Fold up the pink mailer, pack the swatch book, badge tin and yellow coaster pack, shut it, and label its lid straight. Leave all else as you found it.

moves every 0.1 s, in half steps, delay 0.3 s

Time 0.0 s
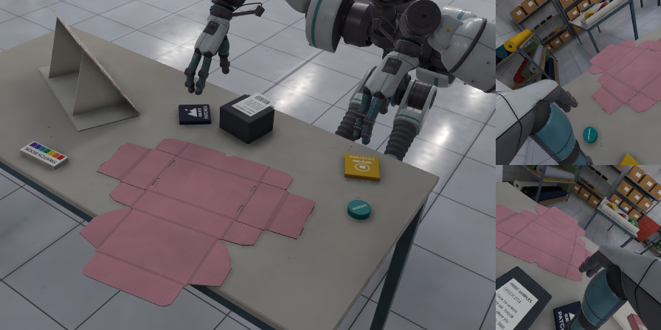C538 R483698597500600500447500415119t521486652i530630654m506630655e482619732 L582683526500600500554500584119t522514652i530370654m506370654e702665517

hold
B505501502
B518504506
B534508512
B545511515
B547511516
B539509513
B522505508
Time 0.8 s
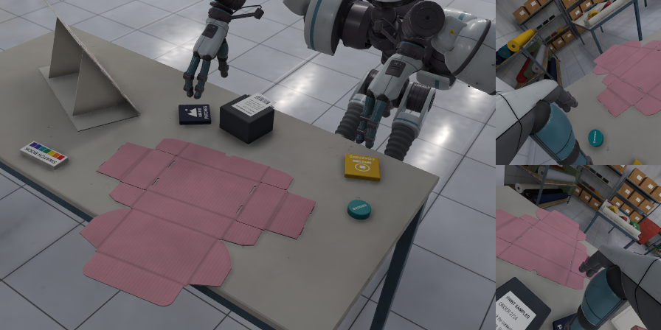C538 R481698582500600499449499414119t521486652i530630654m506630655e477619717 L583682514500600499551501586119t522514652i530370654m506370654e702665508

hold
hold
hold
hold
hold
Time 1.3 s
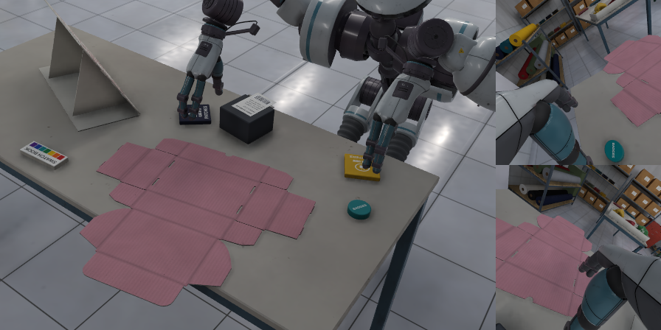C538 R480698568500600500451500413119t521486652i530630654m506630655e473618702 L584682502500600500549500587119t522514652i530370654m506370654e703665500

hold
hold
hold
hold
hold
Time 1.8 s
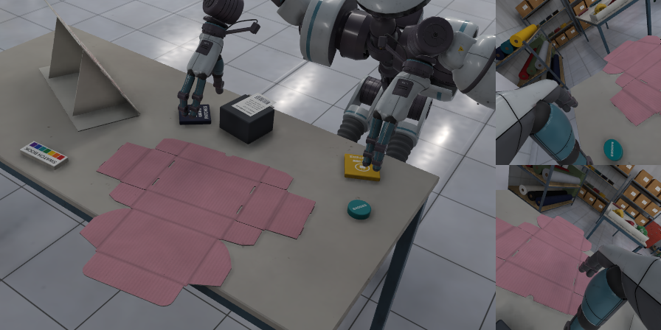C538 R480698568500600500451500413119t521486652i530630654m506630655e473619703 L584683502500600500549500587119t522514652i530370654m506370654e703665500

Lt501500500i500499500
Lt525485503i501491497m500495500
Lt562449494i504473486m500483497
Lt572414472i506462476m500465490
Lt542393448i506467475m500455480
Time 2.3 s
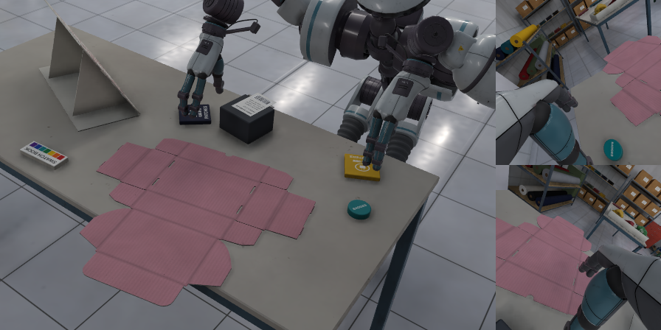C538 R480698568500600500451500413119t521486652i530630654m506630655e473619703 L584683502500600500549500587119t527511653i530369653m506369655e703665500

Lt496407446i504481483m501461476
Lt476441463i502492491m501481486
Lt481475484m500494494
Lt491496500i501500500m500514511
Lt492510514i502512510m500573526
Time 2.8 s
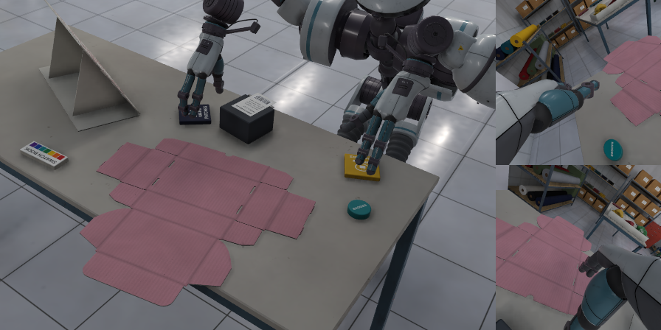C538 R480698568500600500451500413119t521486652i530630654m506630655e473619703 L583683502500600500549500587039t586382596i537329628m506315631e703665500

Lt485519521i503525518m501624492
Lt474524519i503523515m501613441
Lt475520514i501520509m502560427
Lt483511506
Lt493504501
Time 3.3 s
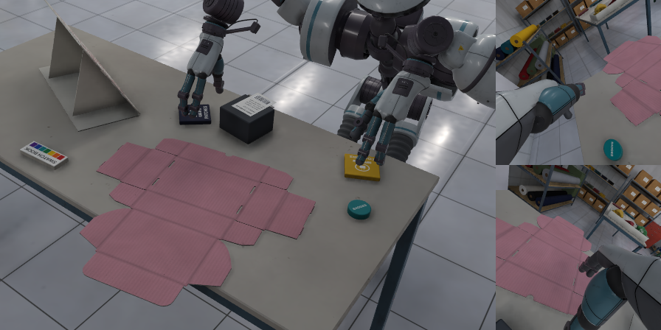C538 R480698568500600500451500413119t521486652i530630654m506630655e473619703 L584683502500600500549500587000t562392613i539355647m507438627e703665500

Lt498502499m500499495
Lm500499498
Lt500501499
R497498503 Lt499501499
R493498504
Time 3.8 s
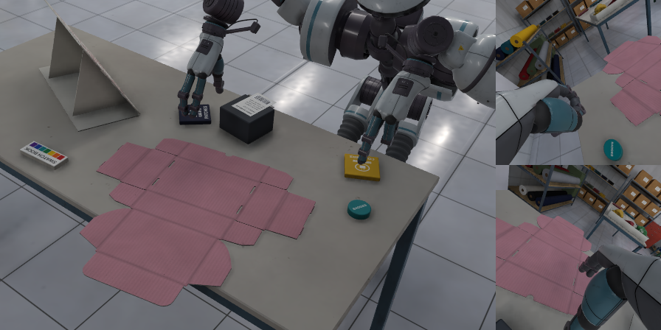C538 R480698568500600500451500413119t521486652i530630654m506630655e473619703 L584683502500600500549500587000t545404618i540364649m507450580e703665500

R491498506
R487498507
R486496510
R482494512e504506517
R480494513e504508517
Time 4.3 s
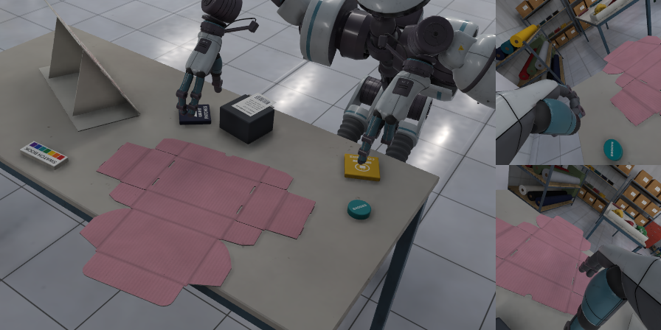C538 R479698569500600500451500413119t521486652i530630654m506630655e472620705 L584683502500600500549500587000t544404617i540364649m507450580e703665500

R477494516e503512520
R475496516
R474496519
R474496521
R472494521502498500500
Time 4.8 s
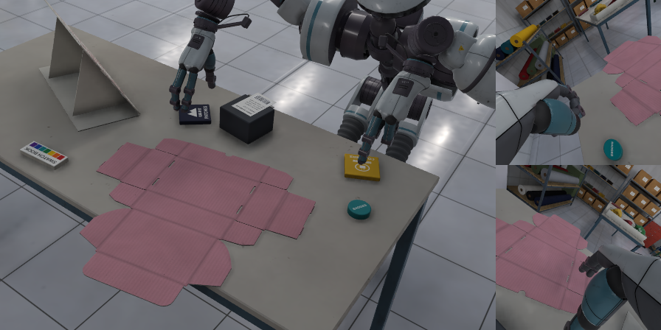C538 R473696573500600500451500413119t521486652i530630654m506630655e473624710 L584683502500600500549500587000t544405617i540364649m507450580e703665500

R470496522e500524527
R471498524501498498500e500526527
R471500524500496498500e499530529
R471500524500496498500e498534527
R471502524500494498500e498536525
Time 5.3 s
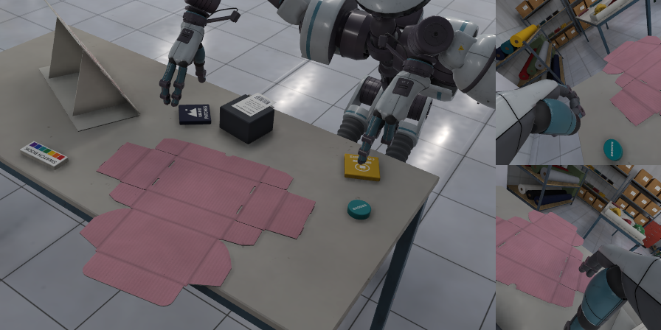C538 R466695578501600500452501412119t521486652i530630654m506630655e472631717 L584683502500600500549500587000t544405617i540364649m507450580e703665500

R475504523501494498500e495540524
R474504521501492498500e493542520
R476508520501492496500e492544518
R478508518499490496500e494544518
R479510515499488496500e491548514
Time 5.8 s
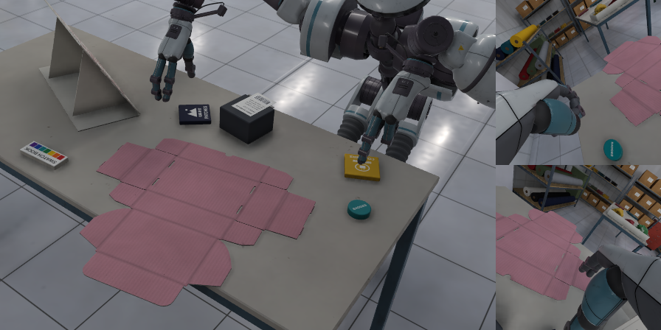C538 R459696584503600500457501410119t521486652i530630654m506630655e471641723 L584683502500600500549500587000t544405617i540364649m507450580e703665500

R480510513499488496500e490550511
R484512510499486496500e487552507
R485514508499484496500e486554503
R488514503497482497500e485554496
R491514498497482497500e484552494
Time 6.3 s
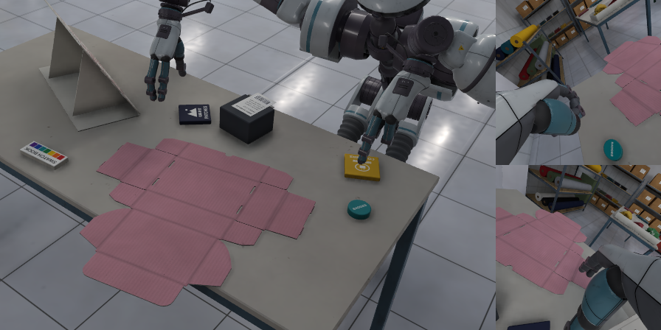C538 R454698588507600499467501406119t521486652i530630654m506630655e469653727 L584683502500600500549500587000t544405617i540364649m507450580e703665500

R494512493498480499500e483550490
R496514491498478499500e482548484
R499514488498476499500e481546482
R500510484496476499500e480546478
R504510481496476499500e479544474
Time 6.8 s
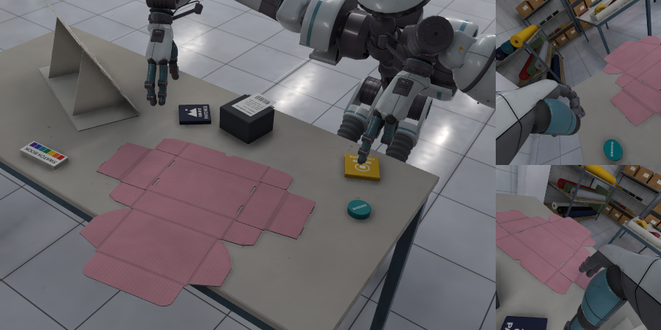C538 R452702587509600498484499401119t521486652i530630654m506630655e465666725 L584683502500600500549500587000t544405617i540364649m507450580e703665500

R505508478496474499500e478540470
R506506474496472499500e479534466
R507506471494472501500e479530464
R511504469495472503500e480528462
R513500468495472503500e478526460
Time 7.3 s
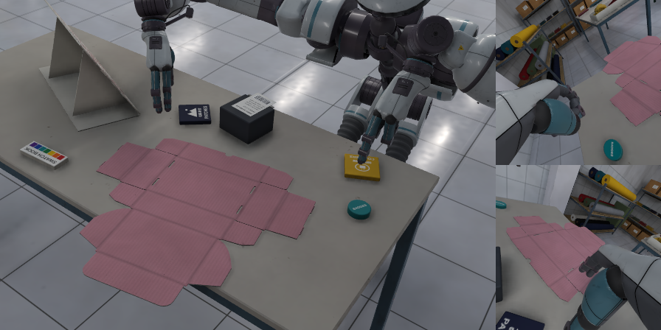C538 R453704582511599496507495400119t521486652i530630654m506630655e460676718 L583683502500600500549500587000t544405617i540364649m507450580e703665500

R513496468495472503500
R512496466493472504500
R516494463493470504500
R516492463493470506500e480506453
R516488465494472508500e484478461
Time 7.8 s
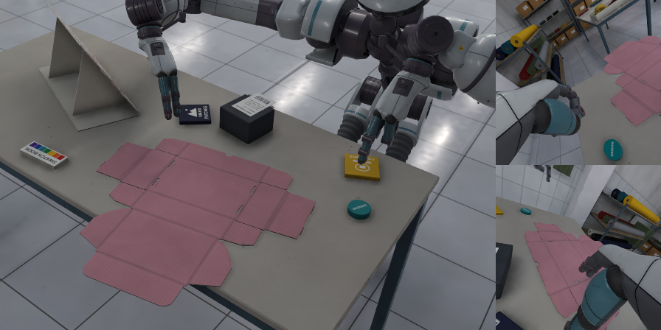C538 R456704574509599493531491406119t521486652i530630654m506630655e455684708 L584683502500600500549500587000t544405617i540364649m507450580e703664500

R518482463492470508500e485470463
R521478458492466508500e483474448
R522480456492464510500e482478445
R518472456490468511500e486476450
R517484467494474510500e489488455
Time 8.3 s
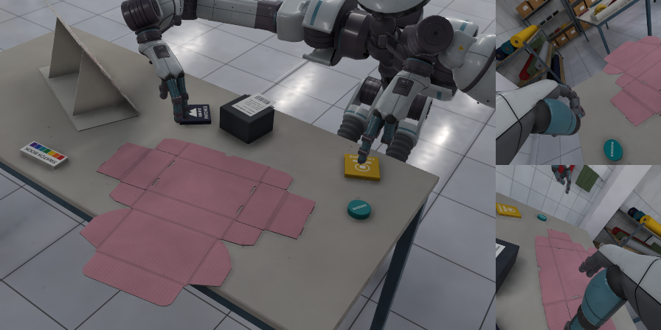C538 R459702566506599490552488416119t521486652i530630654m506630655e451683698 L584683502500600500549500587000t544405617i540364649m507450580e703665500

R514480472494476508500e491484461
R514480474494478508500e492480467
R515480476494478508500e494478466
R513478476496480507500e495480470
R511480479496480507500e496474466
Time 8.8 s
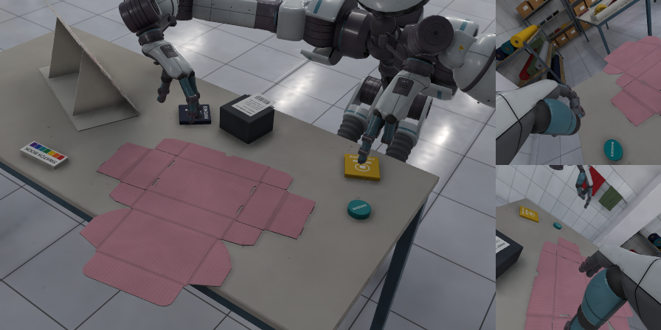C538 R464696557501599484572488432119t521486652i530630654m506630655e449678686 L584683502500600500549500587000t544405617i540364649m507450580e703665500

R510484481496482509500e496478474
R509480479496484507500e498478474
R510482483496486507500e497480478
R508480484496486507500e497480480
R507484488498488507500e502482481
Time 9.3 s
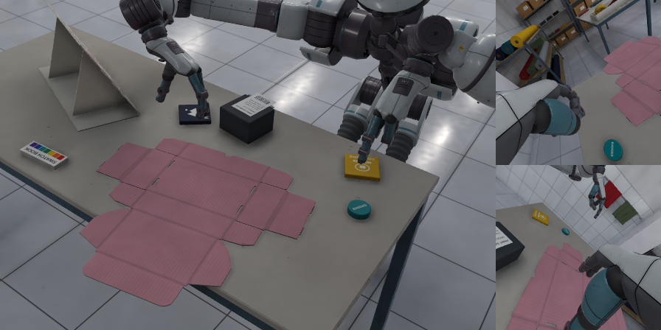C538 R466691551497598480583491446119t521486652i530630654m506630655e448672679 L584683502500600500549500587000t544405617i540364649m507450580e703665500

R505484488497488505500e503478485
R506488490497490505500e501480487
R506490490497492505500e501484487
R504488493499492504500
R503490495499494502500
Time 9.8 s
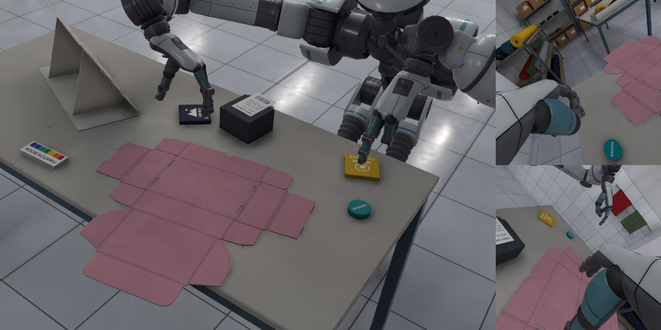C538 R468687547494597476589494455119t521486652i530630654m506630655e448667674 L584683502500600500549500587000t544405617i540364649m507450580e703665500

R503494495499496502500
R501496498
R501498498500498500500
R500498500500498500500
Re502490500
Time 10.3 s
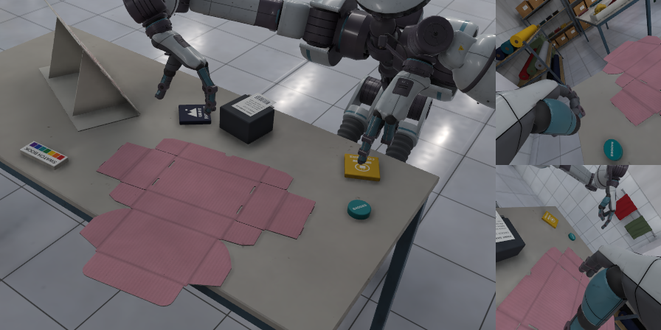C538 R469685546493597475591496460119t521486652i530630654m506630655e448665672 L583683502500600500549500587000t544405617i540364649m507450580e703665500

R500500500
hold
R500502500 L498498499
R501532496496500501500 L476510479500510500500
R502570491493500504500 L447522451500524500500e477518489
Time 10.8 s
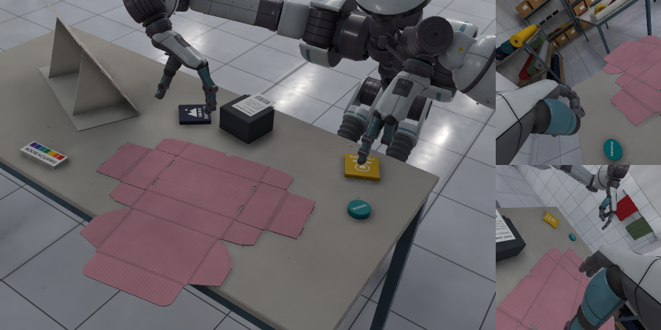C538 R469685546493597475592496461119t521486652i530630654m506630655e448664672 L584683502500600500549500587000t544405617i540364649m507450580e703665500

R501596487491500504500 L428532431500532500500e468526485
R501600485489500505500 L422530426500534500500e463522484
R503600489489500505500 L423532428500534502500e459526483
R505596488489500505500 L423530428500534502500e455530482
R502566493492500502500 L421528429499534502500e446528482
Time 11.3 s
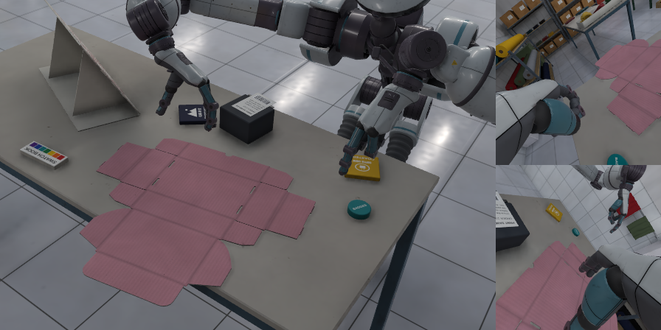C538 R469701543490595469592497461119t521486652i530630654m506630655e447669676 L571688490501600500565499576000t544405617i540364649m507450580e697669497

L419530429499534502500e442524483
R500504500 L421530429499532502500e439526484
L421532429500532502500e433524485
L421538431500530502500e431524488
L424546434498526500500
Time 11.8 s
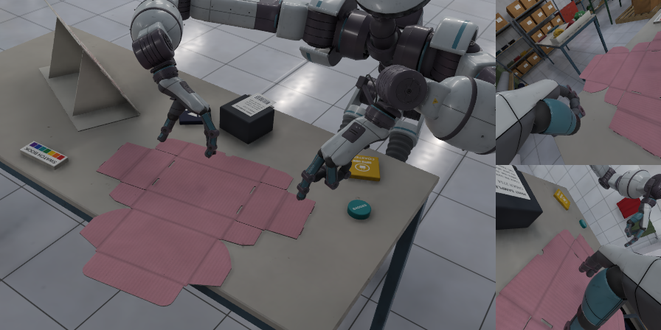C538 R470715541489593464592496461119t521486652i530630654m506630655e447674678 L551695472501600500584499554000t544405617i540364649m507450580e682675492

L429558443495516497500
L433566452495508495500
L436574458496502493500
L443574460494500491500e432516500
L461556474e455510501
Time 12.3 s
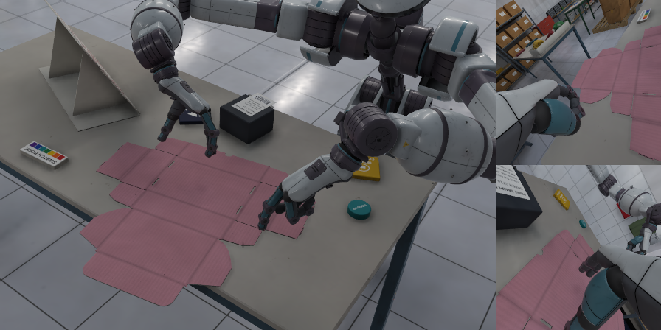C538 R470715541489593464592496461119t521486652i530630654m506630655e447674678 L533708456504600499593497537000t544405617i540364649m507450580e662681490

L483524490
hold
hold
L500500500
hold
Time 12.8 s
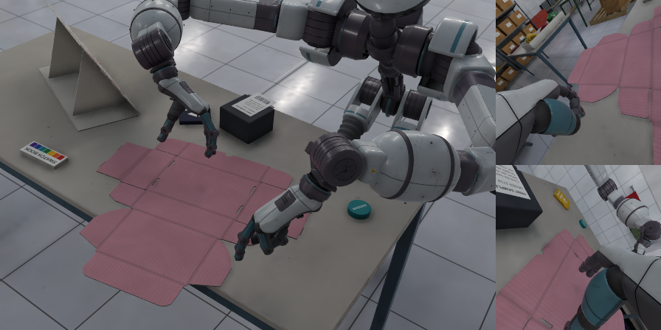C538 R470715541489593464592496461119t521486652i530630654m506630655e447674678 L526718450508600497592494538000t544405617i540364649m507450580e653684490

hold
L498500500
R500500500 L498500500
hold
hold
hold
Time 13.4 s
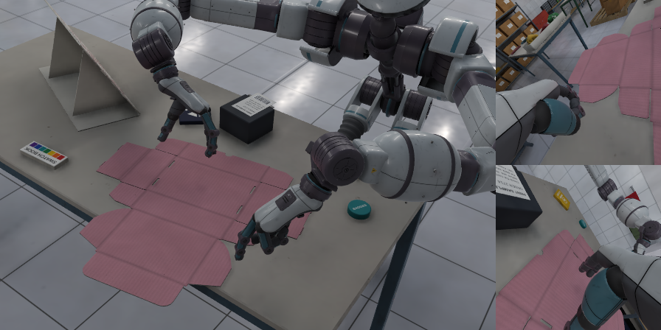C538 R470715541489593464592496461119t521486652i530630654m506630655e447674678 L525718450508600497592494538000t544405617i540364649m507450580e653684490

hold
L500502500
R500502500
Re500496502 Le499492502
hold
Re502484501 Le499486504
R498504500e502482501 Le499490506
Re502476501 L500500498
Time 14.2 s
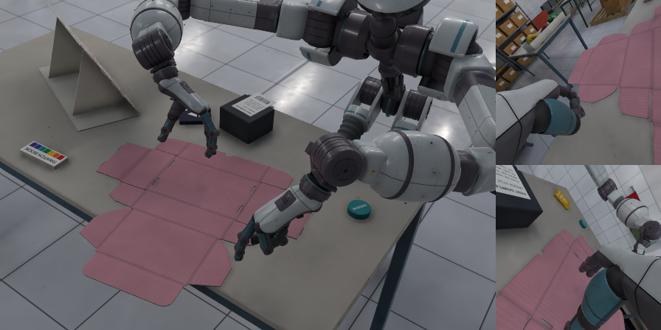C538 R470715541489593464592496461119t521486652i530630654m506630655e447673678 L525719450508600497592494538000t544405617i540364649m507450580e653683490

R500504500e502478501 L500504500e499486506
Re503478503 Le499482506
Re503474503 L498498500500500500500e500476508
Re502472501 Le500480508
Re502470501 L500502500e500480508
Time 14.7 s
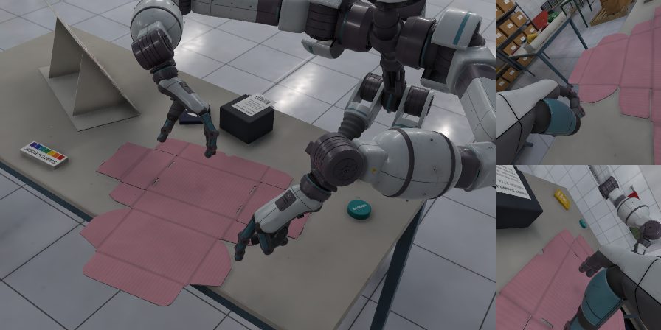C538 R470715541489593464592496461119t521486652i530630654m506630655e448668679 L525719450508600497592494538000t544405617i540364649m507450580e653679492

Re502468501 Le500478508
Re502468501 Le500476508
Re502468501 Le500476508
Re502468500 Le500476508
Re502468500 L500502500e500478508
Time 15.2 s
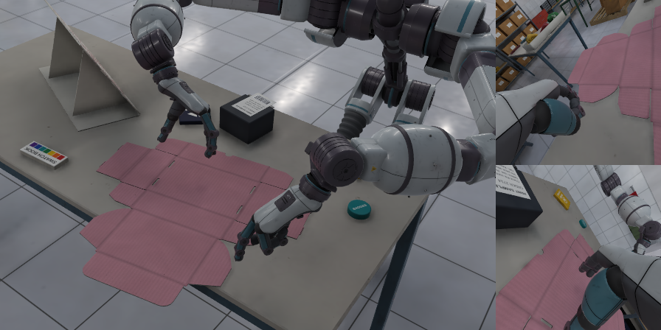C538 R470715541489593464592496461119t521486652i530630654m506630655e449660679 L525719450508600497592494538000t544405617i540364649m507450580e653673494

R500502500e502470500 Le498480509
Re502470500 L500502500e498478509
Re503468497 Le498476509
Re503466497 Le498474509
Re503466497 Le498474509
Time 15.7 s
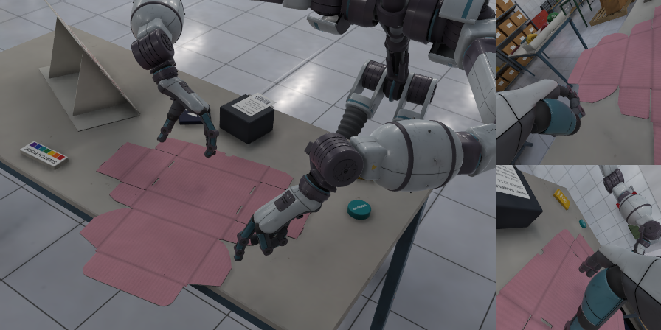C538 R470715541489593464592496461119t521486652i530630654m506630655e450652678 L525719450508600497593494537000t544405617i540364649m507450580e653668496

Re503466497 Le498474509
Re503466495 Le496476509
Re503466495 Le496474509
Re503466495 Le496474509
Re503468495 Le496474509
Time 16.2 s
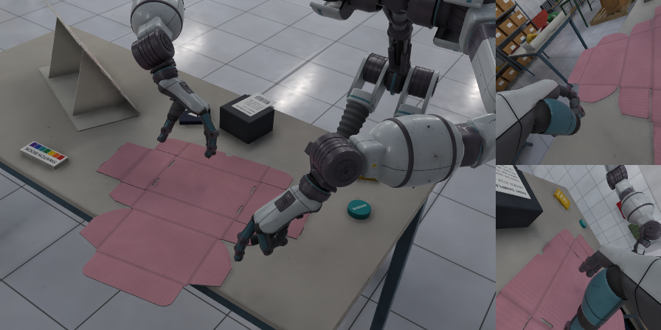C538 R470715541489593464592496461119t521486652i530630654m506630655e450643677 L525719450508600497593494537000t544405617i540364649m507450580e652661498

Re503470495 Le494476510
R499500502e503470495 L500500500e495476512
Re504468493 Le493474512
Re504464491 Le491472514
Re505462488 Le489468515
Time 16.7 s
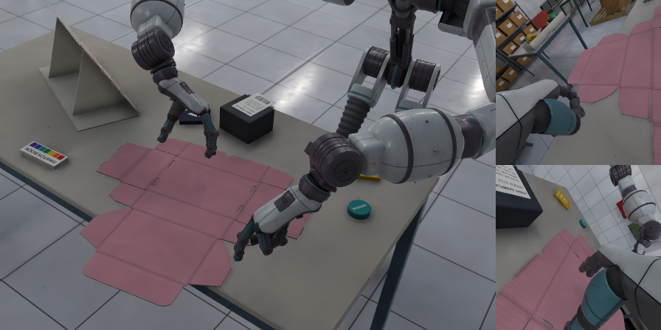C538 R470715541489593464592496461119t521486652i530630654m506630655e451635675 L525719450508600497593494537000t544405617i540364649m507450580e651655501

Re506464490 L499502502e489468515
R500500500e506470490 Le489472515
Re506476492 Le491480514
R500496500e505478495 L500498500e493482512
Re505480495 Le492484510
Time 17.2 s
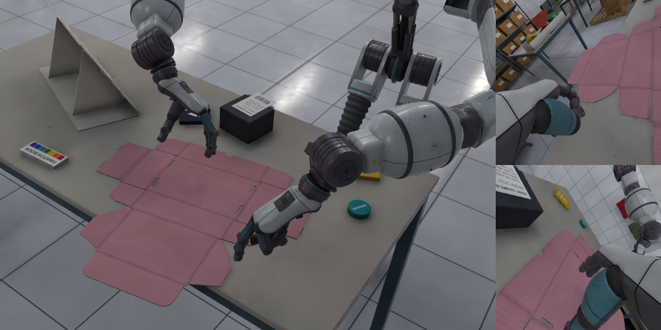C538 R470715541489593464592496461119t521486652i530630654m506630655e452627673 L525719450508600497593494537000t544405617i540364649m507450580e648647505

Re505484495 L500496498500498500500e492484510
R500496498e505486497 L500494498e494486510
Re503488497 Le496488507
hold
R498496500e502492500 Le497494505
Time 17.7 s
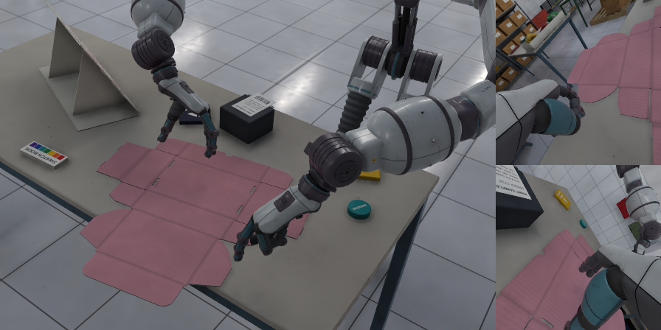C538 R470715541489593464592496461119t521486652i530630654m506630655e454622671 L525719450508600497592494538000t544405617i540364649m507450580e646643508

hold
hold
hold
hold
R500496498
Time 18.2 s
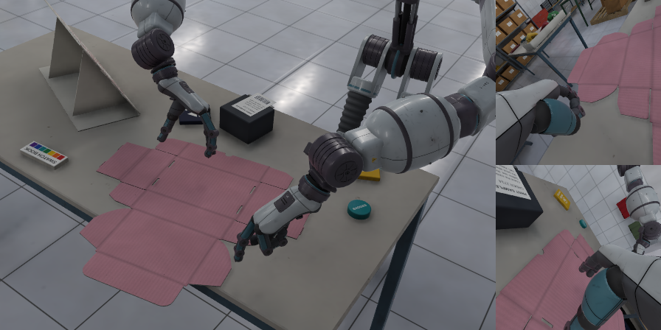C538 R470715541489593464592496461119t521486652i530630654m506630655e454621670 L525718450508600497592494538000t544405617i540364649m507450580e645642509

hold
Le501512504
Le502530510
Le501546514
Le500552516
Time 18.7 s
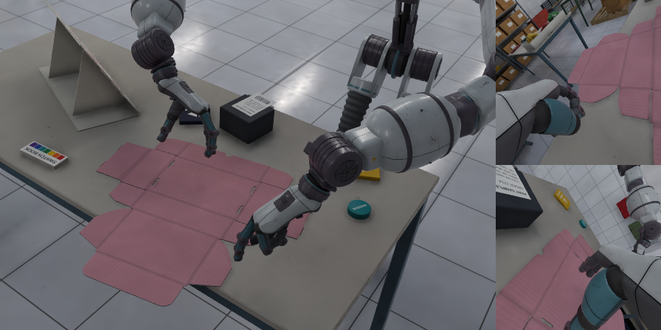C538 R470715541489593464592496461119t521486652i530630654m506630655e454621670 L525719450508600497592494538000t544405617i540364649m507450580e645643509

Le498552519
L501498498e495550520
Le491548523
L500500500500500500500e489548523
L500500500e486548526
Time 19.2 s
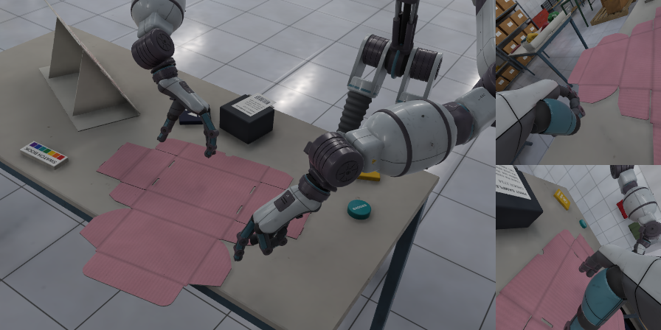C538 R470715541489593464592496461119t521486652i530630654m506630655e454621670 L525719450508600497592494538000t544405617i540364649m507450580e645655513

Le484548527
L500498500e480544529
L502500500e478542530
Le483530523
hold
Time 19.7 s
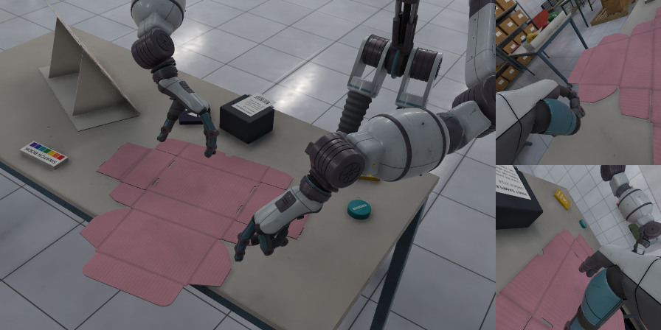C538 R470715541489593464592496461119t521486652i530630654m506630655e454621670 L525719450508600497592494538000t544405617i540364649m507450580e641667520

hold
hold
hold
hold
Re501510506
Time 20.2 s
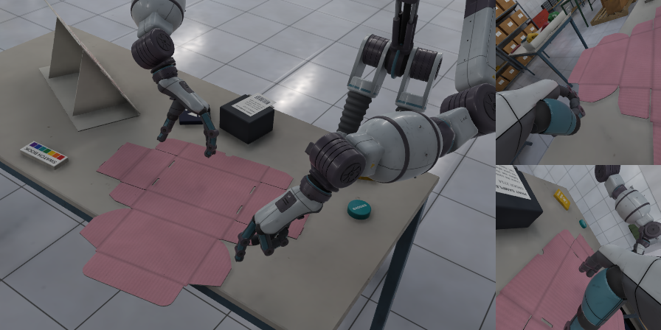C538 R470715541489593464592496461119t521486652i530630654m506630655e454621670 L525719450508600497592494538000t544405617i540364649m507450580e639671523

Re502524510
Re503534514
R500500500e504538516
Re504536516
Re505538513
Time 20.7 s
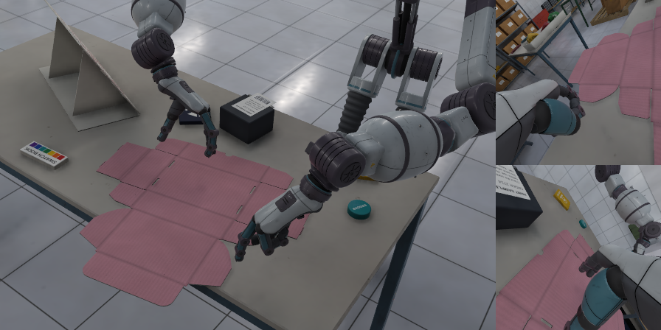C538 R470715541489593464592496461119t521486652i530630654m506630655e454625672 L525719450508600497592494538000t544405617i540364649m507450580e639671523

Re507540513
Re509540510
Re509540510
R502502500e509540510
Re510542508
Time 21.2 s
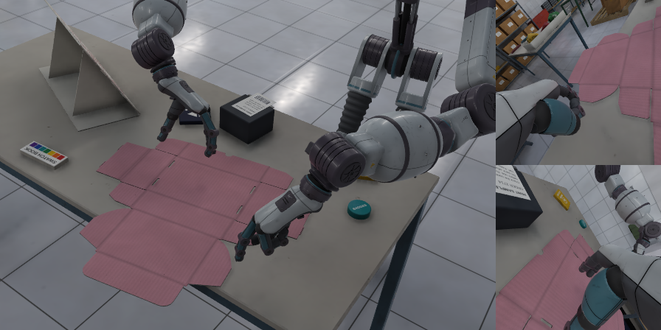C538 R470715541489593464592496461119t521486652i530630654m506630655e456635675 L525718450508600497592494538000t544405617i540364649m507450580e639671522

Re510540508
Re512542507
Re514544505
Re515544504
Re515546503
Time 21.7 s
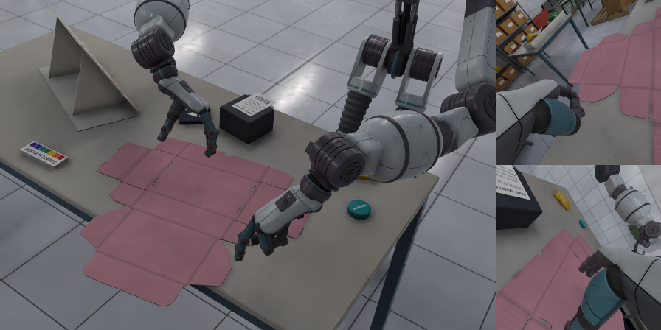C538 R470715541489593464592496461119t521486652i530630654m506630655e459645677 L525719450508600497592494538000t544405617i540364649m507450580e639671522

Re517548502
Re518550500
R501498498e522548499 L500496498
Re524550496
Re525552494
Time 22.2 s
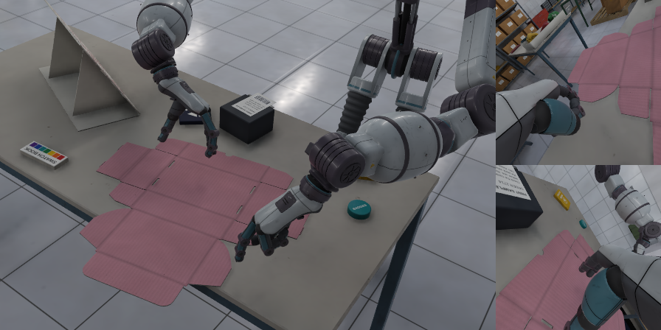C538 R470715541489593464592496461119t521486652i530630654m506630655e463657678 L525718450508600497592494538000t544405617i540364649m507450580e639671522

R500500500500500502500e525552494
R500500500e517534496
hold
hold
hold
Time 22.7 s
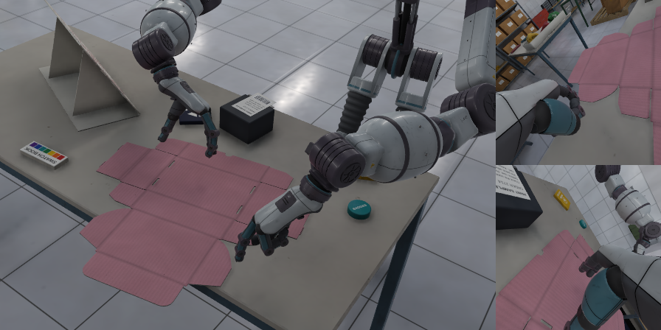C538 R470715541489593464592496461119t521486652i530630654m506630655e469669677 L525719450508600497592494538000t544405617i540364649m507450580e639671522

hold
R492538502492498502500 L494522483502516501500
R485572506486498501500 L488542468502530501500
R487584507490500500500 L486552468502528500500
R492560502494500499500 L487544480500518500500
R498546500 L496538491500508500500
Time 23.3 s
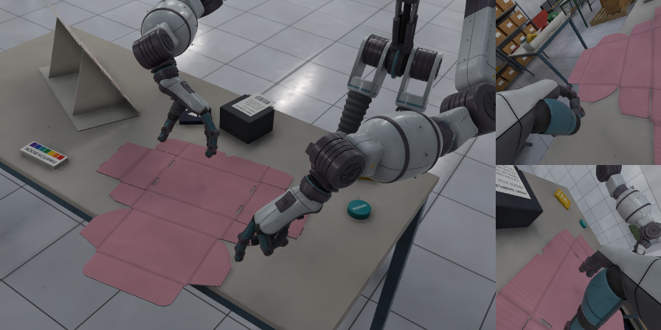C538 R469719542488591461592496461119t521486652i530630654m506630654e471672678 L525721448508600497595494531000t544405617i540364649m507450580e634669523

R502540501 L503536497
R502524501 L500522500
R498520500
R498518499500500498500t505503501
R498518499t506503502 Li500501501
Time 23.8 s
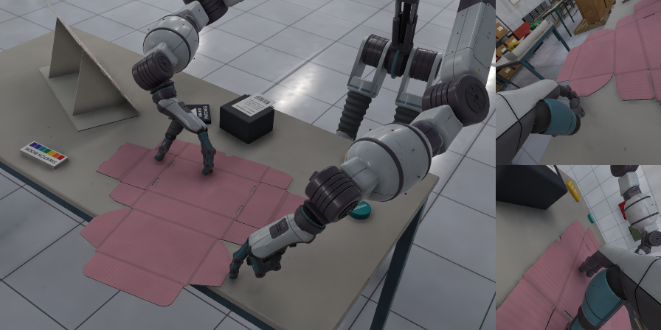C538 R468731542487590458592495461119t518484651i529630654m506630654e473676679 L524731444508600497598493520000t544405617i540364649m507450580e626667524

Rt507503501i502500500
Rt508503502 Li501500501
Rt509504502i502499501
Rt509504502 L498506499i501500500
Rt510504502i502498501 L498510499i500499500
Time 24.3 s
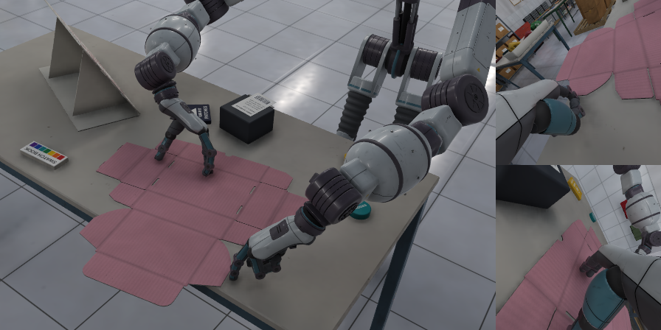C538 R468731542486589457592496461119t517484651i529631653m506630654e473676680 L523732444507600497598493520000t544405617i540364650m507450580e627667524

Rt510505502 L498510499i500499499
Rt511505502i503499501
Rt511506502
Rt512506503
Li500501500
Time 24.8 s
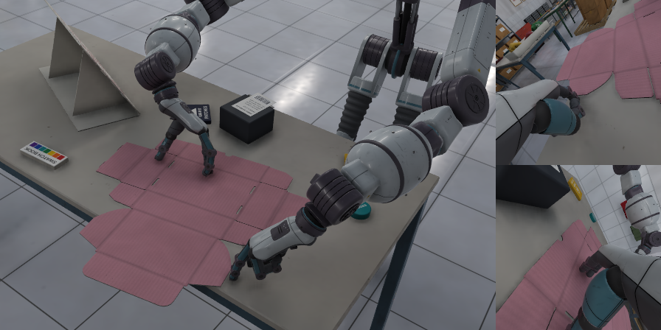C538 R468731542486589457592496462119t518484651i529630653m506630654e473676679 L524732444506600497598494521000t544405617i540363650m507450580e627667524

Rt512507503i502498501
Li500501501
Rt513507503 L496506499
Rt513507502 L492502502
L486500503
L483502504
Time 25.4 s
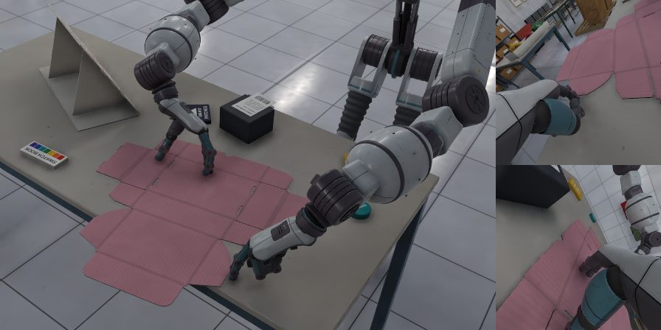C538 R467731542486589457592496462119t520485651i530630653m506630654e473676679 L523732444506600497598495520000t544405617i540364650m507450580e627668524

L486502503
Rt514506503
Rt512507503 L494504501i502498499
Rt515507503i501497501
Rt513508503
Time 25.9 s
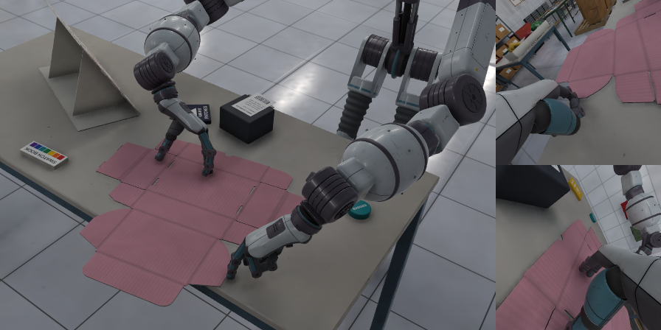C538 R467731542486589457592496462119t521485651i530631653m506630654e473676679 L521732445507600497598494521000t544405617i539366651m507450580e625667525

L496508501503500503500i502497499
L498514499508500515500i502497498
Ri501496502 L500520498510500524500i503496498
L501522498510502526500
Rt512508503 L500520498513502528500
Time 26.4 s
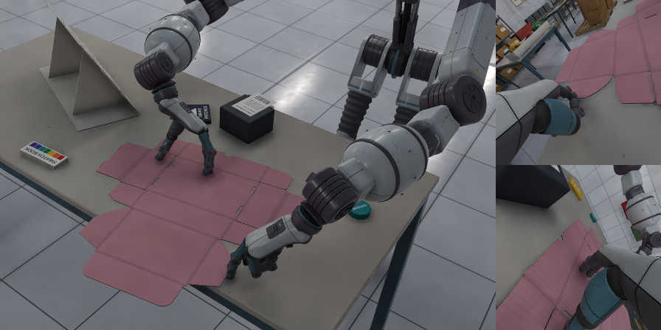C538 R467731542486589457592497462119t522486652i530631653m506630654e473676679 L521732445503600499598497521000t544405617i539366650m507450580e626668525

L496520499513502528500
Ri502497501 L494518501511500528500i502497499
Rt511509503i502497501 L494518501511500528500
L495514503512500526500i502497499
L490508502510502526500i501499500
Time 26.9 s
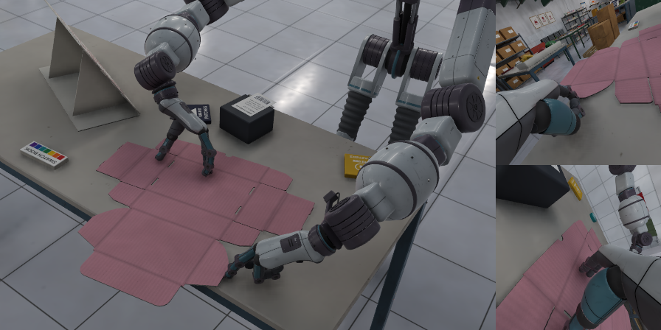C538 R467731542485589457592497462119t523485652i530629654m506630654e473676679 L520737445479597509596519522000t544405617i540364649m507450580e628674528

Rt510510503 L488506503510500524500i499501501
L488504503512500524500i498502501
Rt510510503i502499501 L476502512510502522500
L459502526502506518500
Rt509511503 L444506542499510513500
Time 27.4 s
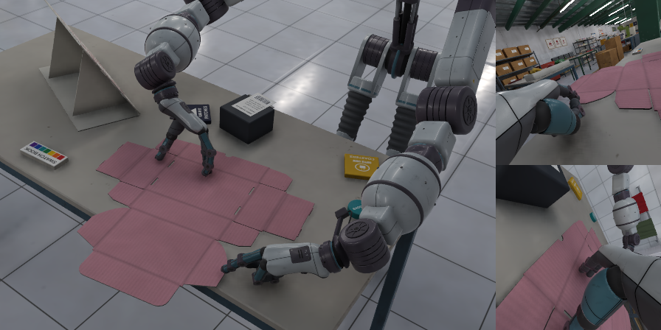C538 R467731542485589457592497462119t522485652i530628654m506630654e473676679 L518738447458589518589538524000t544405617i541363649m507450580e624674530

L439504546497512511500
L444498542495514512500
L456488539493518512500
L471472534488522511500
L486458528486526510500
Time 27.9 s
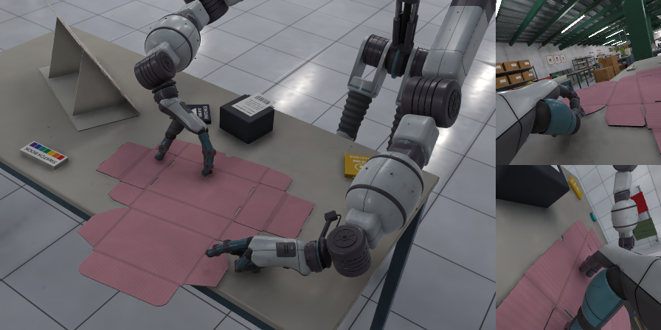C538 R467731542485589458592497461119t522486652i530630653m506630654e473676679 L505738456448583522585550516000t544405617i540364650m507450580e613669532

L500456527483528508500
L505448528483528506500e537534499
Rt509511503 L509454537488526501500
L513456546501522494500
Ri503496502 L517462553511518487500
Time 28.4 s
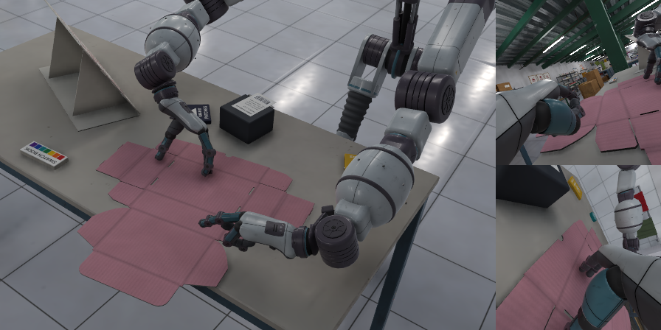C538 R467731542485589458592497461119t522486652i530630653m506630654e473676679 L502727464446581522582557490000t544405617i540364650m507450580e614670532

L520470559512516481500
L520476559506514476500
L520484557501512471500
L517488552494508468500
L515494546486504468500
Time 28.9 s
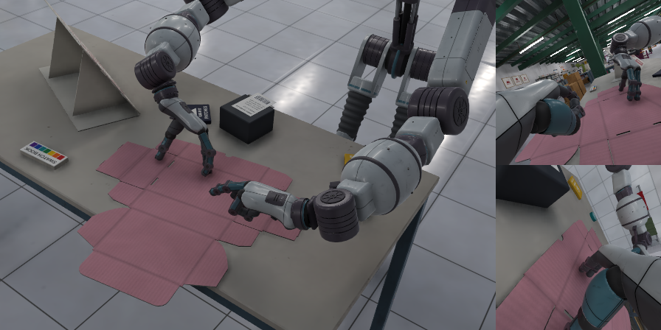C538 R467731542485589458592497461119t522486652i530629654m506630654e473676680 L507718479461586532586547479000t544405617i540364650m507450580e624679533

Rt509512504 L510502543482500469500
Ri502498501 L507516539484496469500
L505530536488494468500
L502540533492492465500
Rt509512503 L499534523493492473500
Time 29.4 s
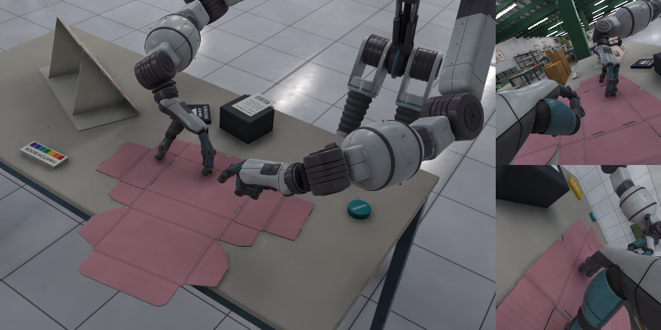C538 R467731542485589457592497461119t522486652i530629654m506630654e473676679 L511717491486597522594519474000t544405617i540364650m507450580e632682532

L497518511497496486500
L500506500
hold
Ri501497501
hold
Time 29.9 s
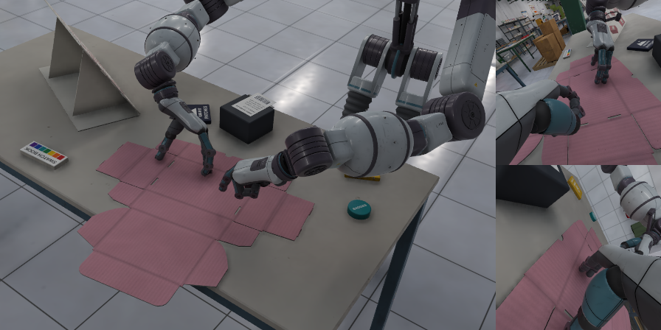C538 R467731542485589458592497461119t522486652i530630653m506630654e473676680 L513723496503599517597501478000t544405617i540363650m507450580e632682532

Rt509511503 L497502495502498501500
Rt509510503 L498502474506488509500
Rt509509502 L501502452512478514500e520508499
Rt509508502 L507508451513470513500e529516501
Rt508507501 L512512464514466509500e535524508
Rt508506501i502497501 L515520476514462505500
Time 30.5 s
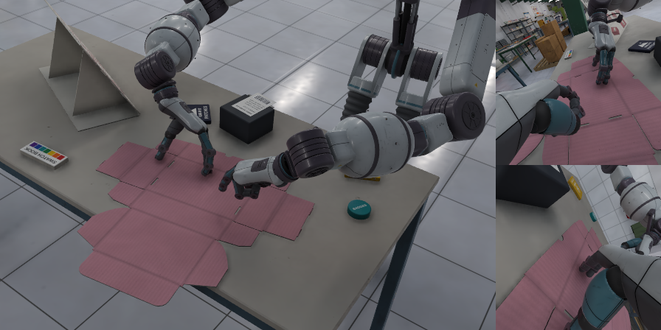C538 R467731542485589458592497461119t521486652i530630653m506630654e473676680 L513723493498598520598505483000t544405617i540363650m507450580e634682532

Rt508506501i502497501 L515518478513462503500
Rt508505501 L514522480513464503500
Ri502496501 L513520478513464503500
Rt510505501 L515518486513462501500
Ri502495501 L516512496512462499500
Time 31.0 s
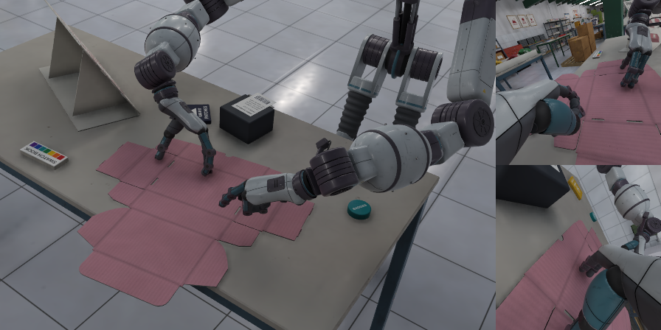C538 R467731542485589458592497461119t521486651i530631653m506630654e473676680 L516726486484595529598512514000t544405617i540363650m507450580e642689535

Rt510505501 L517508504511464495500
Ri502492502 L518504506508464492500
L519504510508462490500
Rt510505501i501490503 L517504512510462489500
Ri501488504 L516504515510464489500
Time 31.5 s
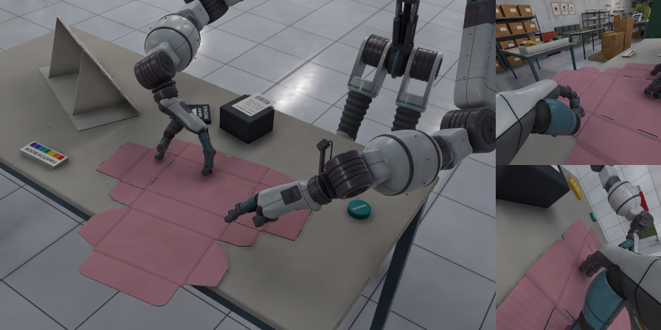C538 R467731542485589458592497461119t522486651i530631652m506630654e473676679 L520728484475591532588508546000t544405617i540363650m507450580e652696540

Rt509506501i501486504 L513500513509466487500
Rt508506501i501484504 L516498517505470488500
Rt507506502i501484504 L522492522502478489500
Rt506506502i501484504 L531488536494494491500
Rt506507502i502486503 L535480541486510493500
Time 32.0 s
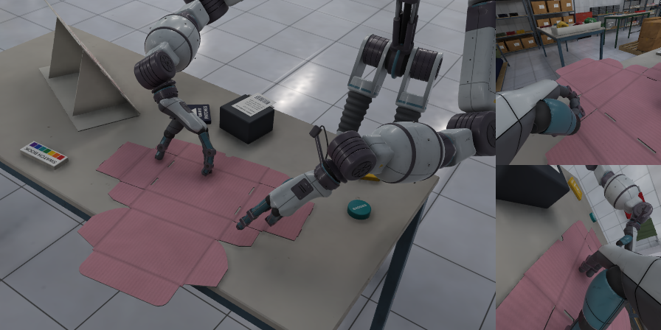C538 R467731542486589457592497462119t522485651i530628654m506630654e473676679 L524728488473591530569497572000t544405617i540363650m507450580e656701545

Rt506508502i502488502 L523484538478520495500
Rt505509502i502489502 L511490528474526496500
Rt505508501 L495494522472528496500
Rt505507501 L489494515471526499500
L479492515474528496500
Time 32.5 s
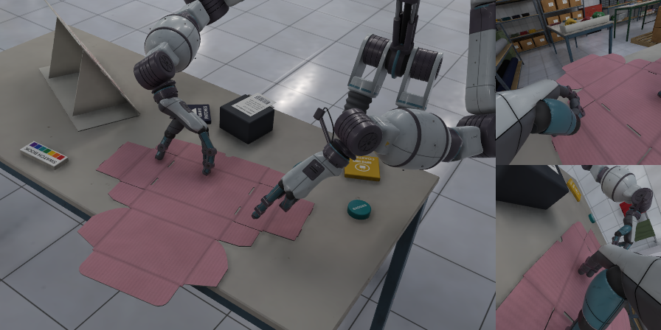C538 R468731542487589457592495462119t521485651i529623655m506630654e473676679 L532724497478595520570502571000t544405617i540363650m507450580e665703546

L472490513475528492500
L461488507475530490500
L453494503477530489500
L441498494481528490500
Ri503490502 L433502487483526490500e439464469
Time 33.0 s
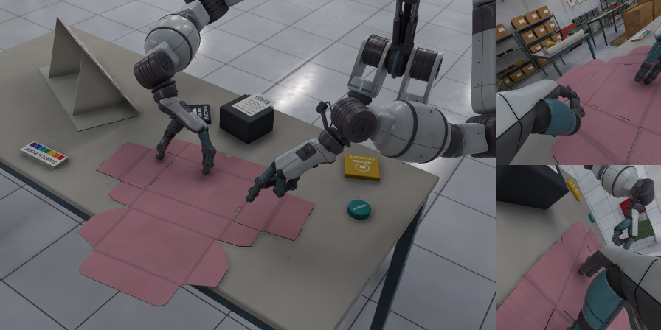C538 R467731542486589457592495461119t521486650i529623655m506630654e473676680 L528721501485599501586513550000t544405617i540363650m507450580e664699541

L427512479489518490500e430466476
L432518473494510491500
L454516480
hold
hold
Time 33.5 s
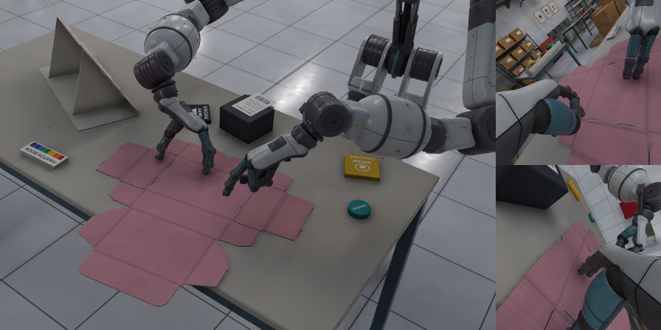C538 R467731542486589457592495461119t521486650i530623655m506630654e473676680 L513721497493599488595510529000t544405617i540363650m507450580e648691535

L500504498
L498504499500502500500
Ri502490502
hold
hold
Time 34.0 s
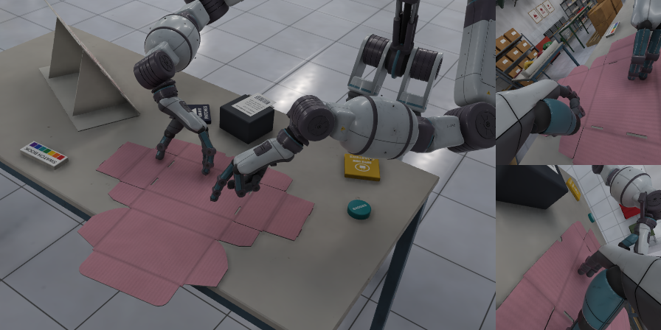C538 R467731542487589457592495461119t521486650i530622655m506630654e473676680 L510722495494599487596509528000t544405617i540363650m507450580e646690535

hold
L497504497
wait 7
L497506497
hold
hold
hold
hold
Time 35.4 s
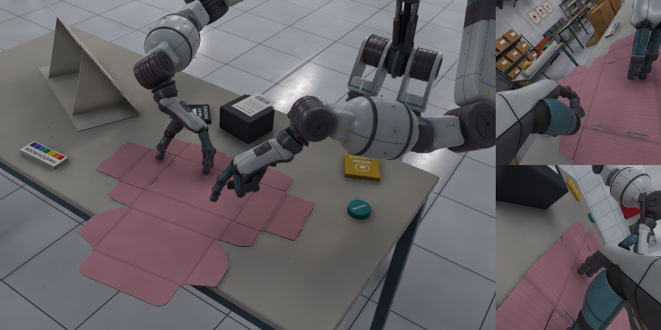C538 R467731542486589457592495461119t521486650i530622655m506630654e473676680 L510722495494599487596509527000t544405617i540363650m507450580e646690535

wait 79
L504508456503498497500
L512512415504496493500
L518512389506494492500
L517514391506494492500
L517512391506496492500
L517512393504496491500
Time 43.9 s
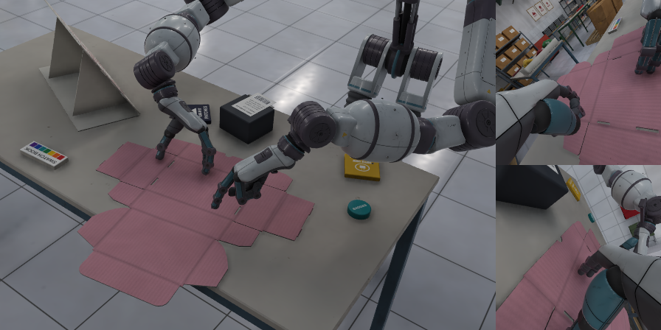C538 R467731542487589457592495461119t521486650i530622655m506630654e473676680 L512723485497599489596506529000t544405617i540363650m507450580e644686531

L517512391504496491500
L516516395504496493500
L512520413505496495500
L509530436503496495500
L502536465
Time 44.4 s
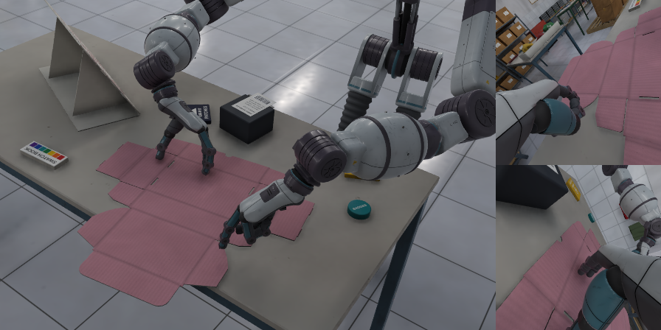C538 R467731542487589457592495461119t521486650i529622655m506630654e473676680 L518726457505600495594497533000t544405617i540363650m507450580e634674526

L499538486
L495528497
hold
L500512498i500501500
hold
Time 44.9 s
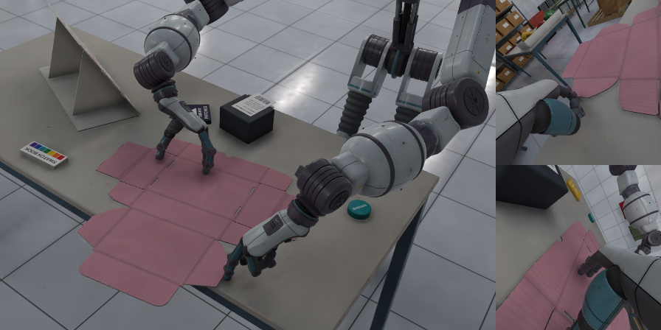C538 R467731542487589457592495461119t521486650i529622655m506630654e473676680 L520732446507600497594494535000t544405617i540363650m507450580e627670526

hold
hold
hold
hold
Li500502501
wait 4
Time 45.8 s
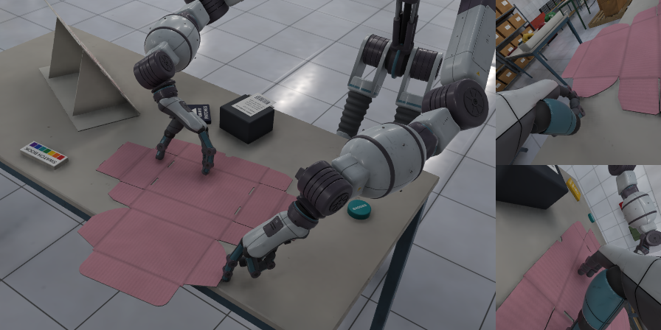C538 R467731542487589457592495461119t521486650i529622655m506630654e473676680 L520732446506600496594496535000t544405617i540363649m507450580e628670526

hold
L490508502i499502501
L485508506
L485508506501498496500i500502501
hold
Ri503491502 Li502498499
Li503497499
Li503496498
Li504495498
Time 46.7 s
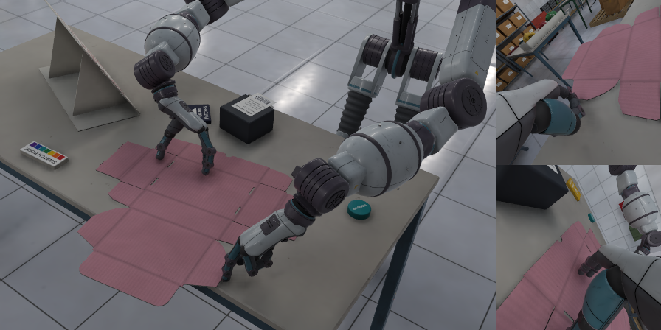C538 R467731542487589457592495461119t521486650i530622656m506630654e473676680 L518732447506600496593495536000t544405617i538368651m507450580e627670526

Ri503490502 Li504495498
Li504494498
L496512501502502500500i504494498
L498518500507502511500i504494498
L502524500511502520500i505495498
L502526500514502525500
Ri503491502 L498524500512502526500i504496498
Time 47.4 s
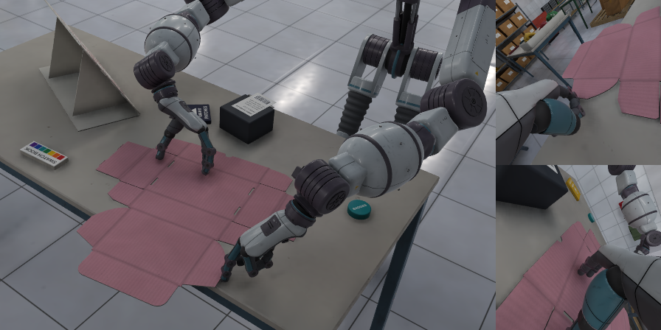C538 R467730542486589457592495461119t521486650i530621656m506630654e473676680 L518732447503600498593498536000t544405617i539364650m507450580e628671526

L494522501512502526500
Ri503492502 L494520501512502526500
Ri503493501 L493518504512502526500i503497498
Ri503494501 L491516504512502526500
Ri503495501 L489510505512502526500i504498498
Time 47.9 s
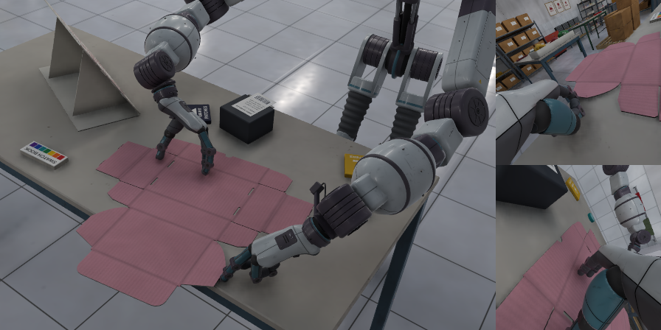C538 R467730542486589457592495461119t521486650i529620656m506630654e473676680 L518737447480598508592515537000t544405617i540363649m507450580e631678529

Ri503493502 L487508507512502526500i504498499
L483502508510504526500
Ri503495501 L480500511510504526500i504499500
Ri503496501 L480498511510502524500
Ri504497500 L480500511510502522500
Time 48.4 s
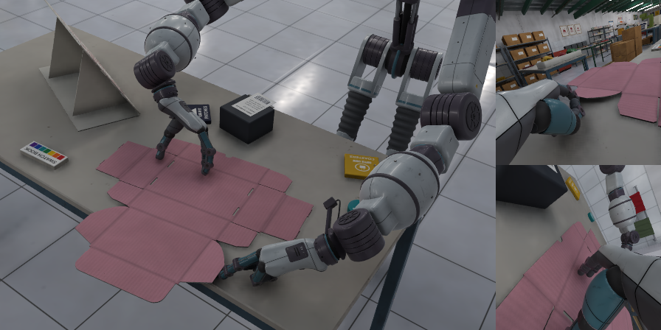C538 R467730542486589457592495460119t522486651i529620656m506630654e473676680 L516738448459589518586532540000t544405617i540363649m507450580e629681532

Ri504498500 L478500511509504520500
L476498512508504517500
Ri504495502 L474498512508502515500
Ri504494502 L474498512505502513500i501499499
L476498510
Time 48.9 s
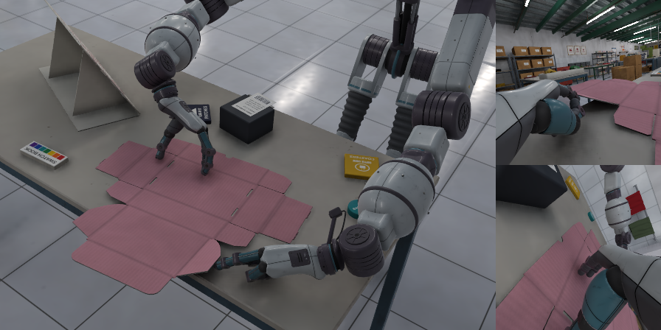C538 R467730542485589457591496460119t522487651i529621655m506630654e473676680 L512737450443578526579544542000t544405617i542364649m507450580e624680534

Ri505498500 L476498512501502504500i500498500
L476504512498504499500i500498500
L476510512493506496500
Ri505495502 L476510510490506492500
L478510510492506492500i501498499
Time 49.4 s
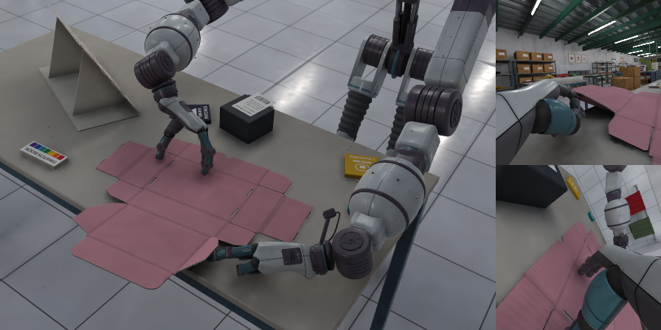C538 R467730542485589457591496460119t522487651i529621655m506630654e473676680 L506736453438574528577548543000t544405617i541363650m507450580e619678535

hold
Ri505499500 Li501498499
Ri504500499 Li501498499
Ri505501499
Ri504500500
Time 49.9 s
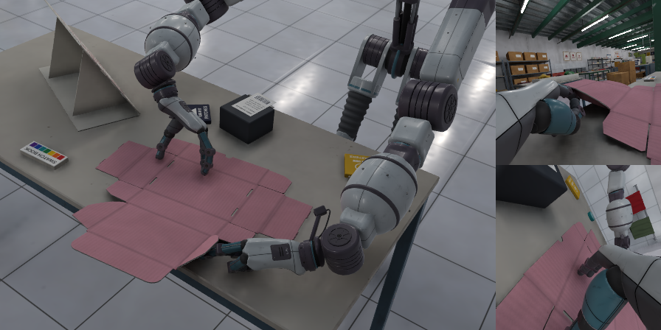C538 R467730542485589457591496460118t522487651i530621656m506630654e473676680 L503737455442577526580547538000t544405617i540364650m507450580e615675535

Ri504497501
Ri504496502 Li501499499
hold
Ri504497501
Ri504500500
Ri504501499
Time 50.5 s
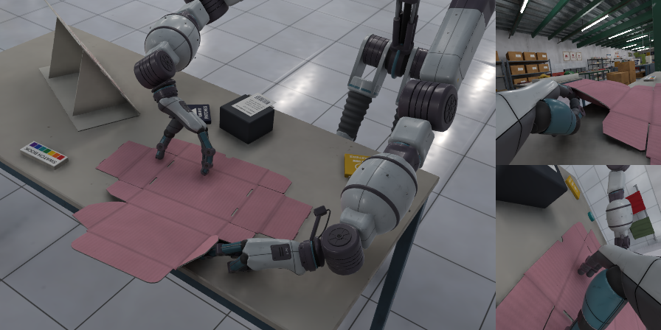C538 R467730542485589457591496460118t522487651i530622656m506630654e473676680 L503737455442577526580547538000t544405617i540364650m507450580e615675535

hold
Ri504500500
Ri504497501
hold
Ri504496501
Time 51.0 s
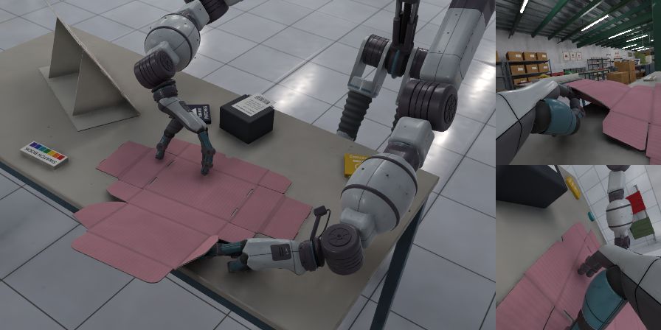C538 R467730542485589457592496460119t522487651i530622655m506630654e473676680 L503737455442577526580547538000t544405617i540364649m507450580e615675535

hold
Ri504495502
Li502498500
Ri504496501
Ri504499500
Ri504500500 Li502498499
Ri504500500
Ri504499500 Li502497499
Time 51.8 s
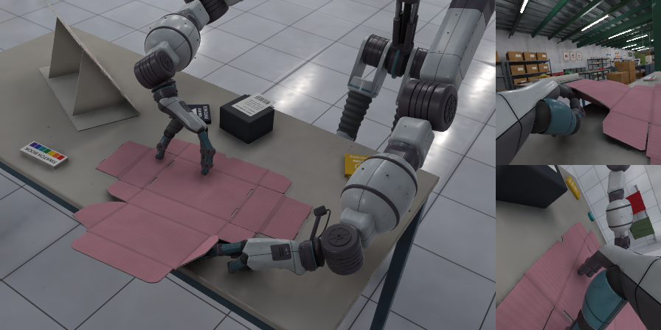C538 R467730542486589457592496460119t522487651i530622656m506630654e473676680 L503737455442577526580547538000t544405617i540364650m507450580e615675535

Ri504500500 Li501498499
Ri504498501
Ri503497501
Ri504498501
Ri504500500
hold
Ri504501499
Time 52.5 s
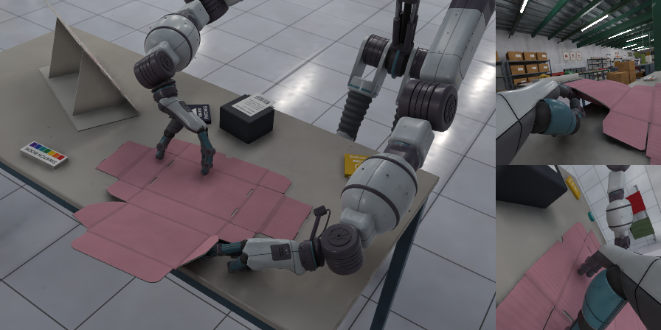C538 R467730542485589457592496460119t522487651i530622656m506630654e473676680 L503737455442577526580547538000t544405617i540364650m507450580e615675535

Ri504500500
Ri504501500
Ri504500500
Ri504499500
Li501499499
Ri503498501
Ri503497501
Ri503496501
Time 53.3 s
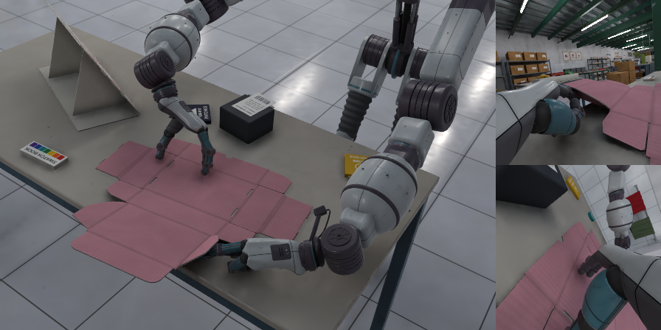C538 R467730542485589457592496460119t522487651i530623655m506630654e473676680 L503737455442577526580547538000t544405617i540365650m507450580e615675535

Ri503495501
Li501497499
Ri503494502
hold
Ri503493502
Ri503492502
Ri503493501 L487504507495506497500
Ri503494501 L469504524488516493500
L461492536483526496500
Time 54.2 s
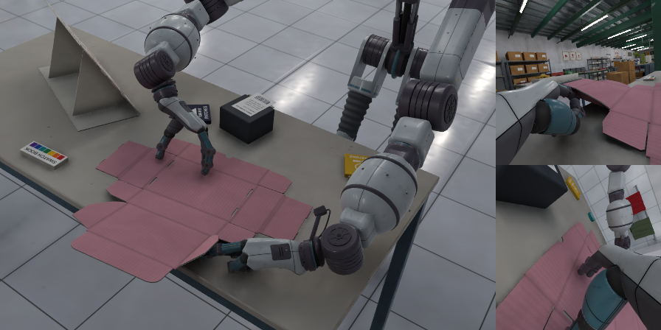C538 R467730542486589457592496460119t522487651i529621656m506630654e473676680 L503737455443578526580547537000t544405617i540364650m507450580e615675535

Ri503492502 L472474536480530503500
L489462530482532509500i503499499
Ri504493502 L503458528481530507500
Ri505495501 L507450529483528504500i504499499
Ri504497501 L514458542489526498500i503498499e548550505
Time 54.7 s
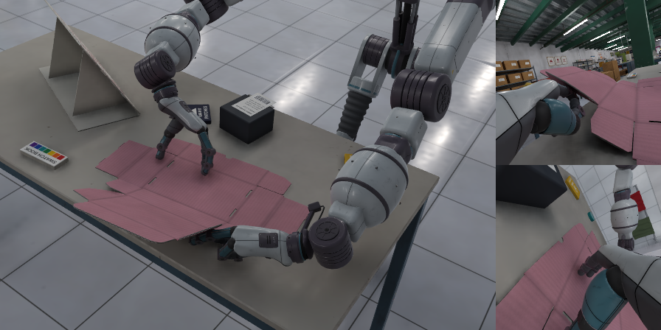C538 R467730542486589457591496460118t522486651i529620656m506630654e473676680 L498733461447581526585551515000t544405617i539363649m507450580e609667533

Ri505497500 L514450548499524494500e540528496
L519458555505524488500i502500500e538524497
Ri504497500 L522468558506524482500i501500500e530518497
Ri504497501 L522478556503524477500
Ri504496501 L519482553493522473500
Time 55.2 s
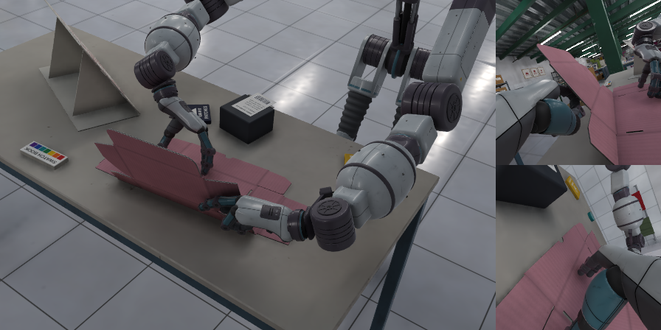C538 R467730542486589457592495460118t522487651i530621655m506630654e473676680 L502721472455584531587549494000t544405617i541363649m507450580e619676534

L516488548483516471500t501499500i500500501
Ri504495501 L514498542476512471500i500500501
Ri504494502 L511510536476508471500i500501501
Ri503494502 L506524534482506469500i500501501
Ri503493502 L499540531486506468500i500501500
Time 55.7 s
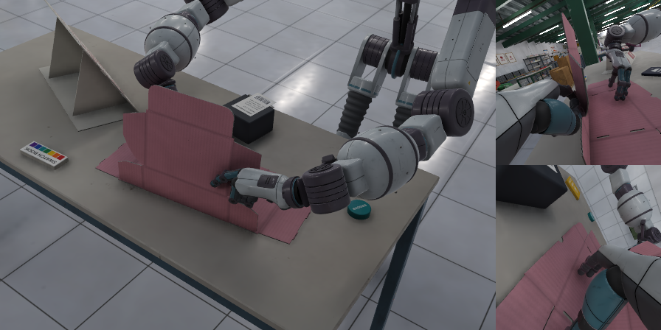C538 R467730542486589457592495460118t522487651i530621655m506630654e473676680 L508717486480594528594527477000t544404617i541362649m507450580e627679532

Ri503493502 L495544524489506470500i500501500
Ri503494501 L495532514493504481500
Ri503495501 L498514500i500503501
Ri503496500 Li500505502
Ri503495501
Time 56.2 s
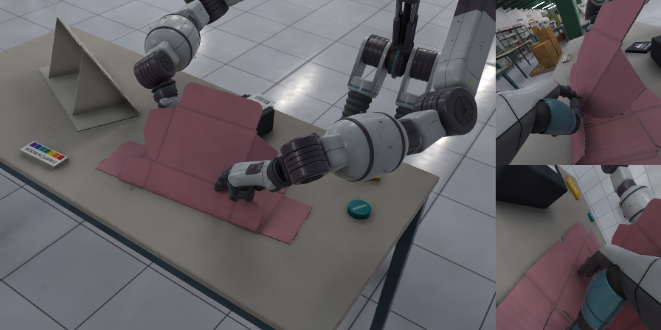C538 R467730542486589457592495460118t522487651i530620656m506630654e473676680 L510724493503598517596502472000t544404617i540361649m507450580e625678532

Ri504496501 Li500506502
Li500506502
Li500506502
Li500506502
hold
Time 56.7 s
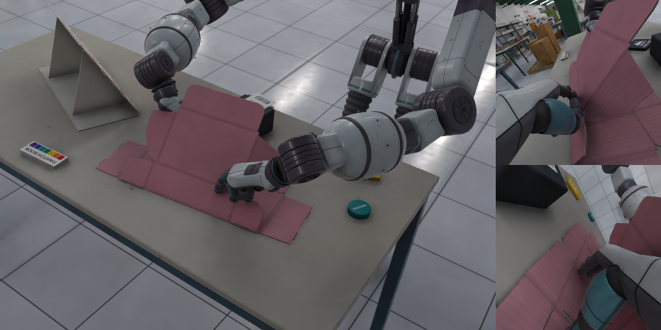C538 R467730542486589457592495460118t522487651i530621656m506630654e473676680 L510724492504598517596501472000t544404617i540363649m507450580e625678532

hold
Li501506502
Ri503495501
hold
hold
hold
hold
hold
hold
hold
Ri503494501
hold
hold
hold
Ri503493502
Ri503492502
Li502505502
hold
hold
hold
hold
hold
hold
hold
Li501504501
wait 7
Ri502493502 L499504478505490505500
L500502459512476514500
Ri502492502 L507508453513468513500i500502501
Ri503494501 L512512464514466509500
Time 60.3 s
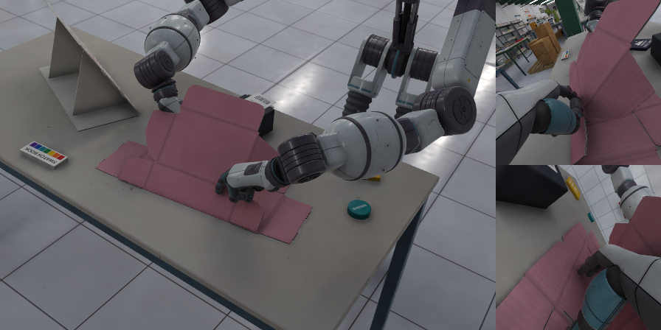C538 R467730542486589457592495460118t522487651i530621656m506630654e473676680 L510724492503598517596502473000t544404617i541365650m507450580e626678532

Ri503495501 L512518472514464505500i499500500
Ri503496500 L512520474513462503500i499499500
Ri503497500 L512520474515462503500i499498499e539528509
Ri503496501 L515522476515462503500t500502502i500497499e540528511
Ri503494502 L517522484513464501500
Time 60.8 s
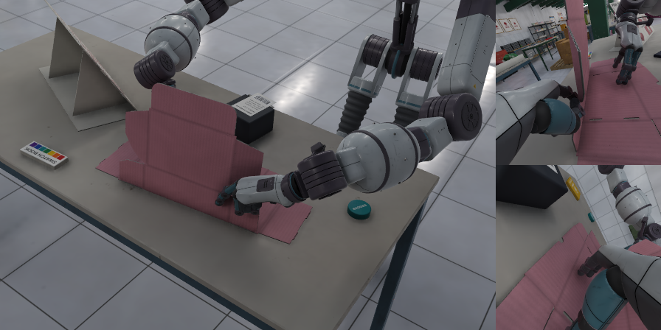C538 R467730542486589457592495461118t522487651i529620656m506630654e473676680 L512725484488595528599511502000t544403616i541367651m507450580e633685534

Ri503493502 L518518491512462497500t499504505
Ri503495501 L520516499511462493500t499505506
Ri504497500 L520514505510462491500t499506507
Ri504497501 L522512507509462487500t500507509
L523514509509462487500
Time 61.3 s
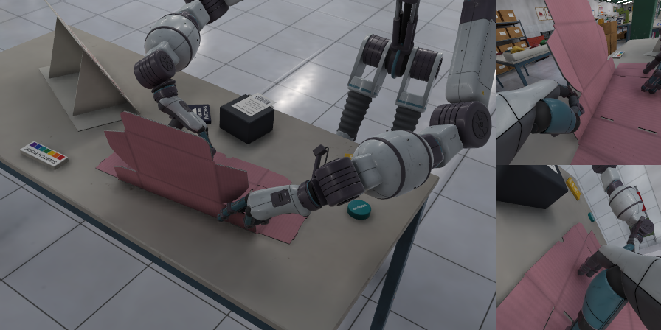C538 R467730542486589457592495460118t521487651i529621656m506630654e473676680 L515728481477592533593510536000t544401612i540364650m507450580e643692537

L519512512509462487500t500508510
L516510515509464487500t500507510
Ri504498500 L517506519507468488500t500508510
L522502523503476489500
Ri504499500 L531494534495494489500
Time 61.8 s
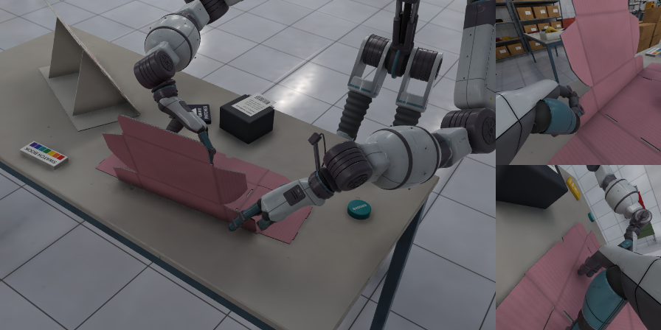C538 R467730542486589457592495460118t522487651i529621656m506630654e473676680 L521728484473591532576500565000t544403615i540364650m507450580e651698542

Ri503495501 L536480539486510491500t500498498
Ri503495502 L527480537478520495500t500495494
Ri503494502 L515490529475524498500t500495494
Ri503495501 L499494521471528499500
Ri504498500 L490492517471528499500
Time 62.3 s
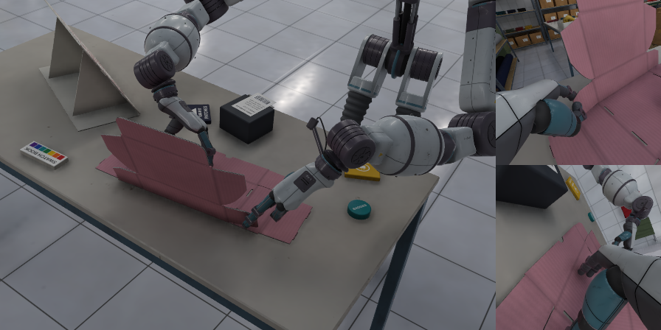C538 R467730542486589457592496460118t522488651i530621655m506630654e473676680 L528725492477594525570498571000t544408622i540363650m507450580e661701544

Ri504499500 L481492517472528496500
Ri503497501 L473490515474528494500
Ri503496501 L462490511475530492500
L452492505477530491500
Ri503497501 L440498498479530491500
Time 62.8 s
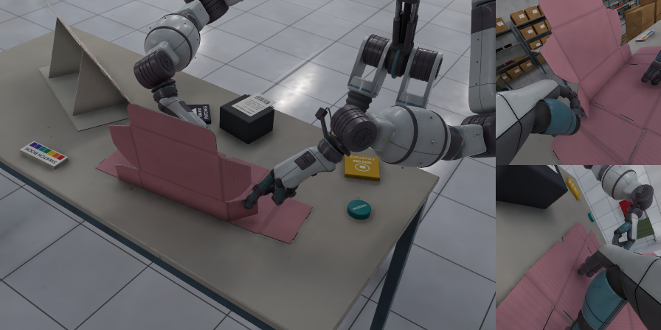C538 R467730542486589457592495460118t522487651i530621656m506630654e473676680 L528722496483598505585512551000t544405617i540364650m507450580e663699542

L432504490483526490500i501499499
L425512481489520490500
Ri504499500 L430518476494512491500
L455518482i501498499
L482510492
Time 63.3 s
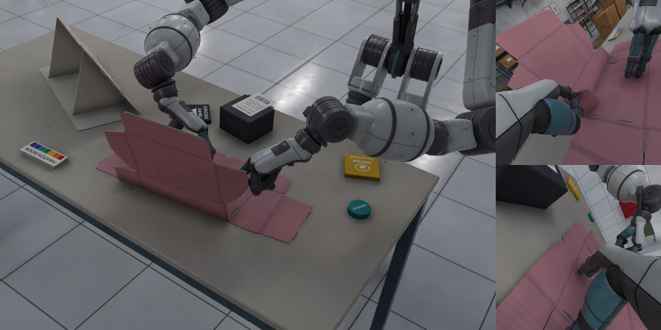C538 R467730542486589457592495460118t522487651i530621656m506630654e473676680 L515721496491599489596511527000t544405617i540366650m507450580e649691535

Ri503497501
Ri503496501
Ri503495501
Ri503496501
Ri503495501 Li499500501
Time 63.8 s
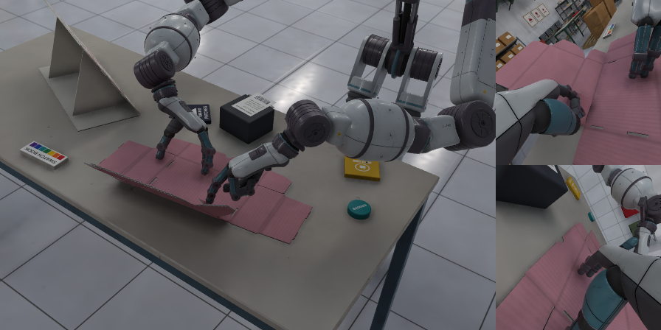C538 R467730542486589457592496460118t522488651i530622656m506630654e473676680 L507723493494599488597509523000t544405617i541364649m507450580e643690535

Ri503495502
Li499499500
Ri503497501
Ri503499500
Ri503501499
Ri503502499
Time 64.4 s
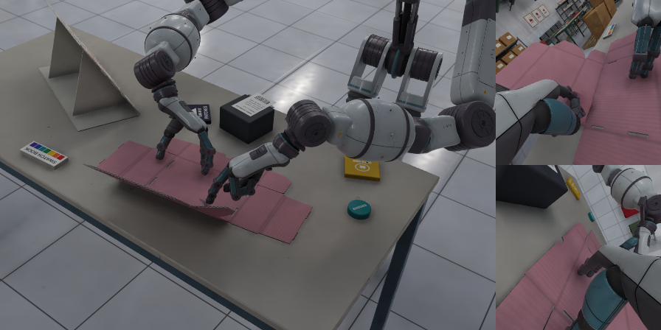C538 R467730542486589457592496460117t522488651i530621656m506630654e473676680 L507723493494599488597509523000t544405617i540364650m507450580e643690535

Ri503501500
Ri503501500
Ri503500500
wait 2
Ri503499500
Ri503498501
hold
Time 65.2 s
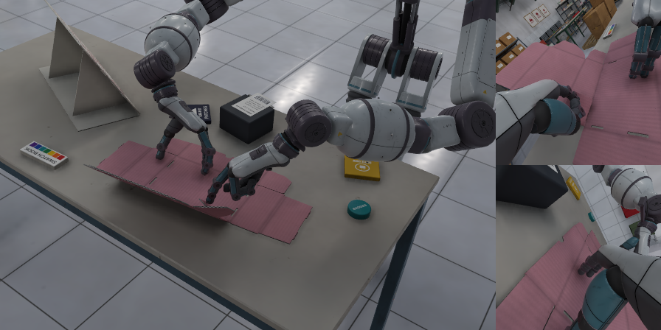C538 R467730542486589457592496460118t522488651i530622655m506630654e473676680 L507723493494599488597509523000t544405617i540364650m507450580e643690535

Ri503497501
Ri503497501
Ri503497501
Ri503496501
Ri503495501
Ri503496501
Ri503495501 L502486500
L513452503
L530432515501502498500
Ri503494502 L551442531505508497500e546486479
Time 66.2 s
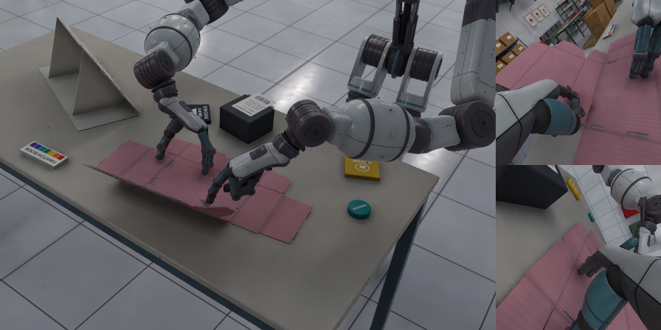C538 R467730542486589457592496460118t522487651i530621656m506630654e473676680 L508722493494599488597509523000t544405617i540364650m507450580e644689535

R501512496i503493502 L567466546511512493500
R502486491i503494501 L578484551513514493500i500501500
R495474479509498494500i503497500 L578494559514514490500
R483476463518502491500t500501501i500504499 L577498564514514490500
R478488452528506489500t497497501i498512498 L563512573513514493500
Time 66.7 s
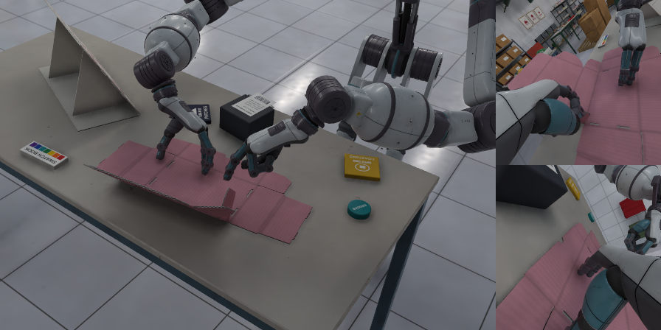C538 R467730542487590458592495461114t524490651i532617657m506630654e473676679 L521710502496600493598506517000t544405617i540364649m507450580e656688531

R477500448534506488500t496496501i498511498 L539538583513510493500
R475500446536506487500t497497500i498508498e501474378 L516552593511504495500
R473502447534506488500t499498499e507468377 L505556598509502496500
R478510460527506491500 L505558598507502496500
R490520478516504496500 L505556596507504496500
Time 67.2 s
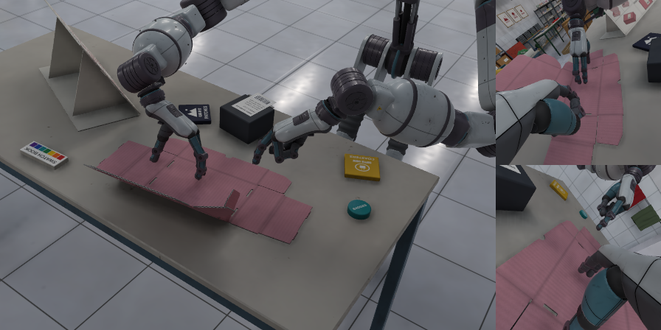C538 R463727531495598480590496457119t522487652i530628654m506630654e472672655 L534714522501600502600499509000t544405617i540364649m507450580e667692535

R499534494 L506556583507504496500
R500540500 L505552565
R500532500 L503546536
Rt499501501 L500544516502500500500
R498526500 L498536500
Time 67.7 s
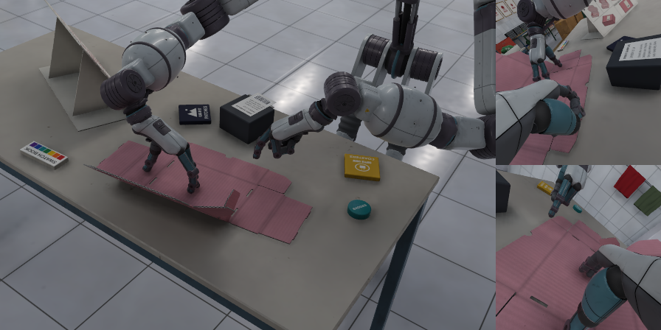C538 R460731526499600492589497454119t522485651i530630654m506630654e475670640 L535728544503600507600496506000t544405617i540364649m507450580e669701544

R498526500
Rt500503501 L497506497
Rt499504501
hold
Rm499500502
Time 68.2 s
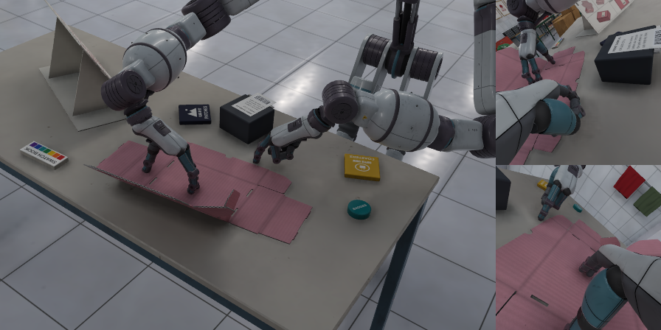C538 R460731526499600491589497454119t522484651i530630654m506631654e475670641 L536734546503600508600497506000t544405617i540364649m507450580e670703546

Rt500505502
Rm499499502 Li500500501
Rt500505502
Rt500505502 L497506497
L497510497
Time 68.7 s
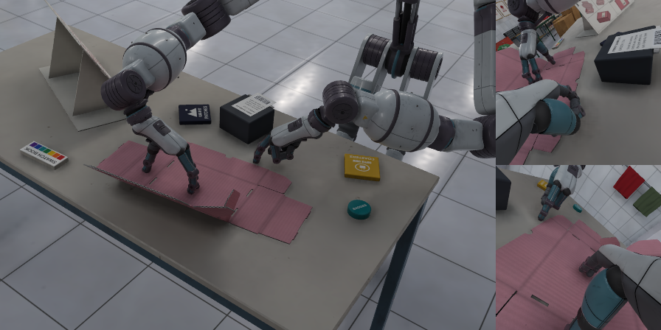C538 R460731526499600491589496454119t521485651i530630654m506631654e475670641 L536734546503600508600497506000t544405617i540364649m507450580e670703547

Rt500506502 L497512497i501499499
Li501498499
Li500499499
hold
Li499501501
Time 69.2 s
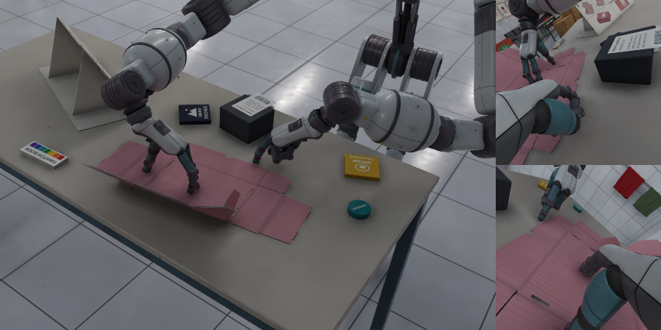C538 R460731526499600491589496454119t521485651i530630654m506631655e475670641 L536734546502600508600498506000t544405617i541363649m507450580e671704547

Rt500506502 L497506495i499502501
Rm499498501 L494504491
Rt500507502 L491502488
L490504486
L492504485
Li499501500
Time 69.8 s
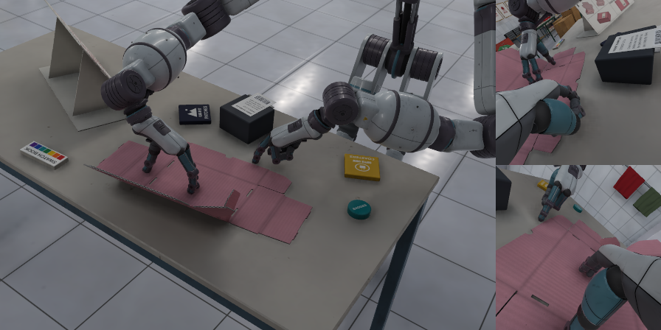C538 R460731526499600491589497454119t521486652i530630654m506631654e475670641 L535734546502600508600497506000t544405617i541364650m507450580e670703546

Li497500500
hold
Rm499497501
Rt500507502 L497506495494498499500i496500500
L499508496484498504500i496499500
L500510498478498510500i496499500
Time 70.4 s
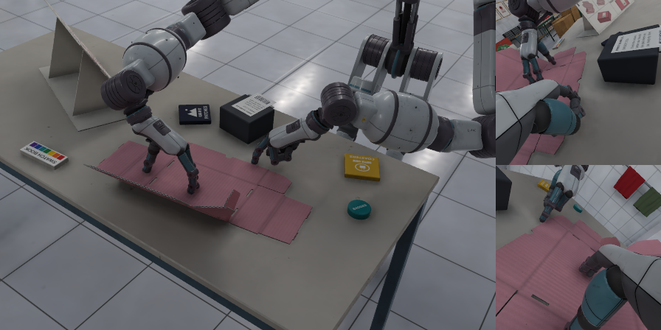C538 R460731526499600491589497454119t521486652i530630654m506631654e475670641 L534734545503600508600497505000t544405617i542365650m507450580e669703546

L501512496474498510500i496499500
Rm500496501 L499512496472496511500i496498500
Rt500508502 L499510494472496511500
Rm501496501 L499510494472496511500i496497499
L498508490472496511500
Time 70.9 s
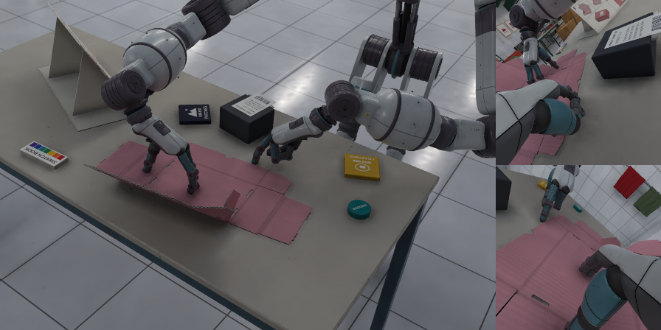C538 R460731526499600491589497454119t521486652i530630654m504631654e475670641 L534735545494599490600507504000t544405617i541366650m507450580e674705549

Rm502496502 L496504491472496513500
L496498491474496512500i496495498
Rm503495502 L495494489474496512500
Rt500508502m504495502 L492488485474496512500i496493497
L492488483474496512500i496492497e511510520
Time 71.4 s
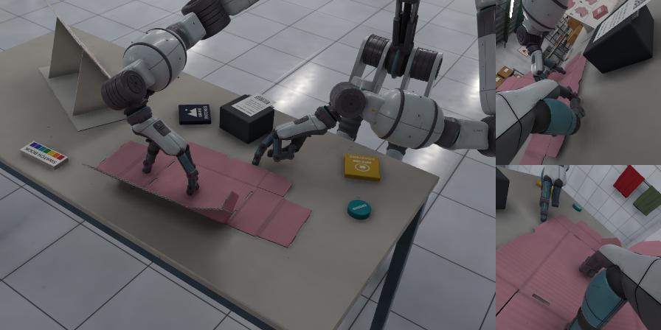C538 R460731525499600491588497453119t521486652i530630654m504631654e475670641 L534735544483593468598519501000t544405617i540368651m507450580e681709555

R503528503504496499500m505495501 L491486482474496512500i497490496
L491486482474496512500
Rt501508502m504495501 L491488482477496514500i497489496
R501528504m504495501 L489490480477496514500
L489492478477496514500i497491496
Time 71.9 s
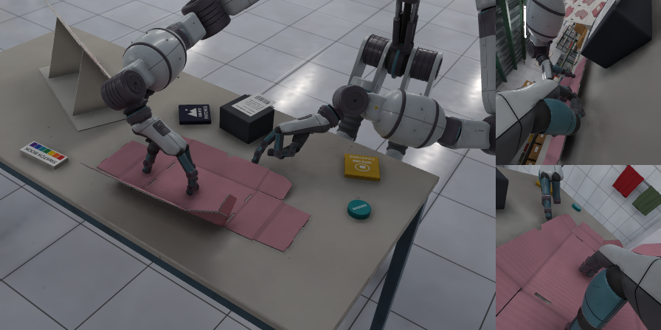C538 R460731525499600491588497453119t521486652i530630654m505630654e475670640 L533732541474582449596528496000t544405617i539367650m507450580e684711560

Rt501509502 L487492479476496512500i498493497
Rt501508502 L488492476478498511500i498495498
Rt501507501 L486492475
Rt501506501 L485488473499498502500i499498499
Rt501505501 L485484473510498498500i499499500
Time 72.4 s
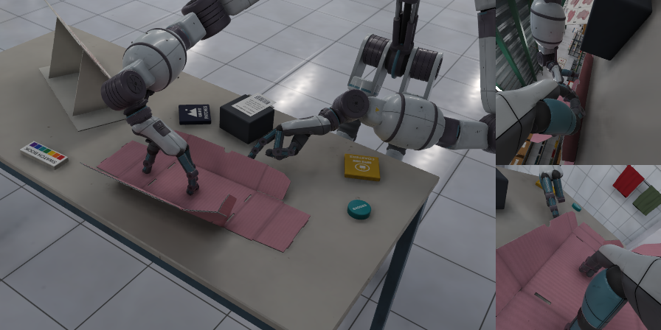C538 R460731525499600491588497453119t521487652i530630654m506631654e475670640 L531729536466567434593536490000t544405617i539360648m507450580e686715567

L490488474520498491500i499500500
Rt502505501 L494490475529498485500i499501501
Rm501496502 L496490476533498482500i500502501
L496490476533498484500i499503501
L494490475533496484500i498502501
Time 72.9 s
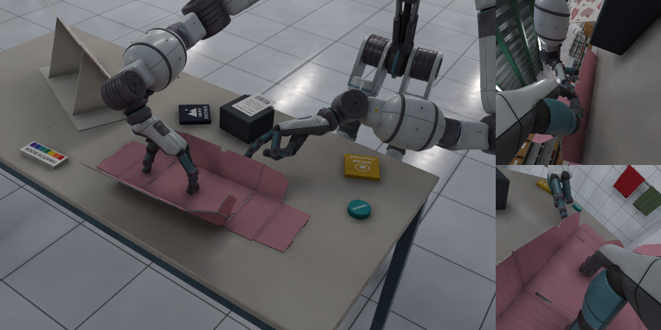C538 R460731526499600491589497454119t521487651i530630654m507630654e475670640 L529726532469575441594534493000t544405617i540359648m507450580e683710558

L493492471535496481500i497504502
Rm501496502 L490494465535496481500i497506502e462458443
Rt503504501 L485492464533498482500i497504502e459458448
L485492464533498482500i496503501e456462455
Rm501496501 L480494460533498484500
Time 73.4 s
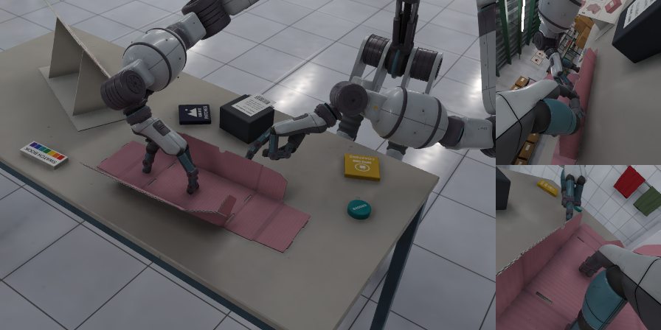C538 R460731526499600491589497454119t521488651i530630654m506630655e475670640 L529724528481591464598521501000t544405617i542363649m507450580e676701544

L475502446533496484500
L475504448525496486500
Li495499500
L495504487i495499500
Rm501497501
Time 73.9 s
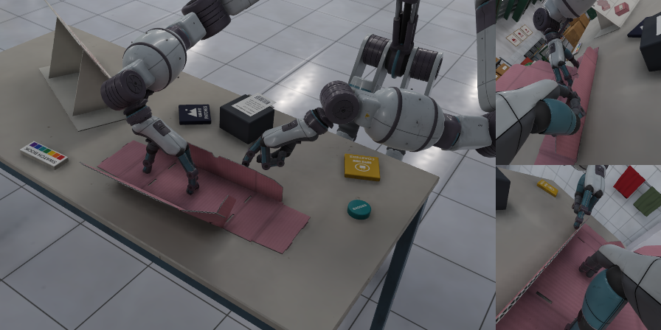C538 R460731525499600491589497454119t522487652i530630654m506630655e475670640 L525723519494599489600507504000t544405617i541366650m507450580e665692534

Li496499499
hold
hold
Li497499500
hold
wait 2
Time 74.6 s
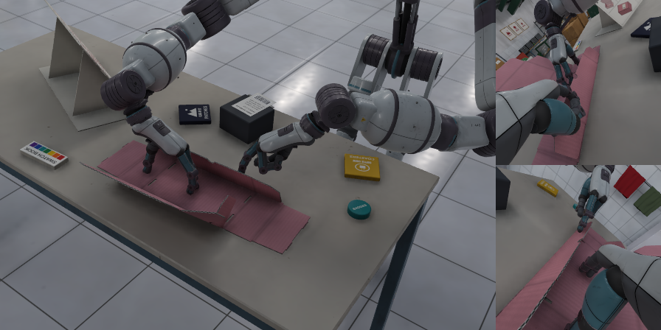C538 R460731526499600491589497454119t521488652i530630654m506630654e475670640 L525723518495599490600505504000t544405617i540365650m507450580e664692534

Li497498499
Rm502498501
hold
hold
L496502493
hold
Li498498500
hold
hold
Li498497499
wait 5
Li498496498
hold
Rm502499501
hold
Rt503504500
hold
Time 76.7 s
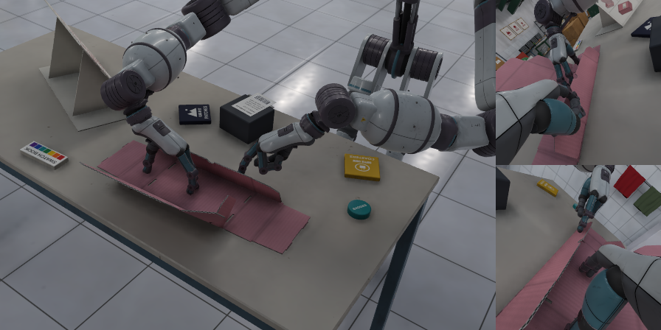C538 R460731525499600491589497454119t522488652i530630654m506630654e475670640 L525724518495599490600505504000t544405617i540364650m507450580e664692534

Rt503504501 Li499496499
hold
Rt503504501
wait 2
L497502495502498500500i498496498
hold
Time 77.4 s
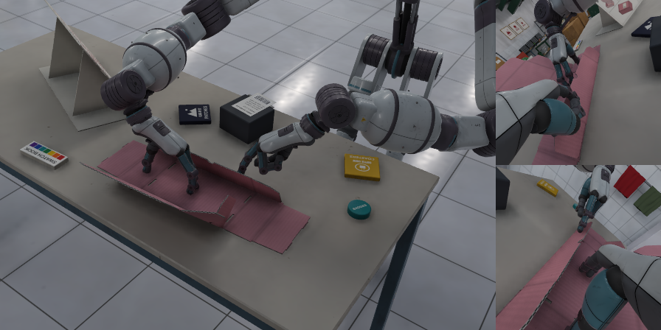C538 R460731525499600492589497454119t522487651i530630654m506630654e475670640 L525724518495599490600505505000t544405617i540364650m507450580e664692534

Li498497498
L493502487500500500500
L485502464500508500500
L481502449500514500500i498498499
L490502457500510500500i498499500
L507504486498502500500i498499500
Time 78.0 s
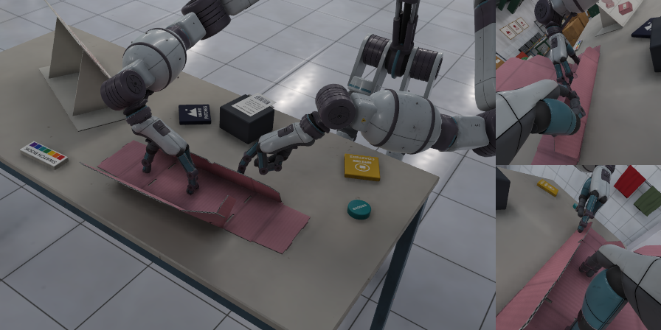C538 R460731525499600492589497454119t522487651i530630654m506630654e475670640 L525724517495599491600505503000t544405617i540363649m507450580e663691533

L536500522497494503500
Rt502504501 L560502545493488506500i498501501
R503528503m501498501 L575518556490480509500i498502501
L581530546490474509500i499503501
L588530522497472505500i500503501
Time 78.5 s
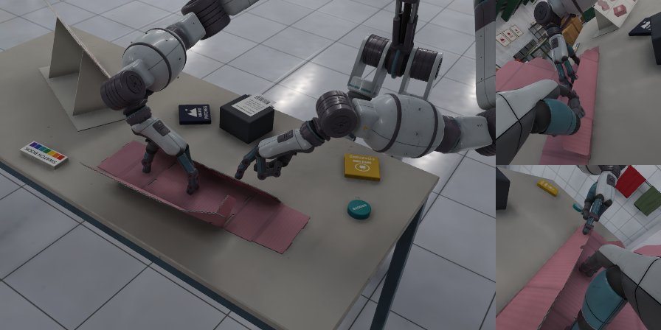C538 R460731525499600492589497454119t522487651i530630654m506631654e475670640 L528723515493599490600507498000t544405617i540360648m507450580e669691534

Rm501499501 L583520492502474501500i501502501
L557508462504480501500
L522496445504488499500i501500500
L485482438503496497500
L458478444505504495500
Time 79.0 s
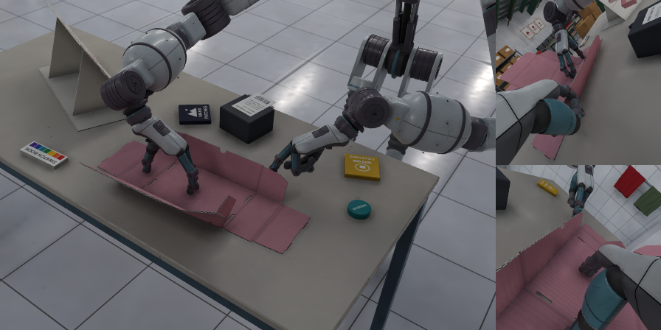C538 R460731525499600492589497454119t522487651i530630654m506630654e475670640 L548728521490598484597513519000t544405617i539364650m507450580e691697544

L438474457507510494500e431470453
L429474472510514491500
L426476491516518488500i500498499
L428480509521520487500
L436488526523522486500i500497499
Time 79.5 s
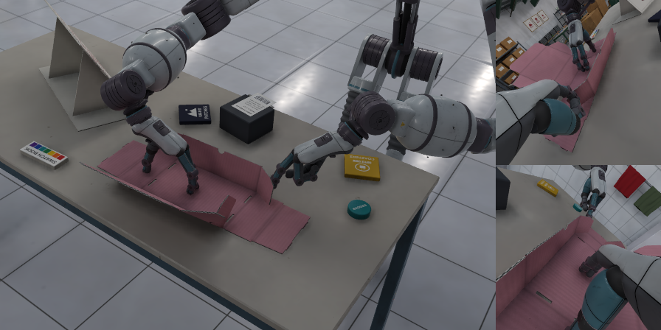C538 R460731525499600492589497454119t522487651i530630654m506630654e475670640 L542723508493599489598509518000t544405617i540365650m507450580e679691534

L447498537522524489500
L462510546520522491500
L474516545517518492500
Rt502504501 L486512528509510496500i501499500
Rm501500501
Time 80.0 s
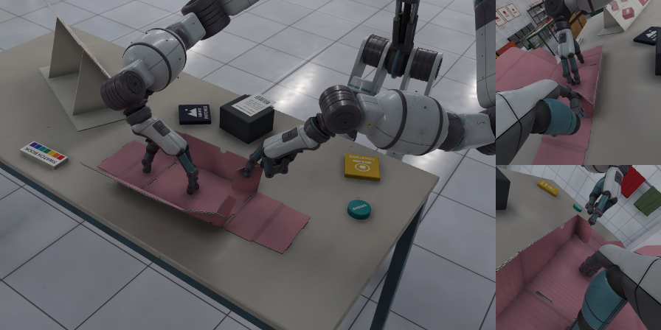C538 R460731525499600492589497454119t522487651i530630654m506630654e475670640 L527719514504600506600496500000t544405617i539364649m507450580e658686529

hold
L499504496502500500500i501500500
hold
hold
Rt501504501
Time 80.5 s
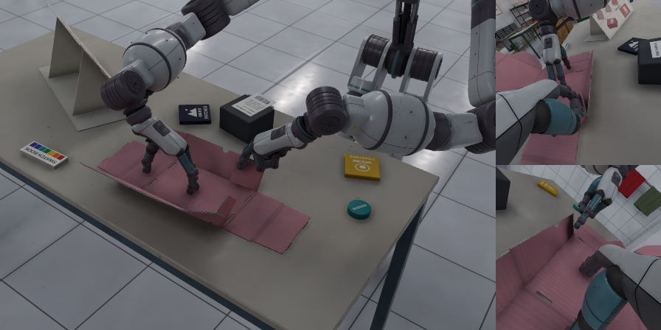C538 R460731525499600492589497454119t522487651i530630654m506630654e475670640 L525721519507599512600494494000t544405617i540362649m507450580e655686530

Li501501500
hold
Li500502500
hold
hold
hold
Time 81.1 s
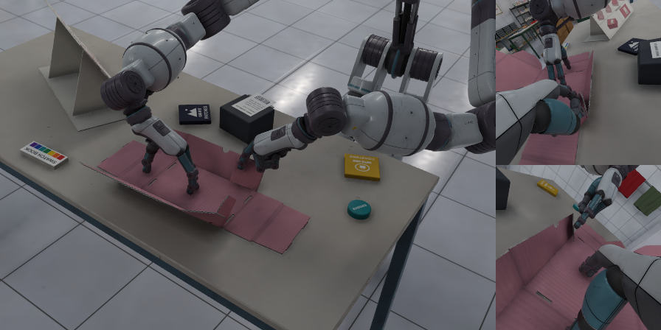C538 R460731525499600492589497454119t522487651i530630654m506630654e475670640 L525721519507599512600494494000t544405617i541363649m507450580e655686530

Li500501501
Rt502504501
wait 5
Li499501500
hold
hold
Li500499500
Rt503504501
Li501499500
hold
Rm501500501
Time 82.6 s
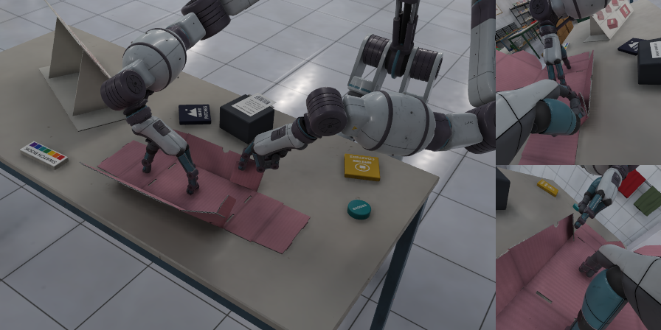C538 R460731525499600492589497454119t522487651i530630654m506630654e475670640 L525721519507599512600494494000t544405617i540364650m507450580e655686530

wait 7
Rt503504501
Li501501499
hold
hold
hold
Rt504504501 Li500499500
Rm501501501
hold
Li500501501
Li500502501
L500482492i500502501
L502448481i500501501
L512432466498494500500
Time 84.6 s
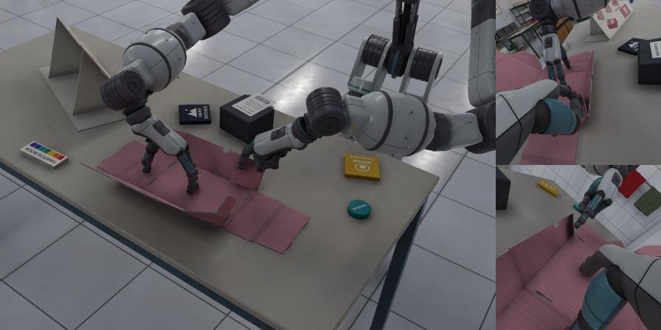C538 R460731525499600492589497454119t522487651i530630654m506630655e475670640 L525721519507599512600494494000t544405617i540364649m507450580e655686530

L529448458494484499500i500499500
L550476451491474498500
L561490446489468498500
L565500445487464499500
L563504448485464499500
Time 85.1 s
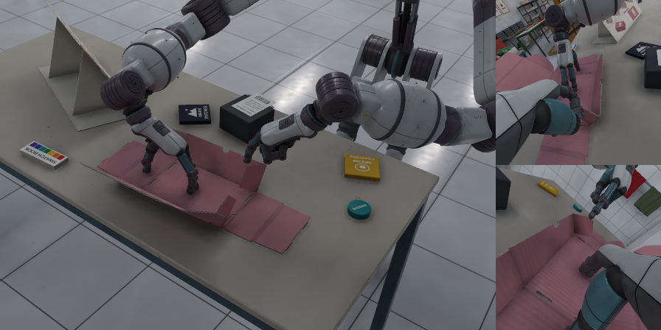C538 R460731525499600492589497454119t522487651i530630654m506631655e475670640 L531709512506599509600494504000t544405617i540365650m507450580e660681526

Rm501500500 L560508449485464499500
L558514449487464499500
L554534452489464498500
L551556455493468498500
L546574460495470497500e541518523
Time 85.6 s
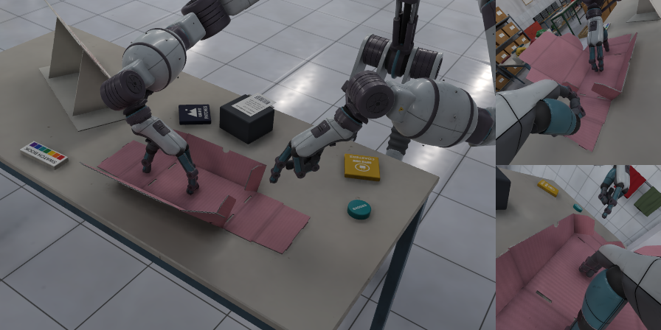C538 R460731525499600492589497454119t522487651i530630654m506630654e475670640 L547709498504600499593496535000t544405617i540364650m507450580e677682527

L544580461495470497500
L536576469497476497500
Rm501500501 L525570477497482497500
L513556487498490499500
L503546495
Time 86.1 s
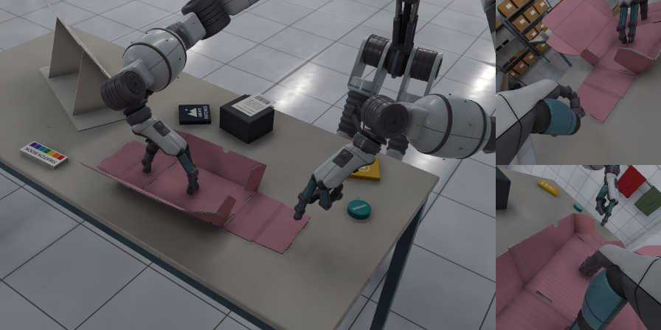C538 R460731525499600492589498454119t522487651i530630654m506630654e475670640 L560725488506600496581497559000t544405617i540364650m507450580e687687533

L500532498
hold
hold
L498514499i500501500
hold
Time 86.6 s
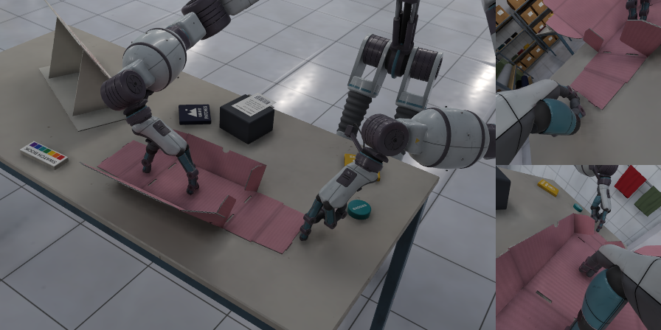C538 R460731526499600492589497454119t522487651i530630654m506630654e475670640 L562733487506600495578499562000t544405617i540363649m507450580e689690536

Rm502500502
hold
hold
Rm502500501
Li501502501
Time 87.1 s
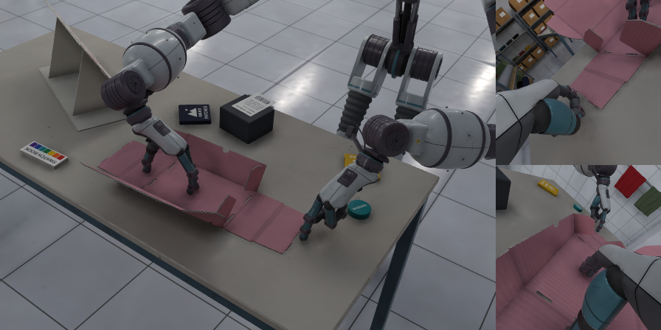C538 R460731526499600491589497454119t522487651i530630654m506630655e475670640 L562733487505600494578500562000t544405617i540363649m507450580e689691537

hold
Rm502500500
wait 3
Rm502500500 L492508502
L487504505i500502501
L482504509
L482506509
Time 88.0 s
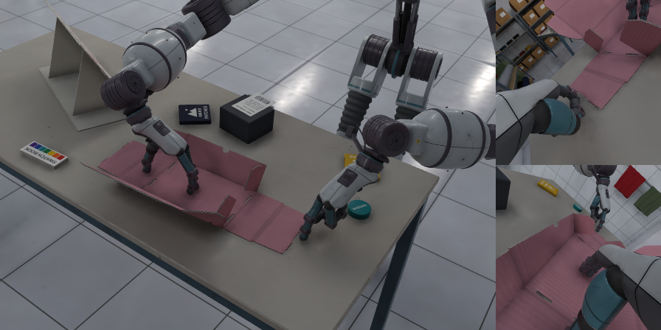C538 R460731525499600492589497454119t522487651i530630654m506630654e475670640 L561733487505600494578500563000t544405617i540363649m507450580e689691537

Rm501500501 L487506507i501502501
hold
hold
Li502502500
Rm501500502
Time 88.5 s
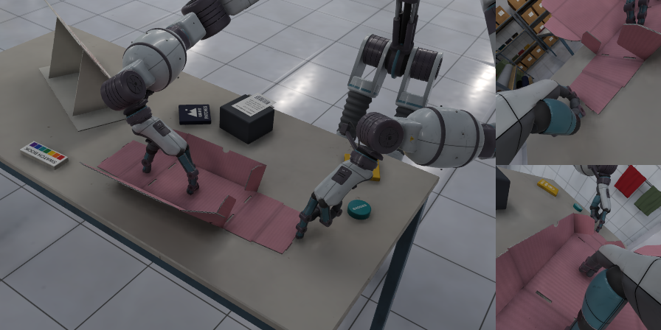C538 R460731525498600492589498454119t522487651i530630654m506630654e475670640 L559733489506600495578499563000t544405617i539364650m507450580e686691536

Li503501500
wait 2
L496510501508502506500
L494514501514502517500
Rm501501500 L496518501518502522500i504501500
L496518501518504524500i504500500
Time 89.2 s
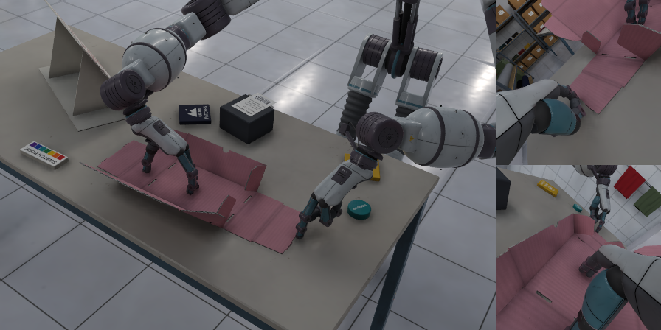C538 R460731525499600491589497454119t522487651i530630654m506630655e475670640 L559733488506600495578499563000t544405617i539364650m507450580e686692537

L497518503518504524500e530506513
L495518503516504525500i505499500e530504511
L493516504516504525500i506499499e524506513
L491512504518504524500i506498499
L489508507518504524500i507497499
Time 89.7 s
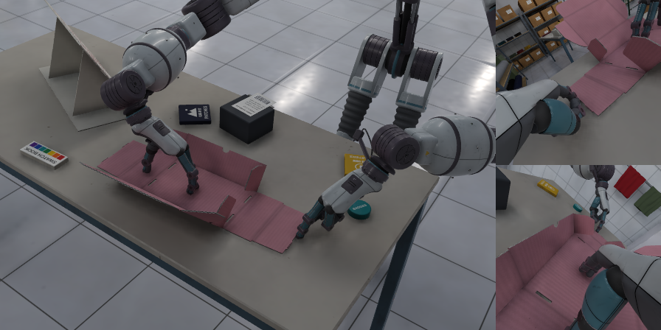C538 R460731525499600492589497454119t522487651i530630654m506630654e475670640 L559735489485599508577507564000t544405617i538366650m507450580e695694541

L488502509516506523500i508496498
L484496510514506523500
L479492513514506523500i509495498
L473488517516506523500i508496498
L474486512513504521500
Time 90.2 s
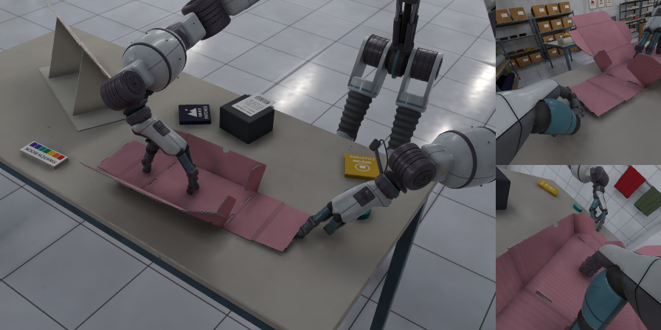C538 R460731525499600492589497454119t522487651i530630654m506630654e475670640 L558736489464591520574514566000t544405617i537367651m507450580e699696545

L471500515511504520500i503500499
Rm500501501 L465522519510502514500i502500500
L465534517509502510500i499500500
L467530516506500507500i497501501
L475508514500500502500i496501501
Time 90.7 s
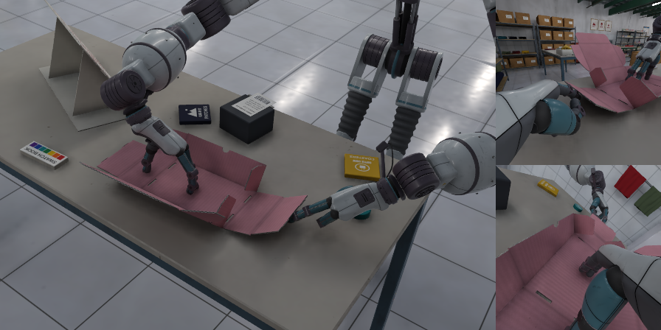C538 R460731526499600492589497454119t522487651i530630654m506630654e475670640 L551734494449580531572521566000t544405617i546362648m507450580e697700548

L477480514495500495500i499501501
L476456510489504488500i498501500
L469450509484508483500i498501500
L468452506479516482500
L468462504475522483500i499499500
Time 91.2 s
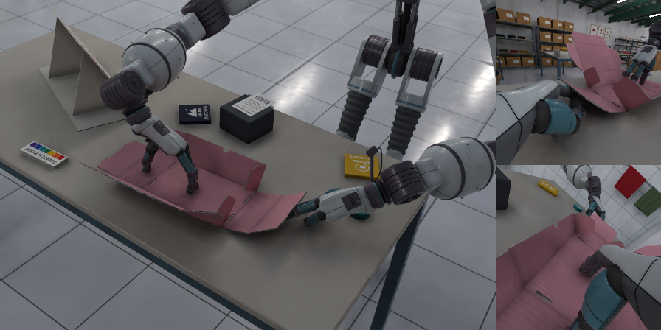C538 R460731526499600492589497454119t522487651i530630654m506630655e475670640 L544735498447579532572522566000t544405617i543363650m507450580e693701549

Rm501501500 L467468502475528483500i499499500
L466472502476530485500
L463474499479530489500
L463480499481532490500i501499500
Rm501501501 L461482499481532490500
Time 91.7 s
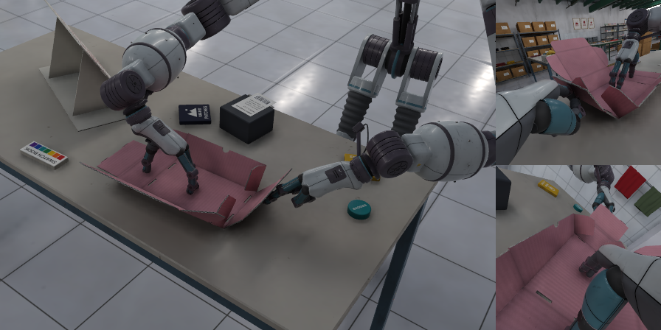C538 R460731526499600492589497454119t522487651i530630654m506630654e475670640 L538724499464591523585522548000t544405617i539364650m507450580e684694538

L461476499481532488500i502499499
L472452494483528488500
L487422487487524489500i503499499
L494406483489522488500i502498499
L495406487489520488500e468432454
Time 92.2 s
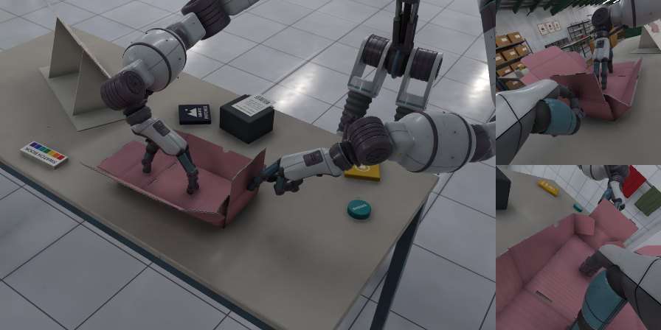C538 R460731525499600492589497454119t522487651i530630654m506630654e475670640 L529718499478597513596519520000t544405617i539365650m507450580e672685528

L492408494490510486500
L492412502493500487500
L493444506498496490500i500499500
Li499500501
Rm501501501 Li499501501
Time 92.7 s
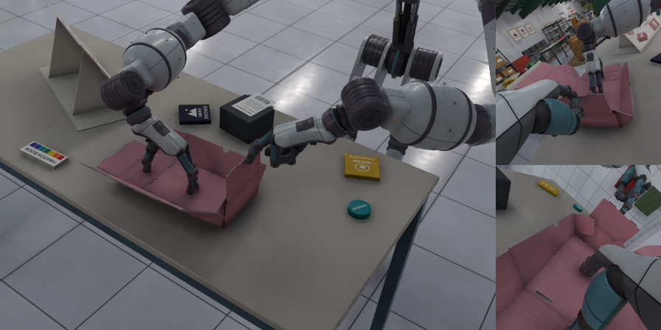C538 R460731525499600492589497454119t523487651i530630654m506630654e475670640 L529694496490599506599510505000t544405617i541363649m507450580e665669518

L497504495500500500500
hold
hold
hold
hold
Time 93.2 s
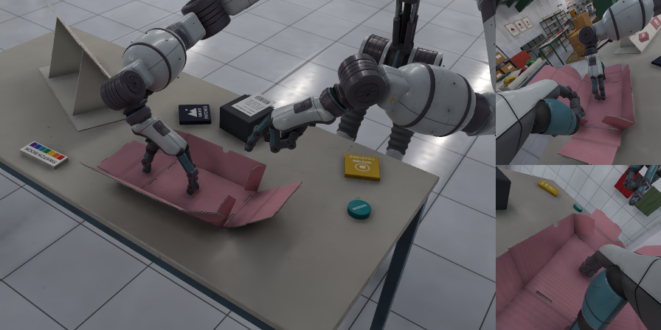C538 R460731525499600492589497454119t522487651i530630654m506630654e475670640 L528689497493600505600507506000t544405617i540364650m507450580e664668517

hold
hold
hold
hold
hold
hold
Rm500501501
hold
hold
hold
hold
hold
hold
hold
hold
Rm501501500
hold
hold
hold
hold
Rm501501501
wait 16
Rm501501501
hold
hold
hold
hold
hold
hold
hold
hold
Lt500501502i499500500
Lt499516517i497502501m500502512
Lt493546534i494504503m500490545
Lt485577535i492505503m499455567
Lt482583520i493506503m501429558
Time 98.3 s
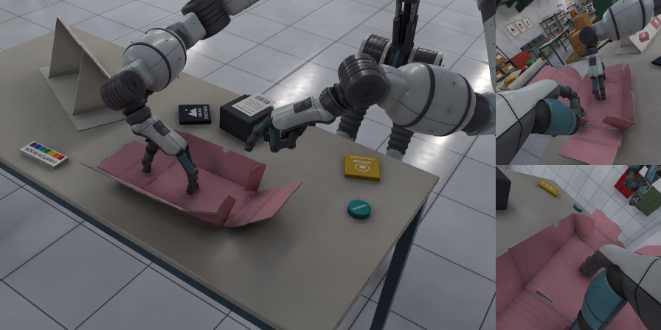C538 R460731526499600492589497454119t522487651i530630654m506630655e475670640 L528689497493600505600507506000t544408622i539364650m507451583e664668517

Lt484564503i496504502m499432529
Lt490537495
Lt495517495i499500500m499482499
hold
Rm500501501
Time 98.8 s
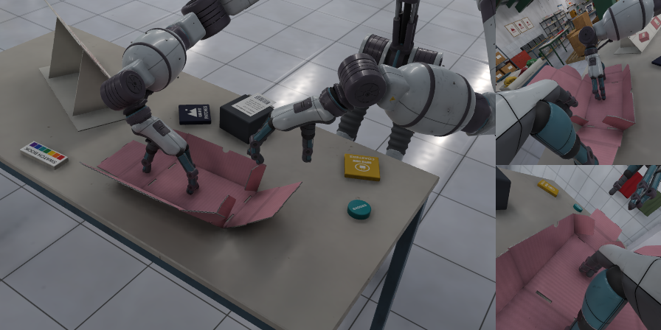C538 R460731526499600492589497454119t522487651i530630654m506630655e475670640 L528689497493600505600507506112t523506654i531371654m506376655e664668517

hold
Lt500501500
hold
L492510510499492502500t500490502i500503501m500504500
L485520532496480507500t500486502i500507501m500508500
L478528553492470510500t500484501i500510501m500510500
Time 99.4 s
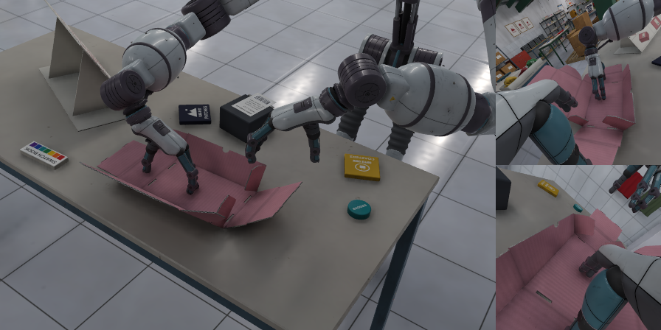C538 R460731526499600492589497454119t522487651i530630654m506630655e475670640 L528689497493600505600507506119t521514651i530370653m506370654e664668517

Rm501501500 L475530559489466513500t500488500i500510500m500511500
L473528560489464513500t500489500i500510500m500511500
L475530559491464513500t500490500i500510500m500511500
L475530559491464513500t500489500i500510500m500511500
L473532560488466511500t500489500i500510500m500511500
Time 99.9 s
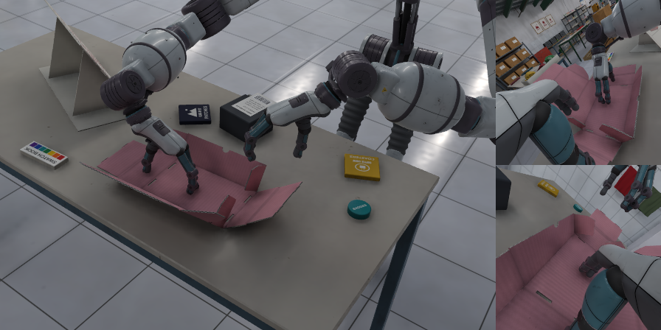C538 R460731526499600492589497454119t522487651i530630654m506630654e475670640 L523694509484599495594517529090t521494653i530384655m506384654e666678523

L473532560488466511500t500490500i500511500m500511500
L473530560491464513500t500491500i500511500m500511500
Rm501501501 L473532560491464513500t500494500i500511500m500511500
L473532560488464511500t500499500i500505500m500505500
L472534562488464509500t500499500i500505500m500504500
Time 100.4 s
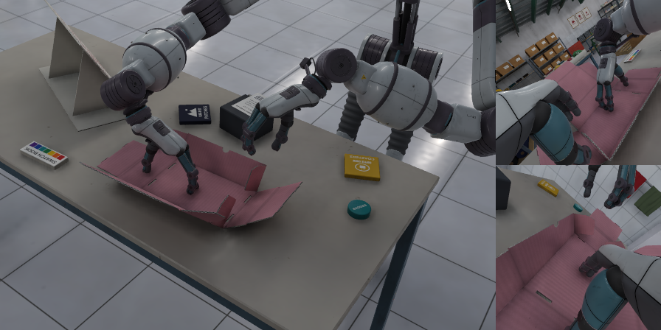C538 R460731525499600492589497454119t522487651i530630654m506630654e475670640 L517701524476595481579531554057t521478653i530401655m506401654e659695538

L471532560488464511500m500501500
L472536554490466511500t500492499i500507499m500503500e448544574
L473540543490466511500t500499500i500501500m500501500e451536569
L476544526491474506500
L475548508
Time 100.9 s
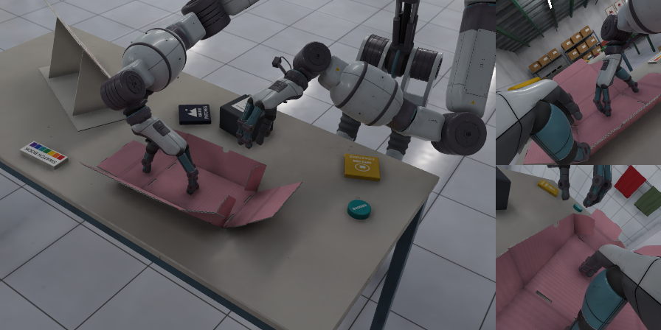C538 R460731526499600492589497454119t522487651i530630654m506630654e475670640 L510707539473590465555544571045t521474653i530410655m506409654e647710558

L479550489498496500500
L482552478
L483550473e501498498
L481548472e499496494
L484538477e499496496
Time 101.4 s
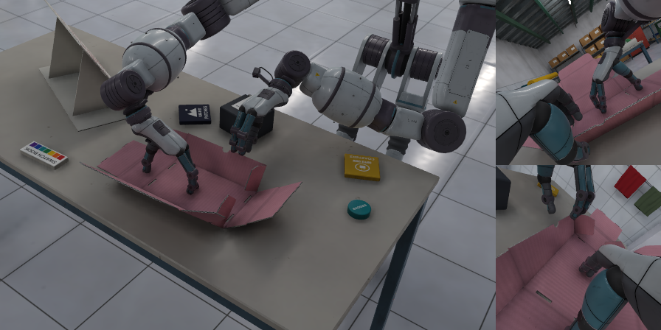C538 R460731526499600492589497454119t522487651i530630654m506630654e475670640 L505719540475587458544549575045t521474653i530410655m506409654e642714566

Rm500501501
L497506497
hold
Lt500497500i500504500m500503500
Lt500495500i500506500m500504500
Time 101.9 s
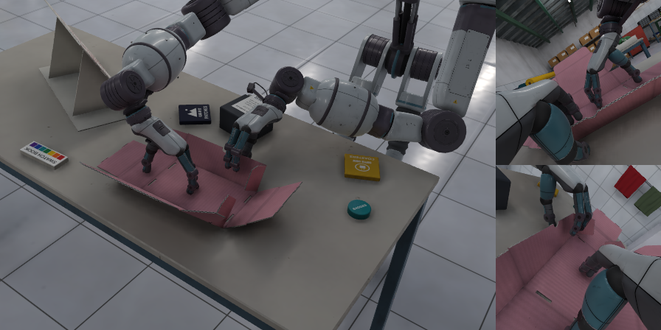C538 R460731526499600492589497454119t522487651i530630654m506630655e475670640 L503725536474587458545549575045t521474653i530410655m506409654e641713566

Li500506500m500504500
Lt500496500i500506500m500504500
Lt500496500i500506500m500504500
Lt500496500i500506500m500504500
Lt500496500i500506500m499504500
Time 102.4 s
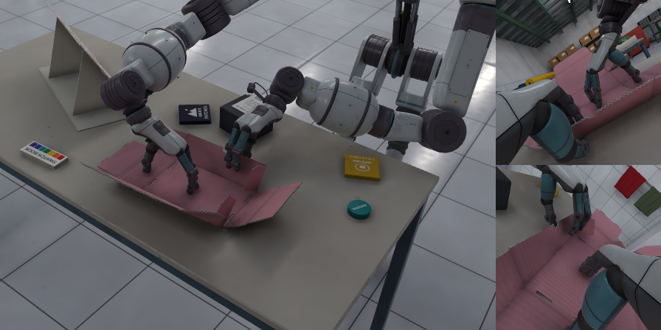C538 R460731526499600492589497454119t522487651i530630654m506630655e475670640 L503725536474587458545549575034t521470653i530416655m506414654e641713566

Lt500496500i500506500m499504500
Lt500495500i500506500m500504500
Lt500495500i500506500m500505500
Lt500495500i500506500m500505500
Lt500495500i500507500m500505500
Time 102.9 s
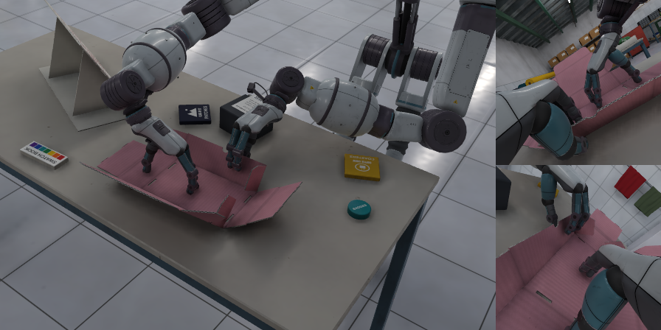C538 R460731526499600492589497454119t522487651i530630654m506630655e475670640 L503725536474587458545549575020t522464653i529426655m506420654e641713566

Rm501501500 Lt500495500i500501499m500505500
Lt500495500m500505500
Lt499495500m500505500
Lt499495500m500505500
Rm501501501 Lt500495500m500505500
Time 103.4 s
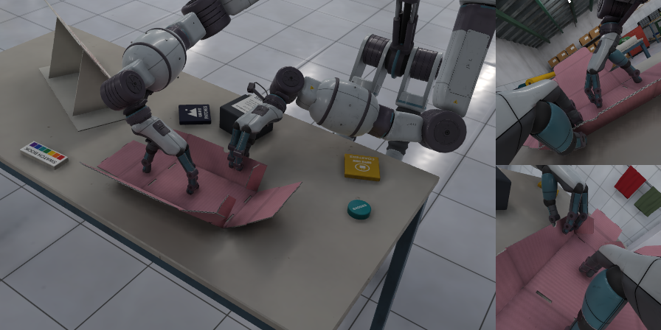C538 R460731526499600492589497454119t522487651i530630654m506630654e475670640 L503725536474587458545549575006t522456653i530431654m506428654e641713566

Lt500499499m500500499
Lt501490496i500505498m500503498
Lt502481493i500511496m501506497
Lt503475490i500515494m501509496
Lt503477491
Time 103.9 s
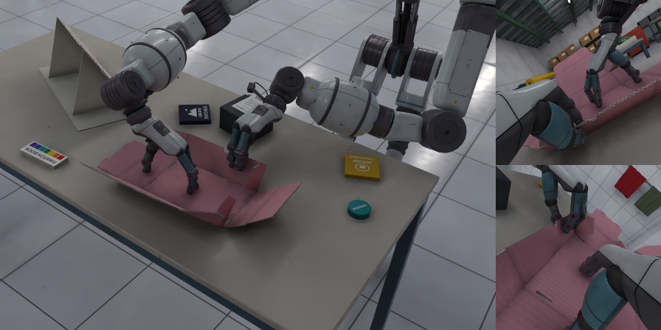C538 R460731526499600492589497454119t522487651i530630654m506630654e475670640 L503726536474587458545549575001t521452653i530431654m505431654e641713566

Lm500510495
hold
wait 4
R523522492 L520502489
R545516481502498500500 L540502478
R559510471m500501501 L555502470500498500500e550502484
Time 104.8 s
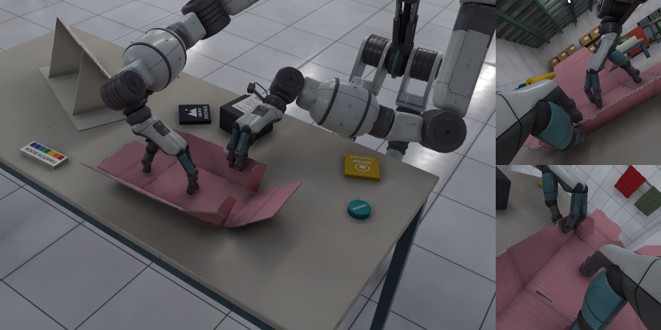C538 R460731525499600492589497454119t522487651i530630654m506630654e475670640 L503725536474587458545549575000t522450652i530432654m505431654e642713566

R560502469502498500500 L555504470502496500500e550500484
R557498472502498500500 L555506472e548498486
R555492472t499502500 L554504475e551498490
R554488475500498500500t497497501 L554504475500496498500e551498490
R555486472t496496500m499499499 L554504475e549496490
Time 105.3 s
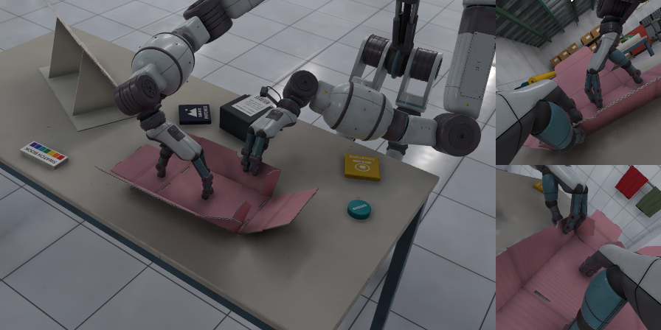C538 R473730519499600493590498456119t526490652i530630654m506631655e478672637 L516725530475587458544549576000t522450653i531433653m505431654e653714562

R555488472500498500500 L553504473e551496490
R555492470500496500500 L553506473500498500500e551494492
R553494473t499499500 L554506475500496500500e552494494
R553492473 L554506475e550492494
R555494472500498498500 L554504475502496500500e550492492
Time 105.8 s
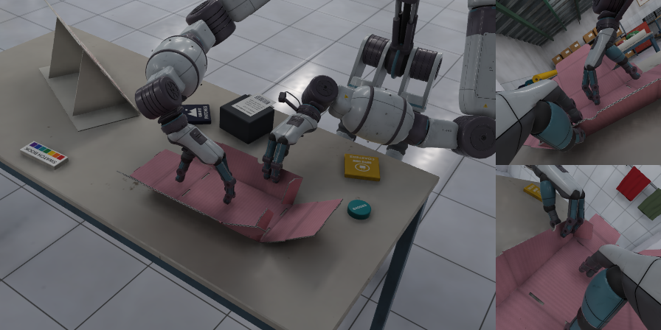C538 R486727513499600493590498457119t522487652i530630654m506630654e480673632 L528725524476587457543549576000t521450652i531433653m505431654e666713559

R555496472 L555504474e551492492
R553496473500498500500 L555504474e552490494
R555496472500498500500 L554504475500496498500e550488494
R555496472500498500500 L552504475e548486495
R555500472500498500500 L552504475e550486494
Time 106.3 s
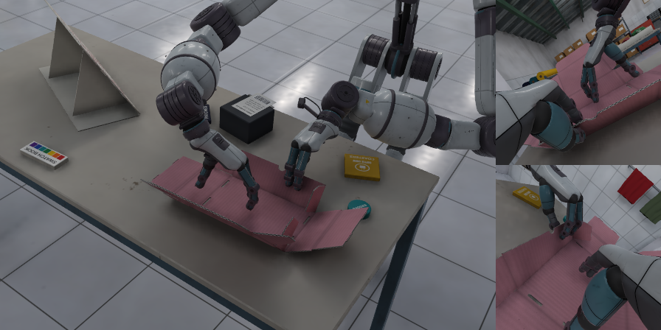C538 R499725505499600493591498459119t521486652i530630654m505630654e484674626 L542725518476587457541549577000t521450652i531433653m505431654e680710557

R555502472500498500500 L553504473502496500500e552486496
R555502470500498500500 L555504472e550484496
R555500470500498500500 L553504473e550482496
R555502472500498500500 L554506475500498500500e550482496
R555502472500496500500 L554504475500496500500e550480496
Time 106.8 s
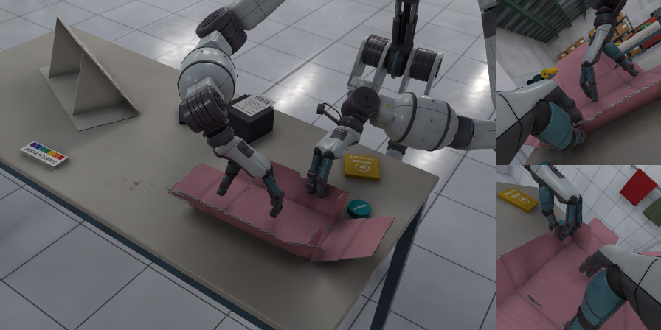C538 R514724498499600493592498460119t521486652i530630654m505630654e489675619 L555725511478587457539549578000t521450652i531433653m505431654e693706556

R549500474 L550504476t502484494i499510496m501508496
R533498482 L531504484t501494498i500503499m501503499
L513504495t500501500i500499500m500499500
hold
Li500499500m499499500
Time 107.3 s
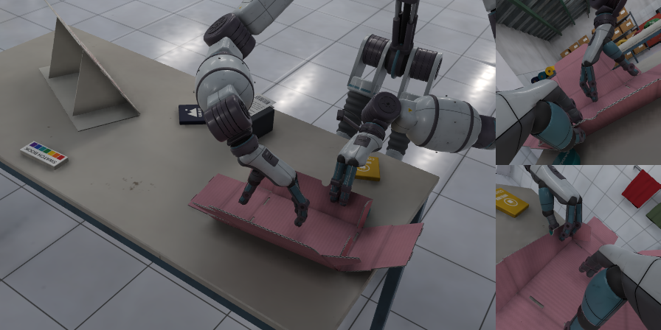C538 R526724492499600493593498462119t521486652i530630654m505630654e495675612 L567726505478587456538549578000t521451653i530433653m505431654e705701555

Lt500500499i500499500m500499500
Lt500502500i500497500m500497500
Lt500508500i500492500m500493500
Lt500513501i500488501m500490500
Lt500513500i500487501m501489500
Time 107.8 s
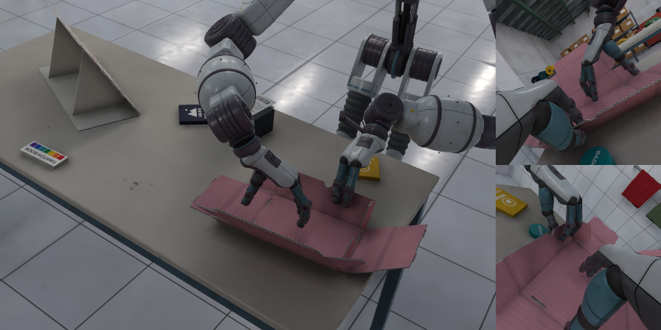C538 R526724492499600493593498462119t521486652i530630654m505630654e495676612 L568726505478587456538549579004t521453652i531430654m505428655e705702555

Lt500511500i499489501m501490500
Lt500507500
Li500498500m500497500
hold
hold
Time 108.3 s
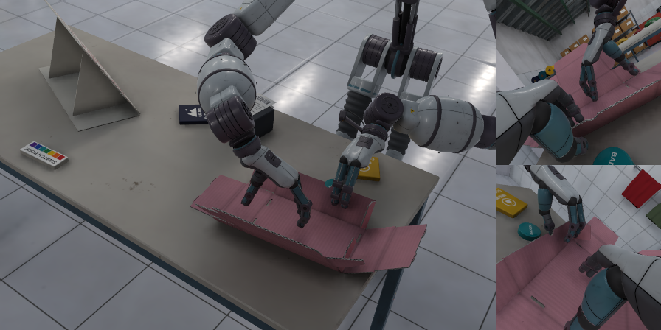C538 R526724492499600493593498462119t521486652i530630654m505630654e495676612 L567726505478587456538549579035t521469653i530413655m506414654e705702555

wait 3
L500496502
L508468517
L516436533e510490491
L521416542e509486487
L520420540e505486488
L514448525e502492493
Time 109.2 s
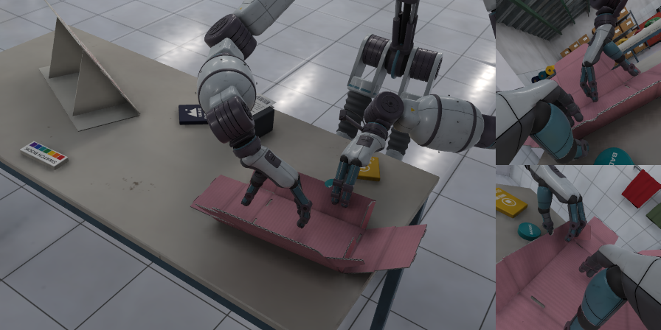C538 R526725492499600493593498462119t521486652i530630654m505630654e495676612 L568722508478587457538549579037t521471653i530413655m506413655e706701554

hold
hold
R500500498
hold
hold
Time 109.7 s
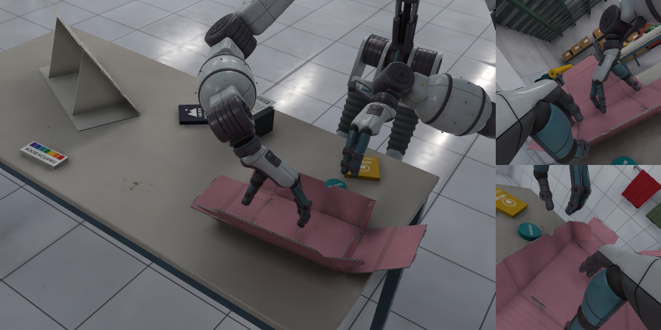C538 R526725492499600493593498462119t521486652i530630654m505630654e495676612 L572709514478587456538549579037t521471653i530413655m506413654e707699553

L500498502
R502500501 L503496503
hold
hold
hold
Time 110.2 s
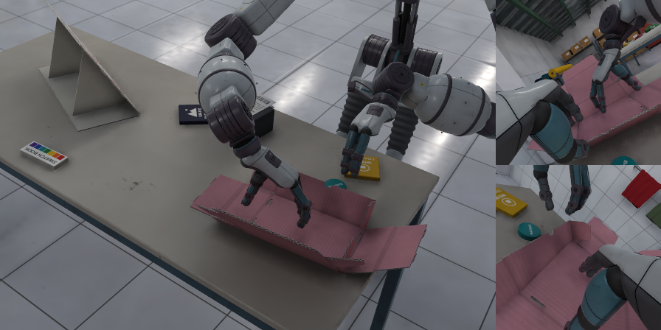C538 R526725492499600493593498462119t521486652i530630654m505630654e495676612 L572708514478587456538549579037t521471653i530413655m506413654e707699553

R500512500 L499498494503502497500t500502500i499498500m500499500
R500526500 L497494488507502496500i499499500
R500536500 L496490484509502494500t500505500i500495500m500496500
R500534498 L494490485511502493500t500501500i500499500m500499500
R500532500e504506501 L496490484511502493500t501504500i500496500m500496500
R500532500e502506501 L496490484511502495500t501501500i500499500m500499500
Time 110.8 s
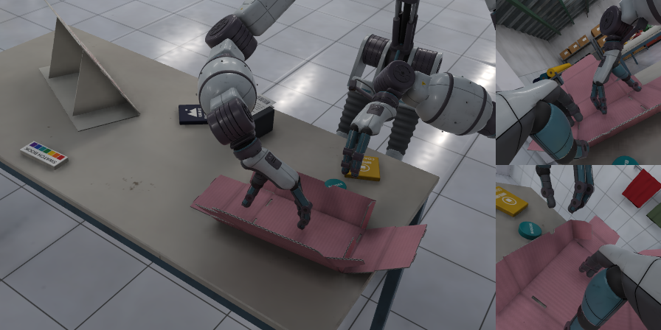C538 R526728492500600493593498462119t521486652i530630654m505630654e496677612 L572707513480589459539545580040t521472653i529412655m506412655e706698550

R499528502e502506501 L497492486511502495500t500505500i500496500m500495500
R499528502m500500501e504508501 L496492484511502495500t500501500i500499500m500499500
R498528500502500501500e504506501 L495492481509502496500t500504500i500496500m500496500
Rt501502501 L495494481509502494500t500501500i500499500m500499500
Rt501502501m501501502 L493492481511502493500t500504500i500496500m500496500
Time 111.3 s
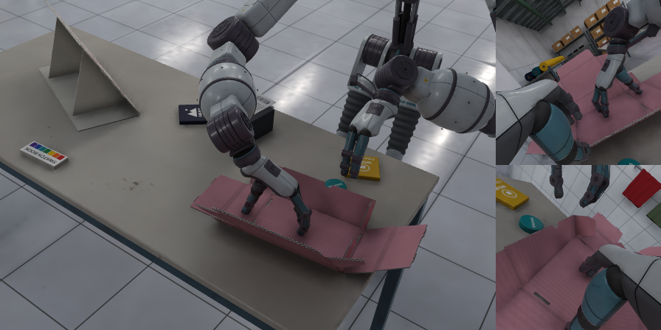C538 R527731492500600491593497462119t520485651i530630654m505630653e496678613 L571705510484593468543536583049t521477653i530407655m506407655e703695546

Rt501503501 L493490481511502493500t500501500i500499500m500499500
L493492481511502495500t500504500i500496500m500496500
L495492481511502495500t500501500i500499500m500499500
Rt501503501m500501501 L495492481511504495500t500504500i500496500m500496500
Rt502504501 L495490481509504494500t500501500i500499500m500499500
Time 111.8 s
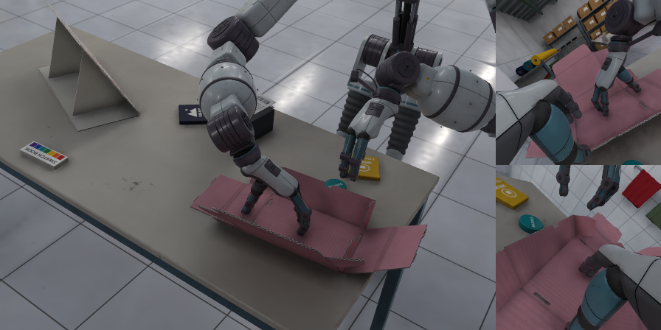C538 R527731492500600491592496462119t521485651i530630654m506630654e496678613 L570703506489597477546525585056t521480653i530404655m506403655e699692541

Rm500502501 L495492481509502494500t500504500i500496500m500496500e487482479
L494494483511502495500t500501500i500499500m500499500
L493492481511502495500t500505500i500496500m500496500
Rt502505502 L494492483511502495500t500501500i500499500m500499500
Rm499501501 L495492481509502494500t500504500i500496500m500496500
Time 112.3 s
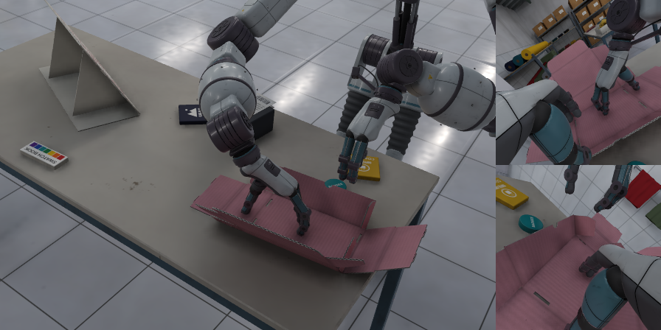C538 R526731492500600491592496462119t521485651i530630654m506630654e496678613 L570701503493599485549516586063t521484653i530400655m505400655e696688537

L496496483511502493500t501501500i500499500m500499500
Rt501505501 L494498485511502495500t501505500i500496500m500496500
L494504485509502496500t500507500i500494500m500494500
L497536486505502497500t500510500i500490500m500491500
L497570488t500511500i500489500m500489500
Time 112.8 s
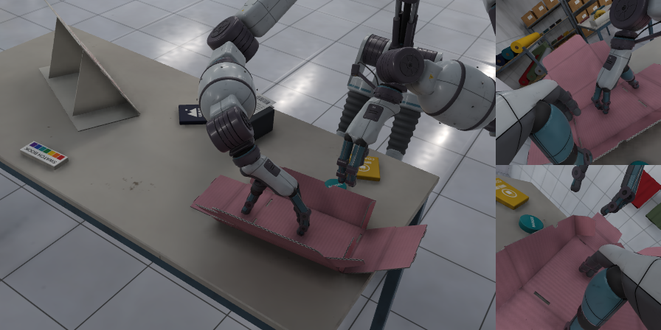C538 R526731492500600491593496462119t521486652i530630654m506630655e496678613 L569699500497600495551506586070t521487653i530397655m505396655e692686533

Rt502506502 L500594492500500500500t500510500i500491500m500490500
L498594492e519524526
Rm500501501 L492580483502500500500e506516515
Rt502507502 L485560471505500497500e484508502
L475532457511500495500e464498488
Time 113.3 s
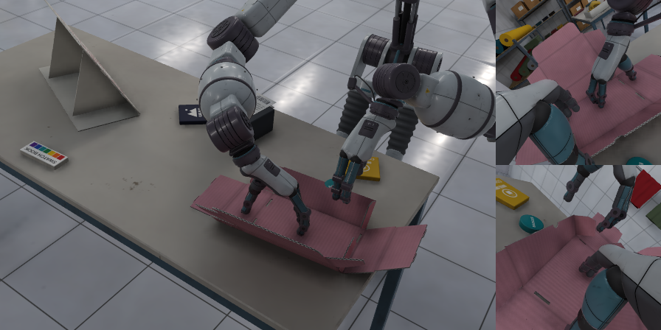C538 R526731492500600491593496462119t521485651i530630654m506630655e496678613 L569712498499600498552502586099t521502653i530383655m505382655e694690537

Rt502508501 L470514452517500492500
Rt502507501 L472504453522500489500
Rt502506501m499501500 L478508462527500485500
L482512469531500482500
R502524500 L486514477535500481500t501498501
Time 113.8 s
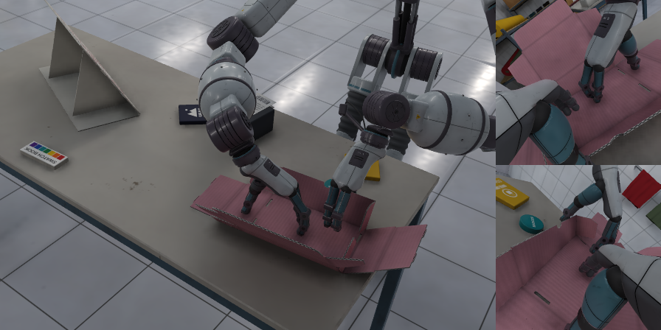C538 R526731492500600491593496462119t521486651i530630654m506631655e496678613 L564722491504600507552492585102t521504653i530382655m505381655e684689534

R496492499m500499501 L490522484535500481500
R488460501 L493528489533500482500t501497501
R478438501503508495500t501503501m500498501 L495520495521502487500
R471440507502514491500t499496500m500499500 Li500499500m501500500
R469464509503522485500 L504524507t500494501i500501500m501501500
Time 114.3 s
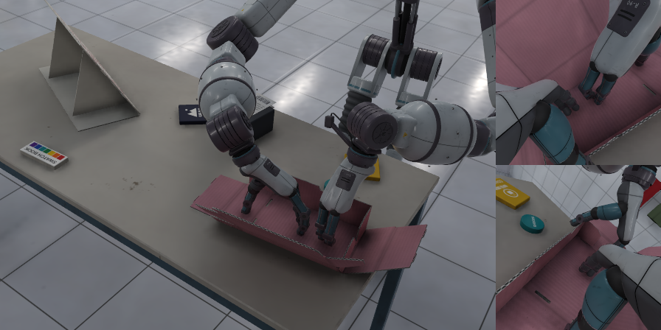C538 R526730492499600492593498462119t523491652i530630654m505632655e495677613 L562725486519592534548461579102t521505653i530383655m505382654e668685528

R469476508504528481500t499496499
R469484508505532478500
R467488510503534479500 Lt500496500
R468490512503534479500e482512545 L503522505t500497500i501500500
R466488512503532479500e482512545 Lt500498500
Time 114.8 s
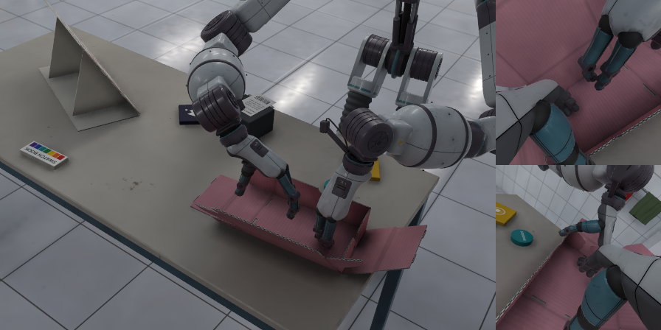C538 R519718494509599494584489447119t522487652i530630654m505630655e490676619 L561725485521590538547457577099t522503654i529383655m506384655e667684528

R464488511504532481500e484512545 L503522505507500494500i501499500m500499500
R466492512503532479500e488518546 Lt500499500
R468488512503532479500 Lt500499500
R468488512503532479500
R466490512504532481500 Lt500499500i501498500
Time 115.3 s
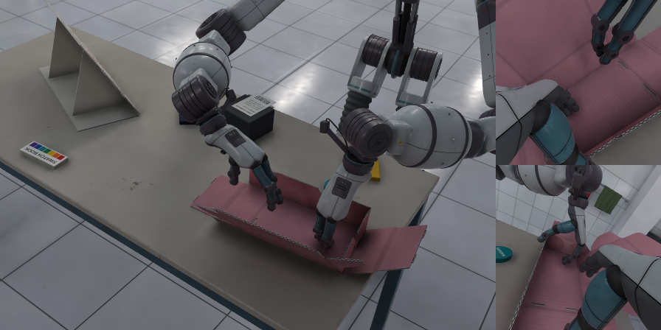C538 R511714497525596492562477425119t522487652i530630654m505630655e486680631 L561725485520590538547457577100t521504653i529384654m506384655e667684528

R468490512504532481500
R466490512504532481500
R468490512503532479500
R466492514503534479500
R468492514501534479500
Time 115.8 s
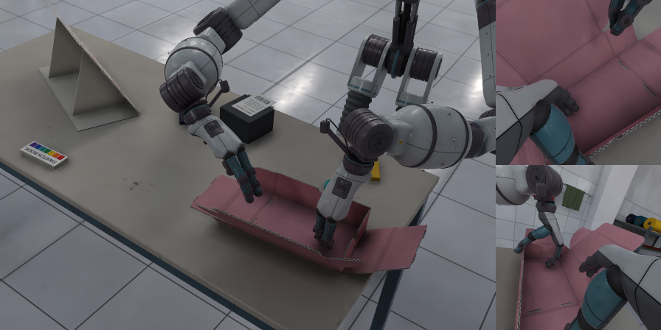C538 R504710501539591485533471410119t522487652i530630654m505630655e484683642 L561725485520590538547457577100t521504653i529384654m506384654e667684528

R468494512504532481500
R469496508503530479500
R470500503504528474500
R474508502507524471500
R473508500509522469500
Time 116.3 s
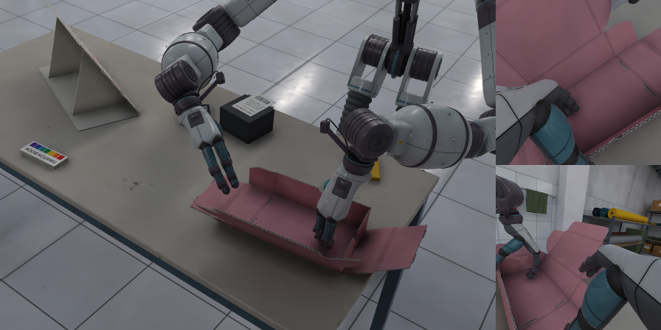C538 R496706504549583475501471404119t522487652i530630654m505630655e483686653 L561725485520590538547457577100t521504653i529384654m506384654e667684528

R475510498507522469500
R475512498507522469500e503508512
R475512498507522469500
R475514498509520469500
R479514497507520471500
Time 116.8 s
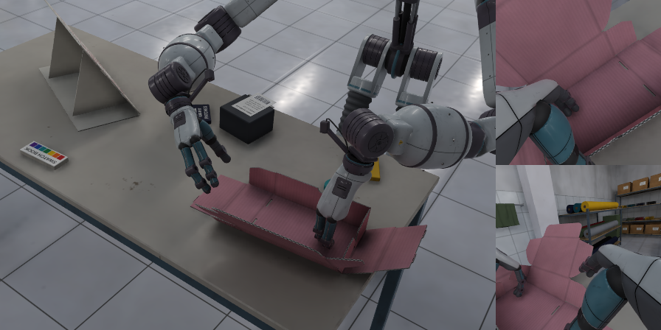C538 R490707504564570467474480406119t522487652i530630654m505630655e484689657 L561725485520590538547457577100t521504653i529384655m506384654e667684528

R485508497504514483500
hold
hold
hold
hold
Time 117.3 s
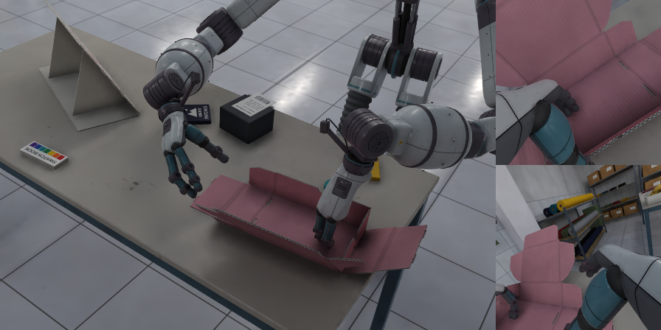C538 R485708504572557461457492410119t522487652i530630654m505630655e485691659 L561725485520590538547457577100t521504653i529384655m506384654e667684528

hold
R499506496
R497506495
hold
hold
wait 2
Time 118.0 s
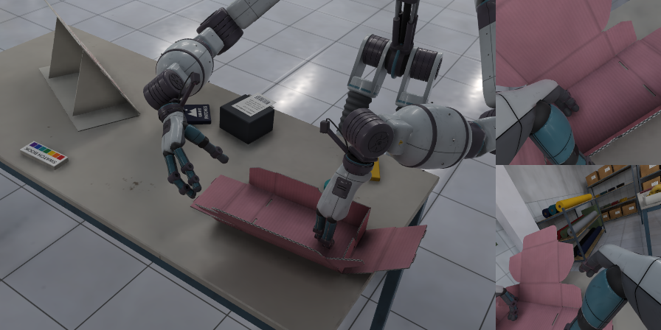C538 R485709504572557460457492410119t522487652i530630654m505630655e485691658 L561725485520590538547457577100t521504653i529384655m506384654e667684528

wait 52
Rt500496499i500505498m500502499
Rt499487495i500517492m500509495
Rt499478488i500524484m500520487
Rt503475482i500524482m500523484
Rt498482485i500515486m500521483
Rt499491491i500509490m500511489
Rt499497495m500505493
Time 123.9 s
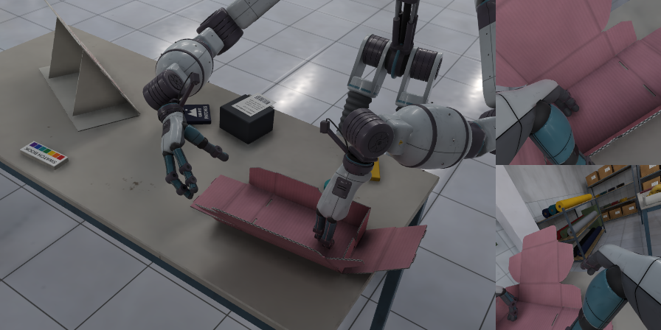C538 R485708504572557460457492410119t521469644i530648644m505644646e485691658 L561725485520590538547457577100t521504653i529384655m506384654e667684528

hold
hold
R508512484517500494500
R518522471531500491500
R524524461538500489500
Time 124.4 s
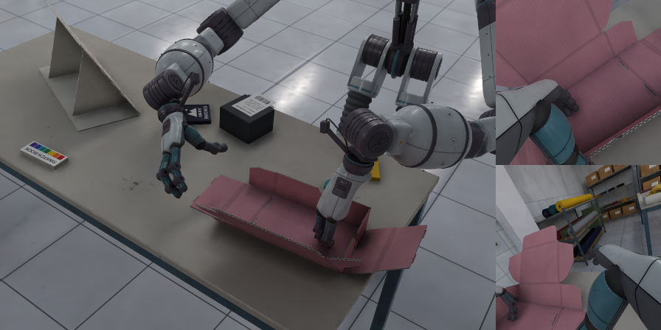C538 R485708504572557460457492410119t522456630i530660631m505660631e485691658 L561725485520590538547457577100t521504653i529384655m506384654e667684528

R522528462540502488500
R522524462540502488500
R524524463537500491500 Lt500500501
R536522460527500493500
R550522459518500498500
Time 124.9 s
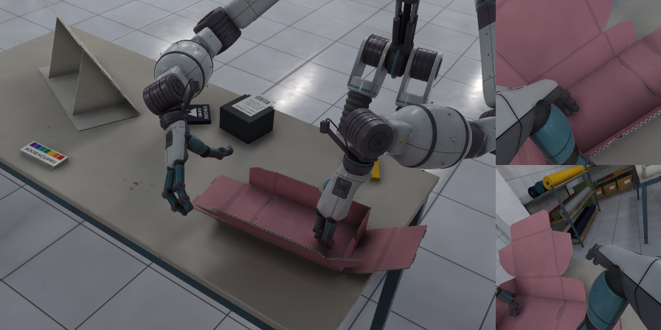C538 R490713497578559476457521412119t522456630i530660631m505660631e484684643 L561725485520590538547457577100t521504653i529384655m506384654e667684528

R564522460
R571518460e521506468 Lt500497500i501499500
R574516466 Lt500496500
R574514476
R568512510497502503500
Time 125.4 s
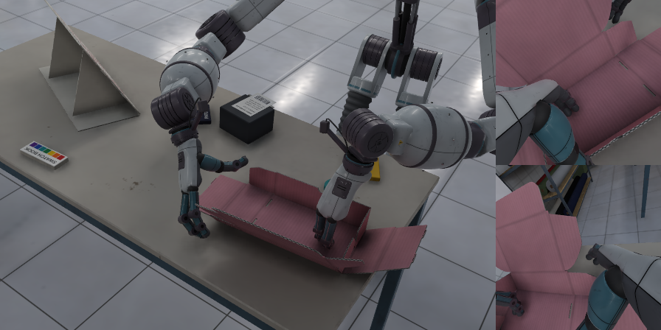C538 R503719488580558487459538417119t522456630i530660631m505660631e488683630 L561725485521590538547457577102t521506653i529384655m506384654e667684528

R563506540494504508500
R552500551494506510500i502499500 Lt499499500
R544500545496506509500
R540504536496506509500 Li502499500
R538506530492504510500i503499501
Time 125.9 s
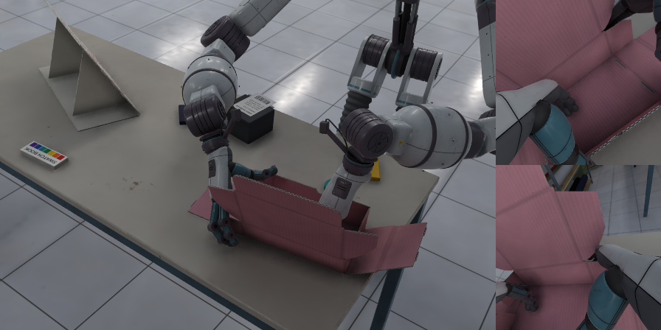C538 R519721490578560482454535418119t522456630i528661630m505660631e489688638 L561725485520590538546457578100t522504653i528383654m506383654e667684528

R530516524483500516500m501500501
R523522517477496522500i503498501e505520544 Lt500499500
R514516509479496517500i504499501e501512531
Ri504498502e499504513
Rt497501501m501498502
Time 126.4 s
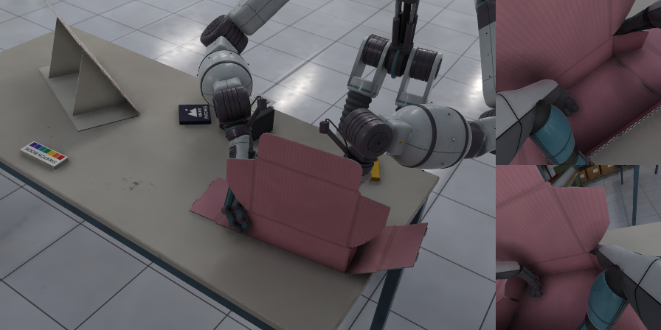C538 R525723498570565471445523419119t522456630i529660630m505662630e490693651 L562725485521590538546457577100t521505653i528385654m506384654e667684528

Ri506497503
R507504496496494507500t496501501m501497502
Rt495502500i506497503m501497501 L501518506t501498501
L502500508
R508504498t494502501i507496504 L504480509
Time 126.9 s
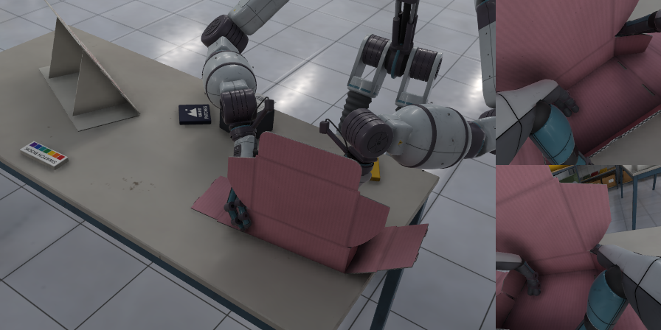C538 R526724499568566468445518419119t524455630i528661629m506662632e490693652 L562725485521590538546456577100t521506652i528386654m506385654e667684528

Ri506496503m500497501 L507456513
Rt495502501 L510438514t500499500i500502500m500501500e504478485
Ri501498501m499498500 L510434516t500495501i500505501m500502500e506476484
Ri500498501 L510436516t500488501i500509501m500504500
Rt495503501i499499501m499499500 L513442509500502500500t500498500i500503500m500502500
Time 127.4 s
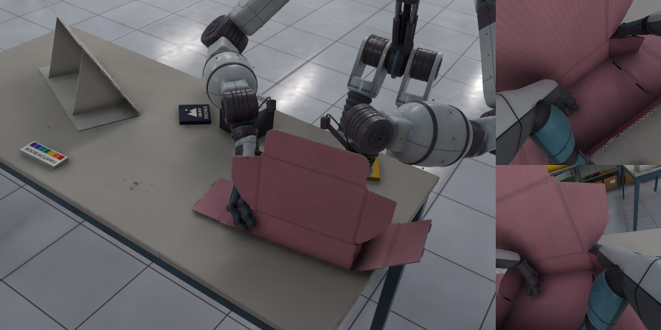C538 R527723498567567469446517418119t522455629i534659631m507660632e489693651 L563719487522589540546454576101t521504653i530382654m506383655e667682526

Ri498499501 L517448502500504500500t500499499m500503500
Ri498499501 L526464490498516507500t500500499
Ri497498501 L536478479495526514500t500497500i500503500
Rt496503502i497498501m499500501 L546488468494532516500t500489501i500509501m500505500
L549492465494534518500t500498500i500501500m500502500
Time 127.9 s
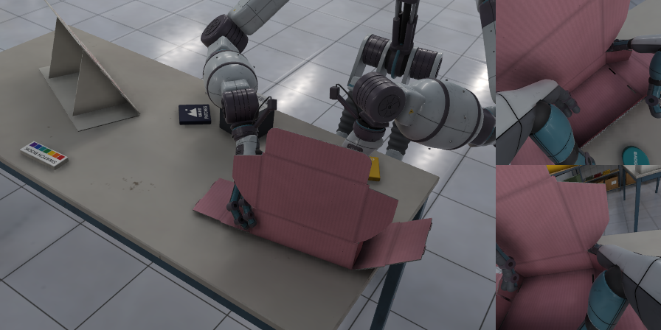C538 R527723498567568469446516417119t521455629i533659631m506660631e489693651 L566703490523589539548455575090t521498654i530388655m506387655e671678523

R498508500496500501500i498499501 L549492463494534518500t500498500i500501500
L549494463494534518500t500502499i500497499
Rm501500500 L549492463492534518500i500499500
L549492463492534518500i500499500m500501500
Rt497504502 L545492466494534518500
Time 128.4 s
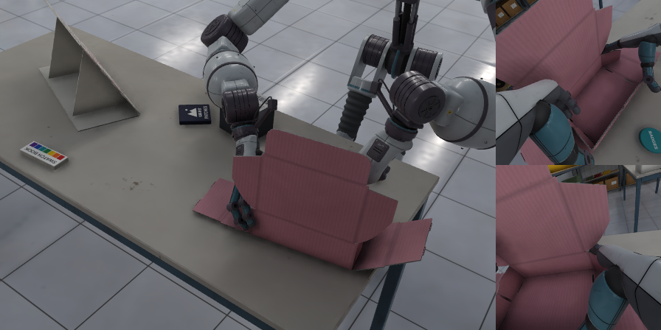C538 R527723498567568469446516417119t521455629i530660631m505660632e489693651 L578700482519594527574468560081t522493654i530392655m506390655e687676524

L540490468494534518500t500499500i500501500m500502500
L536488469494532518500t500496500i500502500m500501500
L532488472494532518500t500498500i500501500m500502500
L531486474492534516500t500497500i500501500
Rt497504502i500498501 L529486475492534516500t500499500i500501500e523488503
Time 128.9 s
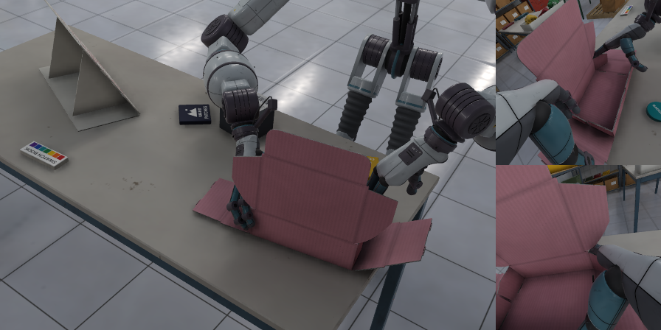C538 R527723498567568469446516417119t521455630i529660630m506660632e489693651 L589697473511598516592484535081t522493653i530391655m506391655e700674527

Rm501500499 L529486475494534518500t500497500i500502500
L530486472494534518500t500499500m500502500
L530488472494534518500t500498500m500501500
Ri501498501 L527488475494532516500t500501500i500501500m500501500
Rm499500500 L517492484496520509500
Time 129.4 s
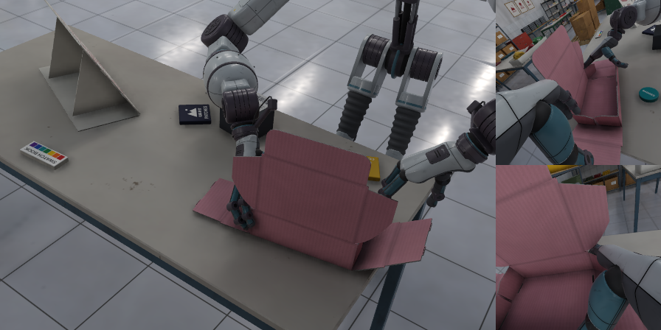C538 R527723498567568469446516417119t521455630i529660630m506660631e490693651 L596693466499600508600501507076t522489653i530393655m506393655e705672528

Rt498504502
L500500498
L500502498500500500500
L500502498
Rt498503502m500500501
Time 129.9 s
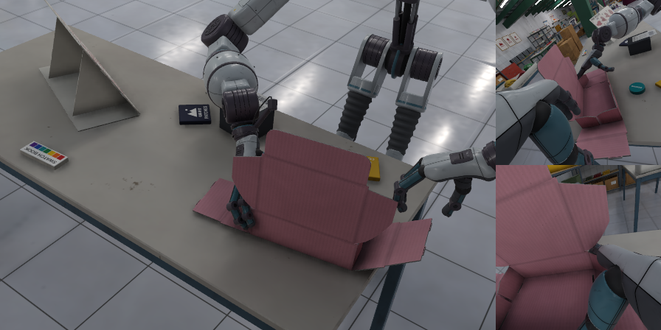C538 R527723498567568469446516417119t521455630i530660630m506660631e490693651 L600691461491599505599510488075t522489653i530394655m506394655e706671527

hold
Ri500499502
hold
L500504498
hold
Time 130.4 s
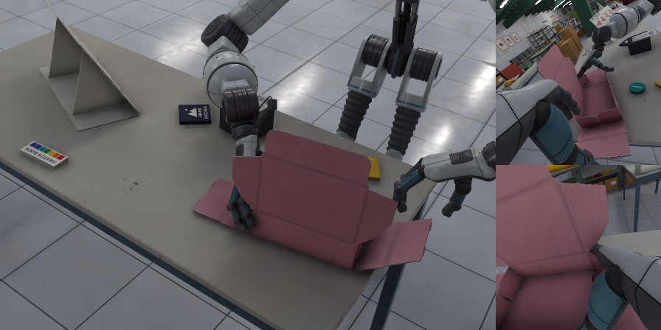C538 R527723498567568469446516417119t522455630i530660630m505661632e489693651 L600691461491599505599510488075t522489653i530394655m506394655e706671527

hold
Ri500497501
hold
L521510493500506502500
Rt497504502 L559524480502514508500
L589538470501522512500
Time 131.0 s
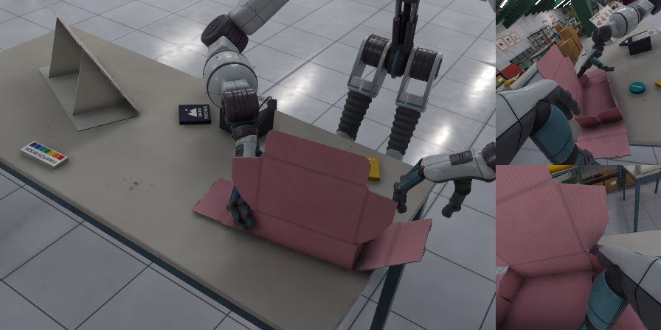C538 R527723498567568469446516417119t522455630i530660631m505661632e490693651 L600691461491599505599510488075t522489653i530394655m506394655e706671527

L601542465501524514500
L584550472502522516500t500499500
L553562479504518517500t500495500i500503500m500502500
R498510500 L522578489504516517500t500498500i500501500
L502586493504512517500t500496500i500504500m500505500
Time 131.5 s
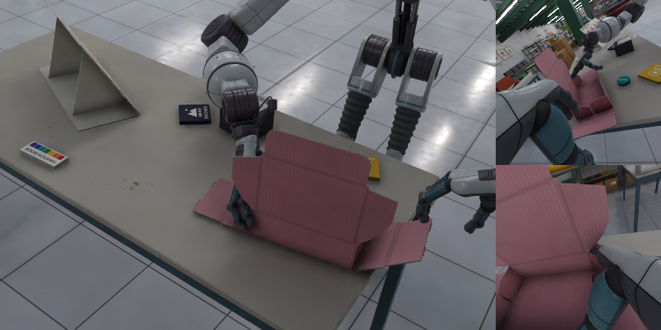C538 R527723498567568469446516417119t521456630i530660630m505661632e489693651 L618698456483598507595518474075t522490653i530394655m506394655e711672531

L487574499504510517500t500496500i500505500m500505500
L471552507503508514500m500505500e472522503
Ri500499502 L458518514502504508500t499500500i500501500m500501500
Rt497504502 L449490520t500493500i500504500m500503500
L441476529499502496500t500487499i500508499m500501500
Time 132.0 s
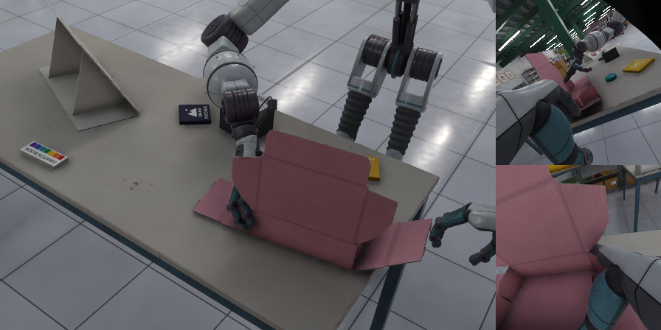C538 R527723498567568469446516417119t521456630i530660630m505661632e489693651 L621716454468594514586535464065t522484653i530400655m506399655e704680533

Ri503497502 L433474531498502490500t501482498i500510499m500502500
Rt498503502 L431476531497502486500t500502500i500498500m500494502
Ri504496503m501499500 L431478531497500486500i500492501m500489504
Rt499503502i505496503 L429484531497500486500t499508501i500493501
L434480526496500491500m500493503
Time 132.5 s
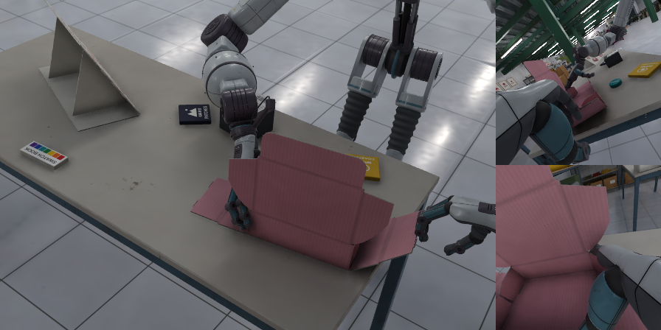C538 R526723499567567469445517418119t520456630i527661630m505661631e489693652 L609710459467593513586536463035t522470652i530413653m506415650e702680532

Ri504496503 L435488528498502492500t500498500m499499500
L431498531499502494500t500493500i500504500m499499501
Ri503494504m500499500 L426506532499500494500t500490499i500505499m500498500
Rt499504503i502492505 L427516532499500494500t500488498i500506499m500499500
L433526529t500503500i500497501m500496501e469510499
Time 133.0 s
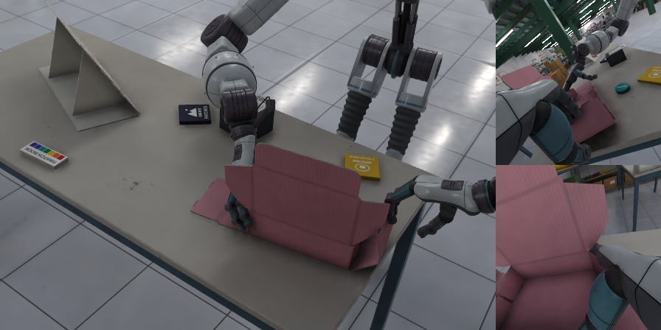C538 R526724498567567469445516418119t521455629i530663628m506661631e489693652 L593706466474596512588528462049t522477653i529406654m506410654e695681530

Ri502489507m500498501 L441538527
Rt498505503 L450548522499500496500i501491502m500494502
Ri501491506 L459556518497500495500i501492502m500497502
Rm500500501 L474556510492498485500t500500501i500498500m500500501
Rm500501500 L485560508490498474500t500496500i500503499
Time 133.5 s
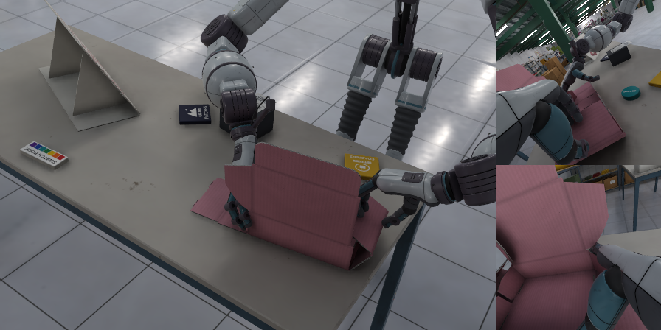C538 R526724499567567469445516418119t522455629i531660630m506660631e489693652 L577711473477597511588526461044t521474653i530411654m506408654e687684530

Rt497505503 L494552501487500472500t500491499i499507499m500502499
Ri500494504 L498544492490500476500t500493499
L501536487494500483500
L503530487495500487500t500499500
Ri500494504 L506522490496500491500t500498500i500503500m500502500
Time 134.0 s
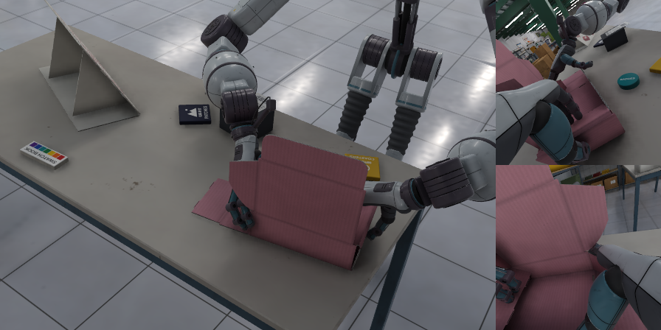C538 R526724498567567469446517418119t522455630i531659631m506660631e489693651 L573724474492600503591509460043t521472653i530410654m506408654e683684529

Ri500495504 L504510493t500498500i500503500
Rt496505503 L505506495t500497499i500504499m500502500
L505504497m500502500
L507504496t500498500i500504499
L507502494t500498500i500504500
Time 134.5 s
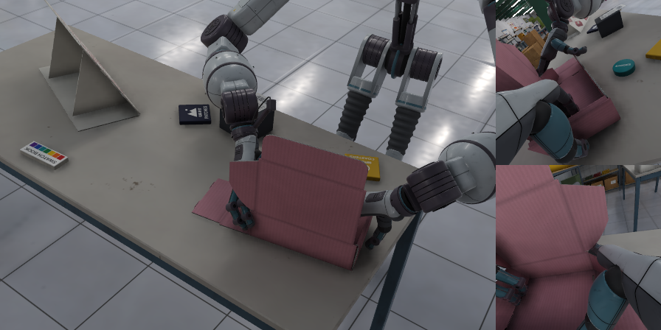C538 R527724498567567469446516418119t522455630i530659631m506660631e489693651 L574729472500600500591500459037t522468653i530412655m506410654e681683528

L507500494t500497500m500501500
L505500497t500496499i500506499m500502500
L505500497t500495499i500507499m500503500
L507500496t500495500i500507499m500503500
Rt497505504i499495503 L507500494t500495500i500507499m500503500
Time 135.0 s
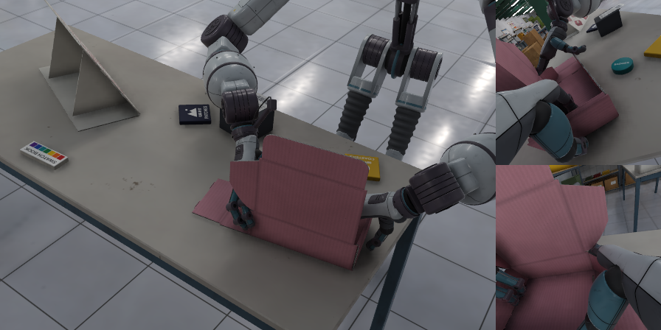C538 R527723498567568469446516418119t521455630i530659631m506660631e489693651 L576729472500600500591500460032t522465652i530413655m506412654e682683529

L507500494t500495499i500507498m500503499
Lt500494498i500508498m500504499
Lt501494498i500508498m500504499
Rt496506503i499496502 Li500507499
Lt500496499i500507499m500502500
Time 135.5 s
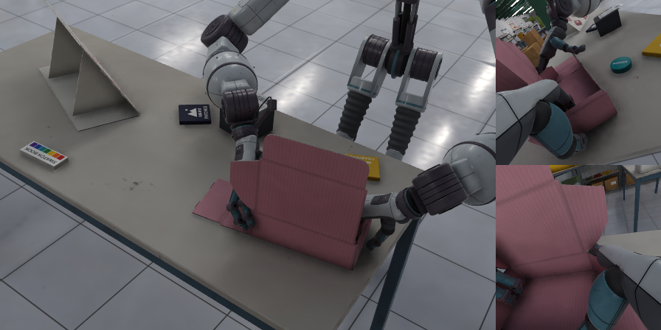C538 R527724498567568469446516417119t522455630i530659631m506660631e489693651 L577729471500600500591500459019t522457651i530419654m506417653e683683529

Lt500495499i500507498m500503500
Lt500494499i500508498m500503500
Lt501494499i499509498m500503500
Lt501494498i499510497m500503499
Lt501493498i499512497m500504499
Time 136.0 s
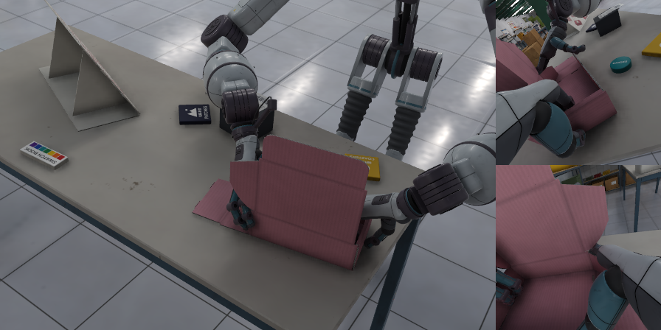C538 R527723498567568469446516417119t521456630i530660630m506660631e489693651 L577729471500600500591500459007t523450649i530423653m506422653e683683529

Lt501491497i500513496m500505499
Lt501490497i500513496
Lt501488496i500514495m500505499
Lt501487495i500515495m500505498
Lt501486495i500516495m500506498
hold
R496506501t497505503
R486494501
R470482503
R446476513
R430478525t498501501i500499501
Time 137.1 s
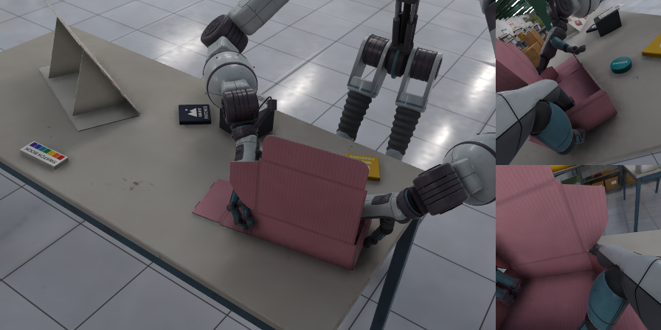C538 R527723498567568469446516417119t521456630i530660630m506660631e489693651 L577729471500600500591500460004t523449650i530425654m506424653e683683529

R421478531t501497498i500503498
R427476530498498500500t503496497i501504498
R450472524495488505500t503496498
R476470518491478513500 Lt502484494i499516494m500506498
R493466514487472515500
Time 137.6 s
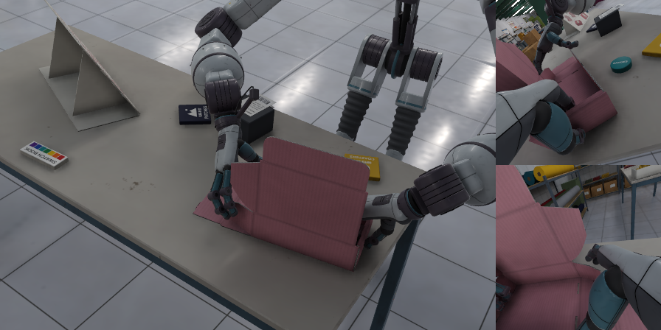C538 R512718503566568468446514417119t519459632i529657632m506660631e482687658 L577729471500600500592500460004t522449650i530425654m506425653e683683529

R497464513485472516500
R497462513485472516500t500500499
R497462515487472515500
R499462515487470515500e482474500
R501464514489472515500
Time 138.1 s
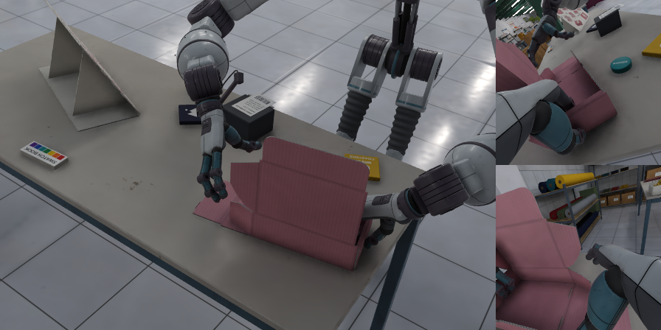C538 R507709508564573474463500407119t521455630i530660631m506660631e477681661 L577729471500600500591500460004t522449650i529425654m506425654e683683528

R500478508492482510500
Ri500500499
R500500500 Lt502482493i500515495
hold
Ri501500500
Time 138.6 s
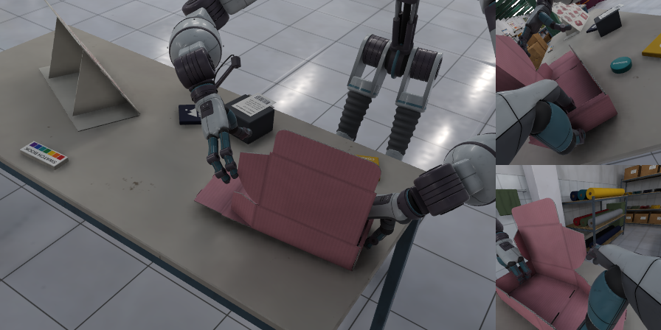C538 R506702511559578480483488402119t521456630i530660631m506660631e474677661 L577729471500600500591500460004t522450651i529426654m506425654e683683529

hold
hold
R502498501
Ri502501500
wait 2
Rt506503503i500501500
Rt540528513i502501500m500505501
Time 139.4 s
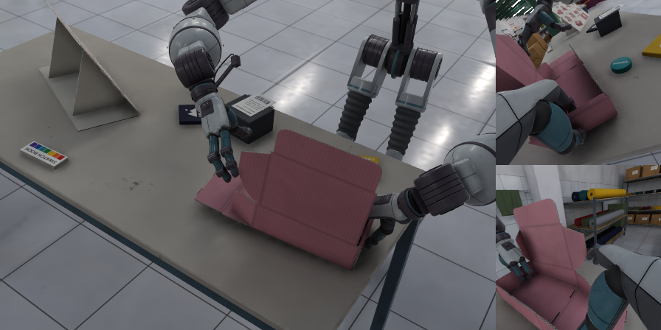C538 R507702511560578480483488402119t521456630i530660630m506660631e474677661 L577729471500600500592500460004t522450651i530426654m506425654e683683528

Rt574567508i504510495m500516501
Rt577606485i504512493m500524497
Rt537625458i504513491m500521494
Rt481611451i504508494m500509497
Rt463567470i504504496
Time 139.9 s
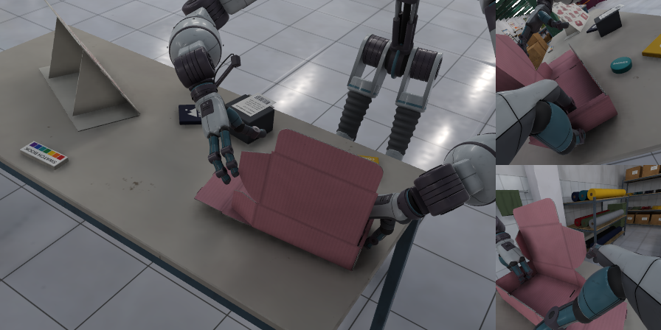C538 R507702511560578480483488402119t594517639i532669626m506678631e474677661 L577729471500600500592500460004t522450651i530426654m506425654e683683529

Rt471526491i501496505m500497503
Rt490496507i494470525m500477516
Rt492475515i489432538m500412523
Rt481458515i492401529m502377482
Rt466448504i497413510m503400449
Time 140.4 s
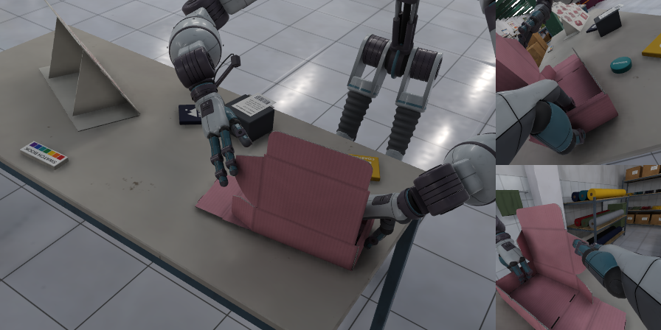C538 R506701511560578480483488402031t576624595i534669628m506681633e474677661 L577729471500600500591500460004t522450651i530427654m506425654e683683528

Rt462454492m503455445
Rt470472487i503472495 Lt506481492i499511495m501511496
Rt478486485i503483496m500499491
Rt493496494i502487496 Li499509497
Rt499499499i501490496
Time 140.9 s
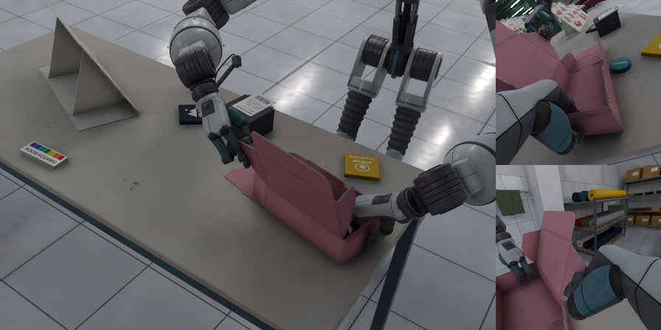C538 R507702511559578480483487402000t535557605i525567656m508554596e474677661 L577729471500600500591500459005t518451651i530430653m506420655e683683528

Rt503501499
Rt502502499 Lt509480492
Ri500499500
R510498498495490505500t501501500
R523494494489478513500 Lt510480492i500508497m499513496
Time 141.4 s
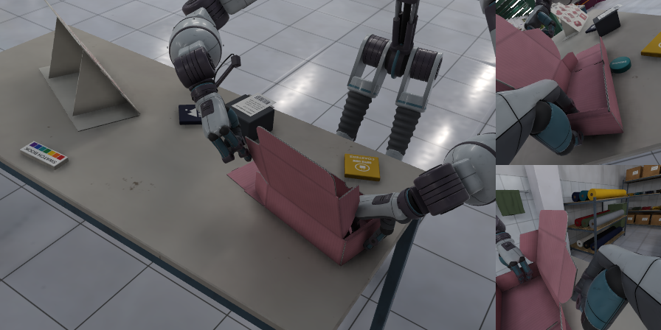C538 R507702511559578480483488402000t529554600i527555651m508555593e474677661 L577729471500600500591500459005t518451651i529430654m507420655e683683529

R535490490484470518500i500498499
R538490489482468519500i500498499
R539492491482468519500
R539492491484468518500i500499499 Lt512479492
R539490491484468518500
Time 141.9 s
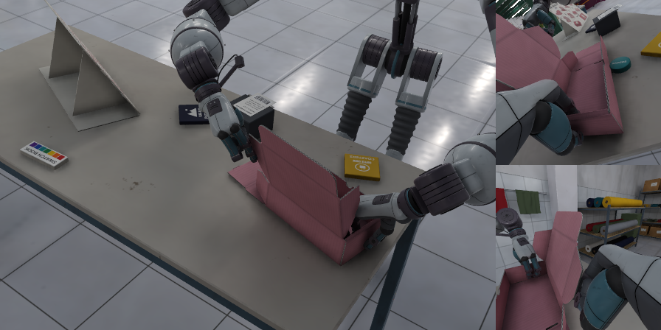C538 R512700510554582482503477403000t530554600i526558653m508555593e475678657 L577729471500600500591500459006t517451651i529430653m506420655e683683529

R541490490482468519500i500499500
R539492491482468519500 Lt514478491i500505498m500513495
R541492490482468521500i499500500
R541494490484468520500i500501500
R541496490484468520500 Lt516476490i500502499m500513495
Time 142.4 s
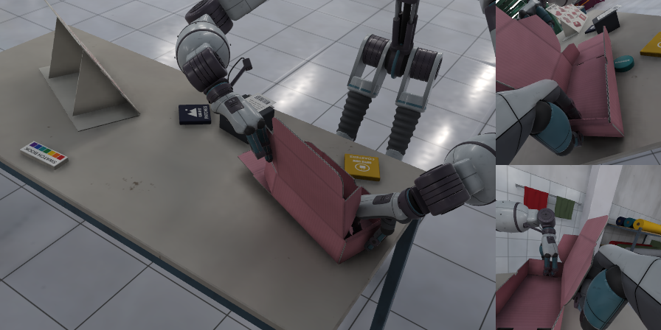C538 R521698508544588482534465412000t530553600i526558653m508555593e478679650 L577729471499600499591500458007t516453651i529432653m506420655e683683529

R541496490482468521500
R543498490482468521500i500502501e508492465 Lt518475490
R564502483484468520500
R590504472489470521500i499502501 Li500499500
R617514464491470523500 Lt509476492i500507497m499513496
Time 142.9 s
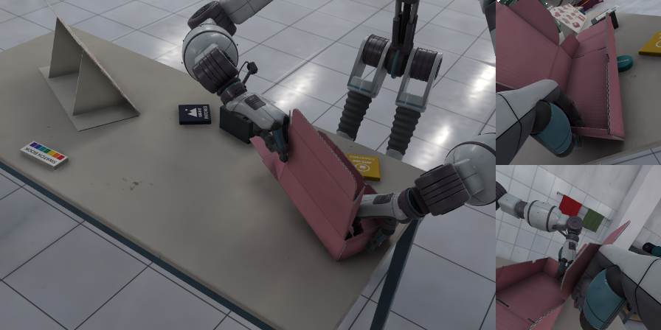C538 R530696505534591479562461432000t529553600i526557653m508555593e480679641 L578729471499600499590501457009t515456652i529434652m507419655e683683529

R634524457494470524500i499506502
R636530451494472524500i499507503e547496406
R616514453491474523500
R618518459493472520500 Lt514476493i500500501
R623520462493472520500i498511504 Lt515476493i500500501
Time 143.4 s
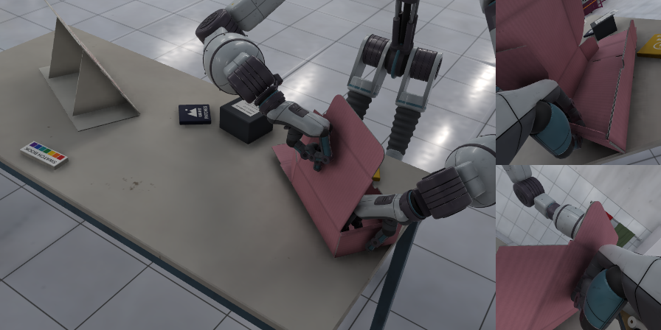C538 R554697497524594477583467455000t530554600i527552651m508555593e489678623 L578729471498600501590502457009t511457651i529439650m507416656e683683529

R606524470495478514500
R570526483t500502499i497516506m500502502
Rt500502500i496521508m500504505
Ri495523509
Ri495525509m499504506
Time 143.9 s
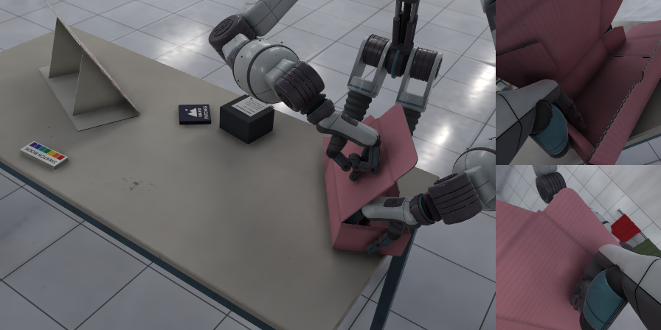C538 R573696489517595474593476473000t529551601i529544647m509552589e498675608 L581729470490600502588509453003t503448647i529440650m510409657e685684530

R530534497503500503500t500501500i495528510m499503504
R530534497i494531510m499504504
R518528498i494534511
R504520501i493536511m499505504
R490514502i493538509m499505505
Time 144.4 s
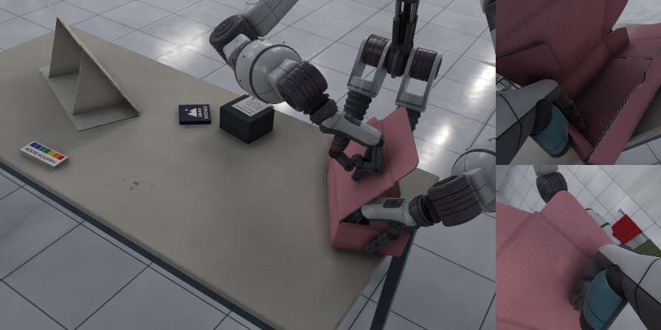C538 R573696489516595474593477473000t529551601i529544647m509552591e498675607 L581729470491600503588509453003t503448647i529441650m510408657e685684530

R484504502i493539508
R478496503t500502500i493539509
R475490506i493537510m499502502e484488510
R465488510t500502499i493535508m500498498e479488517
R454488515i496522505m500497497e475490523
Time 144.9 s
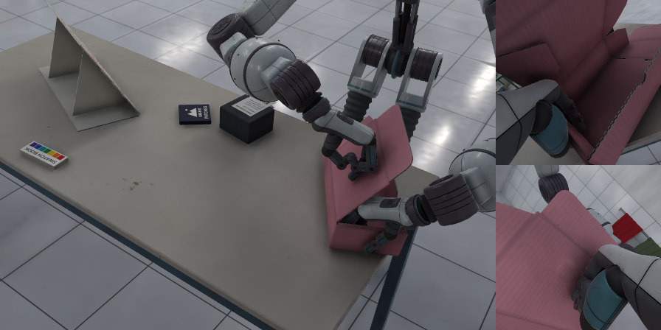C538 R567695490516596475594478473000t529552601i527558650m508558596e495673609 L578729470493600504588508454004t503449647i529441650m510409657e683684529

R444490522i497515503m501497497e472494529
R434492526i498506501e469494534
R431490529501500498500i499499500e470492538
R427490530i500495499e468490539
R424490533i501490498 Lt514482495i500502498m500517494
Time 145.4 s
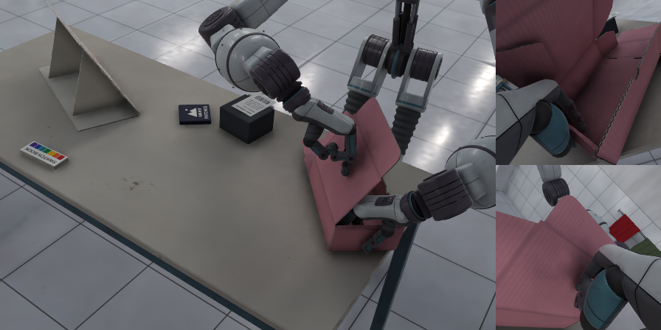C538 R554691494515596475594478473000t529554600i522582658m509555593e489671615 L577729471498600502590503457004t507451649i529440650m508412657e682683529

R421492538i501491498
R414490543i501491498 Lt512482494i500505497m500514495
R411492550i501491498
R408492553i501492499 Lt510483495i499507497m500512496
R408492555i501494499e463482560
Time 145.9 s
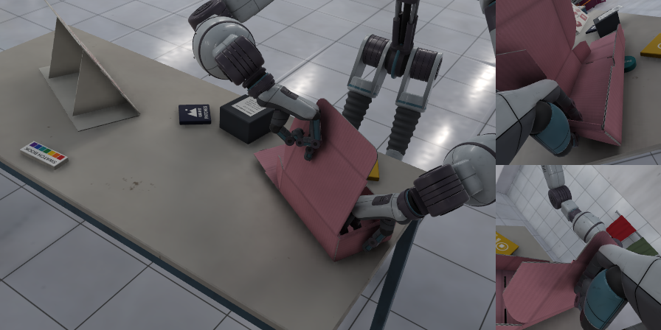C538 R534688503516595475594477473000t529554600i524571656m509555593e480668626 L577729471500600500591500459003t510451649i530436651m506417656e683683528

R408492555i501494499e465480560
R410492555e470480557
R410494553e474484554 Lt509483494m500510496
R410492553e475482551
R435496538
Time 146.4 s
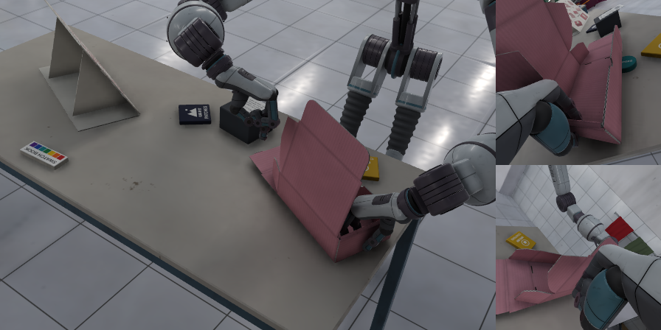C538 R511686517516595475594477473000t529554600i526560654m509555593e472665642 L577729471500600500591500459003t510451650i530436651m506418656e683683528

R469496518 Lt508483495m500510497
hold
hold
Lt507483494i500508497
hold
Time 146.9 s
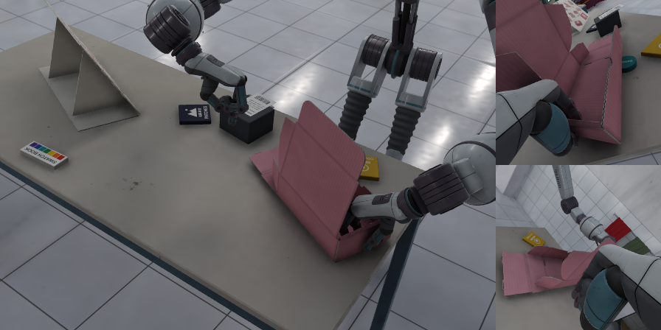C538 R498685525516596475594477473000t529554600i526559654m509555593e468662649 L577729471500600500591500459003t509450650i530436651m506418656e683683528

L500502500500496498500
L496502501500488498500t506484494
L495504503500482500500
L493504504500480500500
L493504504500478498500
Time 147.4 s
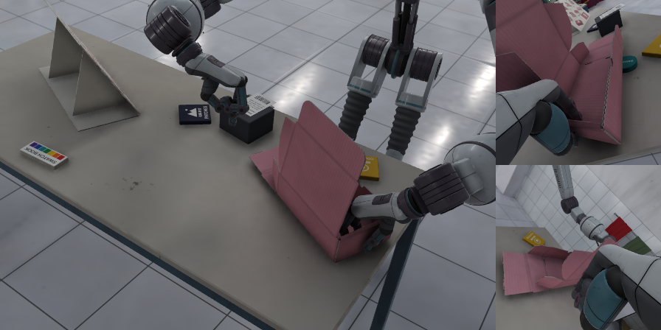C538 R498685525516596475594478473000t529554600i526559654m509555593e468662649 L577729471500600500593500463003t508450650i530437651m506418656e683683529

L493502504500478498500
L493502504500478500500t505482494i499509496m501511497
L495500503500478500500
R500500500 L493502504500478500500
L493500504500476498500
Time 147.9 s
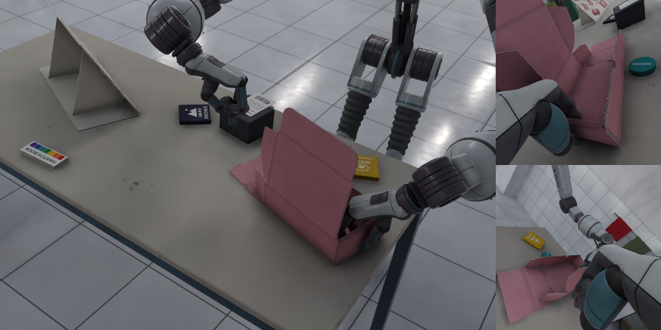C538 R498685525516596475594478473000t529554600i526559654m509555593e468662649 L575729472500600500598500480002t508450649i530437651m506418656e687686531

L493502504500478498500
L495502503500478500500
L495502503500478500500
L494502501500478498500
L494502501500480498500
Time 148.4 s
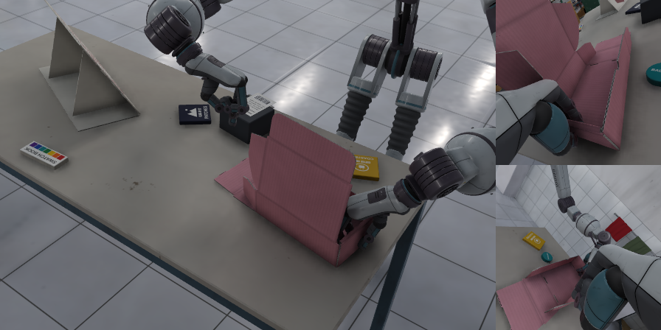C538 R498685525516596475594478473000t529554600i526559654m509555593e468662649 L573729473500600500600500499002t507450649i530437651m508418657e689688534

hold
L499502502
hold
hold
Lt504488497i500506498m500507498
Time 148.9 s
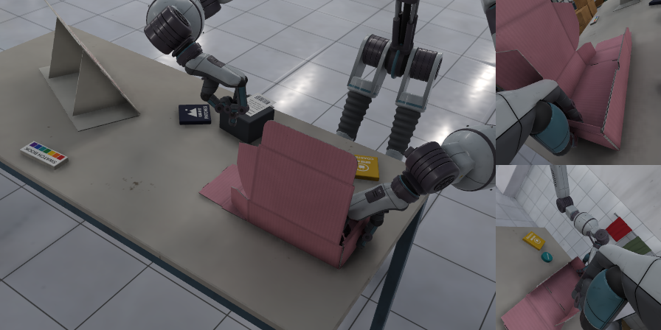C538 R498685525516596475594478473000t529554600i526559654m509555593e468662649 L572729473500600500599500512002t507450649i530438651m508418657e690690536

Lt501497499i500501499m500502499
Lt500501500i500499500m500499500
hold
Lt501501500i500499500m500499500
Li500499500m500499500
Lt501503500i500496500m500496500
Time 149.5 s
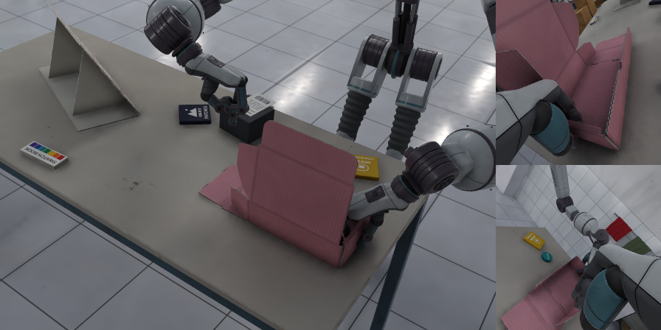C538 R498685525516596475594478473000t529554600i526559654m509555593e468662649 L572729473500600500599500512005t506452649i530436651m508417657e690690536

Lt507510502i500489502m499497499
Lt510512503i500487503m498499498
Lt512511503m498502497
Lt514508502i500495501m498503497
Lt513504502i500497501
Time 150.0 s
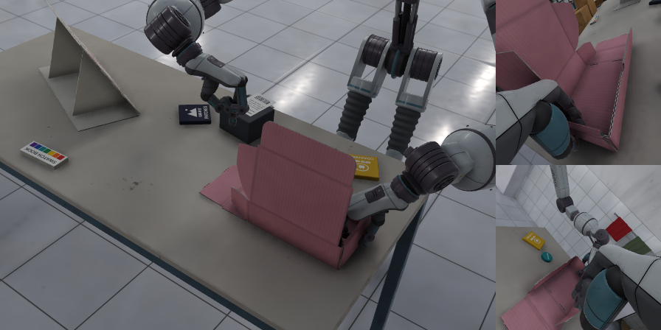C538 R498685525516596475594478473000t529554600i526559654m509555593e468662649 L572729473500600500599500512021t512461651i530426653m507413656e690690536

Lt503494500i500501500m500502500
Lt496486497i500505499m501502500
L500500498500502500500t494480495i500509498m501504500
L500500498500514500500i500508498m501506499
L500500498500526500500t499494498i500503499m500506498
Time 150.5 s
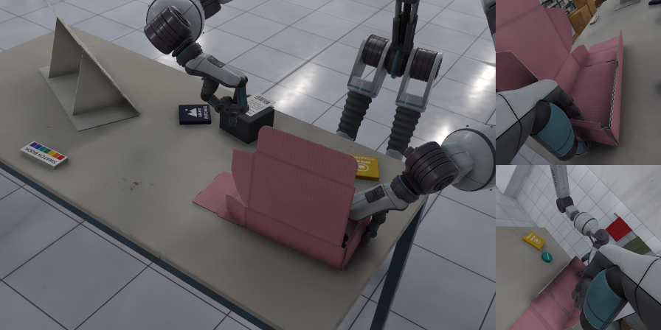C538 R498685525516596475594478473000t529554600i526559654m509555593e468662649 L572729473500600500599500512025t522463653i530423654m506414655e690690536

L500500498500534500500t500500501m500504499
L500500498500534500500t500503501i500498500
L499498496500534500500t501504501i500498501m500500501
L500500498500532500500t501503501
L500498498500532500500t501503501i500499501
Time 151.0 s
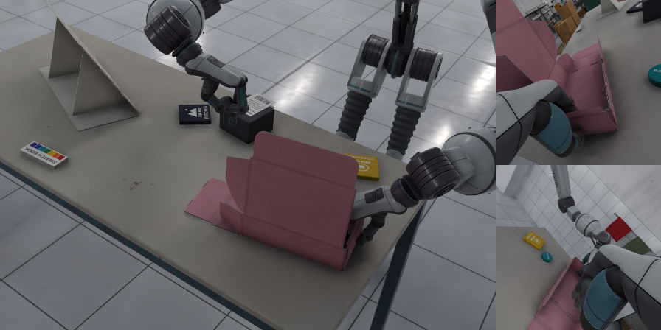C538 R498685525516596475594478473000t529554600i526559654m509555593e468662649 L572729473500600500600500491011t519454651i530427653m506418654e687687533

L501500498502534500500t501502501
L501500496502534500500t502501500
L499500496500530500500
Li500501500
L500500500t501500501i499500500
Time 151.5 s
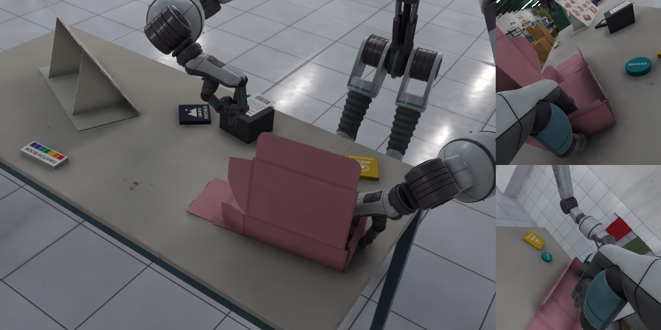C538 R498685525516596475594478473000t529554600i526559654m509555593e468662649 L572729472500600500592500462018t520459653i530424654m506418655e680684529

hold
Lt500498500i500501500m500501500
Lt501494498i500504499m500502499
Lt501490497i500507498m500503499
Lt501490497i500507498m500503499
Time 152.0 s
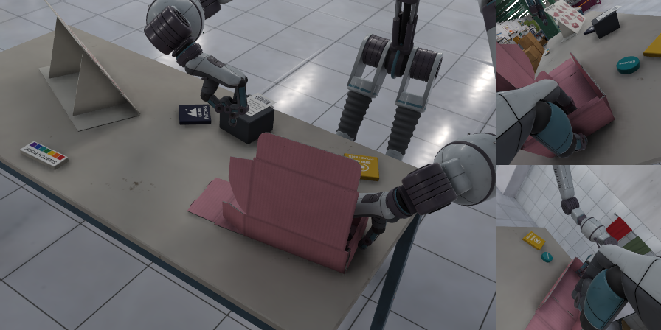C538 R498685525516596475594478473000t529554600i526559654m509555593e468662649 L572729472500600500589500455019t521460653i529423655m506418655e678683528

Li500506498
Lm500502500
Li500505498
hold
hold
Li500505499m500501499
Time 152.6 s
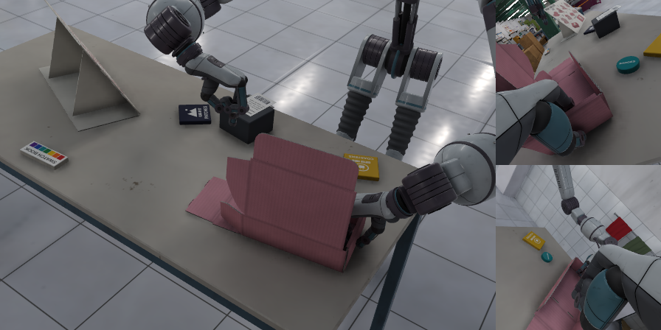C538 R498685525516596475594478473000t529554600i526559654m509555593e468662649 L572729472500600500590500456008t522453651i530427653m506423654e678683528

hold
hold
Li500506498
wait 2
L502498500t501494499
Lt501492498i500507498m500501500
Lt501495499i500505498m500500501
Lt501495498i500506498
R502500500 Lt501493498i500507498m500501500
R529506485 Lt501490497i499510497m500502499
R568514467 Lt501487496i499511496m500503499
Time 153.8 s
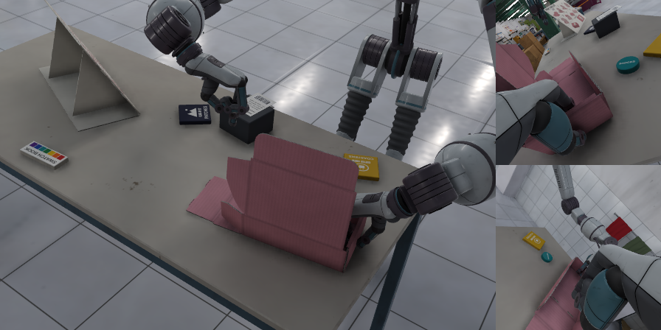C538 R498685525516596475594478473000t529554600i526559654m509555593e468662649 L573729472500600500590500456007t522453652i530427654m506424654e678683528

R597522452500502500500 Lt502485494i499513495m500503498
R605522448e526522455 Lt502483493i500515494
R605522448498502500500e528520452 L500500500t503483493m500502499
R603520450498502500500e531520449 Lt502484495
R601522451498502500500e535522448 Lt502482494i500516494m500503499
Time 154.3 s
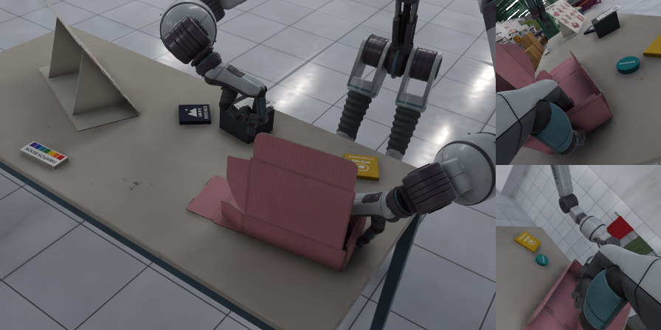C538 R515689517516596476593478472000t529554600i526559654m509555593e473667641 L573729472500600500590500456004t521452651i529428654m506426652e678683528

R601520449498502500500e538520445
R602522446e542520443 Lt503481493m500504499
R602520446e545518440 Lt502482493
R600522447e547518439 Lt502484495i499515495
R598522445e549516439 Lt502489496i499512496m500502499
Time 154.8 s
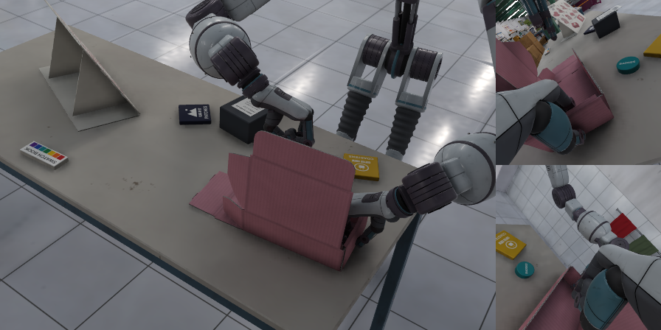C538 R541694504515596475593478471000t529554600i526559654m509555593e482671627 L572729472500600500590500456004t522451652i531428654m506426652e678683528

R598524447e553514440 Lt502487495i499513495m500503499
R598522447e558512441 Lt502488496i499512496m500502499
R571514460e543506457
R535508481498502500500
hold
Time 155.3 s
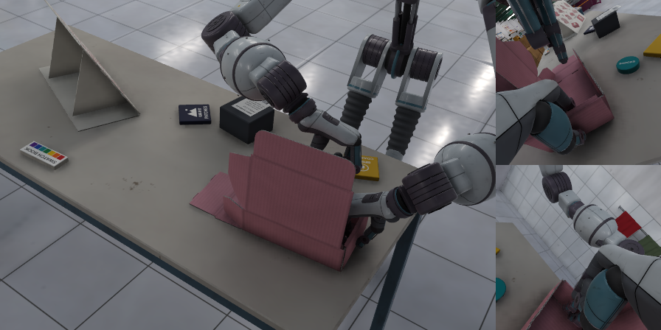C538 R566699490515596475593478471000t529554600i526559654m509555593e495675610 L572729472500600500590500456005t522452652i530429654m506426653e678683528

hold
Lm500503499
hold
R504508499
R517526496500504500500
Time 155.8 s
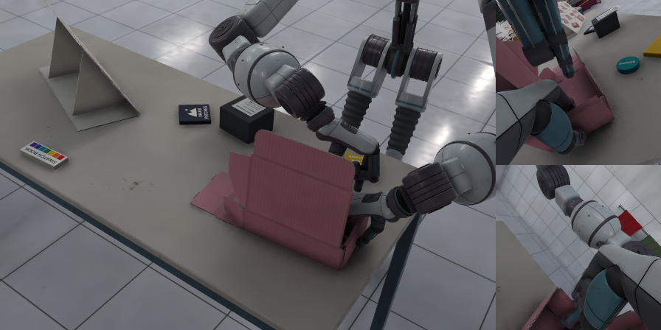C538 R570700488515595474593478470000t529554600i526559654m509555593e498675608 L572729472500600500590500456005t521453652i530429654m506426653e678683528

R529542493500508500500
R530548495500510500500
R522546497500508500500
R512540497
R504532499
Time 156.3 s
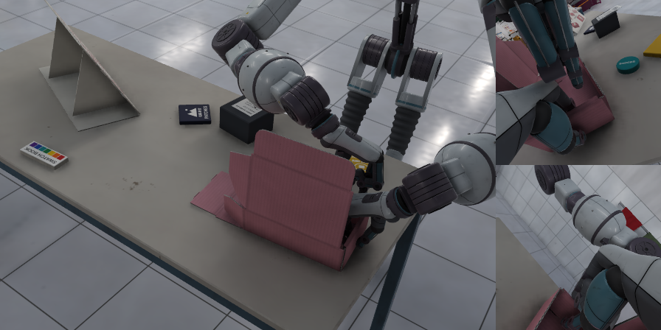C538 R575707486514596474591478466000t529554600i526559654m509555593e501679608 L572729472500600500590500456005t521453652i530429654m506426653e678683528

R498522500 Lt503484495i499513495m500504499
L500498502502502500500t503482494i499515494m500505498
Ri500502501 L500498500t504479492i499516493
Lm501505497
R498524500 Lt505479492i500517493m501506497
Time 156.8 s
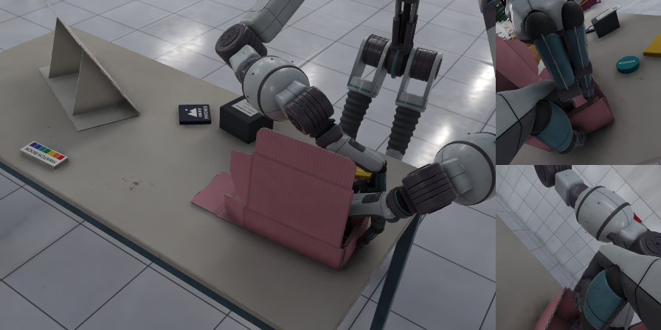C538 R577711486514595473591477465000t529554600i526559653m509555593e503681609 L573729472500600500589500455004t521453652i530429654m506427653e678683528

R500534500 L500496500500500500500
R500546500
R498556500
R498562500
R498562500i499503501
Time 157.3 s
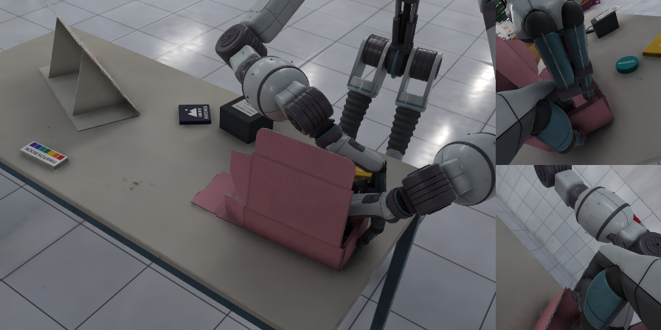C538 R577712486515595472590476465000t529554600i526558653m509555593e503682609 L573729472500600500589500455004t521452652i530429654m506427653e678683528

Lt504486496i499512496m500504499
Ri499504501 Lt501497499i500503499m500501500
Lt501500500i500499500m500499500
Ri499504501 Lt501500500
Ri499505502 Lt501500500i500499500
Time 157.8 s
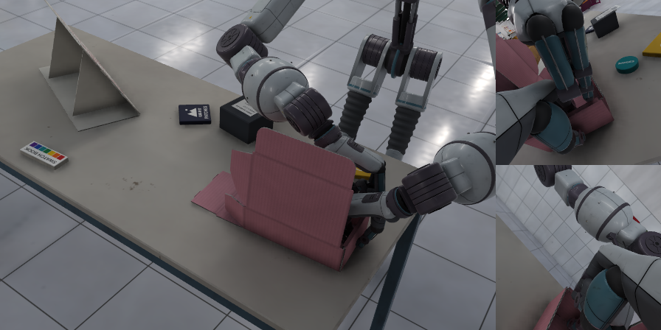C538 R576712486515595472590475465000t529554600i526559653m509555593e503682610 L573729472500600500589500455005t519453652i530429655m506427653e678683528

Li500499500m500499500
Lt501501499i500497500m500497500
Ri499502501 Lt501501499i500498500m500498500
Lt501501499m500499500
Lm500502500
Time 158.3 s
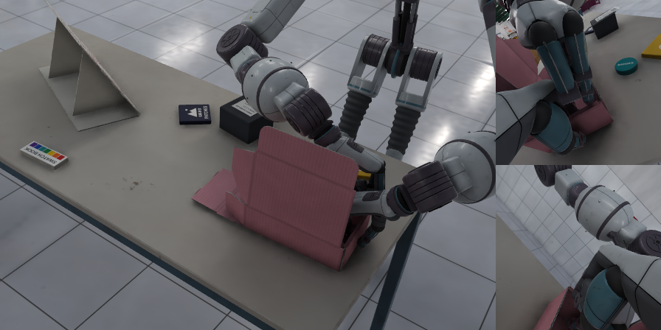C538 R576712486515595472590475465000t529554600i526561654m509555593e503683610 L573729473500600500589500455010t520456653i531427654m506425653e678683528

Lm500503500
hold
R501554498
R500544498
R500534498
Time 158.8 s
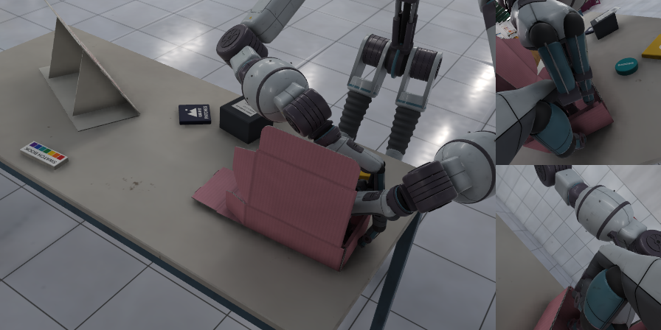C538 R576712486515595471590475465000t529554600i526561654m509555593e503683610 L573729473500600500589500455011t520457652i531425655m506426653e678683528

R500522498
R501516498
R502514500i500502500
hold
Lm500501499
R500514500i499504501
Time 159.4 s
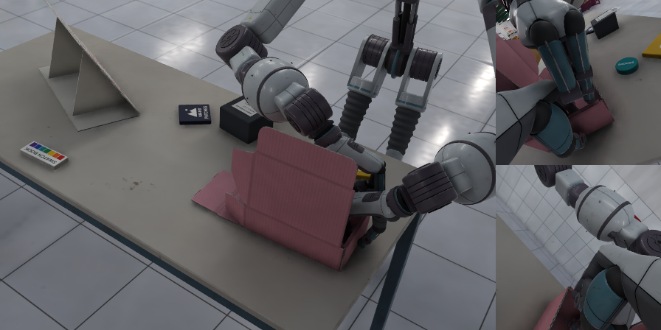C538 R576712486514595473591476465000t529554600i526560654m509555593e503682609 L573729472500600500589500455011t521457652i531425654m506426653e678683527

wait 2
L500508500
Ri499505501 Lm500501500
hold
Lm500501500
hold
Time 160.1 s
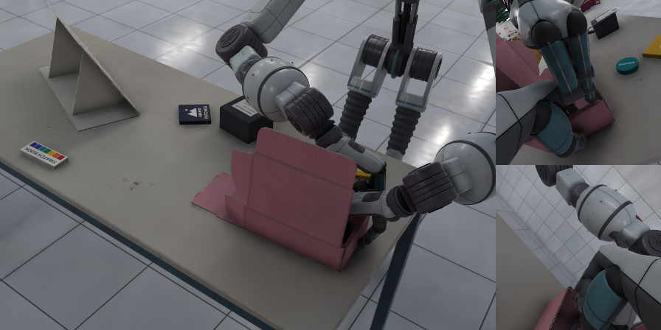C538 R576712486514595473591477465000t529553600i526559653m509555593e503682609 L572729472500600500589500455010t521457652i531425654m506426652e678683528

Ri499506502
R499496502
R495470505i499505501e483482498
R483448514501502498500 L500504498
R463440527502506493500i500498499
R439454544503512489500i501495499
R422464552504516485500
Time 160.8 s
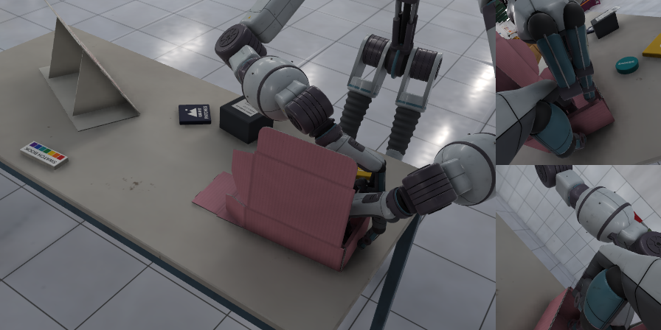C538 R576708487513595473591477465000t529554600i525564655m509555593e500679610 L573729472500600500589500455010t521457652i531425654m506427653e678683527

R438480540503514489500
R470494520i500499500 Lt500499501
R497500503501502498500
R501504498
hold
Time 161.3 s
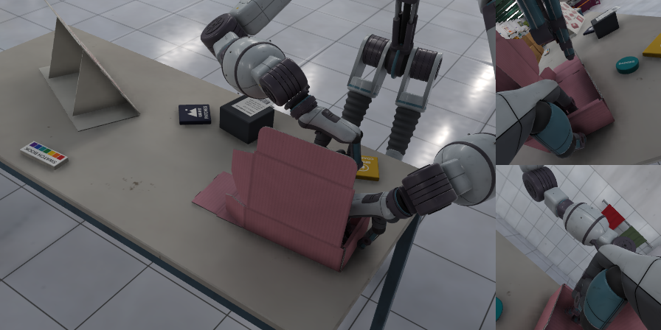C538 R562698497519595474584471455000t529554600i526560654m509555593e490679622 L572729472500600500589500455010t520457652i531425654m506427653e678683528

hold
R464496523503508495500 L500500502500500498500t500498499i500501500m500502500
R429490546507516488500 L500500502499500496500t500499499m500501500
R405488558508522484500e452496590 L499498502497502495500t500505499i500496500m500497500
R406490556508522484500 L495498503496502493500t500504500i500498500m500499500
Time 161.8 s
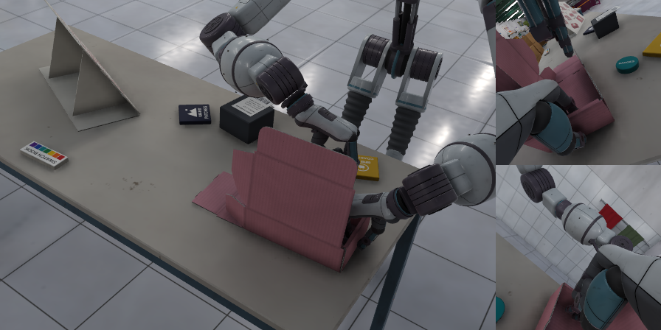C538 R561698497520595474584470454000t529554600i526560654m509555593e489679624 L572729472500600500589500455010t520457653i531425655m506427653e678683527

R416496545509526486500 L496498501497502495500t500507501i500495500m500495501
R428504534513530485500 L498500500499502494500t501504501i499498500
R437506528513532487500 L500500500499502494500t501506501i499494500m500493501
R436508524513532487500 L498496500497502495500t501502500i500498500m500497501
R434508524513532487500 L499498502497502495500t500504500i500496500m500495500
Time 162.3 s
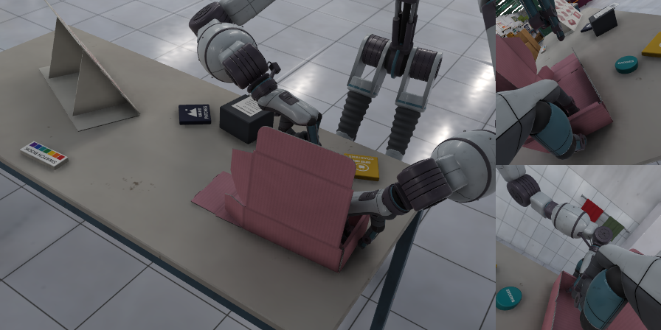C538 R540696510527593476568464436000t529554600i526560654m509555593e479679645 L572729472504600498589495454018t520461653i531422654m506424653e677681526

R434510524513532487500 L499498502497502495500t500501500i500499500m500499500
R434508524512534489500 L498498500499502494500t500505500i500496500m500496500
R436512524514534488500 L498498500499502494500t500502500i500498500m500498500
R435512522514532488500 L496498501497500495500t500505500i500495500m500495500
R435510520513532487500e484484543 L495500503497500495500t500501500i500499500m500499500
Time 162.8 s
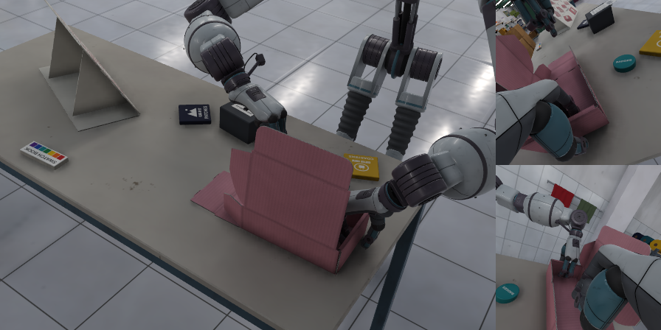C538 R523697516532592479542466416000t529554600i526560654m509555593e475677659 L572728472509599495587490452028t521466653i530418654m506418654e675680525

R438512515511534487500 L495500503t500504500i500496500m500496500
R438514507512534489500 L495502503499500496500t500502500i500499500m500499500
R444516497516532490500 L495500503497500495500t500505500i500495500m500495500
R447518486520530491500 L495502503497500495500t501502500i500499500m500499500
R449520477520530491500 L496502501497500495500t501504500i500496500m500496500
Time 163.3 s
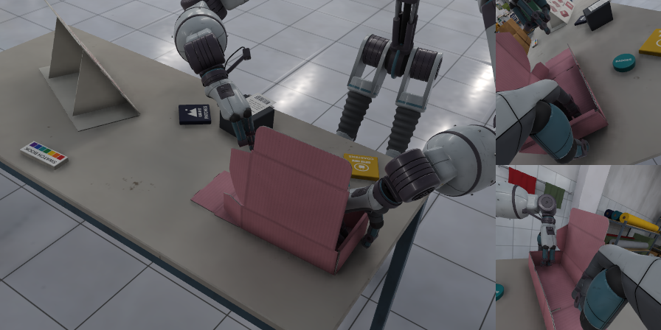C538 R507700521537591480512474404000t529554600i526560654m509555593e472674669 L571728472513599493587485452038t521471653i530413655m506413654e674679525

R452522471520530491500 L496502501t500502500i500499500m500499500
R451522469521530493500 L497502503499500496500t500505500i500495500m500495500
R456522470521526493500 L497502503499500494500t500502500i500499500m500499500
R471514480514518497500 L495506503t500504500i500496500m500496500
L494510501497500497500t500506500i500494500m500494500
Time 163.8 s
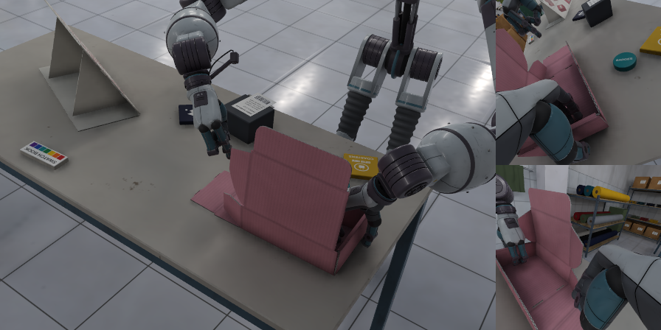C538 R494705517541590485484491402000t529554600i526560654m509555593e472674663 L570728473517598491586481453046t521475653i530409655m506409654e672679524

L495524503t500510500i500490500m500490500
L497530503t500511500i500489500m500489500
L500532502t500509500i499484500m500489500
R499504496 Lt500506500i499481500m500488501
Li500478500m499488501
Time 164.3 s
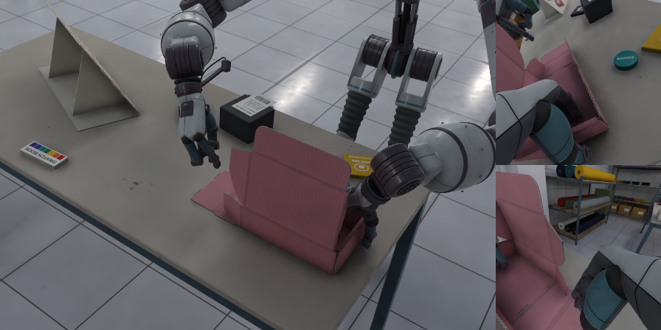C538 R489707514542590488474499404000t529554600i526560654m509555593e472673659 L569729473519597489585478453060t521484653i530406654m506402654e671679524

Li500476500m499488502
Li500475500m499487502
Li500473499m499486502
R495502495 L495530503i500471499m499486502
R492502494 Li500471498m499487502
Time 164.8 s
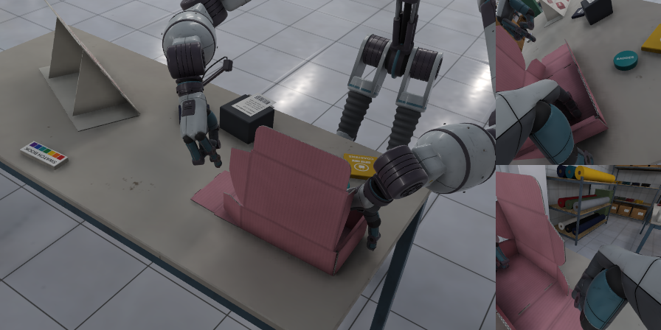C538 R489707514541590488474499404000t529554600i526560654m509555593e472673659 L570729473518598490586480453071t521492653i530403654m506397653e671679524

R492502492 Li500471497m499488502
Li500473497
hold
R497502497 Li501491499m500495502
Li501501500m500496502
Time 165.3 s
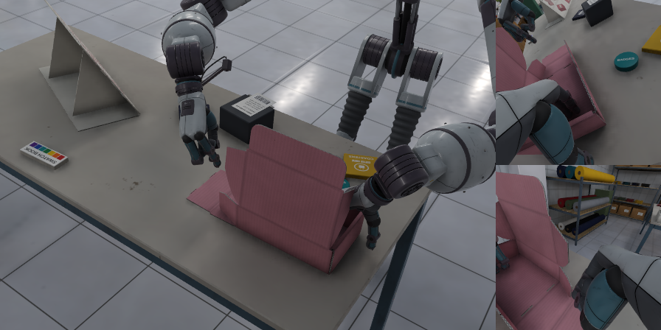C538 R488707514541590488474499404000t529554600i526560654m509555593e472673659 L569729474516598491586481453086t521492653i530384654m505388654e671679524

Li500508502m500497503
Li500511502
Li500515502m500497503
Rt502502500i500502501 Li500518503
Rt513513506i497532505m499500514 Li500519502m500497502
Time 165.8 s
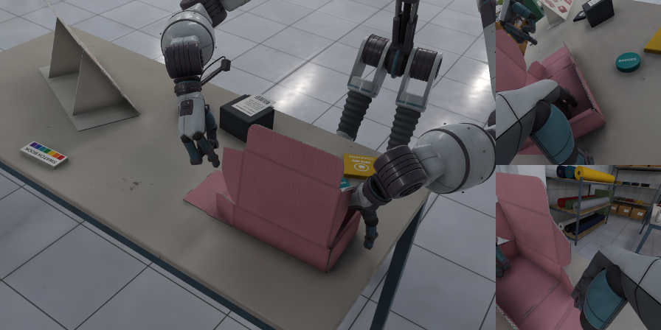C538 R488707514541590488474499404000t529554600i526560654m509555593e472673659 L568729474515598490586483453092t521492653i530371652m506389654e671680525

Rt529531510i497571499m497523547 Li500519502m500497502
Rt538546505i505598476m497583558 Li500520501
Rt532552491i513584461m498622524 Li500517501m500497502
Rt515546479m501610483 Li500513500m500498502
Rt503529481i509521480 Li500500501
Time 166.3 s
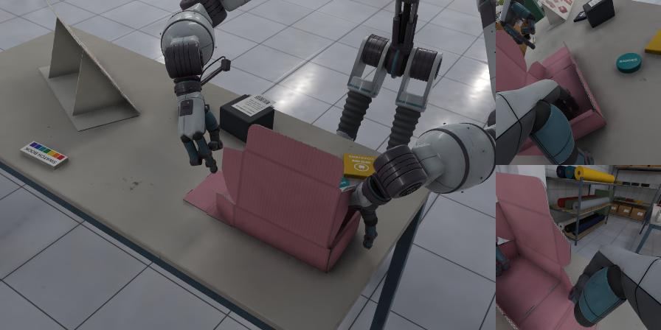C538 R488707514541590488474499404000t550574610i523610658m507564628e472673659 L567729474514599491586483453084t521492653i530386654m506390655e671680525

Rt499513487i504507493m501518484 Li500493500
Rt497500503i503498502m500481514 Li500492500m501499503
Rt496487514i503482515m500414527 Li500492500m501500503
Rt487478522i503468523m501370487 Li500493500m501501503
Rt475476520i502475517m501393439 Li500493500
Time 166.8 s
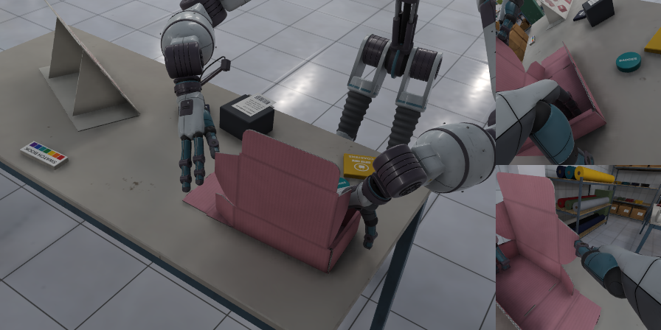C538 R488707514541590488474499404033t575627591i537674624m506688628e472673659 L568729474515598490586482453078t521492653i530398655m506389654e671680525

Rt477482511i501486508m501449429 Lm500502502
Rt485491504i500490504 Li500494499
Rt494496499 Li500493499m500503502
Rt498497501m500500496
R491514490501500498500 Lm500504503
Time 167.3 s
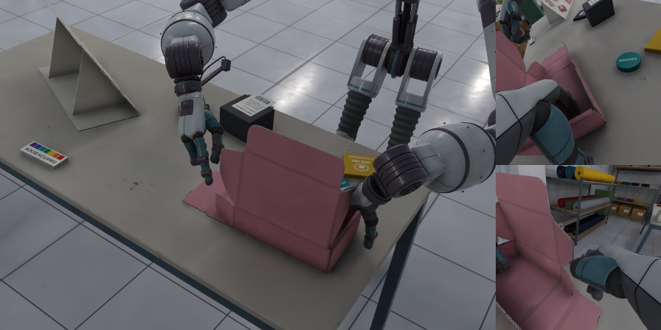C538 R488707514541590488474499404000t548600617i541643647m507550588e472673659 L568729474515598490586482453080t521492653i530394655m506389655e671680525

R472544478505504497500
R459572467510506498500
R464584461512506499500t500499500 Li499499500m501504502
R492574469511504502500 Li499500501
R537552491506500507500e510510489
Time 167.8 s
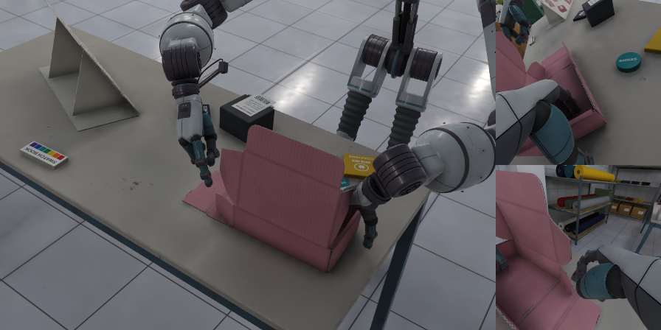C538 R485712511543590489472502404000t545596617i540636649m507550581e474675655 L567729474515598490586482453082t521492653i530389654m505391655e671680525

R564526517503494512500 Li499501501
R557508542498486517500 Li499502500m501504501
R535504553494482518500
R521506542491478521500 Li500503500
R521506526487476524500 Li500503500m501504501
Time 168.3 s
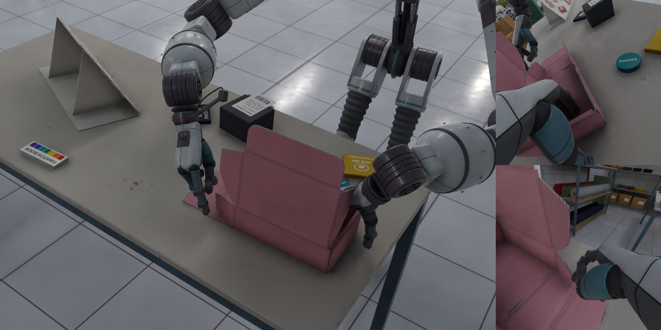C538 R490725510539592495473506404000t545596617i540636649m507550581e476677654 L567729474515598490586483453082t521492653i530389655m506391655e671680525

R524506513485474524500 Li500504500m501504501
R526506506487472524500i500499501
R528502497491472523500 Li499505501
R530500489494472524500 Lm501504501
R534498477496470526500 Li499505501
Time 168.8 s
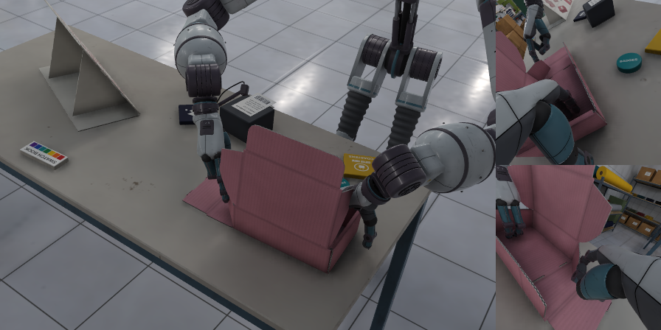C538 R495725519520597490493491401000t545595617i540637649m507550581e474677664 L567729474515598490586483453081t521492653i530390654m506392655e671680525

R533498465496470526500 Li500506501
R531498449497470523500 Li500507501m500501500
R526498436500476518500
R521498425503482514500 Li501508501
R514498431504490509500 Li501509500m500499499
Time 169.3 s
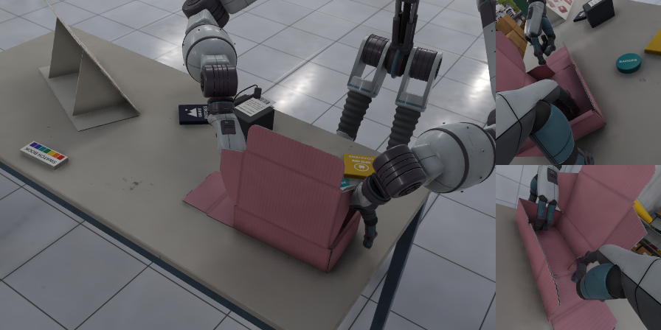C538 R503724515501599487520487403000t545595617i540635650m507550581e475676656 L567729474515598491586482453080t521492653i529389654m506394655e671680525

R508500457i501502499
Li501510500m500498499
R497504497 Li501511501
Li501512501
R499504496i500501499 Lm500499500
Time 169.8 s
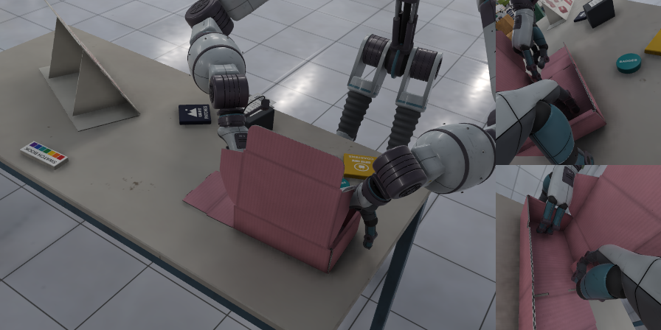C538 R507723501493599489532491406000t545595617i540635650m507550581e478675642 L567729474515599492586483453080t521492653i530389654m506394654e671680525

Li501512501
Ri499501500 Li501513501
Ri499501500
Ri499501500 Li500514501
hold
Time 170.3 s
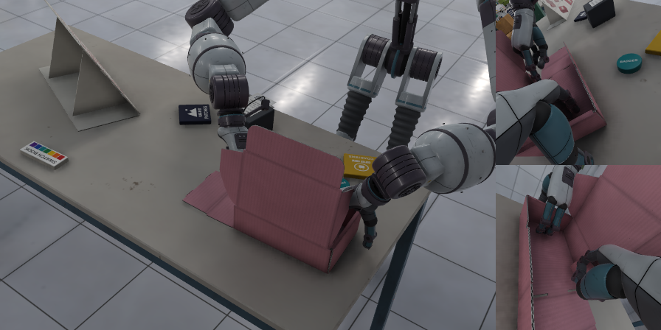C538 R506723501493599488532491406000t545595617i541636649m507550581e478675642 L567729474515598491587483453081t521492653i530389654m506392654e671680525

Li501515501
hold
Li501515501
hold
Li501515501
hold
Li501516500
hold
Ri499500500
hold
R501506496 Li500502500m499499501
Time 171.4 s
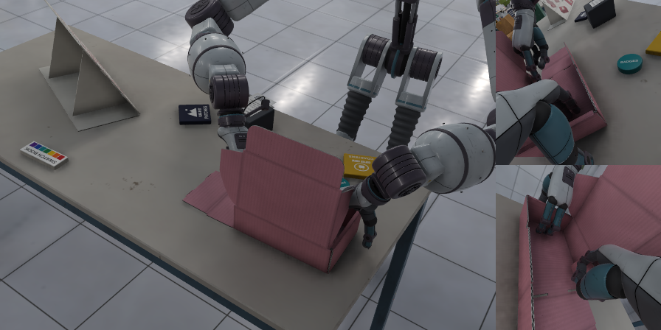C538 R506723501493599488532491406000t545595617i540636649m507550581e478675642 L567729474515599492587483453079t521492653i530393655m506392654e671680525

R503508495 Li499496501m499498502
Li499492501m499497502
Li499489501m499496503
Li499487501
Ri501500500 Li499484500m500496503
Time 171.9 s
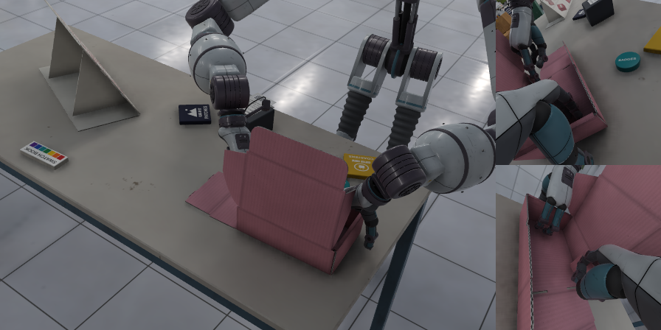C538 R507724501493599488532491406000t545595617i539636650m507550581e478676642 L568729474516598490586481453071t521492653i530407654m506394653e671680525

Li500482500m500496503
Ri501501500 Li500481499m500496503
Li500481499
Li500482499
R497480503e487484505 Li500483499
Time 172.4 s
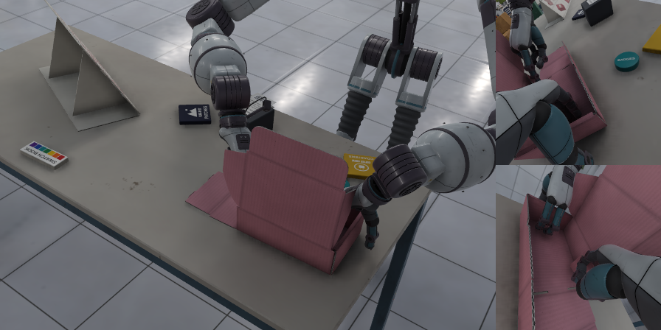C538 R507724501493599488532491406000t545595617i540636650m507550581e478676642 L569729474516598490586481453075t521492653i530401655m506393654e671679525

R495446514
R491432537500502500500i500501499 Li500485499m499496502
R491450564500504500500 Li500486499
R486474588498506500500i499500500 Li500487499
R485490600498506499500i500499500
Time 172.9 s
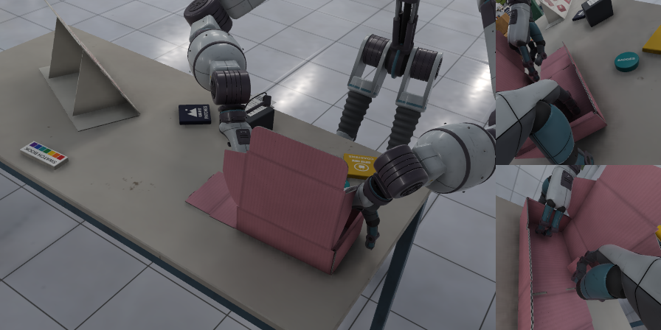C538 R507716503493599488532491406000t545595617i540636650m507550581e475671645 L569729474516598490586481452079t521492653i530393654m506392655e671679525

R486500604498508499500 Li501489499
R486502604500508500500 Li501490499
R494508602500506500500 Li501491499
R504520600500504500500 Li501492499
R515544587 Lm499495501
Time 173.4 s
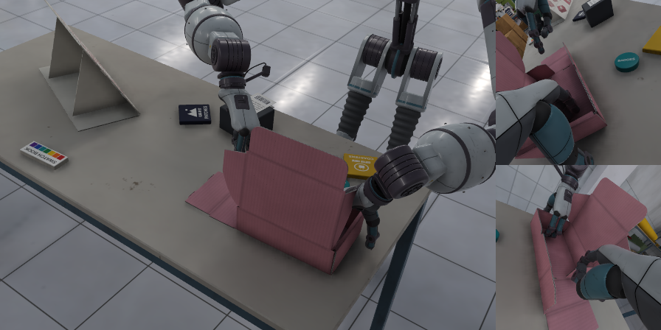C538 R504710528492599485526488404000t545595617i540636649m507550581e468667671 L569729474515598491586482453081t521492653i529389654m506393655e671680525

R522564567 Li501493500
R512568524e508510525 Li501494500
R490560478e507520486
R472538443e506520455 Li502495500
R465520430503498497500 Li502496500
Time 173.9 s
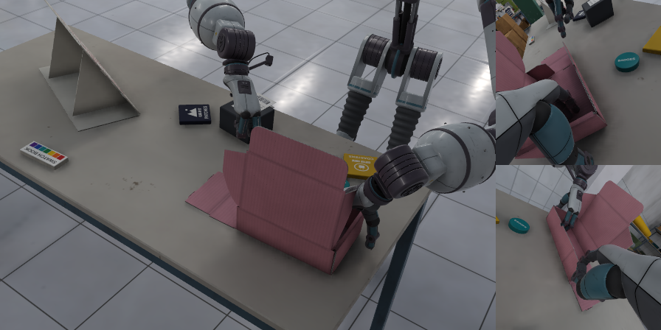C538 R507719550491598485524488404000t545595617i540636649m507550581e468665690 L569729474516598490586482453081t521492653i529389654m506392655e671680525

R473500422505494497500
R489496420509490496500i499500500 Li502497500
R509492420515486494500 Li501497500
R525492424520482491500i499501500 Li501498500m499494500
R540490437521478487500 Li501498501
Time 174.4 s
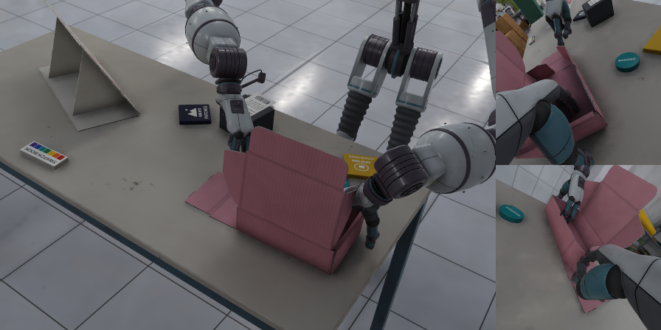C538 R502725536493599487527490404000t545595617i541635650m507550581e469669674 L568729474516598491586482453081t521492653i530389654m506392655e671679525

R548490453523476486500 Li501499501
R555492472521476487500i500502500
R557496488518480488500i501503500 Li501499501
R543502500512486489500 Li501499501m499497501
Ri501502499 Li501500501
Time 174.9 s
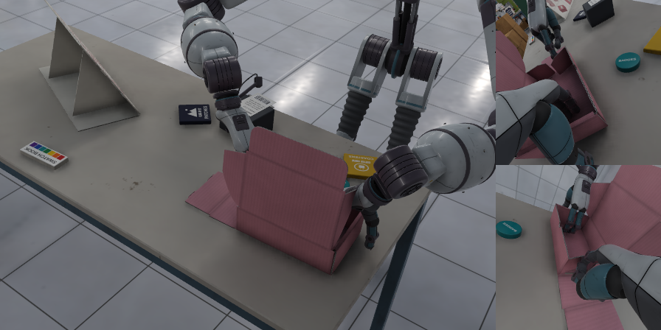C538 R511722522503600505544503410000t545595617i539635650m507550581e472669650 L568729474515598491586482453082t521492653i530390655m505390654e671679525

R501502498i502503499
Li501500500m500498500
Ri502502499 Li501500500m500498500
Ri501500499 Lm500499500
Ri500499499
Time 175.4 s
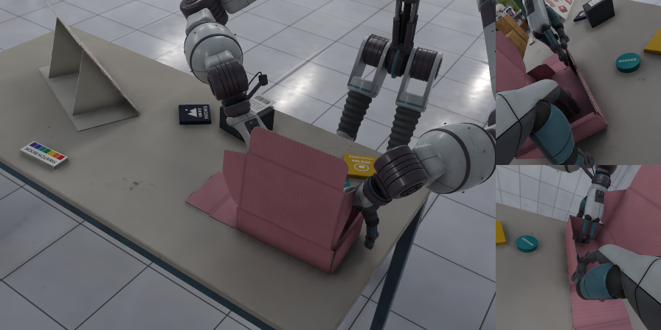C538 R518721522508599512551506414000t545595617i540639649m507550581e473670646 L568729474515598491586482453081t521492653i530391655m505390655e671680525

Ri500500499 Li500501500
Ri500497501
Ri500496501 Lm501500500
Lm501500501
Ri500497501 Li500501501
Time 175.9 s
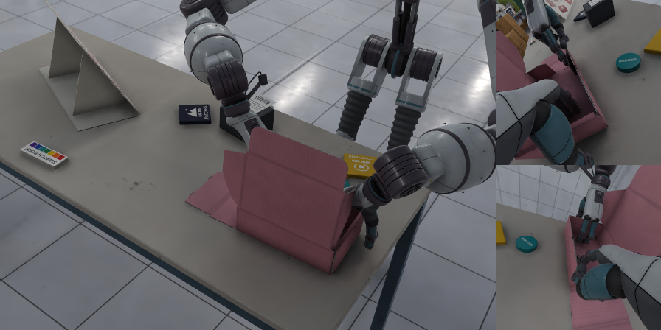C538 R518721522508599512551506414000t545595617i541639648m507550581e473670646 L568729474515598491586482453081t521492653i530391654m505391654e671680525

Ri500497501
Ri500497501 Li500501501
Lm501500501
Ri500499501
Ri500500501 Li500501500
hold
Li500501500
R492480494i501500500
R482446492i501501500
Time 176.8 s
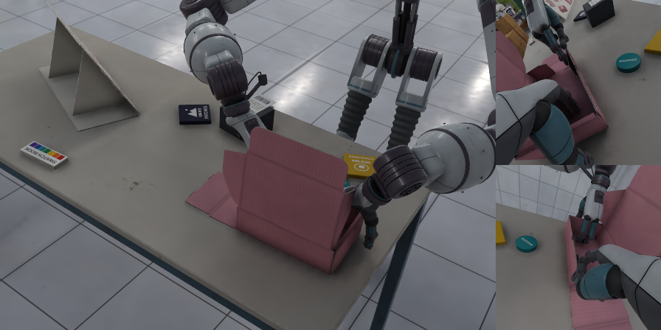C538 R518721522508599512551506414000t545595617i540635650m507550581e473670646 L568729474515598491586482453080t521492653i530392654m506392655e671680525

R467432498499508502500i501501499e477462508 Lm501500501
R458448512499518506500 Li499501501
R449472527498526509500
R447488535494532510500i500501500
R444498540495536512500
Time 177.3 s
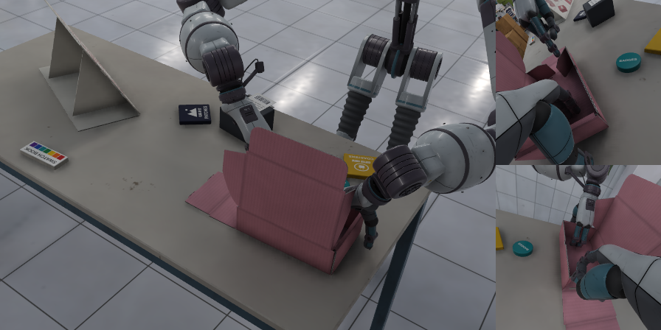C538 R512710523506599511546506411000t545595617i541635650m507550581e470664648 L568729474515598491586482453080t521492653i530392654m506392654e671680525

R445500538495536512500
R447506535495536512500
R448512533495536512500
R448532531497534511500
R445556528498532509500 Lm501500500
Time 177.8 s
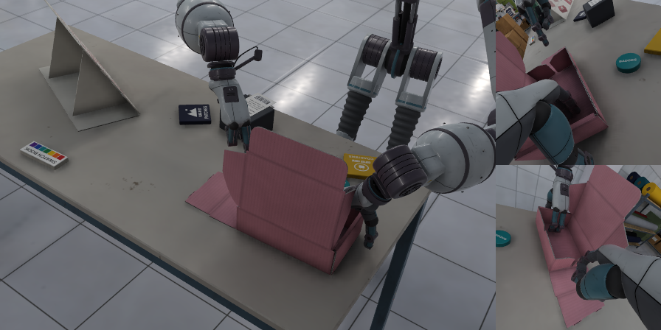C538 R498708533499600505516505401000t545595617i541636650m507550581e465661665 L568729474515598491586482453080t521492653i530392655m506392655e671680525

R445578526501530506500
R446582521501530506500
R455576517501524504500e507516521 Lm500499500
R470566511501518504500
R483554504
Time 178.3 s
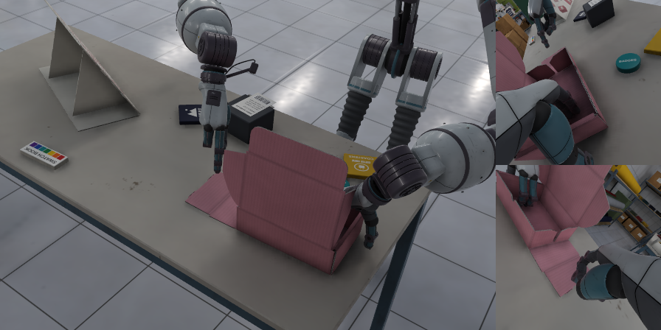C538 R485721541494600504487503401000t545595617i541636650m507550581e466664676 L568729474515598491586482453080t521492653i529392655m507392655e671680525

R493546498 Lm499499500
R497532497
Li501502500
Ri499499500
hold
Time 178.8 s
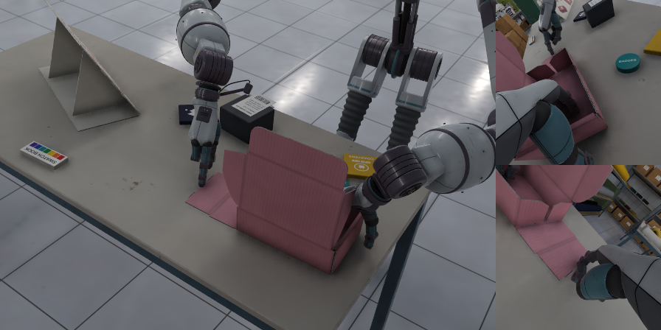C538 R480731543493600503479501402000t545595617i541637650m507550581e467667679 L568729474516598491586482453080t521492653i529392655m506392655e671680525

hold
R496514499 Li502502501
R491508504i499498501
R492506502508500500500
R501504496
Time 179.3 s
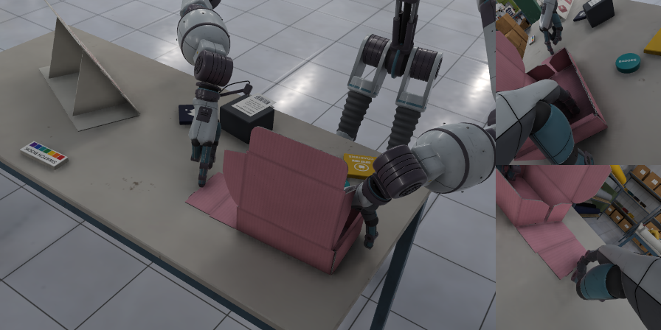C538 R480732543493600501480500402000t545595617i541638649m507550581e467667680 L568729474516598491586482453080t521492653i529392654m506392654e671680525

R506506492i498496502
Ri499496502
Ri500496502
Ri501496501 Li501503501
R501508498
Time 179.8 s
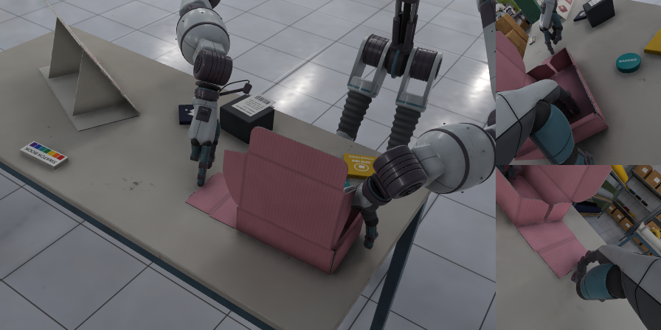C538 R480731543493600503480501402000t545595617i539637649m507550581e467667680 L568729474515598491586482453080t521492653i530392654m506392654e671680525

R505508495
R507508494
R507508494i502496502
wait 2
R503514495500498490500i503496501 Lm500499501
R503518497493498479500i503497500
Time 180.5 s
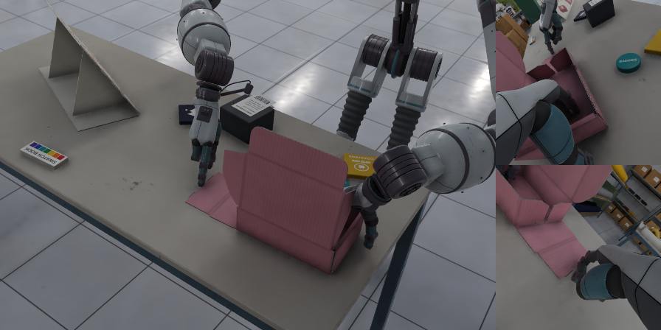C538 R481731543493600503479501402000t545595617i539636650m507550581e468667679 L568729474515598491586482453080t521492653i530392654m506392654e671680525

R502520500490498474500
R500520500488498474500 Li501503501
R500518498488498474500
R500518498487498472500i501497501 Lm500498500
R501516496487498472500
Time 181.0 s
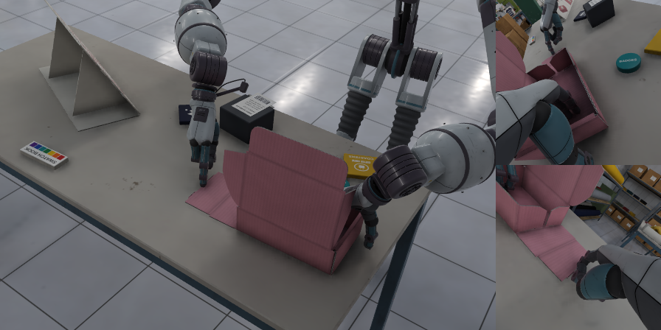C538 R481733543506600496479497402000t545595617i541635649m507550581e468667684 L568729474515598491586482453080t521492653i530392655m506392655e671680525

R501512496487498472500e499494515
R503508495488498474500i500498501e498494511
R502502493486500477500i499499501e500498510
R506498492486500477500i499503500
R508494490486500477500i499503499
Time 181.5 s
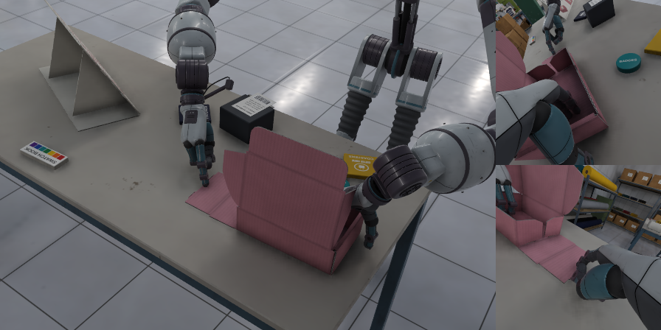C538 R483735542528595483479489403000t545595617i542633650m507550581e468666689 L568729474515598491586482453080t521492653i530392655m506392655e671680525

R512490489486500475500i499503499
R517488486486500477500
R522502482489500480500
R528520479492500485500
R532536478495500489500
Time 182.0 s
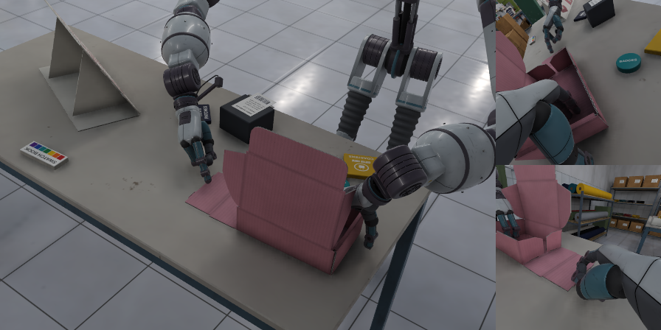C538 R486732540546584472476481405000t545595617i540636650m507550581e469669691 L568729474515598491586482453080t521492653i530392655m506392655e671680525

R528534479496502493500
R524510482500500498500
R521478483503500505500 Li500503500
R520454479506496515500
R522450478508492523500e470454476 Lm500499500
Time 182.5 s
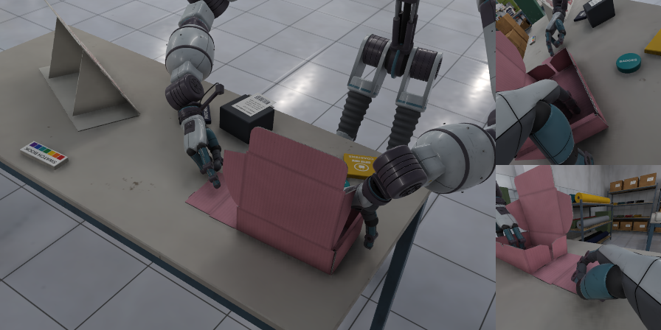C538 R493737536555577467473479406000t545595617i540636650m507550581e474676688 L568729474515598491586482453080t521492653i530392655m506392655e671680525

R519454475507484527500 Lm500499500
R514460474505478528500
R513468470503474528500
R513472470502472526500
R515478468502470524500 Lm500500501
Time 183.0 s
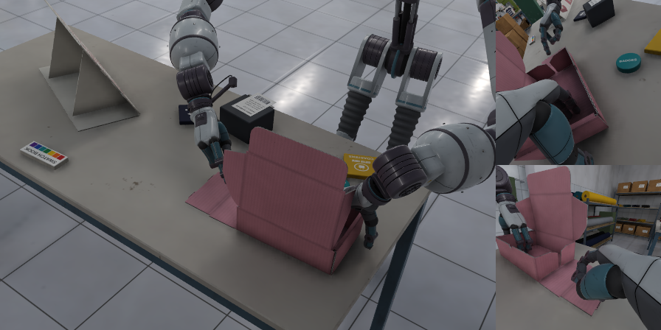C538 R498726531543586474484479404000t545595617i540636650m507550581e468668682 L568729474516598491586482453080t521492653i530392654m506392654e671680525

R514480466501470522500
R518482463501468520500
R516478463501468520500
R505454470503472520500 Lm501499501
R491424480504476517500e484458459
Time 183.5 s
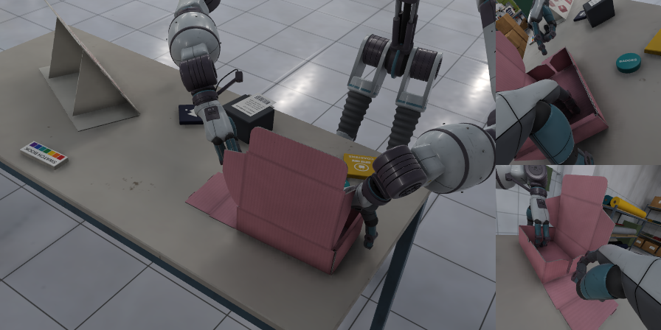C538 R501719525528595484514479403000t545595617i540636650m507550581e467666669 L568729474515598491586482453080t521492653i530392654m506392654e671680525

R487406487506478517500e481448463 Li500502501
R489406488508482515500e485450463
R499408488510492514500e488452466
R506414490509502512500e487456472
R507446494
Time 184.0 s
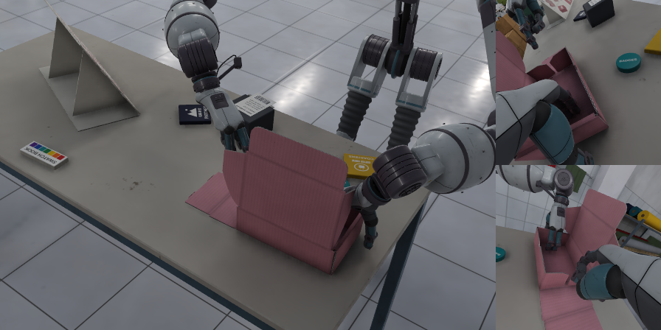C538 R500702520515599491539486409000t545595617i540636650m507550581e464657658 L568729474515598491586482453080t521492653i530392654m506392654e671680525

R501482498
hold
R497504495
hold
Li500502501
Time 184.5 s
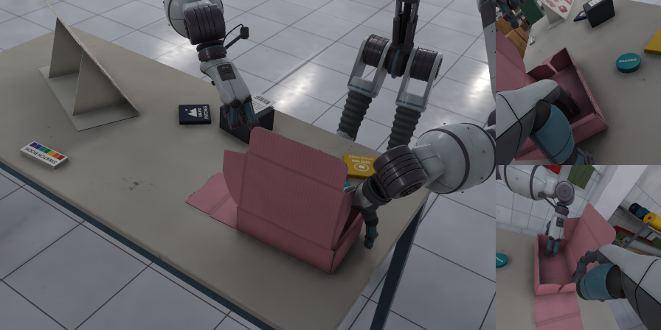C538 R501688520508600495540493409000t545595617i540636650m507550581e462651654 L568729474515598491586482453080t521492653i530392655m506392655e671680525

R489518507502508501500
R472546527503520505500 Lm500499500
R459568543506528507500
R456574548506532507500
R457574545504534509500
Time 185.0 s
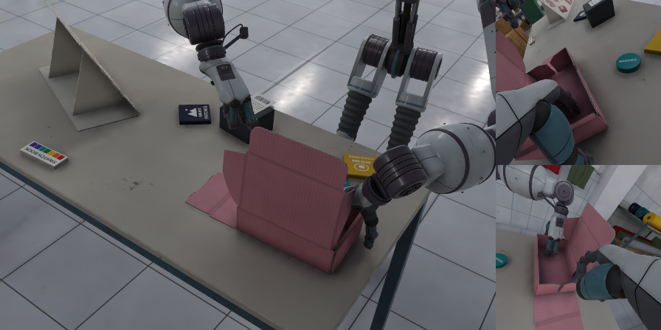C538 R500689521507600496536494407000t545595617i540636650m507550581e462651658 L568729474515598491586482453080t521492653i530392655m506392655e671680525

R457576545504534509500
R459574543504532509500 Li500502500m499500500
R457574541506532509500
R458576541506532509500e505510536
R460576539506532509500e506512532
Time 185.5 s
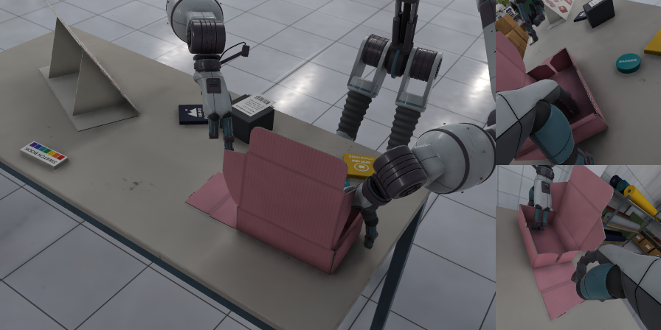C538 R488707534500600499509499400000t545595617i540636650m507550581e461654672 L568729474515598491586482453080t521492653i530392655m506392655e671680525

R466570531504528507500e508516523
R474564521503520505500
R486554510503510503500 Li501502500m500500501
R494546501 Li501502501
R500534498
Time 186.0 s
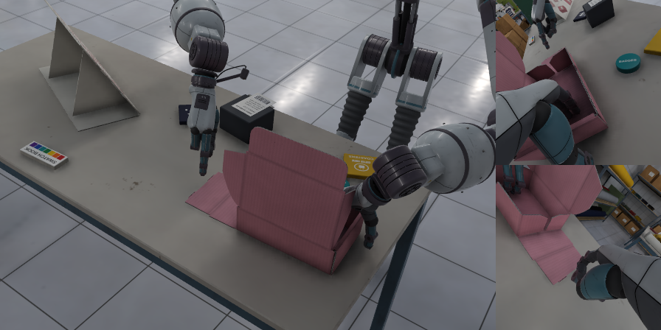C538 R479725544494600504482503402000t545595617i540636650m507550581e463657680 L568729474515598491586482453080t521492653i529392654m505392654e671680525

R499518496500500502500 Lm500500501
hold
Ri500499500 Li501502500
hold
R501508494
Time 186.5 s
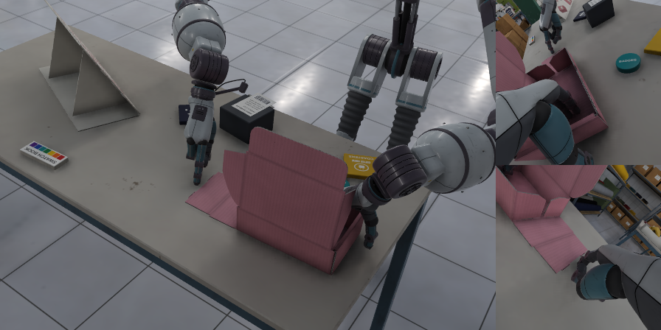C538 R477732545492600504479502402000t545595617i540637649m507550581e464660680 L568729474515598491586482453080t521492653i529392655m506392655e671680525

R504504491
R510504489i500499501 Li501501500
R513504487 Li502501501
R512504489i501498501
hold
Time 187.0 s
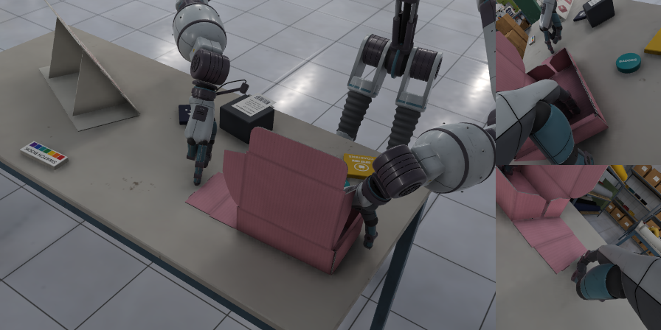C538 R478732544492600504479502402000t545595617i540637649m507550581e464660679 L568729474515598491586482453079t521492653i530393654m506392654e671680525

Li501501501
hold
hold
R503506495 Lm499500500
R506506492
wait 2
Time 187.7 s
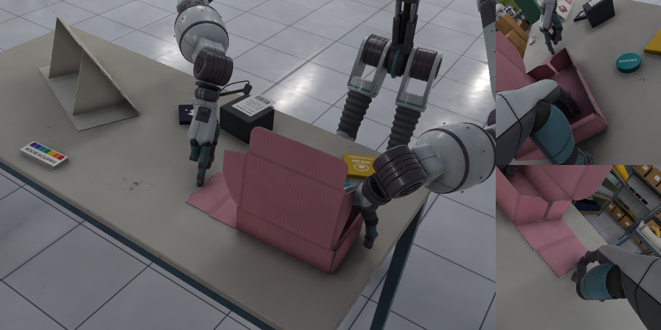C538 R480732543492600504479502402000t545595617i540636650m507550581e465661678 L568729474515598491586482453080t521492653i530392655m506392655e671680525

Li501500500
Ri503500499
R501508496501498498500
R501510498497498488500
R500514498491496480500i503500500
R500516498488496474500i504501500
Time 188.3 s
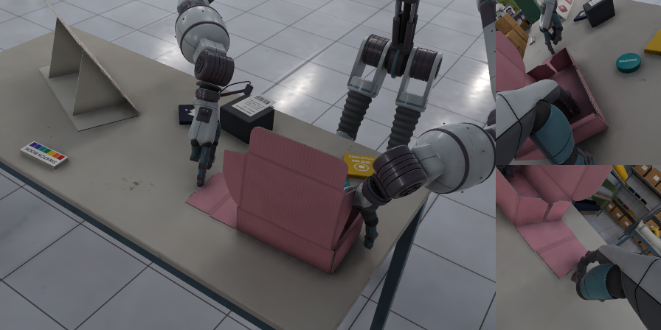C538 R480732543492600504478502402000t545595617i539635650m507550581e465661678 L568729474515598491586482453080t521492653i530392654m506392654e671680525

R500516498486498475500
R501516498486498475500i505500500
R503514497485498473500
R505512495485496473500i505501500e497492515
R506510492485496473500i506501500 Li501500501
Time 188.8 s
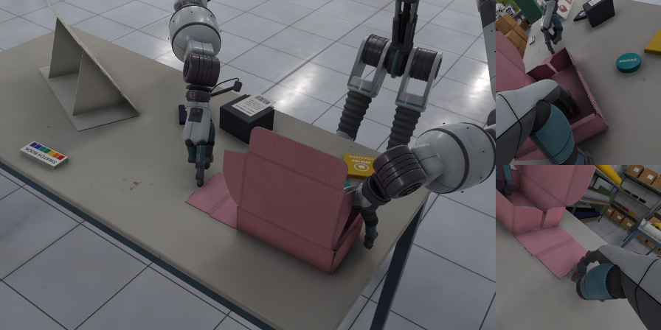C538 R480734543511599492478495403000t545595617i538635650m507550581e465661685 L568729474516598491586482453080t521492653i530392654m506392654e671680525

R508506492486496475500
R512502491486496475500i507502499 Lm500499500
R514496488486496477500i507503499
R517492486484496477500i508503498 Li500497501m501498501
R519488485484496477500 Li500496501
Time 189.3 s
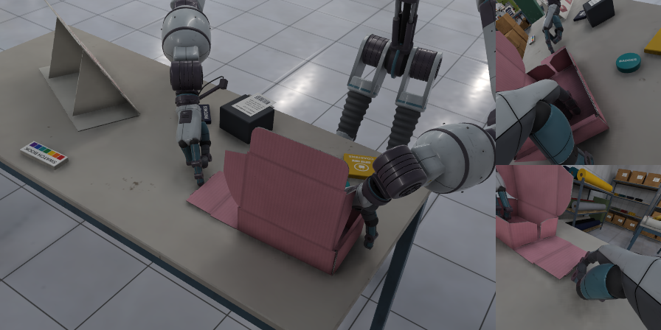C538 R481735543533592479476487404000t545595617i538634651m507550581e465660689 L568729474516598491586482453078t521492653i530395655m505393654e671680525

R521486483486498477500i503502499 Li500496501m501498501
R524500480489498480500i502501499 Li500495500
R530522478492498485500i501500500
R532536478493498489500i500499500 Li500494500
R529532476496500493500i500499500 Lm500498500
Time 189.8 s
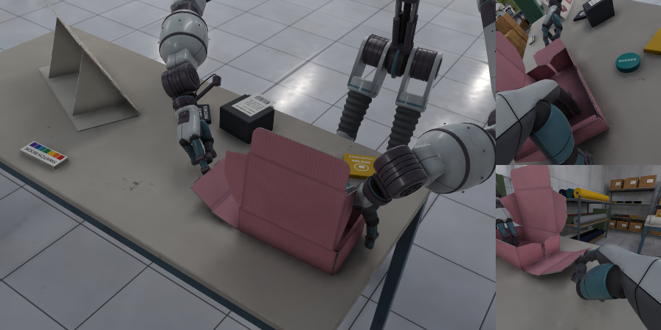C538 R486732539550581469474480406000t545595617i546638649m507550581e467664690 L568729474516598491586482453078t521492653i530395655m506392655e671680525

R524508480500500500500i499499500e498500484
R519478483503500505500i498499500e480466484 Li500493500
R518456481506496515500i498500501
R522450478508492523500i497500501 Li500492499
R520452473507484527500i497500501
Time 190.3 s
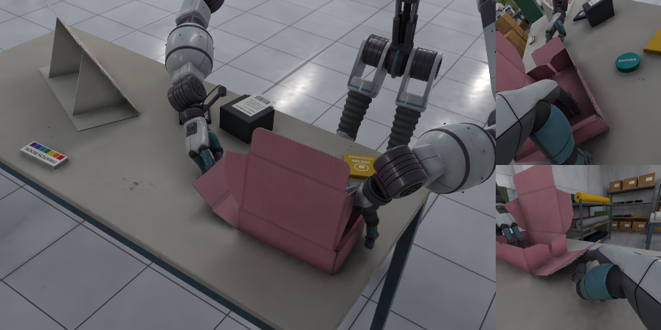C538 R494734535553578467473479406000t545595617i544636649m507550581e468668686 L568729474516598491586482453079t521492653i530394655m506392654e671679525

R514462474505478530500i497500500
R513470470503472528500 Li500492500
R513472468502472526500i499501499
R516478465502470524500 Li499491500m500499501
R516480465501468522500i501501499
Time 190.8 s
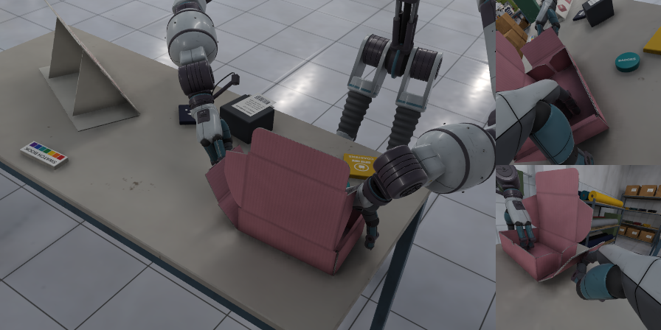C538 R498723530537590477492478403000t545595617i539635650m507550581e464660678 L568729474516598491586481453079t521492653i530394654m506392654e671679525

R518482463501466522500
R514478464503468520500i502501500 Li500490501m500499502
R507452469504472517500e494474450
R499422478504474517500i504504499e488458458
R493400481504476517500i505506498e485450463 Li499488500
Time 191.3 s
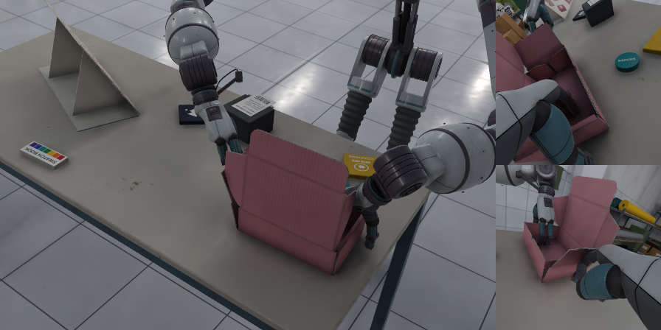C538 R500718523524596486522480404000t545595617i537633651m507550581e464659666 L568729474516598491586481453078t521492653i530394654m506392654e671679525

R494400485506478517500i506506497e487452464 Li499487499
R501400485508488515500e488452468
R508406490507500513500i504508497e490454476 Li500487498
R509444494e492470485
R501480496i498501500e497488495 Lm501499500
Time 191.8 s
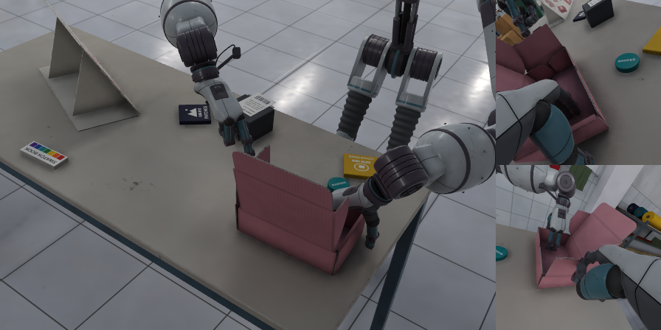C538 R499695520510599494541490409000t545595617i541633650m507550581e461647656 L569729474516598491586482452079t521492653i530394655m506391655e671679525

Ri497497501
hold
Lm500500501
Lm500500501
R497504497
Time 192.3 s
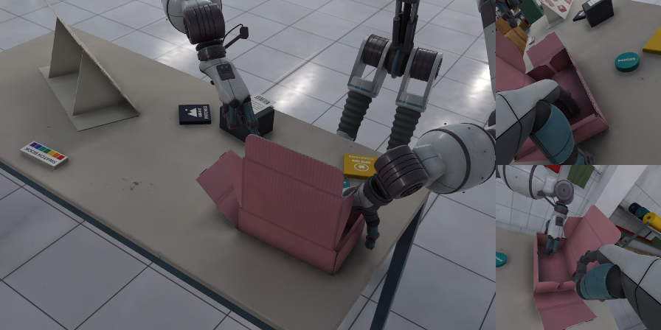C538 R500688520507600495540493408000t545595617i540637649m507550581e460643655 L568729474516598491586482453080t521492653i530391654m506391654e671680524

Li500490500
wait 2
Rt500498502
Rt498482519i497498502m500498514 Lm500500501
Rt491447536i493495503m500513548
Rt484415535i491494504m499552569
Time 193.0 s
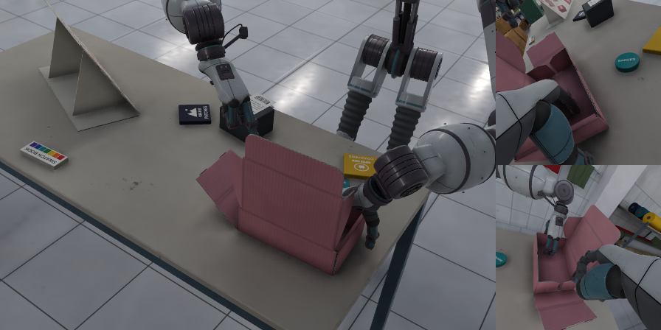C538 R500688520507600495539493408000t545595617i540636649m507550581e460643655 L569729474516598491586482453080t521492653i530392655m506391655e671680524

Rt484420518i493494503m499578555 Lm500501500
Rt485440499i496497501m499566525 Li500490499
Rt491469494
Rm499512499
Rt498494498
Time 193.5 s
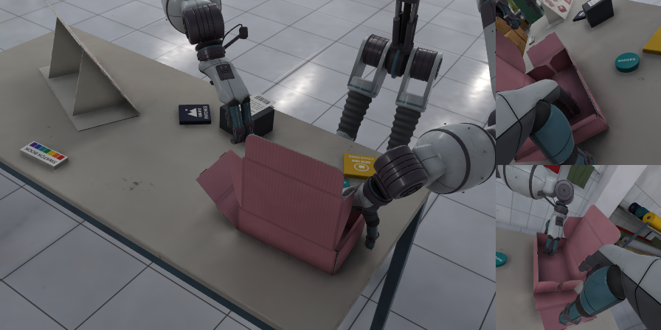C538 R500688520507600495539493408102t527502656i530630654m506618655e460643655 L568729474516598491586482453080t521492653i530392655m506392655e671680524

hold
Rm500501500 Lm501501501
hold
R495506497t500502501i501503499m500498500
R485510499500494500500
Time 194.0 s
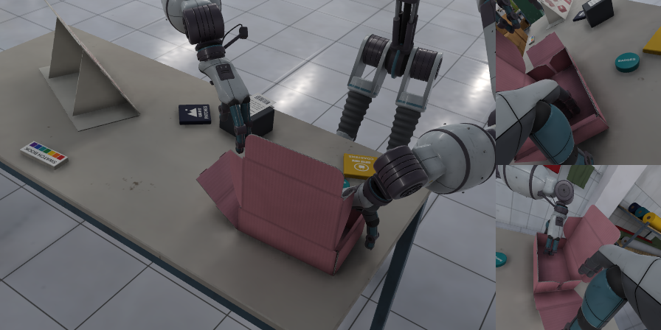C538 R500688520507600495539493408119t522487652i529624655m505630654e460643655 L568729474516598491586482453080t521492653i530392654m506392654e671680524

R474514504498488499500t500505501 Lm500501501
R466518506497486497500i500501499m500496500
R466518506497484497500t500506502m500498501
R468518506497484497500t499502500i500504498m500498500
R468518506498484499500t499503500i500503498m500496500 Li500490500
R468518506498484499500t500503500m500495500
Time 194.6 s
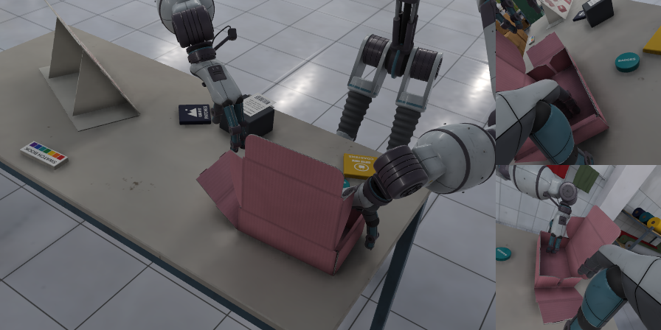C538 R495690522509599494548490413111t522492653i530621656m506626654e460645657 L568729474516598491586482453080t521492653i530392654m506392654e671680525

R468516506497484497500t500504500i500501498m500495500
R468518506497484497500t500504500i500499498m500495500
R468518506497484497500t500504500i500496498m500495500
R471518507498484499500t500503500i500499499m500495500
R471516507498486499500t500503500i500497500m500495500
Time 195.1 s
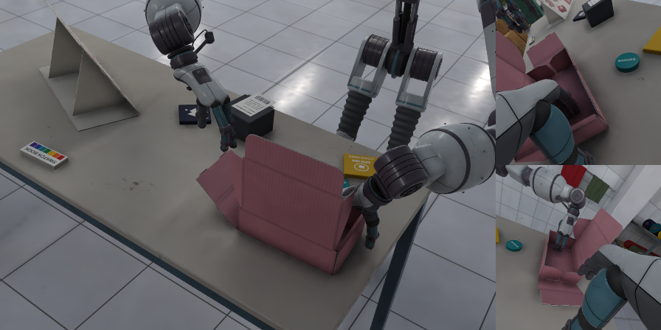C538 R487693524512599492560486421101t521498654i530619656m506620654e461648658 L568729474516598491586482453080t521492653i530392655m506392655e671680524

R473516507498486499500t500503500i500495500m500495500
R470518505498484499500t500503500m500495500e503502495 Lm500501500
R470518505498484499500t500503500i500496500m500495500 Li500490499
R470516505497484497500t500503500i500495500m500495500
R475520506497484497500t500503500i500495500m500495500
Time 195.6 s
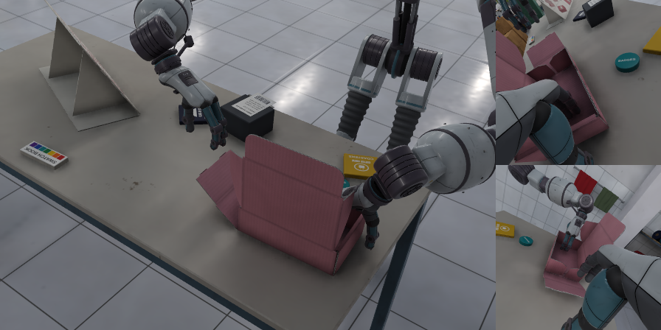C538 R480697527515598490570483430089t522503654i530613655m506612654e461650658 L568729474516598491586482453080t521492653i530392655m506392655e671680525

R478522503495484497500t500504500i500495500m500495500
R484540500495486495500i500495500m500496500
R489562498491488490500t500504500i500495500m500496500
R493580496488490486500i500495500m500496500
R498582490488490484500t500504500i500495500m500496500e524546480
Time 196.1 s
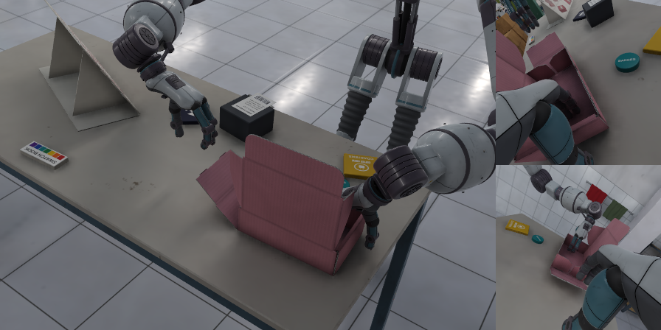C538 R475702529519597488578478442077t522508654i530606655m506605654e463653655 L568729474516598491586482453080t521492653i530392654m506392654e671679525

R514564482490492486500i500496500m500496500e521536476 Lm500500501
R529536475494494491500t500504500i500496500m500496500 Lm500500501
R541502467t500504500 Lm500499500
R549480465500500502500t500504500
R557472462505500505500t500504500
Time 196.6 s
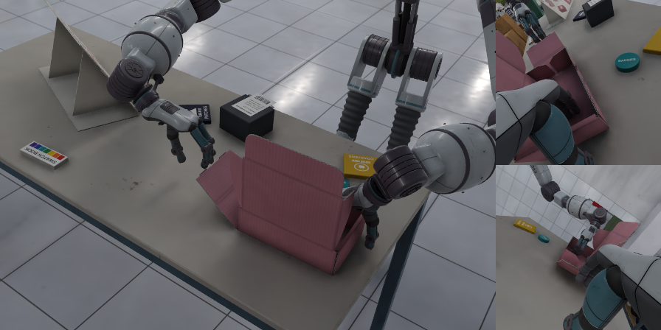C538 R478717526531593481579463451065t522512654i529598655m506596654e468663650 L568729474516598491586482453079t521492653i530392654m506393654e671680524

R554470460508500508500t500504500i500499500m500504501
R554470460506500509500t500501500m500502501e495478472
R554472460506500509500t500505499i500496499m500498500
R556482460506500509500t500510499i500492499m500496500 Li501491500
R560490459506500507500t501515498i500490499m500494499
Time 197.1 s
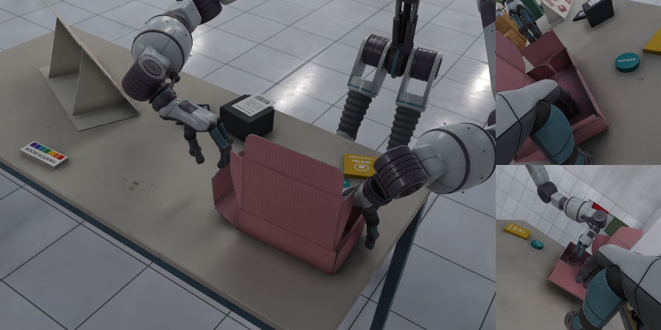C538 R490708518528594482580467450057t522518654i529597655m506595654e469661646 L569729474516598491586482453080t521492653i530391654m506392654e671679524

R560500459505500505500t501517497i500488498m500494499 Li501492500
R561506456503500505500t499498501i500502501m500504502e513498460
R561516456m500508503e515500459
R558522459503500503500m499509503 Lm500499501
R553534463i500505501m499507502
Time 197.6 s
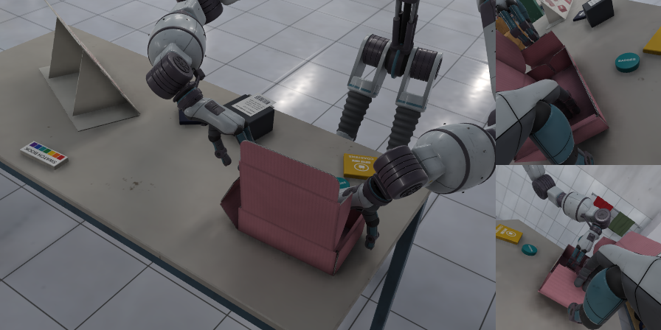C538 R505705509523596486582473449031t522534651i529584653m506585652e471659637 L568729474516598491586482453080t521492653i530392654m506392654e671679524

R551548465i500507501m499508502
R542556469503500503500i501506501
R529558476504500507500t501500500i501500500m500501501
R515558486511500518500i500498500m500499500e511494470
R504558493517500527500t500503500e506478466
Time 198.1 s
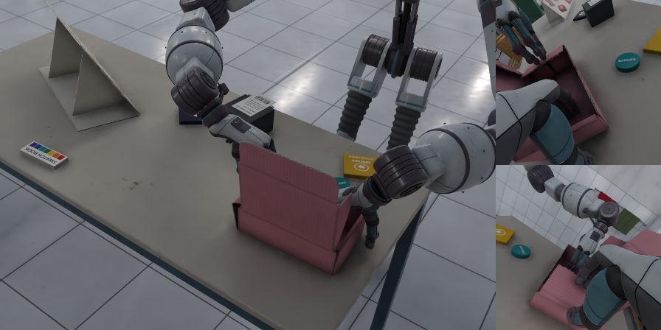C538 R518713501522597487582475449049t521525654i530593655m505596655e476663628 L568729474516598491586482453080t521492653i530392654m506392654e671679525

R494548493516500525500t500501500m501498499e506476466
R490542492512500518500t500505499i500497499m501496498
R488534493509500512500t500505499i500496499
R488530493507500511500t500505499i500496499m500497499 Lm499499500
R486522495i500497500 Li501492500
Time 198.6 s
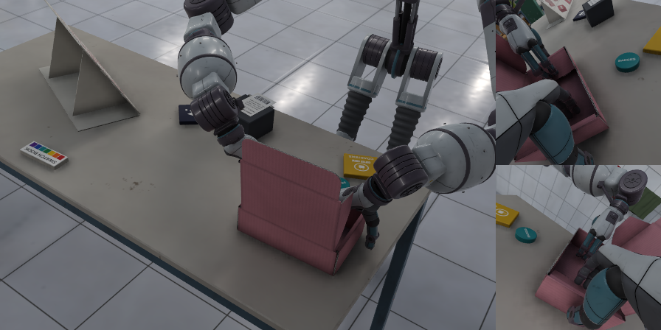C538 R519724499505600497585494447045t521527653i530591655m506593655e479660621 L569729474516598491586482453080t521492653i530392655m506392655e671679525

R491514496t500502500i500497500
R492508500t500502500m500499500
R492506500i500497500m500499500
R492506500t500502500i500497500m500498501
R492506500i500496500 Li501493500
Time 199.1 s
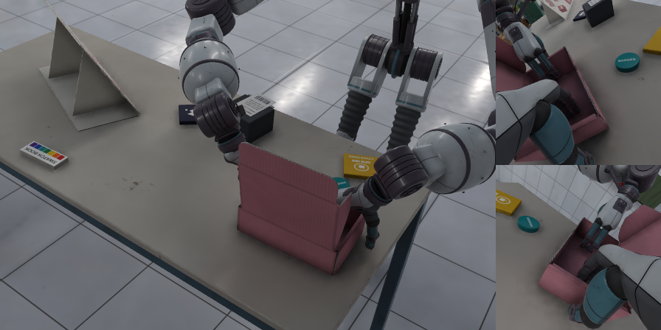C538 R517728499500600499585500447037t522532653i530588654m506590654e479660620 L569729474516598491586482453080t521492653i530392655m506392654e671679525

R492504500t500503499i500495499m500497500
R492504500t500504499i500494499m500497499
R490504500t500505499i500493499m500496499
R488504501502500500500t500504499i500492499 Lm500500501
R488504501t500504499m500496499
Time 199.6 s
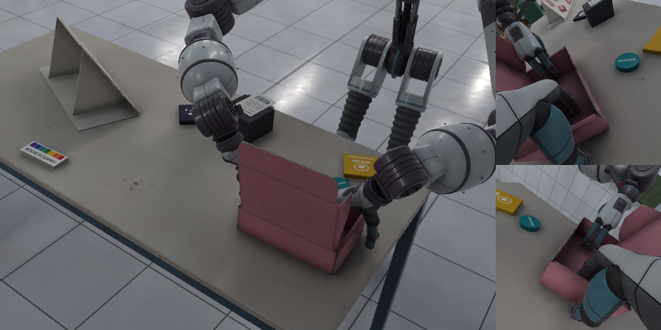C538 R516728500500600499585500447032t522536652i530588654m506589654e479660620 L569729474516598491586482453080t521492653i530392655m506392654e671679525

R488504503t500504499i499491498
Rt500504500i499490498m500495499
Rt500503500i500489498
Rt500503500i500489498 Li500495500
Rt500503499i500489498m500495499
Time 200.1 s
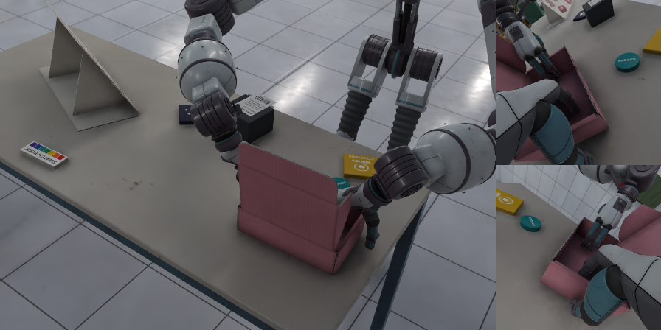C538 R515728501500600500585500448026t522542651i530588655m506589654e479660621 L568729474516598491586482453081t521492653i530390655m506392655e671679525

Rt501506498i500486497m500493498 Li500497500
Rt501507498m500492498
Rt501508498i500485497 Li500498501
Li500499501
R491504498t501509497i499485496m500493498 Lm500499500
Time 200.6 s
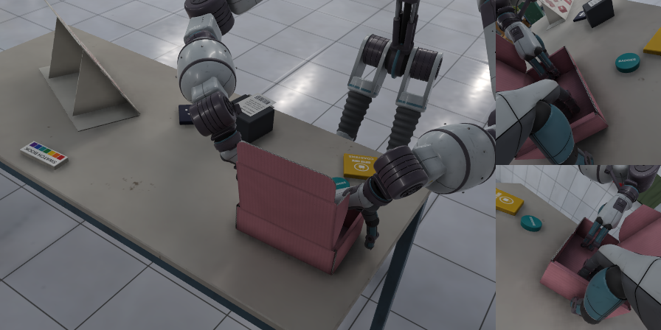C538 R515728501500600500585499447022t522544651i530586655m506587654e479660621 L568729474515598491586482453081t521492653i530389654m506392655e671679525

Rt501510497 Li500500501
Rt501511496i499484496m500493498
Rt501513496i500484496m501492498 Li500501500
Rt501513496i500484496m501492498
Rt501514495i500484495 Li500501500
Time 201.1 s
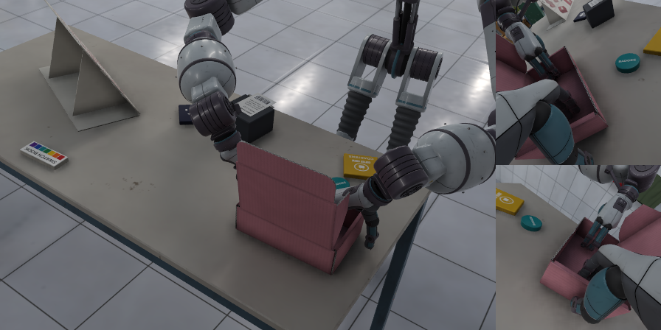C538 R515728501500600500585500447018t522545650i530583654m506584654e479660621 L568729474515598492586483453081t521492653i530390655m506392655e671679525

Rt501515495i499484496m500493498
R497502497502500500500 Li500501500
Rm500495499 Li500502500
Rt502514495i500488496m500496499
R499498494i500488496m500495499
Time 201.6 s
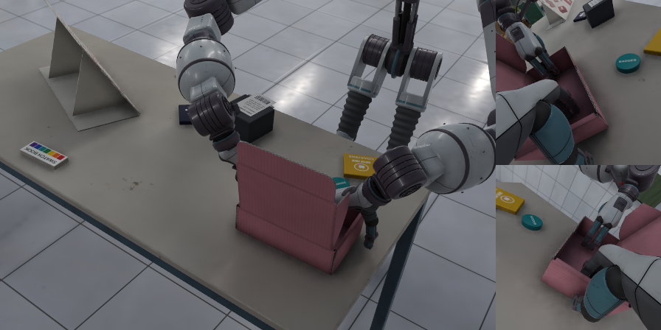C538 R514729501500600500585500447006t522550650i530576653m506577653e478660621 L568729474516598492586482453080t521492653i530391655m506392654e671679525

R497496495t502514495 Li500502501
R497494497t501515495i500487496
R497492497m500494498 Li500503501
R495492497t501515494i499486496
R496492499t501516494i499485495m500493498
R496494499 Lm501499500
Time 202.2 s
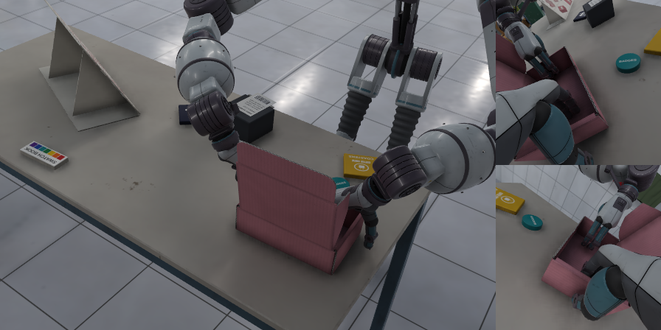C538 R514728501500600500585500447004t522551650i530575654m506576653e478660621 L568729474516598492586482453080t521492653i530391654m506393654e671680525

Ri500484495m500492497 Li500504501
hold
Lm500499500
R495502497 Li500505501
R495506497
R496508499
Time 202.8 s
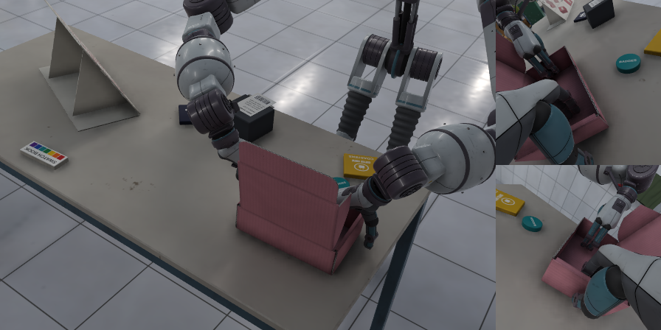C538 R514727501500600500585500448004t522552651i530576655m506576654e478659621 L568729474515598492586483453080t521492653i530391654m507392654e671679525

R496508499
Lm499499500
Li499505501
Li500506501m499499501
Li500506501
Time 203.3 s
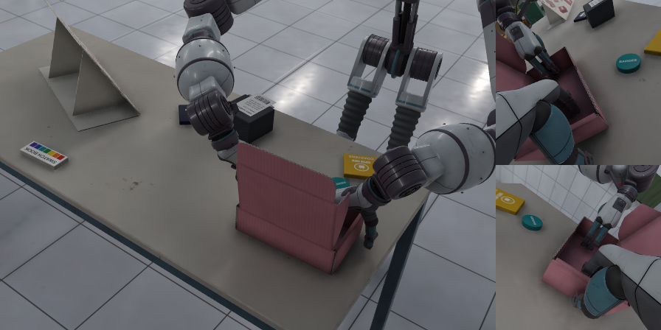C538 R514728501500600500585500447004t522551651i530575655m506576654e478660621 L568729474515598492586482453080t521492653i530391655m506392654e670679525

Rt501515494m501491496 L510532498m500500501
L510516498
L510496500
L514472509m501501500
L517448521i500500499e526478488
L519428528i500496499
L520424532
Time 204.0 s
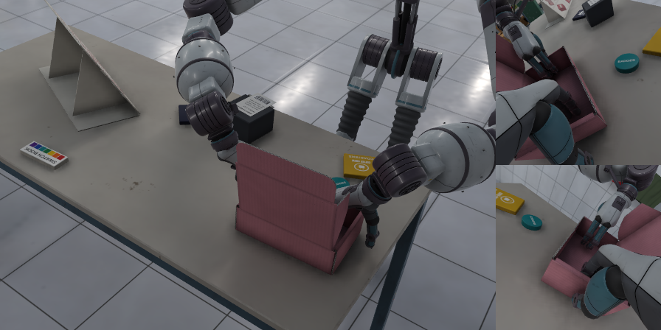C538 R513728501500600500585500447004t522551651i530574655m506576654e478660622 L569727475519598490586479453078t521492653i530397656m506391655e672679524

L518420531i500497500
L512420532501502504500
L506434534501504514500
L501456539502506526500
L500470543502506533500
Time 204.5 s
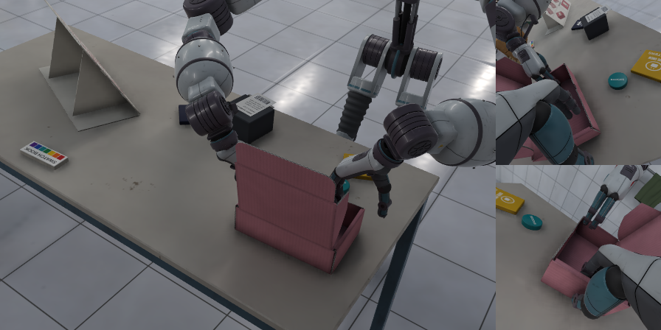C538 R513728501500600500585500447004t522551651i530574655m506575654e478660622 L573707482518598488585478453080t521492653i530393655m506392655e680673522

L498476544500506535500
L499484529501504522500
L499496513502502510500
hold
hold
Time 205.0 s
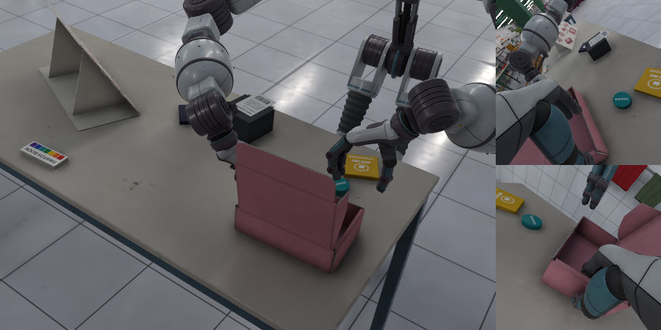C538 R513728501500600500585500447004t522550651i530574655m506575653e478660622 L572698492494599488586499449080t521492653i530392655m506392655e691678527

L500502498
hold
L500500498
hold
hold
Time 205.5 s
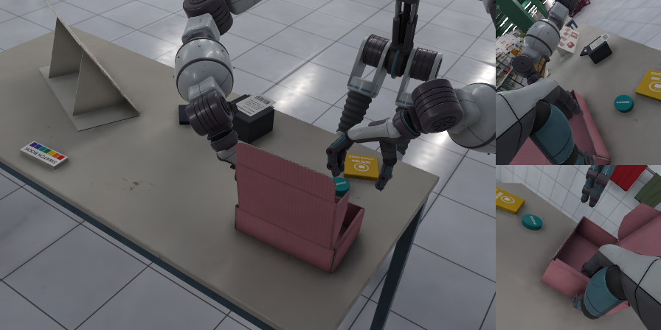C538 R513728501500600500585500447004t522550651i530574655m506575653e478660622 L572698493493599488586500448080t521492653i530392655m506392655e691679527

L500500500
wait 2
Lt504498501i500497500
Lt533482501i501482497m500488501
Lt562451487i503464490m500466500
Lt565423465i506444474m500439487
Lt531410446i506454472m500436473
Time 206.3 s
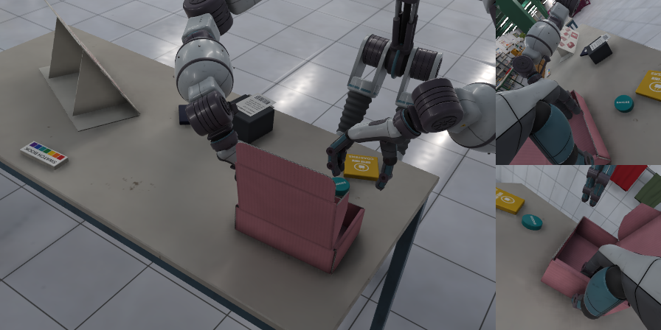C538 R513728501500600500585500447004t522550651i530574655m506575653e478660622 L572697492493599488586500448080t524491654i530390655m506392655e691678527

Rt502516493i499487495m500491496 Lt489422448i504472479m500456473
Lt478454468i502487488
Lt490487491i500499500m500500499
Lt497507507i493524520m500527519
Lt494525516i488564535m499583524
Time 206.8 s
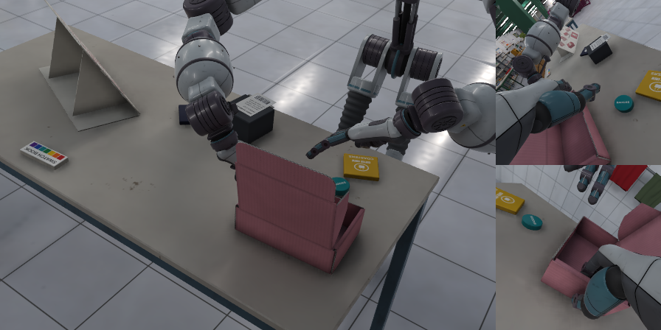C538 R513728501500600500585500447004t522550651i530574654m506575653e478660622 L572697493493599488586500448040t586381596i536328625m506315631e691678527

Lt479540516i491596528m501619485
Lt464552504i496586510m503598450
Lt462547492i500550498m502547447
Lt475529492i500517497m501511474
Lt486515495m501503491
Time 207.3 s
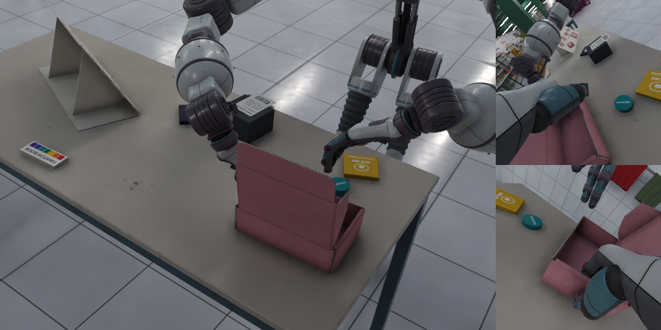C538 R513728501500600500585500447004t522550651i530574654m506575653e478660622 L572697492493599488586500448000t564404609i525403659m507421640e691678527

Lt497502498i500501500m500501493
L481502507501502504500t498502499i500502500m500500494
L441506520502506510500t498502498i500502499
L407510533503508514500t498502498
L392510538506508515500i501505499
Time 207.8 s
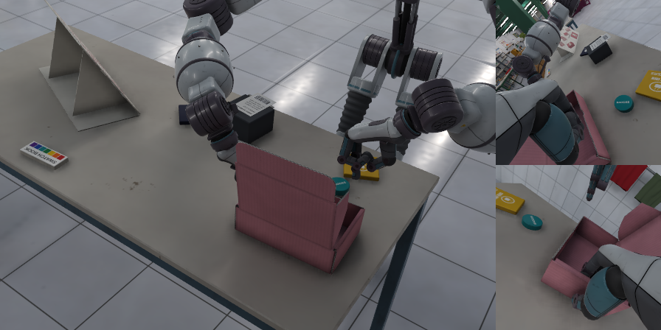C538 R513728501500600500585500448004t522550651i530574654m506575653e478660622 L572697492493599488586500448000t532443602i525434656m508446595e690679527

L392510538506508515500i501506499
L394510538506508515500
L396510538504508517500i500501500
L394510540504508517500
L413508533503508514500
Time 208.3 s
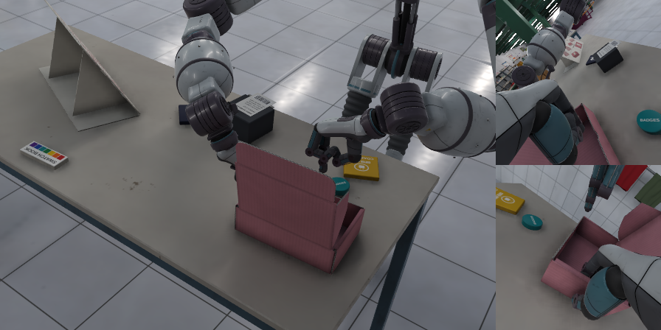C538 R513728501500600500585500448004t522550651i530574654m506575653e478660622 L547700501481598494581512443000t530446600i526440654m508446593e671685529

L453502518502504508500
L488500503
hold
hold
L500500498
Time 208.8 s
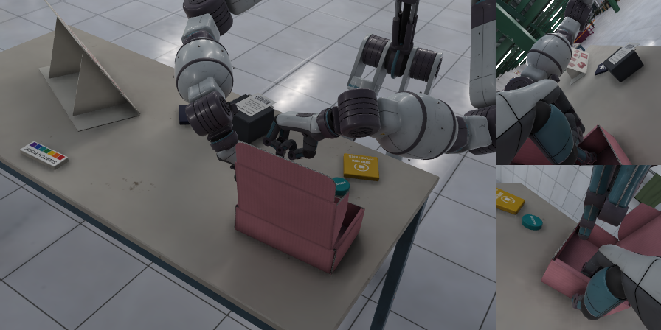C538 R513728501501600500585500448004t522550651i530574654m506575653e478660622 L527701509471596498576522439000t530446600i526440654m508446593e658688531

hold
Ri500488496m501491495 L498500499
hold
hold
hold
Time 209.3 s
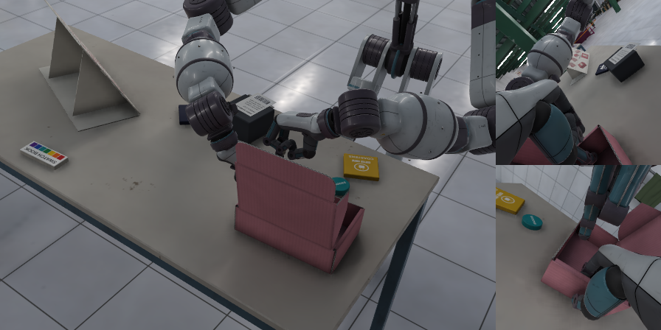C538 R513728501500600500585500447004t522550651i530574654m506574653e478660622 L527701508471596498576522439000t530446600i526440654m508446593e658688532

L491522506
L482542511
L480552513
L485546508
L493540504
L496534501
L500520500
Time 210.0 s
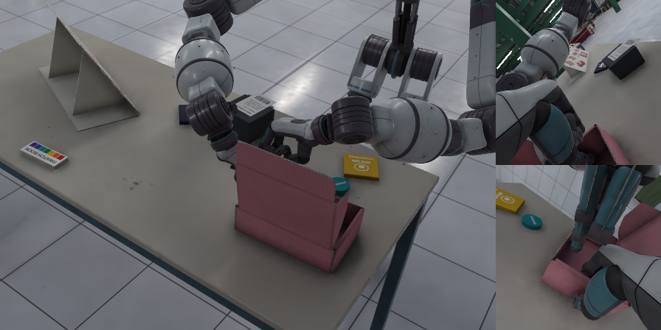C538 R513728501500600500585500447004t522550651i530574654m507575653e478660622 L524709510471596498576522439000t530446600i526440654m508446593e656691534

Li500501500
hold
Li500499500
hold
hold
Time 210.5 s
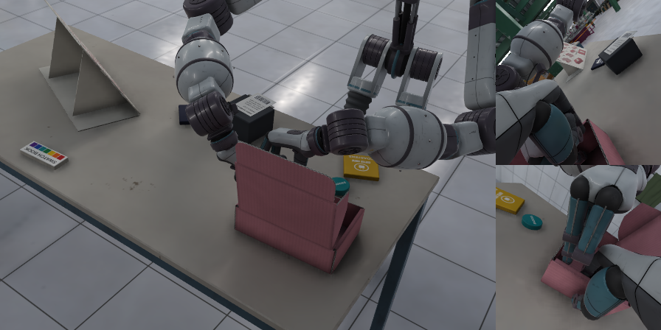C538 R513728501500600500585500447004t522550651i530574654m507575653e478660622 L524714511471596498576522439000t530446600i526441653m508446593e656693536

Li500498501
L500500502
Li499498501
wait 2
Li500499500
L498496499
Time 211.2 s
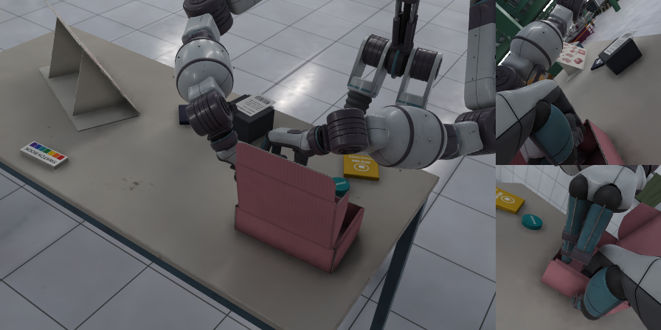C538 R513728501500600500585500447004t522550651i530574654m507575653e478660622 L524714511471596498576522439000t530446600i526441653m508446593e656693536

L498486500i500501500
L496480501i500499501
L494484499i500501500
L492496500i500501500
L494508499
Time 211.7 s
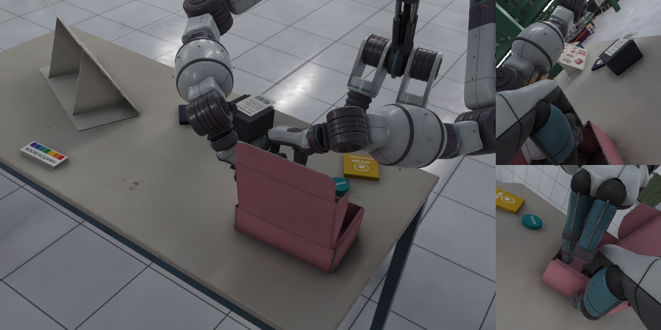C538 R513728501500600500585500447004t522550651i530574654m507575653e478660622 L524712511471596498576522439000t530446600i526440654m508446593e656692535

L498516500
L500518500
L500514500
hold
hold
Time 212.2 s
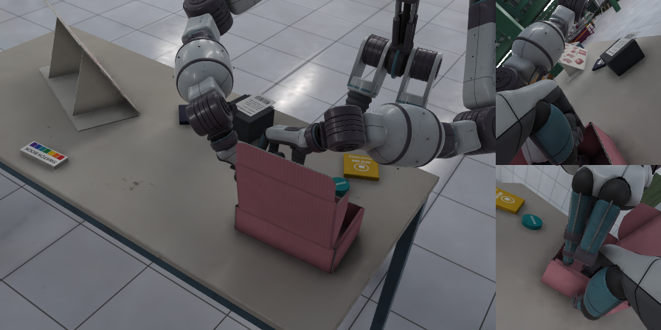C538 R513728501500600500585500447004t522550651i530574654m507575653e478660622 L522713511470596498576522439000t530446600i526441654m508446593e655692536

hold
L500522500i500499500
L500530500
L500538500
L500546500
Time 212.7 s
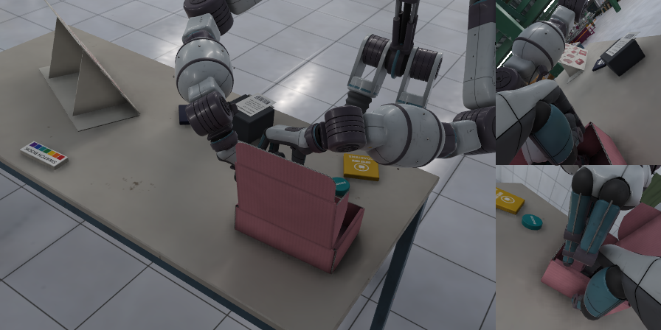C538 R513728501500600500585500447004t522550651i530574654m507575653e478660621 L522713511470595498576523439000t530446600i526441653m508446593e655693536

L500554500
L500560500
Rt503516494i499488496m500490495
Rt503512496i499491497m500492496 L500562498
Rt501504499i500497499m500497499 Li500498501
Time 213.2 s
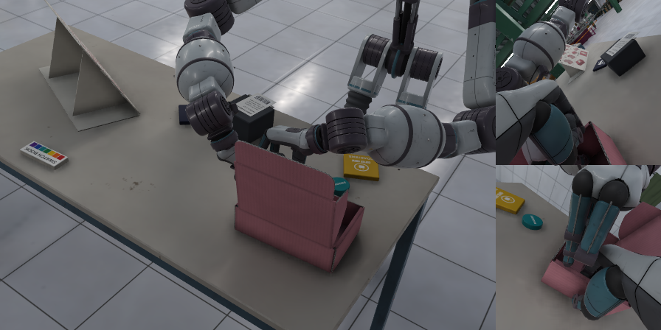C538 R513728501500600500585500447004t521550651i530574654m507575653e479660621 L522713511468595498575524439000t530447600i526441653m508446593e655693536

Rt501500500i501500500m500501500
Rt501500500i501501500
Rt501501499i500502500m500502500 L500556498
L501540498i501508498
L505520495i502515497
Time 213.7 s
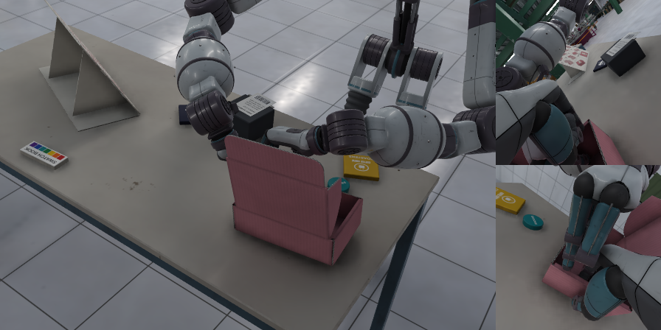C538 R513728502500600500585500447009t520546652i530574654m506575653e478660622 L522714512468595499575525439000t530446600i524428657m508446593e655694537

Rt501504499 L507506494496500493500i503518496
R501498494t501504499 L507498494i503518495
Rt501504499 Li503518495
Rt500503499 L500510498i502513495
Li502509496
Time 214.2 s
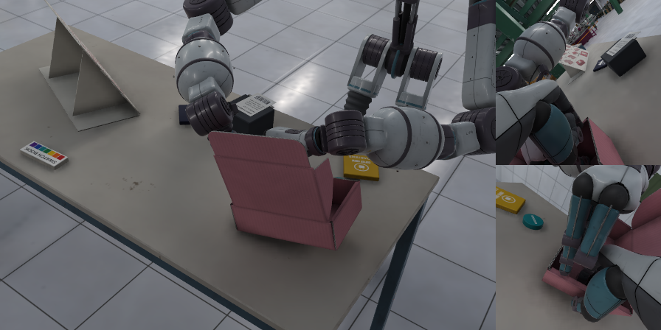C538 R514728501500600500585500447009t522547651i530576654m506577653e478660622 L523713511469595499576524439000t530446600i525434656m508446593e655694536

Ri500499500m501498500 Li502511495
hold
Rt500499500i500498499
Ri500498499m500498499 Li499497502
L502498501i499494503
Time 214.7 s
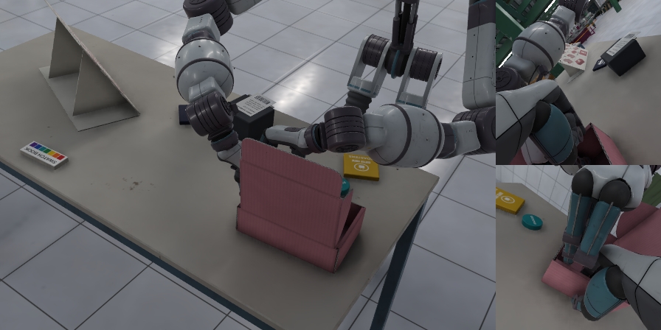C538 R513728501500600500585500447008t522549650i530577655m507577653e478660621 L522714511470595498576522439000t530446600i528450649m508446593e655693536

L507478502i499495502
Rm500498499 L513456501i499497501
Rt500501500 L519444495502496500500
Rm499498499 L527446491503492497500
Ri500500501 L537448485507482494500e537482481
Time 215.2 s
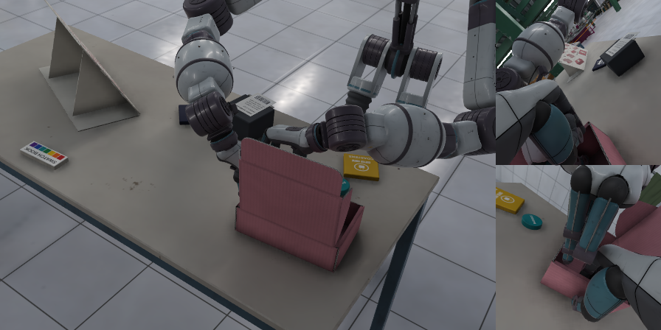C538 R513728501500600500585500447008t521547651i530575654m507576653e478660621 L524709511470595498576522439000t530447600i526442653m508446593e656692535

L548450476508474492500
L555454472510468491500
Rt500502500 L551458473511470493500
Rm500499500 L533474484507482494500
Rm501499500 L513492493503494497500
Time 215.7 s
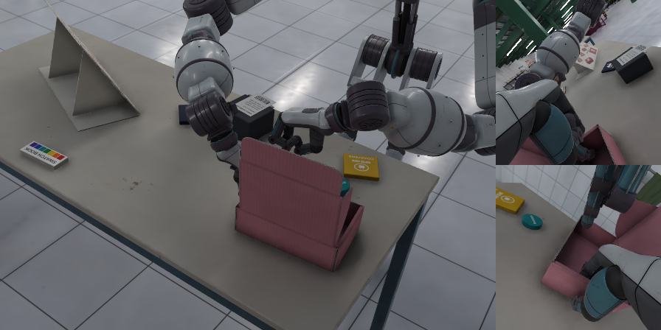C538 R513728501500600500585500447008t521547651i530576655m506576653e478660621 L534696507475597498587521455000t530446600i526440654m508446593e665688531

hold
Rt501502499
Ri500500499 L498502500500500500500
hold
L507488494503492497500
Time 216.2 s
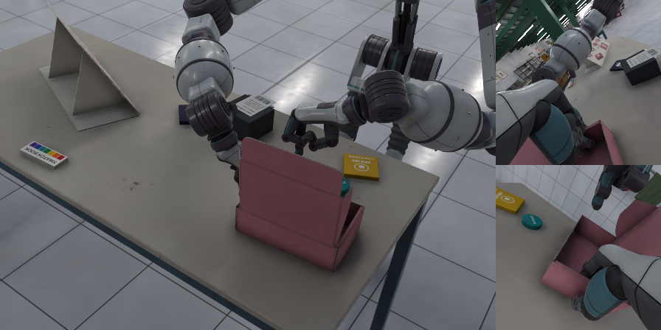C538 R513728501500600500585500447008t521548651i530576655m507576653e478660621 L538692505477597499590521463000t530446600i526440654m508446593e669687530

L517466486507478496500
Rt500502499 L524448474511466493500
L527442469508460492500
Rt500499499i500502500m500502499 L528438462506460490500
R502500501503500503500m499503499 L525438459506460490500
R502498501503500505500t500497500i500504501m499504500 L523438457506460490500
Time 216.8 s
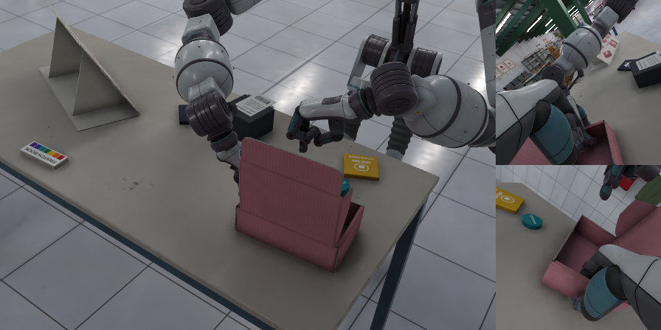C538 R513728501500600500585500447008t521548651i530576654m507576653e478660621 L542685501481598501596519479000t530446600i526440654m508446593e672683527

R504498501503500505500t500491502i500505501m499506501 L523436457503460489500
R502498501503500505500t500489502m500506501 L519450467502470491500
R504498501t500488503i500505500m500506502 L508474484501484496500
R502498501503500503500i500502499m500503501
R502498501503500505500t500492501i500505500m500505501
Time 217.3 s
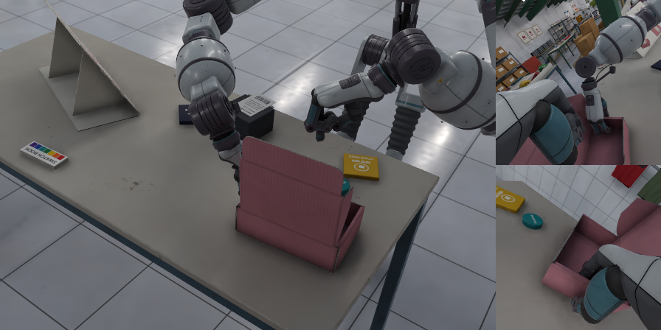C538 R514728501497600502585504447019t521542651i530581655m506582653e478659620 L548669491489599500598511515000t530446600i526440654m508446593e672675521

R502496501503500505500t500496500i500503500m500503500
R504496501503500505500t500494500i500505500m500505500
R504498501503500505500t500498500i500502500m500502500
R504498499503500505500t500495500i500504500m500504500e498486492
R504498499503500503500t500497500
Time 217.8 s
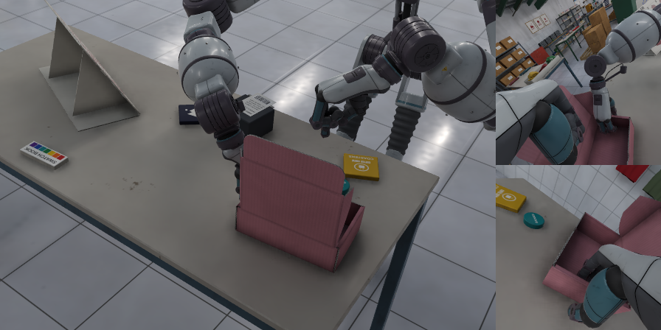C538 R514727502493600505585509448037t521530653i530587655m506589654e478657619 L549667490490599500598510519000t530446600i526440654m508446593e672674521

R504498499503500503500t500494500i500505500m500505500
R504500499503500505500t500497500i500502500m500502500
R506500499503500505500t500495500i500505500m500505500
R506500499503500503500t501498500i500502500m500502500
R505500497503500503500t501495500i500505500m500505500
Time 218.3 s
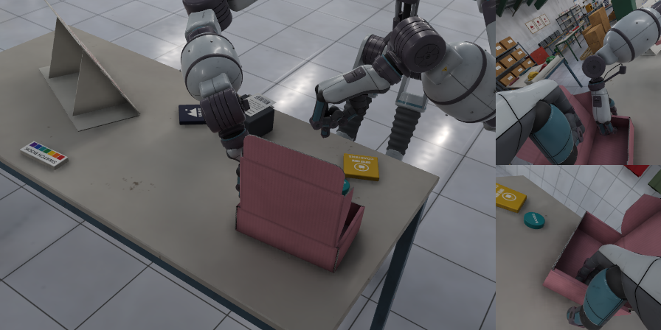C538 R515727502489599507584513448049t521524653i530592655m506595654e478655617 L549667490490599500598510519000t530446600i526440654m508446593e672674521

R503502497503500505500t500497500i500502500m500502500
R505502497503500505500t500495500i500505500m500505500
R505502497503500505500t500498500i500502500m500502500
Rt500495500i500505500m500505500
R503504497503500503500t500497500i499502500m500502500
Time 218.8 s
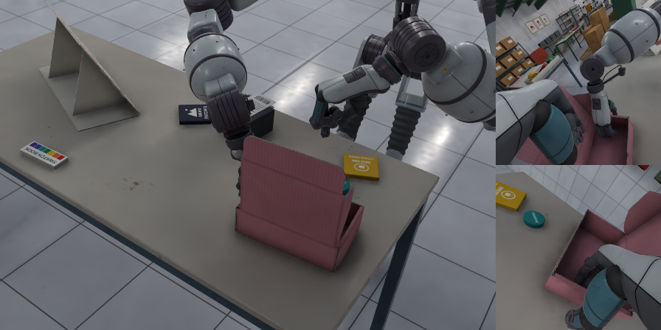C538 R516727502485598510584518448059t521519653i530597655m506600654e479654615 L549667490490599500598510519000t530446600i526440654m508446593e672674521

R503508497503500503500t500495500i499505500m500505500
R505518497t500493500i500507500m500506500
R506530499502500501500t500494500m500505500
R504534499i500506500m500502500 L500502498
R502534500i500508500
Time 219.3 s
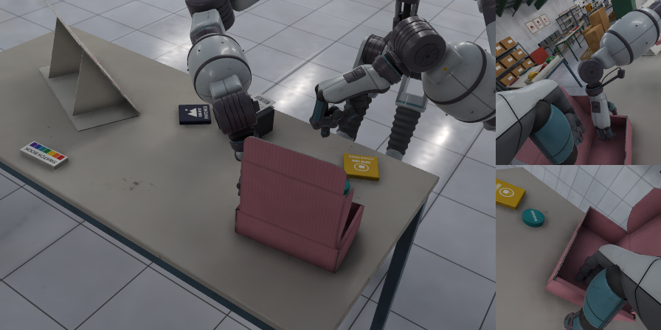C538 R517727501481598511583522448070t521513653i529602655m506605654e480653613 L549667490490599500598510519000t530446600i526440654m508446593e672674521

Ri500510500
Ri500512500m500503501
Ri500514500
Ri500515500m500504501
Ri501516500
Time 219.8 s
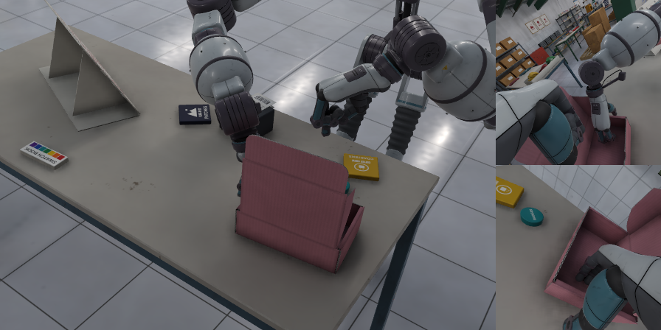C538 R518728500482598509583520448075t521508653i530601654m506606654e480655613 L549667490490599500598510519000t530446600i526440654m508446593e672674521

Ri501518500m500505501 L498502490
Ri501519499 L497502488
Ri500520499m499505501 L497502488
Ri500521499
Ri500522498m499505501
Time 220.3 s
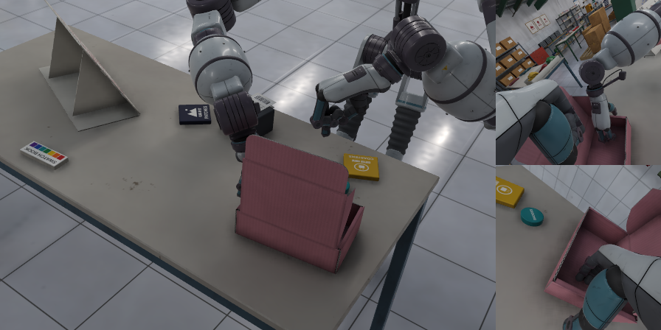C538 R517728500483598509583520448076t521508653i530602655m506607654e480655614 L549667490490599500598510519000t530446600i526440654m508446593e672674521

Ri500523498
hold
hold
hold
Ri501506499m500501500
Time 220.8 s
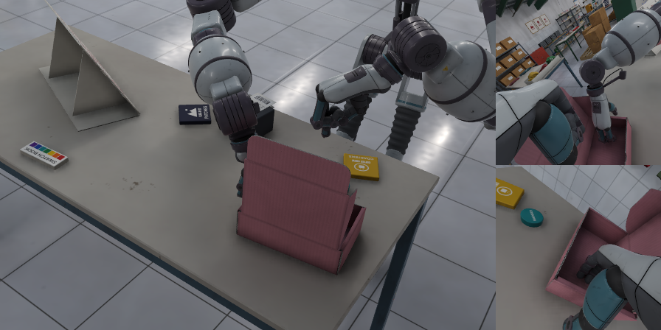C538 R518728500484598509583519448084t521508653i530614654m505611655e481655613 L549667489490599500598510519000t530446600i526440654m508446593e672674521

Ri501503499m500500501 Lt500499502i500498501
Ri501501500m500499501 Lt499500517i499483504m500499511
Ri500499501 Lt496519544i499460505m498490535
Ri500497501m500499501 Lt493553551i500446502m497458556
Ri500496501 Lt493565532i504451497m498435547
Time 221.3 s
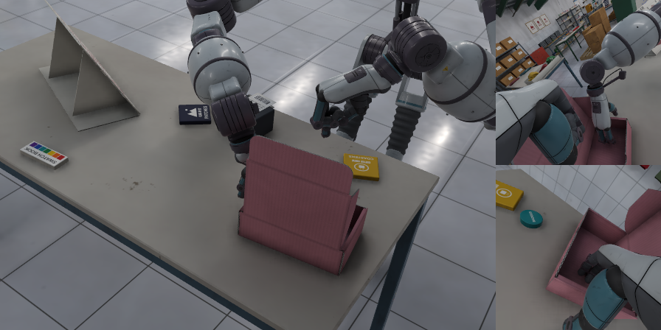C538 R518728500485598509583517448086t521508653i530618653m505611654e481655613 L549667489490599500598510519000t530445604i525436655m508446595e672674521

Ri500494501m501499500 Li505470496m500442524
Ri500493501 Lt498522498i504481495
Ri500492501 Lt499507499m500482500
Ri500490501 Lt500503500i501493498
Ri500489501
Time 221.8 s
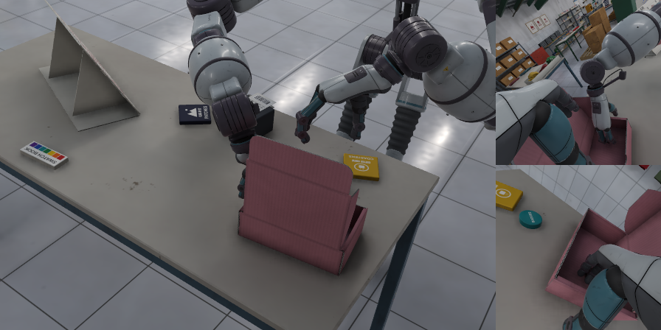C538 R519728500485599509583517448084t521508653i530616654m506609655e481655613 L549667489490599500598510519112t522511652i529377656m506380655e672674521

Ri500488501 Lt500501500
Ri501486501
Ri501485501
Ri501484501m499500500 L494500491500496500500t500497501i500503501m500503500
Ri500483501 L489492482500488498500t500494502i500507501m500507500
Ri500482501 L486484475501482496500t500491501i500510501m500510500
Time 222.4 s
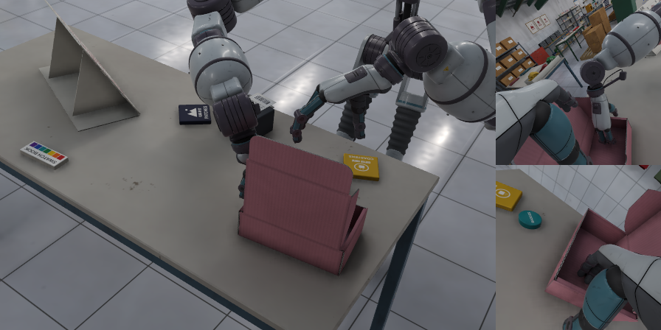C538 R519728499485599509583517447083t521508653i530614654m506608655e481655613 L549667489489599500598510519119t521514652i530371654m506370655e672674521

Ri500482501 L485480471501478496500t500489501i500510500m500511500
Ri500484501 L483480471499478496500t500489500i500509500m500511500
L485482473499478496500t500490500i500510500m500511500
Ri500492500 L485480471500480498500t500490500i500510500m500511500
Ri500493500 L485480471500480498500t500490500i500510500m500511500
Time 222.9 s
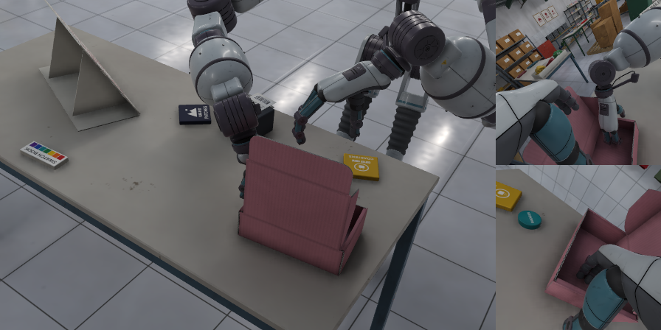C538 R519728499485598509583517447079t521508653i530605655m505609654e481655613 L547663485491600499595509531100t522502654i530383655m506381655e668671519

Ri500494500 L485482471499478496500t500490500i500510500m500511500
Ri500496500m501500500 L483482471499478496500t500491500i500511500m500511500
Ri500497500 L483484471499478496500t500491500i500511500m500511500
Ri500497500 L483486471499478496500t500491500i500506500m500506500
Ri500498500 L482488469499478496500t500491500i500505500m500505500
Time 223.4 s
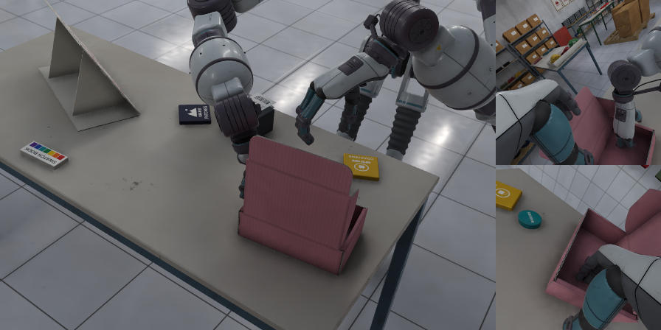C538 R519728499485598509583518448077t521508653i530603655m505609654e481655613 L545657478494600497587506549068t522487654i530399655m506399655e661666516

Ri500498500m500499501 L482492469500480498500t500500499m500502500
Ri500499500 L480492470500480498500t500493498i500510498m500506499
Ri500500501 L480498470501478498500t500499500i500502500m500502500
L480498468501478498500t500498500i500502500
Ri500501501 L478502468504478499500t500491499i500504499m500503499
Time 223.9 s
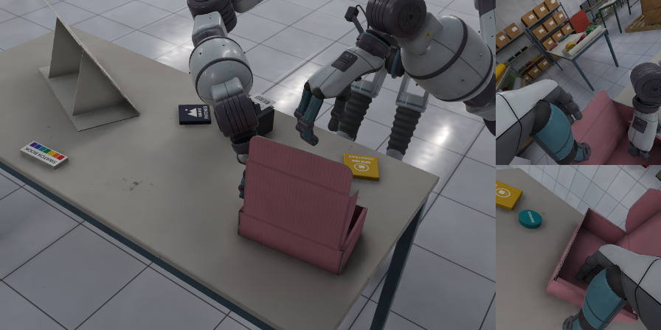C538 R519728500484598509583518448078t521508653i530604654m506609654e481655613 L541653471497600496577505564048t522477653i530409655m506409655e654661515

Ri500502500 L478504468504480499500t500499500i500499500m500499500
Rm500498501 L478504468501480498500m500499500
Ri500503500 L477504466501478498500
Ri500504500 L479504466501478498500i500498500
L483504471502482500500
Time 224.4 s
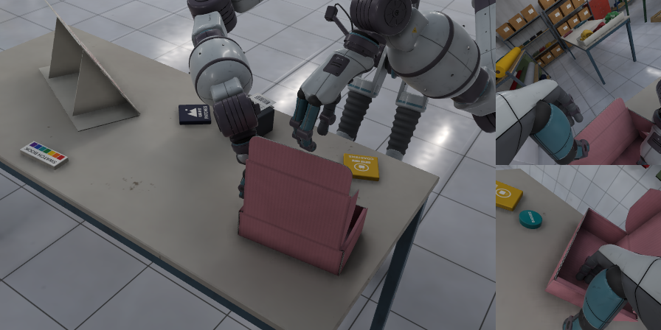C538 R519728500485598509583518448079t521508653i530604655m506610654e481655613 L537652464499600499563502578038t522471653i530414654m506412654e646658514

Ri500505500m500497501 L488504484
Ri500505500m500497502 L494506493
Ri500506500
Ri500507500m500496502
hold
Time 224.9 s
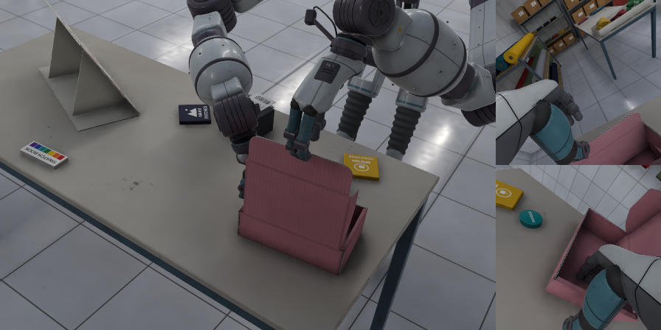C538 R519728500485598509584518448079t521508653i530605655m506610654e481655613 L534652458500600500552500586042t522473653i530411654m506411654e641655514

Ri500508500
L495508497
Ri500509500m500495502
hold
Ri500509499 L497504497
Ri500509499m500494501
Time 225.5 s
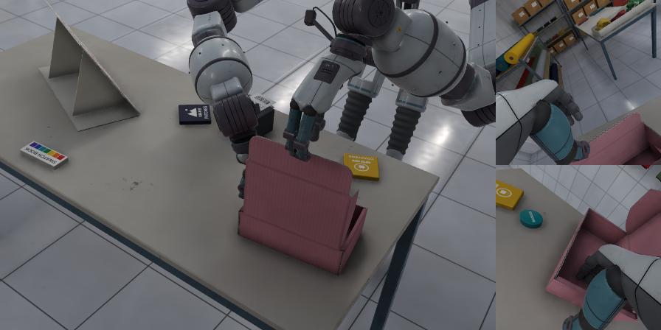C538 R519728500484598509584518448079t521508653i530606655m506610654e481655613 L533652459499600500552501585042t522473653i530411654m506411654e641656514

L497506497
L506518501501496498500t500499500
L518536506501492498500t500495500i500503500m500501500
L525548508502490500500t500499500i500501500
L524550506502488500500t500498500i500501500
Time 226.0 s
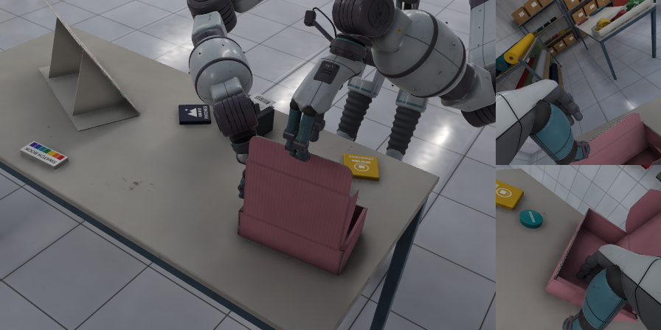C538 R519728500485598509584518448080t521508653i530609654m506607655e481655613 L534653459500600500551500586042t522473653i530411654m506410654e641656514

R495532505m500499500 L517548504t500492498i500505499m500503499
Ri500505500 L506546501t500499500i500501500m500501500
Rm499500500 L500534498t500502500
Ri500504501 Lt500495499i500504499m500502500
Rm500501500 Lt500501501i500501501m500501501
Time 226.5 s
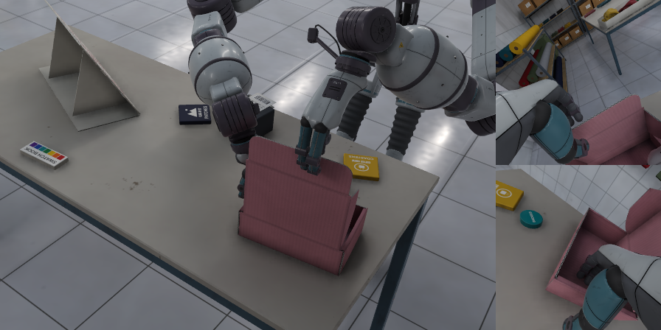C538 R518728500485598510584518448079t521508653i530610654m506606655e481655613 L539664462500600500545500589032t522466652i530415654m506413654e647664517

Ri501503501m500502500 Li500499500m500500501
Ri501502501 Lt500495500i500503500m500502500
Lt500499500i500502500
Ri501502500 Lt500496500i500504500m500505500
Lt500498500i500503500m500505500
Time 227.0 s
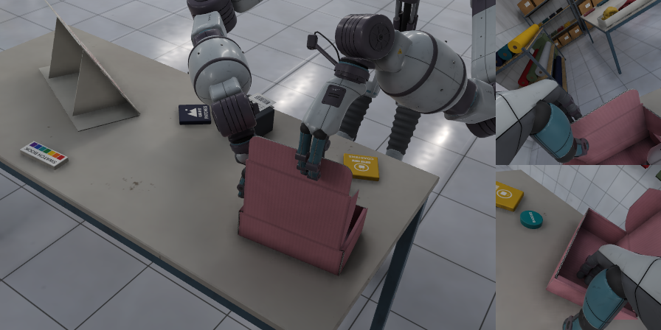C538 R518728500485598510584518448080t521508653i530610655m505607655e481655613 L539666462500600500545499589033t522468653i530415654m506414655e647665517

Ri500502500 Lt500497500i500504500m500505500
Ri500501500 Lt500497500i500504500m500505500
Rm500501500 Lt500497500i500504500m500505500
Rm501501500 Lt500497500i500504500m500505500
Ri501500501 Lt500497500i500504500m500505500
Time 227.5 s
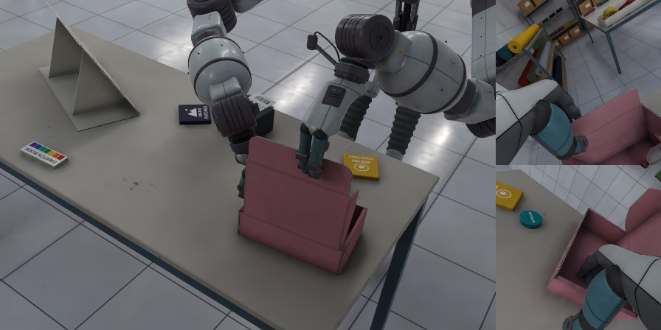C538 R518728500485598510583518448080t521508653i530609655m505607655e481655613 L539666462500600500545499589021t522463653i530422654m506421654e647665517

Lt499497500i500504500m500505500
Rm500502500 Lt499497500i500504500m499500500
Rm500501500 Lt500497500i500504500
Lt500496500i500499500
Ri501500500 Lt500496500i500499500m500499500
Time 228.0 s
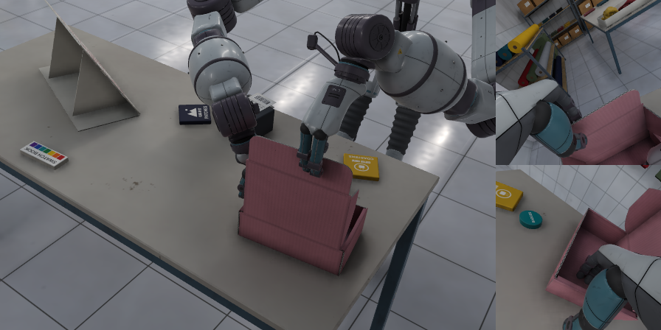C538 R519728500485598510583518448080t521508653i530609655m506608655e481655613 L539666462500600500545499589011t521458653i530427655m506427655e647665517

Lt500496500
Ri500499500 Lt500496500
Rm499500500 Lt500496500
hold
Lt500498499i500503499m500502499
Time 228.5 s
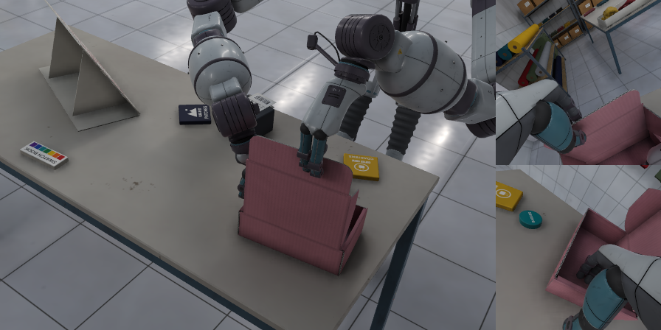C538 R519728500485598510583518448080t521508653i530609654m506608654e481655613 L539666462500600501545499589006t522452653i530427655m505425655e647665517

Ri501499501 Lt501489496i500510497m501505498
Lt502481492i500515495m501508497
Lt502478491i499516494m501508497
Ri501498501 L494506491491500504500
L492506485476498512500
L491508482469498516500t503480491
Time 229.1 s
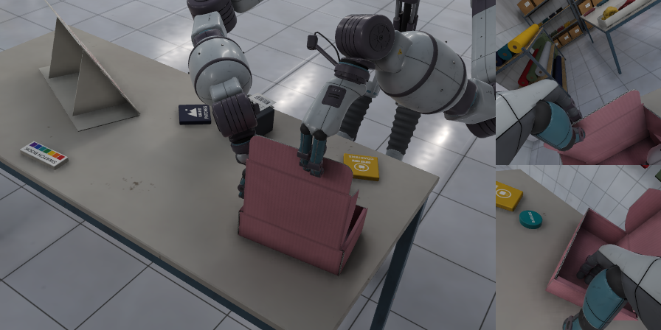C538 R519728500485598510583518448080t521508653i530609654m505608654e481655613 L539666462500600501545499589000t522447652i530429654m506428653e647665517

L491508482465500517500
L491510480465500517500
Rm501500500 L493510481465500519500e543532516
L497510488465498519500e545534518
L504510499465498519500
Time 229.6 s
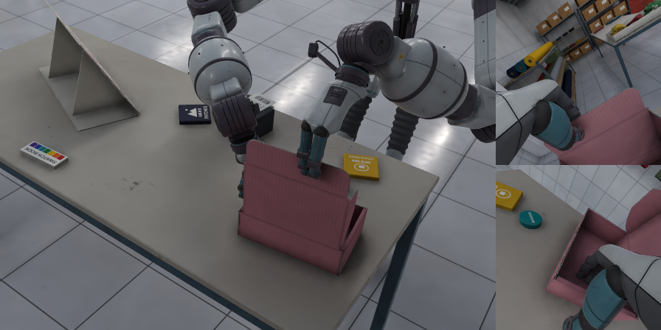C538 R519728500485598510583518448080t521508653i530608655m505608654e481655613 L537666458490597478544524587000t522446651i529429654m506428654e655672520

L508510508465498517500
Ri500497501 L511512512463500517500
L513514513463500519500
L513518513463498519500t503482492i500517493m500508496
L513522511463498519500
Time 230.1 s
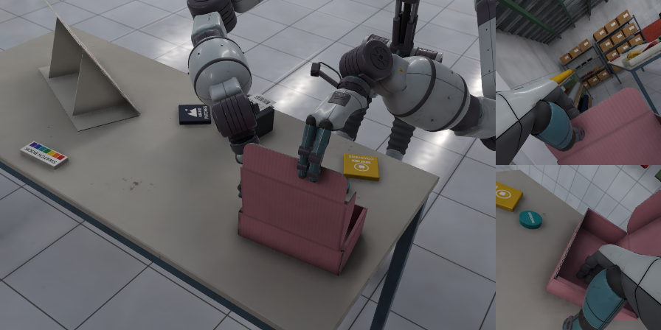C538 R519728500485598510583518448080t521508653i530609655m506608654e481655613 L537667458476584452538554575000t522446651i529429654m506428654e666682526

L513528511463498517500e537552551
L515538513463498517500e536554555
L518550514463498517500e530560565
Ri501496500 L514566509465498519500e523564571
L511578502465498519500e513560571
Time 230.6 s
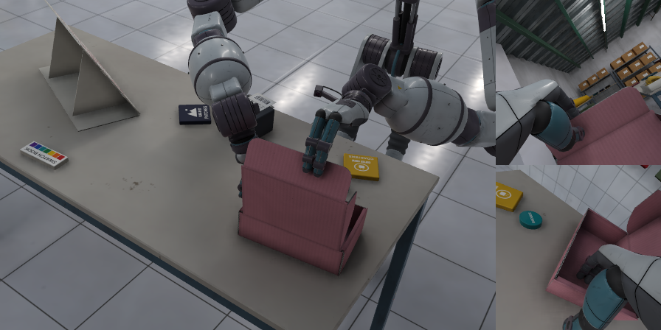C538 R519728500485598510583518448080t521508653i529609655m506608654e481655613 L539669463464561429528579554000t522446651i529428654m506427654e675695538

L506572492472498513500
Ri502496501 L503556487482498509500
L503516485500498500500t501480491i500516494m500507497
Rm499500500 L503484487520498491500
L501462485535498483500
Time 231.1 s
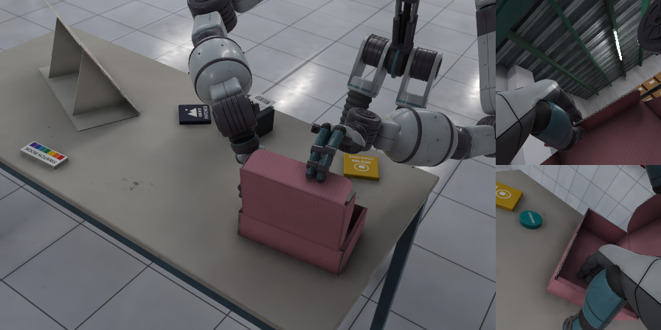C538 R519728500485598510583518448080t521508653i529608654m506608654e481655613 L541680467457533416516594529000t523447651i530428654m506427654e678706551

L498456482538498480500t501481492i499514495m500506498
Ri501496501 L496470483529500485500t500492497i499506498m500503499
L499488488t500501500i500499500m500499500
Ri501496501 Lt500502501
Li500499500m500499500
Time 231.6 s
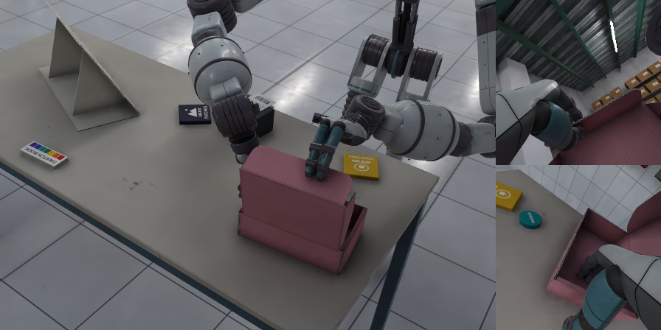C538 R519728500485598510583518448080t521508653i530608655m505608654e481655613 L540673465461551423523586546000t524446651i530429654m506428654e675701544

Lt500502500
Lt500502500i500498500m500498500
Ri501497500 Lt500509500i500494500m500494500
Lt499513501i500492500m500492500
Ri501497500 Lt498512501i500495500m500494500
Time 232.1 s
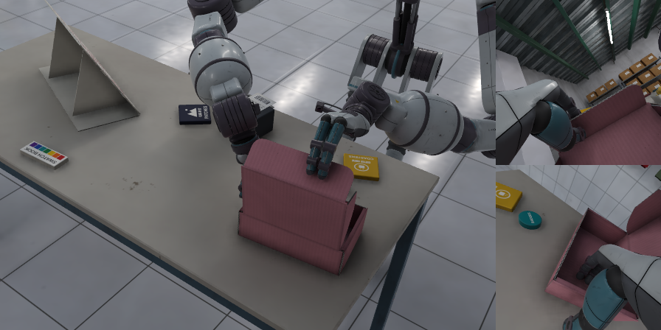C538 R519728499485598510583518448079t521508653i530607655m505608654e481655613 L541673464462555425525584549002t523449652i530427654m506426654e676700543

Lm500498500
Lm500501500
Rm501501501 L497504497t500502500
hold
hold
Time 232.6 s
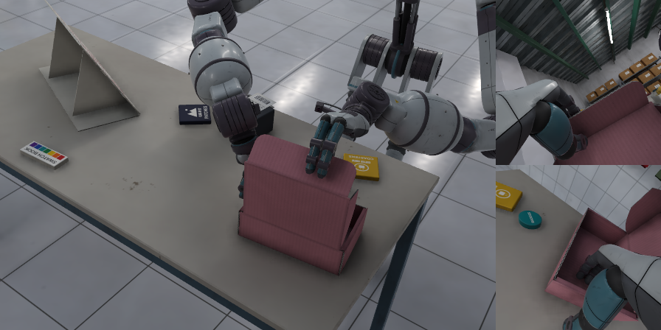C538 R519728500485598510583518448079t521508653i530608654m505608654e481655613 L541673464462555425525584549023t522463653i530420654m506419654e675700543

Ri500497501
Lt500502500i499498500m500498500
L501498506
L509488518
L513480528t500503500i500497500m500497500e516496498
L516478531t500502500i500499500m500499500e518496498
L514480532t500504500i500496500m500496500e515498501
Ri499497501 L513482530e513500501
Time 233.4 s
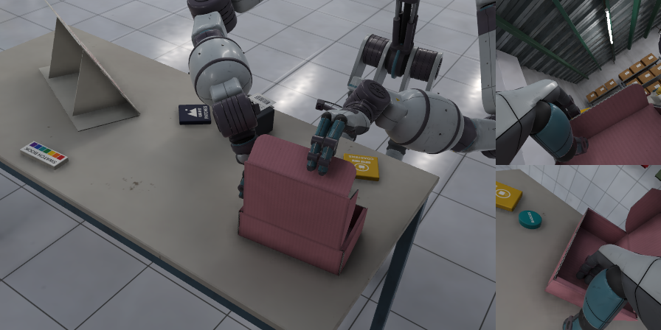C538 R519728500485598510583518448079t521508653i530608655m506608654e481655613 L542671467462555425525584549028t521466653i529418654m506418654e677700543

L509486520
hold
hold
Rm500501500
hold
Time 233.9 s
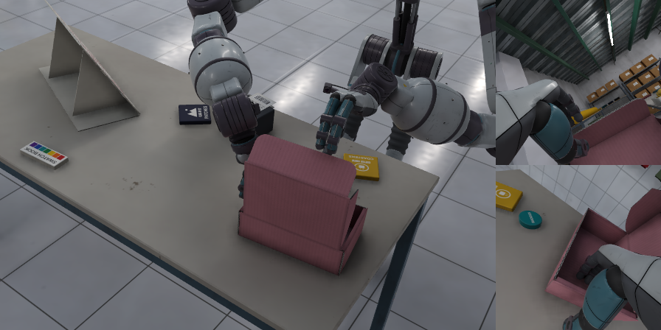C538 R519728500485598510583518448079t521508653i529608655m506608655e481655613 L546665475462555425525584549036t521470653i529414654m506413654e680700543

Ri501498500e500482490
Re494460483
Re491448480
Re493446479
Re496444476
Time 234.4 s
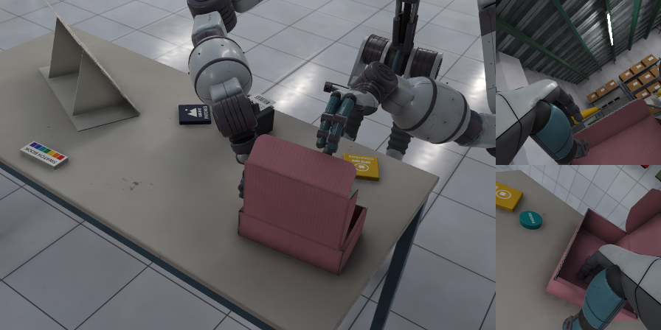C538 R519728500485598510584518448079t521508653i529608655m506608655e480651612 L546665475462555425525584549036t521470653i529413654m506413654e680699543

Re500444475
R491532506e502446473
Re506446472
R489532507e507448471
Rm499502500e509464477
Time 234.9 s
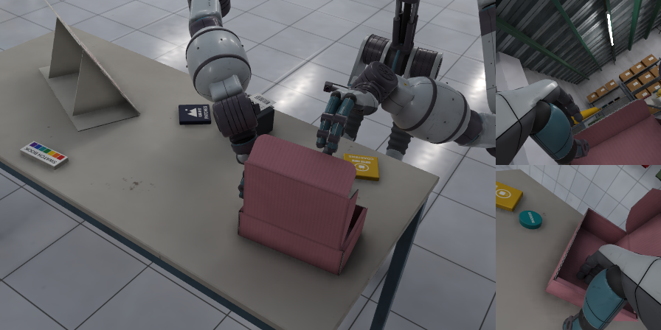C538 R519728500485598510583518448079t521508653i530608654m506608654e478637608 L546665475462555425525584549036t521470653i529413654m506413654e680700543

hold
hold
Rm499501501
hold
R491528506t500501500m500500501 L498504499t500502500i500498500m500499500
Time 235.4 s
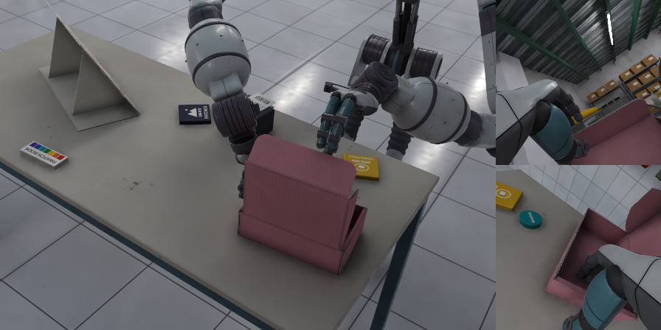C538 R519728500485598510584518448080t521508653i530608654m506608654e478630606 L546665475462555425525584549036t521470653i529413654m506413654e680700543

R494504510i500498500 L511514518504510491500t500506500i500495500m500495500
R497470515t500506500i500495500m500498500 L525526545508520482500t500509500i500492500m500492500
R506434525t501513500i500491500m500495500e483440514 L538530563510528475500t500511500i500490500m500490500e594454481
R514404532t501518499i500489500m500493499e477428524 L540528573510530475500t500511500i500489500m500489500e595442477
R504398540501502504500t500497500i500502500m500499500e472430538 L542528572510530473500t500511500i500489500m500489500e593436475
R486410543m500501500e468444547 L540536573512530472500t500511500i500489500m500489500e586438479
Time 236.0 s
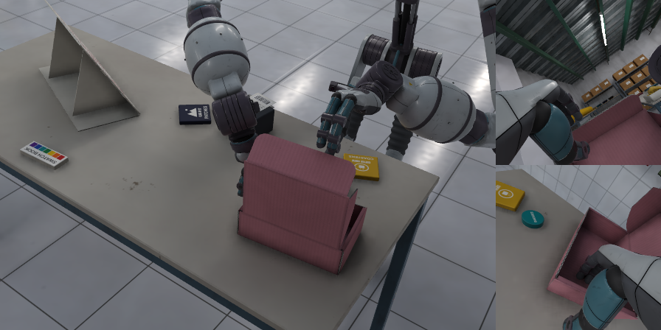C538 R518725502483598512583521449075t521511653i530605654m506608655e475625608 L549669480461560430535580549049t521477653i530407654m506407654e691696541

R448432539499508502500e465454558 L537536569514530472500t500512500i500489500m500489500e579434479
R417460539495516505500e463466569 L537536569514530472500t500512500i500489500m500489500e573432478
R397480541496520507500e463478575 L537536569512530472500t500511500i500489500m500489500e565430480
R395484542494520508500e466482574 L537534569512530472500t500511500i500490500m500489500
R396488539494522510500e472484571 L537532569514530474500t501507501i500493501m500489501
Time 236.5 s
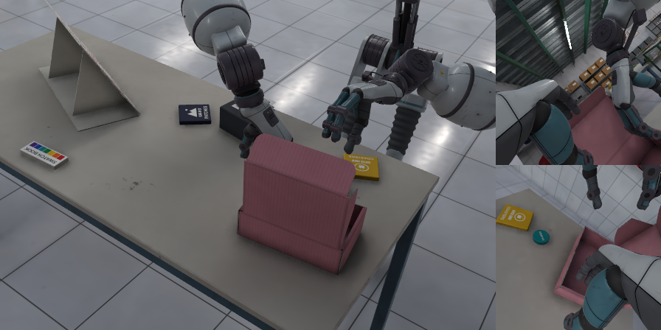C538 R513702511479597511580523445073t521512653i530605654m506605654e467610621 L559677499461575446564564543084t521494653i530389655m506390654e711680536

R397494535492524510500e475486566 L537534569514530474500t501508500i500493500m500491500
R400496528491526513500 L537536569514530472500i500495499
R403502525489530515500 L537538569514530472500t500503499
R404500521488534517500 L537532569512530472500
R404502521488536517500e490486544 L538534571512530472500
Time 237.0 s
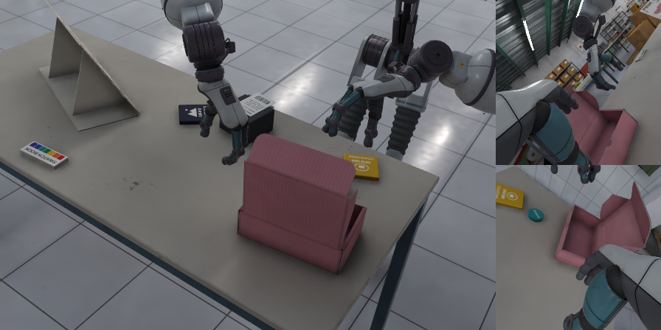C538 R486698521474596509566525429074t521511653i530605654m506605654e459606639 L570686517468587463585543529115t522510653i530374655m505373655e723665532

R406506521490534517500e491488541 L538536571514530472500
R406504519487534515500e492490537 L537536569514530472500
R406508519487534515500 L535538568514530472500
R403504517488534517500 L532538566512530474500
R404506519488534517500 L528552557511524477500
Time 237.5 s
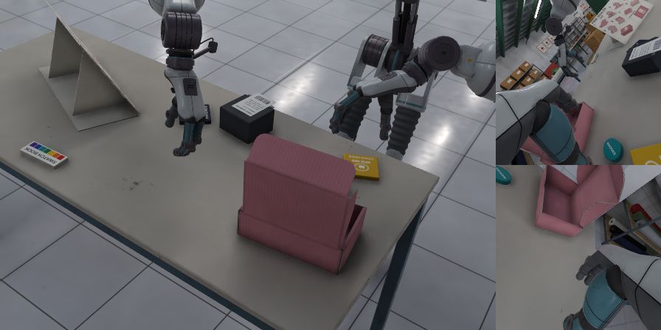C538 R461698526464593509538524411074t521511653i530605654m506605654e456604650 L580695535483596477598520508117t522511652i530376655m506372654e727655530

R404506519488534517500 L523568544508518482500
R404504519488534517500e498510517 L514586525506510490500e496522509
R403504517488534517500e498508511 L505596511e501528514
R406504519488534517500e498514507 L502572501e501522512
R406506519488534517500e499520504 L500532500e499512506
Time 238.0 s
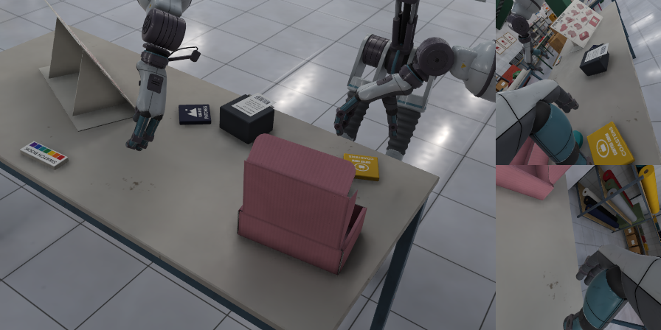C538 R436699531455589512506516402074t521511653i530605654m506605654e455606657 L588708550497599487599501489117t522511652i530376655m506372654e726656530

R400506522490532517500e499518504 L500504498500500500500e500500502
R396512529491528514500e500518502
R394514532491524514500e499522506
R395516534493522512500e500520502
R395518536493520512500e500522500
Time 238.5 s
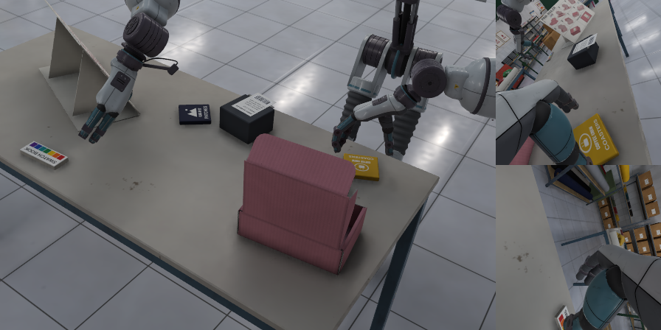C538 R411700536448584518476505403074t521511653i530605654m506605654e455610659 L588720550498599488599501488117t522511652i530376655m506372654e726659531

R393514536493520512500e501520496
R401530534492520510500e501530487
R412544529494518510500e505536478
R443572520496512507500e507544471
R473586507e509546469
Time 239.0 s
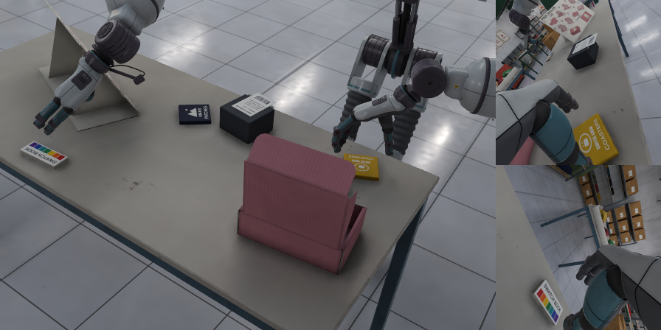C538 R384703545444580523458496410074t521511653i530605654m506605654e455615658 L588720550498599488599501488117t522511652i530376655m506372654e726659531

R496574501
R501536498
hold
hold
hold
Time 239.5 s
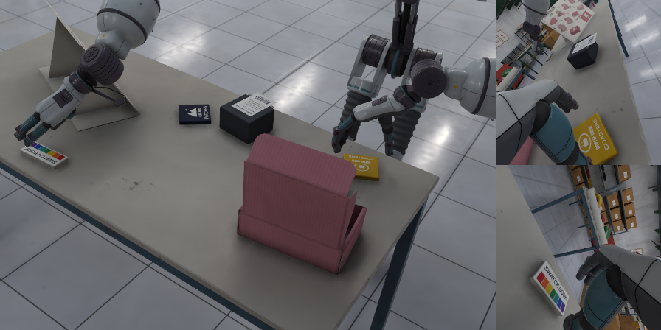C538 R374720549443579525451492413074t521511653i530605654m506605654e456624652 L588720550498599488599501488117t522511652i530376655m506372654e726659531

hold
R500502500 L500500500
R500498502 L503496503
hold
R500498502
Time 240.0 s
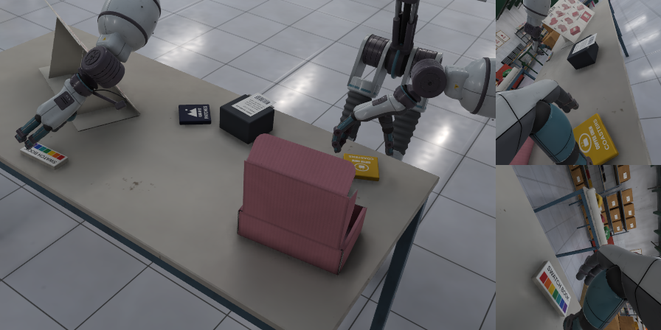C538 R374720549443579524451492413074t521511653i530605654m506605654e456624652 L588720550498599488599501488117t522511652i530376655m506372654e726659531

hold
hold
R508516490500502500500 L500518490500502500500
R514530482500506500500 L500536484
R514540482 L501546485500502500500
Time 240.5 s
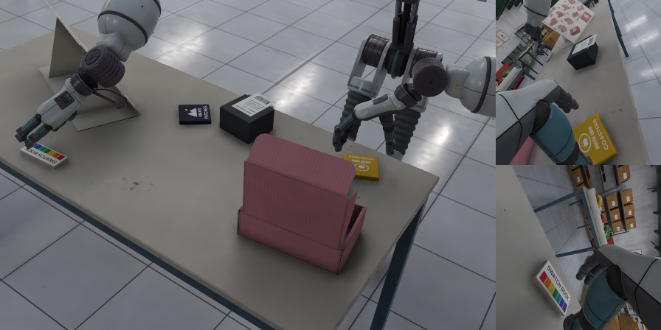C538 R374719549443579524452492413074t521511653i530605654m506605654e456624653 L589719551498599488599501488117t522511652i530376655m506372654e727659531

R507536488 L500542490
R503538497 L500538498
R500534500 L500534500
R500524500 L500522502
hold
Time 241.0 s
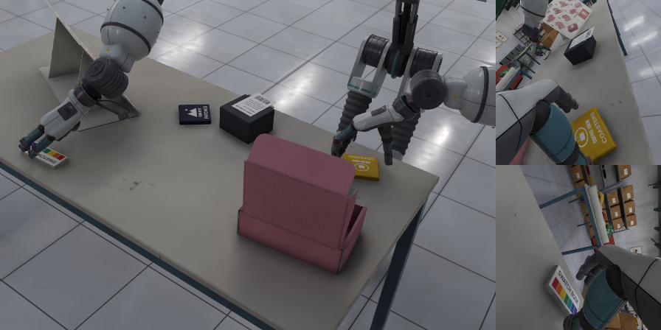C538 R376727546444579526449492414074t521511653i530605654m506605654e458629647 L589728548498599488599501487117t522511652i530376655m506372654e727662533

hold
Rt501503500i500498500m500498500 Lt500495501i500498499m500502500
Rt501506500i500495500m500495500 Lt500492501i500501499m500505500
Ri500495500 Li500500499m500506500
Rt500505500i500495500m500495500 Lt500495500m500506500
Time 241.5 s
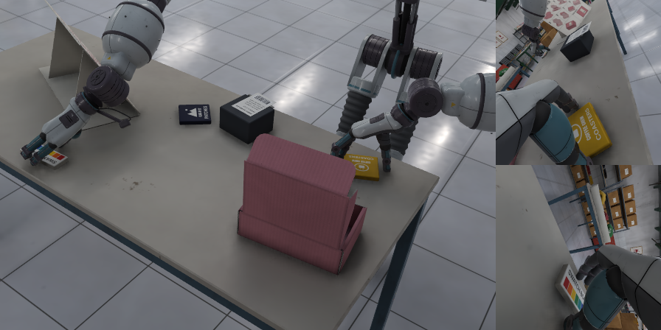C538 R376731546444579526449492414074t521511653i530605654m506605654e459631646 L589732548498599488599501487117t522511652i530376655m506372654e727663534

Rt500504500i500495500m500495500 Lt499496500m500506500
Rt500504500i500495500m500495500 Lt499496500m500506500
Rt501504500i500495500m500495500 Lt500496500i500491498m500505501
Rt501504500i500495500m500495500 Lt500496500m500505501
Rt500504500i500495500m500495500 Lt500496500m500505500
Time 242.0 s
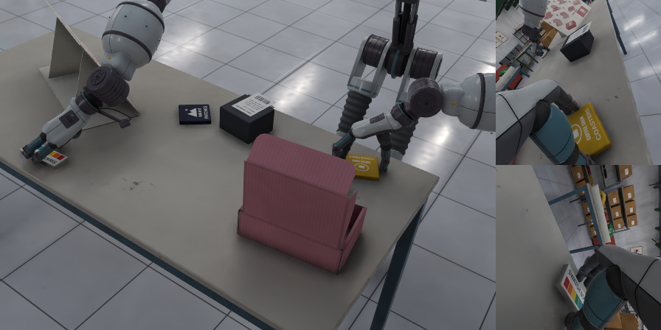C538 R376731546444579526449492414060t521517653i530598654m506598654e459631646 L589732548498599488599501487100t521501653i529382657m506381654e727663534

Rt500504500i500495500m500495500 Lt500501500m500500499
Rt500504500i500495500m500495500 Lt500496501i501500500m500500499
Rt500504500i500495500m500495500 Lt500491501i500503501m500502500
Rt500499500i500501500m500495500 Lt500488500i500505501m500504500
Rm500495500 Lt500490500
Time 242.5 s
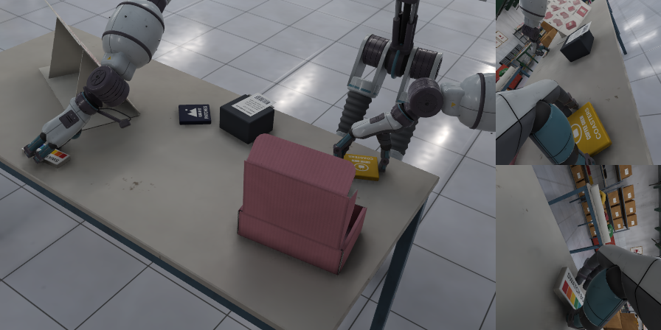C538 R376731546444579526449492414048t521522653i530591655m506590654e459631646 L589732548498599488599501487098t521499653i529375655m506385654e727663534

Rm500495500 Lm500506500
Rm500495500 Lt499492500i500502500m501509500
Rm500495500
Rm500495500
Rm500495500 Lt499491500i500502500m500509500
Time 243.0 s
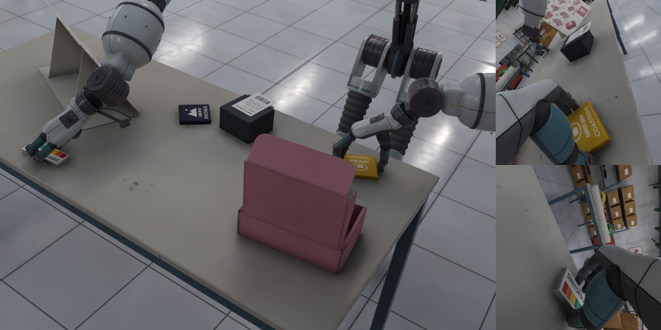C538 R376731546444579526449492414045t521522653i530591655m506582654e459631646 L589732548498599488599501487091t522494654i530380656m505383654e726663534

Rm500495500
Rm500495500
Rm500495500
Rm500495500
Rm500495500
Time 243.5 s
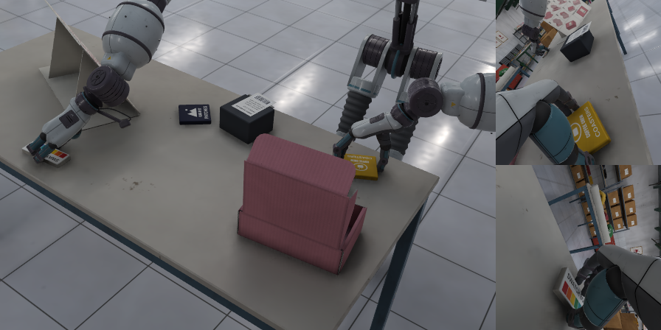C538 R376731546444579526449492414041t521521653i530591655m506575654e459631646 L589732548498599488599501487090t522494654i530383656m505384654e726663534

Rm500495500
Rt501503500m500497500
Rt501508499i500497499m500499499
Rt501512498i500494499m500499498
Rt501514498i500492499m500498498
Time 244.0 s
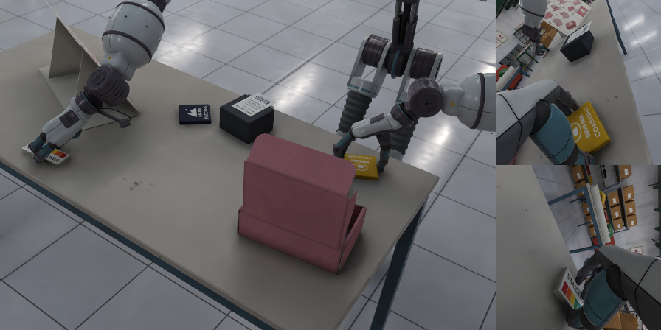C538 R376731546444579526449492414038t521521653i530591655m506568655e459631646 L589732548498599488599501487090t522494654i530383656m505384654e727663534

Rt501508499i500495499m500499499
R500500500t501504500i500496500m500501501
Rt501503500
hold
R500496500 L500496500
R502478500e497482505 L500466500
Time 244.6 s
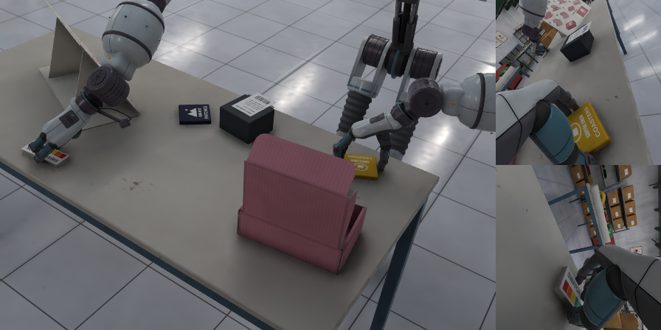C538 R376731546444579526449492414033t521525653i530591655m506567653e459631647 L589732548498599488599501487090t522494654i530383656m505385654e727663534

R507456496t501507499i500493499m500498500e493468512 L500432500
R530440487e491462514 L500410500
R560444477e493468514 L500412500
R580446466t500508499e496468507 L494418491
R590454466t501509499i499492499e497472503 L485430481
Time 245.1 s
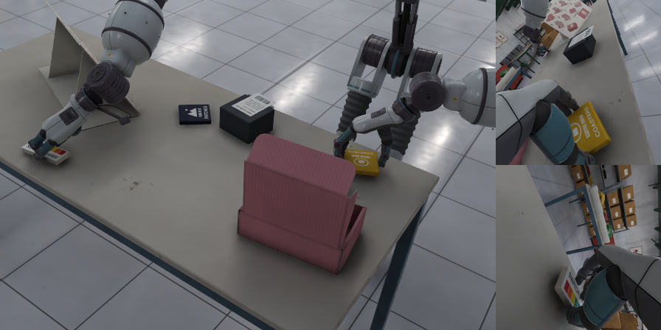C538 R377725545444579526449491414033t521525653i530591655m506566654e458626649 L588723548497599488599501487090t522494654i530383656m505385654e727659532

R601468467t501510498m500499499e498480499 L471452464502504500500
R606472468500498500500t501511498i499491498m500498499e499484496 L454466447500510500500
R610480471t501512498i500490498e501488494 L440482432500512500500
R613484473i500489498e503490485 L434490423500510500500
R615486472502498500500e505494478 L432498422500510500500
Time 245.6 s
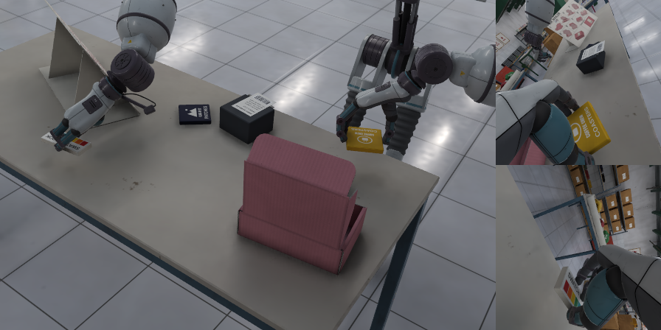C538 R399713538443578525450491414032t521526653i530591655m506565653e457620650 L584706543497599488599501485090t522494654i530383656m505385654e722653526

R614482470e506494474 L431496420500510500500
R615484472502498500500t502512499e507494469 L431496420500510500500
R615488474e509498463 L432498422500510500500t498490500
R613482473500498500500e511494460 L431494420499512502500
R615482472e514496455 L431494420499512502500
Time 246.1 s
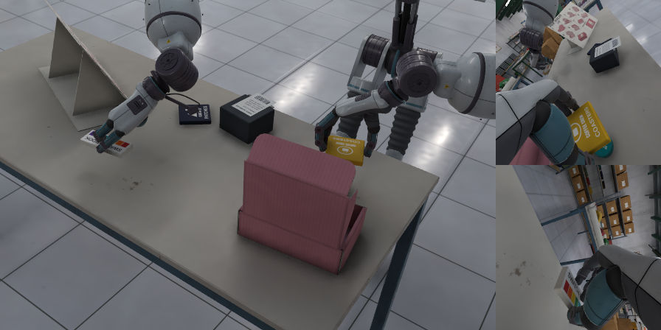C538 R428709531443578524452491413031t520526653i530591655m506563653e458619645 L567704523497599489597500476090t522494654i530383656m505385654e704654518

R613488475502498500500e515500453 L432498422498510500500
R613484473502498500500e518498448 L431494420498510500500
R613484473500498500500e521498443 L432498422498510500500
R607486476500498500500e522500445 L435498427499510502500
R568490484e516500463 L458498455
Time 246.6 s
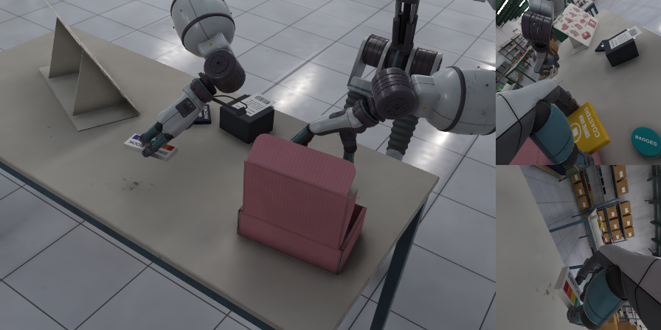C538 R457705525442578523454491412030t521526654i530591655m506563653e461618634 L550703503496599489594501466090t521494653i530383656m505384654e684654512

R525496494 L485498481498502500500
hold
hold
hold
Rt503512498
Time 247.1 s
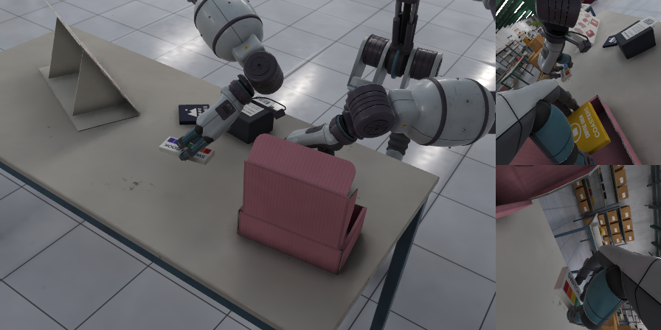C538 R475703521442578522455491411030t521526654i530591655m506563653e464618626 L539702490495599489592501461090t521494653i530383656m505384654e672653511

hold
hold
L502500501
hold
hold
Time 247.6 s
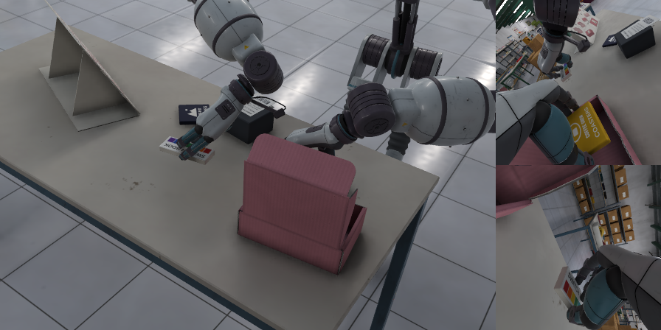C538 R474703521442578522454491411030t521526654i530591655m506563653e464618626 L539702490495599489592501461090t521494653i530383656m505384654e673653511

Lt500490500
L499518494
L499550488502498500500
L499580486
L499590488500498500500
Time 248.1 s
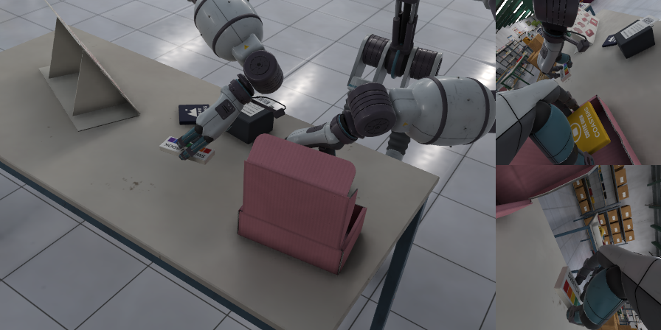C538 R474703521442578522454491411030t522526654i530591655m506563653e464618626 L540703490494599489592501461090t521494653i530383656m505384654e673654511

L499586494e495532514
L500576498
L500562500
L500548502
L500532500t500495500m500504500
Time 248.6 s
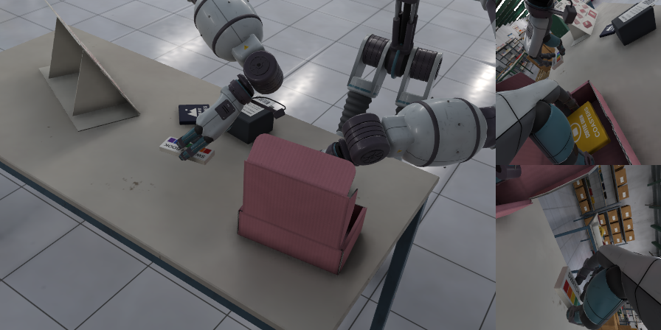C538 R474703521442578522454491411030t522526654i530591655m506563653e464618626 L540722488495599490592501462090t521494653i530383656m505384654e671662514

Lt499500500i500501500m500501500
Lt500501500i500499500m500499500
hold
Lt500501500i500498500m500499500
Li500498500m500499500
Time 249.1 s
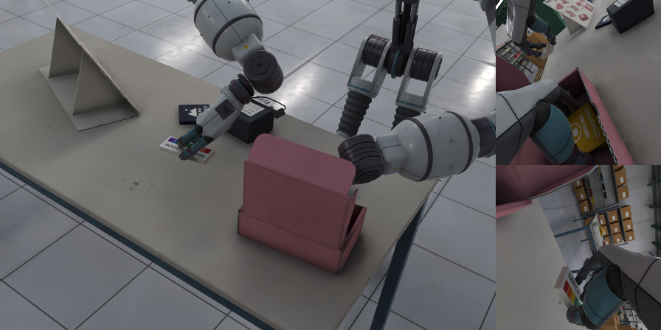C538 R474703521442578522454491411030t522526654i530591655m506563653e464618626 L539731488495599489592501462092t521495653i530383656m505384654e670665516

Lt500505500i500495499m500495500
Lt501512500i500493499m500491500
Lt501515499i500493498m500493500
Lt500508500i500495499
Li500497499
Lm501500500
hold
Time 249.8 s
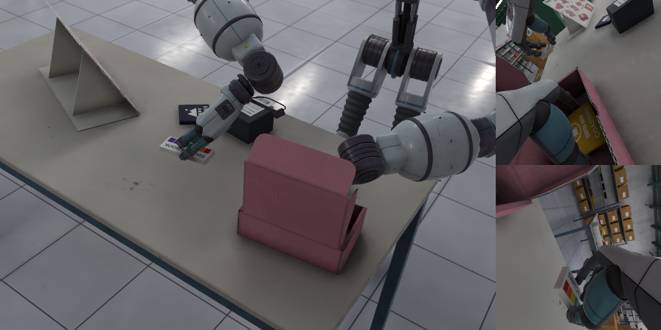C538 R474703521442578522454491411030t522526654i530591655m506563653e464618626 L540731488495599489592501462115t522510653i530373654m505374655e670666516

Li500501500
hold
Li500502501
Li500502501
hold
Li500502500
hold
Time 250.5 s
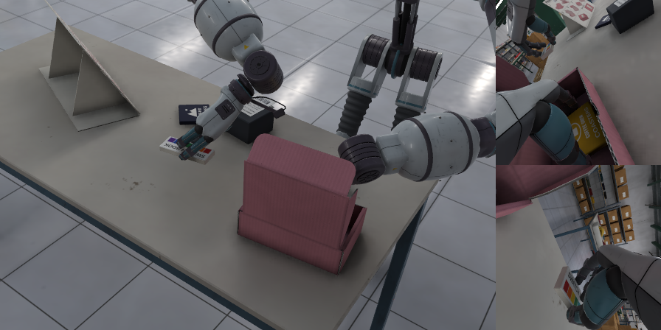C538 R474703521442578522454491411030t522526654i530591655m506563653e464618626 L540731488495599489592501462116t521509653i530372654m506374655e670666516

hold
hold
L500466502
L501434504
L504414509e517462484
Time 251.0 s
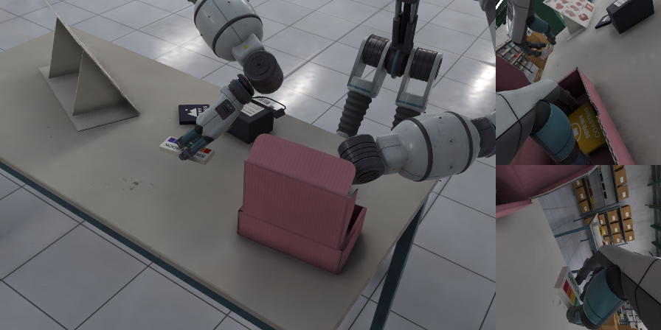C538 R474703521442578522454491411030t522526654i530591655m506563653e464618626 L540731488495599489592501462114t521509653i530375654m506374655e670666516

L511424518e521464485
L519430526e528468487
L524438533502498500500t500498500i500502500m500502500
R502498500 L540452548504492499500t500494500i500506500m500505500
L554464561508484498500t500492500i500509500m500508500
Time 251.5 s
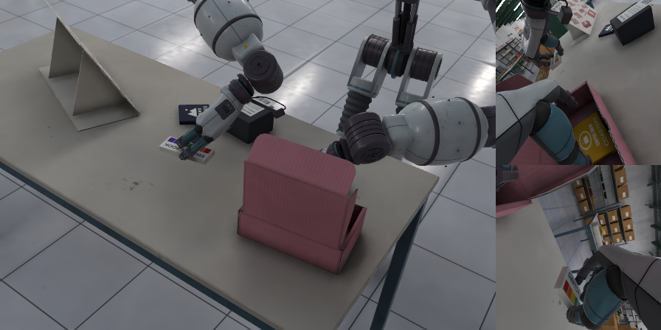C538 R474703521442578522454491411030t522526654i530591655m506563653e464618626 L541715490495599489592501462114t521509653i530375654m506374655e675658513

L567476574509480496500t500490500i500510500m500510500
L573482581509480496500t500490500i500505500m500511500e583488513
L576488584509480496500t500495500i500505500m500505500e584488517
L574492583512480497500t500496500i500504500m500505500e581490520
L565514575510480498500t500497500m500501500
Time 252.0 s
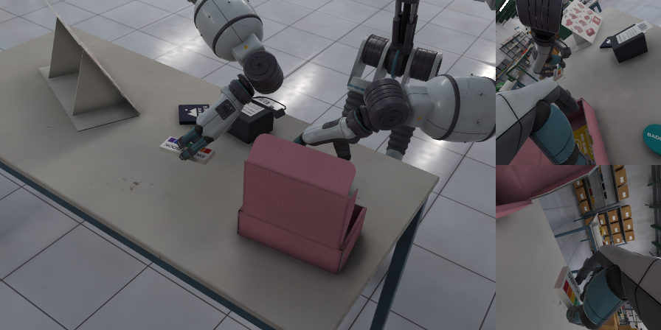C538 R475703521442578522454491411030t522526654i530591655m506563653e464618626 L553705505497600493596501473093t521499653i530386655m506384654e692655514

L554544563508484498500t500499500
L534574537505492497500t500499500i500502500m500501500
L512588514i500501500
L500564500502500500500
L498528500
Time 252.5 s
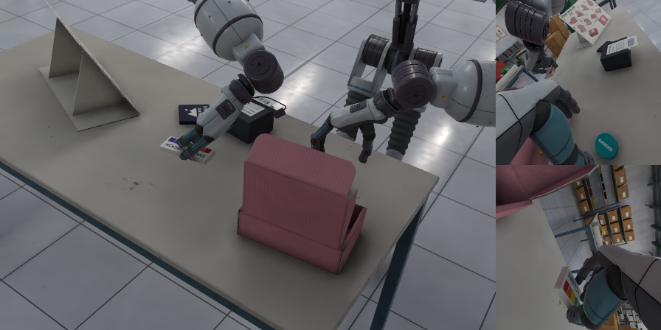C538 R475703521442578522454491411030t522526654i530591655m506563653e464618626 L570709525499600499599500489083t521494653i530390655m506390654e709656520

hold
hold
L502500500
hold
L500510500
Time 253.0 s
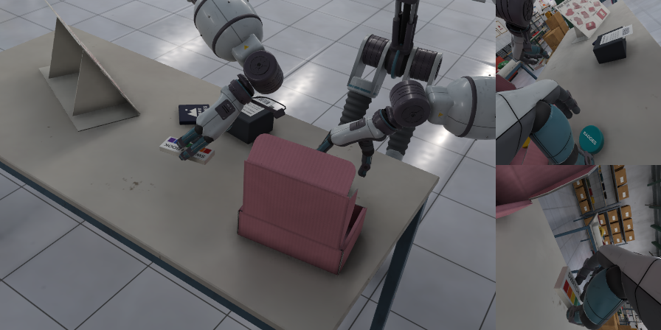C538 R475703521442578522454491411030t522526654i530591655m506563653e464618626 L570719525500600500599500489082t521493653i529391655m506390654e709660522

L499530502
L501542504
L500542502
L500536500e499508504
L500538500
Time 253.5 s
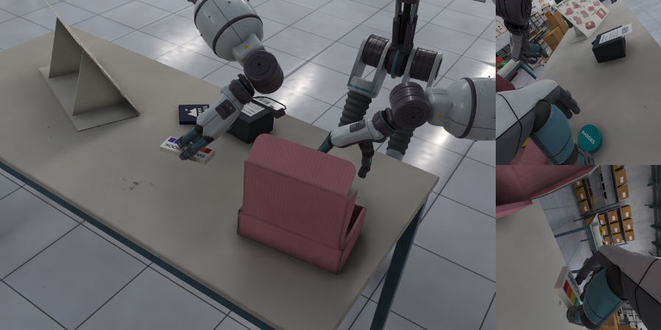C538 R475703521442578522454491411030t522526654i530591655m506563653e464618626 L571723526500600501599500489082t521493653i529391655m506390654e708662523

L500530500
hold
hold
hold
Lt500497500i500504500m500504500
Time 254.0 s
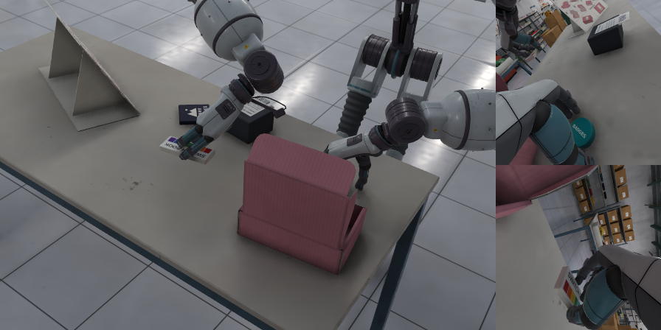C538 R475703521442578522454491411030t522526654i530591655m506563653e464618626 L571732526500600501599500489082t521493653i529391655m506391654e708664524

Lt500496500i500505500m500505500
Lt500495500i500505500m500505500
Lt500496500i500505500m500505500
Lt500496500i500505500m500505500
Lt500496500i500505500m500505500
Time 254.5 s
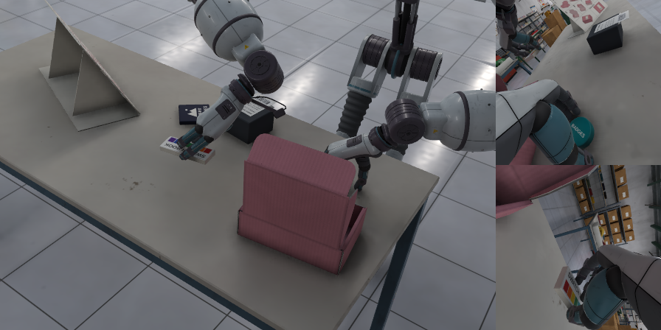C538 R475703521442578522454491411030t522526654i530591655m506563653e464618626 L571732526500600500599500489074t521490653i529396655m506395654e708664524

Lt500496500i500505500m499505500
Lt500496500i500505500m499505500
Lt500496500i500505500m500505500
Lt500496500i500505500m500505500
Lt500496500i500505500m500505500
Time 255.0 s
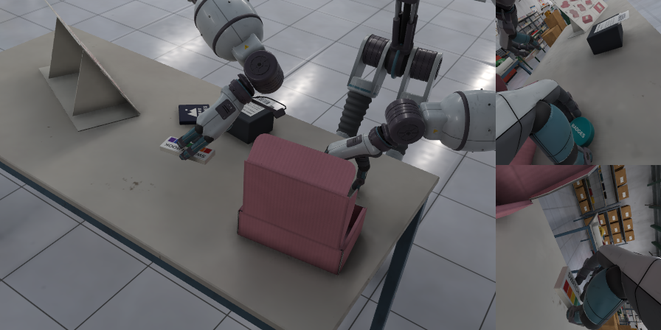C538 R475703521442578522454491411030t522526654i530591655m506563653e464618626 L571732526500600500599500489060t522484653i529403655m506403655e708664524

Lt500496500i500505500m500505500
Lt500501500i501500500m500505500
Lm500505500
Lt500496500i500502500m500500499
Lt500490499i500506499m500500499
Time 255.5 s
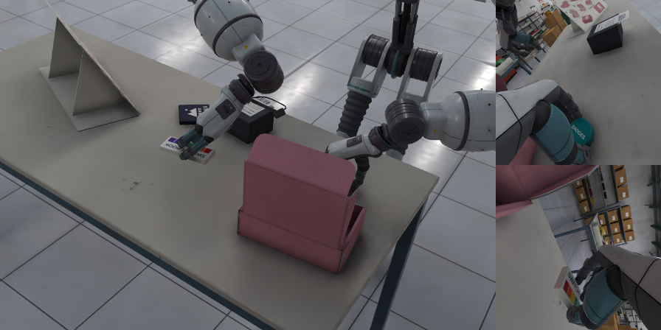C538 R475703521442578522454491411030t522526654i530591655m506563653e464618626 L571732526500600500599500489052t521481653i530408655m506410655e708664524

Lt501485498i500508499m500501499
Lm500504499
Li499509498m500505499
hold
hold
L500468500
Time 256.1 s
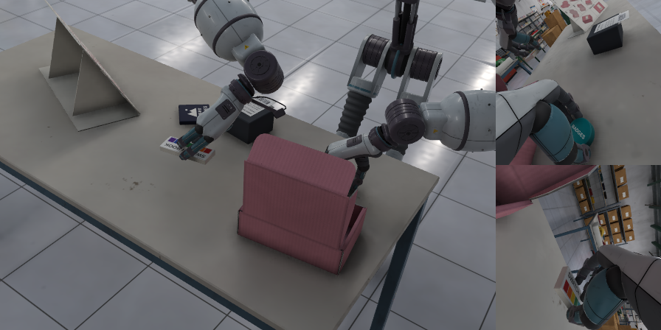C538 R475703521442578522454491411030t522526654i530591655m506563653e464618626 L571732526500600500599500489049t521479653i530409655m505410654e708664524

L500436500
L500416498
L500422500
L498426492
L496436484500498500500e496468484
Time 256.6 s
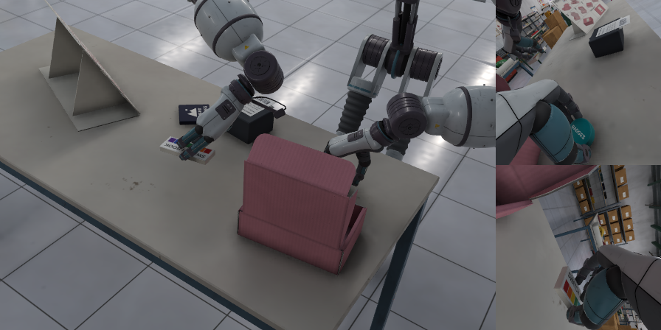C538 R475703521442578522454491411030t522526654i530591655m506563653e464618626 L571724526500600500599500489049t522480653i530410654m505411654e709661523

L492452467500484500500
L490466449501468498500
L486482435502460500500
L482488426500458500500
L482492424498458500500
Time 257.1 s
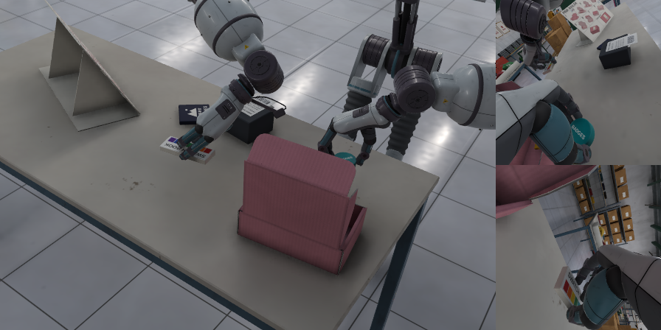C538 R475703521442578522454491411030t522526654i530591655m506563653e464618626 L569708521500600500600500496049t522480653i530410654m505411654e708655520

L481490422498460500500t500487499i500508499
L482492424498460500500
L482494424498458500500
L482494424498458499500e467502490
L482492424498460499500
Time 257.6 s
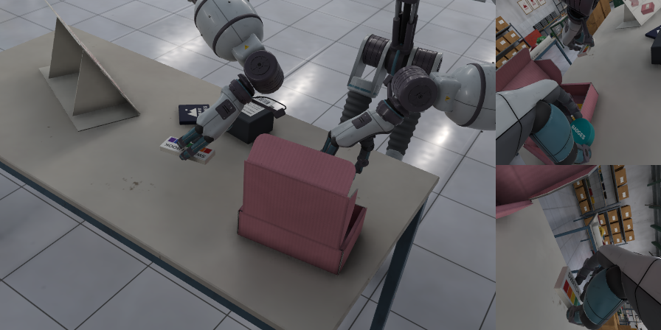C538 R475703521442578522454491411030t522526654i530591655m506563653e464618626 L565705502500600501595500532049t521480653i530409654m505411654e703656518

L482490424498460500500
L483494430498462500500
L489498453498474499500
hold
L500500498
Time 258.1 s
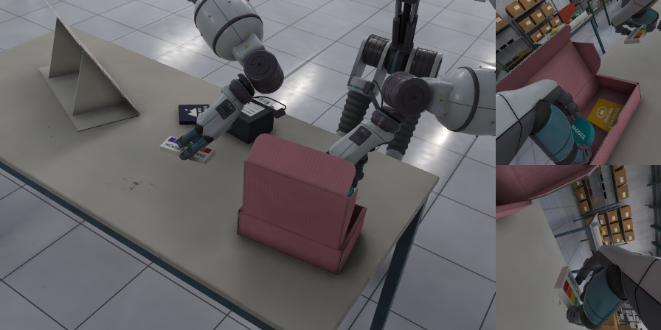C538 R475703521442578522454491411030t522526654i530591655m506563653e464618626 L561702483500600501577500563049t521480653i530409655m505411654e694657516

hold
L500504500
L492534494
L485568487500502502500
L485590487e486532512
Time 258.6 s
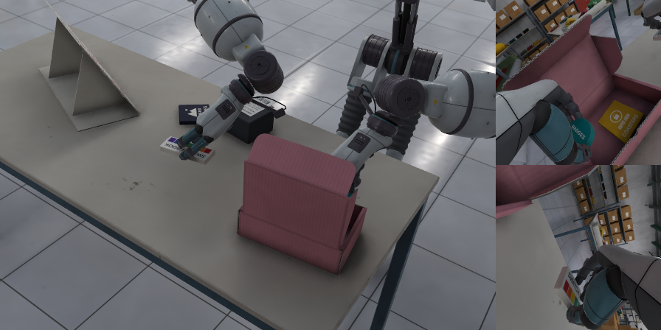C538 R475703521442578522454491411030t522526654i530591655m506563653e464618626 L560702479500600500572500569049t521480653i530409655m505411654e692658516

L491588488e491530513
L495580495e493530514
L498574500e495530514
L500556500
L502542500t500490499i500507499m501503500
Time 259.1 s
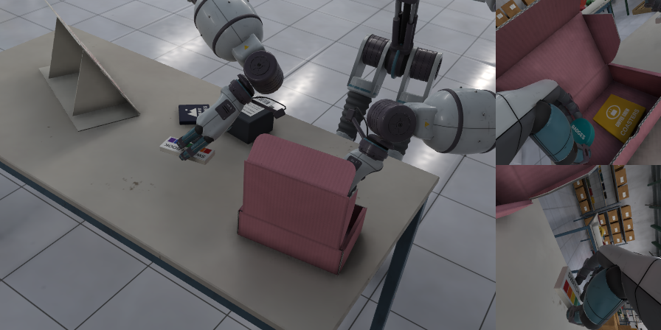C538 R475703521442578522454491411030t522526654i530591655m506563653e464618626 L557720476500600500573500568049t521480653i530409655m505411654e689665518

L500520500t500497500i500502500m500501500
L500510502t500501500i500499500m500500499
Lm500499500
Lt500501500i500499500m500499500
Li500499500m500499500
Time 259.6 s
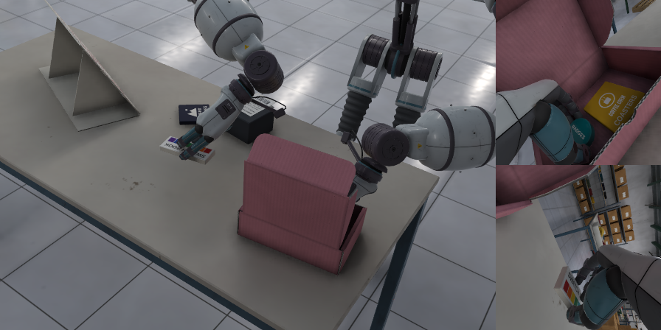C538 R475703521442578522454491411030t522526654i530591655m506563653e464618626 L557731476500600500573500568050t521480654i530409655m505410655e688669520

Lt500503500i500497500m500497500
Lt500506500i500491500m500492500
Lt500510499i500487499m500489500
Lt501514499i500483499m500488500
Lt501508499i500487499m500489500
Lt500501500i500497500m500491500
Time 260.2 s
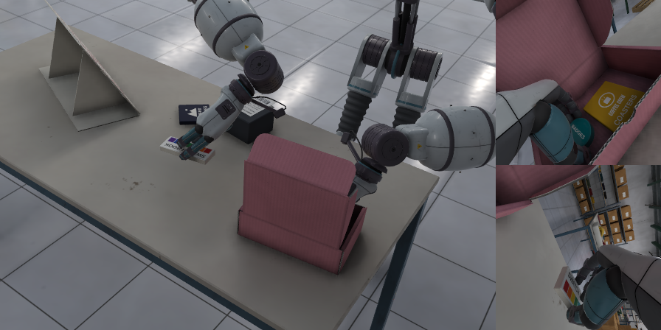C538 R475703521442578522454491411030t522526654i530591655m506563653e464618626 L557731476500600500573500568065t521487653i530400655m505402654e688669520

Lt500497501i500503501
Lt500497501m501496501
hold
Lt500499500i500501500
Li500501500m500499500
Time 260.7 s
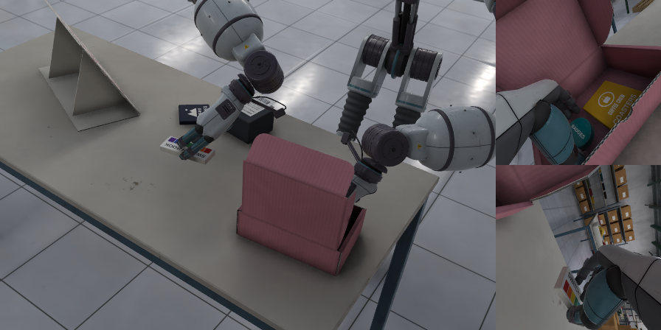C538 R475703521442578522454491411030t522526654i530591655m506563653e464618626 L557731476500600500573501568080t521492653i530392655m506391654e688669520

L500494500m500501500
L500460500
L503418503m500502500
L509394512m500502500e516456482
L522396523e527454485
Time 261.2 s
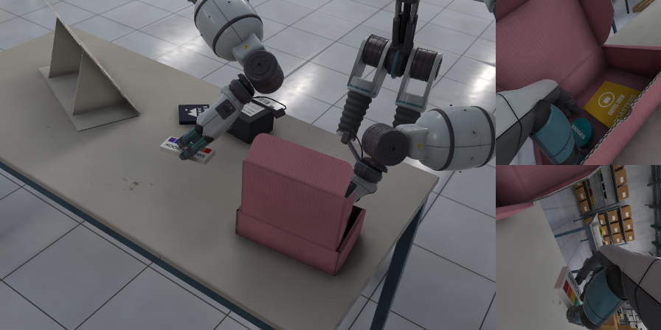C538 R475703521442578522454491411030t522526654i530591655m506563653e464618626 L557729476500600500573500568079t522491653i530393655m506391655e689668520

L549420540e552462496
R500500500 L575444546500502498500t500499500i500501500m500502500e578470508
L585464535498506499500m500501500e586470514
L579464514493510498500t500495500i500503500m500502500
L570466493489516497500t500498500m500503500
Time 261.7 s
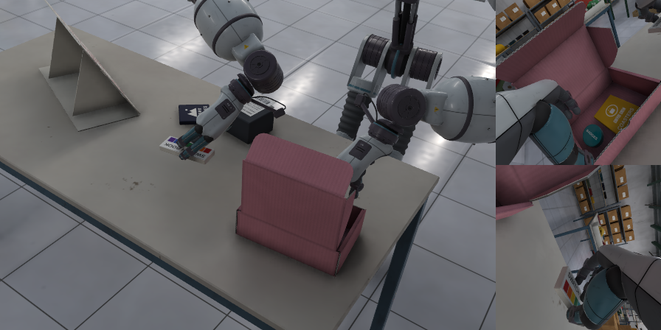C538 R474703521442578522454492411030t522526654i530591655m506563653e464618626 L566707483500600499573501568077t522491653i530393655m506393655e700659518

L563470481486518495500t500496500i500505500m500505500
L556466470486520495500t500496500i500505500m500505500
R506500501 L550466467485520496500i500505500m500505500
R545498506 L535470473483524496500t500496500m500504500
R587496512e515504470 L519480483478528495500t500497500i500504500m500505500
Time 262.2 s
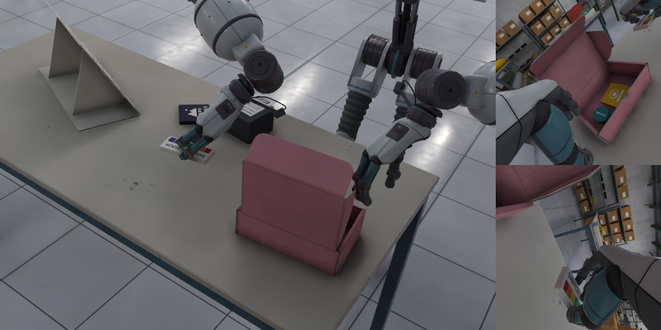C538 R474703521442578522454491411030t522526654i530591655m506563653e464618626 L584698481502599489581505558068t522486653i530399655m506398655e717650522

R614494513e522504456 L509484487476530494500t500496500
R615494509e527506448 L507488488476530494500t500498500m500501500
R615498497e536512436 L505488488476530494500t500494499i500505499m500502499
R611498481e546514425 L505486486476530494500t499499500i500503500m499503500
R608498463e556514416 L503486487476532494500i500501500m499500500
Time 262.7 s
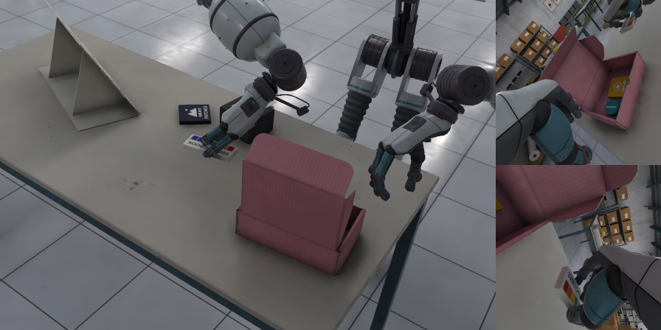C538 R495702524442579522455491411030t522526654i530591655m506563653e468619619 L589692476501595470593510535057t522481653i530404655m506404655e724644524

R606500452e562516415 L503490487476532494500t500497500i500502500m500501500
R604500446e568516416 L501486487476532495500t500499500i500501500m500502500
R600502445e571518419 L501486485476530495500t500496500i500504500m500505500
R588506438e572518425 L503486485476530495500t500498500i500501500m500501500
R571514429e572518433 L503488487476532494500t500494500i500503500m500501500
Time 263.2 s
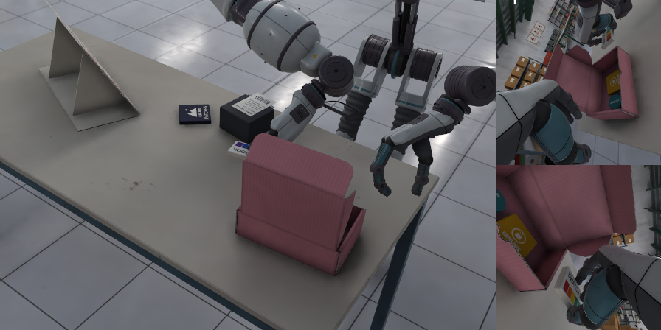C538 R522702515442578522454492411030t522526654i530591655m506563653e482623598 L589688472495586450599509506050t522478653i530408654m506406654e728640525

R551522422e568518442 L503484485474532494500t500498500m500503500
R535526422e561518452 L501488487476530495500t499500500i500500501m500501500
R516520449 L501494494487518497500t500496500i500503500m500502500
R505506480 L499494496t500499500i500501500m500501500
Lt500498500i500503500
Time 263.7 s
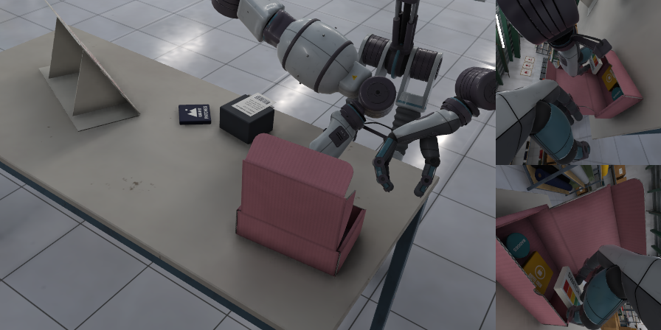C538 R539706497442578523454492412030t522526654i530591655m506563653e501628582 L590684468484574435597501477043t522474653i530411655m506410654e731636526

Rt501508498i499491498m500501500 L499500502500500500500i500499500m500501500
Rt501505499i499493499m500502501 Li500499500m500501500
R500500498 L502502500i500499500
L504504499
R500498498
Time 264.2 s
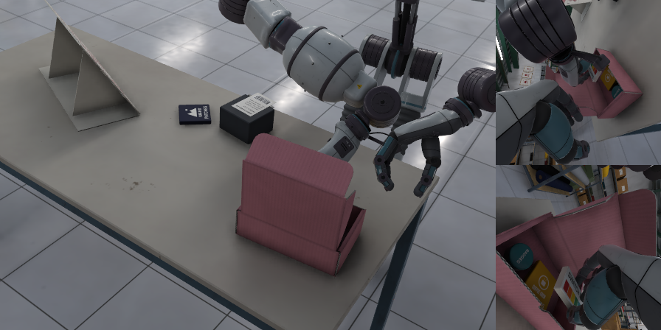C538 R540706495442578522454492411032t522525653i530591655m506564653e502629580 L589683467482573434597500474040t521472653i530412655m506411654e731635526

hold
L500500500
hold
hold
R491514473500502500500
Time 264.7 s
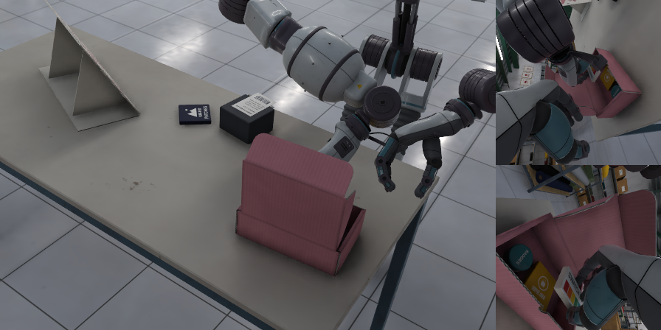C538 R540706494442578522454492411032t522525653i529591655m506565654e502629580 L590684467482573434597501474040t521472653i530412655m506412654e732635526

R484532450498504500500
R487554454500504500500
R494568475t500507499i500493499e526536490
R498568492t500509499i500492499m500499500e519532495
R498558500t500510498i500491498m500499499e515530501
R500546502t501511498i500490498e511526502
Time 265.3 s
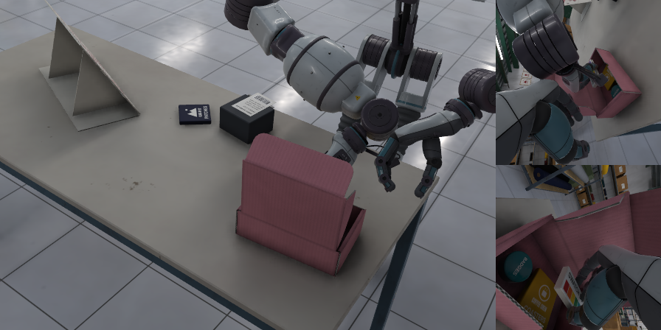C538 R537714487443578524452492413033t522525653i529591655m506565654e508635578 L590684467482573434597501475040t521472653i530412655m506412654e732635526

R500536500t501509499i500492499e508520500
R502522500t501503500i500498500m500500501
R500506500498500500500t500499500i500501500m500501501
Ri500501500m500502501
Rt501499500i500501500
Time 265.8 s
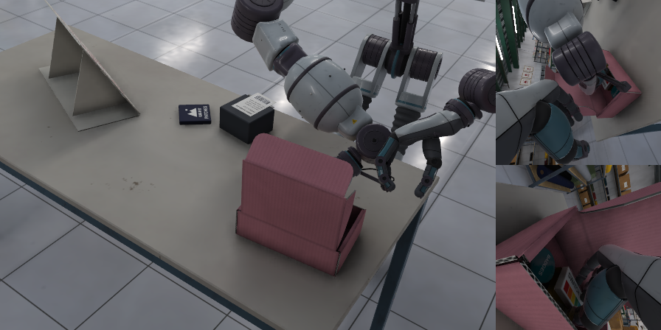C538 R537727487443578524452492413031t520525653i530591655m506564653e511640577 L590684467482573434597500475040t521472653i530412655m506412654e732635526

Rt501499500i500501500m500503500
Rt501497500i500503500m500505501
Rt501493500i500507500m500510501
Rt502490500i500508500m500520502
Rt502487500i500509500m500528501
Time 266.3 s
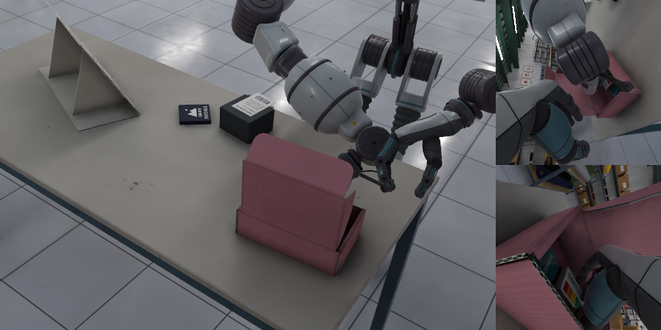C538 R537727486443578523452491413036t520524653i530593655m506566653e511640578 L590684467482573434597501475040t521472653i530412655m506412654e732635526

Rt503485499i500509499m501531498
Rt503484499i500508499m501522498
Rt504487499i500504500m500510500
Rt504491500i500501500m499501502
Rt504496500i500498500m499498501
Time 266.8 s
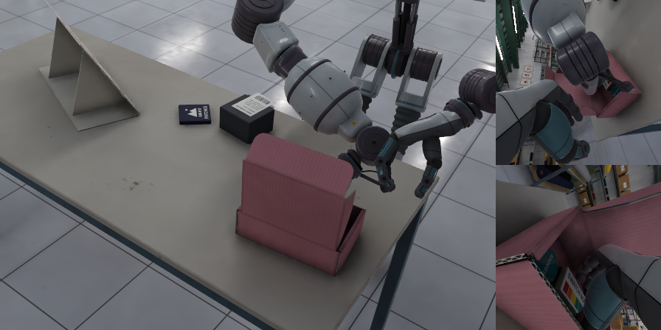C538 R537727486443579523452491413076t520508652i530607654m506603653e511640578 L590684467482573434597501475040t521472653i530412655m506412654e732635526

Rt502499501i500497500
R500500500t502501500i500497500m500499500
Rt501502500i500497500
Rt501503500i500497500
Rt500504501
Rt500505501
Rt500505501
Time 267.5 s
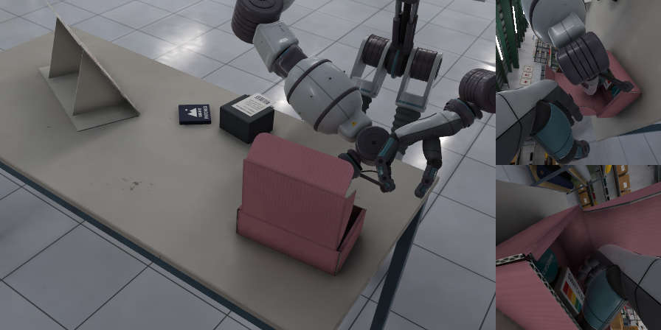C538 R537727487443579524452491413080t523503653i530604654m505603654e511640578 L590684467482573434597501475040t521472653i530412655m506412654e732635526

Rt500505500
Rt500505500
Rt500505500
hold
hold
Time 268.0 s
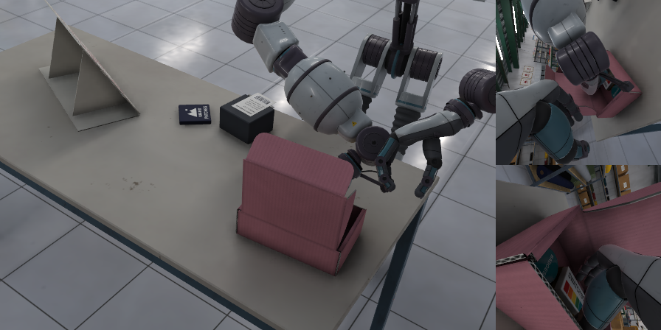C538 R537727486443579523452491413075t522508653i530603655m505603654e511640578 L590684467482573434597501475040t521472653i530412655m506412654e732635526

hold
hold
hold
hold
hold
Rt500501500
hold
hold
hold
hold
hold
hold
Rt499500500
Rt499500500
Rt500499500
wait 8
Rt501499500
hold
hold
hold
hold
R500500502
hold
hold
hold
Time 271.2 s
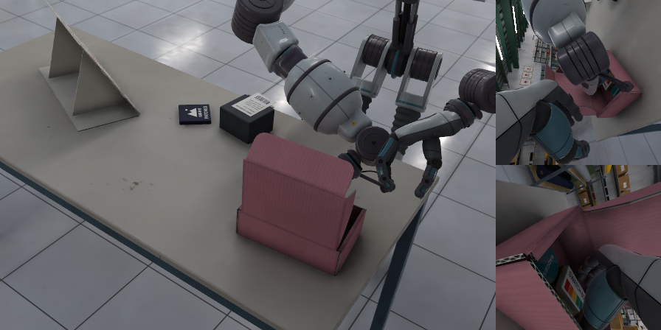C538 R537727486443579523452491413074t521509653i530603655m505603654e511640578 L590684467482573434597501475040t521472653i530412655m506412654e732635526

R490464509500496500500
R478428518500492500500
R466404531500484500500t500501500e428430534
R465412541502476501500t500502500i500499500m500499500e422426544
R472432538502470501500t500505500e427436548
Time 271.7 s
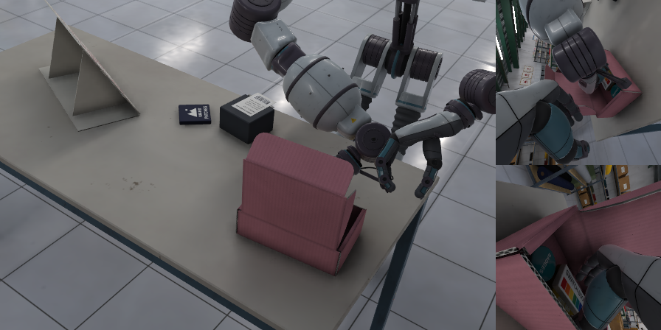C538 R535720488442578522455491411074t522508653i530603655m506603654e506636580 L590684467482573434597501474040t521472653i530412655m506412654e732635526

R483456531502464501500t499505500i500498500m500498500e438452548
R490472527503462503500t499505500e446460548
R488472526503462503500t500503500i500497500e446462550
R488472526502462501500t500501500i500499500m500499500e449460553
R488474528504462501500t500503500i500498500m500497500
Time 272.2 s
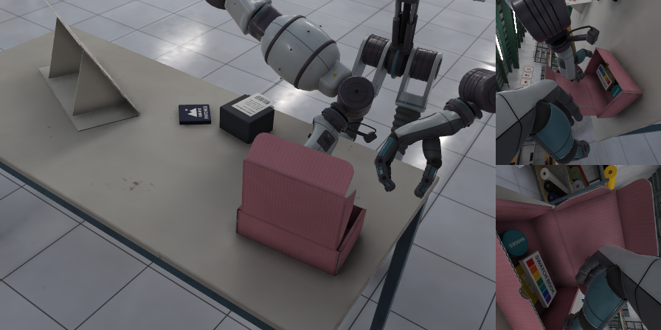C538 R529705496436577505481491402068t521513653i530601655m506601654e488622592 L590684467482573434597501474040t521472653i530412655m506412654e732635526

R485470524502462501500i500498500m500499500
R485474522502462501500t500501500i500499500m500499500
R483476516502462501500t500503500i500498500m500498500e455466562
R484476512502462500500i500498500e463464558
R484476510502462500500t500501500i500499500m500499500
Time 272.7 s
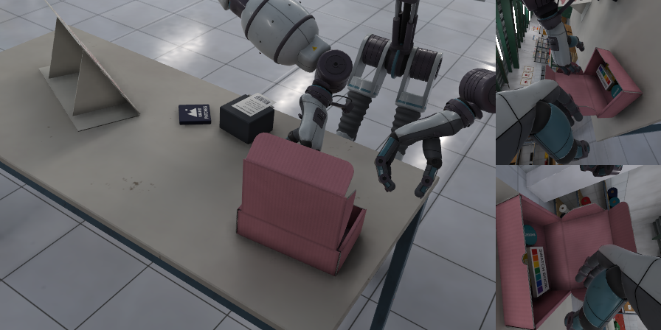C538 R526697501436575485515493401062t521517653i530599655m506600654e476613606 L590684467482573434597501474040t521472653i530412655m506412654e732635526

R483476508502462501500t500503500i500496500m500497500
R481478505502462501500t500502500i500499500m500499500
R480480503502462501500t500506500i500496500m500498500e474464554 L496500501
R479478499502462501500t500502500i500498500m500498500e481458548 L477498508e483502488
R479478499502462501500t500504500i500496500m500495500e486456543 L456494513
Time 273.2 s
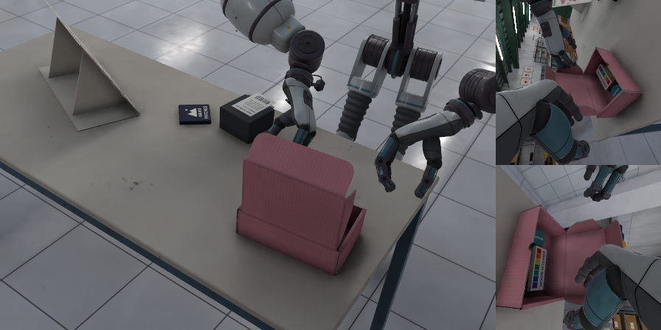C538 R523691503443574465548495412056t522520653i530595655m506596654e467604621 L590684467482573434597501474040t521472653i530412655m506412654e732635526

R476476495502462500500t500501500i500499500m500499500e491450537 L444490516
R477478497502462500500t500505500i500496500m500499500 L442492516501500498500
R477478497502460501500t500502500m500498500 L443494518
R478474495502460501500i500499500m500499500 L442490516502500500500
R478474495502462501500t500505499i500497499m500497499 L445492518
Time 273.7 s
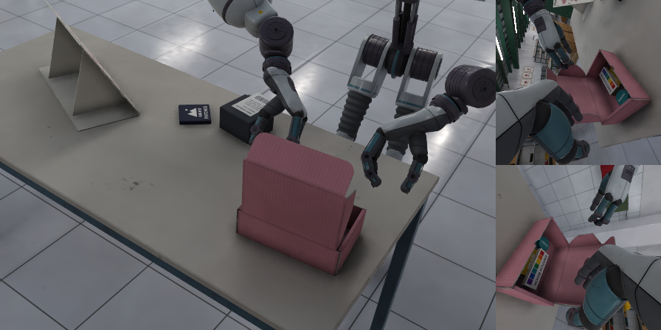C538 R518686503456574449574498433048t522524653i530592655m506594654e464593631 L580683470483573434597500474040t521472653i530412655m506412654e723637521

R478478495502466501500t500502500i500498500m500498500 L450494516
R485484496502478501500i500499500m500499500 L468496512
Rt500504499i500497500m500499500
Rt499500500i500500501m500498500 L498500500
R500500500t500502500i500499500m500499500 L500500500
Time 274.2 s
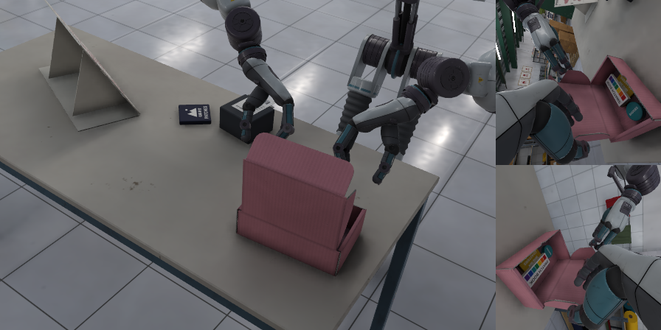C538 R514680501472574438591500459041t522528653i530588654m506590654e469574630 L567681474483574435597500474040t521472653i530412655m506412654e712641516

Rt500498500i500501500m500498500
hold
Rt500498500i500501500
L498500500
hold
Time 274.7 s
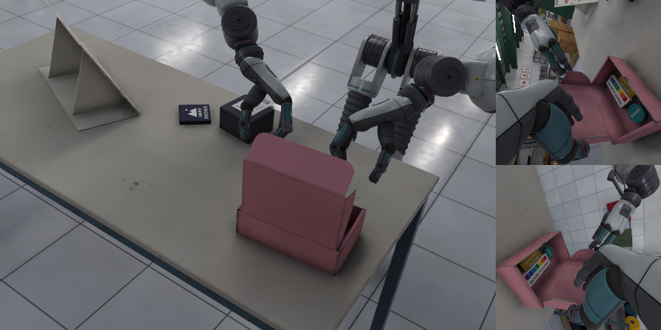C538 R514680501473574439591500459039t522529653i530587655m506588654e470572629 L567681474483574435597500474040t521472653i530412655m506412654e712641516

hold
hold
R495524489498506500500 L493520481498502500500
R492544477496510501500t500501500i500499500 L489540464t500499500i500501500m500501500
R488554474498510500500t500502500i500498500 L488550458498502500500
R487538472t500506499i500496499m500499500 L487536464t500498500i500503500m500501500
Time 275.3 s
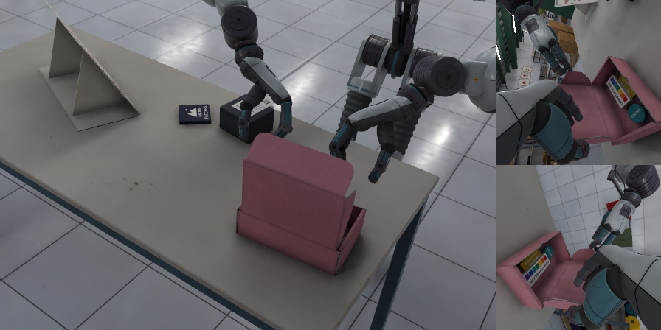C538 R514681500472574439591500458040t521528653i530588655m506588654e469574629 L566681473482573434597500474040t521472653i530412655m506412654e711641516

R490526478t500502500i500499500m500498500 L491528473t500498500
R494522483t500503500i500498500m500499500 L495524481t500494499i500504499m500502500
R496514491t500498501i500501501 L497514488t500499500i500501500m500501500
Rt500501500i500499500 L499506494i500499500m500501500
Rt500499500i500501500m500499500
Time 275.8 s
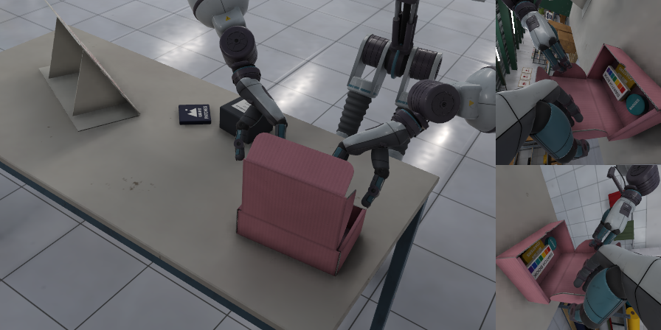C538 R511691494469573440589500454034t522532653i530585654m506586654e467586625 L564691464482573434596500473035t522469653i530415655m506413654e707645516

Rt500501500i500498500 Lt500499500i500502500m500502500
Rt500504500i500495500m500496500 L500500502t500495500i500505500m500505500
Li500505500
Rt500504500i500495500m500496500 Lt500496500i500505500m500505500
Rt500503500i500495500m500496500 Lt500496500i500505500m500505500
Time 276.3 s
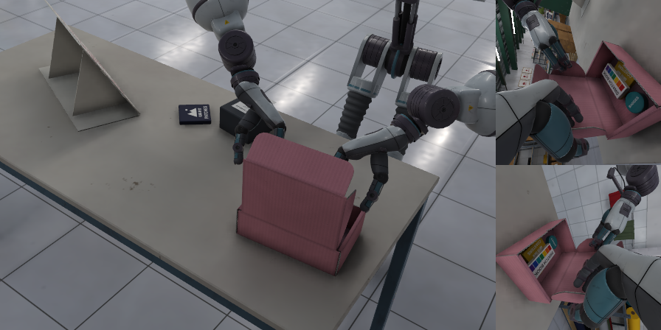C538 R511691494469573439589500454031t522532653i530583655m506585654e467587625 L563692464482573434596500473031t522468653i530417655m506416654e707646516

Rt500503500i500495500m500496500 Lt500496500i500505500m500505500
Rt500503500i500495500m500496500 Lt500496500i500506500m500505500
Rt500503500i500495500m500496500 Lt500496500i500506500m500505500
Rt499503500i500495500m500496500 Lt500496500i500506500m500505500
Rt499503501i500494500m500496501 Lt500496500i500506500m500505500
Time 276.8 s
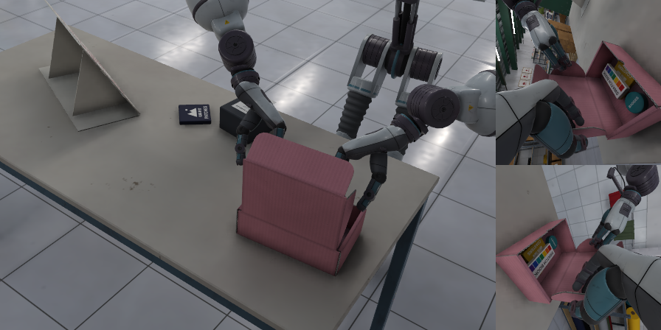C538 R511691494469573439589500454019t522538653i530575655m506579654e467587625 L563692464482573434596500473016t522461653i530425655m506424654e707646516

Rt500504501i500494500m500496501 Lt499496500i500506500m500505500
Rt500505500i500494500m500495500 Lt499495500i500506500m500505500
Rt500507500m500494500 Lt500498500m500501500
Rt500507500m500494500 Lt501491497i500506497m500503498
Rt500502499i500498499m500499499 Lt502482493i500511494m500506496
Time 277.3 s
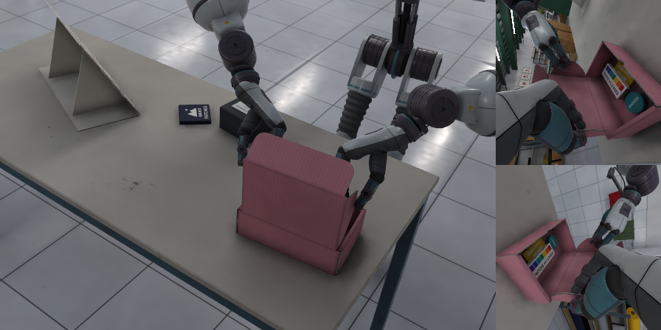C538 R511691494469573439589500454006t521543654i530567655m506572655e467587625 L563692464481573434596500473003t521456654i530434655m506430655e707646516

Rt501510496i500492497m500497498 Lt503475489i499515492m501509495
Rt502519492i499486494m500494496 Lt503477491
Rt503526490i499483493m501491496 Lm501509496
R502502501498502500500m501491496
R512508507495504503500i499483493 L504504507495502503500
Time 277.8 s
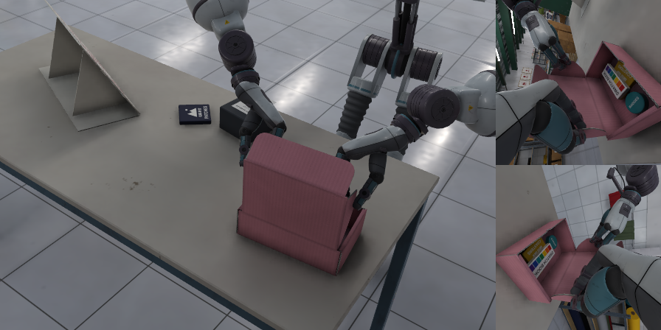C538 R511691494469573439589500454000t521546653i530564654m506570655e467587625 L563692464481573434596500473000t521452652i529436654m506431654e707646516

R517512512491508506500 L507510513491506506500
R522514515487510507500t504525490 L509514518487508507500
R520514514485510506500 L508512517487508507500
R517516512485510506500 L508514517487506507500
R517514510485510506500 L508514515487506507500
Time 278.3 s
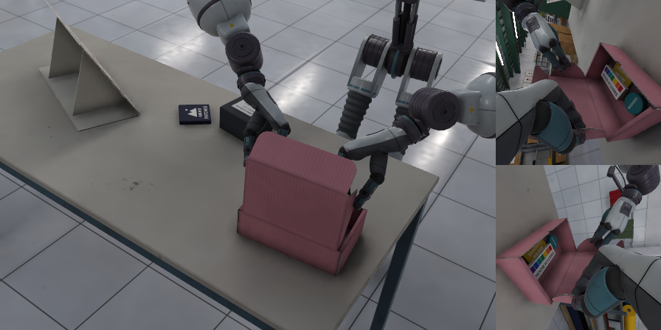C538 R514693496464569437587500450000t519547653i526564654m506568654e463599630 L564693466477569431595502469000t521453652i529436654m506432654e710647518

R519518510485510506500 L506516517487506507500
R518518508485510506500 L506518515487506507500
R517516504484514504500 L499516515488496509500
R518514500484518502500 L495514514490486511500
R517516502482516502500t506525490i503482492m500495497 L495518514489484513500
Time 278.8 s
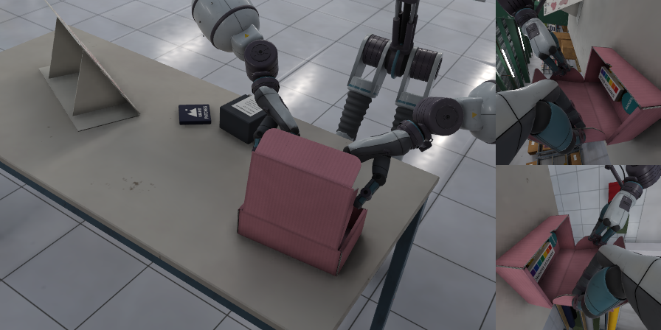C538 R518696498455559433582497443000t519547653i526564654m506567653e460621637 L565697470468559426593504464000t521452652i528435654m506433653e716652522

R514516505481510505500 L498518511487488513500
R507514504487506505500 L500514508490492509500
hold
R501502498498500500500
hold
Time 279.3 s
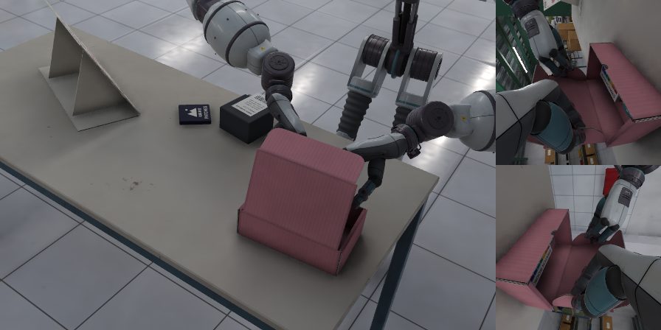C538 R521699499447549431575490435000t521547653i529564655m506567653e462639640 L565699474470548418595510471000t521452652i528435654m506433653e716669531

hold
hold
R503514505491498506500 L505512503491502504500
R507524511484496512500 L508524508482504509500i501516493m500506497
R508534517479496515500 L512534514478504510500
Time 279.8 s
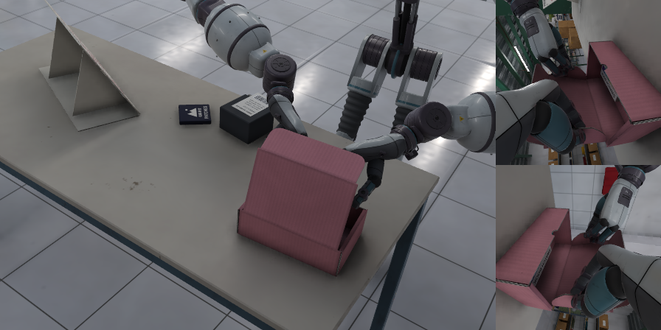C538 R521699499446548431575490435000t521548653i529564655m506567653e463640640 L565699473471548417595510472000t521452652i528435654m506433653e716670531

R505530513477496516500 L511528510476502512500
R505532513477496514500 L511532510476502512500
R505534513477496516500m500496499 L510534508476502510500
R505534511477496516500 L510534506474502510500
R505532511479496515500 L510534506476502510500
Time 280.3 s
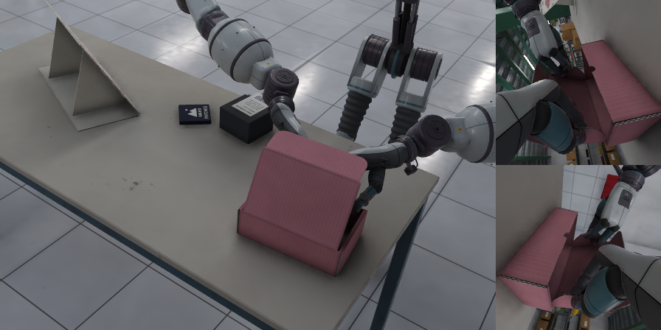C538 R522704502444529422578487439000t521548653i529564655m506567653e466655647 L566704476464529411593513466000t522452652i532436654m506433653e719685545

R504524507 L509526504485500506500
L504512499
R502502500498500500500 L501504498
hold
R500502500
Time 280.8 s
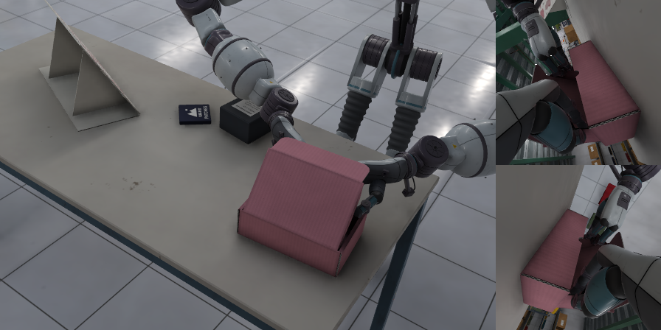C538 R523709504444513418581487443000t521548653i529564655m506567653e469666652 L568709478461513409592513462000t522452652i532436654m506433653e717700561

Lt504477491m500506498
Lt503483494i497512495m500504498
Lt501494498i499504498m500502499
Lt500501500i501500500m501500500
Li502500500
Lt501500500i501499500m500499500
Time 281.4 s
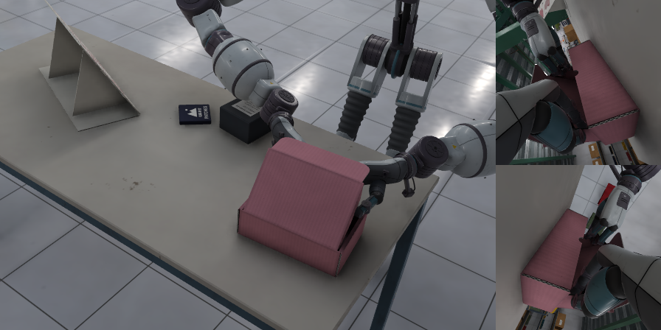C538 R523709504444512418581486443000t521548653i529564655m506567653e470666653 L568709478461513409592513463000t521453652i531435654m506433653e717700562

Lt501500500i500499500m500499500
Lt501502500i500497500m499496500
Lt501507500i499491500m500492500
Lt500507500i499490500
Lt500505501i498493501m500495501
Lt500501501
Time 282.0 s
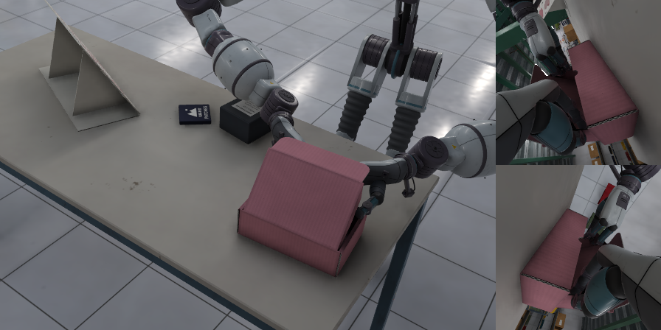C538 R523709504444512418581486443000t521548653i529564655m506567654e470666653 L568710478461513409592513463005t522456653i532432654m506430654e717700562

Li499499500
L501500504t500500499i499498500m500499500
L510496524t500502500i500497500m500497500
L524492541t500501500i500499500m500499500
L542486539507496502500t500503500i500497500m500497500
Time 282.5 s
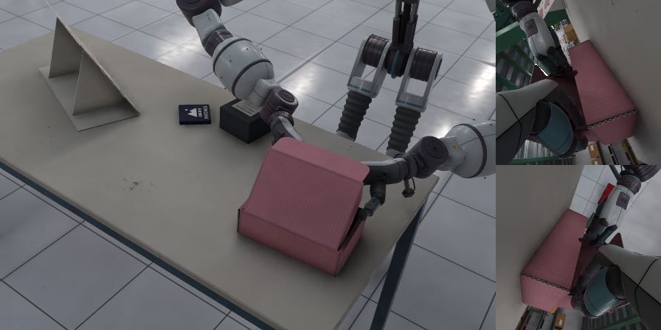C538 R523709504444512418581486443000t521548653i529564655m506567654e470666653 L568710478461513409592513463018t522462654i530424655m506423654e717700562

L559480521514490507500t500501500i500498500m500499500
L573472497523484509500t500504500i500496500m500496500e554474518
L578466481528480512500t500501500i500499500m500499500e555464507
L560460477530478513500t500504500i500496500m500496500e540466494
L536462485530478513500t500501500i500499500m500499500e516480488
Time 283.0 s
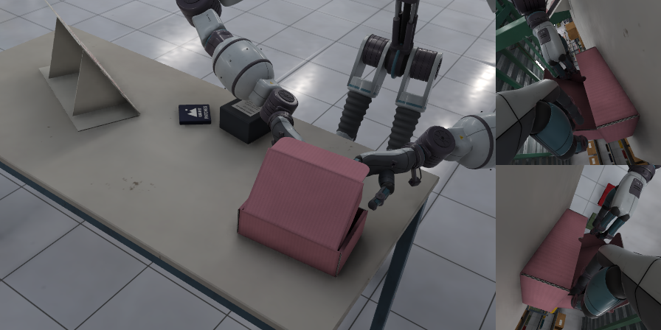C538 R523709504444512418581486443000t521548653i529564655m506567654e470666653 L578707485465518408593518468024t522464653i530420655m506420654e728697568

L514462490531478511500t500504500i500496500m500496500e496492483
L502460493531480511500t500501500i500499500m500499500e483500479
L495458495532480513500t500505500i500496500m500496500e474504476
L493460498532478513500t500501500i500499500m500499500e467508475
L493456496530478513500t500504500i500496500m500496500
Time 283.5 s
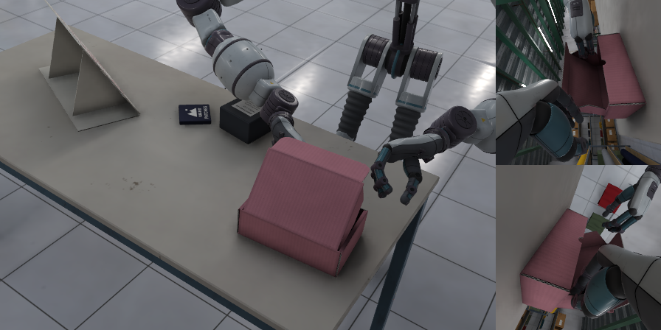C538 R523709504444512418581486443000t521548653i529564655m506567654e470666653 L589697481479540411594533493032t521468653i530416655m506416654e732692564

L491458496530478511500t500501500i500499500m500499500
L487462497531480511500t500504500i500496500m500496500
L485462496532480513500t500501500i500499500m500499500
Rt505524490i499481491 L477464497532480513500t500504500i500496500m500496500
L467466502531478511500t500501500i500499500m500499500
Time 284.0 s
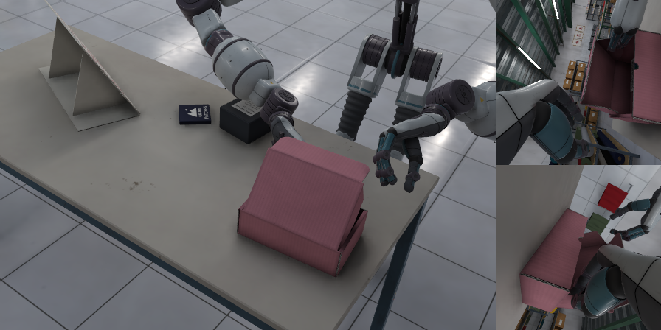C538 R523709504444512418581486443000t521548653i529564655m506567654e470666653 L588688480489562422589542520039t521471653i530412655m506412655e722694558

L456468506531478511500t500505500i500496500m500496500
L449472508530478511500t500501500i500499500m500499500
L445476509530478511500t500504500i500496500m500496500
L442478508531478511500t500501500i500499500m500499500
L442482508532480513500t500505500i500496500m500496500
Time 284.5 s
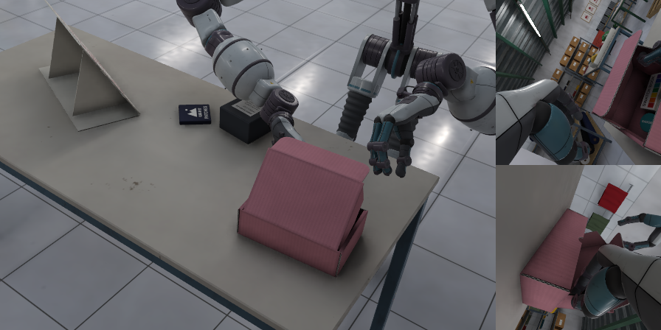C538 R523709504444512418581487443000t521548653i528564655m506567654e470666652 L581680481494580441578541548047t521476653i530408655m506408655e699701551

L440486508532480513500t501501500i500499500m500499500
L435492512530478511500t501504500i500496500m500496500
L427498512530478511500t500501500i500499500m500499500
L423508513529480509500t500505500i500496500m500496500
L429518513527482510500t500507500i500494500m500494500
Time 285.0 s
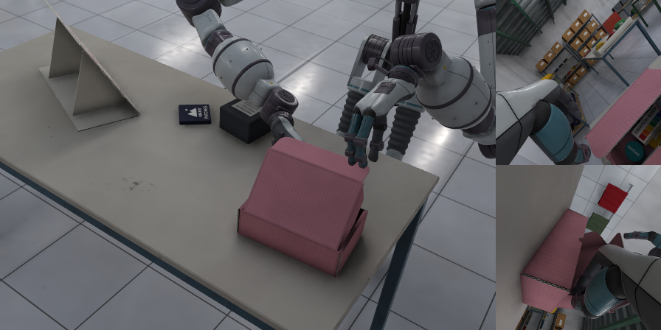C538 R523709504444512418581487443000t521548652i528564655m506567654e470666652 L566676484493593464562532571054t521479653i530404655m506404655e670704547

L445534519516490506500t500509500i500492500m500492500
L464542521505496503500t500506500
L483530514
Rt505523491i501480491m500497499 L493512506
hold
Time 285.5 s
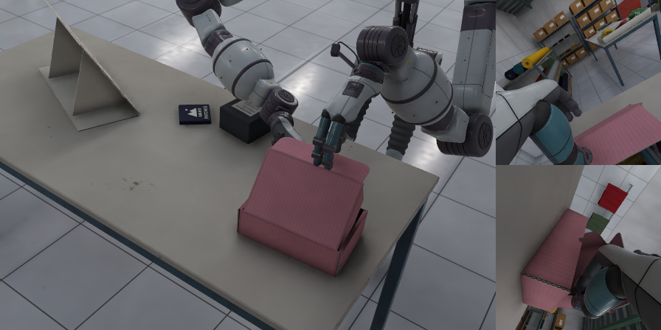C538 R523709504444513418581486443000t521548652i528564655m506567654e470666653 L549680489490598483549520585071t521488653i530396655m506396655e651706551

hold
hold
Rt505518494i503482493m500498499 Lt500501500
Rt502506498i501494498m500499499
Rt500499500i499500500m500501500 Lt501501500
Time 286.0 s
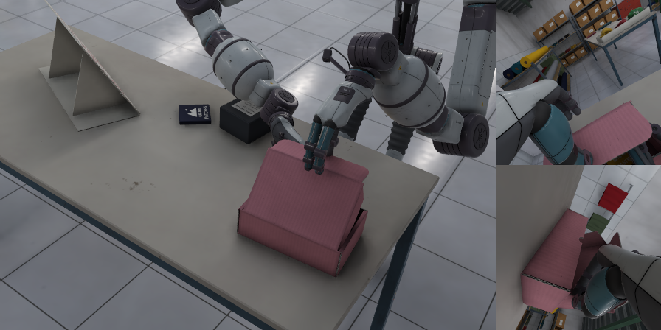C538 R523709504444513418581487443000t520548653i526564654m505568654e470666653 L547683490490598482549521585074t521489653i530395655m506395655e651707552

Ri499501500
Ri500501500m500501500
Rt501500500i500501500m500501500
Rt501498500i499504500m500503500 Lt500501500
Rt501493500i500508499m500507500
Rt502492500i502513501
Rt501495500i503508500m500505501
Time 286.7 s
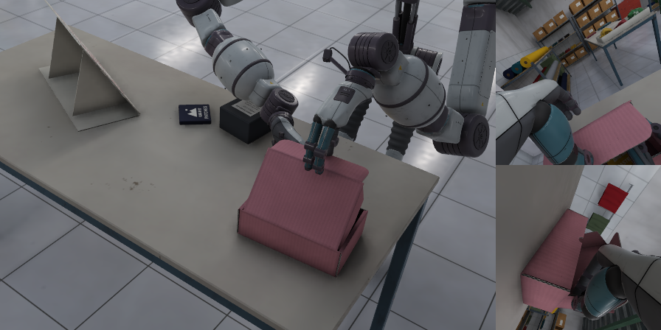C538 R523709504444513418581487443003t519545653i525567655m505570654e470666652 L547683490490598482549521585074t522489653i530395655m506395655e651707552

Rt501498500i503503500
Ri503499499
hold
Ri501500500
R503500503t500497500i500503500m500503500
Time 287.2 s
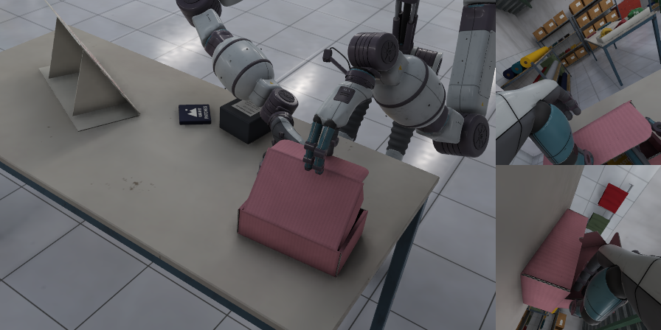C538 R523709504444513418581487443019t521538653i529577654m505577655e470666652 L547683490490598482549521585074t522490653i530395655m506395655e651707552

R516496523e496494507
R525494543
R519488551504500499500t500497500i500504500m500504500
R501488547507498496500t500498500i500503500m500503500
R483482539511498493500t500496500i500505500m500505500 L500500500
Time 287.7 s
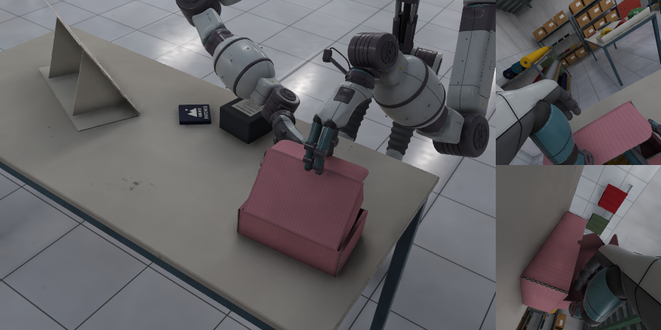C538 R526708508444513418581487443024t521535653i530579654m505579655e469665654 L547683490490598482549521585075t522490653i530395655m506395655e651707552

R469484534512498491500t501499500i500502500m500502500
R462482532512498491500t501496501i500505501m500505500e473450540
R462484532512498489500t500499501i500502501m501502500
R461482526514498490500t500496500i500505500m501505500
R461484516516498490500t500500499i500500499m501500500
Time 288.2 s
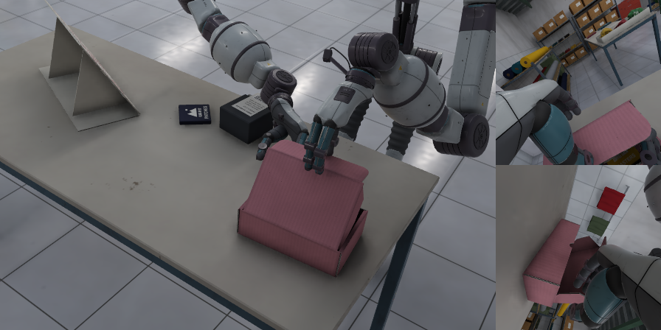C538 R522705519446523419581487443033t521531653i530584654m505585655e463657664 L547683490490598482549521585075t522490653i530395655m506395655e651707552

R457484500521496485500t500496500i500503500m500503500 Lt499500501
R456486488526496479500t500499500i500501500m499500500
R453484474532496478500t500495500i500504500m499504500
R455486466534494477500t500499500i500501500m500501500e482406459
R458486461532494478500t500496500i500504500m500504500e487410454
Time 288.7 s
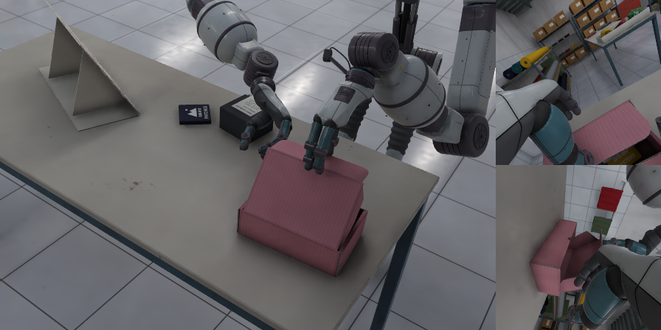C538 R512702522453542423581487443041t521528653i530589655m506589655e458643670 L547683490490598482549521585075t521490654i530395655m506395655e651707552

R463490466528496479500t500494500i500506500m500506500e492410449 Lt500500499
R466490469526498481500t500498500i500502500m500503500e497402443
R468490471525498484500t500496500i500504500m500504500e503394436 Lt500499499
R473490472521496485500t500495500i500504500m500504500e511386427
R473494474521496485500t500499500i500501500m500501500e521374419
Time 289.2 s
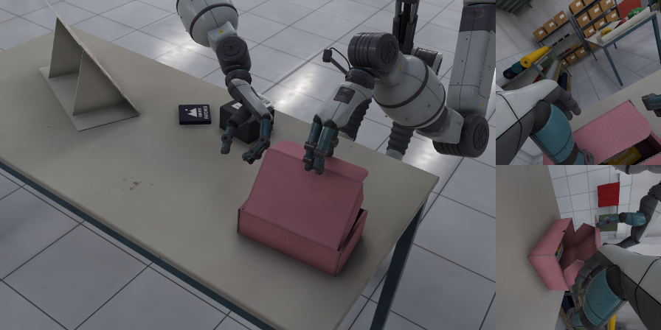C538 R502700514466567435582487444052t521522653i530594655m506595655e455621658 L547683490490598482549521585075t521490653i530395655m506395655e651707552

R473492474521498485500t500497500i500502500m500502500e537362405
R472490470521500487500t500496500i500504500m500504500e552358393 Lt500501500
R473492472521498487500t501500500i500501500m500500499e558384398
R479494466521498487500t500498500i500502500m500502500e553426411
R487496456523496484500t500496500i500504500m500504500e546464419
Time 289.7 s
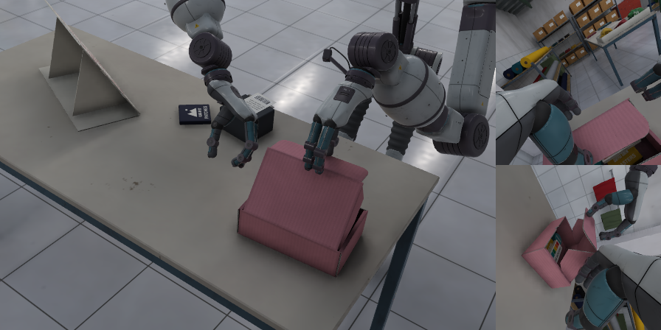C538 R496699507478581446582486444060t521518653i530598655m506598655e462590638 L547683490490598482549521585073t521489653i530395655m506395655e651707552

R498504449525496484500t500499500i500501500m500501500e544490417
R518510432525498486500t500497500i500503500m500503500e553504403 Lt500501500
R544510411523498484500t500499500i500501500m500501500e565516387
R562514399523496484500t500495500i500505500m500505500e572536382 Lt500501500
R564518398523496484500t500499500i500501500m500501500e567562393
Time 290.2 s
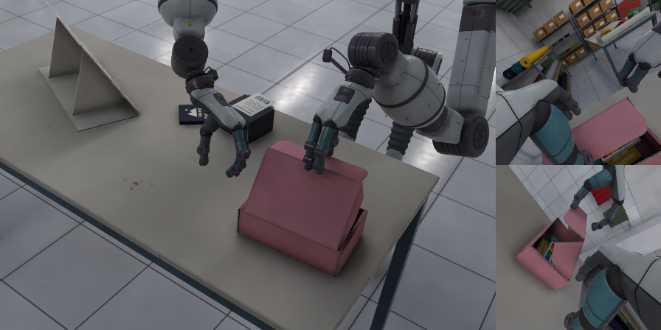C538 R494699496491593463582486444066t521515653i530601655m506601654e474581616 L547683490490598482549521585074t521489653i530395655m506395655e651707552

R562518401523496484500t500496500i500503500m500503500e567580402
R561518403522498482500t500499500i500501500m500501500e571598409
R563526413519498485500t500495500i500504500m500505500e569610420
R562538425516498488500t500493500i500506500m500507500e568618434 L500502500i500499500m500499500
R558556451509500494500e551604457 L502520501505500497500t500501501
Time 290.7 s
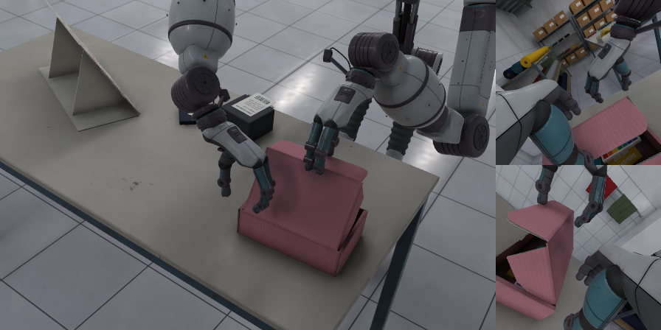C538 R511703472506599484582486444074t521511653i530605655m505605654e492597588 L547683490490598482549521585075t521490653i530395655m506395655e651707552

R551562473e528580479 L503538503511500493500t500502501
R541556492e506552499 L503548505513500493500t500502500
R536550504498500500500i500501500e498542507 L504554507511502493500
R528534512e486524512 L502550501
R516520517e479510517 L500548498500500500500
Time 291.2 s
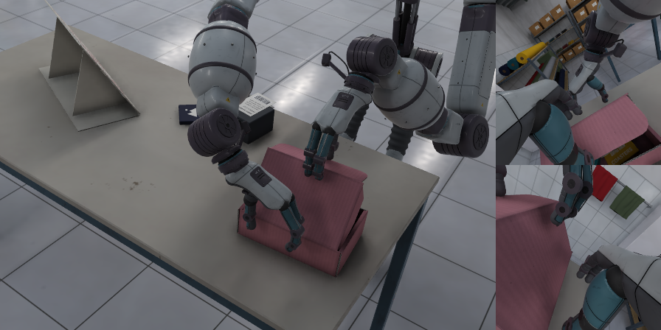C538 R525716461512599493581486444087t521504653i530611655m505612654e504621578 L548689491493599488550514586077t521491654i530394655m506394655e651708553

R508510515 L499546496495498503500t500498500m500501500
L497542495489500507500t500493500i499503500m500502500
Rt502500500 L496534491486500510500e534518521
Rt503500500 L495528489484500510500
Rt504500500 L495520487485500508500t501492500i500502500m500503500
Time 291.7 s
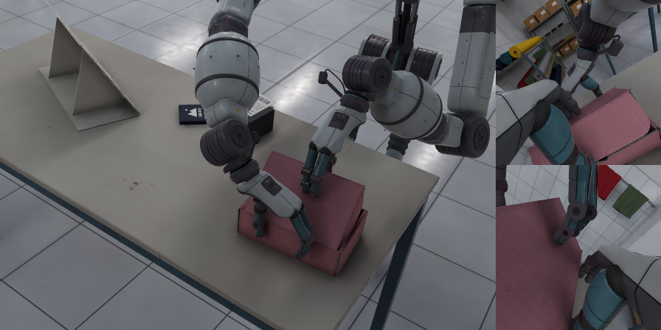C538 R529721464511599492582486444087t519504653i530612655m505612654e501624581 L548701491493599487550515585079t521494653i530394655m506394655e655711558

L495516489489500507500t500493500i500502500
Rt505500500 L496508491
L499504494497500503500
Rt505500500
hold
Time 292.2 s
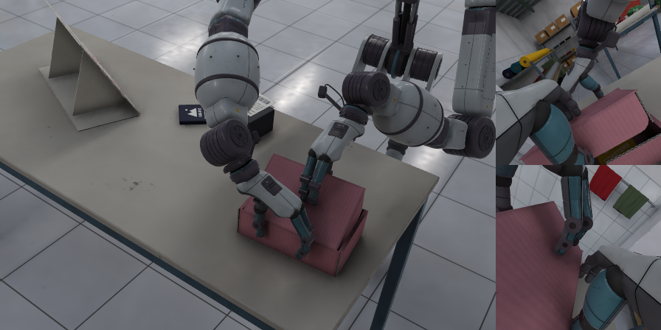C538 R530721464512599492582486444087t519505653i530612655m505612654e501624581 L547705488487597478549526583071t522489653i529398655m506397655e660714562

Rt505500501
L500502498
L502516501489498507500
Rt504500500 L506530507478498511500
L507532513485500508500t500493500i500504500m500503500
L507518511502500500500t500495500i500503500m500503500
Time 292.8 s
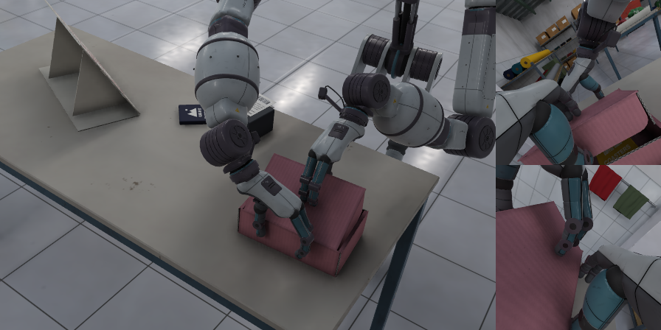C538 R529721464512599492582486444087t521504653i530612655m505612654e501624581 L547705488486596477549527583070t521488653i529398655m506397655e662715563

L504512507513500493500t500499500i500501500m500502500
L504514507516500490500t500501500m500501500
Rt501501500 L504516509522500489500t500503500i500499500m500501500
Rt500501500 L504518509525500486500t500502500i500501500
Rt499501500 L502518508529500483500t500504500i500501500
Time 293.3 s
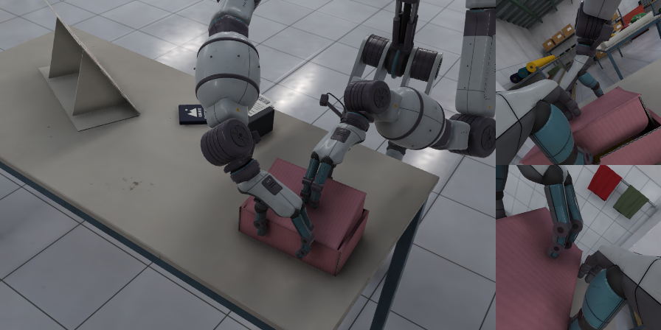C538 R530721464512599492582486444088t524504653i530612655m505612654e501624581 L548709490484595473548531582070t521486653i529397655m506395655e664717566

Rt498500500 L501522506533500482500t500506500i500499500m500503500
Rt497500500 L501524504537502481500t500510500i500497500m500501501e459478467
L498520500535502481500t500507500e459474465
L498514499525500486500t500502500
L499520502515500492500m501501501
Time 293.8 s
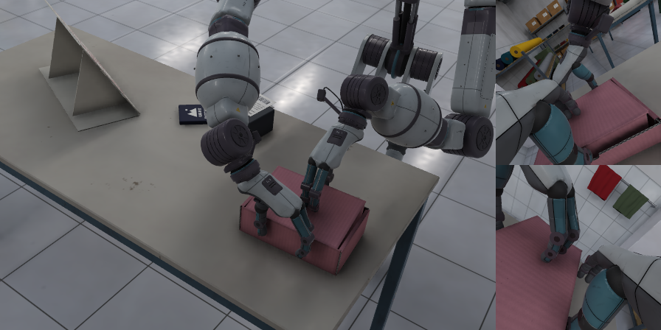C538 R530721464512599492582486444087t523504653i530612655m505612654e501624581 L549713493496600493550508586075t521490653i529396655m505393654e657713561

L500522502
hold
R497498497t500501500i500499500m500499500 L499518502t500497500i501500500
R497484495t500502500 L499484506t500494500i500504500m500505500
R496468493t500508500i500495500m500497500 L502444516t500491500i500508500m500508500e486476468
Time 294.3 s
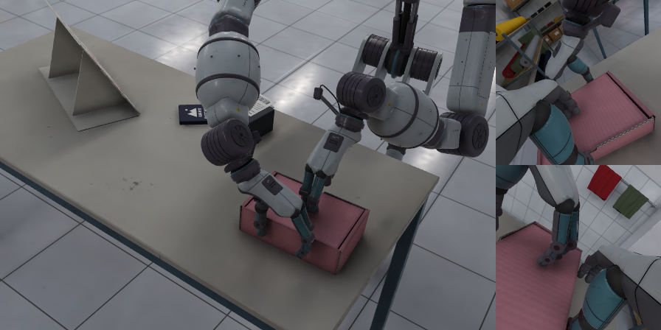C538 R530721464511599492582486444087t521504653i530612655m505612654e501624581 L549712492501600503550497586080t521493653i529394655m505391654e653711557

R494454491t500502500i500498500 L498424542500502500500t500490500i500511500m500511500e493480473
R495454495t500504500i500495500m500495500 L495436573493504506500t500489500i500511500m500511500e502498501
R496462501t500503500i500495500m500495500 L490470603490506509500t500490500i500511500m500511500e510524533
R491460504t500504500m500495500 L487484608486506510500t500491500i500511500m500511500
R478462518502504501500t500504500i500495500m500495500 L486496610486506510500t500491500i500505500m500511500
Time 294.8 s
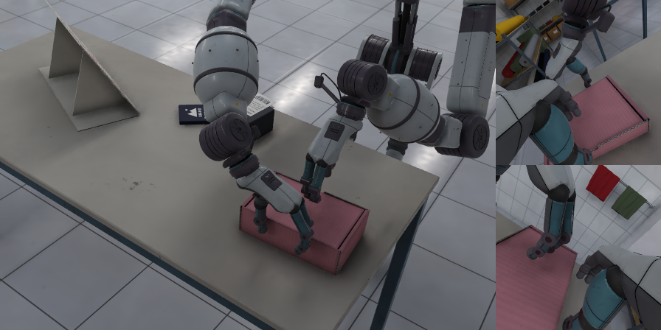C538 R529714462511599492582486444079t521509653i530608655m505609654e500619581 L549702498502600503551496586061t521483653i530403655m506401654e652709555

R466464531503506503500i500498500m500499500 L486500610488506509500t500492500i500505500m500505500
R451462551505510503500t500510500i500493500m500497500 L486498610488506511500t500498500m500504500
R442468567505512505500t500501500i500498500 L486500610486506512500t500497500
R434472576505512505500t500503500i500495500m500495500 L486498610486506510500t500499500i500502500m500501500e519516528
R434472576505512505500t500503500i500496500m500495500e441452570 L484498611486506510500t501493499i500505499m500502500e521502503
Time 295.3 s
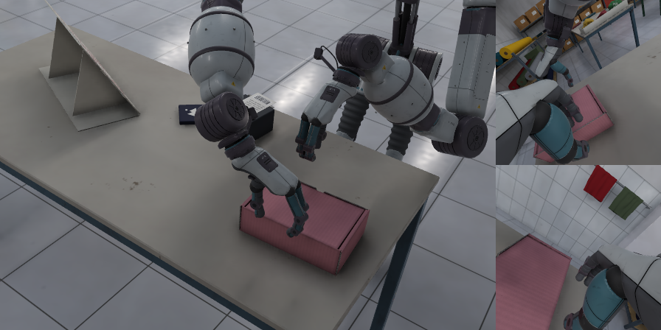C538 R524705467509599493580488441068t522514653i530602655m506603655e492608587 L546699525493599491555511583034t521469653i529415655m506415654e656717567

R433474574507512504500t500504500i500495500m500495500e445456571 L485500609486506510500t500499500i501500500m500501500e516506508
R435476573508512506500t500504500i500495500m500495500e449462572 L487502608488506511500i500499500m500500501e506516534
R435472573508512506500t500504500i500495500m500495500e450472576 L486500610488506511500m500499500e499520546
R437470571505510505500t500504500i500497500m500495500e456474574 L486498610488506509500t500501500i500499500
R458482549503506503500t500501500m500499500e474478547 L486500610486506510500
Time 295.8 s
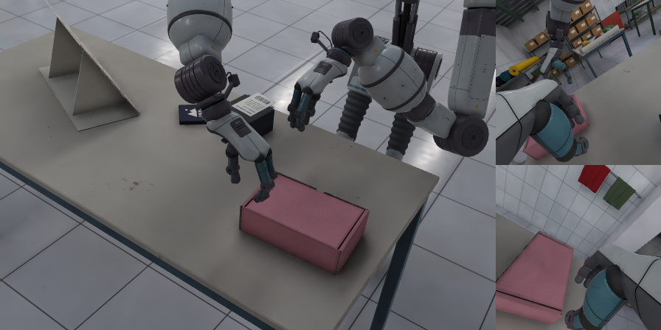C538 R507697486504600497573495432055t522520653i530594655m506596655e477595605 L542698553482596479557528577028t522466653i530418654m506418654e660720574

R482494521t500507499i500495499m500497499e492488516 L485502609486506510500
Rt499500500i501500500m500499500e500500500 L487502606486506510500
Rt500501500i500499500 L486500604488506511500
Ri500502500 L485500609488508511500
L484500613486508510500e487514550
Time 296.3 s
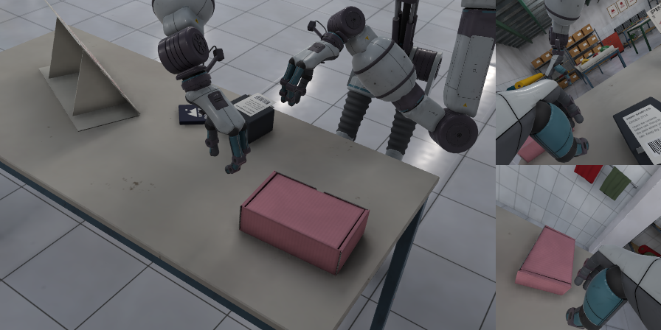C538 R496693498500600499569499428043t522526653i530588654m506591654e471591616 L538698582472591468558542570030t522467653i530417654m506417654e658725586

Ri500501500 L486500610486506510500e482510545
L486502602488506509500e482508544
L492502568491504506500
L496500528
L499500502
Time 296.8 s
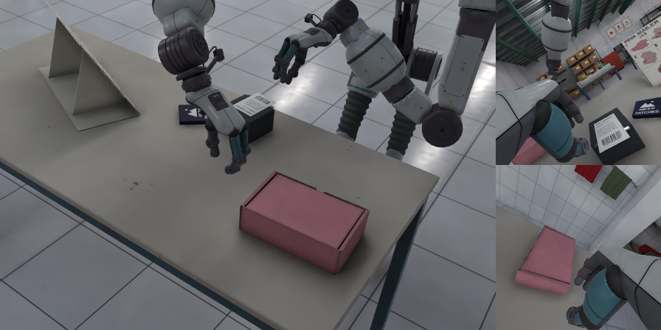C538 R496692498500600500569500428044t522525653i530590654m506591655e471591616 L534697609461583460557556560030t522467653i530417654m506417654e654728599

hold
hold
hold
L498524500490500511500t500499500i500501500
L496548501478500522500t500495499i500503499m500501499e549496463
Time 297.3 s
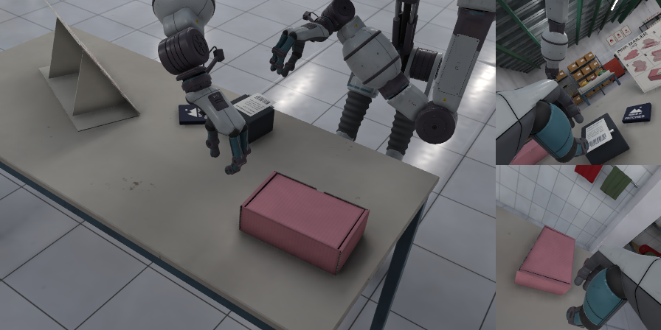C538 R496693498500600500569500428045t522525653i530590654m506591655e471591616 L533697615459581458557559558030t522468653i530417654m506417654e653728601

L498564500474500527500t500499500i500501500m501500500e555494456
L496560501474500527500t500496500i500502500m500501500e544492461
L494560501474500527500t500502501i500498501m500499501e533492467
L492554500473502525500t500497500i500501500m500501500e520492471
L486542493481502517500t500502500i500499500m500501500e506494476
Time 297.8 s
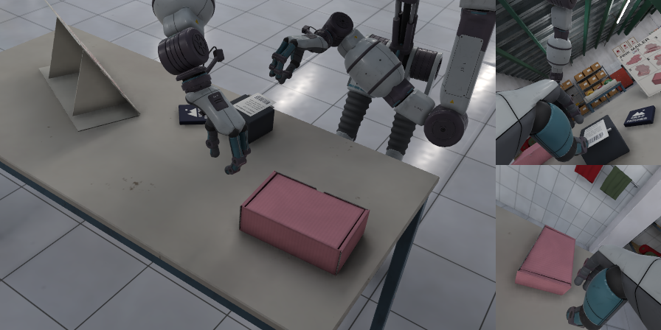C538 R496693498500600500569500428045t522525653i530590654m506591655e471591616 L532706615449568448547573549027t522465653i530418654m506417654e662727594

L481526482492500508500e493496481
L475510475
L475506475500500500500
L475504475
R500500500 L478504477
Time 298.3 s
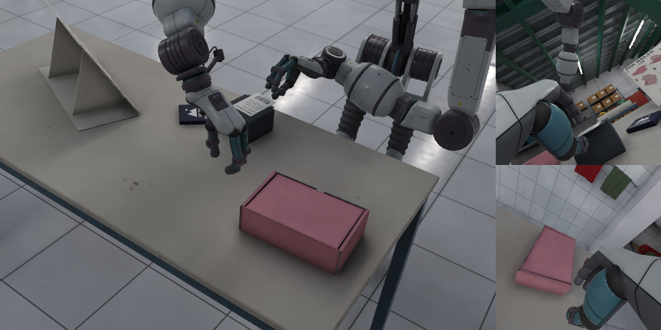C538 R496692498500600500569500428045t522525653i530590654m506591655e471591616 L528715612439550438535587536027t522466653i530418654m506418654e663726588

L484500485
hold
hold
Lt500499500i500501500m500501500
Lt500495500i500504500m500504500
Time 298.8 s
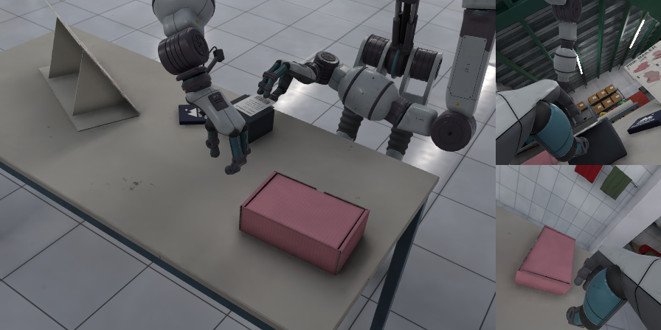C538 R496693498500600500569500428045t522525653i530590654m506591655e471591616 L523716607439550439535586536028t522466653i530418654m506418654e661725586

Lm500504500
Li500505500m500504500
Lt500496500i500505500m500505500
Li500505500
Lt500496500i500505500m500505500
Lt500496500i500505500m500505500
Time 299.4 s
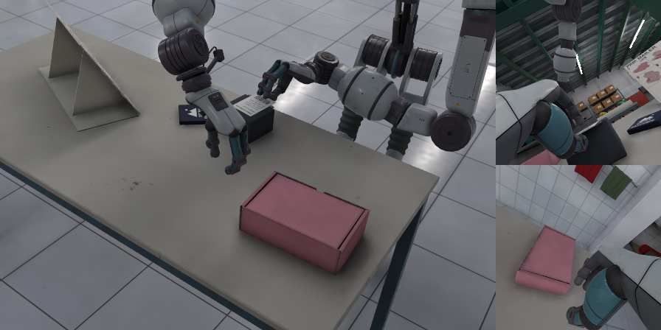C538 R496693498500600500569500428045t522525653i530590654m506591655e471591616 L523716607439550439535586536017t522461653i530424655m506423654e661725586

Lt500496500i500505500m500505500
Lt500496500i500505500m500505500
Lt499496500i500505500m500505500
Lt499496500i500505500m500505500
Lt500499499i500502499m500500499
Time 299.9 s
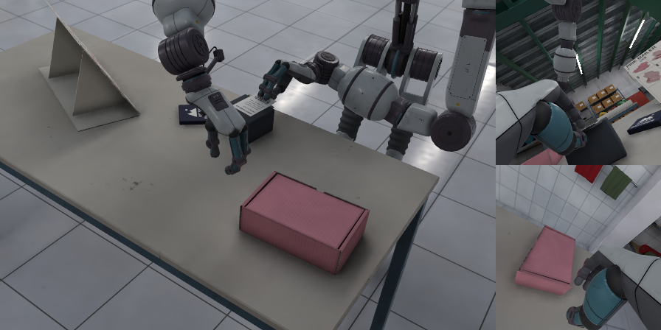C538 R496693498500600500569500428045t522525653i530590654m506591655e471591616 L523716607439550439535586536004t522455653i530431655m506431654e661725586

Lt501494498i500503498m500501499
Lt501490496i500506497m500502498
Lt501489496i499507497m500504498
Lt501491497
Li499508497
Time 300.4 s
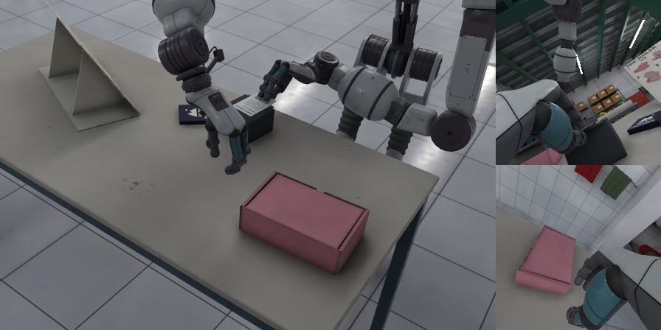C538 R496693498500600500569500428045t522525653i530590654m506591655e471591616 L523716607439550439535587536000t522452653i530433654m506433654e661725586

hold
hold
L505482503
L508464506e497498497
L510448508e493498498
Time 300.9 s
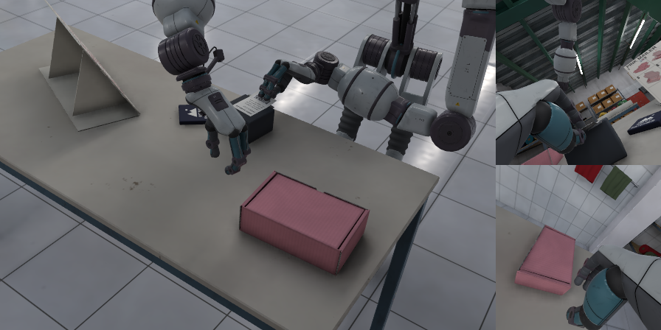C538 R496693498500600500569500428045t522525653i530590654m506591655e471591616 L523716607439550438535587536000t522452652i529434654m506433654e661725586

L508440506e489498498
L505426505e484500502
L504414499e477498499
L506414476e483496488
L508426449500498502500e493490471
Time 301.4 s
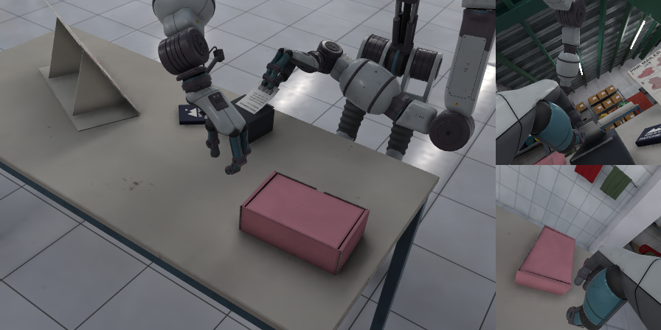C538 R496693498500600500569500428045t522525653i530590654m506591655e471591616 L525703609439550439535586536000t522451652i529435654m506434654e659725586

L513452419500494502500e512484454
L516478395500492502500e530478443
L518498387500492502500e543478438
L517502385500492502500e545476438
L518502387500492502500e544474442
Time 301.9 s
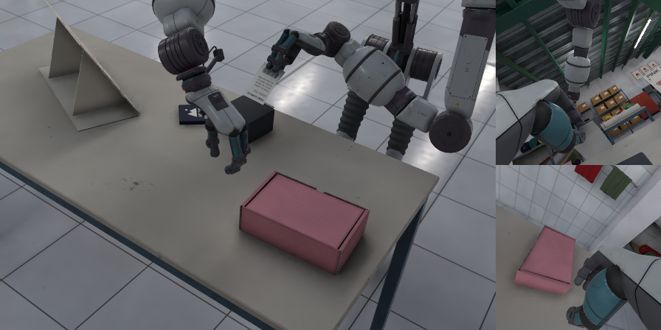C538 R496692498500600500569500428045t522525653i530590654m506591655e471591616 L527687594441550437534586538000t522451652i529435654m506434654e659722578

L518500387500492502500e542470445
L518502387500492502500e541470449
L516500387500492502500e539468449
L516500387500492502500e536468454
L515500385500492502500e535468457
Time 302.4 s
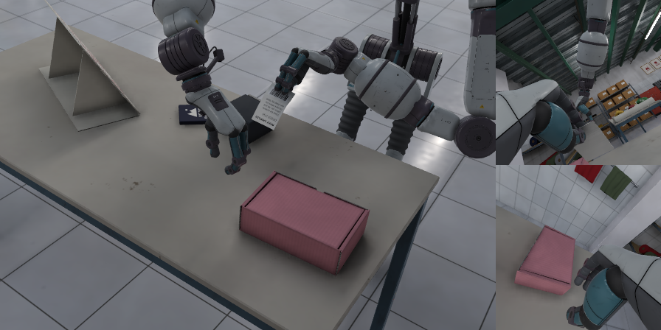C538 R496693498500600500569500428045t522525653i530590654m506591655e471591616 L531688564444550434530586540000t522451652i529435654m506434654e671715563

L518502387500490502500e535468459
L518502387500492502500e532468461
L516500387500492502500e530468462
L518502387502492501500e526468465
L518500387500492502500e523468468
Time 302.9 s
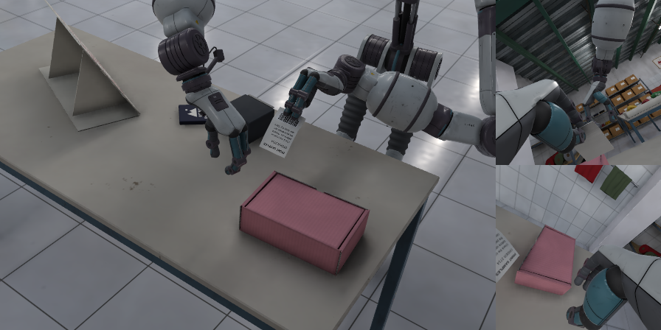C538 R496693498500600500569500428045t522525653i530590654m506591655e471591616 L536688535448550430526587543000t522451652i529435654m506434654e680706552

L516500387500492502500t499493498i500505498e522470470
L516502387500492502500e518472471
L516502387500492502500e514472474
L516516397502492500500e514478480
L514530412500494500500e510486489
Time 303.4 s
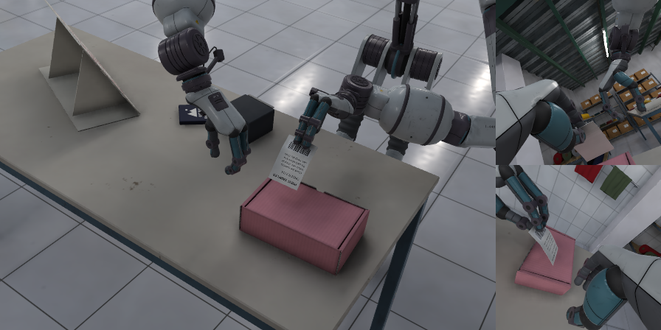C538 R496693498500600500569500428045t522525653i530590654m506591655e471591616 L540688505453550427521586546000t522451652i529435654m506434654e686699543

L513554452500496500500e510502506
L510570489e509516518
L510568516e508522525
L512554524e510518522
L514544525e513514520
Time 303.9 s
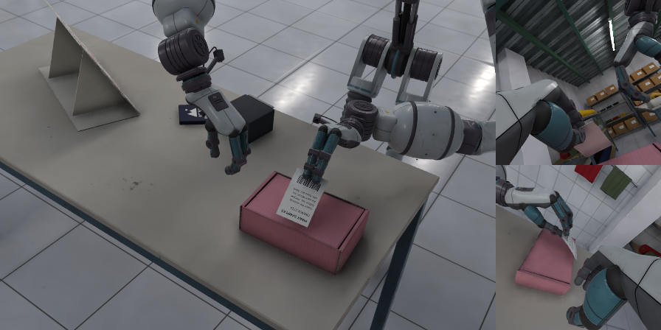C538 R496693497500600500569500428045t522525653i530590654m506591655e471591616 L544698488456550426519586547000t522451652i529435654m506434654e689697542

L514538525e512512518
L510526516
hold
hold
hold
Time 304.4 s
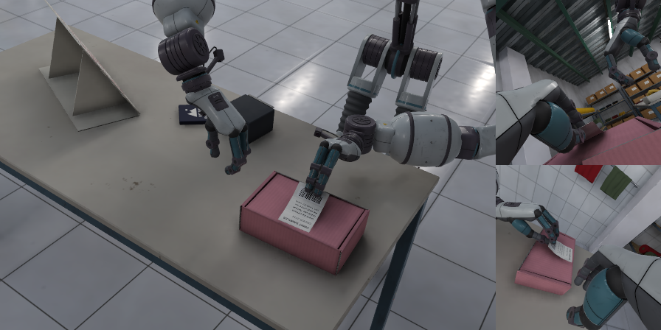C538 R496693498500600500569500428045t522525653i530590654m506591655e471591616 L547709493456550426519586547000t522451652i529435654m506434654e692700547

L491484490
L487464480
L484450475
L487452479e490482478
L493458487500506500500e505476476
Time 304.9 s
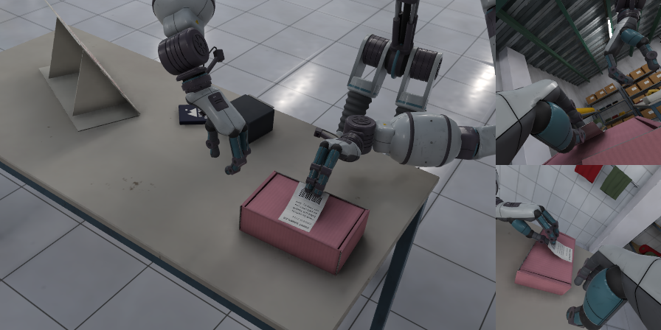C538 R496693498500600500569500428045t522525653i530590654m506591655e471591616 L546706491456550426519586547000t522451652i529435654m506434654e690700546

L500468498500512500500
L506502509500512500500
L507530513
L510546516
L511544520500500502500e510512516
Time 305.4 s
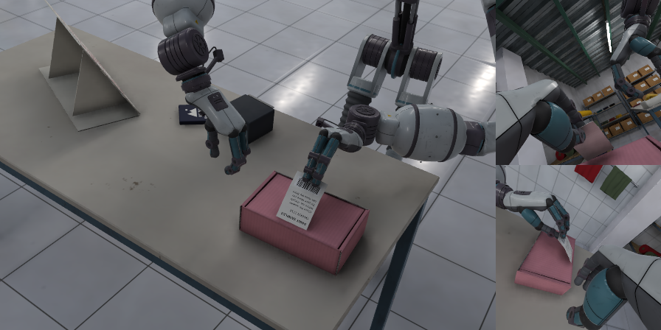C538 R496693498500600500569500428045t522525653i530590654m506591655e471591616 L544698489452550428522586546000t522451652i529435654m506434654e692695541

L513538521
L513534521
L508522515
hold
L500500500
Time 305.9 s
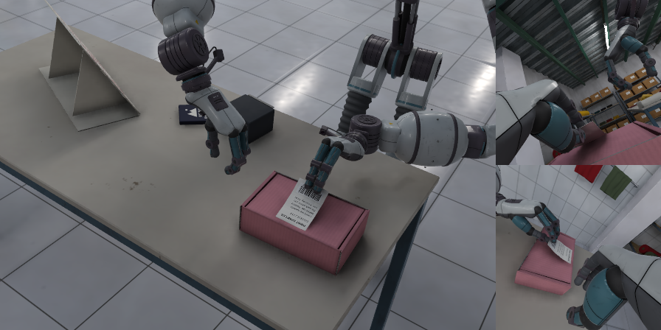C538 R496693498500600500569500428045t522525653i530590654m506591655e471591616 L547708494451550429521586546000t522451652i529435654m506434654e695698546

hold
R505502497t500502500i500499500m500498500
R541510482500496500500t500503500m500499500
R578520467500492500500t500507499i500496499m500498499
R603526457500490500500t500502500i500498500m500498500
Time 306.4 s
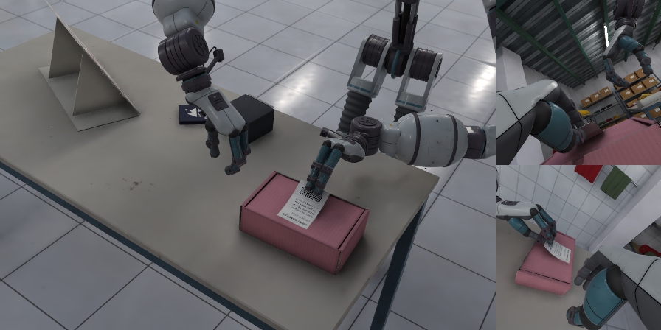C538 R496693497500600500569500428044t522526653i530590654m506590655e471591616 L547709495451550429521586546000t522451652i529435654m506434654e695699547

R604526454500490500500t500503500i500498500
R602526455500490498500t501510498i500494499m500496499
R598526456500490498500t500501500i500499500m500498500
R589532460500488498500m500500501 Lm501504498
R577538463498484499500t500501500i500500501m500499500
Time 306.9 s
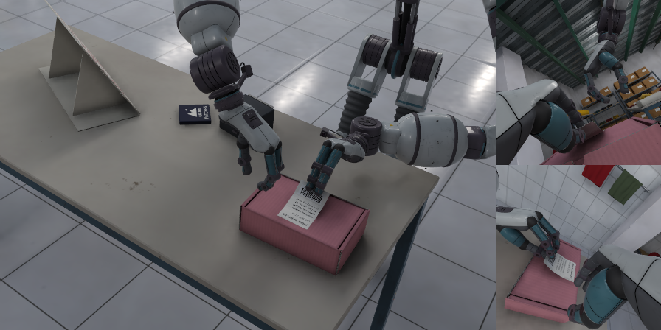C538 R520698487501600500575499434034t522532653i530586654m506587654e480594602 L548709495451550429521586546000t522451652i529435654m506434654e695699547

R557548472497482497500t499498501i500501501m500499500
R538552478497484497500t500500501i500497501m500497500
R518550489t500505499i500496499m500497499
R507542496t500501500i500498500m500499500 L498500500501500498500
R500524500t500499500m500499500 L498502499513500493500
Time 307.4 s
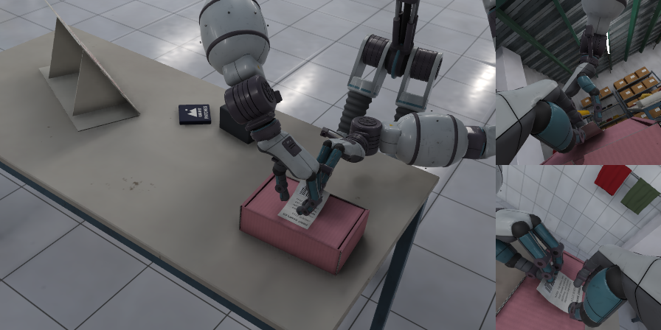C538 R537709479503600499583497444032t522532653i530585655m506585654e490606590 L548709495451550429521586546000t522451652i529435654m506434654e695699547

R500520502m500500501 L497504497523500486500
Rt499496501 L496506493531500482500e495478472
R499516502 L496506493530502480500
R501502506500504498500t499496501 L497504497521502487500
R505490511500510498500
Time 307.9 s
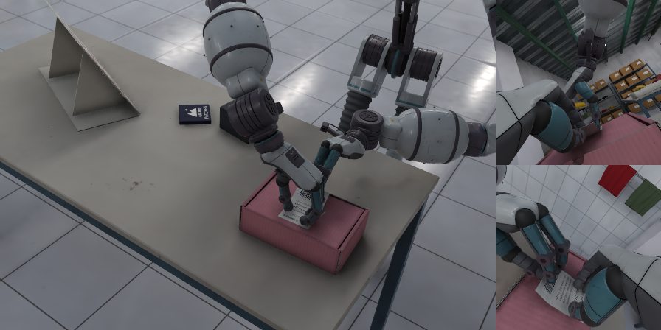C538 R538712479503600499583497445028t522535652i530583655m506583655e492609588 L547710495456563436528578557000t522451652i529435654m506434654e694696544

R508488517501522498500
R509492520501528498500
R508510515501522498500t501501500
R504526507
R500524502
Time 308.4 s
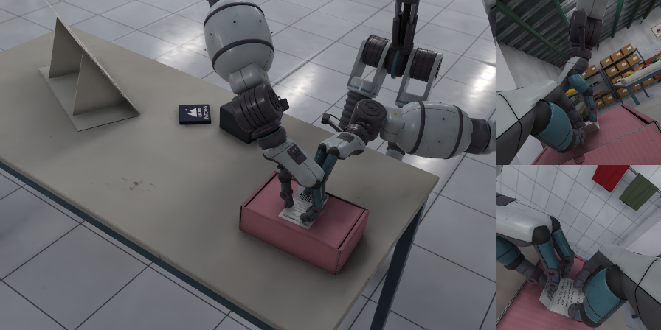C538 R540711481503600500576498435032t521531653i530583655m506583655e490602590 L547711494459571442533570563000t521451652i529435654m506434653e694694541

hold
R500518502t499502500 Lt501492497
hold
hold
Rt499502500 L497498497t500496499i500502499m500502499
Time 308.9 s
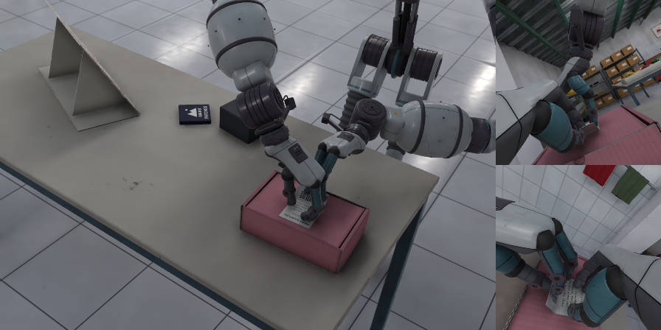C538 R541712482503600500573498431031t522532653i530583655m506583654e490601590 L547711495459571442533570563000t521452652i529435654m506434653e694694541

R500518500 L497496495t500501500i500499500m500499500
L497496495
Rt499503500 L497496495
L497496495
L497496495t500501500i500499500m500499500
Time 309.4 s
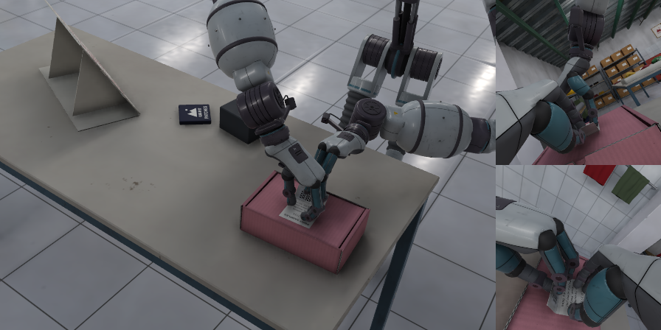C538 R541712482503600501573498431031t522532653i530583655m506583654e490601590 L547711494459571442533570563000t521453652i529434654m506433653e694694541

L499498494t500504500i500495500m500495500
L502498500t501502500i500496500m500497500
Rt498503499 L512498516t501505500i500494500m500494500
L523496534i500496501m500497501
Rt498503499 L530490548t500505500i500493501m500494501e528500512
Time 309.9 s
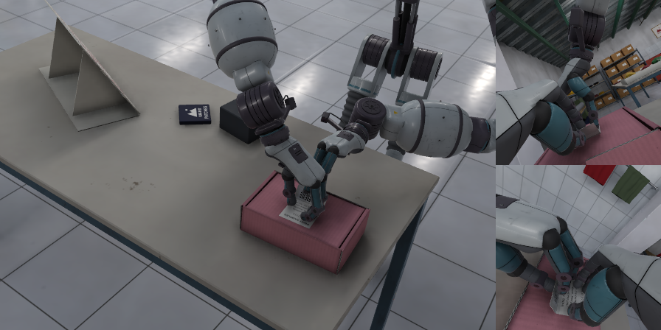C538 R540712482503600501573498431031t522532654i530583655m506583654e490601590 L547710494459571442533570563006t521457653i529431654m506430653e693694541

Rt496502500 L531488552t500505499i500493501m500494501e527498510
Rt495500500m500502501 L521488536t500505499
Rt494499500m500502501 L509492518
Rt494497501m500502501 Lt499500499
Rt493496501i500501500m500503501 Lt499498499
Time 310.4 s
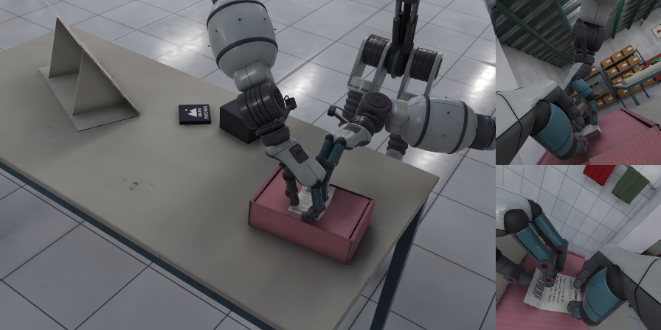C538 R541712483504600501573498431025t524537652i530583655m506582654e490601590 L552709502459570442532571563025t522467654i530422655m506422655e699694543

hold
Rt493495501 L503492503t499497499
Rt493494501 L503486505
Rt494493501 L503486505t500497501
Rt495492501 L504490507
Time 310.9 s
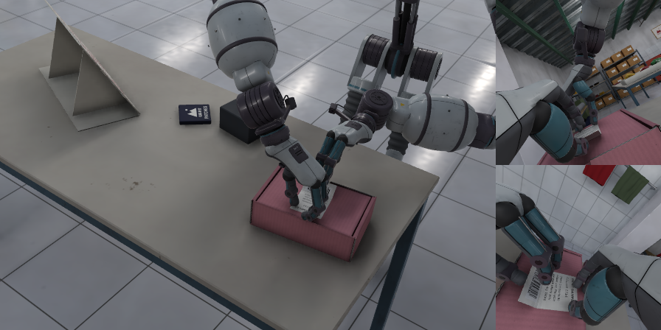C538 R541712482504600501572498431026t522537653i530583655m506583654e490601590 L553708504459570442532571563025t521467653i530421655m506421655e699694543

L507494513
Rt496492501 L508496515
L504498509
Rt497493501
hold
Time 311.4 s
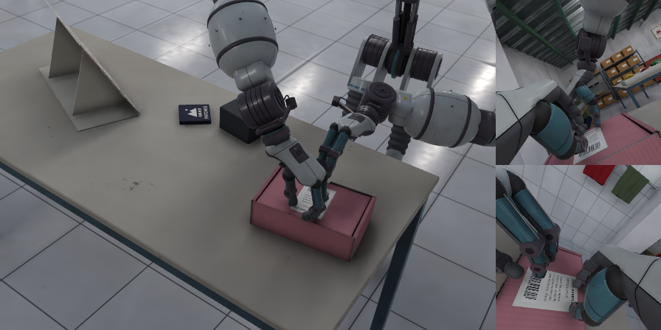C538 R541712482503600501572498431030t519533653i530583655m506584654e490600590 L555704507459571442532570563022t521464653i530421655m506421655e701694544

hold
Rt498494501
Rt499494501m499501501
L497504495
hold
Rt500494501
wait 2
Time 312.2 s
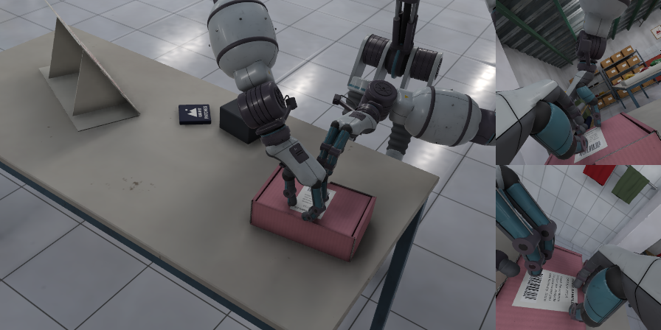C538 R541712482503600501573498431030t520533653i530583655m505583655e490601590 L555704507459571442532570563022t521464653i530421655m506421655e700694544

Rt500494501 L530490524t500503500i500497500m499497500e530490503
R499516502 L563478547501500498500t500506500i500493500m499493500e557480507
R507502504500496498500t500494501m500501501 L580474542508502490500t500509500i500490500m500490500e571462497
R519488512498492500500 L578476518516504482500t500511500i500489500m500489500e566444482
R528486530498482500500t501496501m501501500 L573476497523504474500t500511500i500489500m500489500e560426469
R533490552498472500500t501503500m501499499 L573478488526506471500t500511500i500489500m500489500e557414466
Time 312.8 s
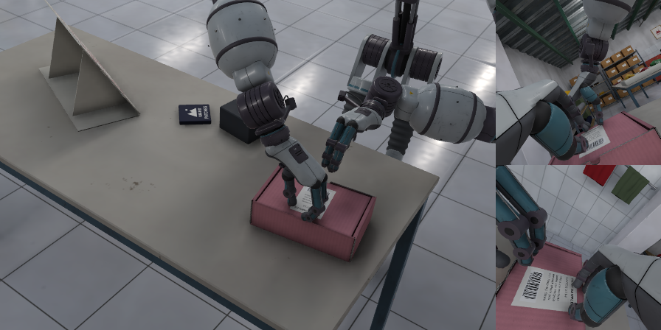C538 R541712482503600501573498431030t520532653i530583655m505583655e490601590 L563702513460572443533570564031t521468654i530416655m505416655e710690544

R534504566498468500500t501505499m500499499 L571478481525508469500t500511500i500489500m500489500e555410464
R530512563498470500500 L570478473524510470500t500512500i500489500m500489500e558406469
R520520538500482498500t500503499 L570472456514518474500t500512500i500489500m500489500e574390482
R507526513 L571470437505528480500t500512500i500489500m500489500e592376498
R502526501502498500500 L570472425500536484500t500511500i500489500m500489500e597374511
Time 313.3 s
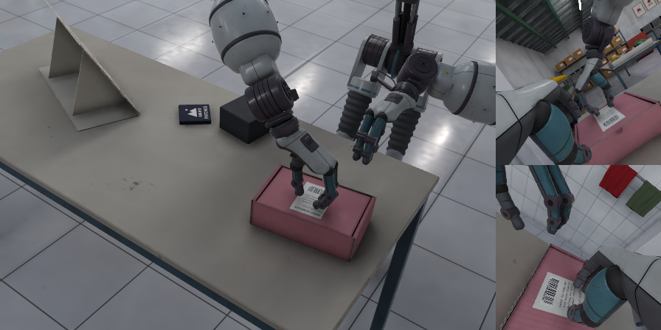C538 R548711493502600499585497447032t521531654i530584655m506583654e486600594 L582697512476588460550547573065t521484654i530399655m506399655e725670536

R502516501 L568470422501538485500t501511500i500489500m500489500e584380517
R503500505 L567470418501538485500t501511500i500491500m500489500e569390520
R505486513t501501501 L561472421501534485500t500511499i500490499m500489500e554408520
R512488526 L539478447500522492500t500509498i500492499m500490500
R518498539 L516488480
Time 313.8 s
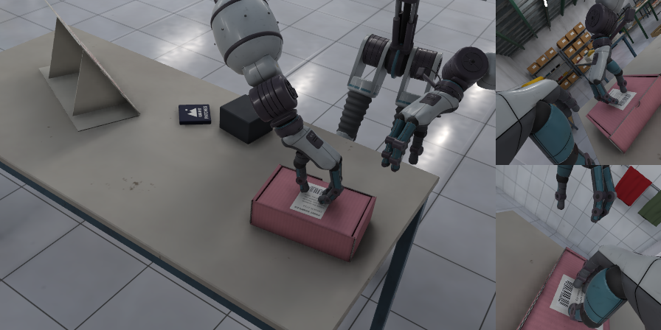C538 R550712497502600499588498452031t520532653i530584655m506583654e485600595 L600689497483593468574533558101t521503654i530381655m506381655e746640538

R516518531 Li500497499
R505524513 Li500499500
R500522500
R498514499t500499500i500501500m500501500
R494492499t499494500i500504500m500505500
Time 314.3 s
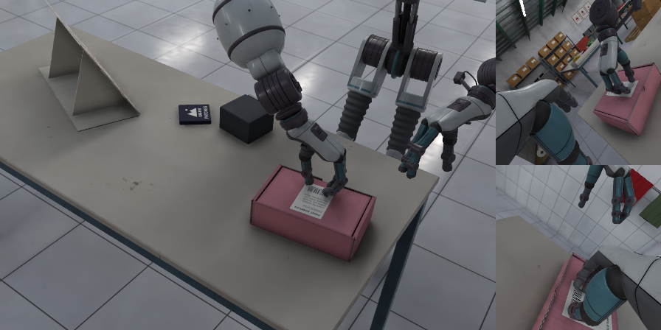C538 R553712503503600499588497452030t521533654i530584655m506583654e484598597 L607685488484594470583529548119t521514652i530372654m506370655e750632540

R485468497500502498500t499489500i500508500m500508500
R453452493500506498500t499487500i500510500m500510500
R422452492500510500500t500489500i500511500m500511500
R404462492500512502500t500490500i500511500m500511500
R401466491500514502500t501490500i500511500m500511500 L498502500
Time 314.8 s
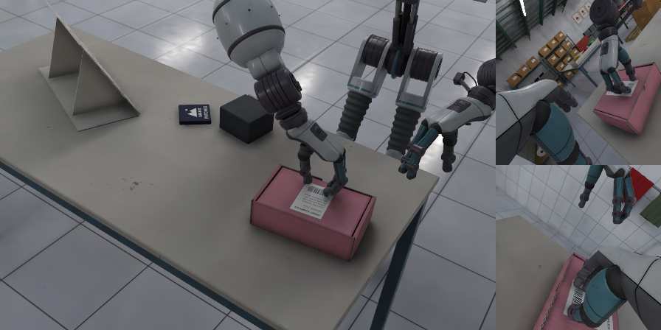C538 R551709502503600499587497452043t521526654i530589655m506589654e482594599 L607686487484594471583529548119t521514652i530370653m506370655e750633540

R400468487502514501500t500489500i500511500m500511500
R400468487502512501500t500489500i500510500m500510500
R401468489500512502500
R401466491500512502500
R401466491500512502500
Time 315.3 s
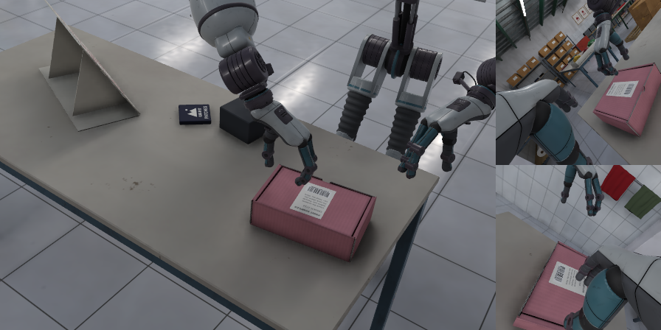C538 R527699500502600500582499442077t521510654i530607655m505607655e476591609 L607686488484594470583529548119t521514652i530370653m506370655e750633540

R409468489500512502500
R441482494
R477494497
hold
hold
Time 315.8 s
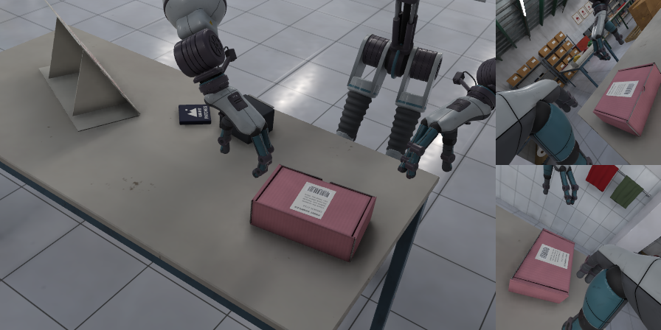C538 R502690497501600500575499434087t521504654i530611655m505611654e472591614 L607686488484594470583529548119t521514652i530370653m506370655e750633540

hold
hold
L500500502
hold
hold
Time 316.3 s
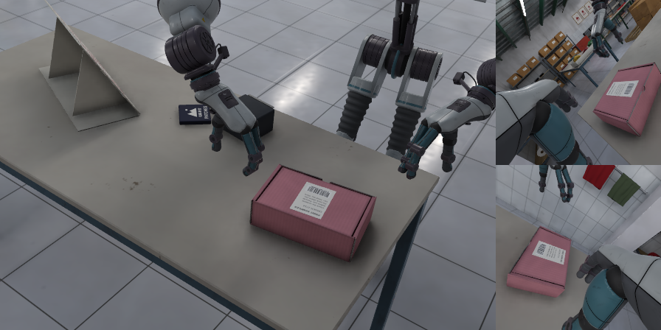C538 R501690497500600500575500434087t521504654i530611655m505611654e472590614 L607686488484594470583529548119t521514652i530370653m506370655e750633540

hold
L500500500
hold
hold
hold
hold
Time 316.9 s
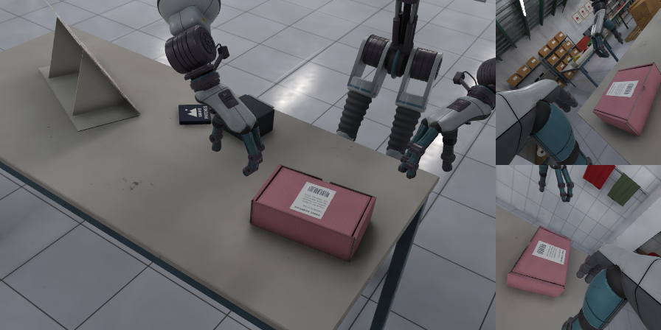C538 R501690497500600500575500434087t521504654i530611655m505611654e472590614 L607686488484594470583529548119t521514652i530370653m506370655e750633540

hold
hold
hold
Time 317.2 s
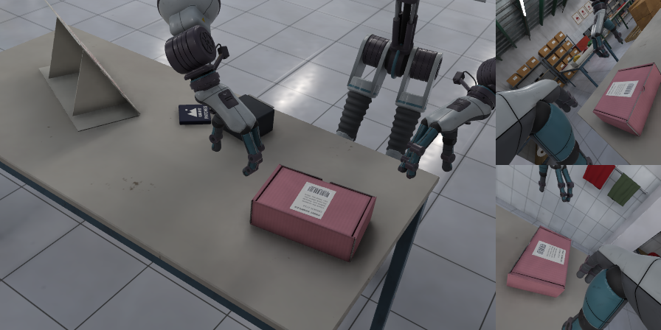C538 R501690497500600500575500434087t521504654i530611655m505611654e472590614 L607686488484594470583529548119t521514652i530370653m506370655e750633540

hold
hold
hold
hold
hold
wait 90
done
